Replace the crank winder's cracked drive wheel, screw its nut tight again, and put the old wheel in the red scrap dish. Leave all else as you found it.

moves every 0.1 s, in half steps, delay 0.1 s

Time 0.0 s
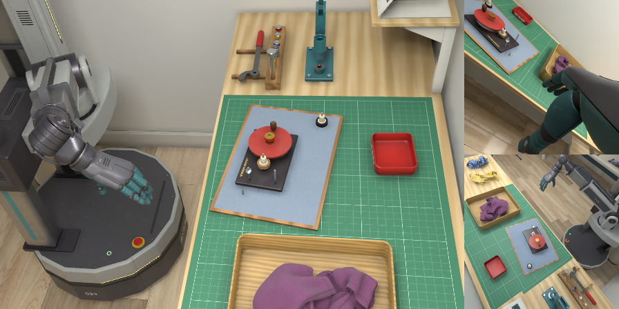C548 R409750451500600500599500488093t515490622i521603619m504605623r487605619l472601598e374711472

R502500500
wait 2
Re498498500
R502502500
Re498498502
Re500498502
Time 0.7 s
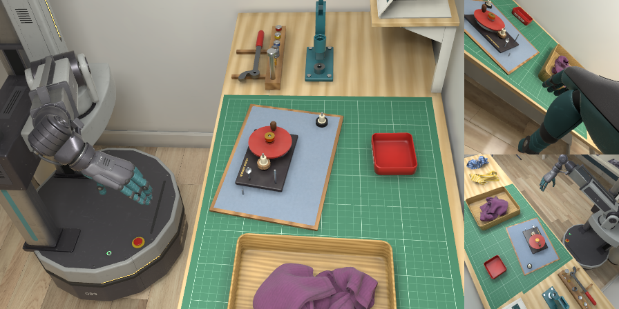C548 R409750451501600500599499488093t515490622i521603619m504605623r487605619l472601598e374711472

Re500496502
Re498496502
Re500496502
Re498494502
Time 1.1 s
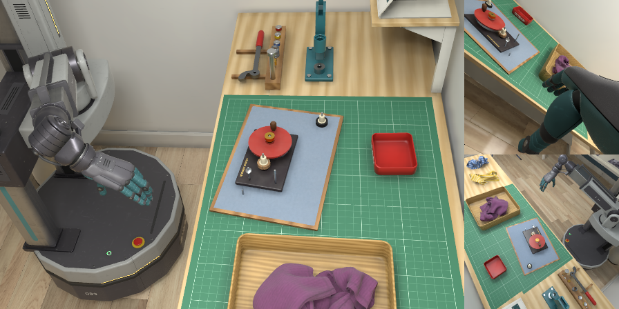C548 R409750451500600500599500488093t515490622i521603619m504605623r487605619l472601598e374710473

R502502502e500496504
Re500494504
Re500494504
Re500494502
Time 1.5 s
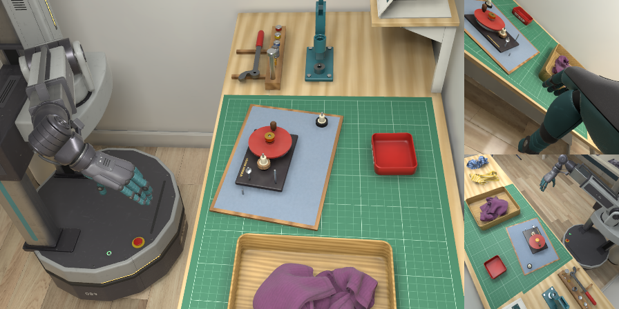C548 R409750451501600500599499488093t515490622i521603619m504605623r487605619l472601598e374709473

Re500492504
Re500494502
Re500492504
Re500492502
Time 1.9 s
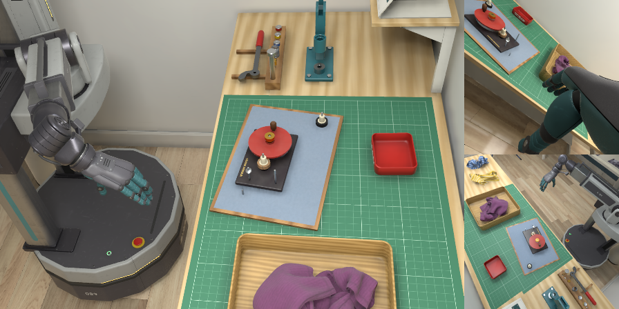C548 R409750451501600500599500488093t515490622i521603619m504605623r487605619l472601598e374708474

Re500492504
Re500492502
Re498490502
Re500492502
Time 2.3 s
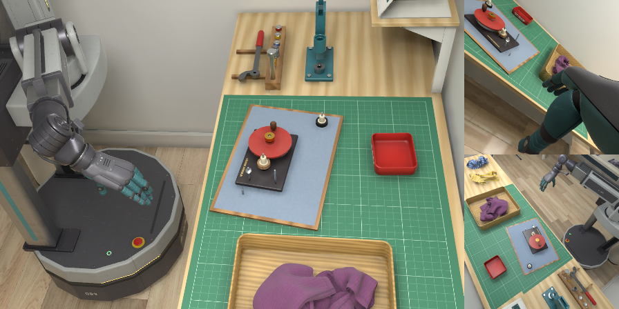C548 R409750451501600500599499488093t515490622i521603619m504605623r487605619l472601598e374706474

Re500490502
Re500492502
R502498502e498492504
Re500494504
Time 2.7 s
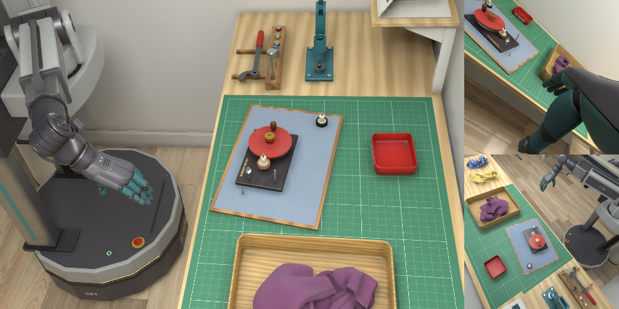C548 R409750451501600500599499488093t515490622i521603619m504605623r487605619l472601598e374704474

Re500494502
R502498500
R502498500e500496500
hold
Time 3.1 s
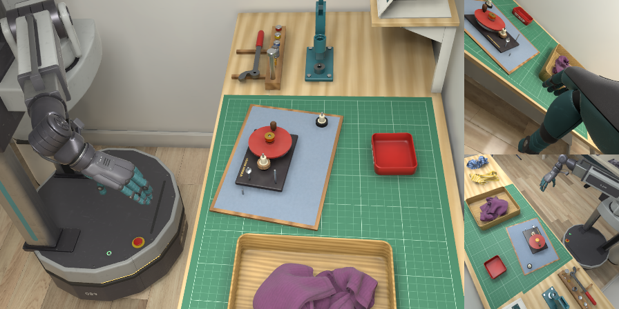C548 R409750451501600500599499488093t515490622i521603619m504605623r487605619l472601598e374704475

Re500496500
hold
hold
hold
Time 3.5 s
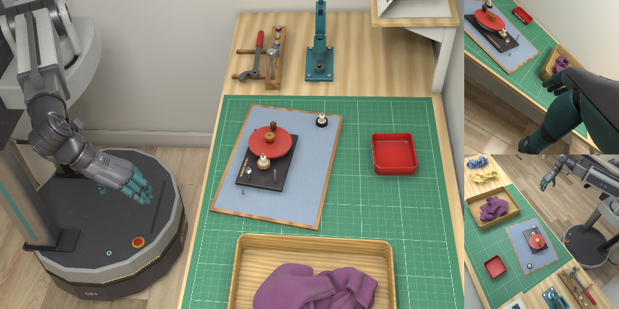C548 R409750451501600500599499488093t515490622i521603619m504605623r487605619l472601598e374703475

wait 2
Ri499500500m500493501r500498501
Ri497500500m500469498r500479503l500492504
Ri495500500m501449485r500454495l502470507
Rm502445472r503435471l507443493
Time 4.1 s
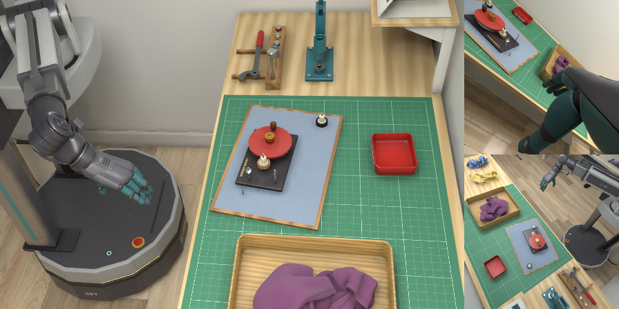C548 R409750451501600500599499488093t515490622i520603619m504596624r487601621l472600599e374703475

Ri497500500m502463471r504449461l510442472
hold
Rm501494491r501492484l505485476
Rm500496492r500498496
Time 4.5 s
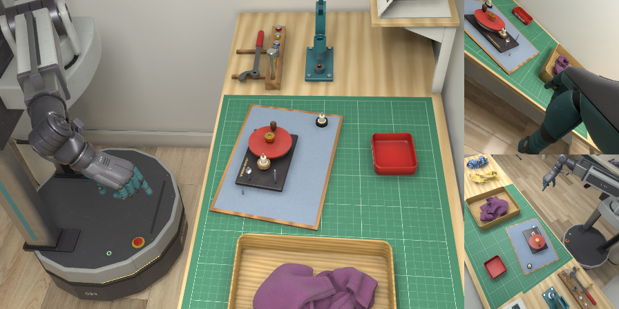C548 R409750451501600500599499488067t515490622i516603619m506540594r491535588l480536582e374703475

R504500502500502500500t500502500i500498501m500497494r500498493l501498495
R517502512500508500500t500506500i500495502
R531502524500516500500t500509500i500492502
R548504536500522502500t500511500i500491502
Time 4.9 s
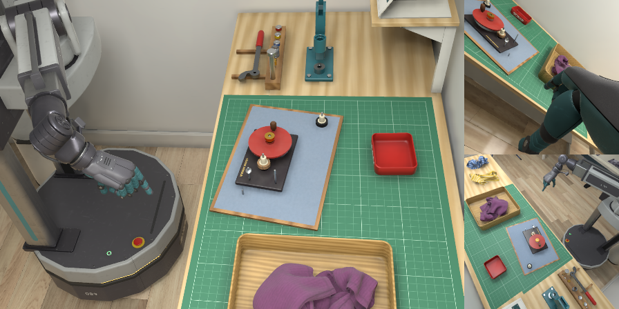C548 R411750453501600500599499483060t515494622i516600620m506537587r491532579l482532571e376703479

R559506546500526502500t500511500i500490502
R572508557500528500500t500511500i500494501
R583508565498530500500t500511500i500495501
R592510568498534500500t500509500i499495501
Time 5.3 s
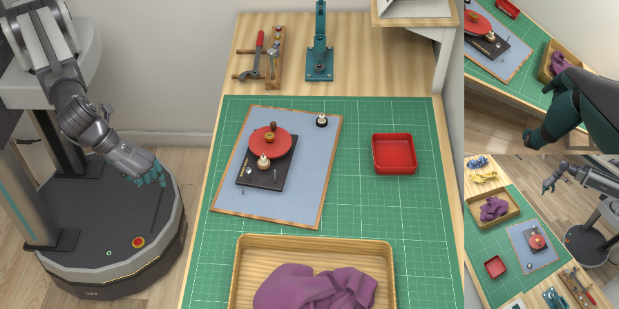C548 R424752463500600500593500464041t515507622i516590622m506536587r491532579l482532571e388705494

R597510566498536498500t500507500i499492501
R599510567500536498500i500490501
R595510566500536500500t500504500
R590512572500538500500t500504500i500495500
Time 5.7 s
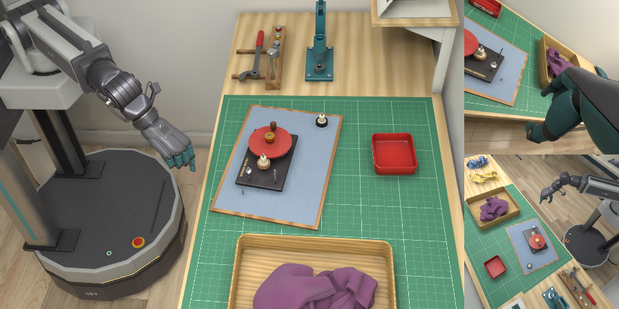C548 R442754476500600500583500444030t515515622i515582623m506536587r491532579l482532571e401706508

R587512577498538498500t500505500
R587510575498538498500t500500499
R588510571500538500500t500499500i500497500
R592512572500538500500t500500499i500497500
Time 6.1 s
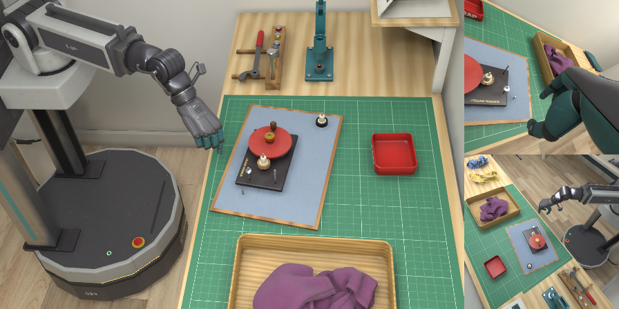C548 R463756494500600499561500421023t515519622i515577623m506536587r491532579l482532571e425708529

R592512570500538498500t500502500
R587516565500536498500t500501500i500498500
R579520560502534500500t501508499i501490499m500499498r500499498l501500499
R566528550502530500500t500500501i499500500m500500501r500499499l500501500
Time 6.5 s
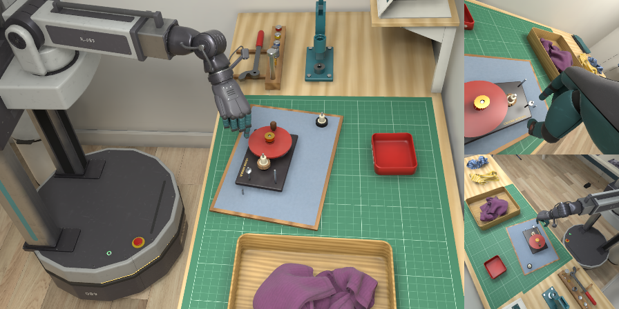C548 R481759509500600499537499407021t515520622i515574623m506536587r491532579l482532571e447711543

R556534539500528500500t500504500i500497500m500499500
R539538527500526500500t499498500i499505500m500500501
R526540517500522500500
R513534510502514498500t500498500m500501500
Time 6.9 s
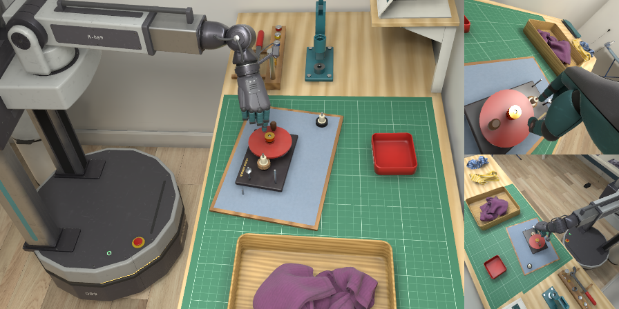C548 R491767517499600499517500401016t515522622i515572623m506536587r491531578l481533570e460718550

R504526502502508500500
R502514500500504500500
hold
hold
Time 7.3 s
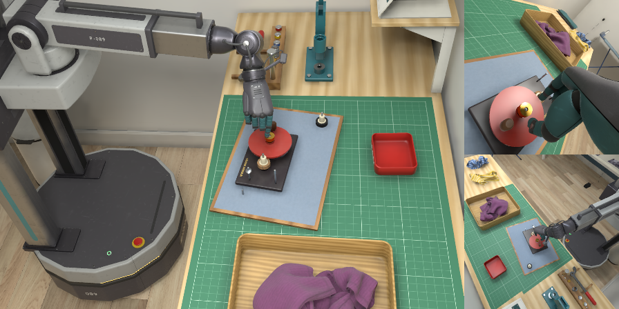C548 R492771517500600500511500401019t515521622i515574623m506537587r491531578l481533570e462721551

R500502498
R506512499
R512522497
R512532497
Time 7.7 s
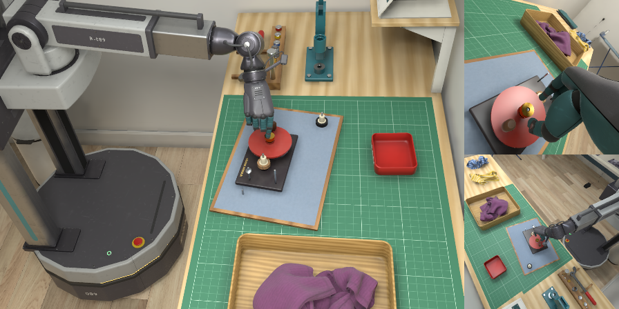C548 R494774517500600500511500401019t515521622i515574623m506537587r491531578l481533570e463723551

R508536499502500500500
R504528500
R500516500
R500508498
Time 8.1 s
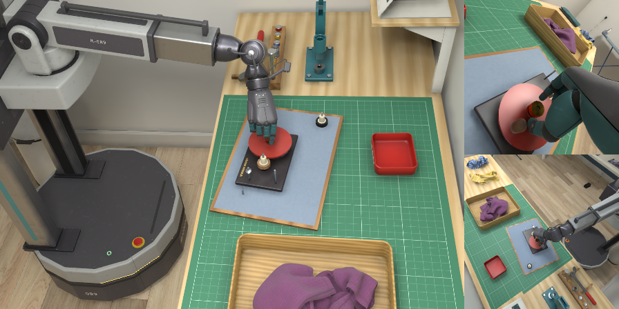C548 R495779517500600500511500401019t515521622i515574623m506537587r491531578l481533570e464727550

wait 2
R500500500
Rt500502500
Rt500505500i500497500
R498500498t500509500i500493500
R498500498498498500500t500511500i501490500
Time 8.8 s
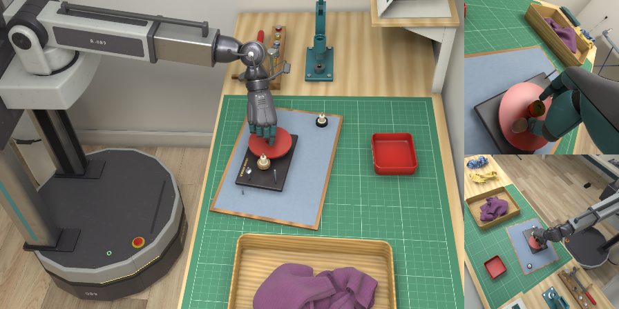C548 R495780517500600500511500401016t515524622i515572623m506537587r491531578l481533570e464728550

Rt500511500i501490499
R502502498500500500500t500498500i501491499
R502502498t501516494i502484497m500499498r500500498l501499499
Rt504533483i506467488m500498496r500499496l502499497
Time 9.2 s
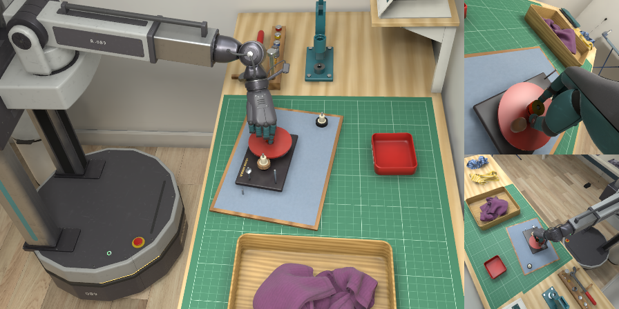C548 R494780517500600500512500401009t515527623i515566623m506537587r491531578l481533570e463728550

Rt507546472i509456477m500498496l502499496
Rt506544473m500498496r500499496l502500496
Rt506545473i510454476m500498496r500499496l502500496
R500500498500498500500m500499496r500499496l501499496
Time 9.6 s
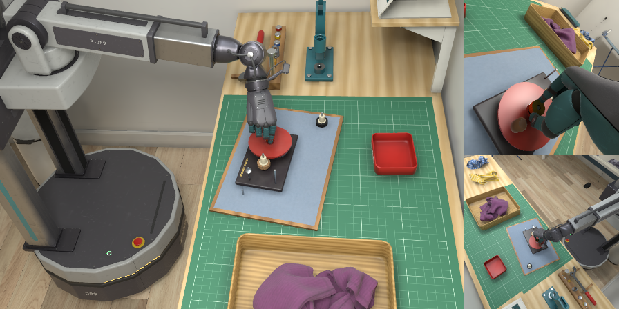C548 R494780517500600500512500401005t516530622i515565623m506535583r491530575l483531566e463728550

R500500498500490500500m500499496r500499496l501499496
R500500498500480500500i510453475m500499496r500499496l500499496
R500500496500474500500m501499496r500499496l501500497
R500500496502474500500m501499496r500499496l500500497
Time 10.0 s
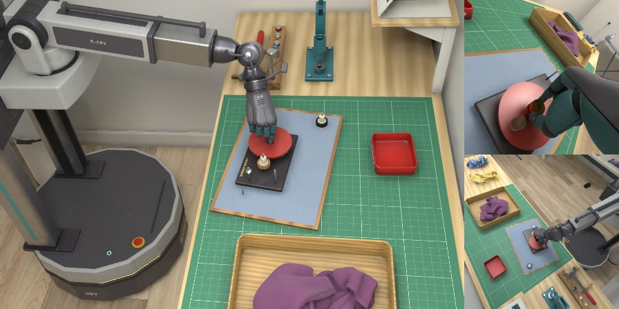C548 R494780517500600500521500402004t518530622i515566623m506533577r491529570l483530560e460728550

R500500496502474500500t504544473m500499496r500500496
R502500498500474500500m500499496r500500496l500501498
R502500498500474500500
R504500497500474498500m500500497r500500497
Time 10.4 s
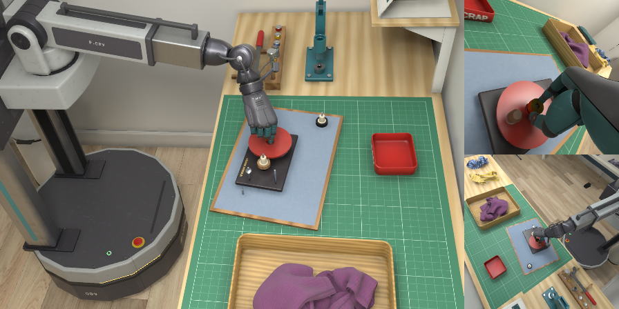C548 R493780517499600500537500407003t518531621i515565623m507532573r492528567l483531557e456728548

R504500497500474498500
R504500497500472500500
R506500499500472500500t500543474r500500497
R506500499500474498500
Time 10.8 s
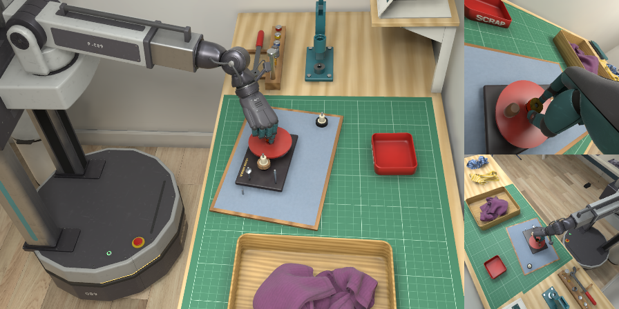C548 R493780516499600500553500415002t522531621i515565622m507532571r492528565l483531556e452728546

R508500499500474498500
R508500499500472500500t497542474m500500499
R508500499500472500500
R508500501502472500500
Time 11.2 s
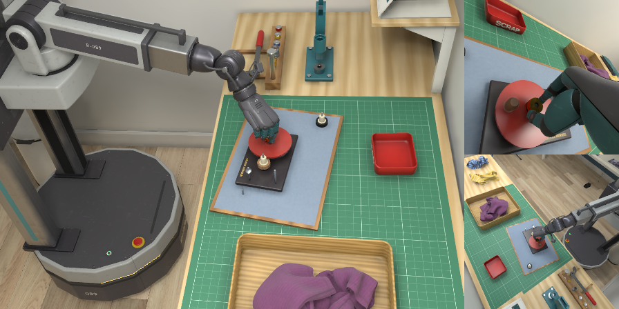C548 R493780516500600499568500427002t522531621i515565623m507532570r492528564l483531556e449728543

R506500501502474500500
R504500499500474498500i510452474
R502500498500474498500
R502500498500476500500t509537480i508456478
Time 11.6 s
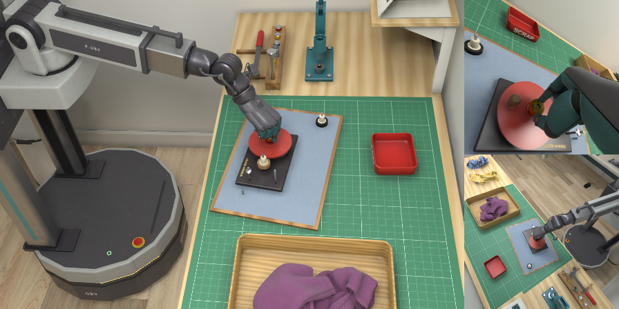C548 R494780517500600500581500441001t509533621i516565623m507532570r492528564l483531556e447728539

R502500498502484500500t513539477i509452474
Rt515540476
Rt515537479i508456477
R500500498500500502500t514531485i506463484m500500499l501500500
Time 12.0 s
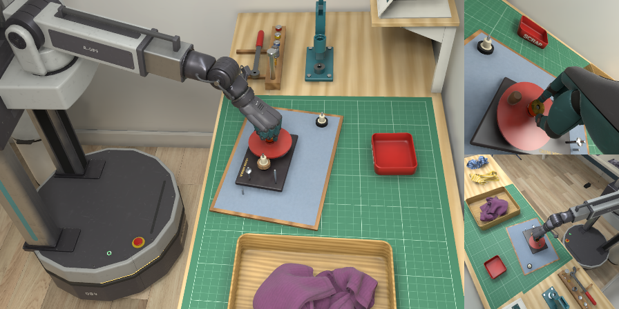C548 R494780516501600500587500451000t507533620i517565623m507532570r492528564l483531556e445728536

Rt513523491i504471490m500499498r500500497l500500499
R502500500t508515495i502481495m500500499r500500498
R503500504t500506498i501494499m500500501r500500499
Rt496502499i501500500r500500501l500500501
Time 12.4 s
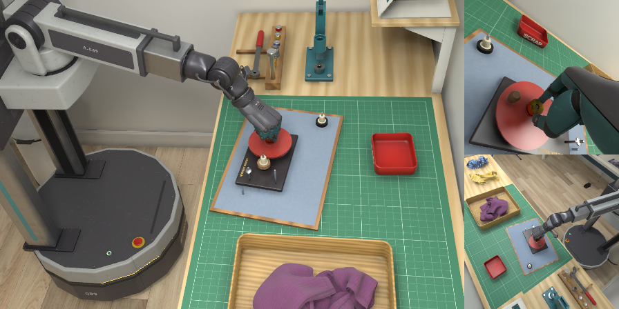C548 R494780516500600500587500451002t512531622i515565623m507532568r492528563l483531555e446727536

R503502504500498500500t497501499i501500500
Ri501500500
Rt500501499i501500500
Rt501498499i500502500m500500501r500500501l500500501
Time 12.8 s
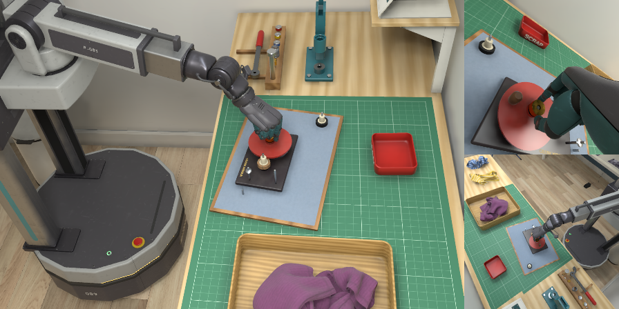C548 R495780517500600500588500452005t507530621i516568623m507532570r492528564l483531556e446728537

Rt504493500i500507500m500500505r500500503l500500505
Rt507490501i499510500m499502511r499502509l500500508
Rt506493501i499507500m499502508l500501510
Rt505505501i499495500m499504512r499503510l500501511
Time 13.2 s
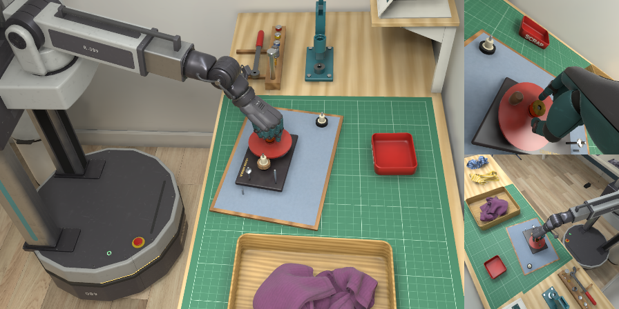C548 R495780517500600500588500452019t513521621i516576623m506533579r491529572l482531563e446728537

Rt502511501i500489500r500502506
R500500500500498500500t501512500i500488499l500501505
Rt500501500
R502500498t500503499i500497500
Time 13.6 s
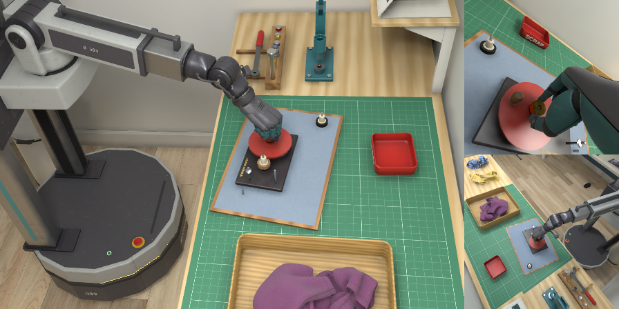C548 R495780517500600500588500453009t515528623i515568623m506536587r491532578l482532570e446728537

R502500498500498500500t501510497i501490499m500499498r500499497l500500499
R500500500500474500500t502518494i503484497m501498496r500499496l501499496
R500502500502434500500t502520493i503481496
R500502498502404502500i503480495m500498496r500499496l502499496
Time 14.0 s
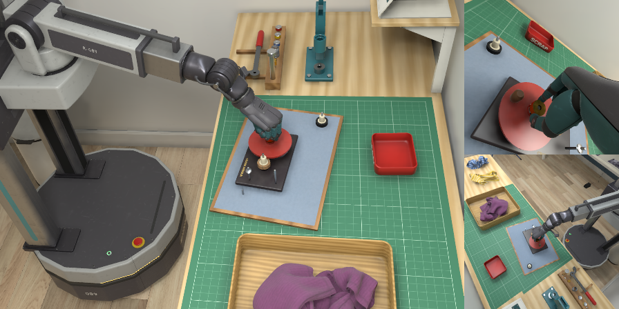C548 R495780517499600500597501474006t515530622i516567623m507535584r491531576l482531567e445728531

R502500498502388500500m500498496r500499496l502500496
R502500500502382500500m500498496r500499496l501500496
R502500500502380500500m500499496r500499496l501499496
R502500500504380500500m500499496r500499496l500499496
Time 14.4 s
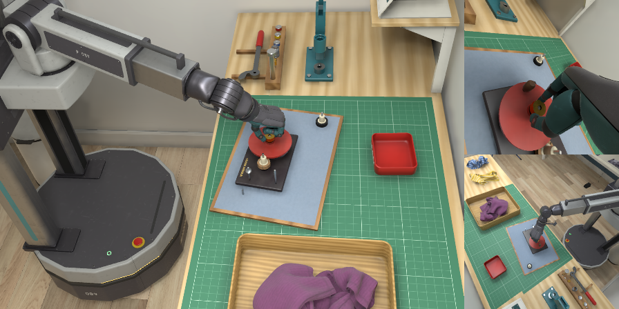C548 R495780517500600499589501545005t515529622i515566623m507533580r492530572l484531563e449727517

R500502500504378500500m500499496r500499496l500500496
R500502500504380502500m500499496r500499496
R500500500501380504500m500499496r500499496
R502500500501390504500m500500496r500500496l500500499
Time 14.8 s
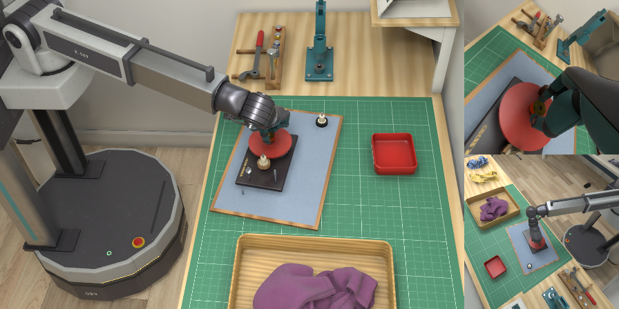C548 R495780517501600499522500598005t515529622i515566623m507532575r492529568l483531558e468728503

R502500500501418504500
R500500500502448502500
R500500500500474502500t501519493m500501498r500500497
hold
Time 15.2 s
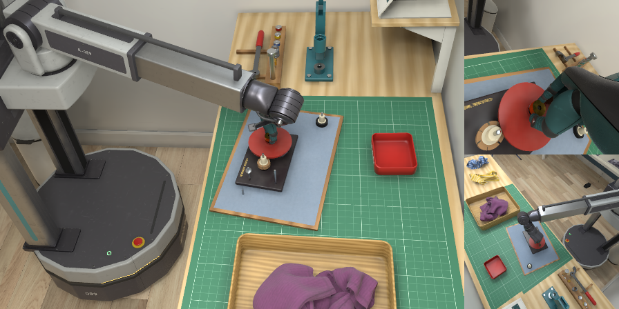C548 R495780517501600500468500595005t515529622i515566623m507532572r492529565l483531557e485728504

hold
Rt501517494i503484496m500500499
R500500500500510502500t500507498i501493499r500500499
R500494500500550500500t500499500i500501500m500500501r500500501
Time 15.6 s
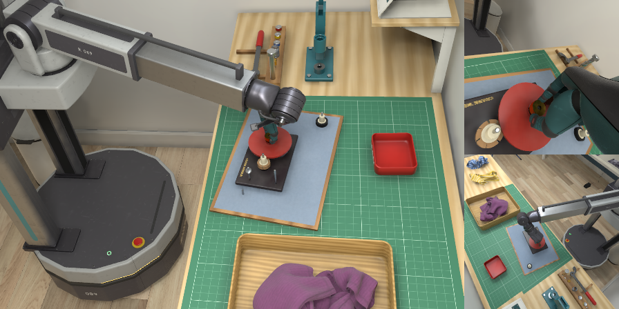C548 R495780517500600500471500596006t515529622i516566623m507533570r492528564l483531557e485728504

R500490500500594500500m500500501
R500490498500618500500t501499500
R500494498500622498500i500501500
R498498498498622498500t501499500i500502500r500500499
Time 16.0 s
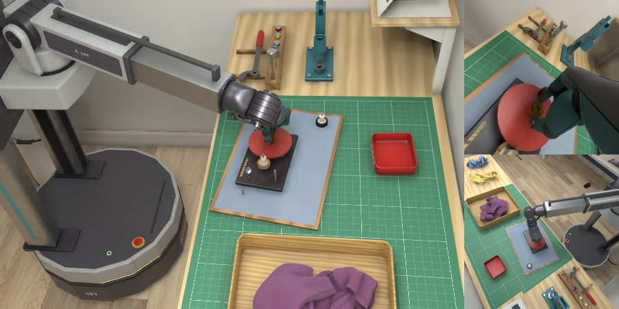C548 R495778517499600500535501594009t515526622i515567623m507533571r492528565l483531557e471727503

R498498500498622498500t500495500i499506500m500500503r500500502l500500502
R500500500498622498500i499507500m500501507r499501506l500500505
R500500500498620498500i500504500m500502510
R500500498496616498500i500501500m500502507r500500505l500501509
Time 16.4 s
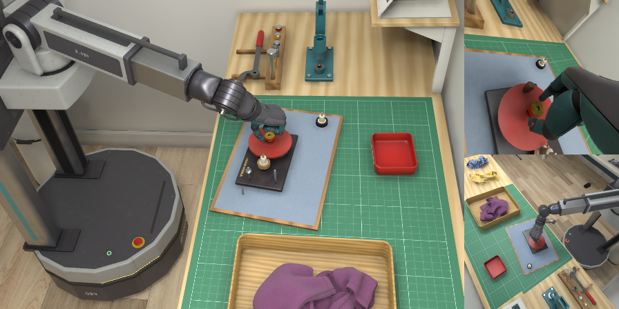C548 R495778517498600501595502531016t515523622i515573623m507533576r492529569l483530560e451726515

R500498500496612498500m499503505r500500505l500501506
R500498500496610498500m499501503r500501503
R500498500496606498500m500501503r500501502l500501502
R502500500496608500500r500501502l500501502
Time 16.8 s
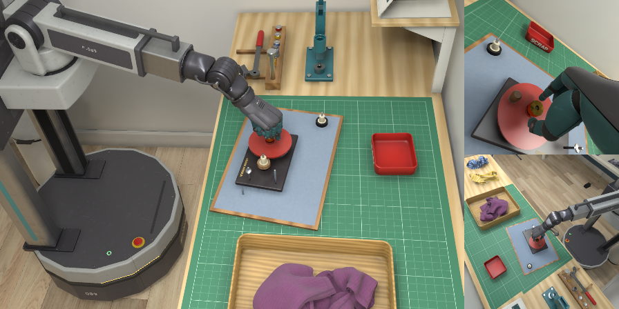C548 R494778517499600502587502452018t515522622i515573623m506536583r492530575l482531566e445726534

R502500500496614501500m500501502r500501502l500501502
R502498500496618501500m500500502l500501502
R502498498496620501500r500501501l500500502
R502502498496622501500m500500502l500500502
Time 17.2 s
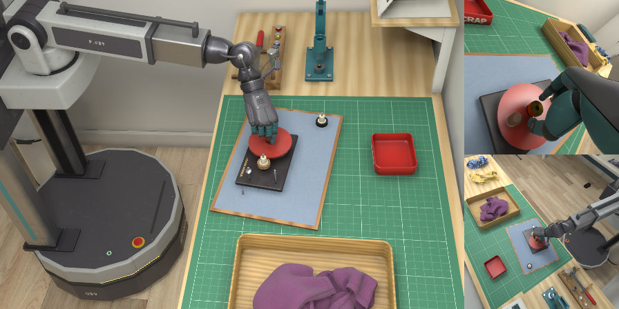C548 R494778517501600502512501401018t515522622i515573623m506536585r492531577l482532569e463726550

R502506498498622502500
R502508500498606504500
R502508500500580504500l500500501
R500506500500550504500
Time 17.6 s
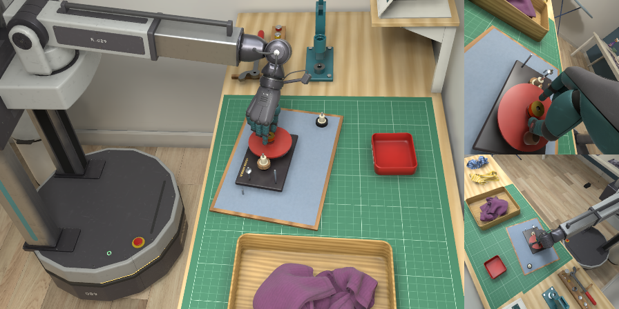C548 R494779517501600500445500416018t515522622i515573623m506536586r492531578l482532570e480727549

R500502498500522502500
hold
hold
hold
Rt500504500i500493500
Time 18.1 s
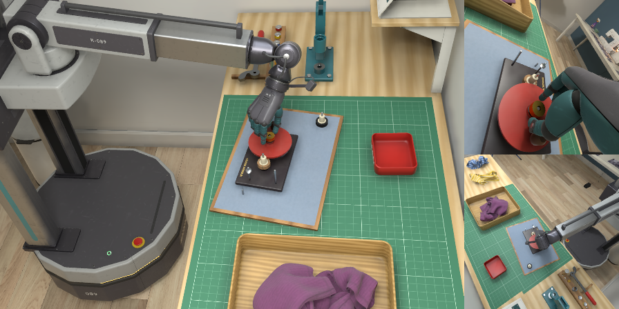C548 R494780517500600500433500426018t515522622i515573623m506536587r492531578l482532570e486728546

R502500500502498502500t500508500i500491500
Rt500511500
R500500500500498500500t500505500i501494500
Rt501503499
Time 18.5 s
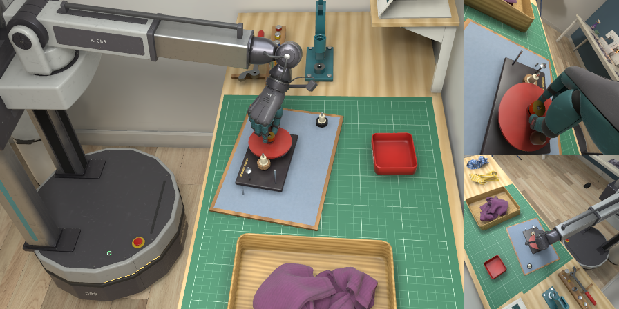C548 R495780517499600500434500425009t515527623i515567623m506536587r492531578l482532570e486728546

R500500500500490500500t501510496i502488498m500499497r500499497l501500498
R502502498500454500500t501517494i502482496m500498496r500499496l502499496
R502500498502414500500t501518493i503481495m500498496r500499496
R500500500502392500500m500498496r500499496l502499496
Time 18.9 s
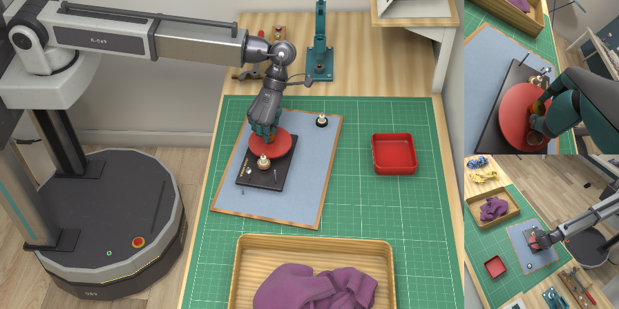C548 R495780517499600500453500412007t515528622i515565623m506535584r492531575l483531567e483728548

R500500500500388498500m500498496r500499496l501499496
R500500500500388498500t502517494m500499496r500499496l501499496
R500500500500390498500m500499496r500499496l501499496
R500500500502388498500m500499496r500499496l501500497
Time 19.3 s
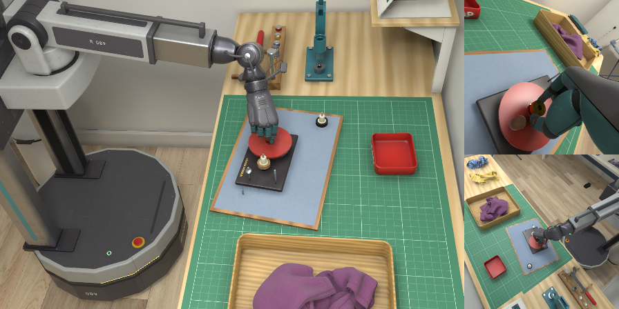C548 R495780517498600500532501405006t515529621i516566623m507533579r492529571l484530562e462728549

R500500500502388498500m500499496r500499496
R500500500502392496500t502516495m500499496r500499496l500501498
R500500498502394496500m500499496r500499496
R502500498502392498500
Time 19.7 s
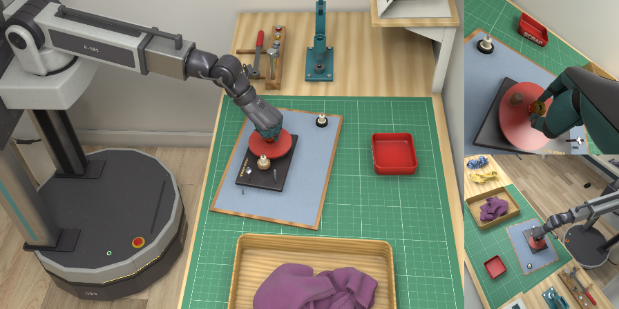C548 R495780517498600500594501467005t515529621i516566623m507532574r492528567l483530559e446727533

R502500498504390499500m500500497r499500497l500501498
R502500500504390499500
R502500500504388499500
R502500500504388500500m500501498r500501498
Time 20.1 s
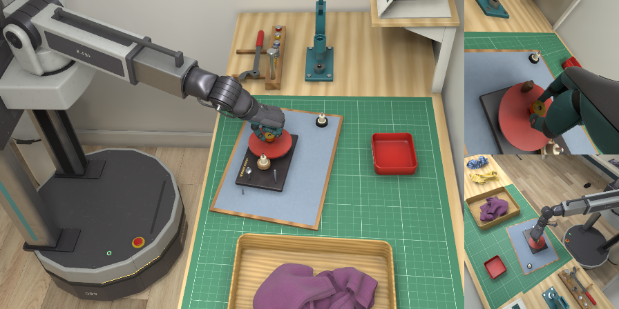C548 R495780517499600499593501536005t515529622i516566623m507532571r492528565l483531557e448727519

R500500500504388500500
R500500500504388500500
R500500500504390502500
R502500500502410502500
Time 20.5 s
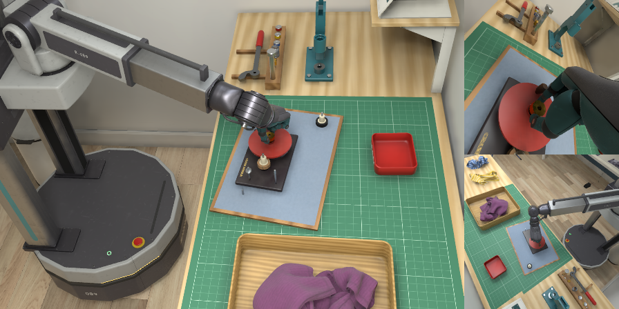C548 R495779517501600499537500593006t515528622i516565623m507533570r492529564l483531556e464728505

R502500500502438502500
R500500500502466502500
hold
hold
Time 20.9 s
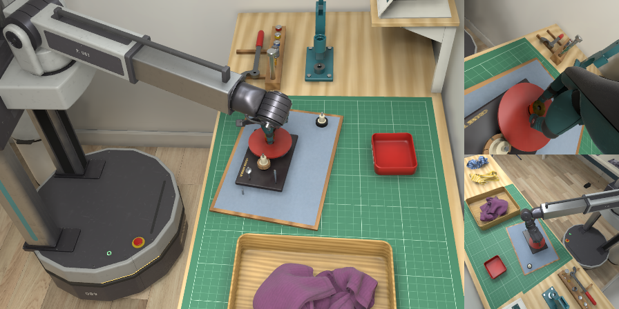C548 R495779517500600500499500600006t516528622i516565623m507533570r492529564l483531556e477728502

Rt501514496i502485497
R500500500500508502500t500505499i500494499
R500494500500548502500t500499500i500501500r500500501
R500490498500588500500r500500501
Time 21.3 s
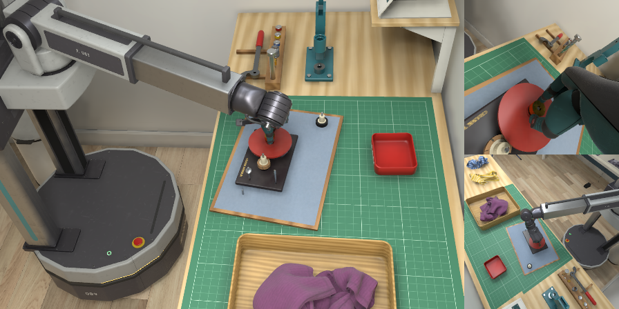C548 R495779518499600500513500599007t515527622i516565623m507533570r492529564l483531556e474728502

R500490498498608498500t501500500i500502500r500500499
R500494498498612500500t501500500r500500499
R500498498498612500500t501497500i500503500m500500501r499500500l500500501
R500500498498612498500t500496500i500504500r500500501
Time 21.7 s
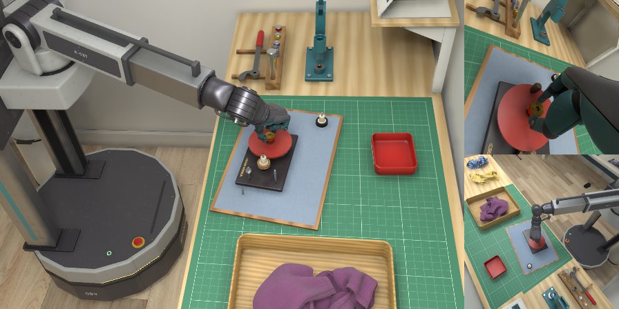C548 R495778517498600500580502560010t516526622i516568623m507533570r492529565l483531556e455726510

R498500500498612498500i500504500
R498498500496612498500m500500505r500500503l500499504
R500498500496610498500m500501506r500500505l500501505
R502498500496608498500m500502510r499502509l500500507
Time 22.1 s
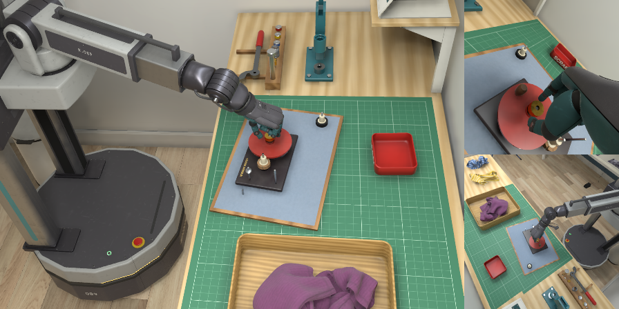C548 R495778517498600501600502492015t516522622i516572623m507533573r492529567l483531559e446726524

R502500500496606500500i499501500m500501506l500499506
R502500500496606500500m500501504r499502506l500501507
R502498500496608501500m500501503r500501503l500501506
R502498500496610501500r500501503l500502505
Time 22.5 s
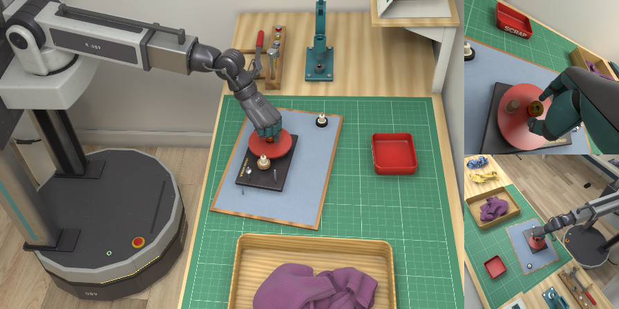C548 R494778517499600502557502418016t516522622i515573623m507534581r491531576l482532567e452726545

R502500498496612501500m500501503
R502500498496612501500m499501503
R502502500498612504500m499501503
R502506500498612504500m500501503
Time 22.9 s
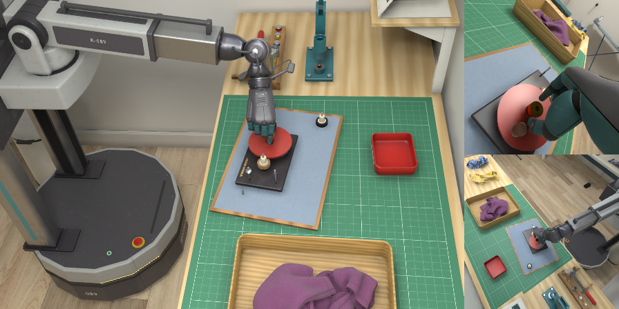C548 R494778517501600501489501401017t515522622i515573623m506535584r491532579l482532570e467726550

R502508500498592504500m500501502
R502508500500566502500
R500504498500536502500
R500500498500514502500
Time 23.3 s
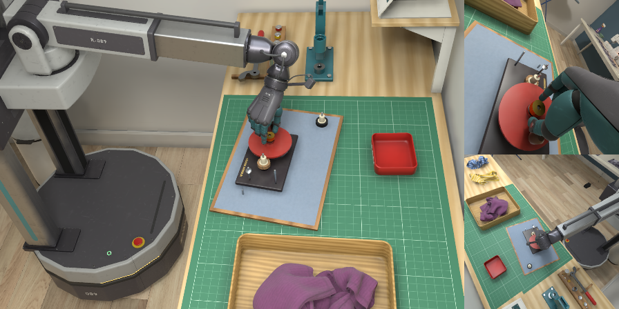C548 R495779517500600500434500425017t515522622i515573623m506536586r491532579l482532570e486728547

hold
hold
Rt499501500i500498500
R500502500502498500500t499505500i500495500
Rt500508500i501492500
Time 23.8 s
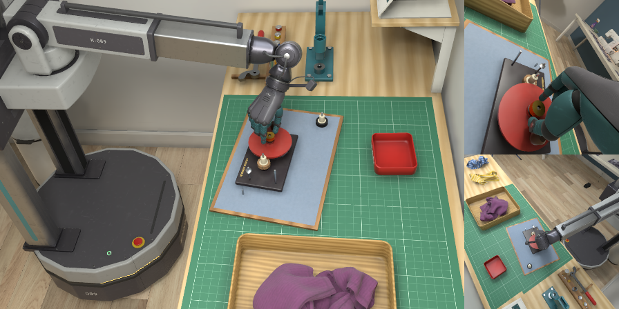C548 R494779517500600500433500426015t515524622i515571623m506536587r491532579l482532570e486728546

Rt500510500
R502500498500498500500t500505500i500494500
R502500498500490500500t500503498
R500500498500454500500t501510496i501489498m500499497r500499496l500499498
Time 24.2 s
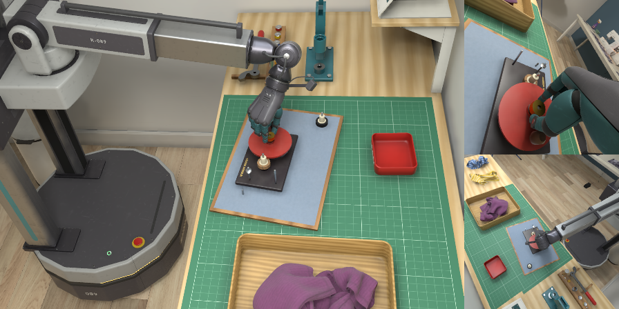C548 R495779517500600501436500423009t514528623i515567623m506536587r491532579l482532570e486728547

R500500498500412500500t503517494i503482496m500498496l501499496
R500500500500394500500t502518494i503481496m500498496r500499496
R500498500500390500500t502519493i503481495m500498496r500499496l502500496
R500498498502388498500t502518494m500498496r500499496l502500496
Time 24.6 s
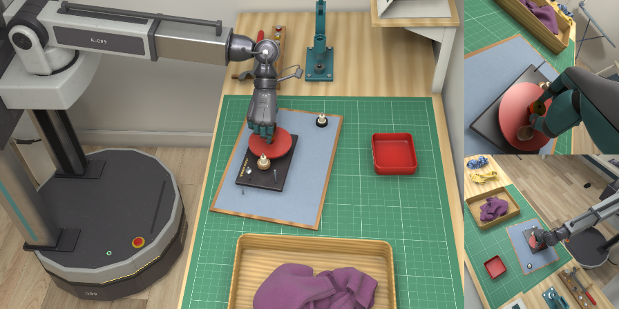C548 R495780517499600501491501400006t515529622i515565623m506535583r491531575l483531566e473728550

R500500500502388498500m500499496r500499496
R500500500500388496500m501499496r500499496l501499496
R502498500500388496500t501518494m501499496r500499496l500499496
R502498500502390498500m500499496r500499496
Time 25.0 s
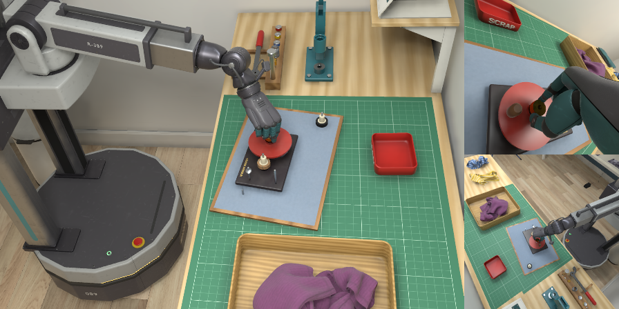C548 R495780517498600500567501426005t515530622i515566623m507533578r492529571l484531561e453727545

R500500498502392498500i503480495m500499496r500499496l500500498
R500500498504394497500m500499496r500500496l500501498
R502500498504390499500
R502500498504388499500m500500497r500500496
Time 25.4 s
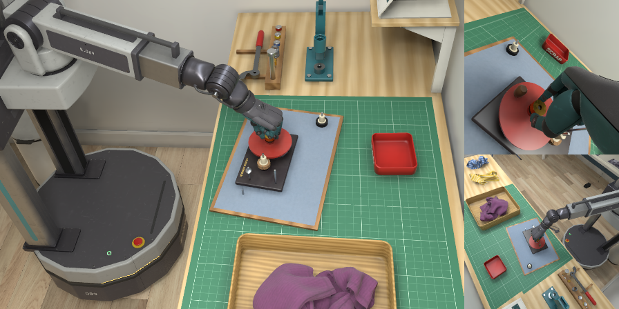C548 R495780517498600500600502496004t515530622i515566623m507532573r492529567l483531557e445727529

R502500500504388499500
R502500500504388499500
R502500500504388500500
R502500500504388500500
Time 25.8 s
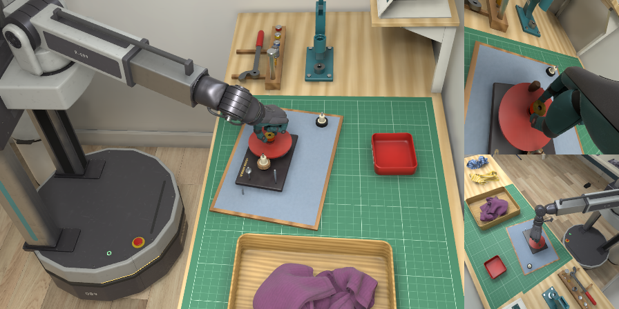C548 R495779517500600499571501571005t515529622i515566623m507532571r492528565l483531556e455727511

R502500500504392502500
R502500500504410502500
R502500500504436502500
R500500500502466502500
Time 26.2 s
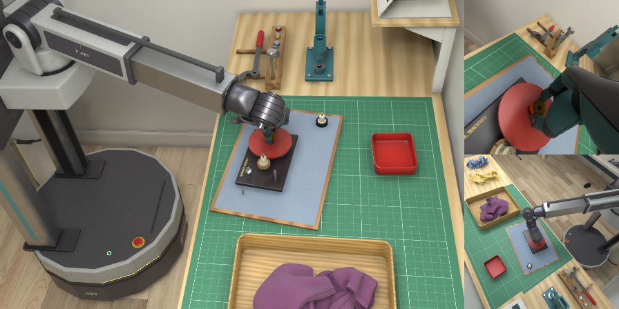C548 R495779517500600500508500600005t515529622i515565623m507532571r492528565l483531556e474728502

hold
hold
Rt501515495i503485496m500500499
R502500500500510500500t500506498i501494499r500500499
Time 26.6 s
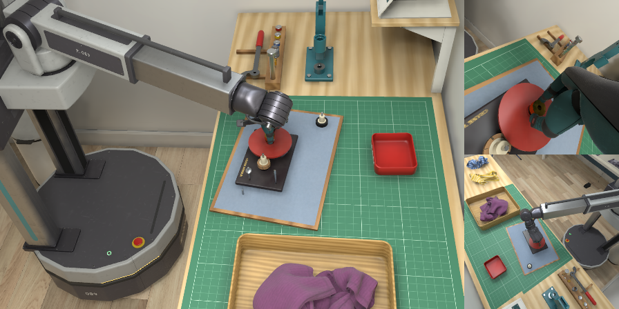C548 R495779517499600500499500600005t515529622i515565623m507532571r492528565l483531556e478728502

R502494500500548500500t500499500i500501500m500500501r500500501
R500490500500586500500m500500501r499500500
R498490500500606500500i499501500r500500499
R500494498498612500500t501500500i500501500r500500499
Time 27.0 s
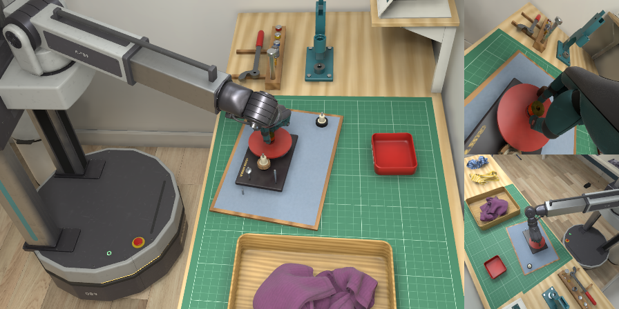C548 R495778517499600501549500587008t515526622i515567623m507532572r492528566l483531557e464727504

R500498498498614500500t501498500i500502500
R500500500498612498500t501494499i500506500m500501503r500500503l500500502
R500500500498612498500m500500506l500499506
R500500500496610500500t500497500m499502510r500502506l499500510
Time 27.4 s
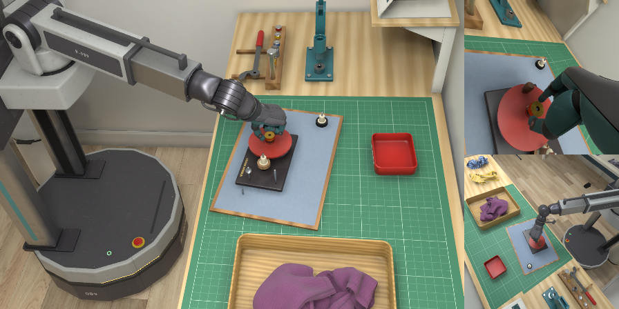C548 R495778517498600502598501522015t516522622i515572623m507533574r492528568l483531559e448726519

R500498500496608500500i500501500m499502507r500502506l499500506
R500498500496608500500m500501505r500501505
R500500500496608500500m500501503r499500504l500501502
R502500500496612500500m500501503r499501504l500501506
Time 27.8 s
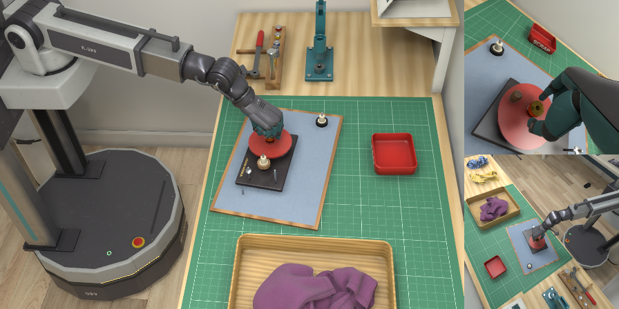C548 R494778517499600502584502445017t516521622i515573623m507534582r492530574l482531565e447726537

R502498500496612501500m500501503l500501506
R502498498496612501500m500501503l500501502
R502500498496614501500m500501503l500501502
R502500498496612503500
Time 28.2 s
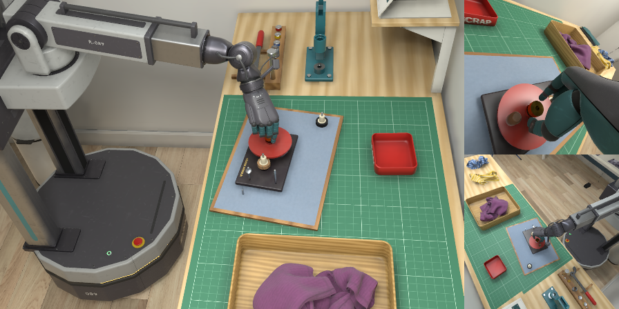C548 R494778517500600502527502404018t516521622i515573623m507535585r491531578l482532569e457726547

R502504500498612504500
R502506500498610504500
R502506500498590504500
R502506500500562504500
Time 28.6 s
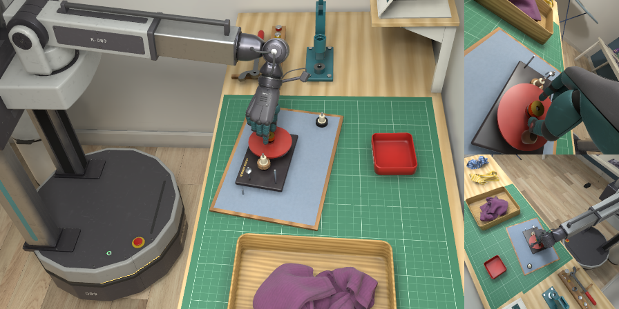C548 R495779517501600501450501414017t515522622i515573623m507536586r491531578l482532570e478727549

R500504498500534504500
hold
hold
hold
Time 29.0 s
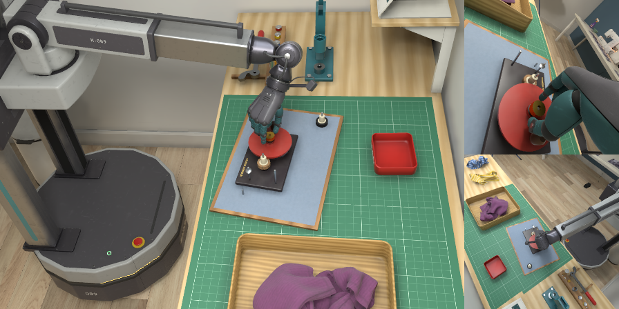C548 R495779517499600500433499426018t515522622i515573623m507536587r491531578l482532570e487728546

R500500500502498498500t500503500i500499500
Rt500507500i500495500
Rt500510500i500492500
R502500498500498500500t499507500i500490499
Rt500499500i500496500
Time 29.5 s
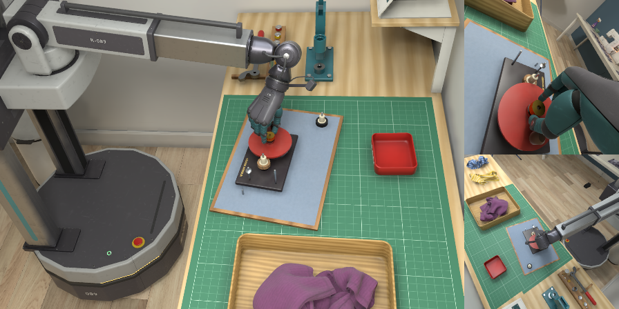C548 R494779517500600501433501426009t515528622i515568623m507536587r491531578l482532570e486728546

R500500498500490500500t500504499
R500500498500454500500t501512496i501491498m500499497r500499497l501500498
R500500500500414500500t502519494i502484497m500498496r501499496l502499496
R500500500500392500500t502519493i503483496m500498496
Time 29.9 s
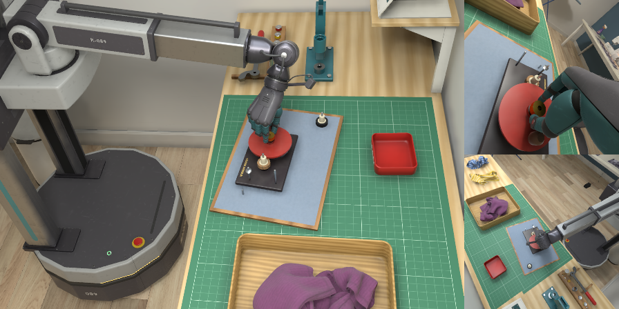C548 R495779517500600501445501417008t515528622i515566623m507536586r491531578l482532570e483727548

R500500498500386498500i503482496m500498496r500499496l502499496
R500500498500388498500t501518494m500498496r500499496l501499496
R500500498500388498500m500499496r500499496
R500500498500388496500m500499496r500499496l501499496
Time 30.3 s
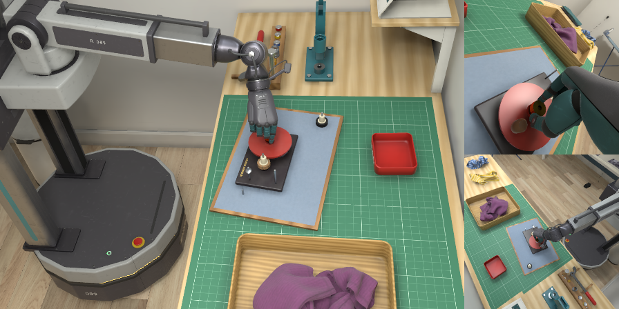C548 R495779517499600501522501402005t516529622i516566623m507533581r492530573l483531564e462727549

R500500498500388496500t501519493m500499496r500499496l501500496
R500500498500392496500m500499496r500499496
R500500498502392498500m500499496r500499496l500500498
R500500498502392498500m500500496r500499496l500500498
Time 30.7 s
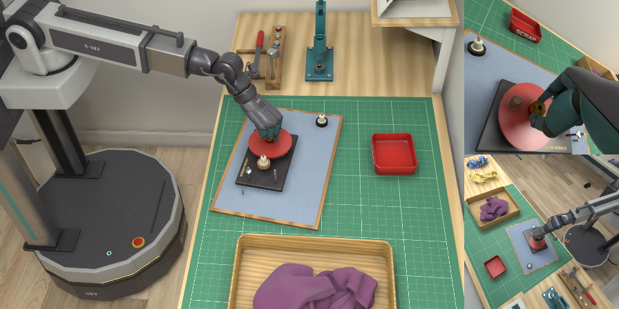C548 R495779517499600500586501449004t515529622i516566623m507532576r492529569l484530559e447727537

R502500498502390498500
R502500498502388498500
R502500498504388499500m500500497r500501498l500501500
R502500498504386499500
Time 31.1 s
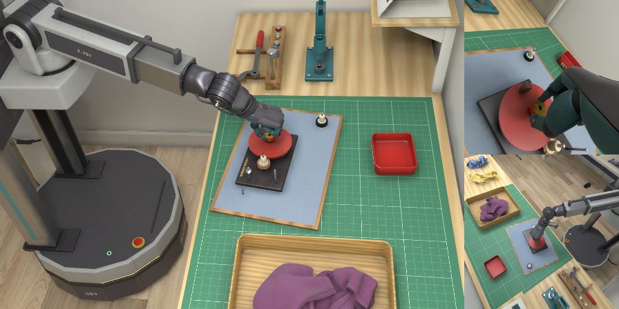C548 R495779517499600499593501536005t515529622i516566623m507532572r492528566l484530557e451727515

R502500498504388499500
R502500500504388500500r500501497
R502500500502390502500
R502500500502410502500
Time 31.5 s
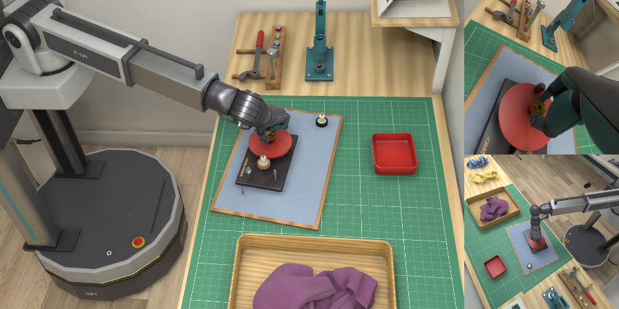C548 R495779517501600500546500589005t515529622i516566623m507532570r492529565l483531557e464728504

R502500500502438502500
R502500500502466502500
hold
hold
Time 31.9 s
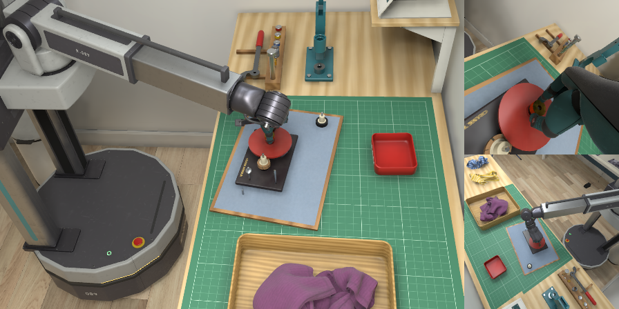C548 R495779517500600500499500600005t516529622i516566623m507532570r492529564l483531556e477728502

Rt501515495i502486497
R502500500500508500500t500506498i500495499r500500499
R502496500500546500500t500499500i500501500r500500501l500500501
R502492500500588500500r499500500l500500499
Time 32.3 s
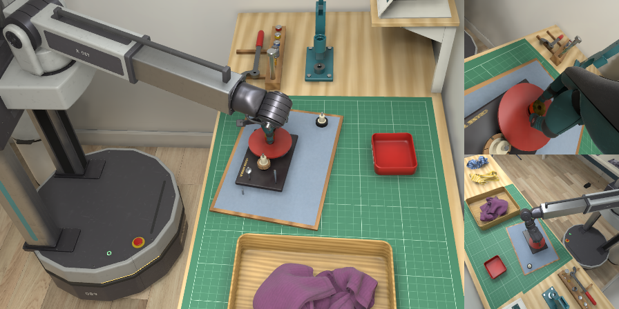C548 R495779517500600501501499600005t516529622i516566623m507532570r492529564l483531556e477728502

R500492500500608500500i500501500r500500499l500500499
R498494498500612500500t501500499i500501500r500500499l501500500
R498498498498612500500t501499499i500503500l500500501
R500500500498612500500t501494499i500506500m500500503r500500503l500500502
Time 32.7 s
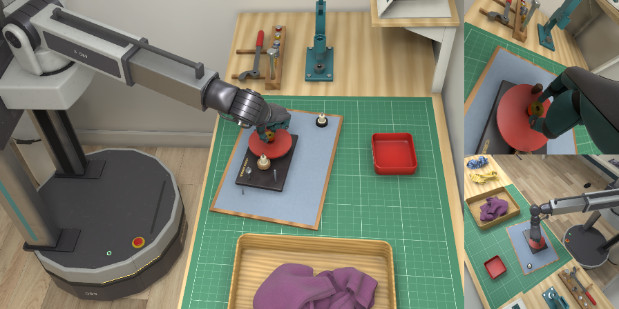C548 R495778517499600501566500575008t515526622i516567623m507532570r492529564l483531556e459726507

R500500500498610498500t500495500i499505500m500502510r499501506l500500508
R500500500496612498500m500502508l500500510
R500498500496610500500t499499501m500501506r500499506l500500506
R500498500496606500500m500501506r500500506l500500505
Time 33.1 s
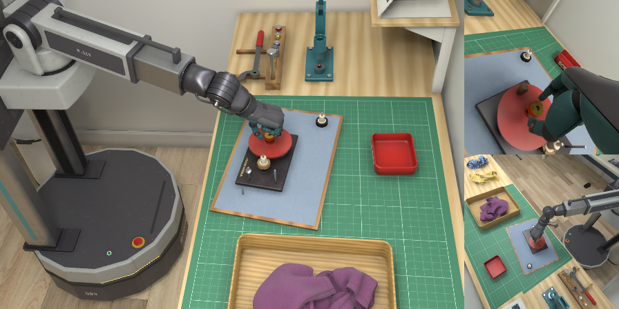C548 R495778517499600502600501502017t516522621i515573623m507533577r492530570l483531562e446726524

R500500500496604500500m500501506l500500505
R502500500498606500500t500501500r499502504
R502500500496610501500m499501503l500501502
R502500498496610501500m499501502l500501502
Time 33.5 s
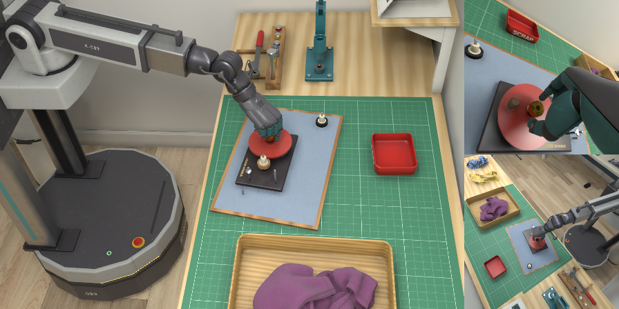C548 R495778517500600503572502431017t515521622i515573623m507534584r492530576l482531568e449726541

R502500498496612501500m499501502r500501501
R500500498498612504500m500502502l500501502
R502502500498612504500
R502506500500612504500
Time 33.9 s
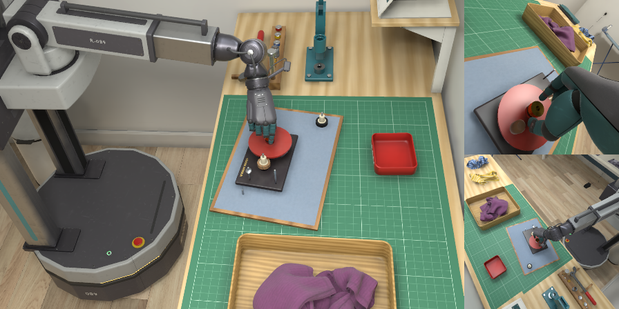C548 R495778517501600502499502400017t515522622i515573623m506535586r491531578l482532569e466726550

R502506500500592504500
R500504498500566504500
R500502498500536504500
hold
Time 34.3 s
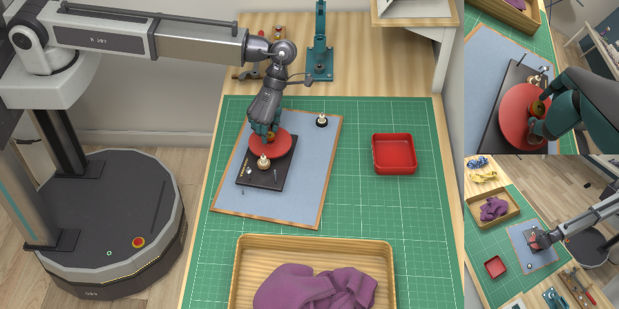C548 R495779517501600501437501422017t515523622i515573623m506536587r491532578l482532570e484727547

hold
R500502500t500501500
Rt500504500i500497500
Rt500508500i500493500
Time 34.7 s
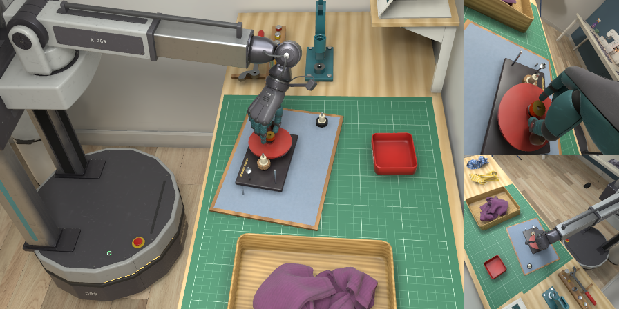C548 R495779517500600500433500426017t515523622i515573623m506536587r491532578l482532570e486728546

R500500500500498500500t500510500i501490500
Rt500504500i501494500
R500500498500490500500t500501499i500499500
R500500498500454500500t500508497i500493499m500499499r500499498l501500499
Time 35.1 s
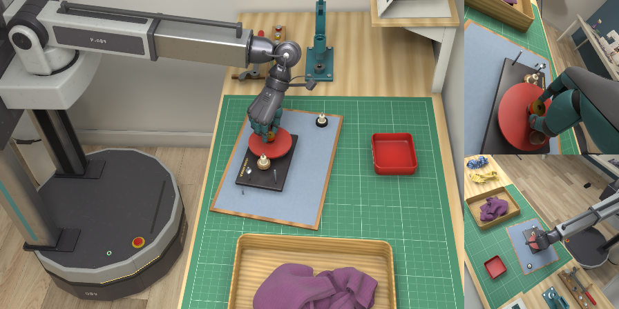C548 R495779517500600500434500425009t515528623i516567623m506536587r491532578l482532570e486728546

R500500498500412500500t501515495i501486497m500498496r500499496l501499497
R500500500500392500500t502519494i503482496l502499496
R500500500500388500500t501518494m500498496r500499496l502499496
R500500500500390500500t501519494i503481496m500498496r500499496l502500496
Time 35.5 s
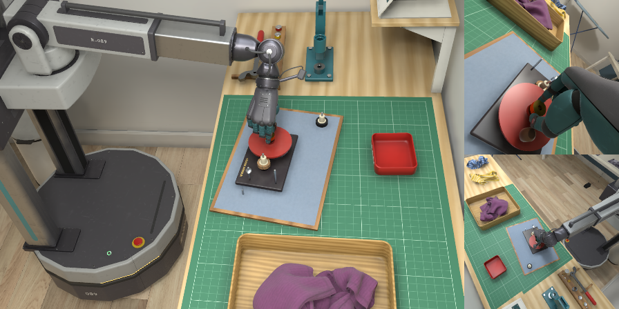C548 R495779517499600501481501402006t516529622i515566623m506535584r491531576l483531567e472727551

R500500498500388498500m500498496r500499496l501499496
R500500498502388498500t501518494m500499496r500499496l501499496
R500500500502388498500m500499496r500499496l500499496
R500500500502392496500m501499496r500499496
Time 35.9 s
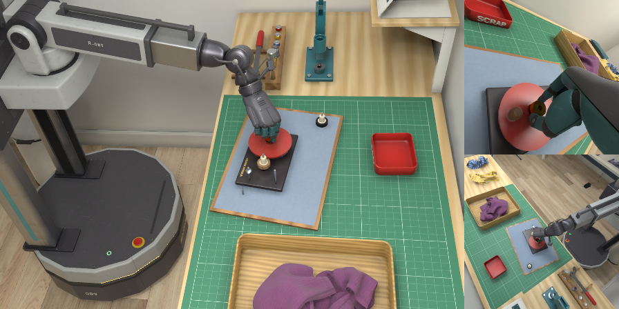C548 R495779517498600501567502426005t516529622i516565623m506533579r492530571l484530562e450727541

R500500498502392496500t501519493m501499496r500499496l500500498
R500500498502392498500m500499496r500499496l500501498
R500500498502390498500
R500500498504388499500m500500497r500500496
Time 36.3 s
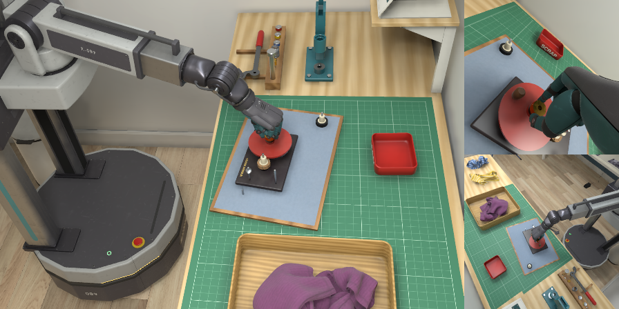C548 R495779517498600500599502486005t516529622i516565623m507532575r492528568l483530559e446727529

R500500500504390499500
R502500500504388499500
R502500498504388500500i502483496m500501498r500500497l501500500
R502500498504388500500
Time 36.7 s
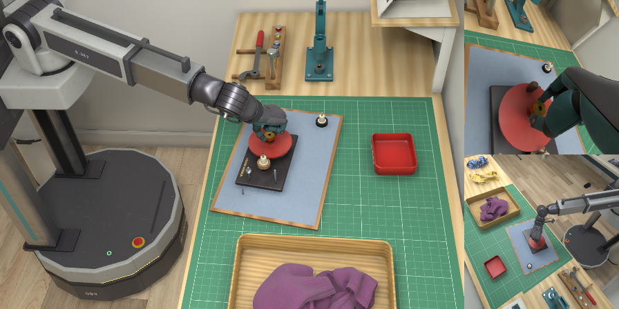C548 R495779518500600499578501562005t515528622i516565623m507532572r492528565l483531557e455727511

R502500500504390500500
R502500500502412502500
R502500500502438502500
R502500498502466502500
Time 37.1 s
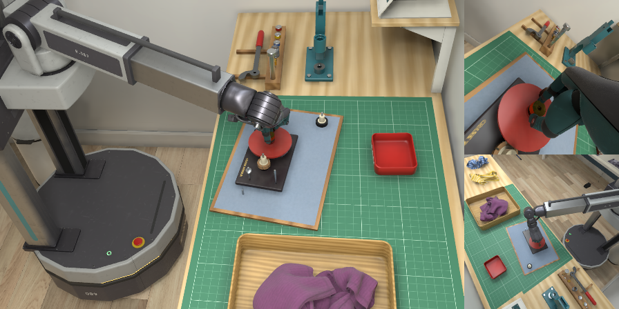C548 R495779518500600500514500599005t516528622i515564623m507533570r492528565l483531556e473727503

R502500498
hold
hold
Rt500511497i502491498r500500499
R502500500500508500500t500501500i500499500r500500499l500500501
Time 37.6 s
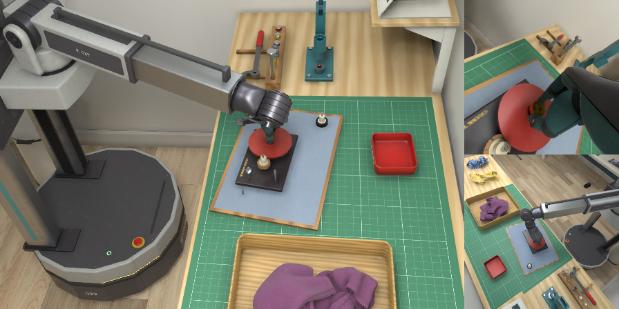C548 R495779518500600500500500600005t516528622i515565623m507533570r492528565l483531556e478728502

R502496500500546500500t500499500i500501500r499500500l499500500
R500492500500588500500r499500500l501500500
R498492498500608500500t500500499r500500499l501500500
R498496498498612500500t501500500i500501500r501500500l501500500
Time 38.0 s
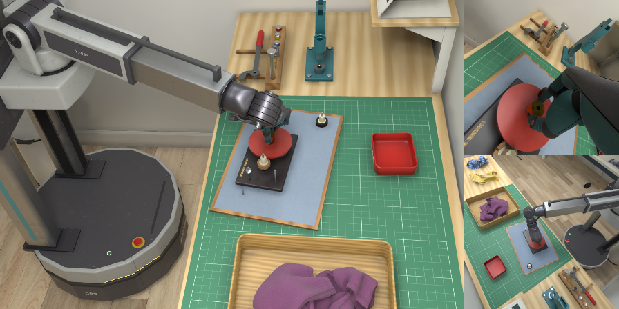C548 R495778517499600500531500595009t516526623i515567623m507533570r492528565l483531556e469727503

R500498500498612500500t501496500i500504500
R500500500498612498500t500493500i500508500m500500506r500500503l500500506
R500500500498614498500t499495500m500501506r499502507l499501511
R498500500496614498500t499499500i500503500m499502511r499502507
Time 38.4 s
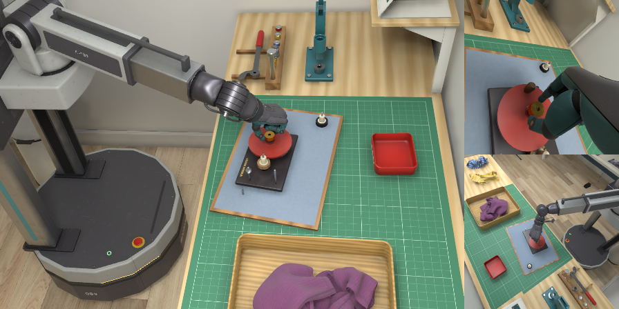C548 R495778517498600501595501532016t516522622i515572623m507533573r493528567l483530559e448726519

R500498500496610500500m499501505r499501505l500500504
R500498500496608500500m500501503r499501503l500501502
R502500500496606500500m500501503r500501503l500501502
R502500500496606500500r500501503
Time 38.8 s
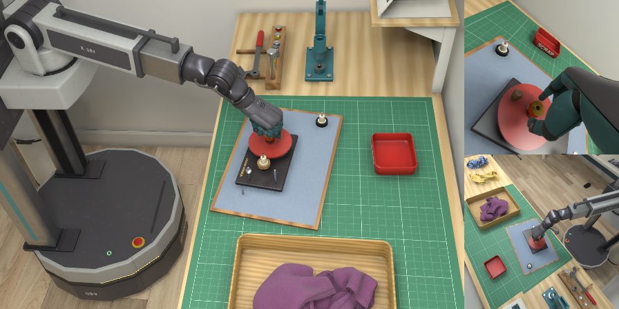C548 R495778517499600502588502453017t516522622i515573623m507534580r491530574l482531566e447725538

R502500500496610500500m500501503r500501503l500501502
R502500500496610501500m500501503l500501504
R502500498496612501500m500501503
R500500498496614501500
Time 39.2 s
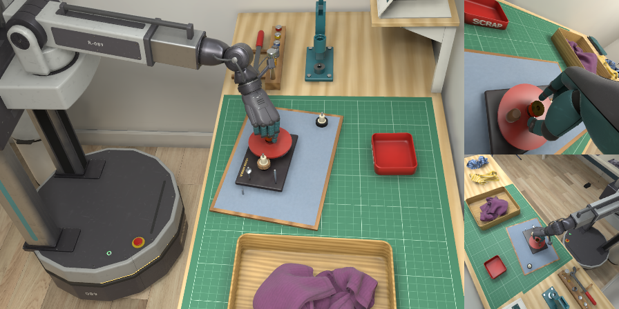C548 R495778517500600502529502404018t516522622i515573623m507536584r491531578l482532569e462726549

R500502498498614504500m500501502l500500501
R502506500500612504500
R502506500500592504500
R500506500500566504500t499500500
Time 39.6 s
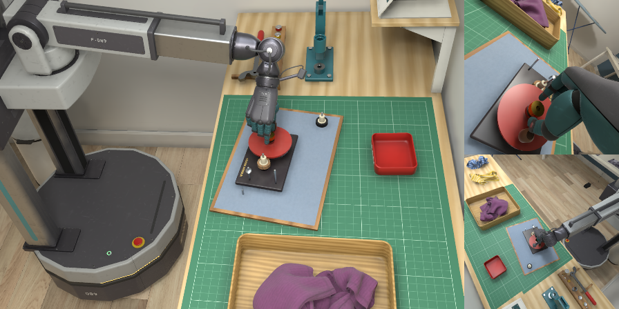C548 R495778517501600501457501410017t515522622i515573623m507536586r491532578l482533570e478727549

R500502498500538504500
hold
hold
R500500500500500500500
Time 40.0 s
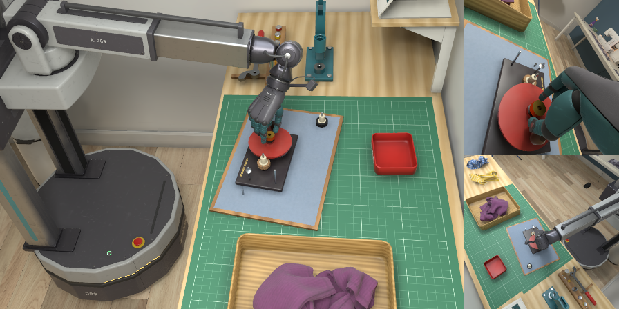C548 R495779517500600500432500427018t515522622i515573623m507537586r491532578l482532570e487727546

hold
Rt500502500i499497500
Rt500505500i499494500
Rt500508500i500493500
R500502500500498500500t500505500i501492500
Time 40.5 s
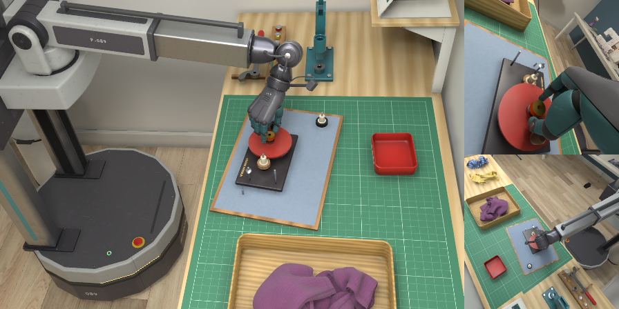C548 R495779517500600500432500427015t515524622i515571623m507537586r491532578l482532570e487727546

Rt500505499i501494499
R500500498500498500500t501505498i501493499m500499500
R500500498500494500500t502512496i502487498m500498496r500499496l501499497
R500500498500462500500t502519493i503481495
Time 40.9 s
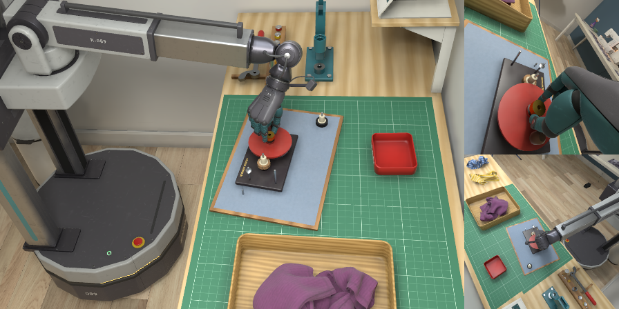C548 R495779517500600500432500426009t515528622i515567623m507536587r491532578l482532570e487728546

R502500498500420500500m500498496r500499496l502499496
R500500500500394498500t502519494i503481495m500498496r500499496l502500496
R500500500500388498500m500498496r500499496l502500496
R500498498500390500500m500499496r500499496l501499496
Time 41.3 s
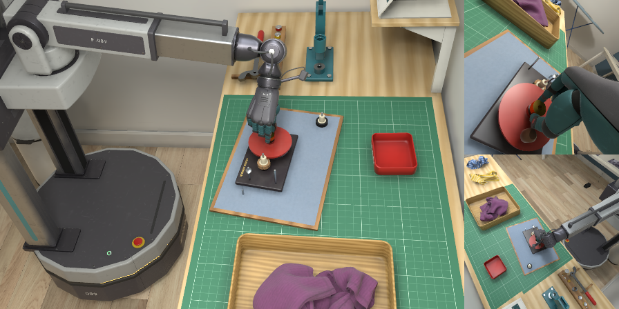C548 R495779517500600500476500403006t515529622i515566623m507534582r492530574l483531566e474727551

R502500498500390500500t501518494m500499496r500499496l501499496
R502500500502388498500m500499496r500499496l500499496
R500500500502388496500m500499496r500499496
R500500498502390496500i503480495m500499496r500499496l500500498
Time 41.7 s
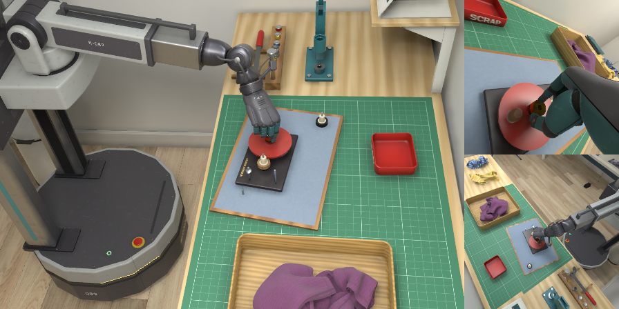C548 R495779517498600500563501422005t515530622i515566623m507532576r492529569l484530560e450727542

R502500498502394498500m500499496r500500496l500501498
R502500498502392498500
R502500498502390498500m500500497r500500497
R502500498504388499500
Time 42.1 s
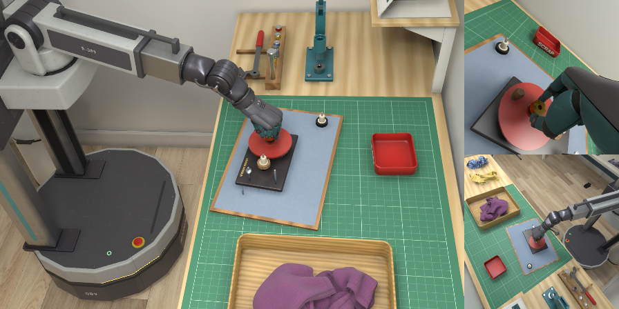C548 R495779517498600499598501481004t515530622i515566623m507531573r492529566l483531557e445727530

R502500500504388499500m500501498r500500497
R502500500504390500500
R502500500504388500500
R502500500504388502500
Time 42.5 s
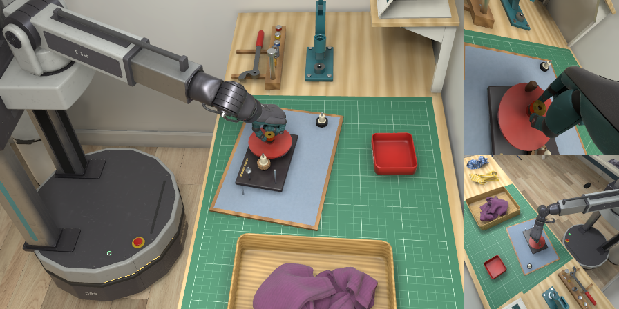C548 R495779517500600498581501559005t515529622i515566623m507532570r492529564l483531557e453727512

R502500500504390502500
R502500500504406502500
R502500502503432504500
R500500502501462504500
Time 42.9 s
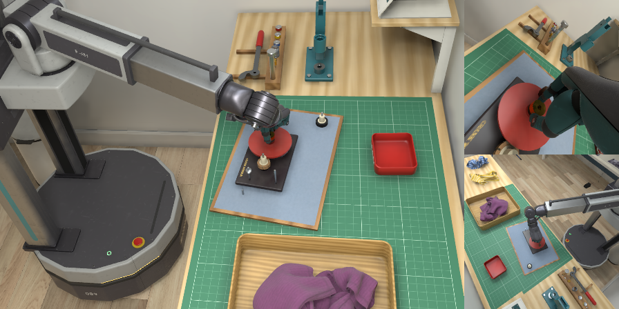C548 R495779517502600499517500599005t516529622i515566623m507532570r492529564l483531557e472727502

R500500500502484502500
hold
hold
Rt501512496i502488497r500500499
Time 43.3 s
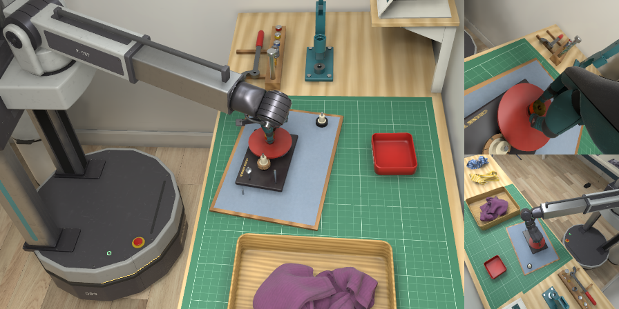C548 R495779517500600500500500600005t516529622i515565623m507532570r492529564l483531557e477727502

R500500500500510500500t500503499i500497499r500500499
R500496500500550500500t500499500i500501500r499500500
R500492500500594502500r499500500
R500492500500616500500i500501500r500500499
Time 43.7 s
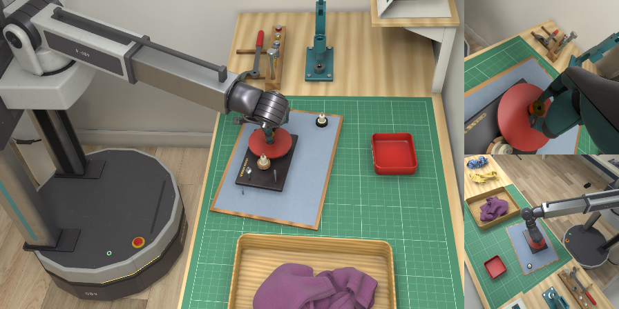C548 R495778517500600500524500597008t515527622i515567623m507532570r492529565l483531557e468727503

R500496498498620498500t501500500r500500499
R500498498498622498500t501497500i500503500
R500498500498622498500t501494499i500506500m500500505r500500503l500500505
R500498500498618498500t500495499m500500507r500499506
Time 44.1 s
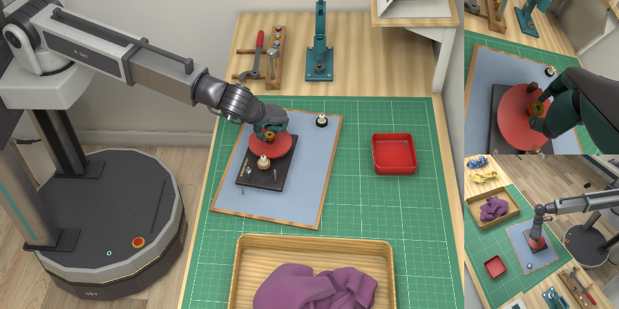C548 R495778517499600500585501553009t515526622i515568623m507532570r492528565l483531557e453726512

R498500500498616498500t499498500i499503500m500502511r500502509l500500506
R500500500498612500500m500503507r500501506l500501508
R502498502496612500500m500501505r499503507
R502498500496610500500m499501503l499501506
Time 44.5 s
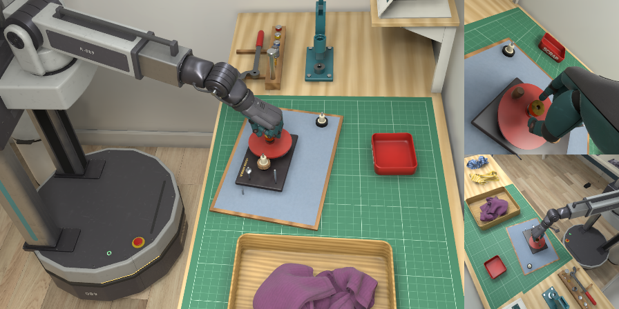C548 R494778517499600502596502471017t515522622i515573623m507534580r492529573l483531563e445726531

R502498500496614500500m499501503l500500504
R502500498496616500500m499501503l500501502
R502500498496618501500m500501503l500501502
R502500500498620502500m500501503
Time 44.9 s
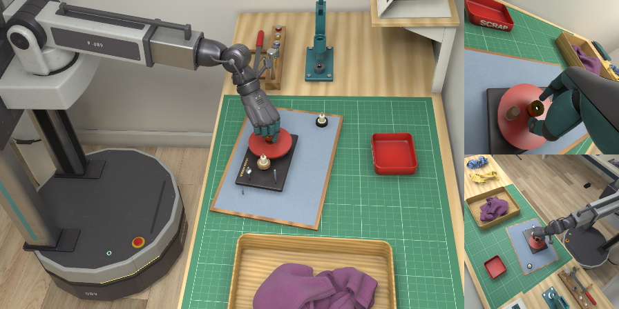C548 R494778517500600502543502410017t515522622i515573623m506535583r491531578l482532569e455726547

R502500500498622502500
R502502498498622504500m500501502
R502504500500620504500
R502504500500604504500
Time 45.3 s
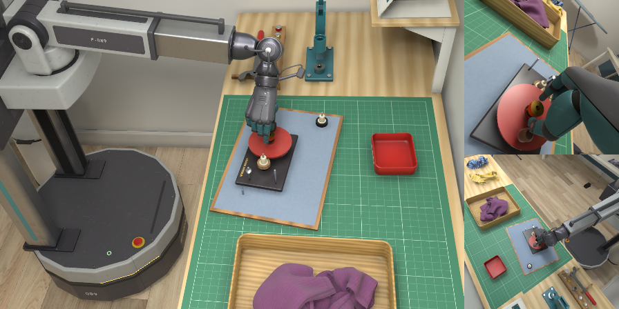C548 R494778517502600501458501409018t515522622i515573623m506536586r491531578l482533570e478726549

R502504498500578504500
R502502498500546504500
R500500498502518502500
hold
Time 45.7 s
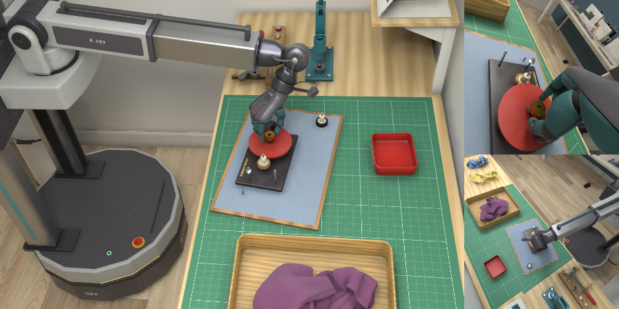C548 R495779518500600500415500448018t515522622i515573623m506536587r491531578l482533570e492727542

hold
Rt500501500i500502500
Rt500504500i500498500
Rt500508500i500494500
Rt500510500i501491500
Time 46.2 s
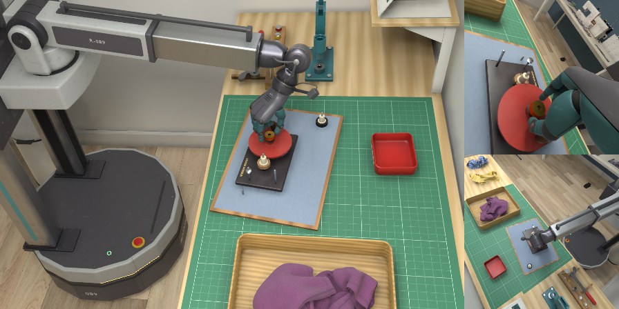C548 R494779517500600500414500449016t515524622i515573623m506536587r491531578l482533570e493727541

R500500500500498500500t500505500i501490499
Rt500502499i501500500m500500499
R500500498500490500500t501509497i501495499m500499497r500499497l501499499
R500500498500452500500t502516494i502488497m500498496r500499496l501499496
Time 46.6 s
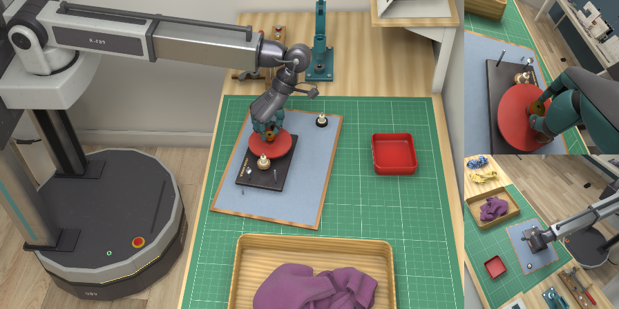C548 R494779518500600500414500448009t515527623i515567623m506536587r491531578l482533570e492727541

R500500498500414500500t502518493i502485496m500498496l502499496
R498498498500394500500t501518494i502484496m500498496r500499496l502500496
R500498498500388500500m500498496r500499496l502500496
R500498498498388498500m500499496r500499496l501499496
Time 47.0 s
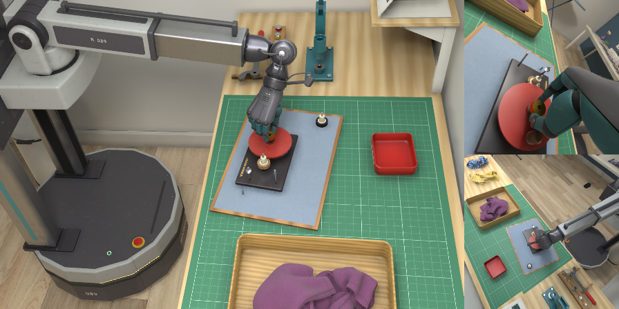C548 R495779517499600501462501408006t516529622i516566622m506534582r491530574l483531565e475727550

R500498498500388498500m500499496r500499496l501499496
R498500500500388498500m500499496r500499496l500499496
R500500500500388498500m500499496r500499496
R500498498500388498500m500499496r500499496l500500498
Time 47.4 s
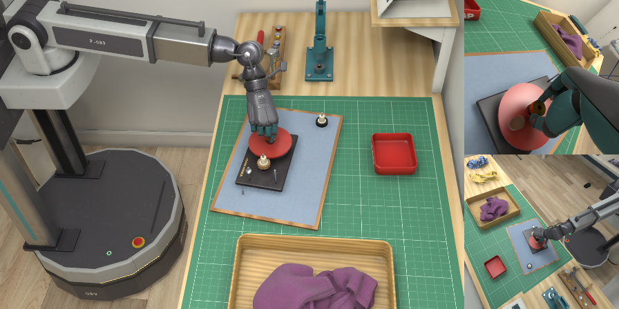C548 R495779517499600501542501409005t515530622i515566622m507533577r492529570l483530560e454726546

R500500498500388498500t501516494m500499496r500500496l500501498
R500500498502390496500m500499496r500500496
R500500498502392496500
R502500498502392498500m500500497r500500497
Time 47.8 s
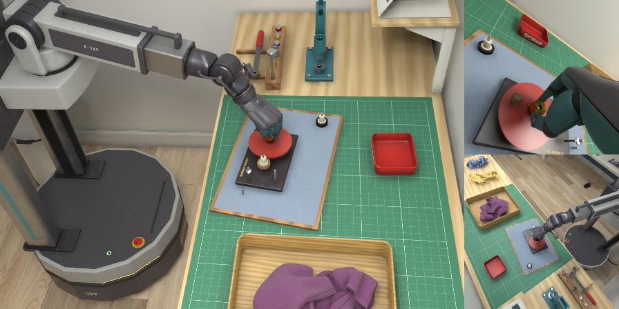C548 R495779517498600500591501459004t515530622i515567622m507532573r492529566l483531557e446726535

R502500498502390498500
R502500498504388499500
R502500500504388500500
R502500500504390500500
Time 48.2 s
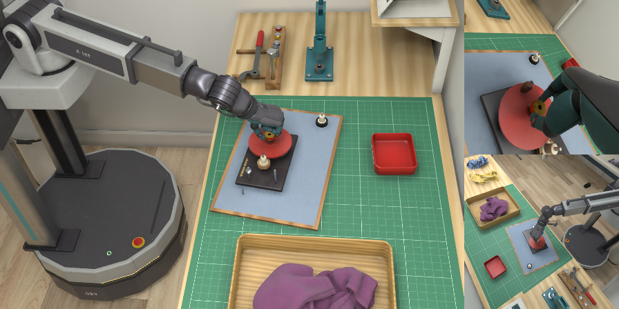C548 R495779517500600499593501537004t515530622i515567622m507532570r492528565l483531557e449727517

R502500500504392500500
R502500500504412500500
R502500500502438502500
R502498500502466502500
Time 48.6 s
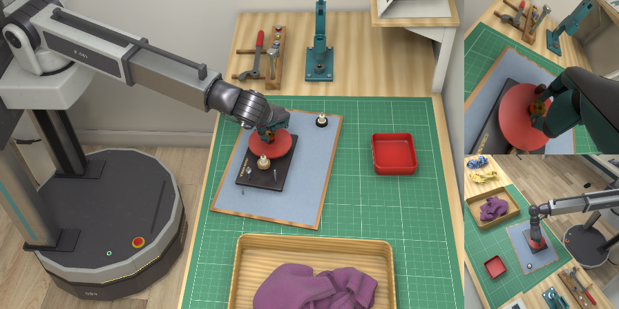C548 R495779517501600500538500593004t515530621i515567622m507532570r492528565l483531557e467727503

R502496500
R502496500
R502498502500498500500
hold
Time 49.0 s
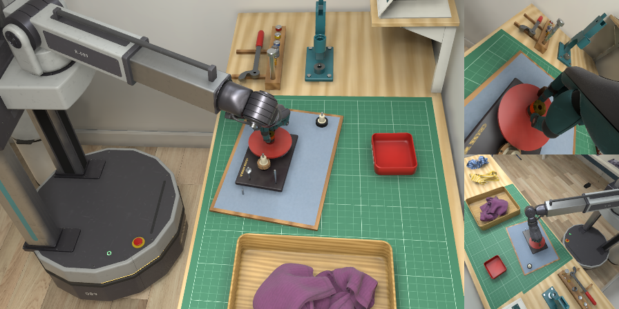C548 R495778517500600500529500596004t515530621i515567622m507532570r492528565l483531557e469727503

R500498500
hold
R500492500
R502484500500502500500
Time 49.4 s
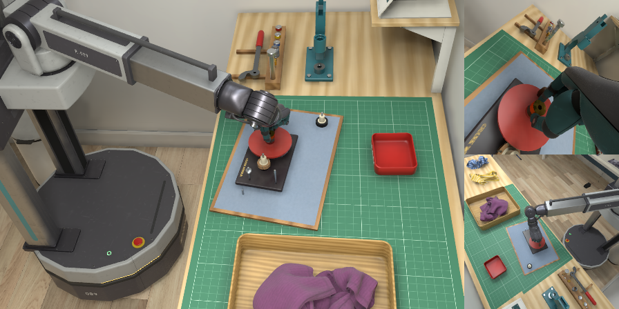C548 R495778517500600500528500596005t515530621i515566622m507532570r492528565l483531557e469727503

R502474502500514500500
R503466506500530500500
R513466524500544500500
R524472547500552500500
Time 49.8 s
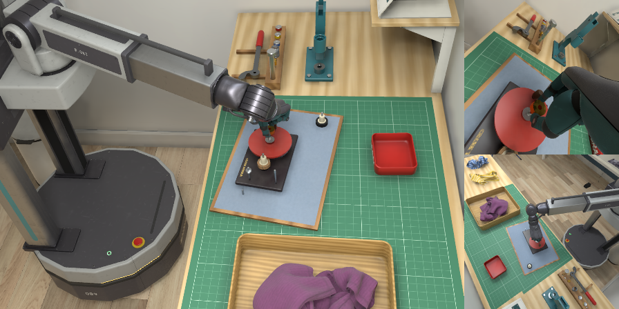C548 R495773518500600500538500592004t515530621i515566622m507532570r492528565l483531557e467722504

R536484569500560500500
R544496586500566500500
R544516586500570498500
R539536577498572498500
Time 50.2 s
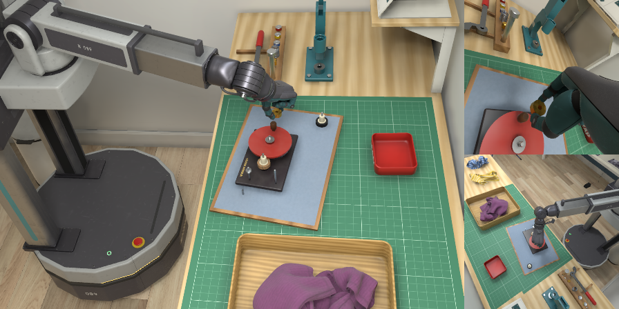C548 R503769534499600500578501563004t515530621i515566622m507532570r492528565l483531557e462720527

R524558547498572498500
R510572519498572498500
R501574504498568498500
R500564500498562498500t503516495
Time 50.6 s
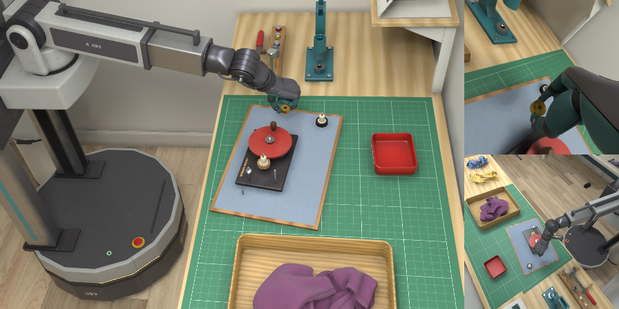C548 R507782542499600501599501515004t515530621i515566622m507532570r492528565l483531557e457731543

R500550500498558498500
R500538500498550500500
R500526500498534500500
R500514500498516500500
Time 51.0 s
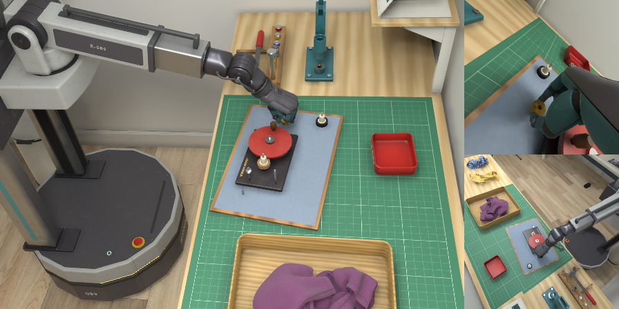C548 R507792543500600501597500476004t515530622i515566622m507532570r492528565l483531557e456738552

R500506498498506500500
hold
hold
hold
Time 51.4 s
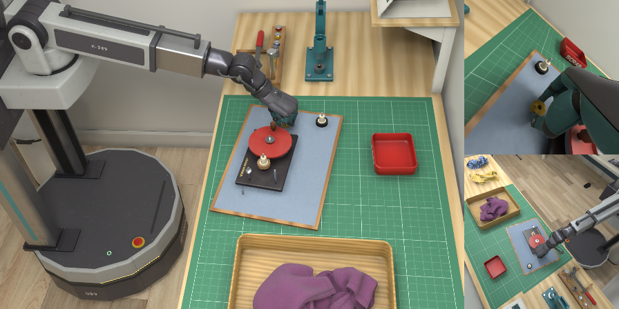C548 R507793542500600500596500472004t516530622i515566622m507532570r492528565l483531557e456739553

Rt501509497i501491498
Rt500501500i500499500r500500499
Rt500499500i500501500r500501500
Rr499500500
Rt500499500i500501500r500500499
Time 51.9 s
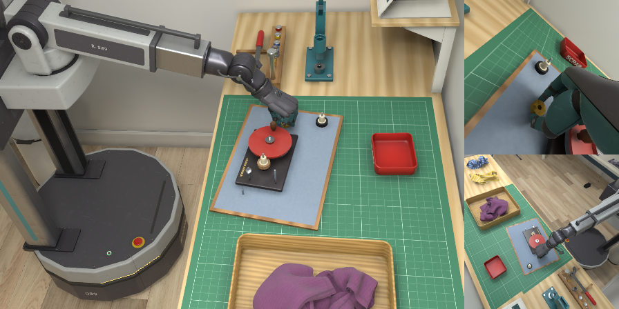C548 R507793542500600500596500472007t515528622i515568623m507532570r492529565l483531557e456739553

Rr500500499
Rt500496500i500504500
Rt500492500i500508500m500502505r500500504l500499505
Rm500501507r500499506l500499507
R500496500m500503512r500502509l500500506
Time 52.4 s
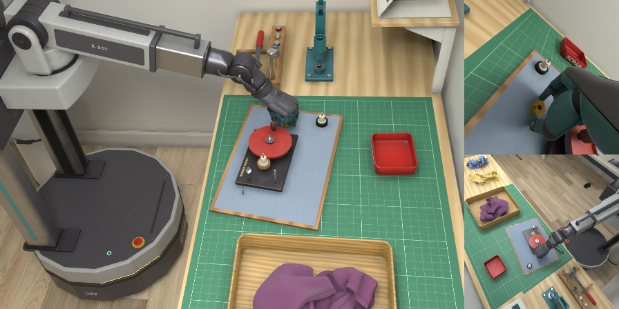C548 R507793542500600500596500472018t515521622i515575623m507533574r492528569l483530560e456739553

R500484500i500501500m500502507l500501509
R500470498t500499500i500499500m500502506r500501504
R502452498r499501504l500502506
R500436496m499501503l500501502
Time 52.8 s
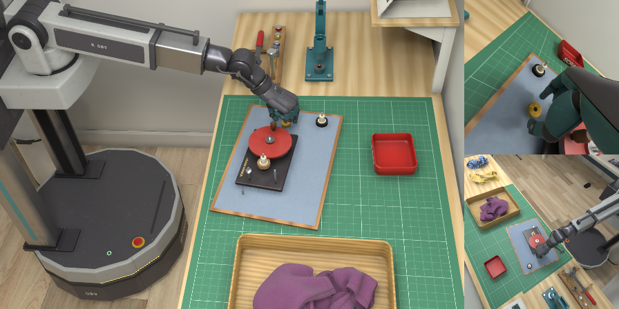C548 R507788542500600500596500472021t515520622i515576623m507535582r492530576l482531568e455736553

R495420489m499501503l500501502
R485420472r500501500
R469448442m500501502
R455478420m500501502
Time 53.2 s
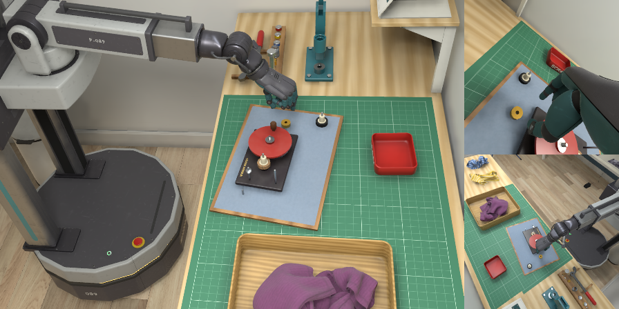C548 R505772538500600500596500472021t515519622i515576623m506536585r491531578l482532570e454723551

R454498418
R462506429m500500501
R472518446500502502500
R480526463
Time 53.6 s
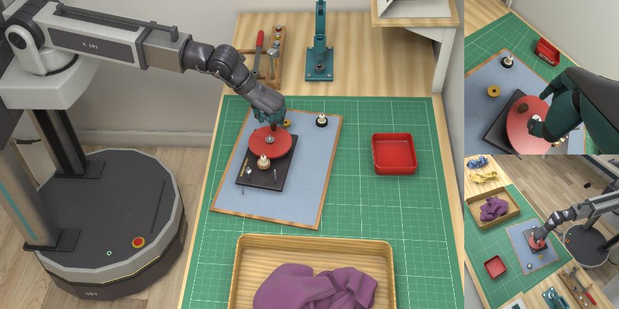C548 R495773521500600500596500471022t515519622i515576623m506536587r491532578l482532570e445722535

R489528478
R495524491500500500500
R500514498
hold
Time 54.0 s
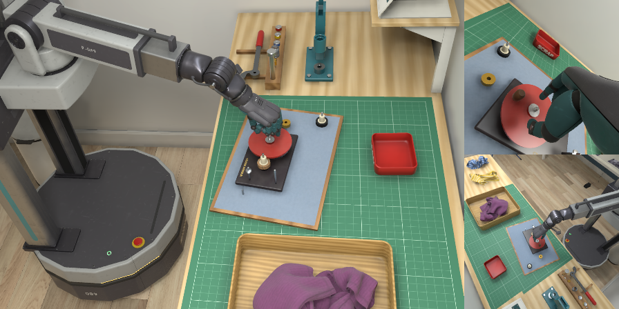C548 R494777519500600500596500471022t515519622i515576623m506536587r491532578l482532570e444725533

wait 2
Rt500496501i500506500m500501502
Rt499481502i500523496m499512513r499504509l500501503
Rt498463498i501541487m497546529r496528531l496512521
Rt500453487i505542482m496575521r494567535l489545533
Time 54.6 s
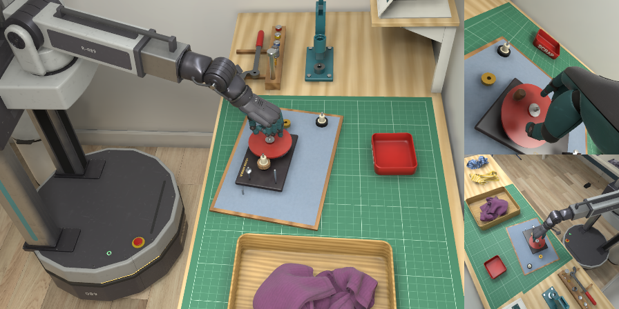C548 R494777519500600500596500471056t514502624i515597619m505549601r490537590l482534576e444725533

Rt499462483i506532481m499577505r495590514l487580513
Rt501478484i505518486m501554489r499570495l490578488
Rm502527489r502537487l496550475
Rt501497496m501511494r502516490l501516486
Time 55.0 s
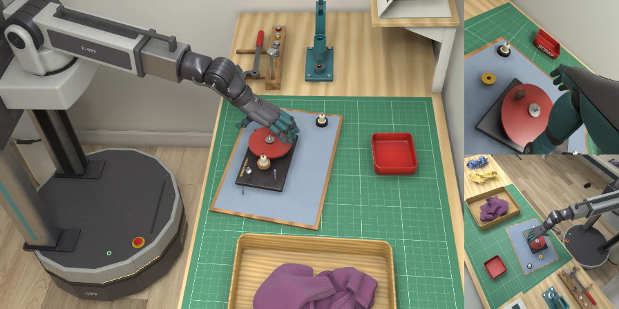C548 R494777519500600500596500471093t515464607i521630600m504628605r486625605l468618584e444725533

Rt500499499i500499501m500502500r501504498l501503497
R500508500t500503502i500495505m500496504r500498503
R502516498500500502500t500504503l501498503
R502528498i500495505m500495505r500495504l501497504
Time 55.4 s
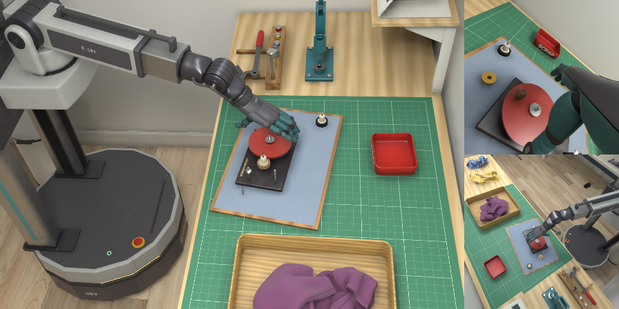C548 R494779519500600500596500471093t515464606i521628602m504629606r487628604l469621581e444726533

R502538498502500502500t500505502i500495504m500496504r500496503
R500540500t500504502m500496503
R500534500500500502500t500504503i500497502
R502524500500498502500t500502502i500497502m500498501
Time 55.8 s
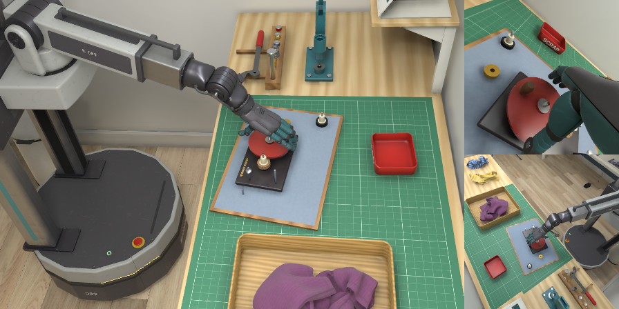C548 R494786519498600501596502471093t515470609i521622607m504623611r487623607l470618585e445732533

R502516500t501500500i500499500m500501500
R500508498500500502500t500501500m500500501
R500502498
hold
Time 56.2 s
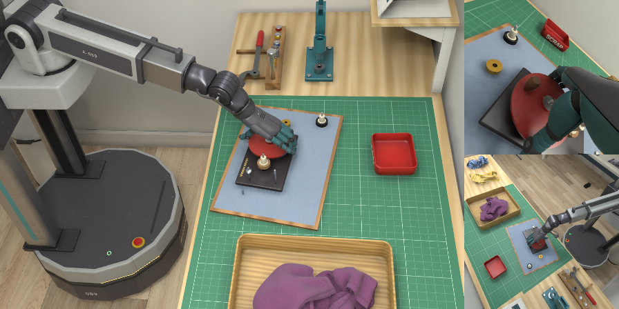C548 R494789518497600500596503472093t515471610i521621607m504623612r487623608l470618585e445734533

Rt500501501
Rt500501502i500502499m500498501l501499501
R502500500t500503504i500498502m500495503r500497503l501496504
Rt500508506i500494505m500492506r500493505l501493507
R502500500502500500500t500511506i500491507m500490507r500490507l501491508
Rt500511505i500498502m500501499r500489507l501490508
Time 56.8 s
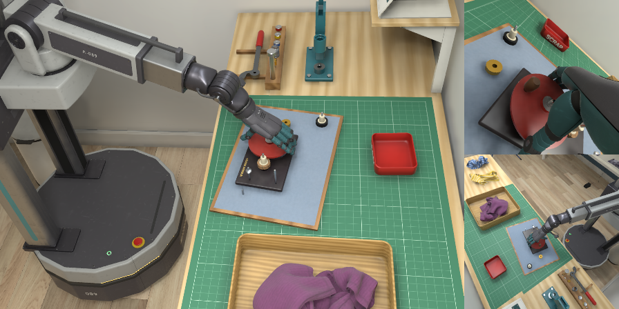C548 R494789519497600501596503472093t515475614i521619609m504619615r487619611l471613590e445734533

Rt500509506i500498500m500497500r500499500l500498502
R500504500500498500500t500502502i500498500m500497500r500499501
R502504498500500498500t499500499m500495502r501497501
R506502497t499499498i500496502m500495502r501498501
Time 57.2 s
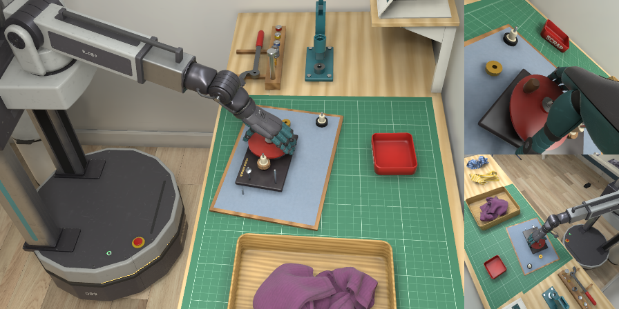C548 R494788519498600501596503472093t516479618i521617610m504617616r487616613l471609593e446734532

R506502497498500498500t500503501i500496502m500496502r500497501l500499501
Rt500505503i500496503m500496502l501498502
Rt500508503i500496503l501497502
Rt500510504i500496503m500497502r500501500
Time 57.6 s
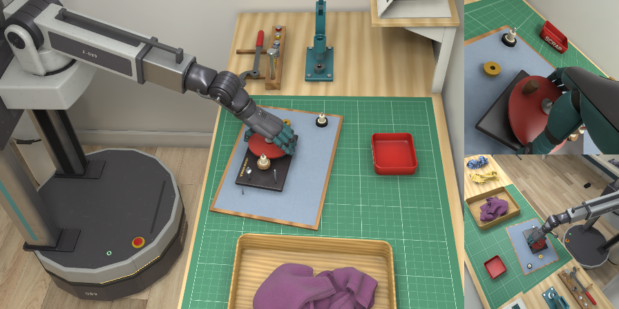C548 R495788518499600500596501472093t515479617i522615612m504614617r487614614l472607595e446735532

Rt500512503i499494503m500496502r500501500l500498501
Rt500513503i499493503m500494502r501500500l500498501
Rt500514504i499492504m500493503r500498501l500498502
Rt499514504i499491504m500492503
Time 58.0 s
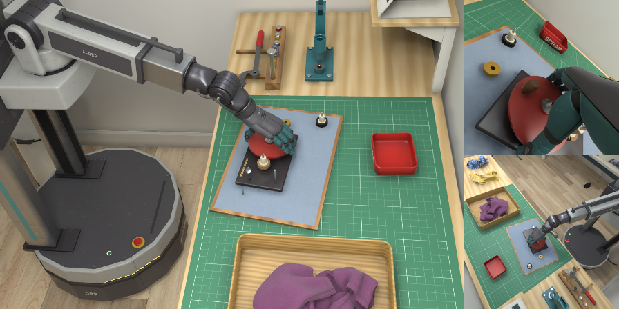C548 R495788518499600500596501472093t516482617i521614613m504614618r488614614l472604596e446735533

Rt499515505
Rt499517505i500490504m501492502r500498501
hold
Rt500519505i499489504
Rt500521505r500498501
hold
Rt500523505i499488504m500491502r500497501
Rt500524505
Rt500525505i499487504m500490502
Rt500527505
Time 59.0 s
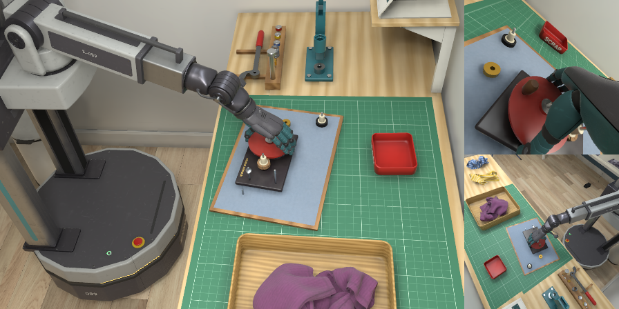C548 R495788518499600500596501472093t516483618i522613613m503613619r487612615l472603597e446734533

hold
Rt500528506i499486505r501497501
R500500498
R500494498
R502484500
R502472500t498528505m501490503
R500460500
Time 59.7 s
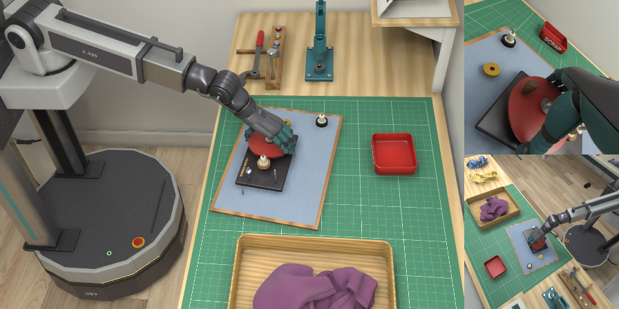C548 R495786518499600500596501472093t516483618i522613613m503613619r488612615l472603597e446732533

R500454498
R502448498
R502444496
R506448481
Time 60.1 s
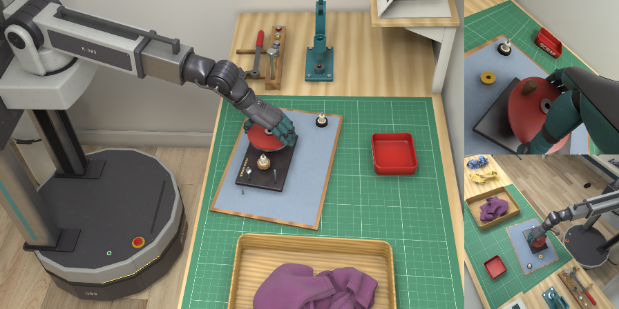C548 R495776518499600500596501472093t515483618i522613613m504613619r488612615l472603597e446723532

R516458456
R525474430
R531488413
R534498403
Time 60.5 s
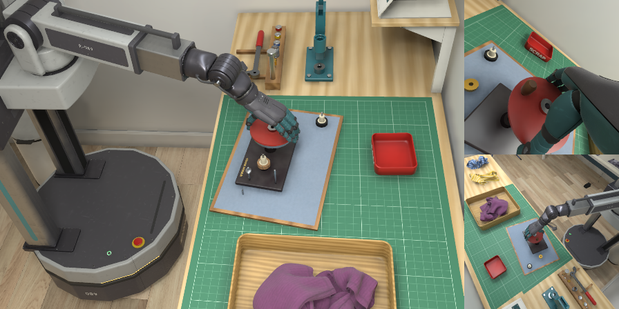C548 R499769507499600500596502472093t515483618i522613613m504613619r488612615l472603597e451718521

R534500401500502500500i498487504m502490502r500496502
R534500401
R534498403
R534498403r501494502
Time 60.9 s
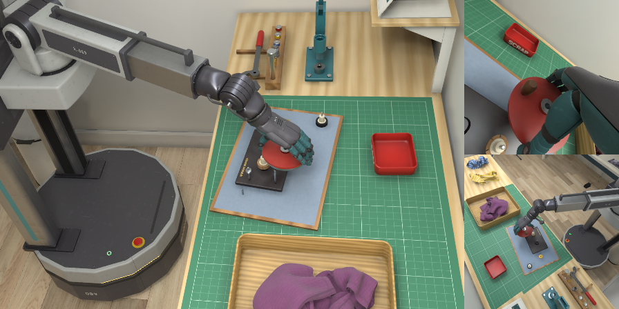C548 R506769486498600501596502471093t515483618i522613613m504613619r487612615l472603597e460719501

R534502405
R528524423
R518552452
R507570477
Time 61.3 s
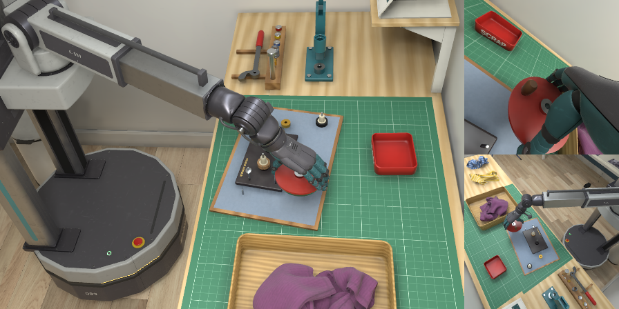C548 R513773468498600501596502472093t515483618i522613613m504613619r488612615l472603597e467724487

R501570494
R500562502
R500554502
R500542502
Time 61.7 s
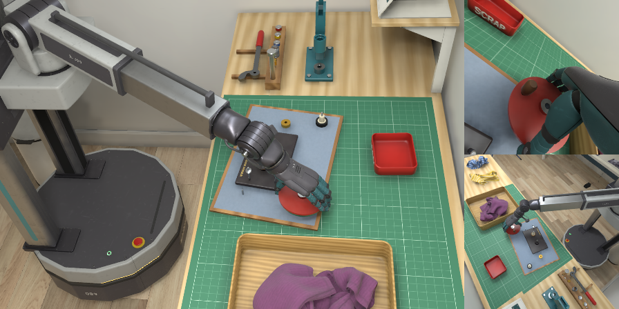C548 R513786466498600501596502471093t515483618i522613613m504613619r488612615l472603597e467734486

R500532502
R500520502
R500512500
R500506500t500528505i498488504m501491502
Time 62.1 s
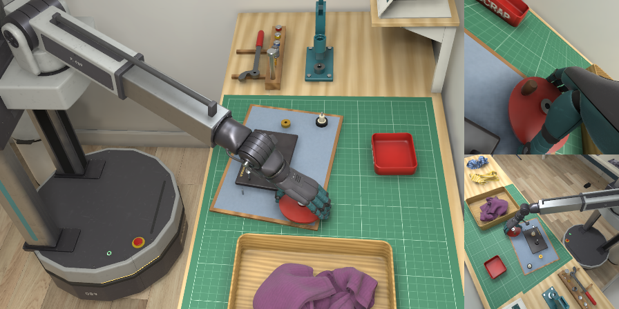C548 R513794467499600501596502471093t515483618i522613613m504613619r488612615l472603597e467740486

hold
hold
R502502500t499527505i498489504m501492502
Rt499511503i499495502m500496501r500498501
Rt500499500i500501500m500501500r500501500
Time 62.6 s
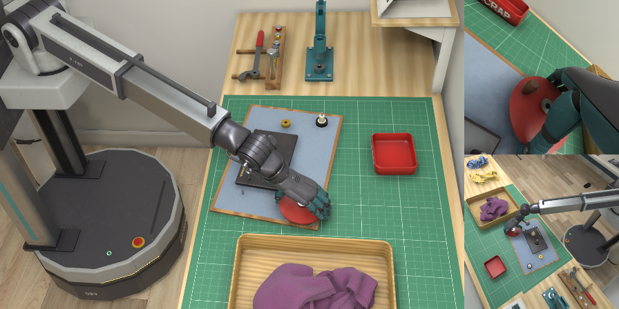C548 R513794467499600500596501471093t515483618i521614613m504613619r488612615l472603597e466741486

Rl500501499
Rt498500499i500501499m500501499r500501499
Rt498500499i500500499l500502499
Rt500499499i500501498m500501498r500502498l500502498
Rt499493497i500505495m501506495r500505496l500505496
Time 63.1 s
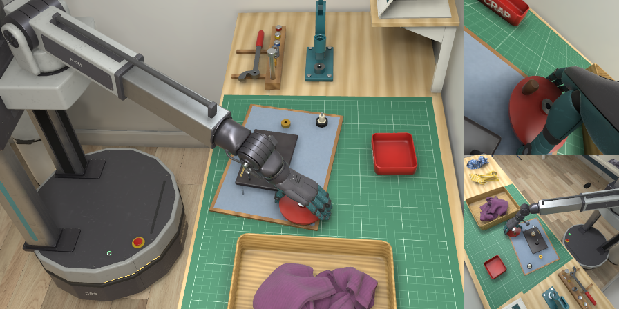C548 R513795467499600500596501471093t515481617i522616611m504616617r487614614l472605596e467741486

Rt498490493i500509492m501510491r500510493l500510492
R500494500t498493492i500507495m500508494
R500482500t501497495m500503497r500505497l499506495
R500466500t503499497i499499501l499505495
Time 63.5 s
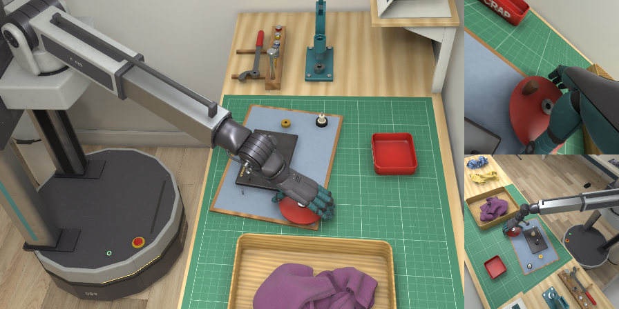C548 R513794467499600501596501471093t511473612i522624605m504624610r487623607l471614589e467739486

R502450500t504498499i499498502m500499501
R500434502
R498416504i500499501l500501499
R483420522500500498500
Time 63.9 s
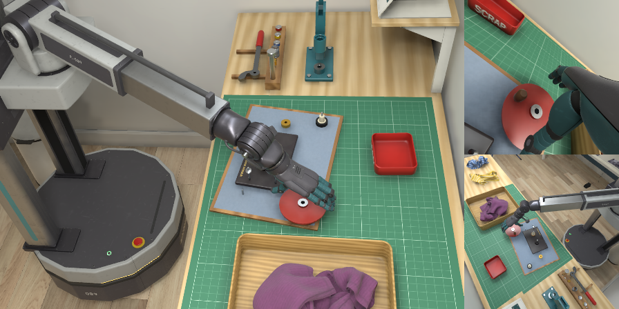C548 R513784467499600500596501471093t515472611i521622606m504624610r487624607l470618585e467732486

R461448558
R442474581
R437492587
R442500580
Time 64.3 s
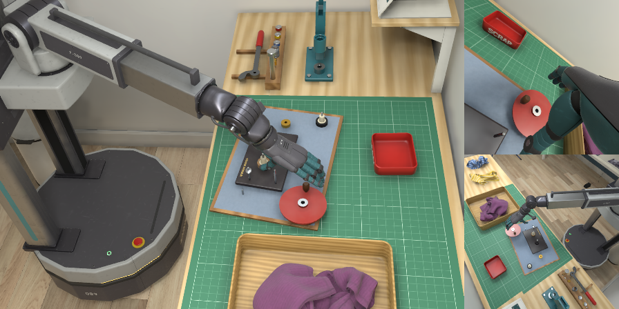C548 R506772477500600500596500471093t515471610i521622607m504624611r487624607l470618585e458721496

R451504573
R456504561
R464504550
R473502541
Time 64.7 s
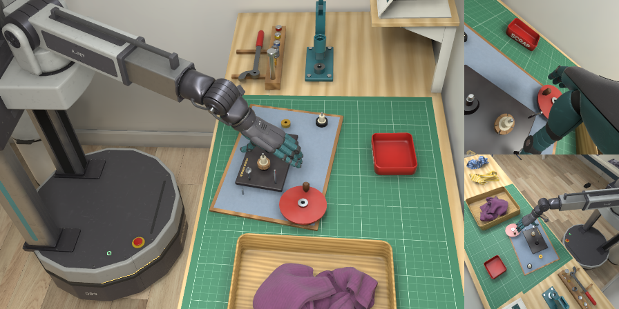C548 R494772493500600500596500471093t515471610i521622607m504624611r487624607l470618585e446721511

R480502530
R488502519
R495502507
hold
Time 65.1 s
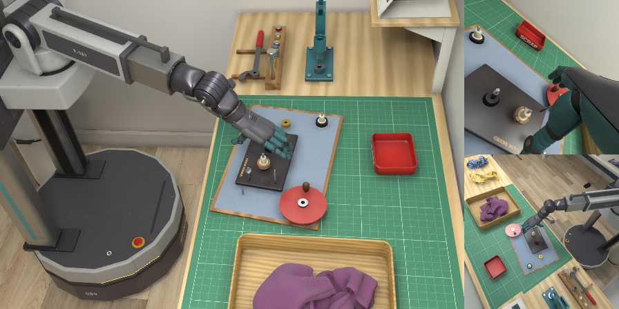C548 R489772500500600500596500471093t515471610i521622607m504624611r487624607l470618585e441721517

hold
R500500500
hold
Rt500501502i499498502m500495502
Rt501505507i498493506m499471507r500486506l500496504
Rt502511510i495486510m500438499r500446507l502470518
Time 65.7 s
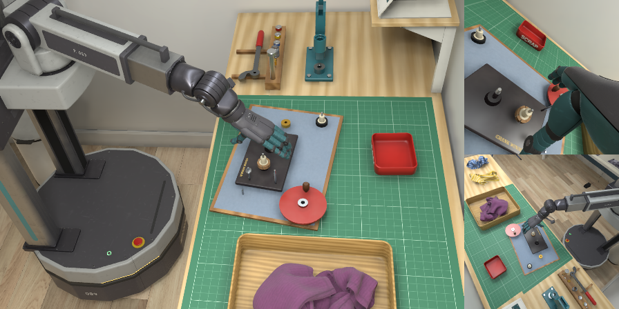C548 R489772500500600501596501471093t515473613i520620609m504616614r487621609l470617585e441721517

Rt500515509i495484510m501427484r502421489l506436512
Rt501512505i497488506m503442471r503427470l510424488
Rt499507502r504459469l510444470
Rt500504500l506475474
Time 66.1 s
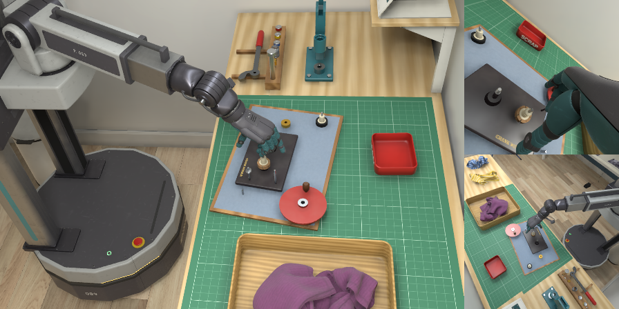C548 R489772500500600501596501471071t516487622i516605618m505542596r489541595l477547593e441721517

Rt499502499m500497494l503493486
Rt499503500i500498501m500499497r501497492l501498494
R502508500t499505500i499495501l501499497
R502518500t499508500i499493502
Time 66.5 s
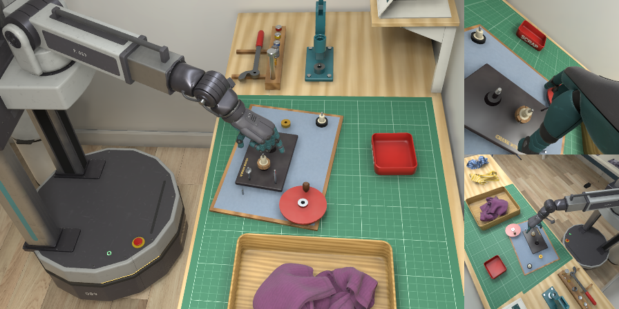C548 R489773500500600501596501471062t515492622i516602619m506537587r491532580l482532571e441722517

R502532500t500510500i500491502r500499498
R500540500498498498500t500511500
R500538500t500511500i500494502
R500530500t500511500i500496501
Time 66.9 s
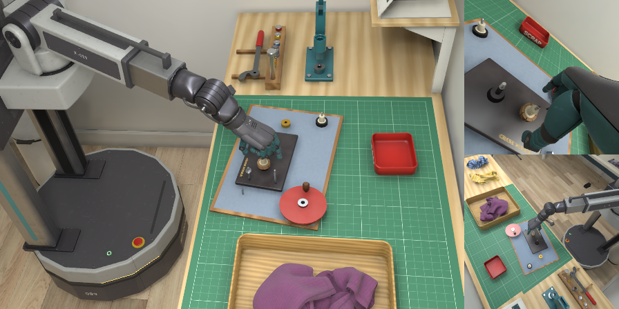C548 R489780500500600500596500472047t515503622i515593621m506537587r491532579l482532571e440727517

R502520500t500510500i500495501
R502514498t500507500i500493501
Rt500505500i500492501
R500502500t500504500i500490501
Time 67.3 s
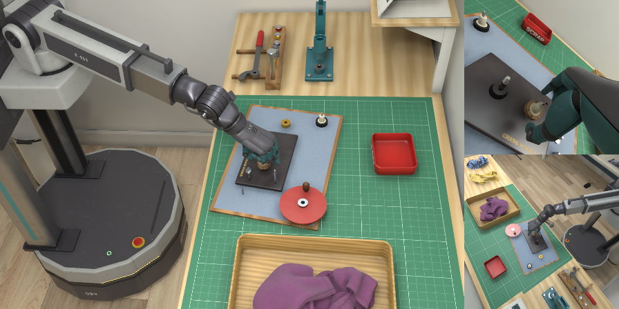C548 R489784500500600500596499472033t515514622i515587622m506537587r491532579l482532571e440731517

Rt500504500i500489500
Rt500504500i500489500
Rt500505500i500491500
Rt500506500i500491500
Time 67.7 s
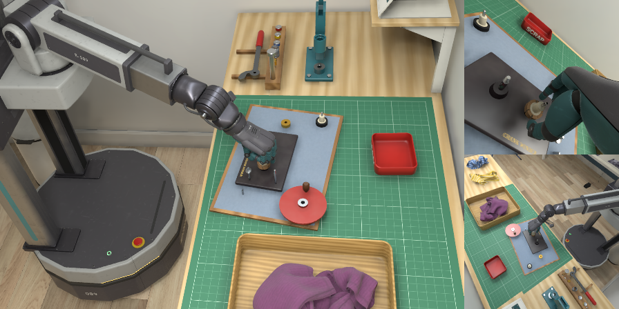C548 R489784500501600500596499472022t515519622i516574623m506537587r491532579l482532571e440731517

Rt500506500i500490499
Rt500506500i500493499
Rt500508500
Rt500510500
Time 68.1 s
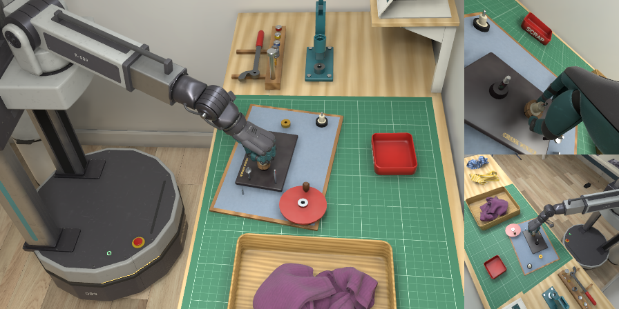C548 R489784500501600500596499472010t515525622i516564622m506537587r491532579l482532571e440731517

Rt500501499i500503500
Rt500503498i500498500m500499498r500499497l501500499
Rt501509496i502489498m500498496r500499496l501499496
Rt501513496i502485497m500498496r500499496l502499496
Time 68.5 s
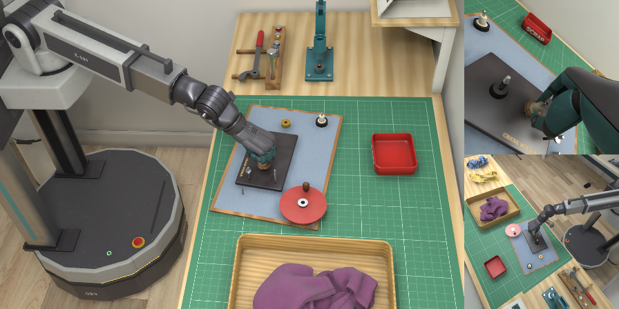C548 R489784500501600500596499472004t515531621i516564622m506536586r491531578l482532570e440731517

Rm500498496r500499496l502499496
Rt501511497i502486496m500498496r500499496l502500496
Rt501512497i502485496m500499496r500499496l501499496
Rm500499496r500499496l501499496
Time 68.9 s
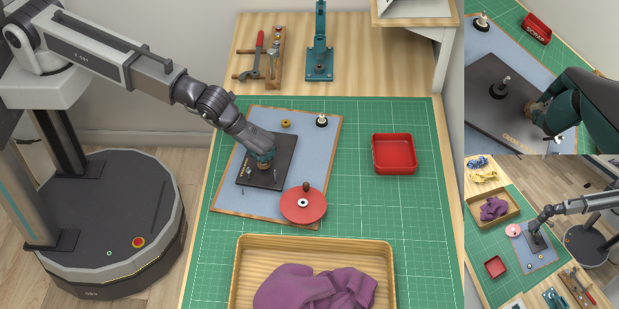C548 R489784500501600500596499472000t516535620i516561622m506534581r492530573l484531564e440731517

Rm501499496r500499496l500499496
R500494500m501499496r500499496
R500488500t501512495i502486496m500499496r500499496l500500498
R500478500m500499496r500499496l501501498
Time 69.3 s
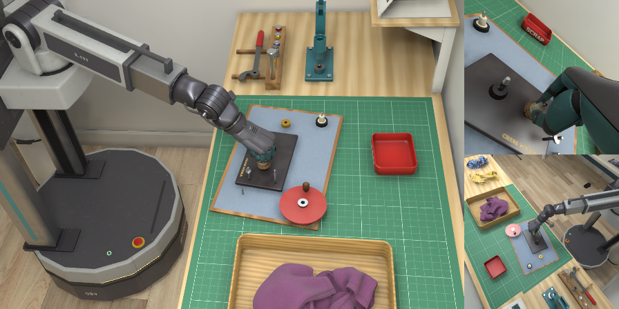C548 R489783500500600500596500472000t516535621i516561622m507532575r492529569l483530559e440730517

R500468500
R500458500m500500497r500500496l500501499
R504452500
R521448509t500509497i501492498m500501498l500500499
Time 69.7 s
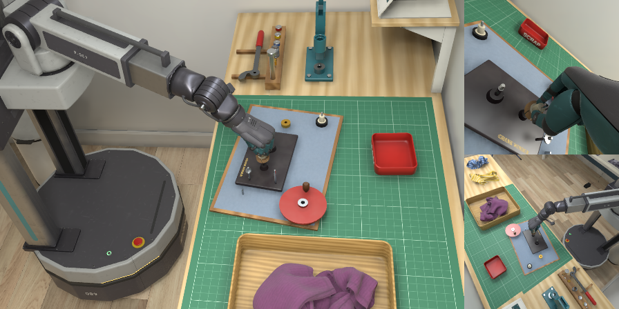C548 R489774500501600500596499472000t515535621i516560622m507532572r492528566l483531557e440723518

R544452520t500505498i500496499r500501498l501500500
R574470533i501496499m500500501l501500502
R597490544i501495499m500500502r500501499
R610500552t501505499i501494499r499501500l500500503
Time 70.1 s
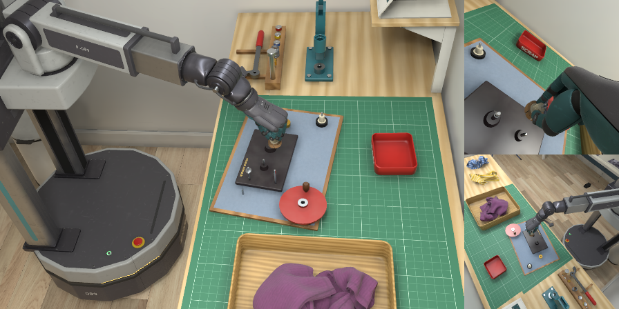C548 R500767505500600500596500472000t515535621i516562622m507533571r492529565l484531557e448717521

R612502554t501506498i501493498
R607508551t501508498i501491498m500500499r500500498l500500501
R595520546t501510497i501490498r500500497
R563546532t502511496i502489497m500500498l501500499
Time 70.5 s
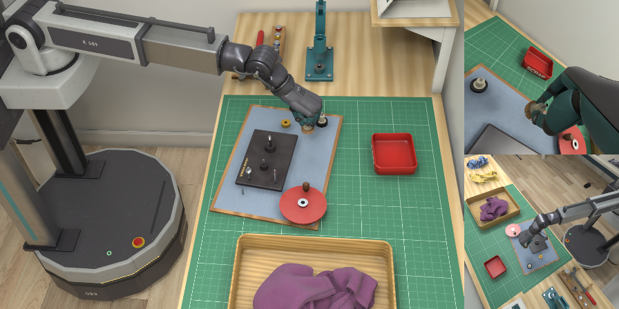C548 R523768517500600500596500472000t515535621i516561622m507533572r492529566l483531558e470718529

R527572513t502512495i502487496
R506576501t502513495i502487496
R500570500m500500499
R498554500
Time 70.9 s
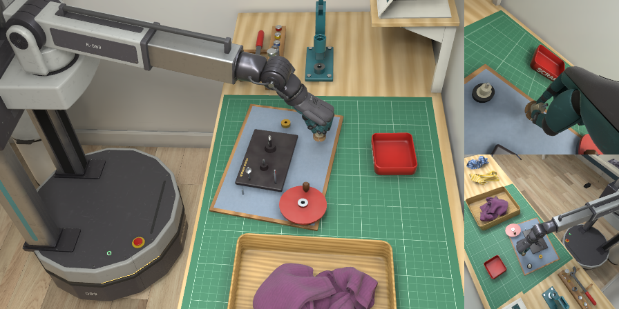C548 R529784520500600500596500472000t515536621i516561622m507533571r492529565l483531557e478732532

R500540500t501508497i501492498r500500498
R500526498t501504498i501496499
R500514498m500500502r500500499l500500502
Rr499500500
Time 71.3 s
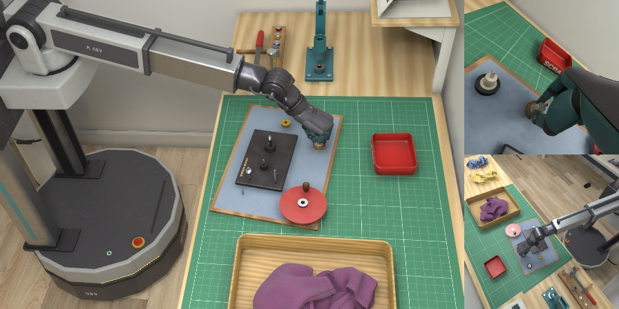C548 R529790520500600500596500472000t515535621i516561622m507533570r492529564l483531556e478737532

R500502500t501505499m500500503l501500503
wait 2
R500500500t500502499i500497499r500500499l500500501
Rt500500499i500499500m500500499r500500499l500500499
Rt500499500i500501500
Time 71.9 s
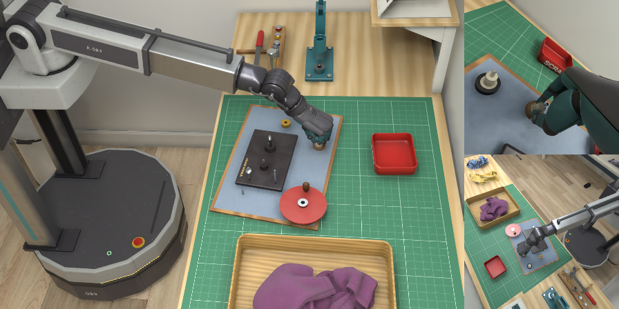C548 R529790520500600500596500472000t516535621i516562622m507533573r492529566l483531558e478737532

R500500498t500499500
Rt500499500i500501500
Rt500498500i500501500
Rt500496500i500504500l500500501
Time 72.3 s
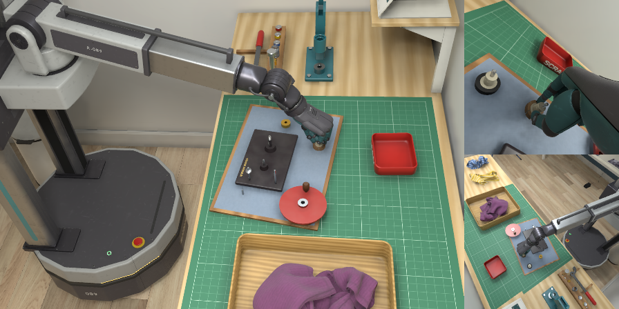C548 R529790520500600500596500472000t516534621i516563622m507533572r492529565l482531557e478737532

hold
Rt500494501i500505501m500501503r500500503l500500504
R500494500t500493501i499506501r500501505l500501505
R500484500t500490501i499509501m500500508r500501505l500501509
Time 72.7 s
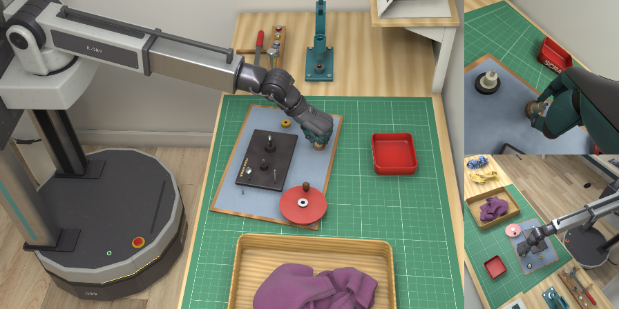C548 R529790520500600500596500472006t515530621i516567622m507533573r492529566l482531558e478737532

R500470500t500489501i499511500m499501507l500501506
R502456500t499488501i499513500m499501505r499501503l500501504
R501442504t500488500i500513499m500501503r499501503l500501502
R503430512t500490500i500510499m500501503r499501503l500501502
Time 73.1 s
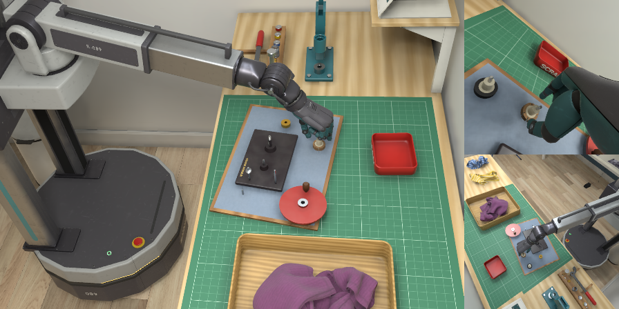C548 R529784520501600500596499472024t515517622i515580623m506534581r492530572l482531565e478732532

R506434531i500505499m500501503r500501503l501501502
R513458558i500501500m500502505r500501503l501501502
R515484574
R515502572t500499500r500500502
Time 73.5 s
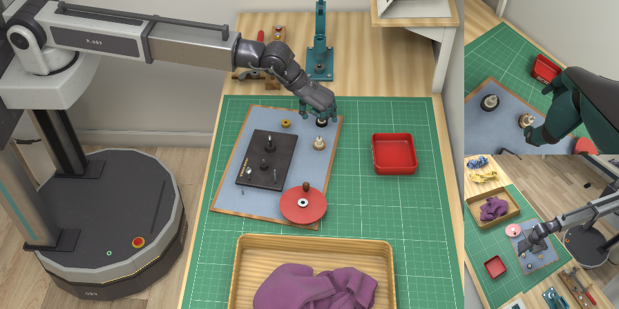C548 R530772527500600500596499472039t515508622i515589622m506535584r491531576l482533568e479722538

R511516558l500500501
R507528539
R505532523l500500502
R503530508
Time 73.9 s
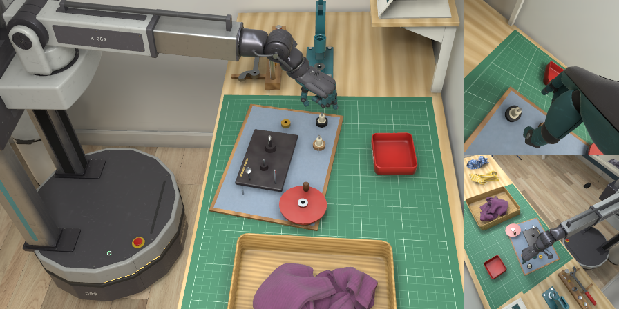C548 R532774539500600500596500472041t515507622i515588622m507536587r491532578l482533569e480724549

R500520500
hold
R500502500
hold
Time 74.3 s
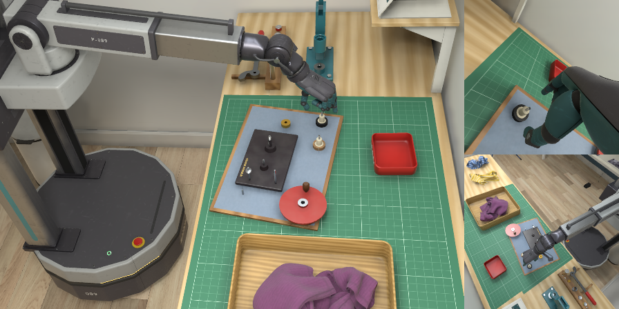C548 R533779541500600500596500472041t515507622i515588622m507536587r491531578l482533570e481727550

hold
R502510500t500502500i500497501
R501520504t500505500i500494501
R503532506t500509500i500491501
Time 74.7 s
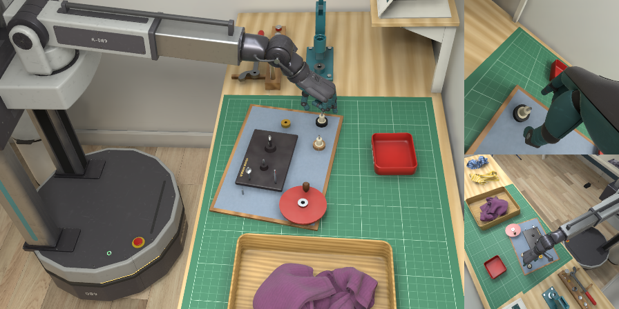C548 R533780541500600500596500472039t515508622i515587623m507536587r491531578l482533570e481728551

R503540508t500509500i500489500
R503538506t500507500i500490500
R500532502t500505500i500493500
R500520500t500504500i500493500
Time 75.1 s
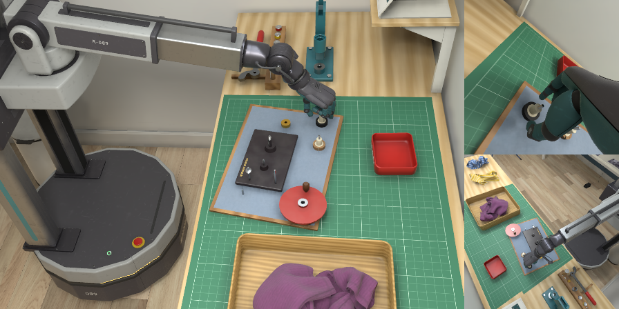C548 R533789543500600500596500472022t515518622i515574623m507536587r491531578l482533570e481736552

R500512498500500502500t500505500i500491500
Rt500506499
Rt500508499i500493499
R500500500t500510500i501495499
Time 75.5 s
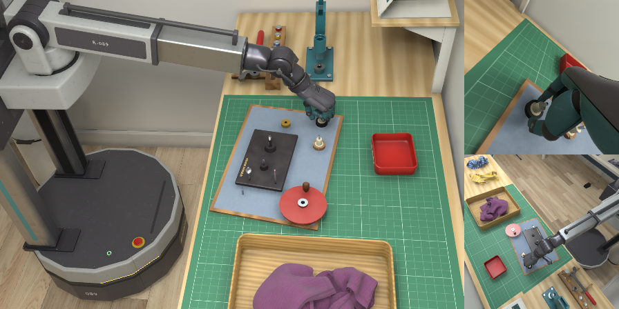C548 R533790542499600500596500472011t515524622i515565623m507536587r491531578l482533570e482737552

Rt500510500
Rt500508500i500501500
Rt500504500i499503501
Rt500503500i500499500
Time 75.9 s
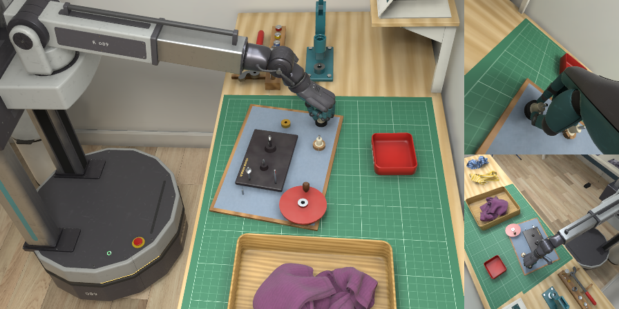C548 R533790543499600500596500472002t515533622i516563622m507536587r491531578l482533570e482737552

Rt500502499i499503500
Rt501508497i501496499m500499498r500499498l501499499
Rm500498496r500499496l501499497
Rt501508497i501494499m500498496l501499496
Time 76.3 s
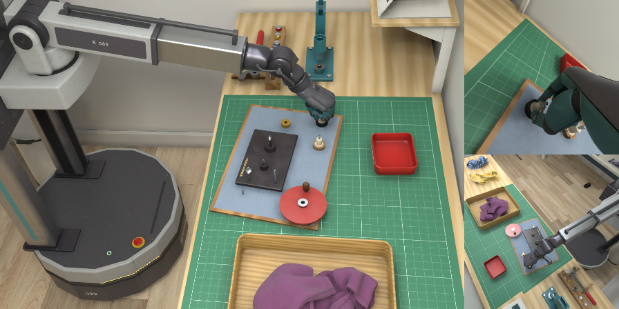C548 R533790543499600500596500472000t516536621i516564622m507536586r491531578l482532569e482737552

Rt500507498i500493499m500498496r500499496l501499496
Rt501508498i501492499m500498496r500499496l501499496
Rt500509497i501490498m500498496r500499496l501500496
Rt501512496i502487497m500499496r500499496l501500496
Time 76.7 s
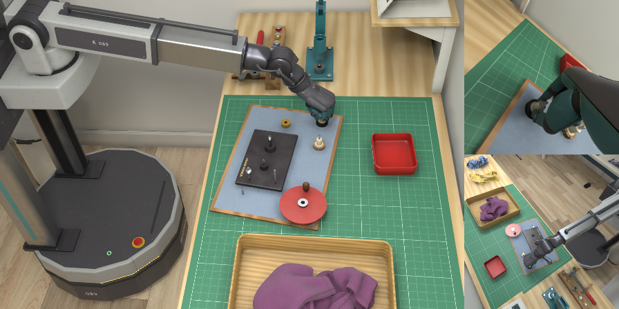C548 R533790543500600500596500472000t515537621i516563622m507533580r492530572l483531563e482737552

Rt501514495i502486496m500499496r500499496l501500497
Rt501515495m500499496r500499496l501500497
Rm500499496r500499496l501500497
hold
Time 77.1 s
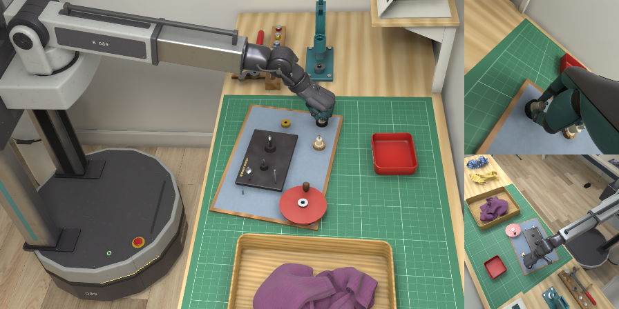C548 R533790543500600500596500472000t515537621i516563622m507532577r492529569l483531560e482737552

R500494498m500500496r500500496l500500498
R500482498
R502464500
R502446500t502514494m500500497r500500497
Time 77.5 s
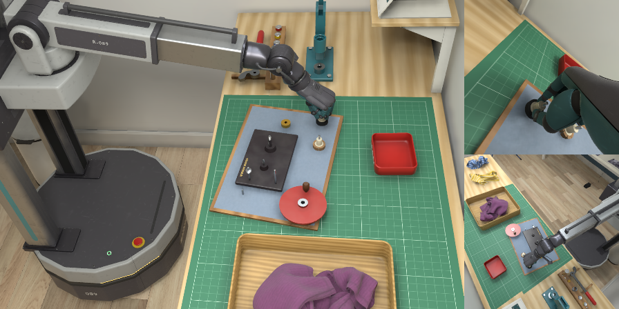C548 R533788542499600500596501472000t515538622i516563622m507532573r492528565l483531557e482736552

R499430496
R491416489
R469426470
R441456442
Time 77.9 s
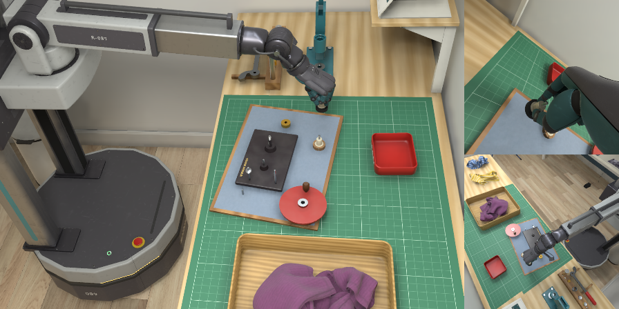C548 R530771540500600500596500472000t515538621i516563622m507532570r492528564l483531556e479720550

R421482422
R413496417
R410500414
R412500417
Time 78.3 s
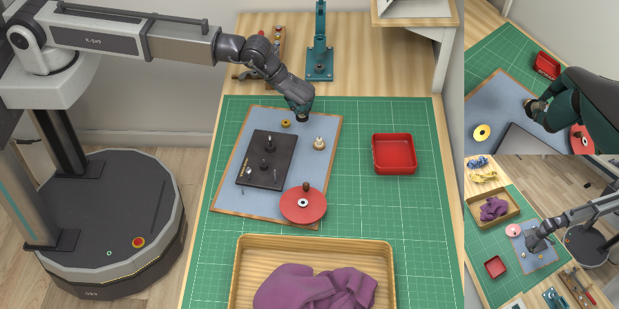C548 R515768525500600500596500472000t515538621i516563622m507532570r492528564l483531556e466718539

R415500419
R423500424
R434504433
R442508445t503514495
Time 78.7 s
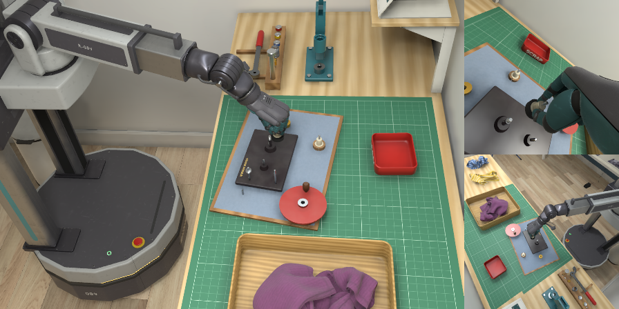C548 R497768508500600500596500472000t515538621i516563622m507532570r492528564l483531556e449718525

R457518458
R473530473
R486534484
R495528495
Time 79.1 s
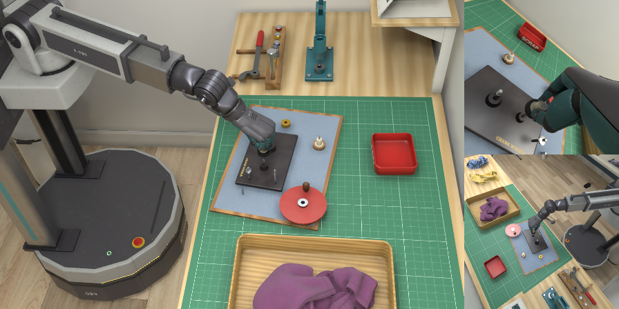C548 R489773500500600500596500472000t516538622i516563622m507532570r492528564l483531556e441721518

R500516498
R502506500
hold
hold
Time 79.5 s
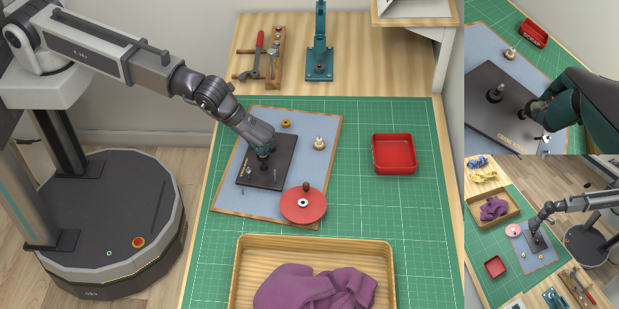C548 R489776500500600500596500472000t516538622i516563622m507532570r492528564l483531556e440724517

hold
R500502500
R500508500
R500512500
R500512500
R500510500
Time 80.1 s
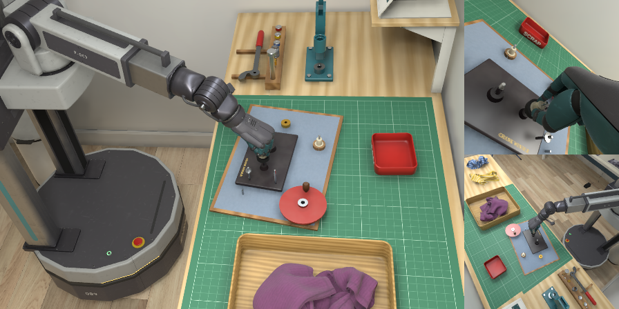C548 R489778500500600500596500472000t516538622i516563622m507532570r492528564l483531556e440726518

R502508498
R502508498
R502510500
R500510500
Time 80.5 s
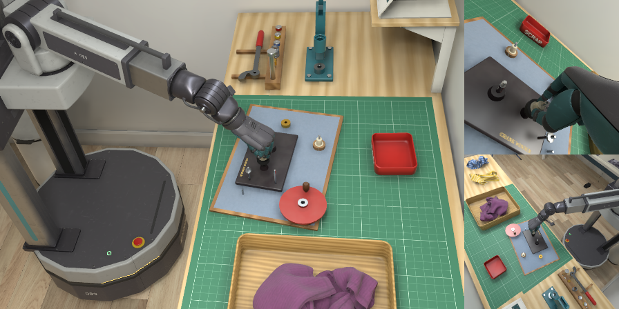C548 R489779500500600500596500472000t516538622i516563622m507532570r492528564l483531556e440727517

R500510500
R500512500
R502514500
R502512500
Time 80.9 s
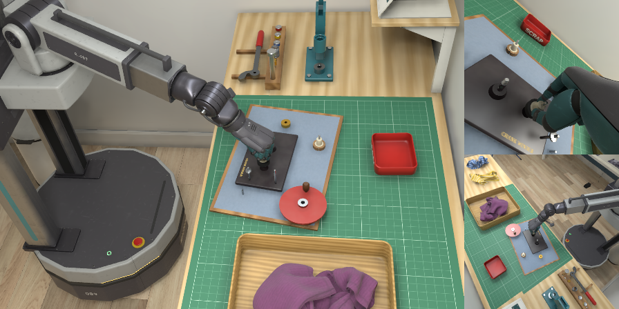C548 R489782500500600500596500472000t516538622i516563622m507532570r492528564l483531556e440729518

R500510500
R500508500
R500506500
R502504500
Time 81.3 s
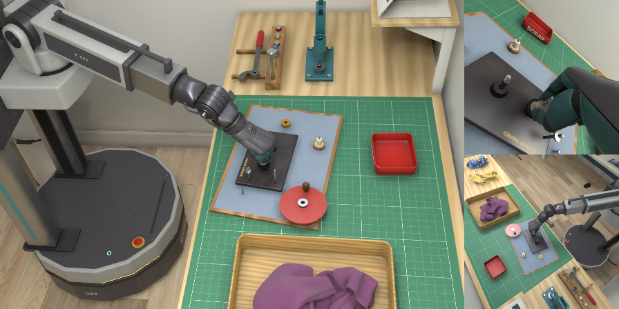C548 R489784500500600500596500472000t516538622i516564622m507532570r492528564l483531556e440731518

hold
hold
Rt501510496i502489498
R500500498t500504499i500496500r500500499
Rt500499500i500500499r500501500
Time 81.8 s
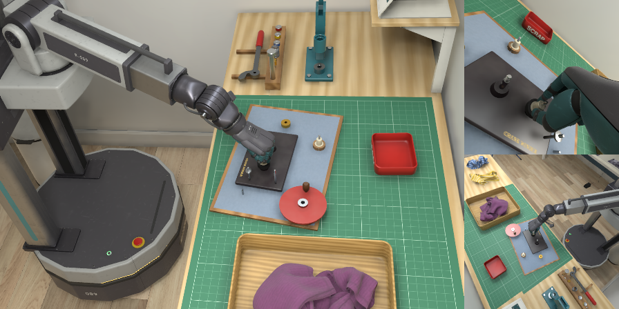C548 R489784500500600500596500472000t516539622i516564623m507532570r492528564l483531556e440731518

R502502500i500501500r499500500
Rt500499500r500500499
Rt500499500i500501500r500500499
Rt501497500i500503500
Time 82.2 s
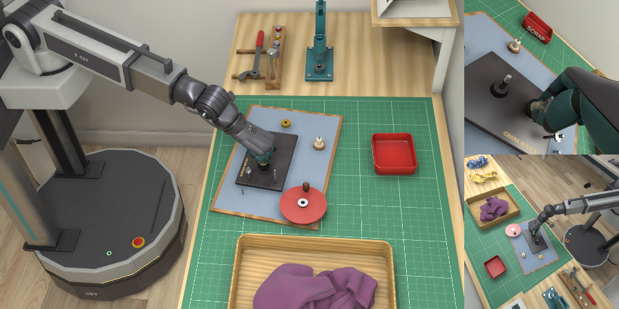C548 R489784500500600500596500472000t515537622i516566623m507532570r492528564l483531556e440731518

Rt500489500i499509500m500500503r500500503l500500503
Rt500483500i499510500m500501507r499501507l500500505
R500494498t500487500m500500509r499501505l500501510
R500480498t499494500i500503500m500503510r499502509l500500506
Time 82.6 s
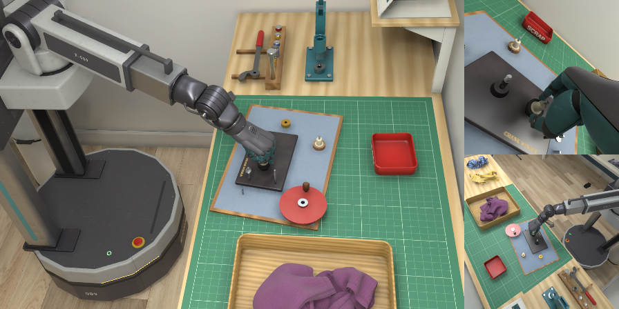C548 R489784500500600500596500472013t515525622i515574623m507532575r492529569l483531560e440731518

R502464498i500499500
R504450497t499501500m499502505r500501503l500500505
R517450478t500501500i500498500m499501503r500501503l500501506
R536462450i500498500m499501503
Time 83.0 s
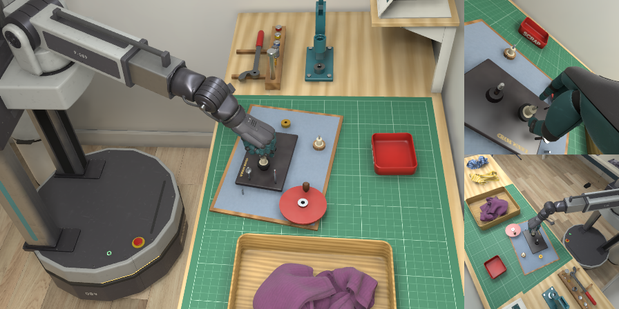C548 R489775499500600500596500472017t515522622i515575623m506535583r491531576l483531567e440725517

R553476426i500498500m500501503l500501502
R563492413i500498500m500501502l500501501
R566498409500500498500l500501501
R563500411m500501501
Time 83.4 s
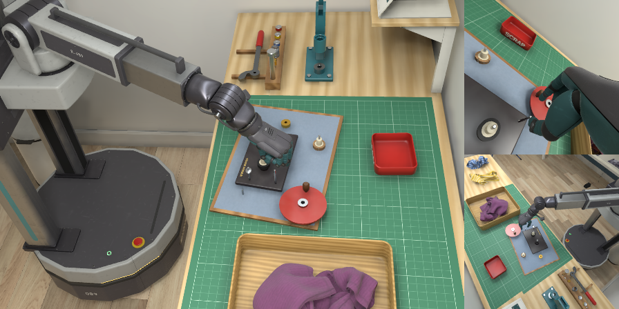C548 R501771483499600500596501472016t515523622i515572623m506536586r491531578l482532570e451720504

R554510424
R544528439
R529542463
R514548484
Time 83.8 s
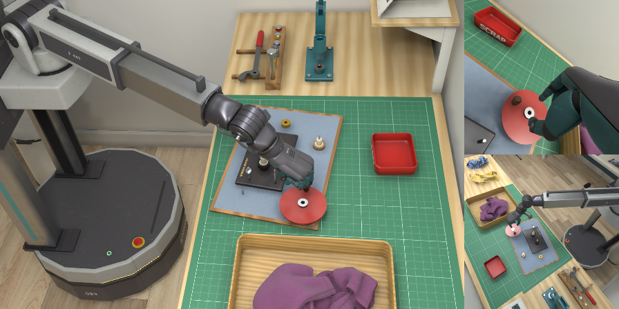C548 R512776468500600501596500472016t515523622i515572623m506536587r491531579l482532570e465725487

R502546496
R500536500
R500522502
R500510502
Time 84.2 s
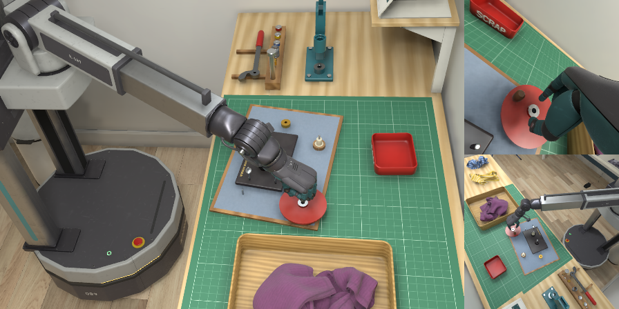C548 R512784467500600500596500472016t515523622i515572623m506536587r491531579l482532570e465732486

hold
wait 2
Rt500498501i500504500m500500501
Rt500485503i500520498m499507510r499503505l500501502
Rt500464500i500541490m498539527r497522527l497508516
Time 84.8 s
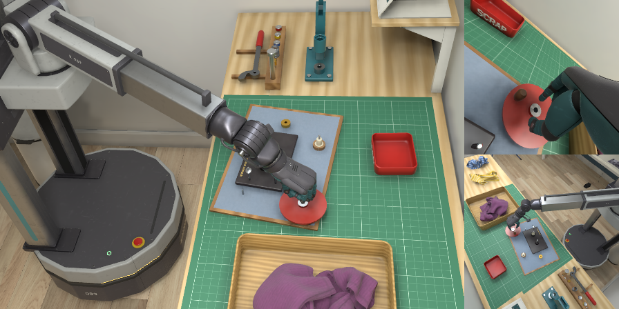C548 R512784467500600500596500472017t515522622i515573623m506536587r491531579l482532570e465732487

Rt500450488i502546482m497575523r493560536l491537532
Rt498456483i504536481m499583506r496585521l487575518
Rt499473482i504518487m500559491r499575499l487580493
Rt500489489i504511491m501528489l493557476
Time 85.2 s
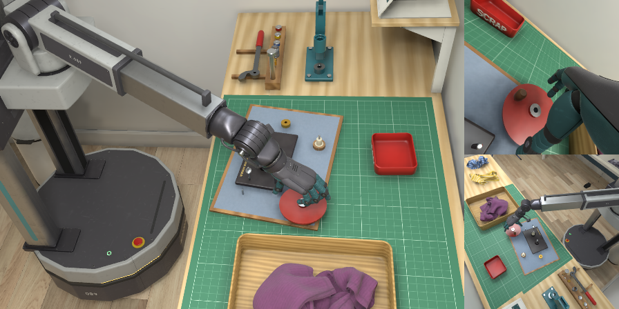C548 R512784467500600500596500472093t514470613i518623606m503614612r485599615l471584602e465732487

Rt501496495m500510494r502518490l499524480
Rr501510493l501508491
R502504500t500503502i501494505m500497503r500499502l502499501
R502512498500500502500t500505503m500496504
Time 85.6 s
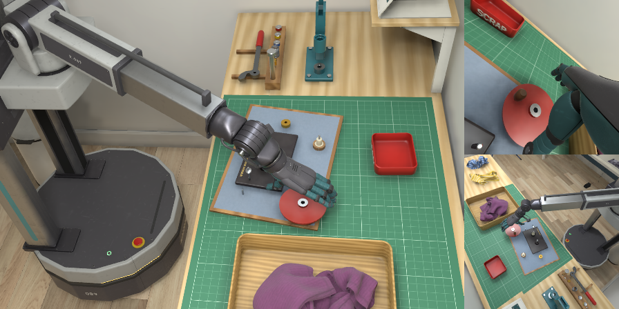C548 R512784467500600500596500472093t514463605i521631599m504631603r488630601l468623578e465732487

R502524498m500496504
R500536500502502502500t500506504i500495504m500496504r500496503
R500540500502502502500t501501501i500499501m500498502l501500501
R500534500500500504500t501503502i500498501m500499500l501498504
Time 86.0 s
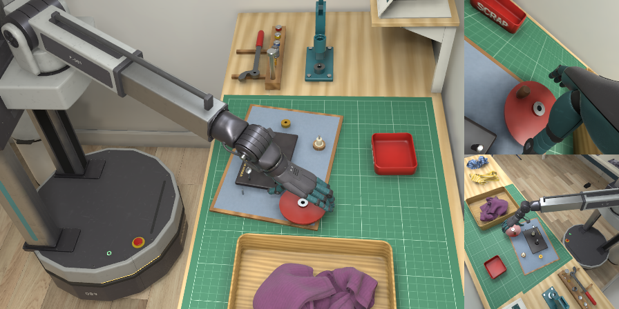C548 R512790467499600501596501471093t514469609i521622606m504626609r487624607l469620581e466738486

R502524500t500501501i500499501m500499501l499503497
R502516500502500502500t500502501l500501499
R500508500t500505504i500497502m500498502l501498502
Rt500501500i500500501m500499501l501498502
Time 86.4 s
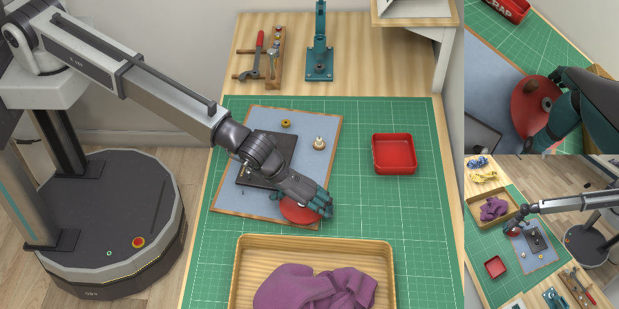C548 R512795467497600501596503472093t515471610i521621607m504625610r487623607l469621580e467740486

Rt500500501i500501500m500499501l501497504
Rt500499499i500501499
hold
Rt500501503i500494504m500497503r500497502
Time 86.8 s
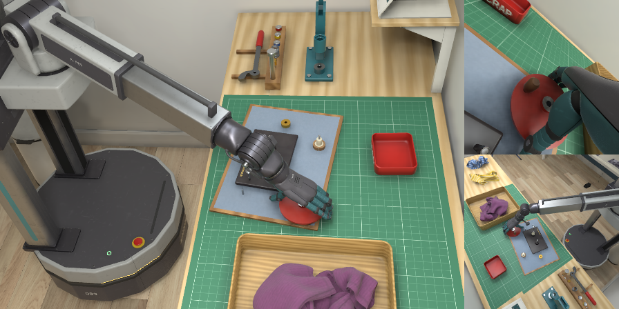C548 R512795467497600501596503471093t515472612i521621608m504623611r487623607l470618584e467741486

R502500500498498500500t500507505i500491507m500493505r500494505l501498503
Rt500510506i500489508m500490507r500491507l501495505
R500500500t500511505i500502498m500489507r500489507l501492507
Rt500503504i500496502m500498501r500493505l501491508
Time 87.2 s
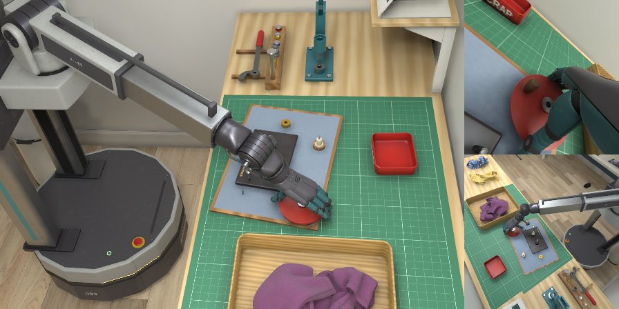C548 R513794467497600500596503472093t515475615i521618611m504618615r488618612l471616587e467740486

Rt500506503i500491504m500499499r500499501
R500504500t500516506i500485506m500495499r500496502
R502504500500502498500t500524507i500484506m500492501r500492503
hold
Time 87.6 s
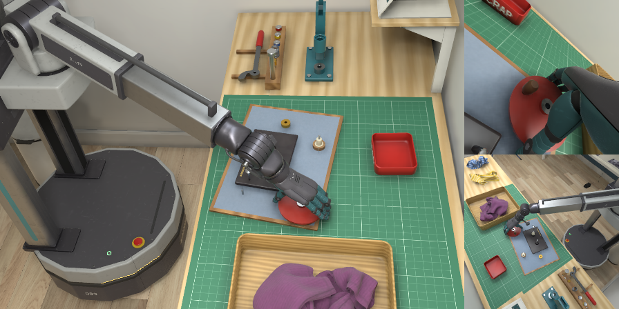C548 R513794467497600500596503472093t516480618i521615612m504615616r487615615l472607595e467740486

Rt499523507i499484506m500492503r501495502l500498501
Rt500525505i499484506l500497502
Rm501492503
hold
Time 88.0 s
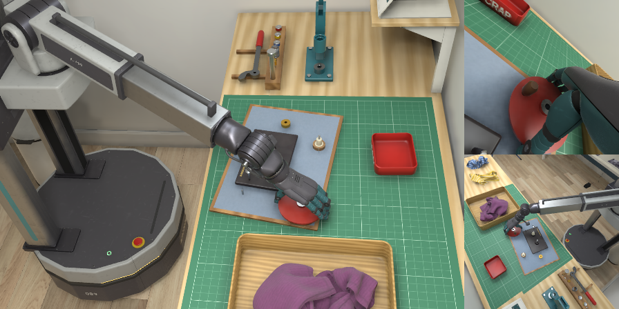C548 R513794467499600500596501472093t516483619i522613613m504613617r487613615l472604597e466741486

R500500498t499522505i498483506
R500494498
R500484500
R502468500
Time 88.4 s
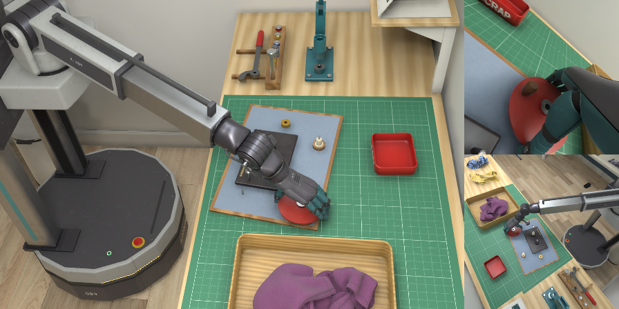C548 R513794467499600500596501472093t515482618i522612614m504612618r488612616l472604597e466740486

R502452500
R502436500
R500422504
R497412512
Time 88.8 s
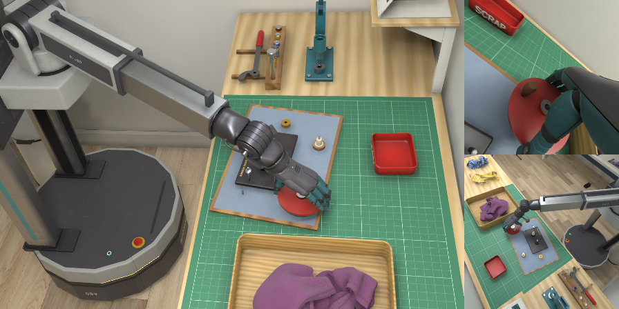C548 R513783467498600500596502472093t515482618i522612614m504612618r488612616l472604597e466732486

R490426533t500524506i499486505
R480456566498500500500
R471484591
R468494599
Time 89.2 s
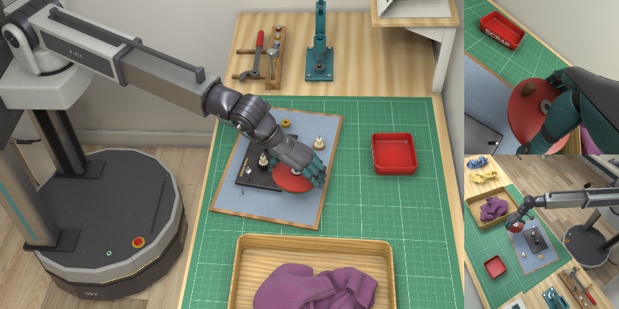C548 R509770479499600499596501471093t515481618i522612615m504612618r488612616l472604597e461720498

R468498599
R467498601
R468498595502500500500
R471498585
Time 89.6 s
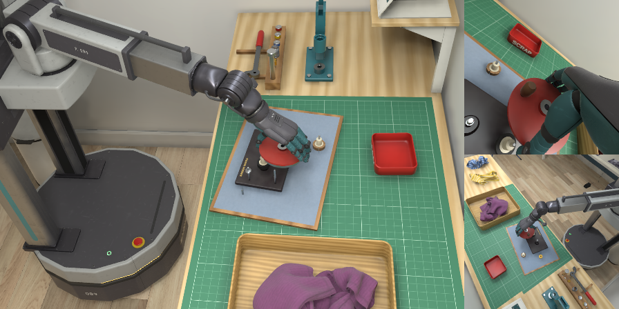C548 R502770498499600499596501471093t515481618i522612615m504612618r488612616l472604597e455720513

R477500576
R480500566500500500500
R483504552i498487504r500496502
R487512541
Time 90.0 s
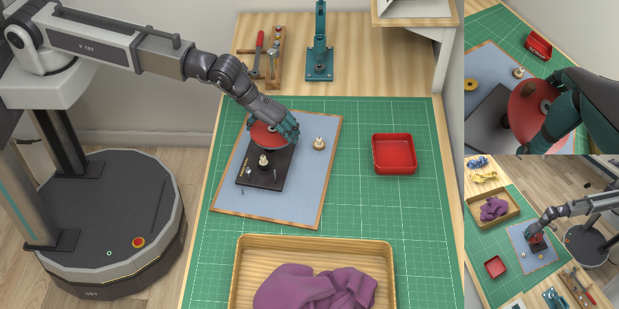C548 R497771513499600499596500471093t515481618i522612615m504612618r488612616l472604597e448720528

R493518527
R496518514r501494502
R498514504502498500500
R500506500
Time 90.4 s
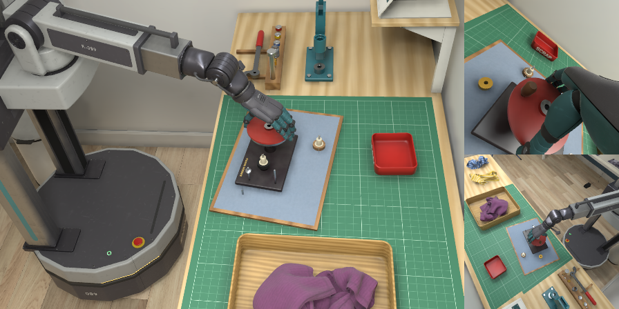C548 R495775519499600499596501471093t515481618i521612615m504612618r487611616l472604597e445723533

Rr501496501
hold
hold
R500500500r501498501
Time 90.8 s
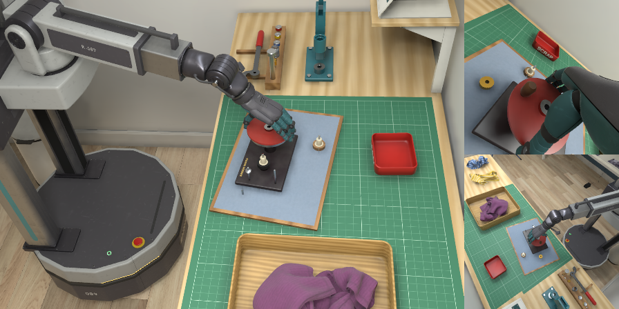C548 R495775519499600500596501472093t516481618i521612615m504612618r488611616l472604597e445724533

R502504500498500498500
R502508500
R502510500t499524506m501493502r500496502
R500510500
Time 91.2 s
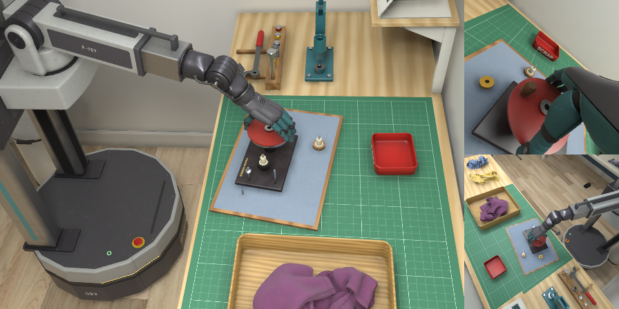C548 R495777519500600499596499472093t515481618i521612615m504612618r488611616l472604597e445725533

R500506500
R500504500i498488504r501495502
R500504500
R500506500
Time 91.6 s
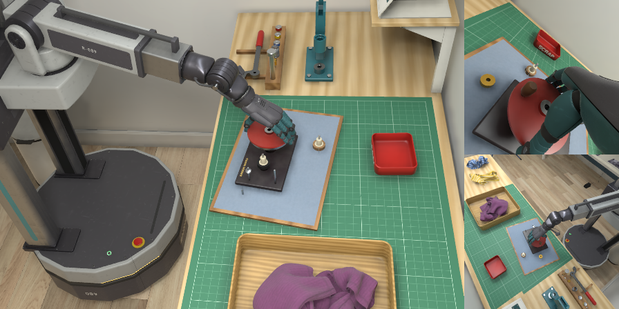C548 R495779519500600499596500472093t515481618i521612615m504612618r488611616l472604597e445727534

R502508498
R502508498
R500508500
R500510500
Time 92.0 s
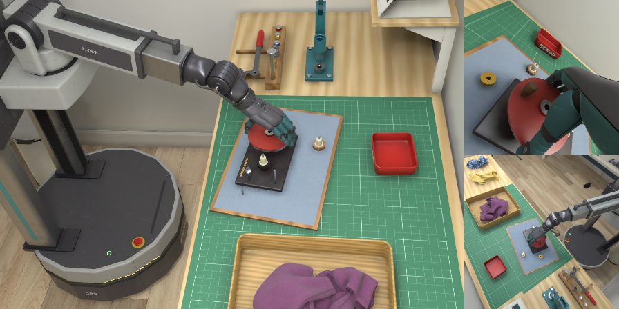C548 R495781519500600499596500472093t515481618i521612615m504612618r488611616l472604597e445728533

R500510500
R500510500
R500510500
R502510500
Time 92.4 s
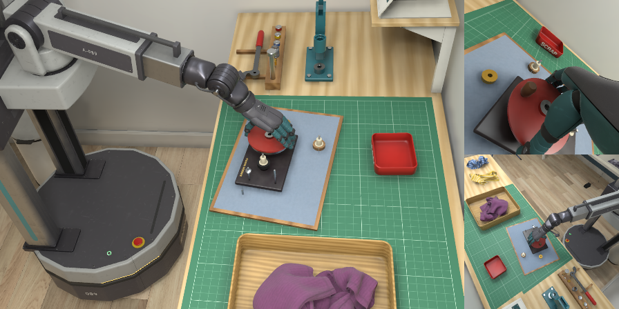C548 R495783519500600499596500472093t515481618i521612615m504612618r488611616l472604597e445731533

R502508500
R500508500
R500510500
R502512500
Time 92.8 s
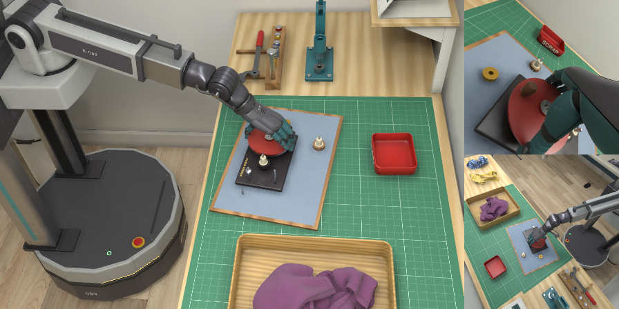C548 R495785519500600499596499472093t515481618i521612615m504612618r488611616l472604597e445732533

R502510500
R500508500
R500506500
hold
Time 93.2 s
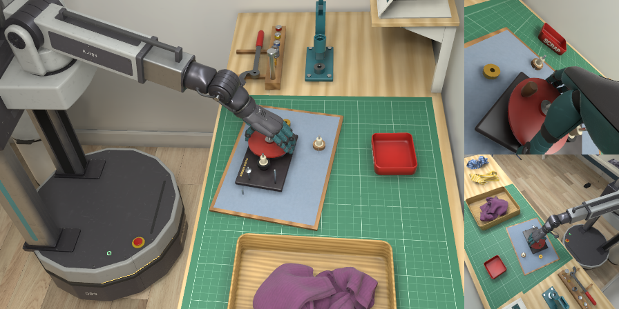C548 R495788519500600499596499472093t515481618i521612614m504612618r488611616l472604597e445734533

R502502500
hold
hold
R500498500
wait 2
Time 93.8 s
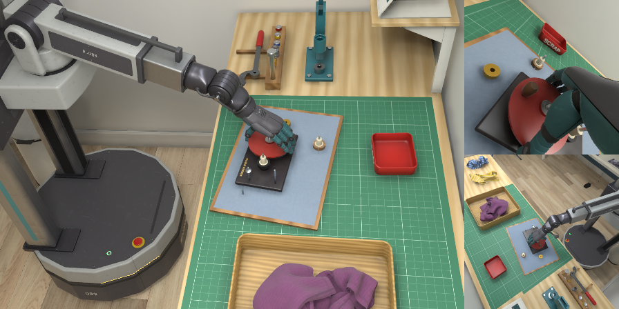C548 R495788519500600499596500472093t515481618i521612614m504612618r488611616l472604597e445734533

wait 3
R502500500t502515504i499493502m501495501r500497501
Rt500502501i500499500m500499500r500499500
Rt500499500i500501500m500501500r500501500
R500498500t499500500i500501500m500501500r500501499l500501499
Rt498500499i500501499m500501499r500501499l500502499
Rt500499499m500501499r500501499l500502498
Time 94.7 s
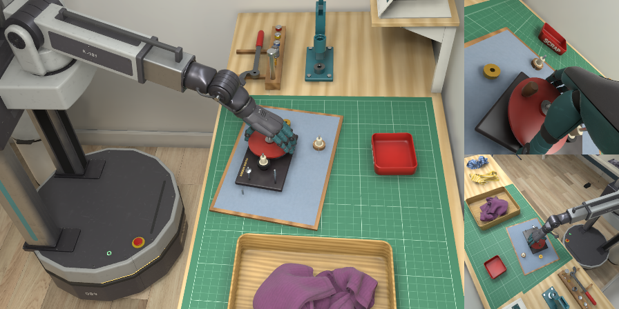C548 R495788519500600499596499472093t515479618i521614614m504613618r487612616l472604597e445734533

Rt500496497i500504497m500504496r500504497l500504497
Rt498492495i500507495m500509493r500509494l500507494
Rt499493491i500508494m500510493r500511492l499510491
Rt501496494m500506496
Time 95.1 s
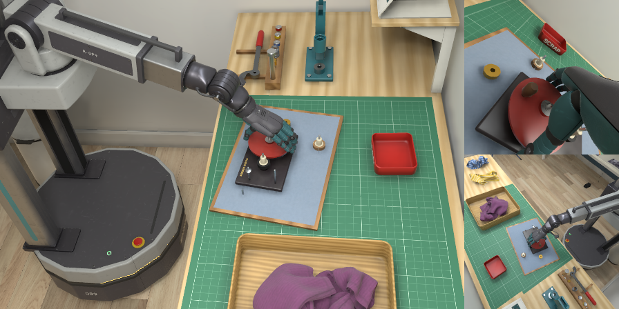C548 R495787519500600499596500472093t514475615i521617611m504618614r487616613l472608594e445734534

R502500498t502500497i500502498l499505495
R502490498l499503497
R500476500t502499500
R500458500
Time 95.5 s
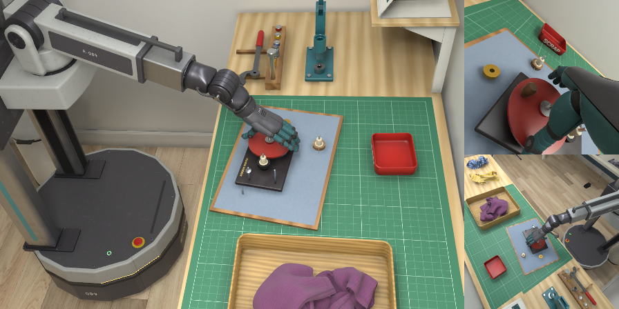C548 R496787519500600499596500472093t514472611i521622607m503624610r487624607l471617586e445733533

R504446502
R514440520
R525444545502500500500
R536466567
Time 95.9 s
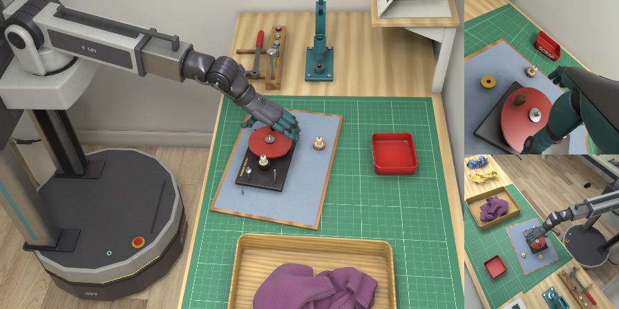C548 R497774522500600499596500472093t515471610i521622607m503624610r487625607l470618585e447722537

R544488582
R543508578
R536520565
R523534543
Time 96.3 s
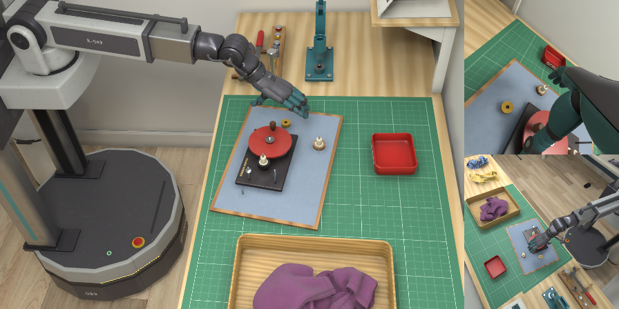C548 R504772536500600500596500472093t515471610i521622607m503624610r487625607l470618585e453721548

R511542522
R505538507
R502530502
R500516500
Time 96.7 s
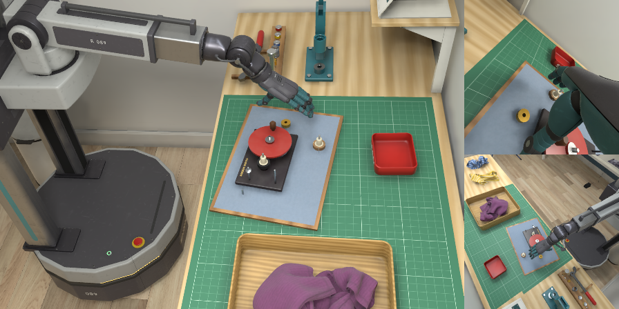C548 R508780542500600500596500472093t515471610i521622607m503624610r487625607l470618585e456727553

hold
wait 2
Ri500499500
Rt500503504i498496504m500486505r500494504l500499501
Rt501509509i496489508m500454506r500470510l501486512
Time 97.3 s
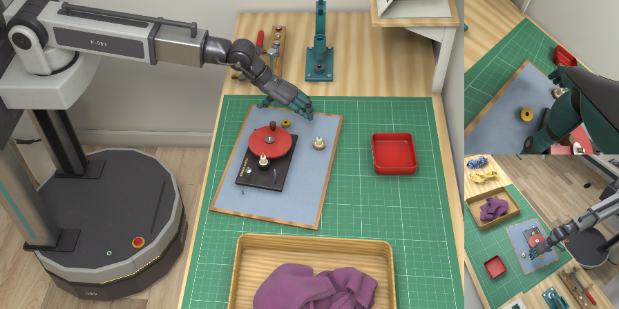C548 R508782543500600500596500472093t515471611i521622607m503623610r487624607l470618585e456729553

Rt501515510i495484510m501428491r501428499l504453518
Rt502514507i496485508m503431475r503419475l509427501
Rt502510504m504456472r505439463l510431477
Rt499505501m503484486l511459469
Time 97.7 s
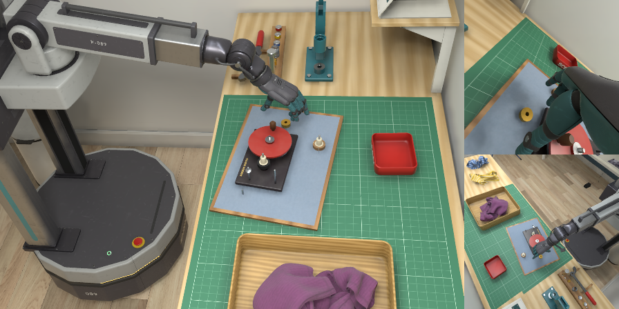C548 R508782543500600500596500472075t517486622i516605617m505547600r489547601l472558600e456729553

Rt499502500m500494491l506487480
Rt498501499r500498495l502496491
R500506498t499504500i500498501l501499496
R500514498t499507500i500494502l501499497
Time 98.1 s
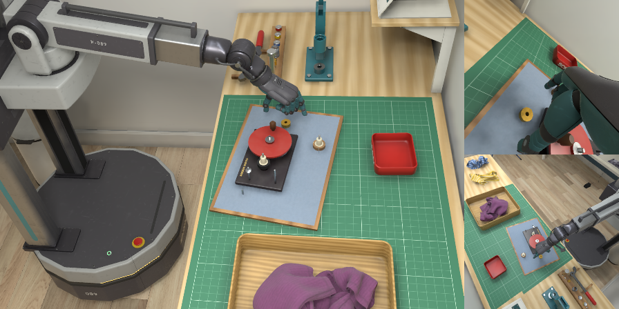C548 R508782543500600500596500472065t516490622i515603618m506537588r492532580l481533574e456729553

R500524498t500509500i500492503
R500536498t500511500i500492502
R500540498t500511500i500492502
R500536500500500502500t500511500i500491502
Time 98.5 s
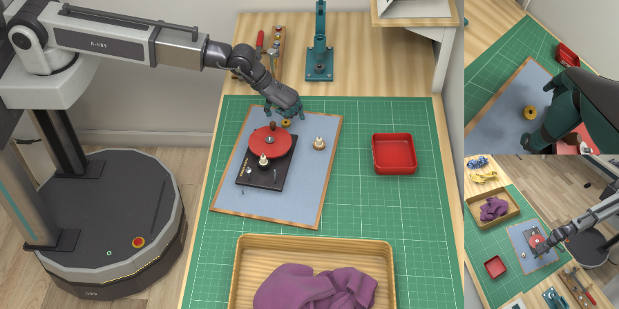C548 R507788542500600500596500472050t515501622i515595621m506537587r491531578l481532571e456735552

R500526500t500510500i500492501
R500518500t500508500i500491501
R500510498t500506500i500491501
R502504498t500505500i500490500
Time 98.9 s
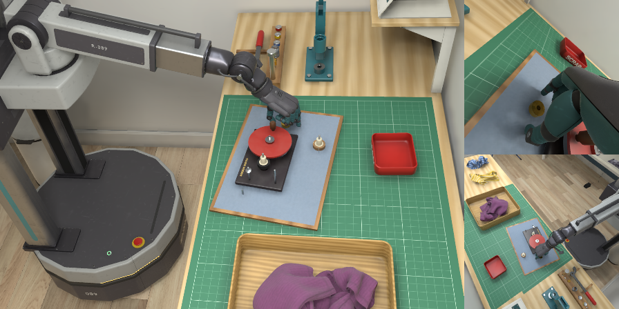C548 R507793542499600500596501472033t515512622i516584623m506537587r491531578l481532571e456739552

Rt500504500i500489500
Rt500505500i500491500
Rt500506500i500491500
Rt500507500i499495500
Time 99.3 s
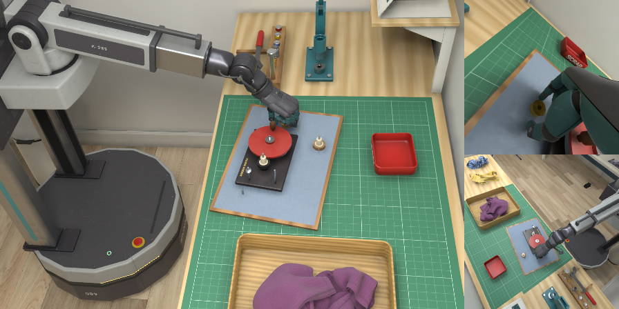C548 R507793542499600500596501472021t515518622i516572623m506537587r491531578l481532571e456739552

Rt500507500i500494500
Rt500508500
Rt500505500
Rt500505500i500499500
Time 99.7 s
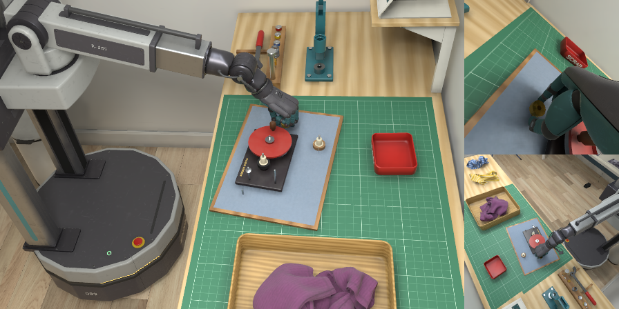C548 R507793542499600500596501472012t515525622i516566623m506537587r491531578l481532571e456739552

Rt500505498i500494499r500500499
Rt500510497i501488498m500498496r500499496l501500497
Rt501514495i502483496l502499496
Rm500498496r500499496
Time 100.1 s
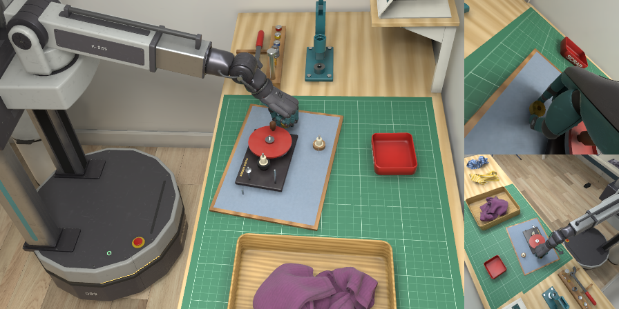C548 R507793542499600500596501472008t515527622i515564622m506536585r491531577l481532569e456739552

Rt501515495m501498496r500499496l502500496
R500496500t502513496i502487497m501498496r500499496l502500496
R500488500m501499496r500499496
R500476500500492500500t502514496m500499496r500499496l501499496
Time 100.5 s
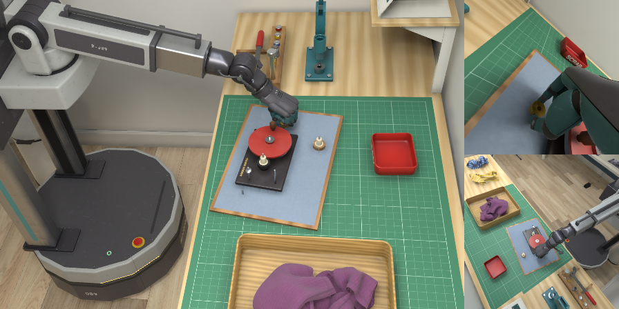C548 R507792542499600500596500472007t515527622i516564622m507533579r491530572l483531563e456738553

R500466498502472500500m500499496r500499496l501499496
R502454498502450500500m500499496r500499496
R502442496502434500500m500499496r500499496l500500497
R499436492502422500500t501513496m500499496r500500496
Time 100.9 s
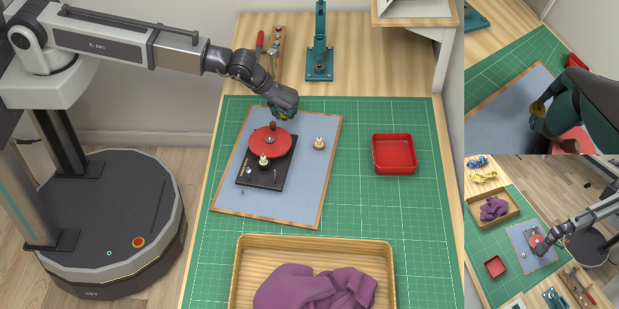C548 R507783542499600500600501504006t515527622i516564622m507532575r492528568l483530559e457730545

R492432481502412500500
R484444464502404500500t501513497i502488497m500500497r500500497l501501499
R473468442502400500500m500501498r500500497
R468488432504398500500i502487497m500501498
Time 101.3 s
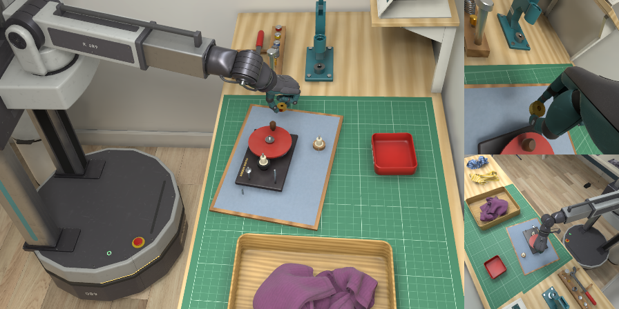C548 R505772537500600499581501559006t515527622i516564622m507532571r492528566l483531557e461722531

R468496432504398502500t501516495i502485496
R471500440502402502500i502484496
R474502446502408502500t502516495
R479506457502414502500r500500498
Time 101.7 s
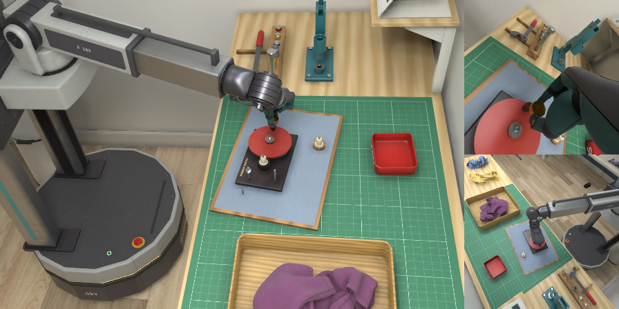C548 R498771524501600500521500598006t515527622i515564622m507532570r492528565l483531556e472721510

R484512466502426502500
R489514478500442504500
R496514487500464504500t502513496i502487497
R499510496500482502500t502511497i502489498
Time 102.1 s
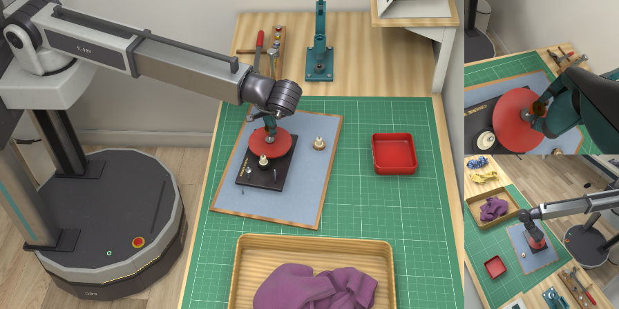C548 R495774518500600500473500596006t515527622i515564622m507532570r492528564l483531556e483723504

R500506498t501510497i501490498
Ri501490498
Rt501508498i501493499m500500501r500501499l500500502
R500500500t501507498i501495499m500500503r500501500l500500503
R500502500t500505499i500497500m500501505r499501503l500500505
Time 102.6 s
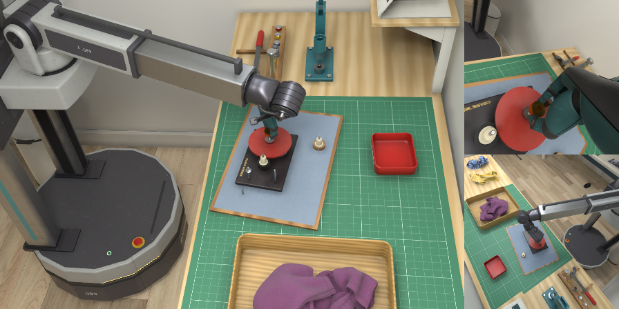C548 R495775518500600500469500595007t515526622i516563622m507532570r492529565l483531557e485724504

R500506500m500501506r499501504l500500506
R502510500t500506498i500496499m500501506r499500504l500500506
R502508500t501510498i501493499m500500503r500500501l501500503
R502506500t501511497i501490498m500500499r500500498l501500500
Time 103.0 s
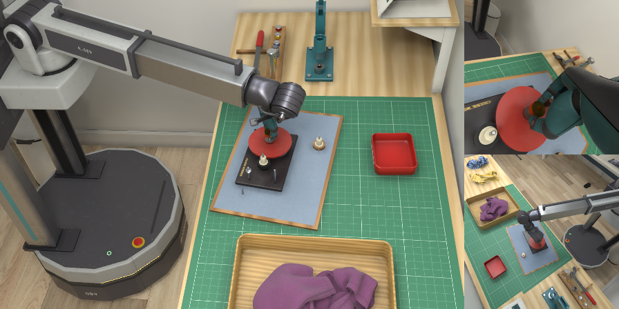C548 R495776518499600500469500595008t515526622i515564623m507533576r492530570l482531562e485725504

R500504500t502515496i502485497m500499496r500500496l501500498
R500506498t502515496i503484496m500499496l501500497
R500506498t501514496i502486497m500499496r500499496l501500497
R500506500t501512497i502489498m500500496r500500496
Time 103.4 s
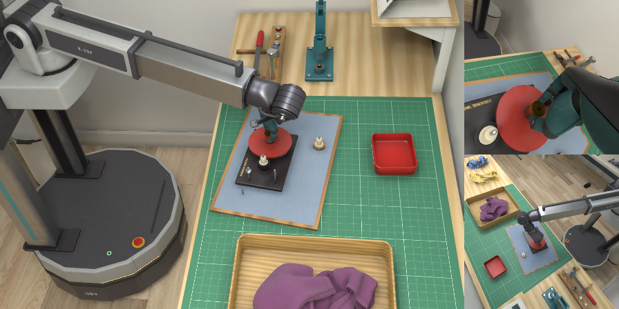C548 R495777518499600500469500595006t515527622i516564622m507533575r492530568l483531560e486726504

R500506500t501510497i501490498r500500496l501500498
R502506500t501508498i501493499m500500499l501500500
R502504498t501506498i500494499m500500502r500500499l501500502
Rt501505499i500495499m500500504r499500501l500500504
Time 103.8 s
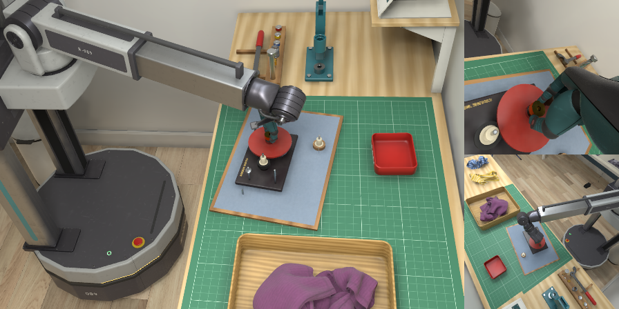C548 R495779518499600500469500595007t515527622i516564623m507533571r492529565l483531557e486728504

R500500500t501506499m500501505r499500503l500500505
Rt501509498i501491498m500501503r499500501
Rm499500500r500500498l501500501
R502500498m500500498l501500499
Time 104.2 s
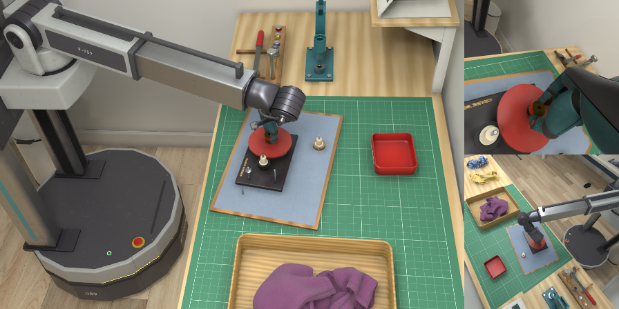C548 R495779518500600500469500595007t515527622i515564622m507533576r492529568l483531561e485728504

Rm500499497
hold
R500500500500502500500t501509497i501489498r500500497
R500500498498534500500t502515495i503483496
R500498496498580498500t502519494i503480495m500500499l501501499
R500498496498608498500m500500498r500500497
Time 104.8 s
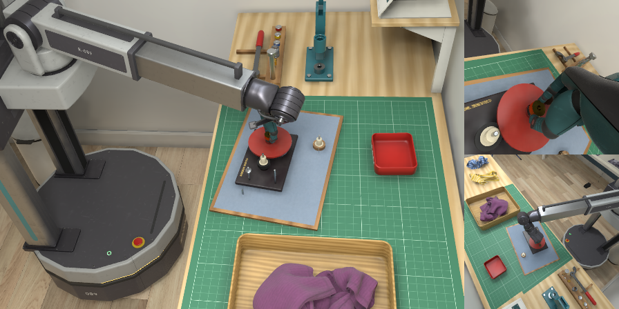C548 R495779518499600500478500598006t515527622i515564623m507532573r492529566l483530559e483727504

R500498496500618498500
R500498496500620498500m500500498l501500499
R499498496500618498500
R499498496498618498500
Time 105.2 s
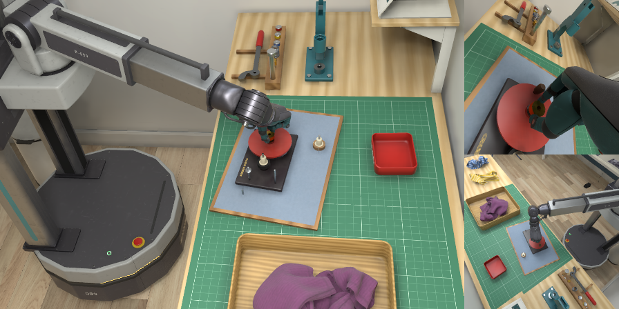C548 R495779518499600500565501576006t515527622i516564622m507533571r492529564l483531557e457727509

R499498496498618498500
R498498498498616498500
R496498498498614498500
R498498500496610498500
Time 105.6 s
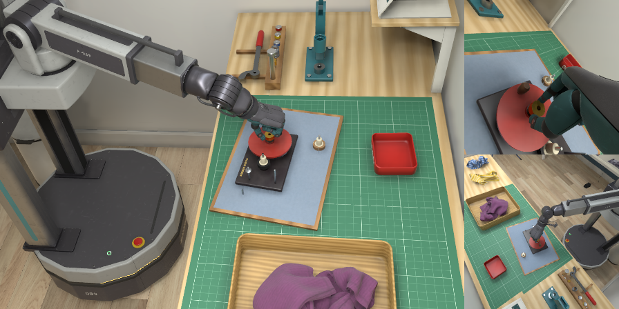C548 R495779517499600501599501511006t515527622i516563622m507533570r492529564l483531557e447727522

R498498500496608498500
R498498500496610500500
R498498500498612500500
R500498500498616500500
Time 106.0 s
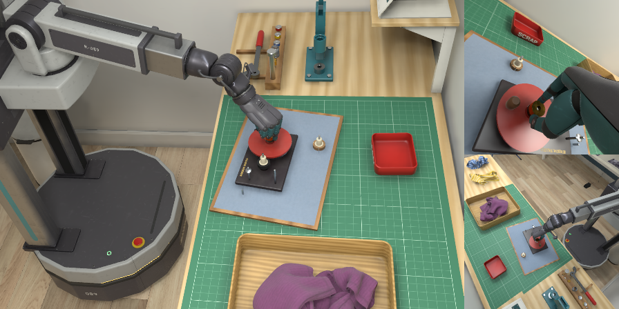C548 R495779517500600501570501428006t515527622i516563622m507533570r492529564l483531557e451727543

R500498502496618501500
R502498502496618501500
R502498500498618502500
R502498500500620502500t505519494
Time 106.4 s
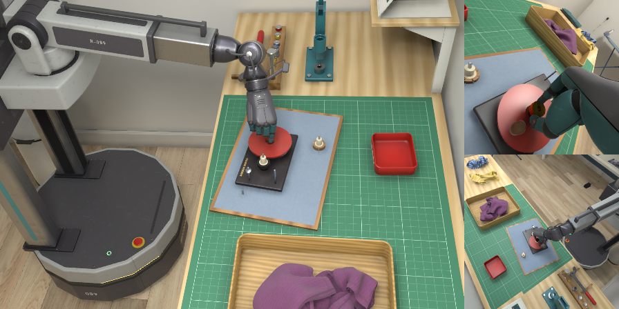C548 R495779517501600500502500400006t514527622i516563622m507533570r492529564l483531557e465727550

R502498502500620502500
R502498502500604502500
R504498500500578504500
R504498500502550502500
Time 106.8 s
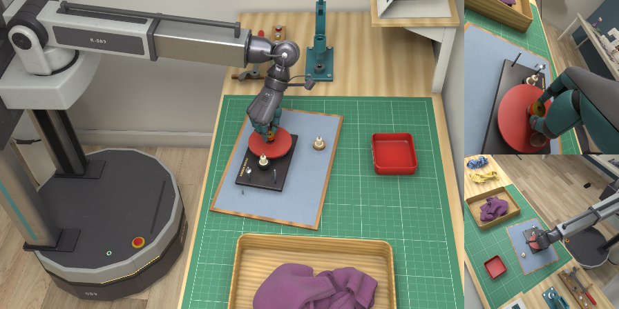C548 R494779517502600499427501431006t514527622i516563622m507533570r492529564l483531557e487727545

R504498500502524502500
hold
hold
R502500500500500500500
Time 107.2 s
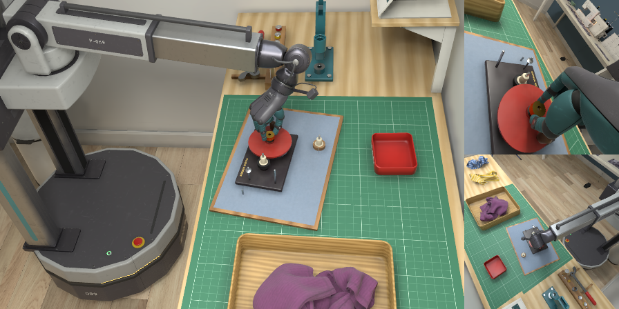C548 R494779517500600500414500450006t514527622i516563622m507533570r492529564l483531557e492728541

hold
Rt506520493
hold
R500500500
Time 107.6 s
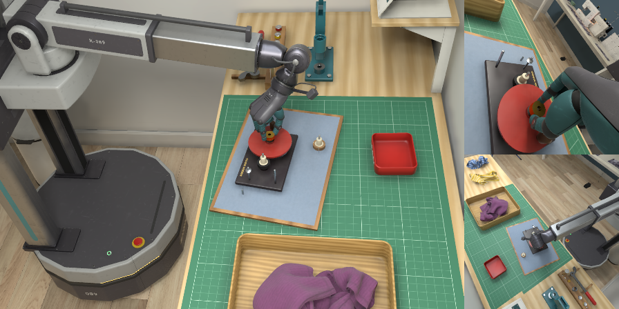C548 R494779517501600499414500450006t515527622i516563622m507533570r492529564l483531557e492728541

hold
R502500498
Rt503519493i503482495
hold
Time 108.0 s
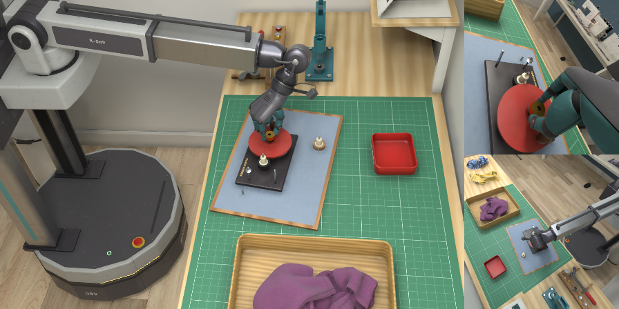C548 R494779517500600500414500450006t516527622i516564622m507533570r492529564l483531557e492728541

Rt501510497i501491498
R504498499t500499500i500499500r500500499l500500499
R504494497500474500500i500499500r500500499l500500499
R502490496500432500500t501499500i500499500r500500501l500500501
R502490498500402500500t501499500i500499500r500500501l500500501
R502494500500390500500t500498500i499500500
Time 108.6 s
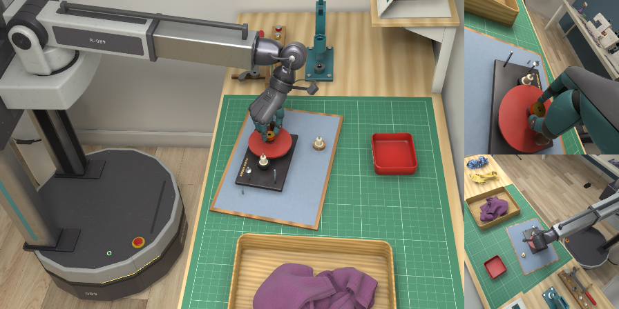C548 R495778517501600500434500425009t516525622i515566623m507533570r493529564l483531556e484726547

R500498502498388500500t500495500i500504500m500500501
R500500500498388500500t499494500i500509500m500502505r499500503l500500506
R500500500498390500500t499496500m499501510r499501510l500500505
R500500500500390498500t499500500i500504500m499501507l500501509
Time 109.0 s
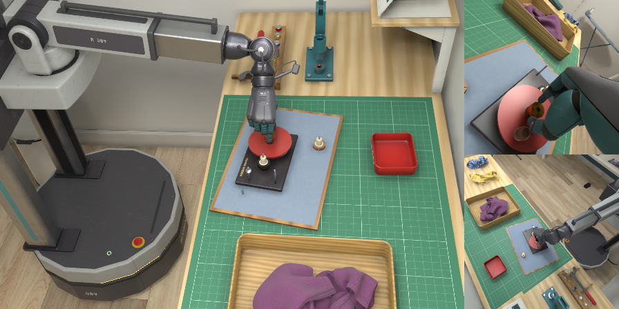C548 R495778517500600500499500400014t516522622i515569623m507533572r492529565l482531558e467726550

R498500500500388498500m499502510l500501504
R498500498500388498500m500502507r500502505l500502507
R500500498500390498500m500502507l500501506
R500500498500394498500m500501503
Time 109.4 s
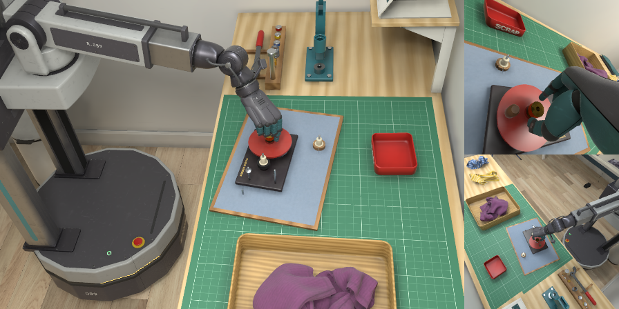C548 R495778517499600500572501431018t515521622i515574623m506535583r492530575l482532565e449726542

R500500498502394498500l500500502
R500500498502392498500m500501501l500500501
R502500498502392498500
R502502498502390500500
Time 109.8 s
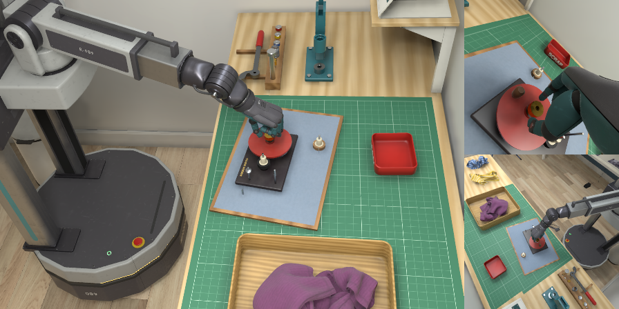C548 R495777517499600499600501502018t515522622i515573623m506536586r492531578l482532570e446725525

R502502498504390500500
R502500500504390500500
R502500500504388500500
R502504500502388502500
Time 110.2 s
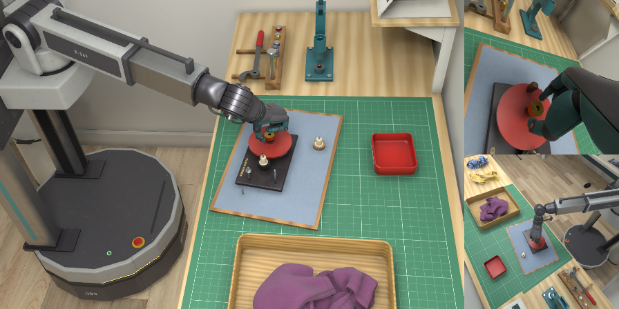C548 R495777517501600499560501580018t515522622i515573623m506537587r492531578l482532570e463726505

R502506498502402502500
R500506500502424502500
R500504500502452502500
R500500500502478502500
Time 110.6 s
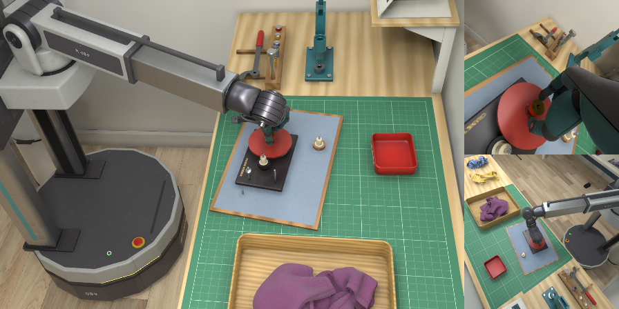C548 R495779517501600499500501600018t515522622i515573623m506537587r492531578l482532570e477727502

hold
hold
hold
R500500500500502502500t500503500i500498500
R500500502t500507500i500495500
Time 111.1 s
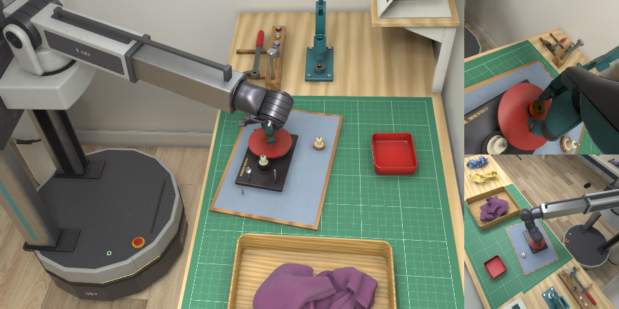C548 R495778517501600500494500600018t515522622i515573623m506537587r492531578l482532570e478727502

R500500502500502502500t500510500i500492500
Rt500510500i501490499
Rt500501499i500498500
R502500500500510500500t500506497i500497499m500499498r500499499
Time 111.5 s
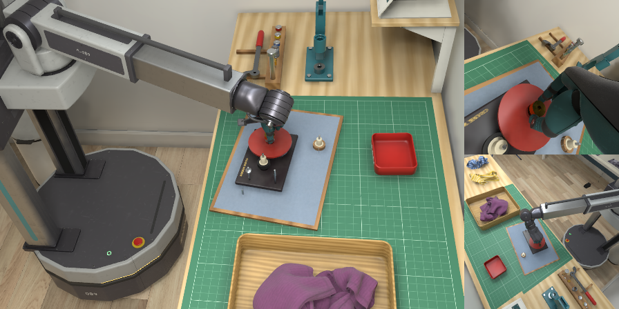C548 R495778517499600500496500600009t515528623i515567623m506537587r492531578l482532570e478727502

R502502500498546500500t501513495i501490498m500498496r500499496l501499497
R500500500498586500500t501518494i502484496m500498496l502499496
R500500500500606498500t502517494m500498496r500499496
R500500498500608498500t503518494i502485496m500498496r500499496l502500496
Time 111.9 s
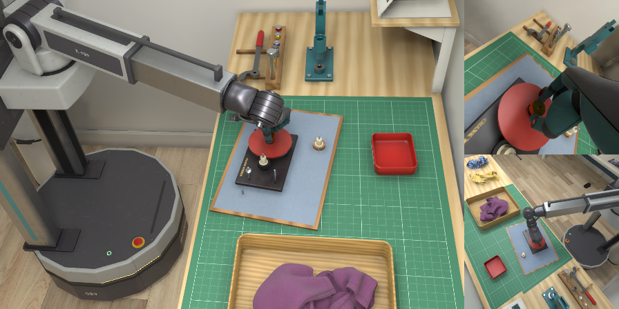C548 R495779517499600499538501593007t514529622i515566622m506535583r492531575l483531567e465727505

R500498498498608498500m500498496r500499496l501499496
R500500500498612498500m500499496r500499496l501499496
R498500500498612498500m500499496r500499496l501499496
R498498500496610498500m500499496r500499496
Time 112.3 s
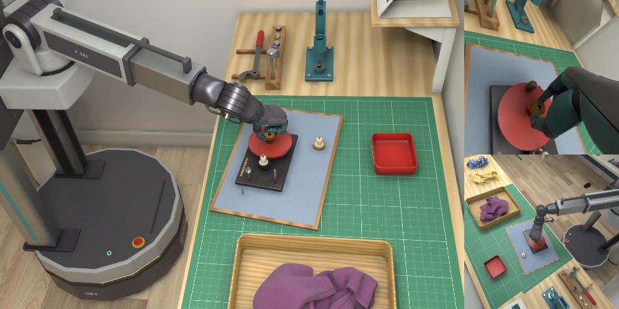C548 R495779517498600500589501546005t515529622i515565622m507533579r492529572l484530563e452727514

R500498500496610498500t503517494m500499496r500499496l500500498
R500498500496610498500i503484496m500499496r500499496l500501498
R500498500496610500500m500499496r500500496
R502498500496610500500
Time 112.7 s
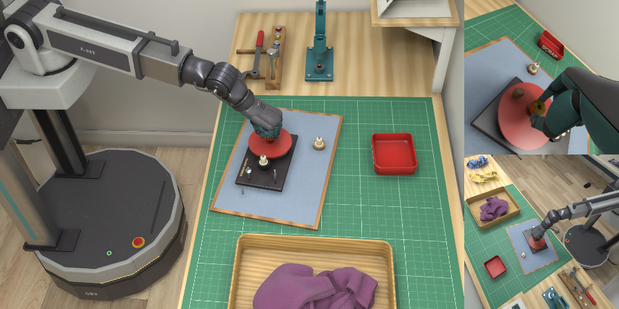C548 R494779517499600501591501458004t515530621i516567622m507532574r492528567l483530558e446726537

R502498500496610500500t503515495i502483496m500500497r500500497l500501499
R502498500496610500500
R502498498496610500500
R502498498496610501500m500501499r499501498
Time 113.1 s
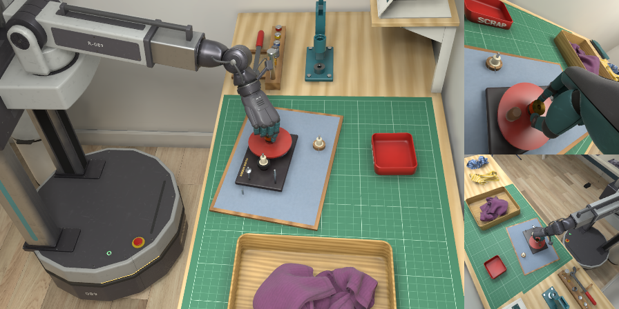C548 R494779517500600501542501409004t515530621i516566623m507532571r492528565l483531557e456727547

R502500498498610502500
R502500498498610502500
R502498498498610502500
R502500498500606502500
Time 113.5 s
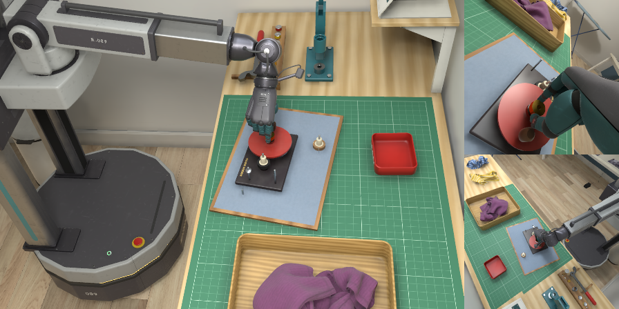C548 R494779517501600500463500407005t515529622i516566623m507533570r492529564l483531556e476727550

R500500498500586502500
R500498498500560504500t504517494
R500498498502532502500
hold
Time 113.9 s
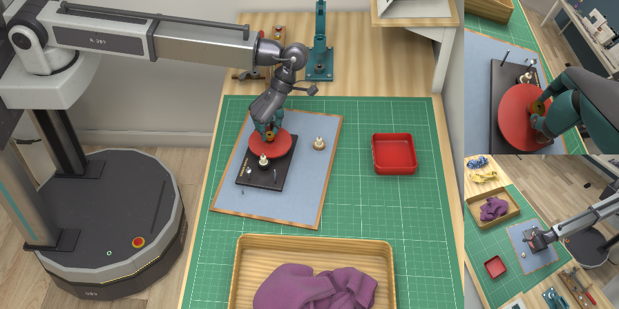C548 R495779518500600499415499448005t515529622i516566623m507533570r492529564l483531556e493728542

hold
Rt503513496i501488497r500500499
R500498498500492502500t501504499i500496499
R500494498500454500500t500499500i500501500r499500500
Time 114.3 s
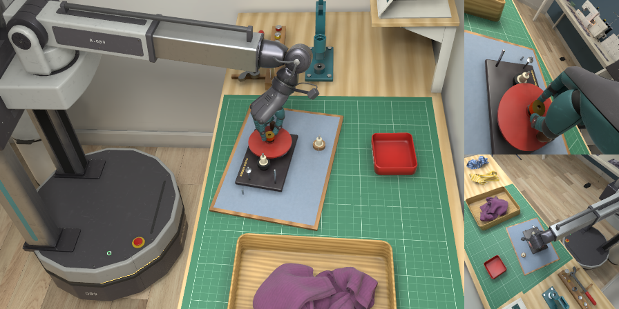C548 R494779518500600500414500449005t515529622i516566623m507533570r492529564l483531556e493728542

R500490498500414500500r499500500
R498490498500394500500t500499500i501501500r500500499
R500496500500388500500i500501500r500500499
R500498500500388500500t499498499i500503500
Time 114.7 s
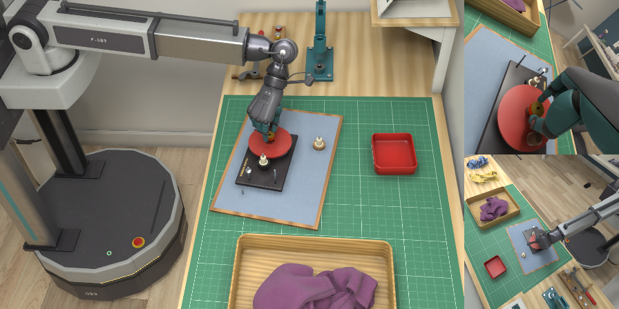C548 R495778517499600500459500409009t515526622i516567623m507533570r492529564l483531557e476726550

R500500500500388500500i500502500
R500500500500390498500t499498499i500501500
R500500500500390498500t500497500i499501500m500500505r500500503l500500502
R500500500502390498500i499502500m500501505r500499506l500500508
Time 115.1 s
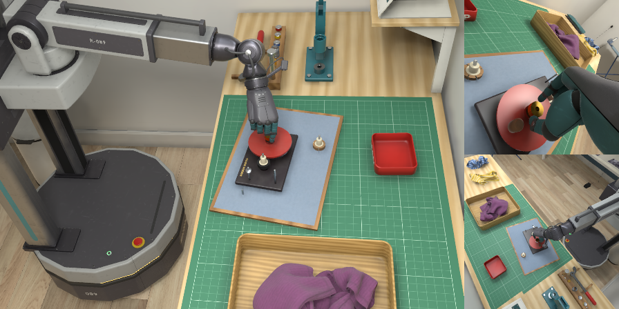C548 R495778517498600500529500404012t515525621i516570623m507533570r492529564l483531557e460726549

R500500498502390498500m500502511r500501509l500500510
R500500498502392498500i499502500m500501506l500500506
R500500498502392498500m500501504l500500505
R502500498502390498500m500501503r500501503l500500504
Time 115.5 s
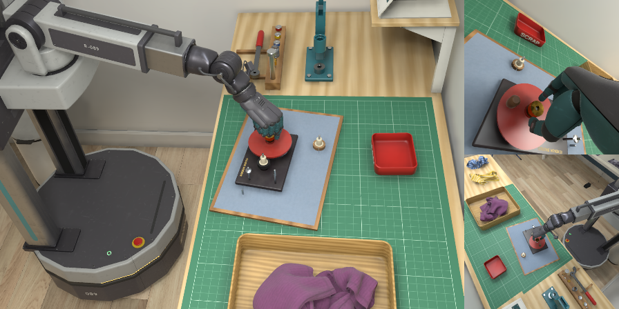C548 R494778517498600499590502456015t515522621i515572623m507534579r492529573l482531565e446725536

R502500498504388499500
R502500498506390499500m500501503r499501502l500501502
R504500500506390499500m499501503r499501502l500501502
R504500500504390500500m499501503
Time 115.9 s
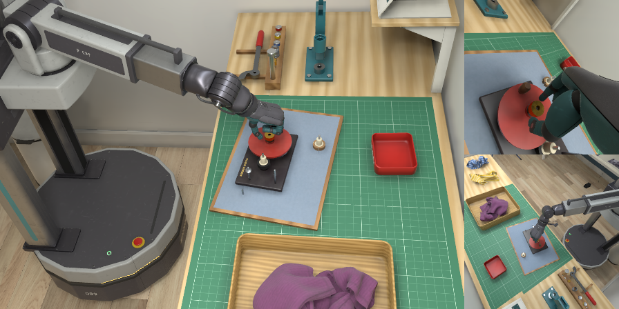C548 R494778517499600498594502534016t515522621i515572623m507535582r492530576l482531568e449725518

R502500500504390500500m499501503l500501502
R502504500504388502500m500501503
R502506500504394502500
R502506500504416502500
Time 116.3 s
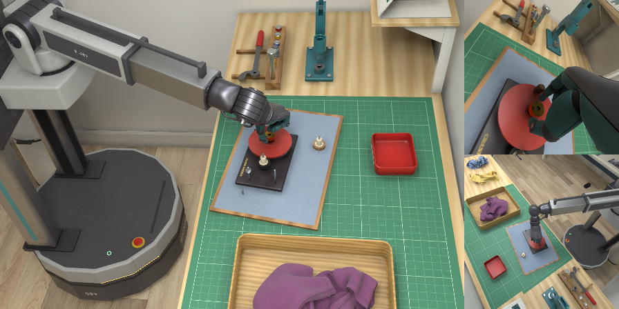C548 R495778517500600498540502592017t515522621i515572623m506536586r491531578l482532570e466726504

R502504500504442502500
R502502500502468502500
hold
hold
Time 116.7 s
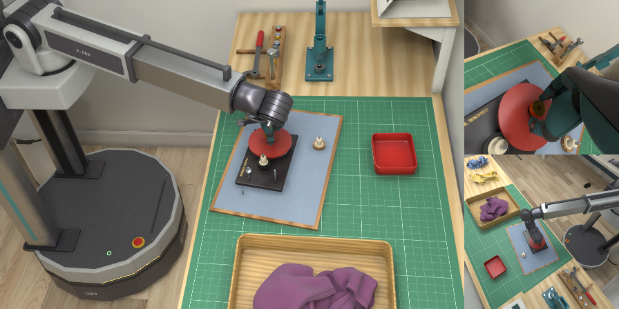C548 R495779517500600500495500600017t515522621i515572623m506536587r491531578l482532570e478727502

Rt500501500i500501500
R500500500500502500500t500504500i500497500
Rt500508500i500494500
R500500500500502500500t500510501i500491500
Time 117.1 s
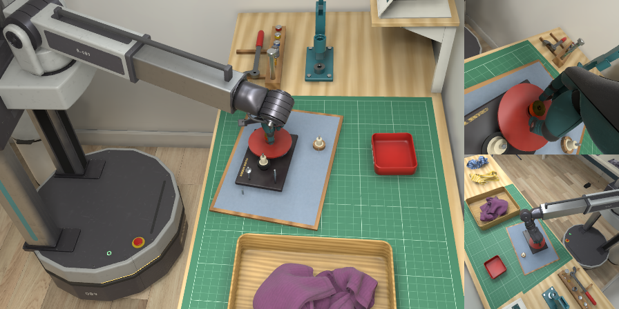C548 R495779518500600500495500600013t515526621i515570623m506536587r491531578l482532570e479727503

Ri501491499
R502500500500510500500t501501499i501500500m500500499r500500499
R502500500500546500500t501508496i501494499m500499496r500499496l501500498
R500500500500586500500t502515493i502487497m500498496l502499496
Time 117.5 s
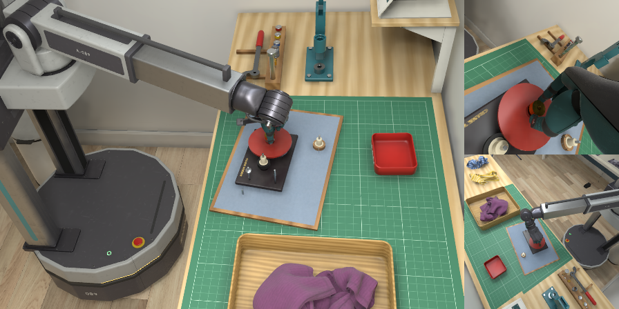C548 R495779517499600500510500600009t515528622i516567623m506536586r491531578l482532570e475727502

R500500498500606500500i502486496m500498496r500499496
R500500498498612500500t503518494i502484496m500498496r500499496l502500496
R500500500498610498500t503517495m500498496r500499496l501499496
R498498500498610498500m500499496r500499496l501499496
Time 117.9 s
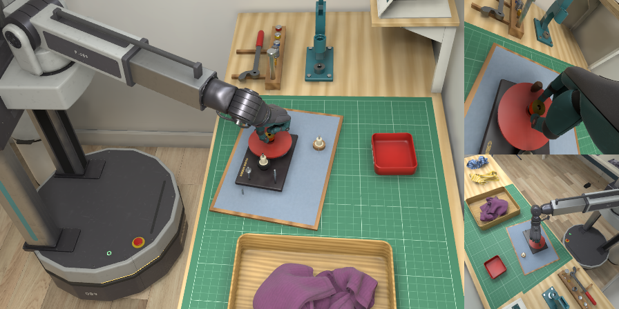C548 R495779517498600500571502571006t514529621i516566622m506534581r491530574l483531565e460727507

R498498500498610498500m500499496r500499496l501499496
R500500500496610498500m500499496r500499496l501500496
R500500500496610498500m500499496r500499496
R500498500496610498500m500499496r500499496l500500498
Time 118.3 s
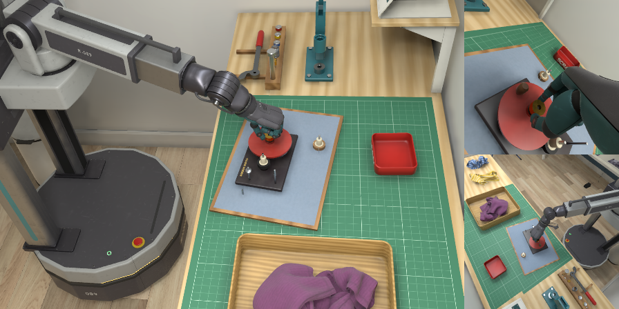C548 R495779517498600501600502497005t514529621i516566623m506533576r491529570l484530560e447727523

R502498500496610500500m501499496r500500496l500500498
R502498500496610500500
R502498500496610500500t503516494m500500497r500500497l500501499
R502498500496612500500
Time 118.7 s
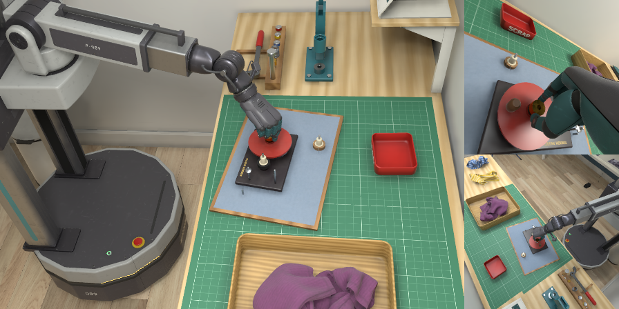C548 R494779517499600501568501427005t514530621i516566623m507532572r492528566l483530557e449727541

R502498500496610501500m500501498r500500497
R502498498496610501500
R502500498498612502500
R502500498498610502500
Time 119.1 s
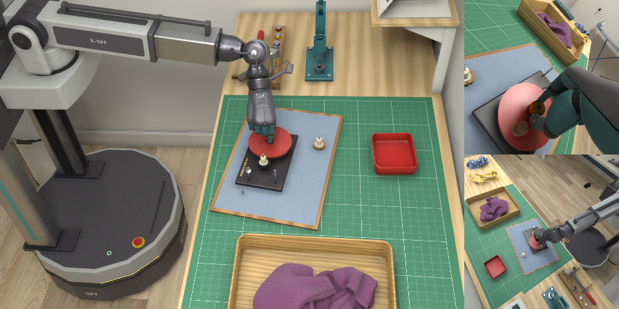C548 R494779517500600500493500400005t514529621i516566622m507533570r492528565l483531556e466727551

R502498498498610502500
R502498498500606502500
R502500498500584502500
R500498498500558504500t505517494
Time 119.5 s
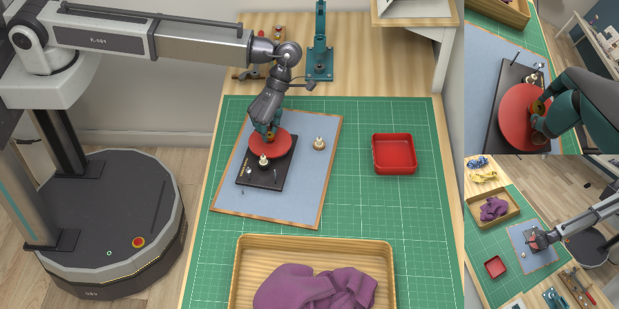C548 R495779518501600499422500438005t514529621i516566623m507533570r492528565l483531556e490728544

R500498498502532502500
hold
hold
Rt503513496i502488497
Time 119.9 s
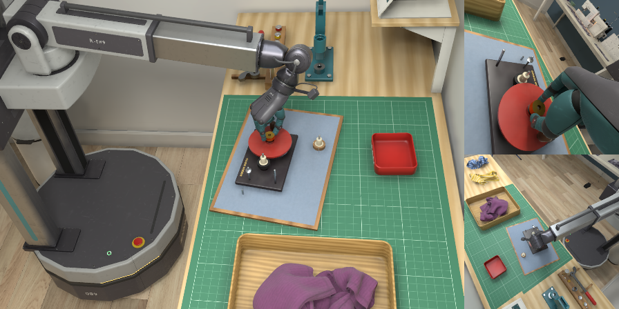C548 R495779518500600500414500450005t515529621i516566623m507533570r492528565l483531556e493728541

R500498498500492502500t501504499i501496499r500500499
R500494498500454500500t500499500i500501500r500501500l501500500
R500488496500414500500r499500500l500500499
R500490498500392500500t500499500i500501500r500500499l499500500
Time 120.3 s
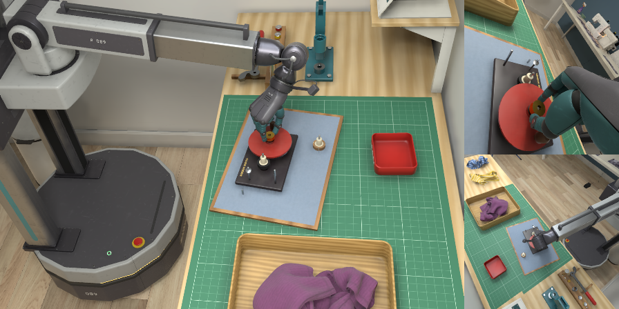C548 R495779517500600500427500432008t515528622i516568623m507533570r492529565l483531556e490728544

R500496500500388500500i500501500r500500499l500500501
R498498500500388500500t499498499i500503500l500500501
R498498500500390500500
R500500500500390498500i500501500
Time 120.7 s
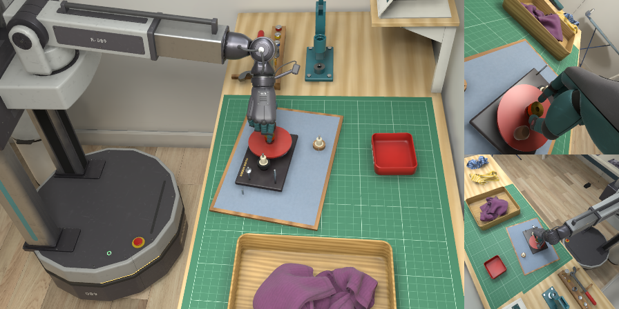C548 R495778517499600500499500400010t515526621i516569623m507533570r492529565l483531556e470726551

R500502500502390498500t500497500m500500505r500500503l500501504
R500500498502390498500t500497501i499501500m500501505r500501506l500500506
R500500498502390498500i499502500m499502511l500500507
R500500498502392498500m499501506l500500510
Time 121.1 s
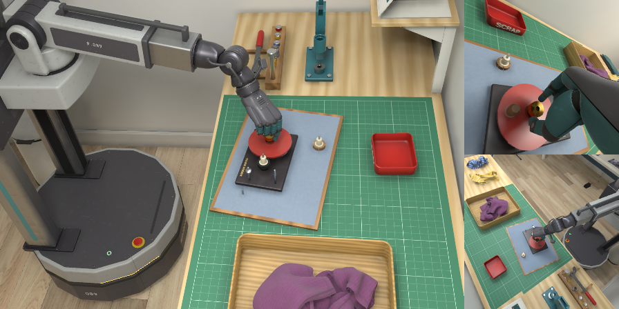C548 R495778517498600500572502431014t515523621i515571623m507533574r492529569l482531560e451725544

R500500498502390498500i500502500m499501504r499502505
R502500498502390496500m500501503r499502505l500501504
R502500498504390497500m500501503r500501503l500501502
R502500498504390499500m500501503r500501502l500501502
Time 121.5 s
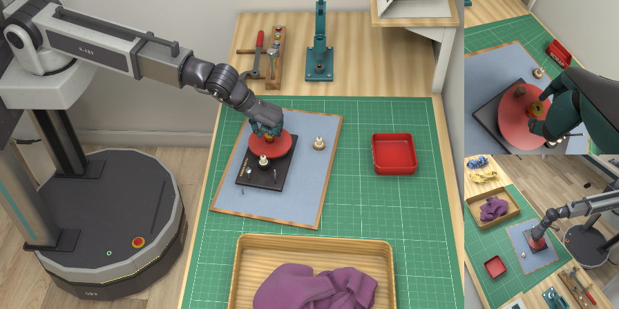C548 R495778518498600499600502504017t515522622i515573623m507534581r491531575l482532568e446725527

R502500498504390500500m500501503r500500502
R502500500504388500500m500501503
R502500500504388500500m500501503l501500501
R502504500504390502500m500501503l501500501
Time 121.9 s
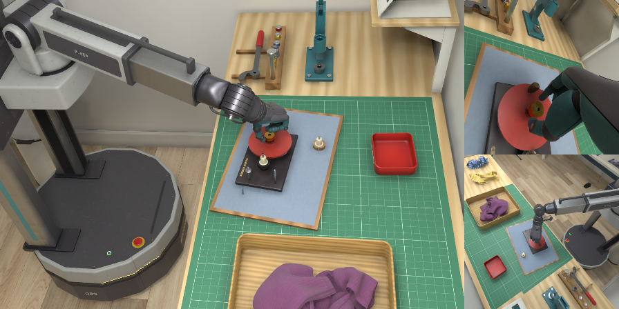C548 R495778517500600498565501576017t515522622i515573623m507535584r491531578l481532569e456726510

R502506500504394502500l501500501
R502506500504414502500
R502504498504442502500
R500502498502470502500
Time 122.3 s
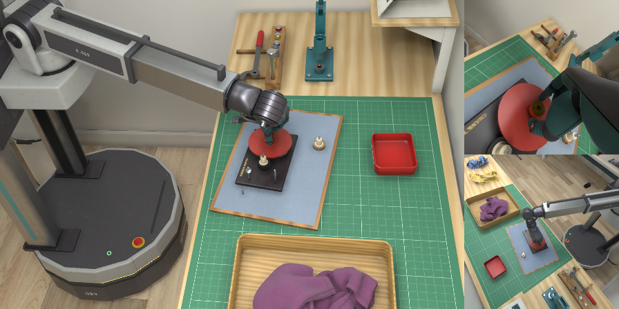C548 R495779518500600499503501600018t515522622i515573623m507536587r491531578l482532570e475727503

hold
R502500500500498502500
R502500500
Rt501502500i500501500
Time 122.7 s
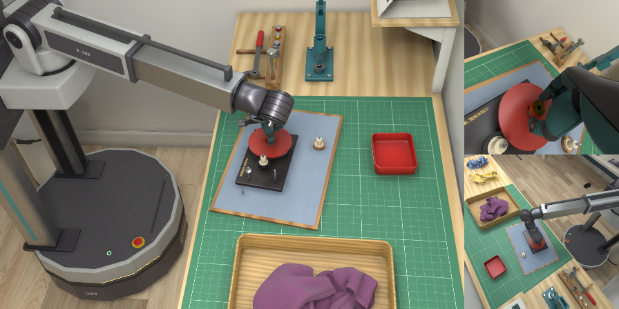C548 R495779517500600500495500600018t515522622i515573623m507536587r491531578l482532570e479728502

Rt501505500i500498500
Rt500509500i500494500
R500500500500502500500t500510500i500491500
Rt499504500i500492500
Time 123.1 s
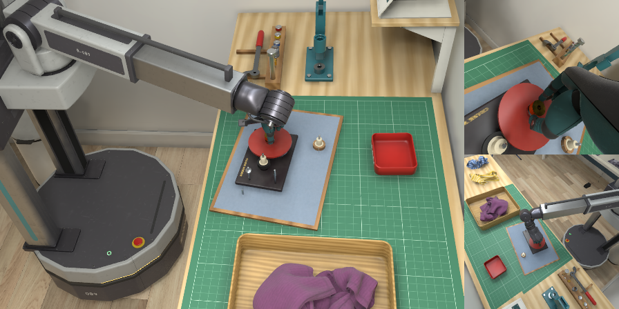C548 R495779517499600500495500600011t515527622i515570623m507536587r491531578l482532570e479728502

R500500500502502500500t500501499i500498500
R502500500500510500500t501508497i501496499m500500498r500499498l501500499
R502502500500546500500t502515495i502490498m500498496r500499496l501499497
R500500500500586500500t502519493i502485496m500498496l502499496
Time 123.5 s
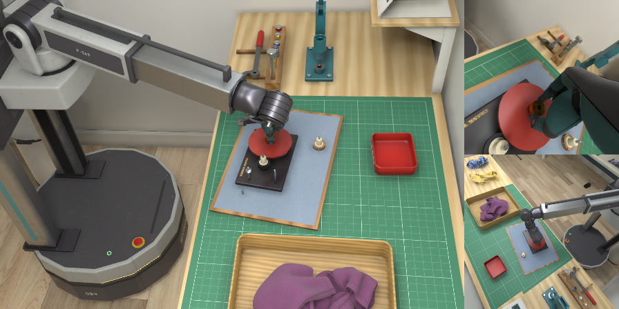C548 R495779517499600500503500600008t515528622i515567623m507536586r491531578l482532569e478728502

R500500500498606500500t502518494m500498496r500499496l502499496
R500500500498610498500t503518494i502485497m500498496r500499496l502500496
R500500500498610498500m500498496r500499496l501499496
R500500500498610498500m500499496r500499496l501499496
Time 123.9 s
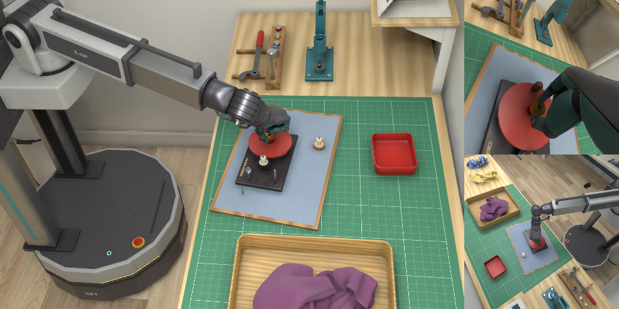C548 R495779517499600500571501571006t514529622i516566623m507533581r492530573l483531564e460727507

R500500500498612498500m500499496r500499496l501499496
R500500500498610498500i501485496m500499496r500499496
R500500500496608498500m500499496r500499496
R500500500496604500500m500499496r500499496l500501499
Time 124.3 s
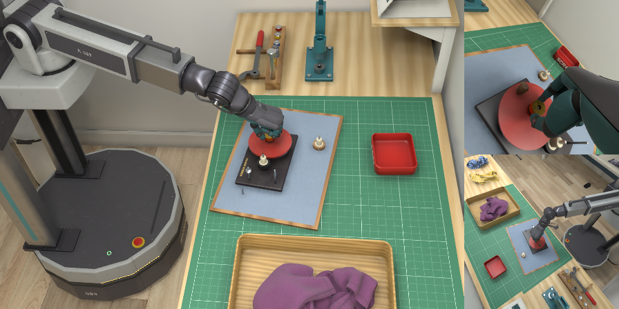C548 R495779517499600501600501497005t515530622i516567623m507532576r492529569l484530559e446727523

R502498500496602500500
R502498500496604500500m500500497r500500496l500501499
R502500500496608500500
R502500500496610500500
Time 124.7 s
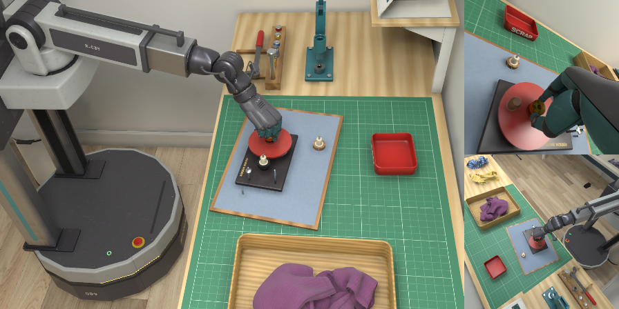C548 R494779517499600501570501429004t515530622i515567623m507532572r492528566l483531557e448727540

R502498498496610501500m500501498r500501497
R502498498498610502500
R502498498498610502500
R502500498498612502500
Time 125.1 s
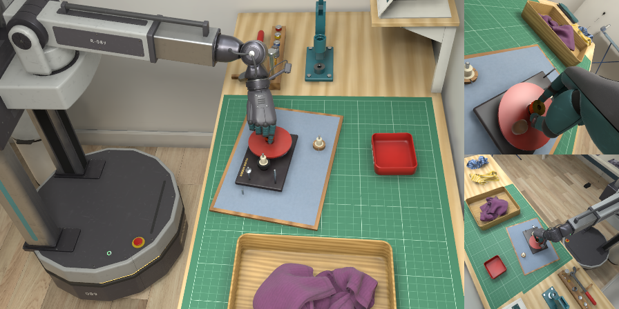C548 R494779517501600501497501400005t515530622i515566622m507533570r492529565l483531557e464727550

R502500498498610502500
R500500498500610504500
R500498498500590504500
R500498498500564504500
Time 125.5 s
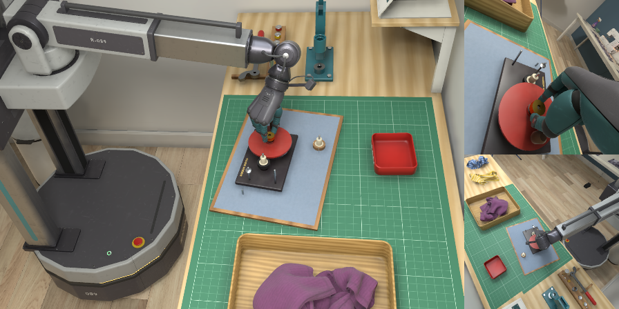C548 R495779518501600500427500431005t515530622i515566622m507533570r492529564l483531557e486728547

R500498498500536502500
hold
hold
Rt502515495i502487497
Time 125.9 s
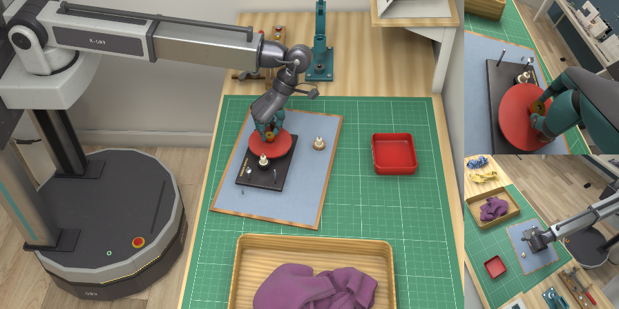C548 R495779518500600499414500449005t515530622i515567622m507533570r492529564l483531557e493728542

R498498498502492500500t501506498i501495499r500500499l501500500
R498494498502454500500t500499500i500501500r500500501l501500500
R500488498500414500500r499500500l500500501
R500490498500396500500i500501500r500500499l500500501
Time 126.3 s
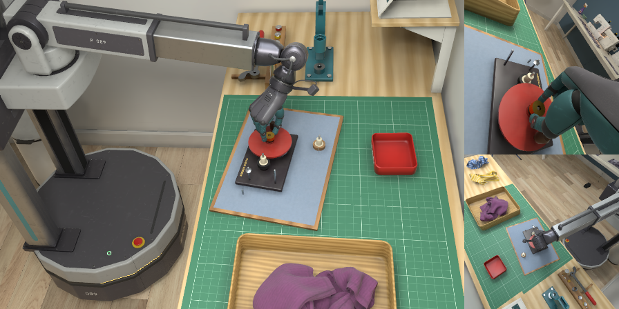C548 R495779517500600501427500431007t515528622i515567622m507533570r492529565l484531556e490728544

R500494500500390500500t499500499i500501500r500500499
R500498500500388500500t500499499i500503500
R500500500500388498500t500498499
R500500500500390498500t500497500i500501500
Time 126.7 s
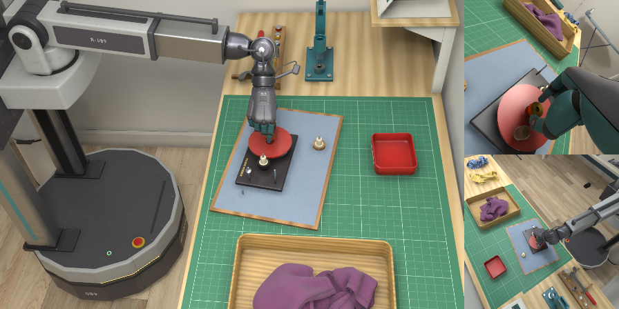C548 R495778517498600501500501400010t515526621i515569623m507533570r492529565l483531557e471726551

R500500500500390498500t500498500i500499500m500500501r500500501
R500500500502390498500t500497500i500501500m500502505r500500504l500500502
R500500500502390498500i500502500m500501510r499502509l500500508
R500500498502390496500t500498501m500500510l499500506
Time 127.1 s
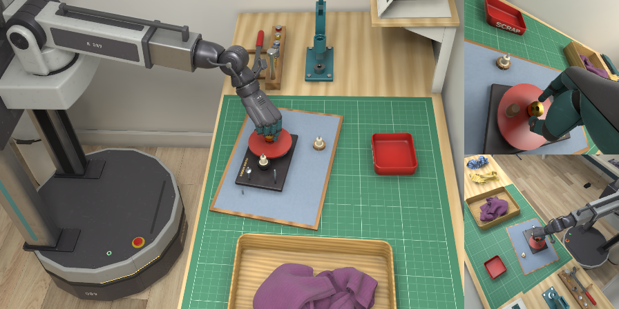C548 R495778517497600500572502431013t515523621i515570623m507533573r492529567l483531558e452725544

R500500496502390496500i500502501m499502509r499502508l499502510
R502500498502390496500m499503505r500501503
R504500499504390499500m499503505r500501503l500502506
R502500498504390499500l500501502
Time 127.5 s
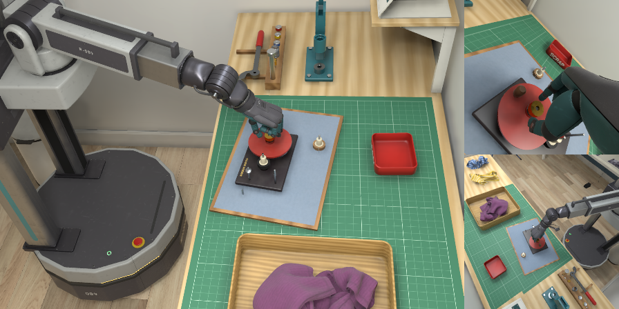C548 R495778517498600499599502515018t515522622i515573623m506536584r492531577l482532569e447726522

R502500500504390499500r500500501l500500502
R502500500504390500500m500500502
R502500500504390500500
R504504500504388500500
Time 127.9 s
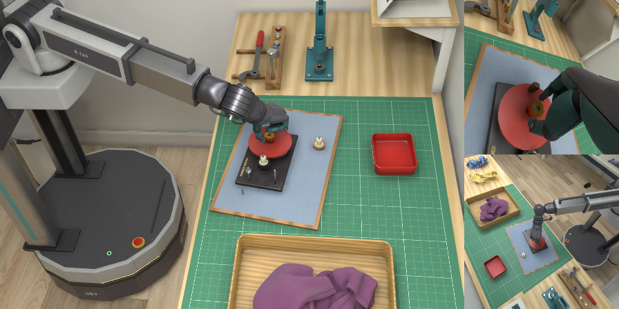C548 R495778517500600498566501576018t515522622i515573623m506536586r492531578l482532570e456726509

R504506500504394502500
R502506500504414502500
R502506500502440502500
R502504500502470502500
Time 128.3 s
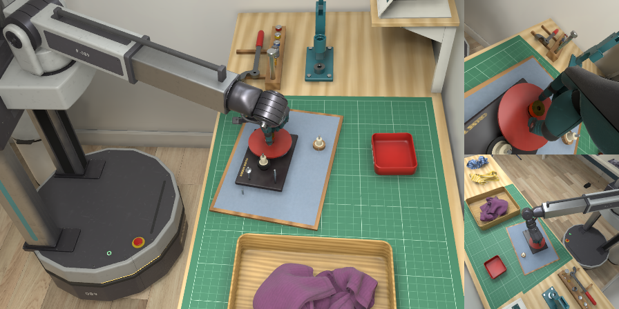C548 R495779517500600500503500600018t515522622i515573623m506536587r492531578l482532570e475727502

hold
hold
Rt500502500i500493500
Rt500506500i500490499
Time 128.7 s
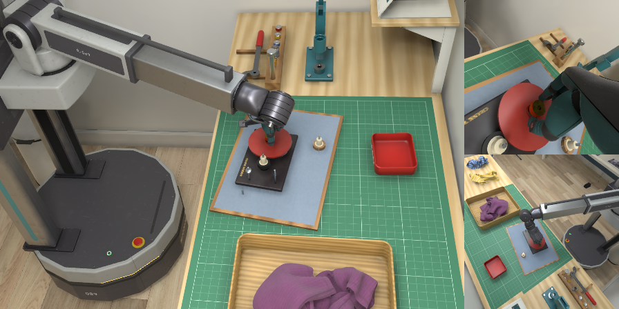C548 R495779517500600500494500600018t515522622i515573623m506536587r492531578l482532570e479728502

R500500500498502500500t500509500
Ri500494499
R500498500500502500500t500500499i500499500
R502500500500510500500t501506498i501492499m500499499r500500499l501500499
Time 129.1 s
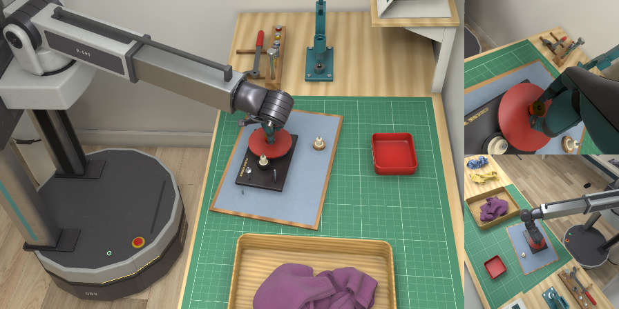C548 R495779518500600499495501600009t515527623i515566623m506536587r492531578l482532570e479728503

R502500500500546500500t502514495i502485497m501498496r500499496l501499497
R500500500500584500500t502519494i503480495l502499496
R500500498500606498500m500498496r500499496l502499496
R498498498498610498500t502520493m500498496r500499496l502500496
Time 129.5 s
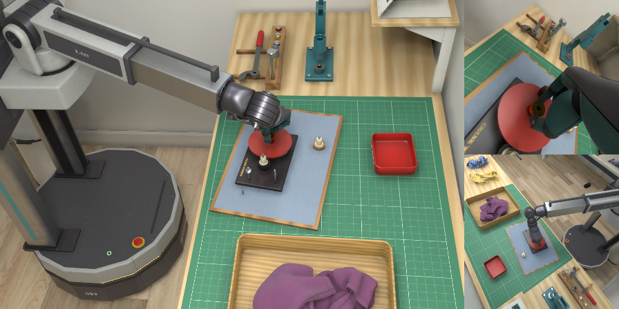C548 R495779518499600500537501593007t514528622i515564623m507535583r492530575l483531567e471728503

R498498498498610498500i503481495m500498496r500499496l501499496
R500500498498610498500m500499496r500499496l501499496
R500500500498612498500t503519494m500499496r500499496l501499496
R498498500498610498500m500499496r500499496
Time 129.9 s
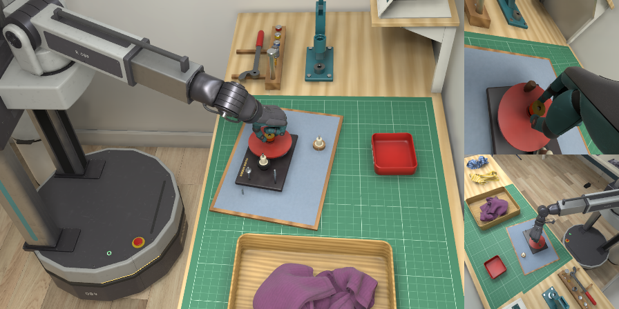C548 R495779517499600500596501528005t514528622i515565623m507533578r492529571l484530561e449727518

R498498500498608498500t504519494m500499496r500499496l500500498
R500498500498606500500t504518494m500499496r500499496l500501498
R500498500496604500500
R500498502496604500500m500500497r500500496l500501499
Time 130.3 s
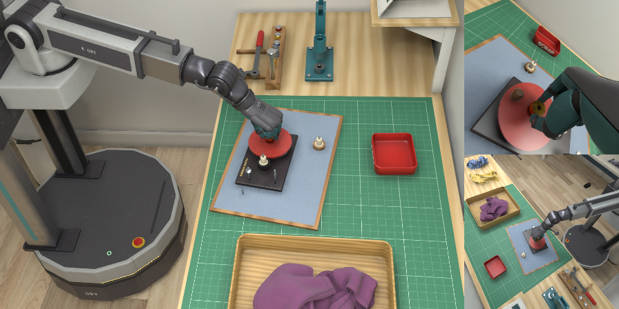C548 R495779517499600501592502461005t515529622i515565623m507532574r492528567l483530558e445727532

R500498502496608500500
R502498500496608500500
R502498500496610501500m500501498r500501498
R502498500498610502500
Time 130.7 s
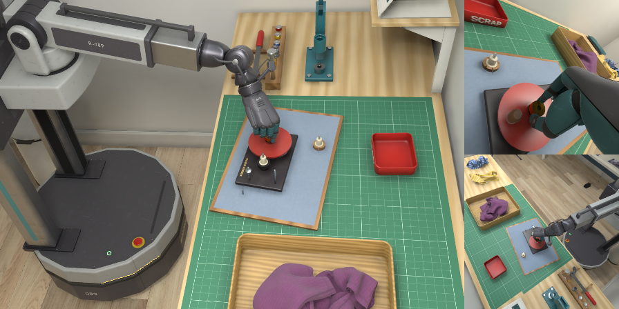C548 R495780517500600501537501407005t515529622i515565623m507532572r492528565l483531557e455727547

R502498500498610502500
R502498500498612502500
R502500500498612502500
R502500500500608502500
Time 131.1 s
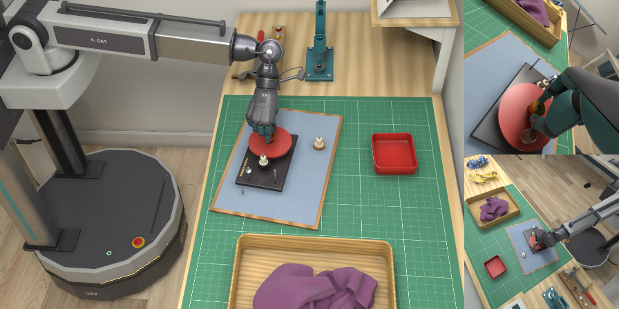C548 R494780517501600500458500409005t515529622i515565623m507533571r492529565l483531557e475728550

R502498500500588502500
R502498500500564504500
R502498500502538502500
R502498498502514502500
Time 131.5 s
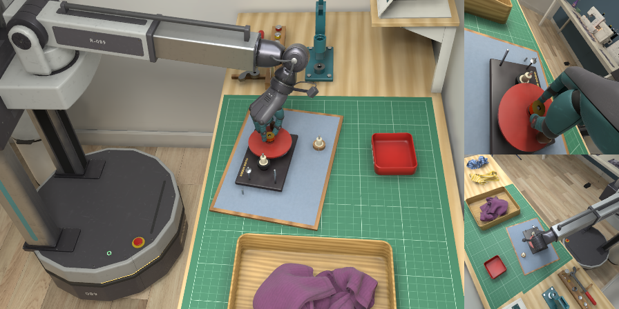C548 R494780518500600499415500447005t515529622i515565623m507533571r492529565l483531557e491728543

hold
hold
Rt502511497i501488498
R500498500500492500500t500502500i500498500r500500499
R502492500500452500500t500499500i500501500r500500501
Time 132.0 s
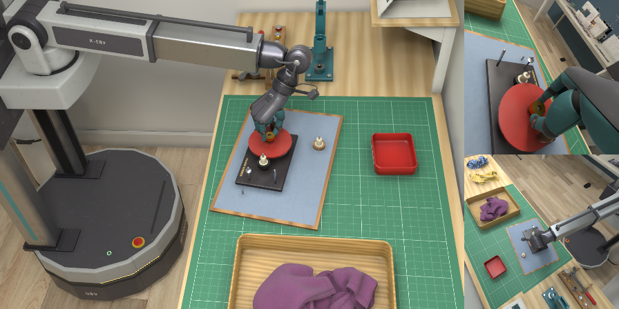C548 R494780517500600500414499449005t515529622i515565623m507533571r492529565l483531557e493728542

R502488498502408500500r499500500
R500490498502388500500t500499499i500501500r500500499
R500494500500382500500r500500499
R500498500498380500500t500496500i500504500
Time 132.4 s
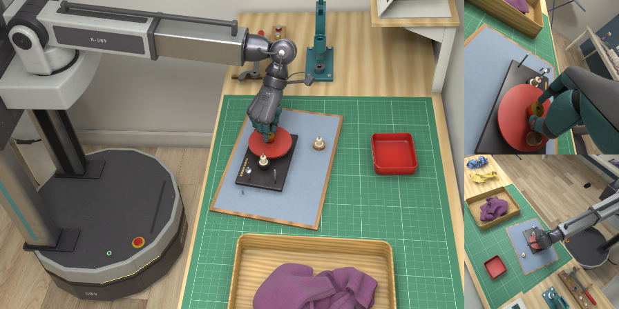C548 R495778517499600501453501412009t515527622i515567623m507533571r492529565l483531557e481726549

R500500500500384498500t500495500i500506500m500501504r500500503l499501504
R500500500500384498500m500501510r499500503l499501506
R500500500500384498500m500501506r499501509l500499508
R498500500500386498500i500501500m500502509l500500508
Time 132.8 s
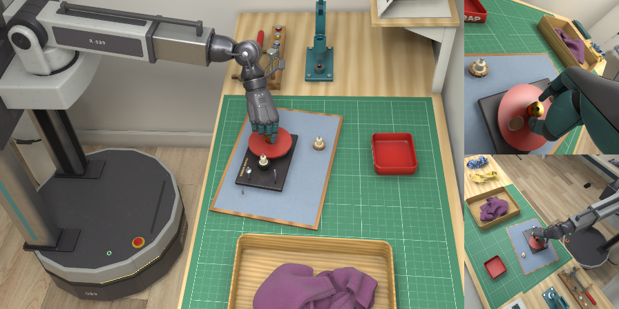C548 R495778517498600500547501412016t515522622i515573623m507533577r492529568l482532561e453726546

R498500498502390498500m499502507l500501505
R500500498502394498500m499502507r500501503l500502504
R502500496502394498500r500501503
R502500496502392498500m500501502
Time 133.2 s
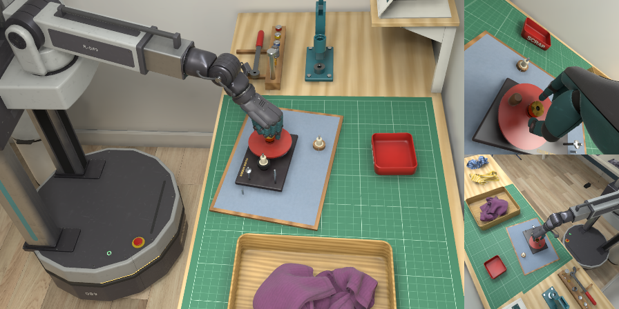C548 R495778518498600499596502473018t515522622i515573623m506536585r492530576l482532568e445726530

R502500498504388499500l500500502
R502500498504382499500
R502500498504380500500m500500501
R502500500504382500500l500500501
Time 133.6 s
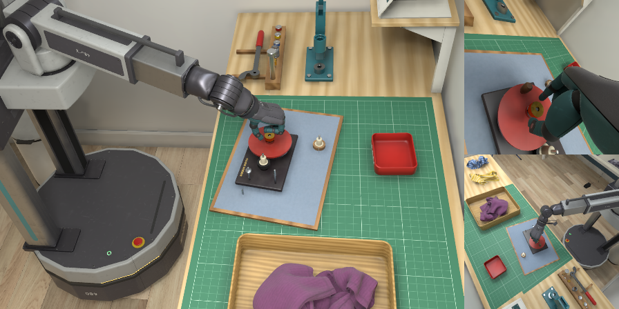C548 R495778517499600498590501543018t515522622i515573623m506536586r492531578l482532570e451726516

R502500500504382500500
R502502500504382502500
R502506500503384504500
R502508498503400504500
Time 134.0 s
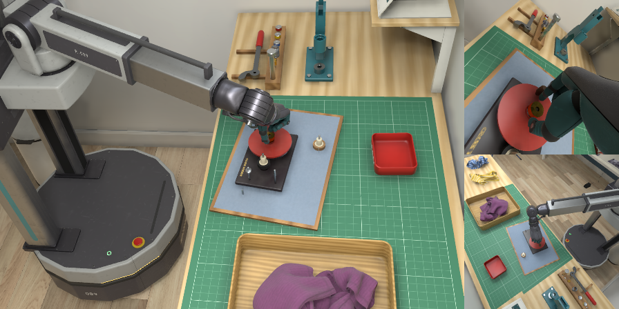C548 R495778518501600499515501599018t515522622i515573623m506536587r492531578l481532570e476727503

R502506498502426502500
R500502500502456502500
R500500500502482502500
hold
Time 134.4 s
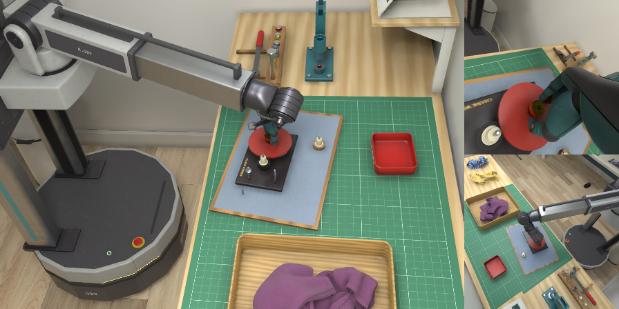C548 R495779517500600500469500595018t515522622i515573623m506536587r492531578l481532570e485728504

hold
Rt500502500i499496500
Rt500504500i500493499
Rt500504500i500493499
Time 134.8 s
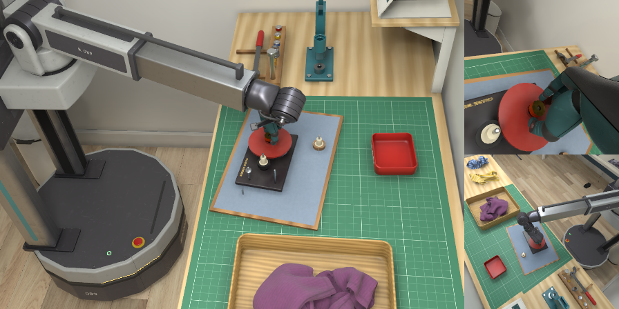C548 R495779518500600500469500595018t515522622i515573623m506536587r492531578l481532570e485728504

R500502500500502500500t500504500i501494499
Rt500504500i500504500
R500500500500502500500
R502500500500502500500i501500500m500500499l501500500
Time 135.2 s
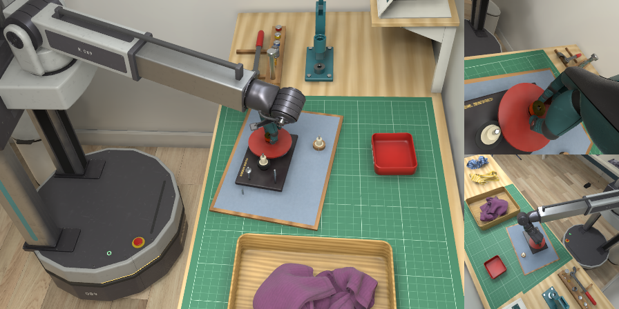C548 R495780518500600500469500595011t515526622i515567622m506536587r492531578l481532570e485728504

R502500500500510500500t501509497i501491499m500499496r500500497l501500498
R500500500498548500500t502516495i502483497m500498496r500499496l502499496
R500500500498590500500t502516495m500498496r500499496
R498500500500610500500t502516495i501485497m500498496r500499496l502499496
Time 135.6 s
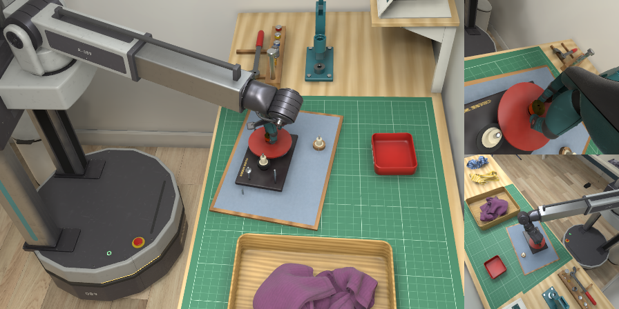C548 R495780518499600499493501600007t514528621i516566622m506535583r492530575l482532567e477728503

R500500498500614498500t503517495m500498496r500499496l502499496
R500500498498614498500t504517494m501499496r500499496
R500500500498614498500i502486496m501499496r500499496l501499496
R500500500498616498500m500499496r500499496
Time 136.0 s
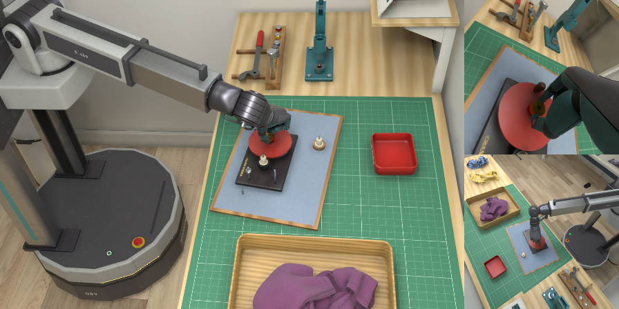C548 R495780517498600500561501579006t514528622i515565623m506533579r492529572l484530563e461728506

R500500500498614498500m500499496r500499496l500500497
R498500500496616498500m500499496r500499496
R500500500496614498500
R500498500496612498500t503516495i502485497m500500497r500500497l500501499
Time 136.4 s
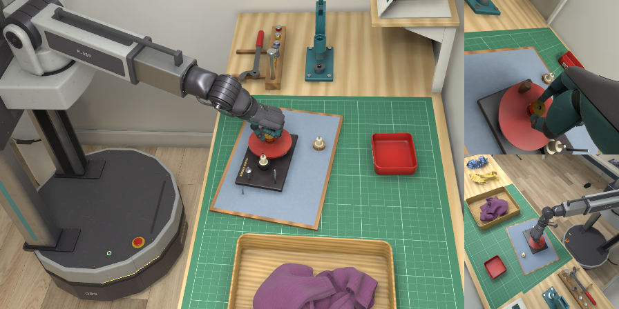C548 R495780517498600501600502507005t514529621i515566622m507532575r492528568l483530559e447727523

R502498500496610500500
R502498502496612500500
R502498500496612500500t503515495i503484496m500501498r499500497l500500499
R502500500496614500500
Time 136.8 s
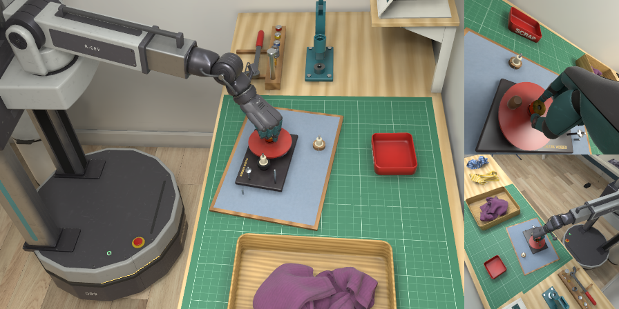C548 R494780517499600501566502425005t514530621i515567623m507532572r492528566l483531558e452727545

R502500498496614501500
R502498498496614501500
R502498500498616502500
R502500500498616502500
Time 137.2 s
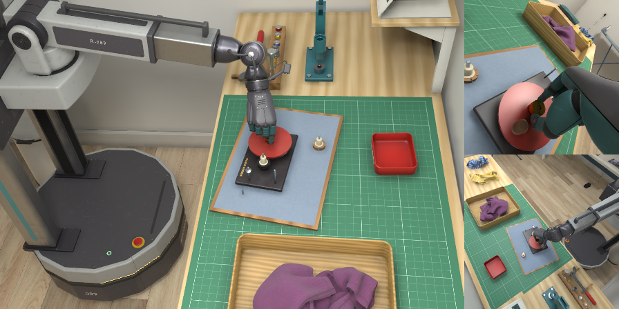C548 R494780517501600500488501401005t514529621i517566623m507533570r492528564l483531557e472728551

R502500498500612502500
R502498498500590504500
R502498500500564504500t508516495r500501498
R500498500500536502500
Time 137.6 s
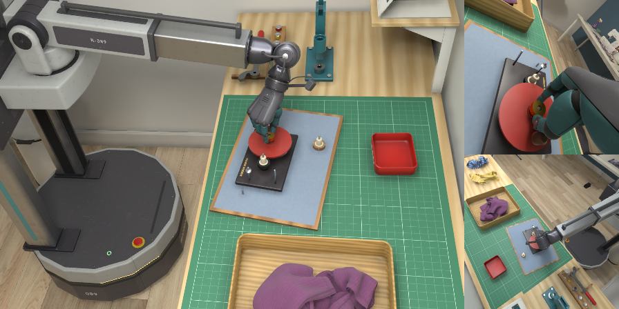C548 R495780517501600499429500429005t510530621i517565623m507533570r492528564l483531557e487728546

Rt511516495i500485496
hold
hold
Rt508512496i501488497
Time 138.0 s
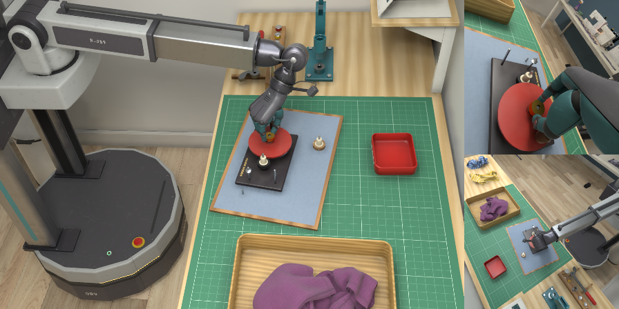C548 R494780518500600499419499441004t511530621i516565622m507533570r492529564l483531556e491728544

R502498496500492500500t503505499i500496499r500500499
R502494496502454500500t500499500i501500500r500499500
R502488496502414500500i501501500r499500500
R500488498500394500500t500499500i501500500r500501500
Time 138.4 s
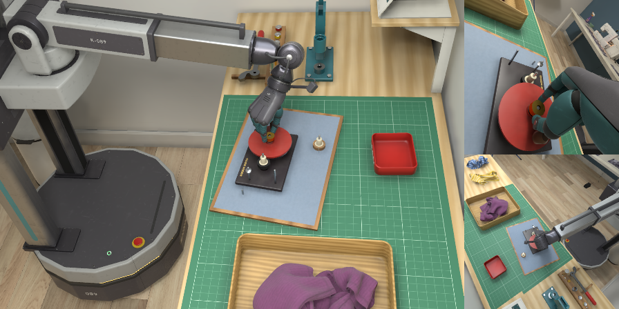C548 R495779517500600500434500425007t511528621i516567623m507533570r492528564l483531556e488728546

R500494500500390500500i500501500r500501500
R500498500500390500500t500498499i500502500
R500500498500390498500t500498500i500503500r500500499
R500500498500388498500t501496500m500500503r500500502l500500502
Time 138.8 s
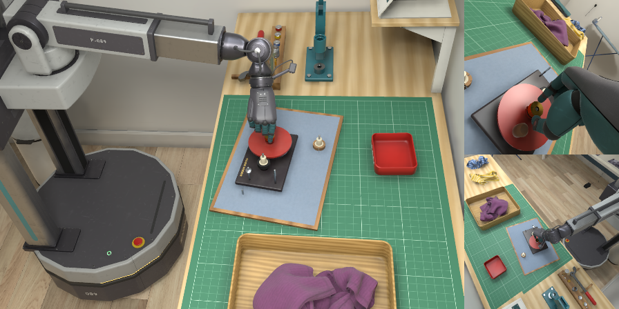C548 R495778517498600501509501400009t511527621i516569623m507533570r492529564l483531557e468726551

R500500498500390498500t502496501i499503500m500500506r500500503l500500505
R500504500500390498500t503497501m499502511r499501510l500501510
R500508498500394498500t503498501m499502510l500501507
R500508496502416496500
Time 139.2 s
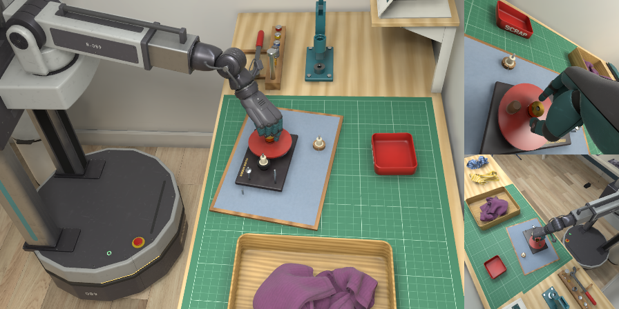C548 R495779518498600499584501445015t514523622i515572623m506534580r492529573l482531564e447726539

R500506496502440496500m500501503r500501503l500501502
R502504498502466498500i500501500m500501503r500501503l500501502
R502502498500484500500m500501503r500501503l500501505
R502500500500492500500m500501503r500501502
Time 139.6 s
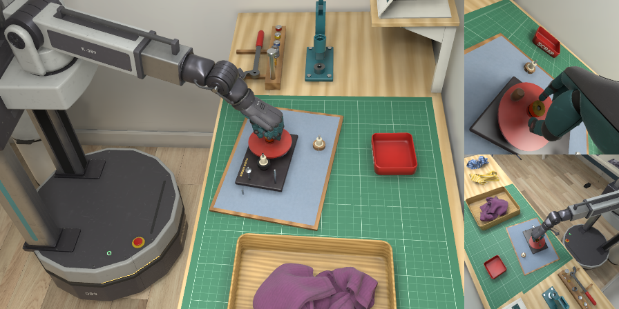C548 R495780517499600499596500472017t515522622i515573623m506535584r491531577l482532567e445727532

R500500500m500501503
Rm500501502
Rl500500501
Rt500502500i499501501
R500500500502500500500t500506500i499498501
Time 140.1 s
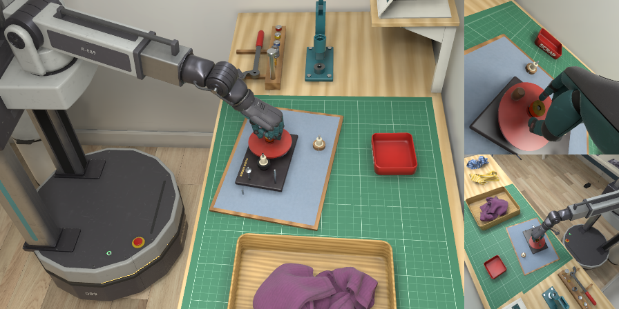C548 R495780517500600499597500474018t515522622i515573623m506536587r492531578l482532570e445727532

R498502500t501509500i500494500
Rt500511500i500491499
Rt500510500i501489499
Rt500501499i500498500
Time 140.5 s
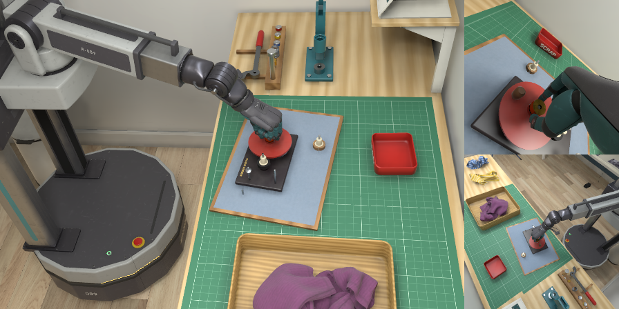C548 R494780517499600500597501474008t515529623i515569623m506536587r492531578l482532570e444727531

Rt502518492i503481496m500499498r500499497l501500499
Rt505534481i507463486m500498496r500499496l501499496
Rt507544472i510452476m500498496l502499496
Rt507543473m500498496r500499496l502499496
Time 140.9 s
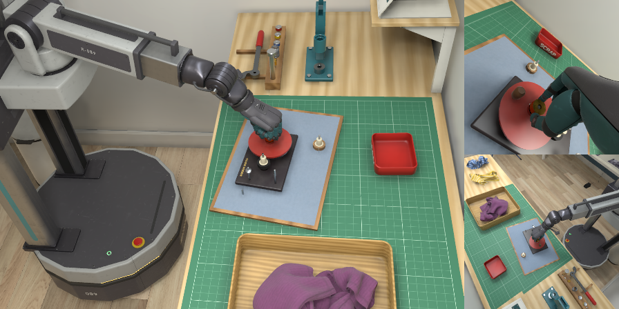C548 R494780517499600500597501474006t515531622i515567623m506536585r492531577l482532569e444727531

Rt508543473m500498496r500499496l502500496
R502500502500502498500m500498496r500499496l501499496
R504500500500512498500m500499496r500499496l501499496
R504500502500520500500m500499496r500499496l500499496
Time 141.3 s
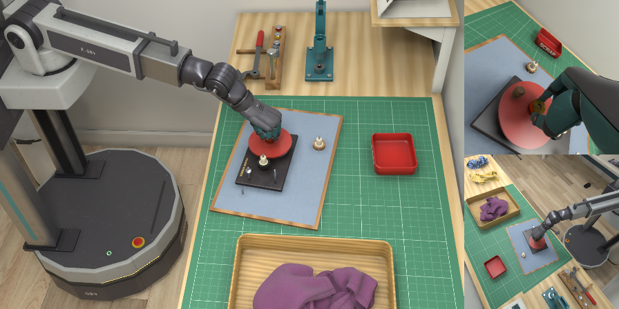C548 R494780517500600500596500473003t514532621i515567623m506533581r492530572l484531563e444728531

R504500502500524502500m500499496r500499496
R504500502500524500500m500499496r500499496
R504500500500524500500m500499496r500499496l500501499
R502500500500524500500
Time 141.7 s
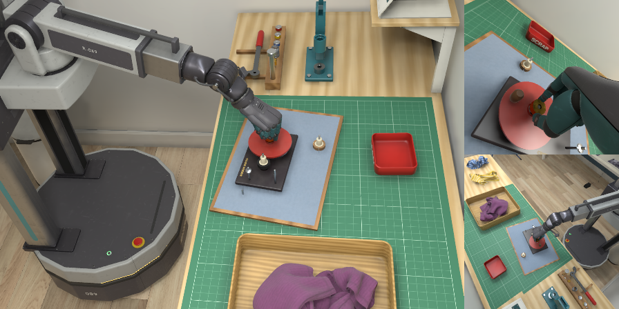C548 R494780517500600500591500458002t511532621i515566623m507532576r492528568l483530559e445728535

R504498500500524500500t513542473m500500497r500500497l500501499
R504498500500524500500
R502500500500524500500t516542473m500500497r500501497
R502500500500524502500
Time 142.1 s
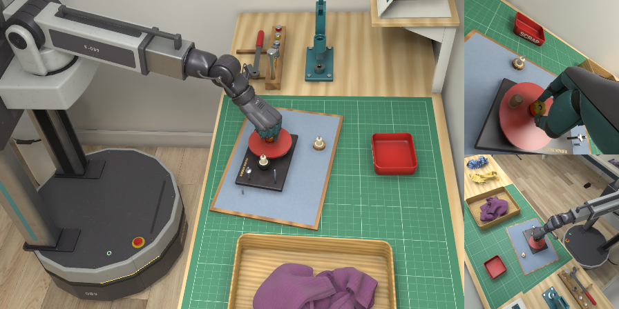C548 R495780517500600501582500443002t507532621i516566623m507532572r492528566l483531557e446728539

R502498500500522502500t519543473m500501498l501500500
R502498498500520500500
R500498498500520500500
R500498498500520502500t519543471i508455477
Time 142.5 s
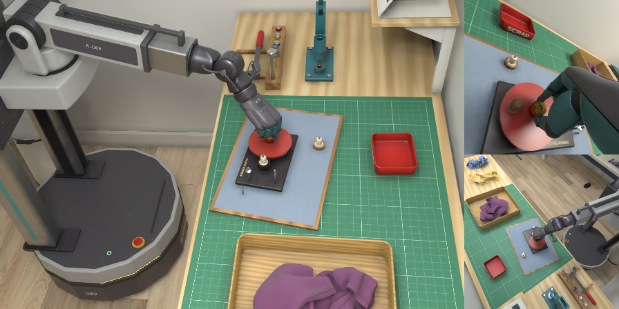C548 R495780518500600501573500431002t507532621i517565623m507533570r492529564l483531557e448728542

R502500498500520502500
R502498498500520500500
R500498498500518500500t520544471
R500500498500516500500
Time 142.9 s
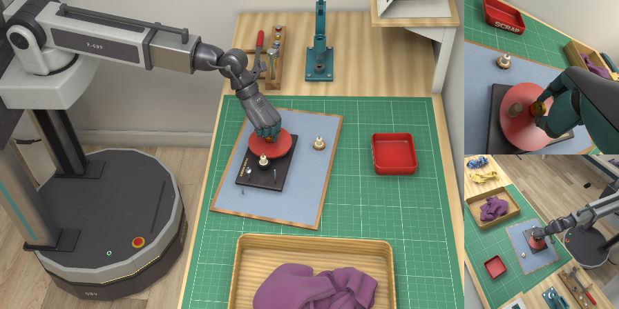C548 R495780518500600501562500422002t507532621i517566623m507533570r492529564l483531557e451728544

R502500498500516502500
R502498498500516502500t522544470i509455477
hold
hold
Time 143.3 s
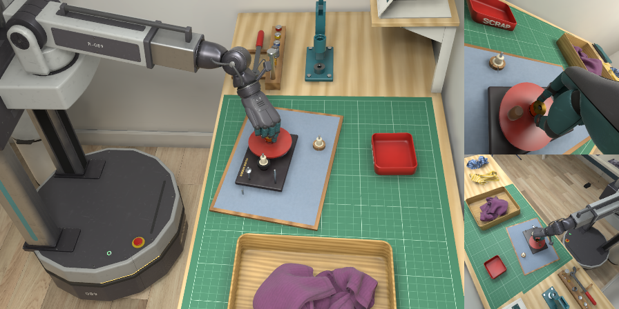C548 R495780517500600500553500415002t508532621i517565623m507533570r492529564l483531557e453728546

Ri509456478
hold
R502500500500500500500t517536481i506465486
R500500498500486500500t506513496i501488497
R500500498500472500500t499500500i500501500r500500501
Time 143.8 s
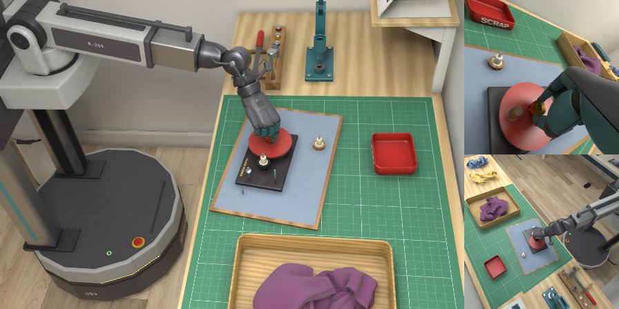C548 R495780517500600500556500417004t511531622i516566623m507533570r492529564l483531557e452728545

R500500498500470500500t499500500r500500501
R500500498500478500500t499500499i500501500r500500499
R500500498500488500500t500500499r500500499
Rt500498499i500502500
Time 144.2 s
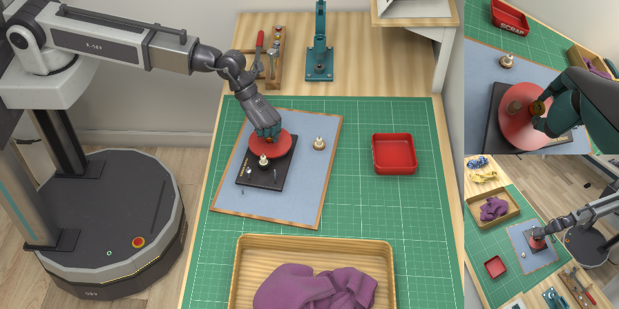C548 R495780517500600500569500428007t510528622i516568623m507533570r493529565l483531557e450728543

Rt502494499i500508500m500500504r500500503l500500502
Rt504489499i500511500m500501506r499501506l499500505
Rt504492500i499508500m500502511l499501510
R500498500t503496501l499500506
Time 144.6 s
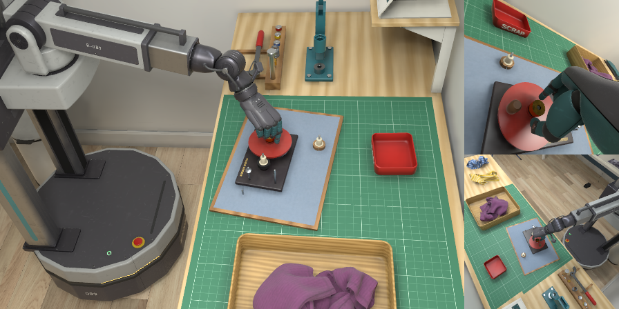C548 R495780517500600500570500428019t513521621i516577623m507533575r492529569l483531560e449728543

R500490500t501497501i499504500m500503508r500501503
R504478499500496500500t501495501i500507500m500501503r500501503l500501502
R516466500500490500500t501491500i500510499m500501503l500501502
R530460500502484500500t500490500i500510499m500501502r499501503l500501502
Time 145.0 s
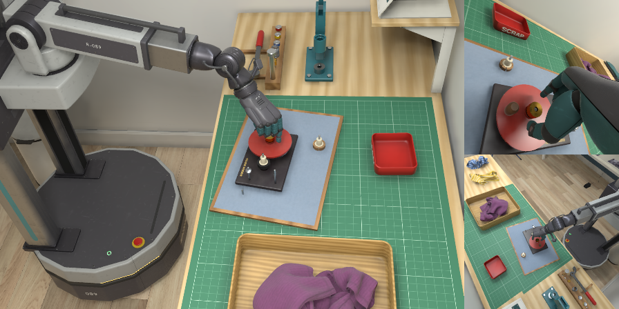C548 R495776517500600500571500430029t515516622i515583623m507536583r492530574l482531565e449726543

R557470499502478500500t500493500i500506499m499501503r499501504l500501505
R581486498500474500500i500501500
R593498499500472500500m500500502l500501502
R595500500500470500500i500497501l500500502
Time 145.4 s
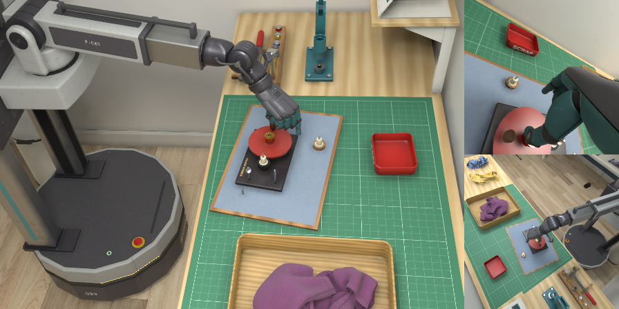C548 R508771517499600500582501443041t515507622i515590622m506536586r491531578l482532570e458720539

R587504499500470498500i500498500
R573510499500470498500
R550524500500474498500
R532534500500478498500
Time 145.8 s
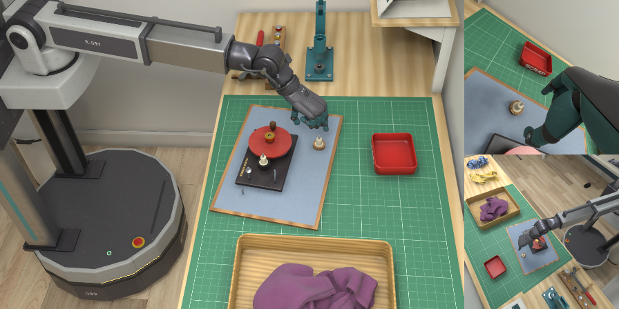C548 R526773518499600500593501464040t515507622i515588622m507536587r491532579l481532571e476722533

R516534498502484498500
R506526499502490498500
R502514498
hold
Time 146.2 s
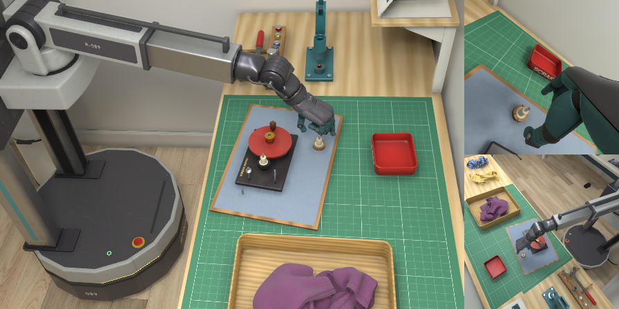C548 R528779518500600501596500472040t515507622i515588622m507536587r491532579l481532571e478727530

hold
hold
R500508504t500502500i500497500
R501518506498500502500t500505500i500493501
R503530508t500508500i500491501
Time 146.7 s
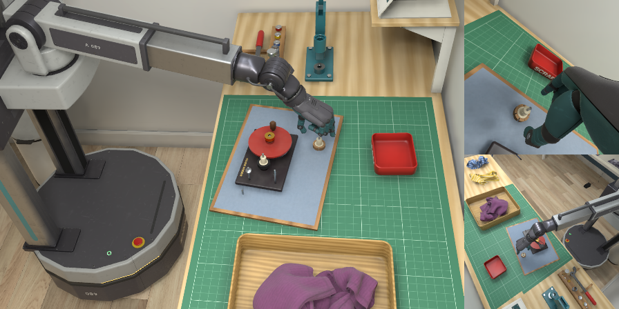C548 R528781518500600500596500472037t515509622i515585623m507536587r491532579l481532571e478729531

R503538508t500509500i500489500
R501538506t500507500i500490500
R500530502t500505500
R500520500t500505500i499493500
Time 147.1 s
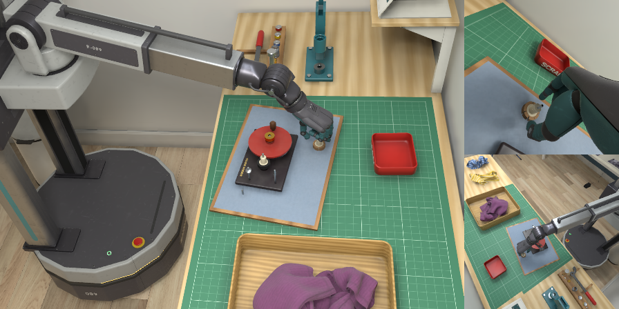C548 R529788520499600500596501471023t515517622i515574623m507536587r491532579l481532571e478734532

R502512500t500506500i500492500
Rt500507500i501490499
Rt500508500i501494500
Rt500509500i500496500
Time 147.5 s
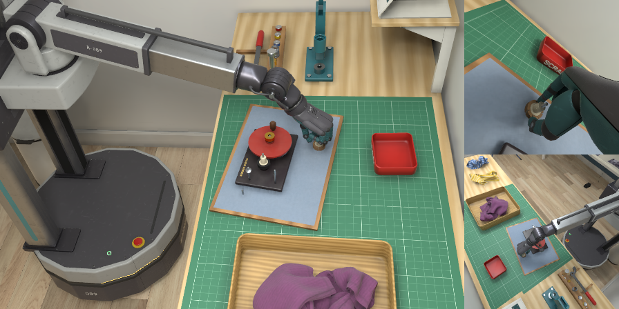C548 R529790520499600500596500472010t515525622i516563622m507536587r491532579l481532571e478737533

Rt500510500
Rt500505500i500497500
Rt500505500
Rt501504498i501495499m500500499r500500499l501500499
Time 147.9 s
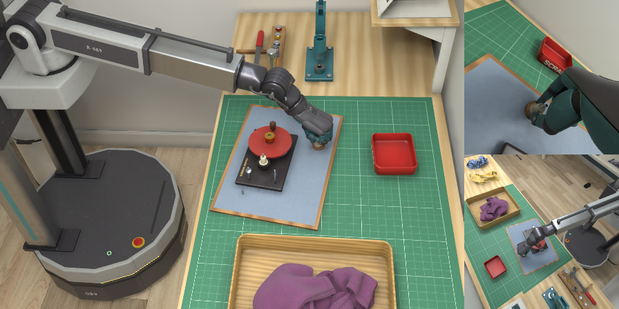C548 R529790520499600500596500472002t515533623i516562622m507536587r491532579l481532571e478737533

Rt501509496i501491498m500498496r501499496l502500497
Rt501507497l502499496
Rt500508497i501491498m500498496r500499496l502499496
Rt500509497m500498496r500499496l502499496
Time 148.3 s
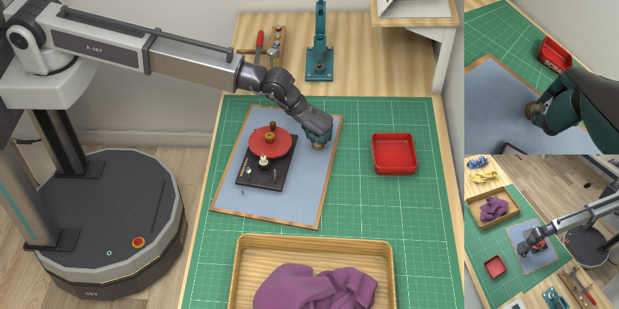C548 R529790520499600500596500472000t515534622i516560622m507535583r492531576l483531567e478737533

R500500498500498500500t501510497m500498496r500499496l501499496
Rm500499496r500499496l501499496
Rt502509497i501494498m500499496r500499496l501499496
R500500500t501507498i501494499m500499496r500499496l501500497
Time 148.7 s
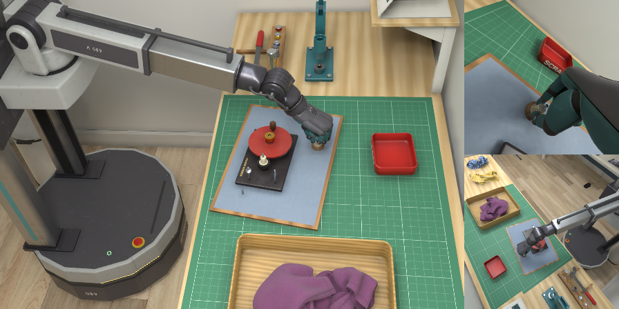C548 R529790520500600500596500472000t515534622i516560622m507533578r492529571l484530562e478737532

Rm500499496r500499496
Rt501510497i501490498m500500496r500499496l500501499
Rt501508498i501492498m500500498
Rt500503499i500498500m500500501r500501500
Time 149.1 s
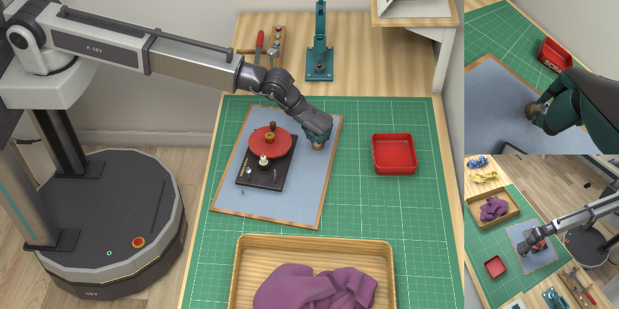C548 R529790520500600500596500472000t515534622i516559622m507532574r492528568l484530559e478737532

Rt500500499i500502500m500500503r500501502l500500501
Rm500500502
Rt500499500i500501500r500500501
Ri500501500
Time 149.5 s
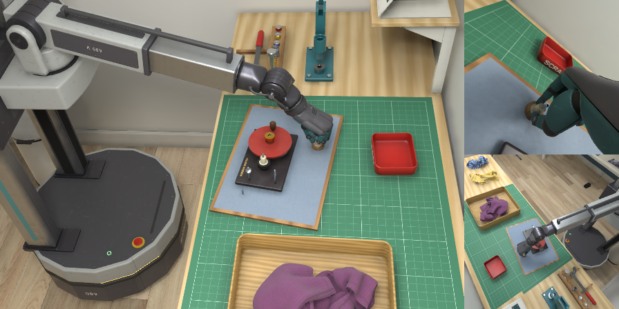C548 R529790520500600500596500472000t515532621i516561622m507532576r492529570l483530559e478737532

Rt500497500i499503501
Rt500496500i499504501
Rm500501502r500500501l500500502
Ri500502500m500501504r500501503l499501504
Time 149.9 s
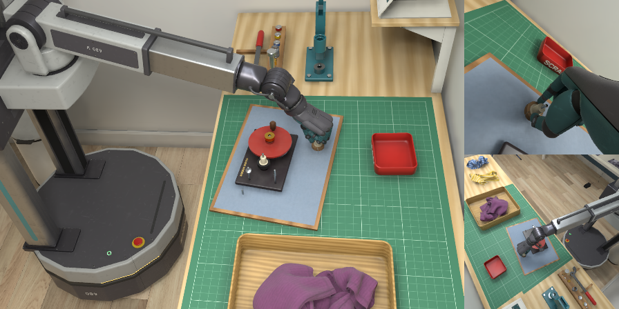C548 R529790520500600500596500472004t515529622i515565623m507532576r492529570l483530560e478737532

Ri500501500m500500505l499500505
Rt500502501i500498500m500503509r499502507l499502510
R500500498t500505500i500495499
R499500496i501495499
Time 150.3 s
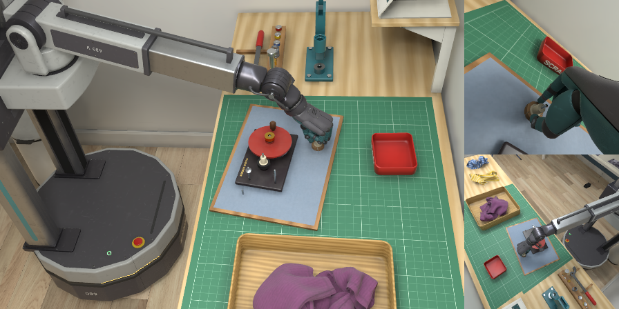C548 R529790520500600500596500472005t515530622i515564622m507535585r491531577l482532569e478737532

Rt500506500l500501502
R500500498i500502500
Rt501503499
R500500500500502500500t501507497i500495499m500499497r500499496l501500498
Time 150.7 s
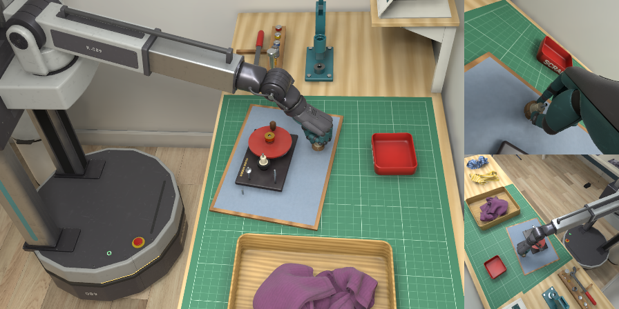C548 R529790519499600500596500472000t515534622i516564622m507536587r491531578l482532570e478737532

Rt502511495i502488497m500498496l502499496
Rt500505498i501492499m500498496r500499496
Rt500505498i501492499m500498496r500499496l502499496
Rt500506498m500498496r500499496l501499496
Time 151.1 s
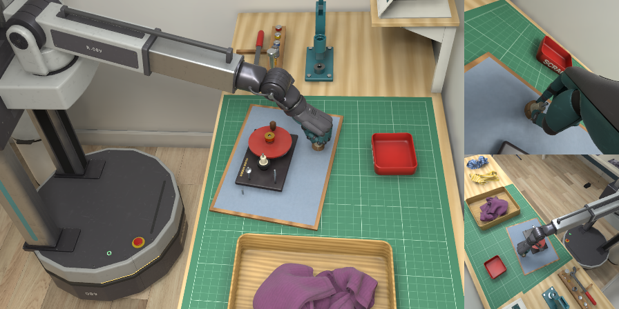C548 R529790519500600500596500471000t515536621i516562622m507534583r491531575l483531566e478737532

R502498498t501510497i502489497m500499496r500499496l501499496
R502488498t501512497m500499496r500499496l501499496
R500472498m500499496r500499496l501500496
R500454500t501509498i501492498m500499496r500499496
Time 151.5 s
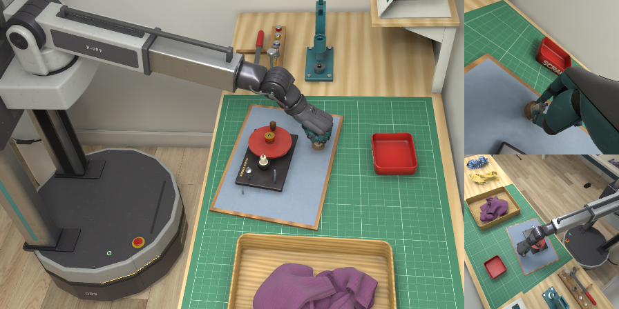C548 R529788519499600500596500472000t515535622i517561622m507532578r492529571l484530561e478736532

R500440500t501507498i500494499m500500496r500499496
R500434500r500500496l500501500
R502430498m500501498
R502438500m500501500
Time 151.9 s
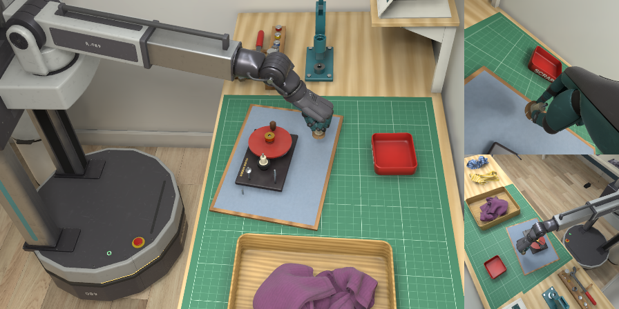C548 R529775519500600500596500472000t515536622i516562622m507532574r492529567l483531558e478726532

R502454500
R502474500t501506499i501495499m500500502r500501499l500500503
R500492498t501505499m500500502r500501500
Rm500500502r500501501l500500504
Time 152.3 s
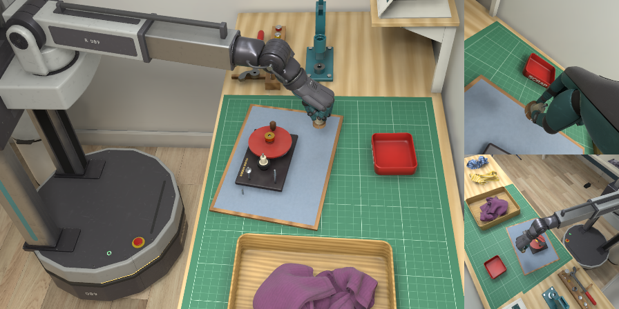C548 R529767519500600500596500472000t515535622i516561622m507533574r492529567l483531559e478717532

Ri500497499m500501502
Rm500501502r500500501 B501500500
Rl501500502 B509500500
Rt501506498i501494499 B523500500
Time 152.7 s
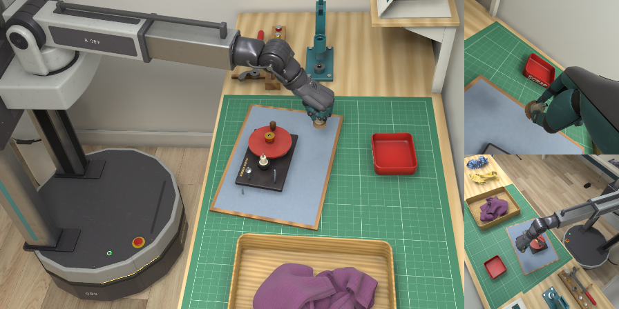C548 R529767519500600500596500472000t515535623i516562622m507534577r492530569l483531562e478717532

Rt501507498i501493499r500500498l501500501 B537500500
Rm500499499l501500500 B546500500
Rm500499498r500500497l501500499 B548499500
Rt501506498i500496499 B542499500
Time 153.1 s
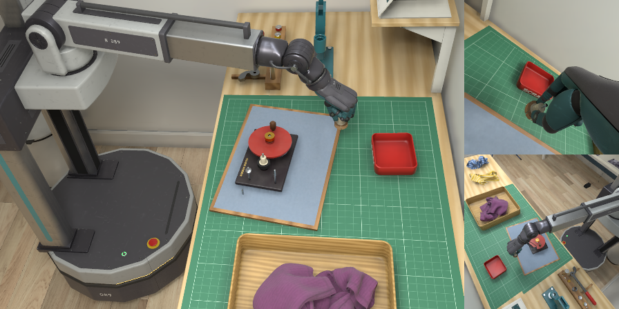C548 R548767517499600500596501472000t515535623i516561622m507533576r492530569l483530561e497717530

Rt501505498i500497499m500501500r499500499l500501501 B531500500
Rm500500501 B517500500
Rm500500502r499500501l500501502
Rm500500502l501500502
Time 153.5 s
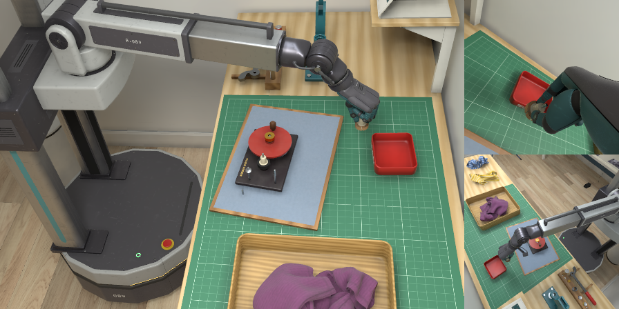C548 R557767516499600500596501472000t515535622i516562622m507533576r492530569l482531561e505717528

hold
hold
R511500495
R521500491
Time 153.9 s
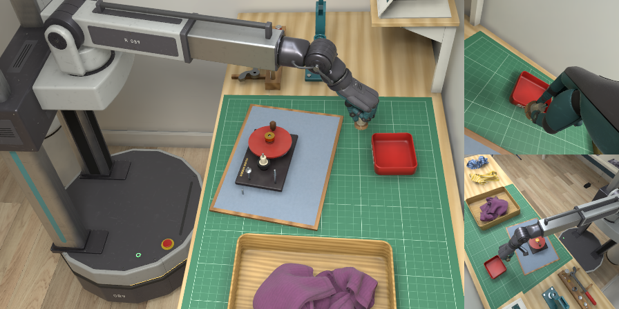C548 R557767515500600500596500472000t515535622i516562622m507533578r492530570l483531563e505717528

R536500484
R551502480500502500500
R566502474
R574504469
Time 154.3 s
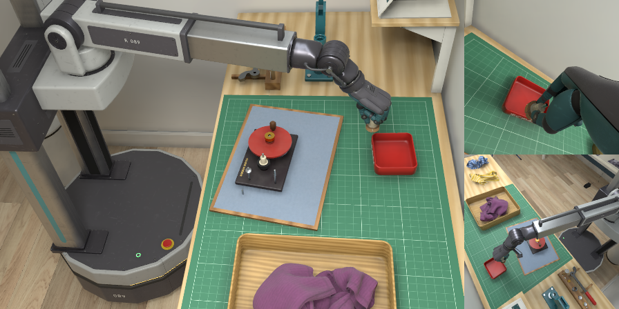C548 R565767512499600500596501471000t515535622i516562622m507533578r492530570l483531563e513717526

R566518472500502498500t501506498i501495499
R549532480t501507498i501494499m500500499r500500498
R528542487t501508497i501493498m500500498r500500497l501500499
R509544495500502500500t501511496i501489497m500499496r500499496l501500498
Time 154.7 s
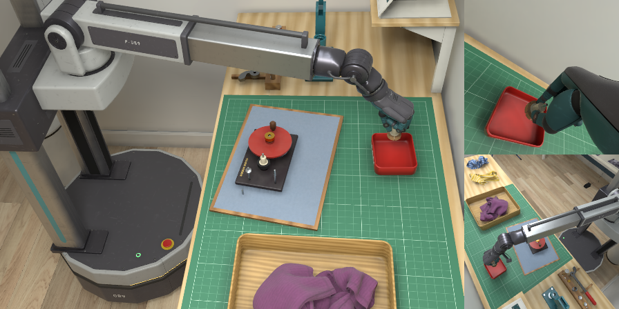C548 R578772507499600500595501470000t515535622i516562622m507533577r492530570l483531562e526720521

R500536498t501512496m500499496r500499496l501500497
R500524500t501512496i502488497m500499496r500500496l501500497
R500514500t502513496i502488497m500500496r500500496
Ri502487497r500500496l501500498
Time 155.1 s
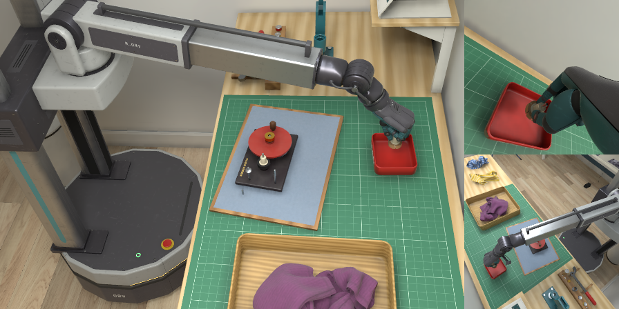C548 R578779507499600500595501469000t515536622i516561622m507533572r492529566l483530558e528728520

hold
hold
R500510500t501509497i501494499m500500499
R500522500t501507497i500496499m500500501l501501501
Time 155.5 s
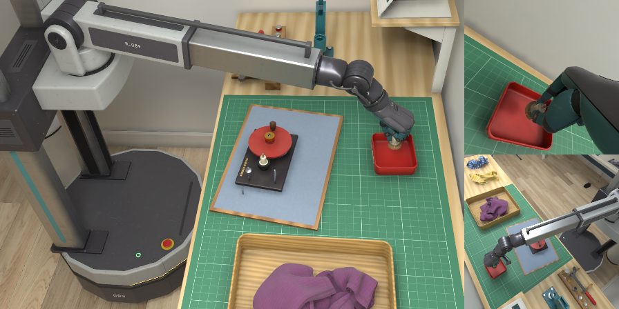C548 R578779507500600500595500469000t515535623i516560622m507533571r492529564l483530557e528728520

R500536498t501506498i500498500m500500503r499501501l501501503
R498546498m500500505r499501503l501501505
R498544500500500498500t500505499i500499500m500501505r499500504l501500505
R500532500i500498499m500501505r500500503l501500505
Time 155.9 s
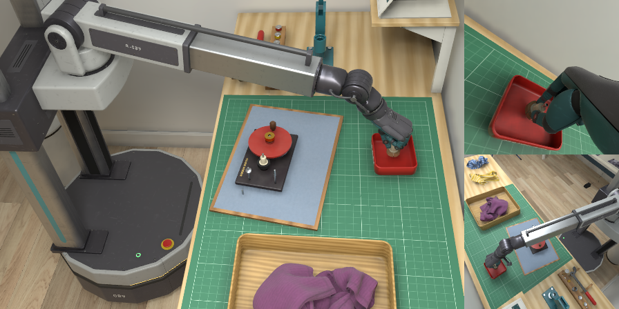C548 R578787507500600500595500469000t515535622i516562622m507533574r492530567l483531559e528734520

R500520500t501505498i501496499r500500502
R500510500t501507497i501492498
R500504500t502510496i502487497m500499498r500500497l501500499
Rt501509497i501488498m500499496r500499496l501500497
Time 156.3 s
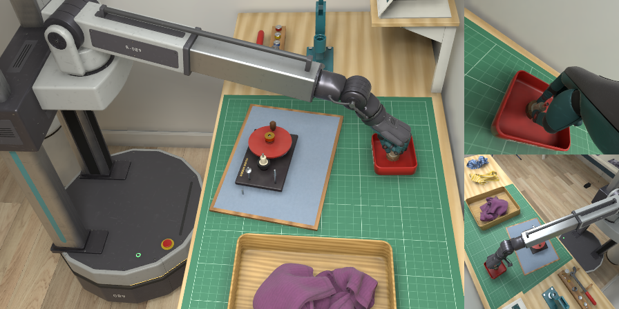C548 R578791507500600500595500469000t515537622i516563622m507534578r492530571l483531563e527738520

Rt501505498i501493498m500499496
Rt501507498i501491498m500500496r500500496
Rt501506498i501493498m500500498l500500499
Rt500503499i500498499m500500501r499500500l500500501
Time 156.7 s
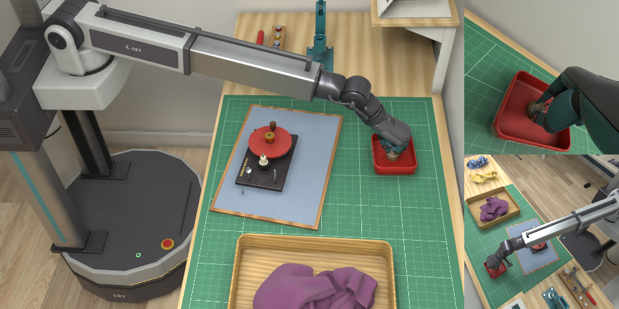C548 R578791507500600500595500469000t515536622i516562622m507533573r492529567l483531559e527738520

Rt500501500i500501500r500500502
R500494498500498500500t500499500m500500502r500500502
R500484498i500501500
R500464500t500499499
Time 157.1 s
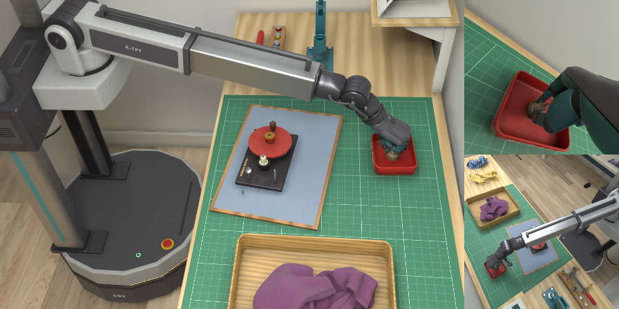C548 R578790507500600500595500470000t514535622i516564622m507533575r492529568l483530560e527738520

R500442500t500497500i499503501
R500418500t500492500i499506501m500501503r500500503l500500502
R500404498t500489500i499509500m500502505l500500505
R500408500t501488500i500509500m499503506l500501508
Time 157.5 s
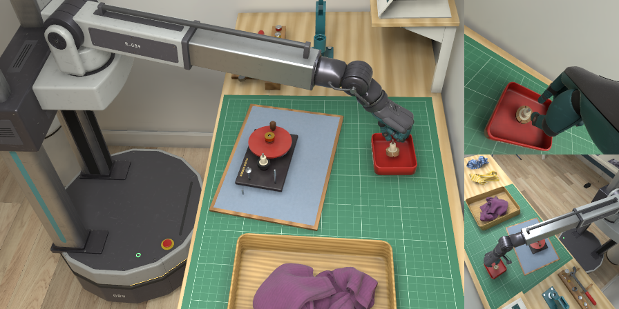C548 R578776507501600500595499470005t514530622i515568623m507533576r492529570l482530561e527728520

R500420500i500506500m499502505r499501503
R502436500r499501503l500502505
R502450498t500498500m500501503r499501503l500501502
R500474498r500501503l500501502
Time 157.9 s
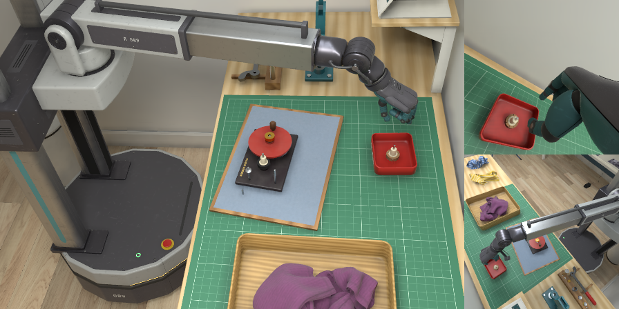C548 R578759507500600500595500470020t515521622i515575623m506536582r491531575l482532568e527711520

Rm500501502r500501503l500501502
R500500500m500500502l501501502
hold
hold
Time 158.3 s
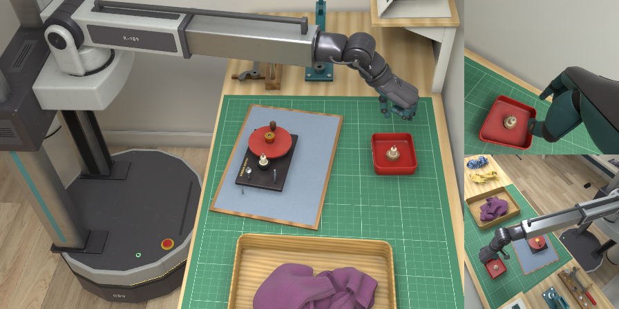C548 R578758507500600500595500470021t515520622i515575623m506536585r492532578l482532570e527710520

Rm500500502
hold
hold
hold
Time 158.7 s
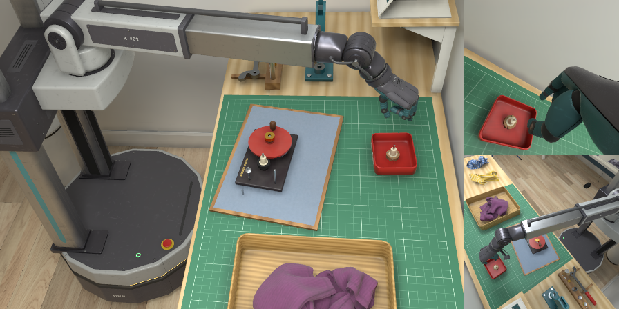C548 R578758507500600500595500470021t515520622i515575623m506536587r492532578l482532570e527710520

hold
hold
hold
hold
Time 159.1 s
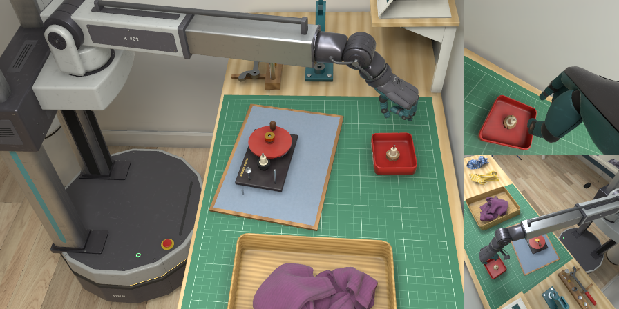C548 R578758507500600500595500470021t515520622i515575623m506536587r492532578l482532570e527710520

done
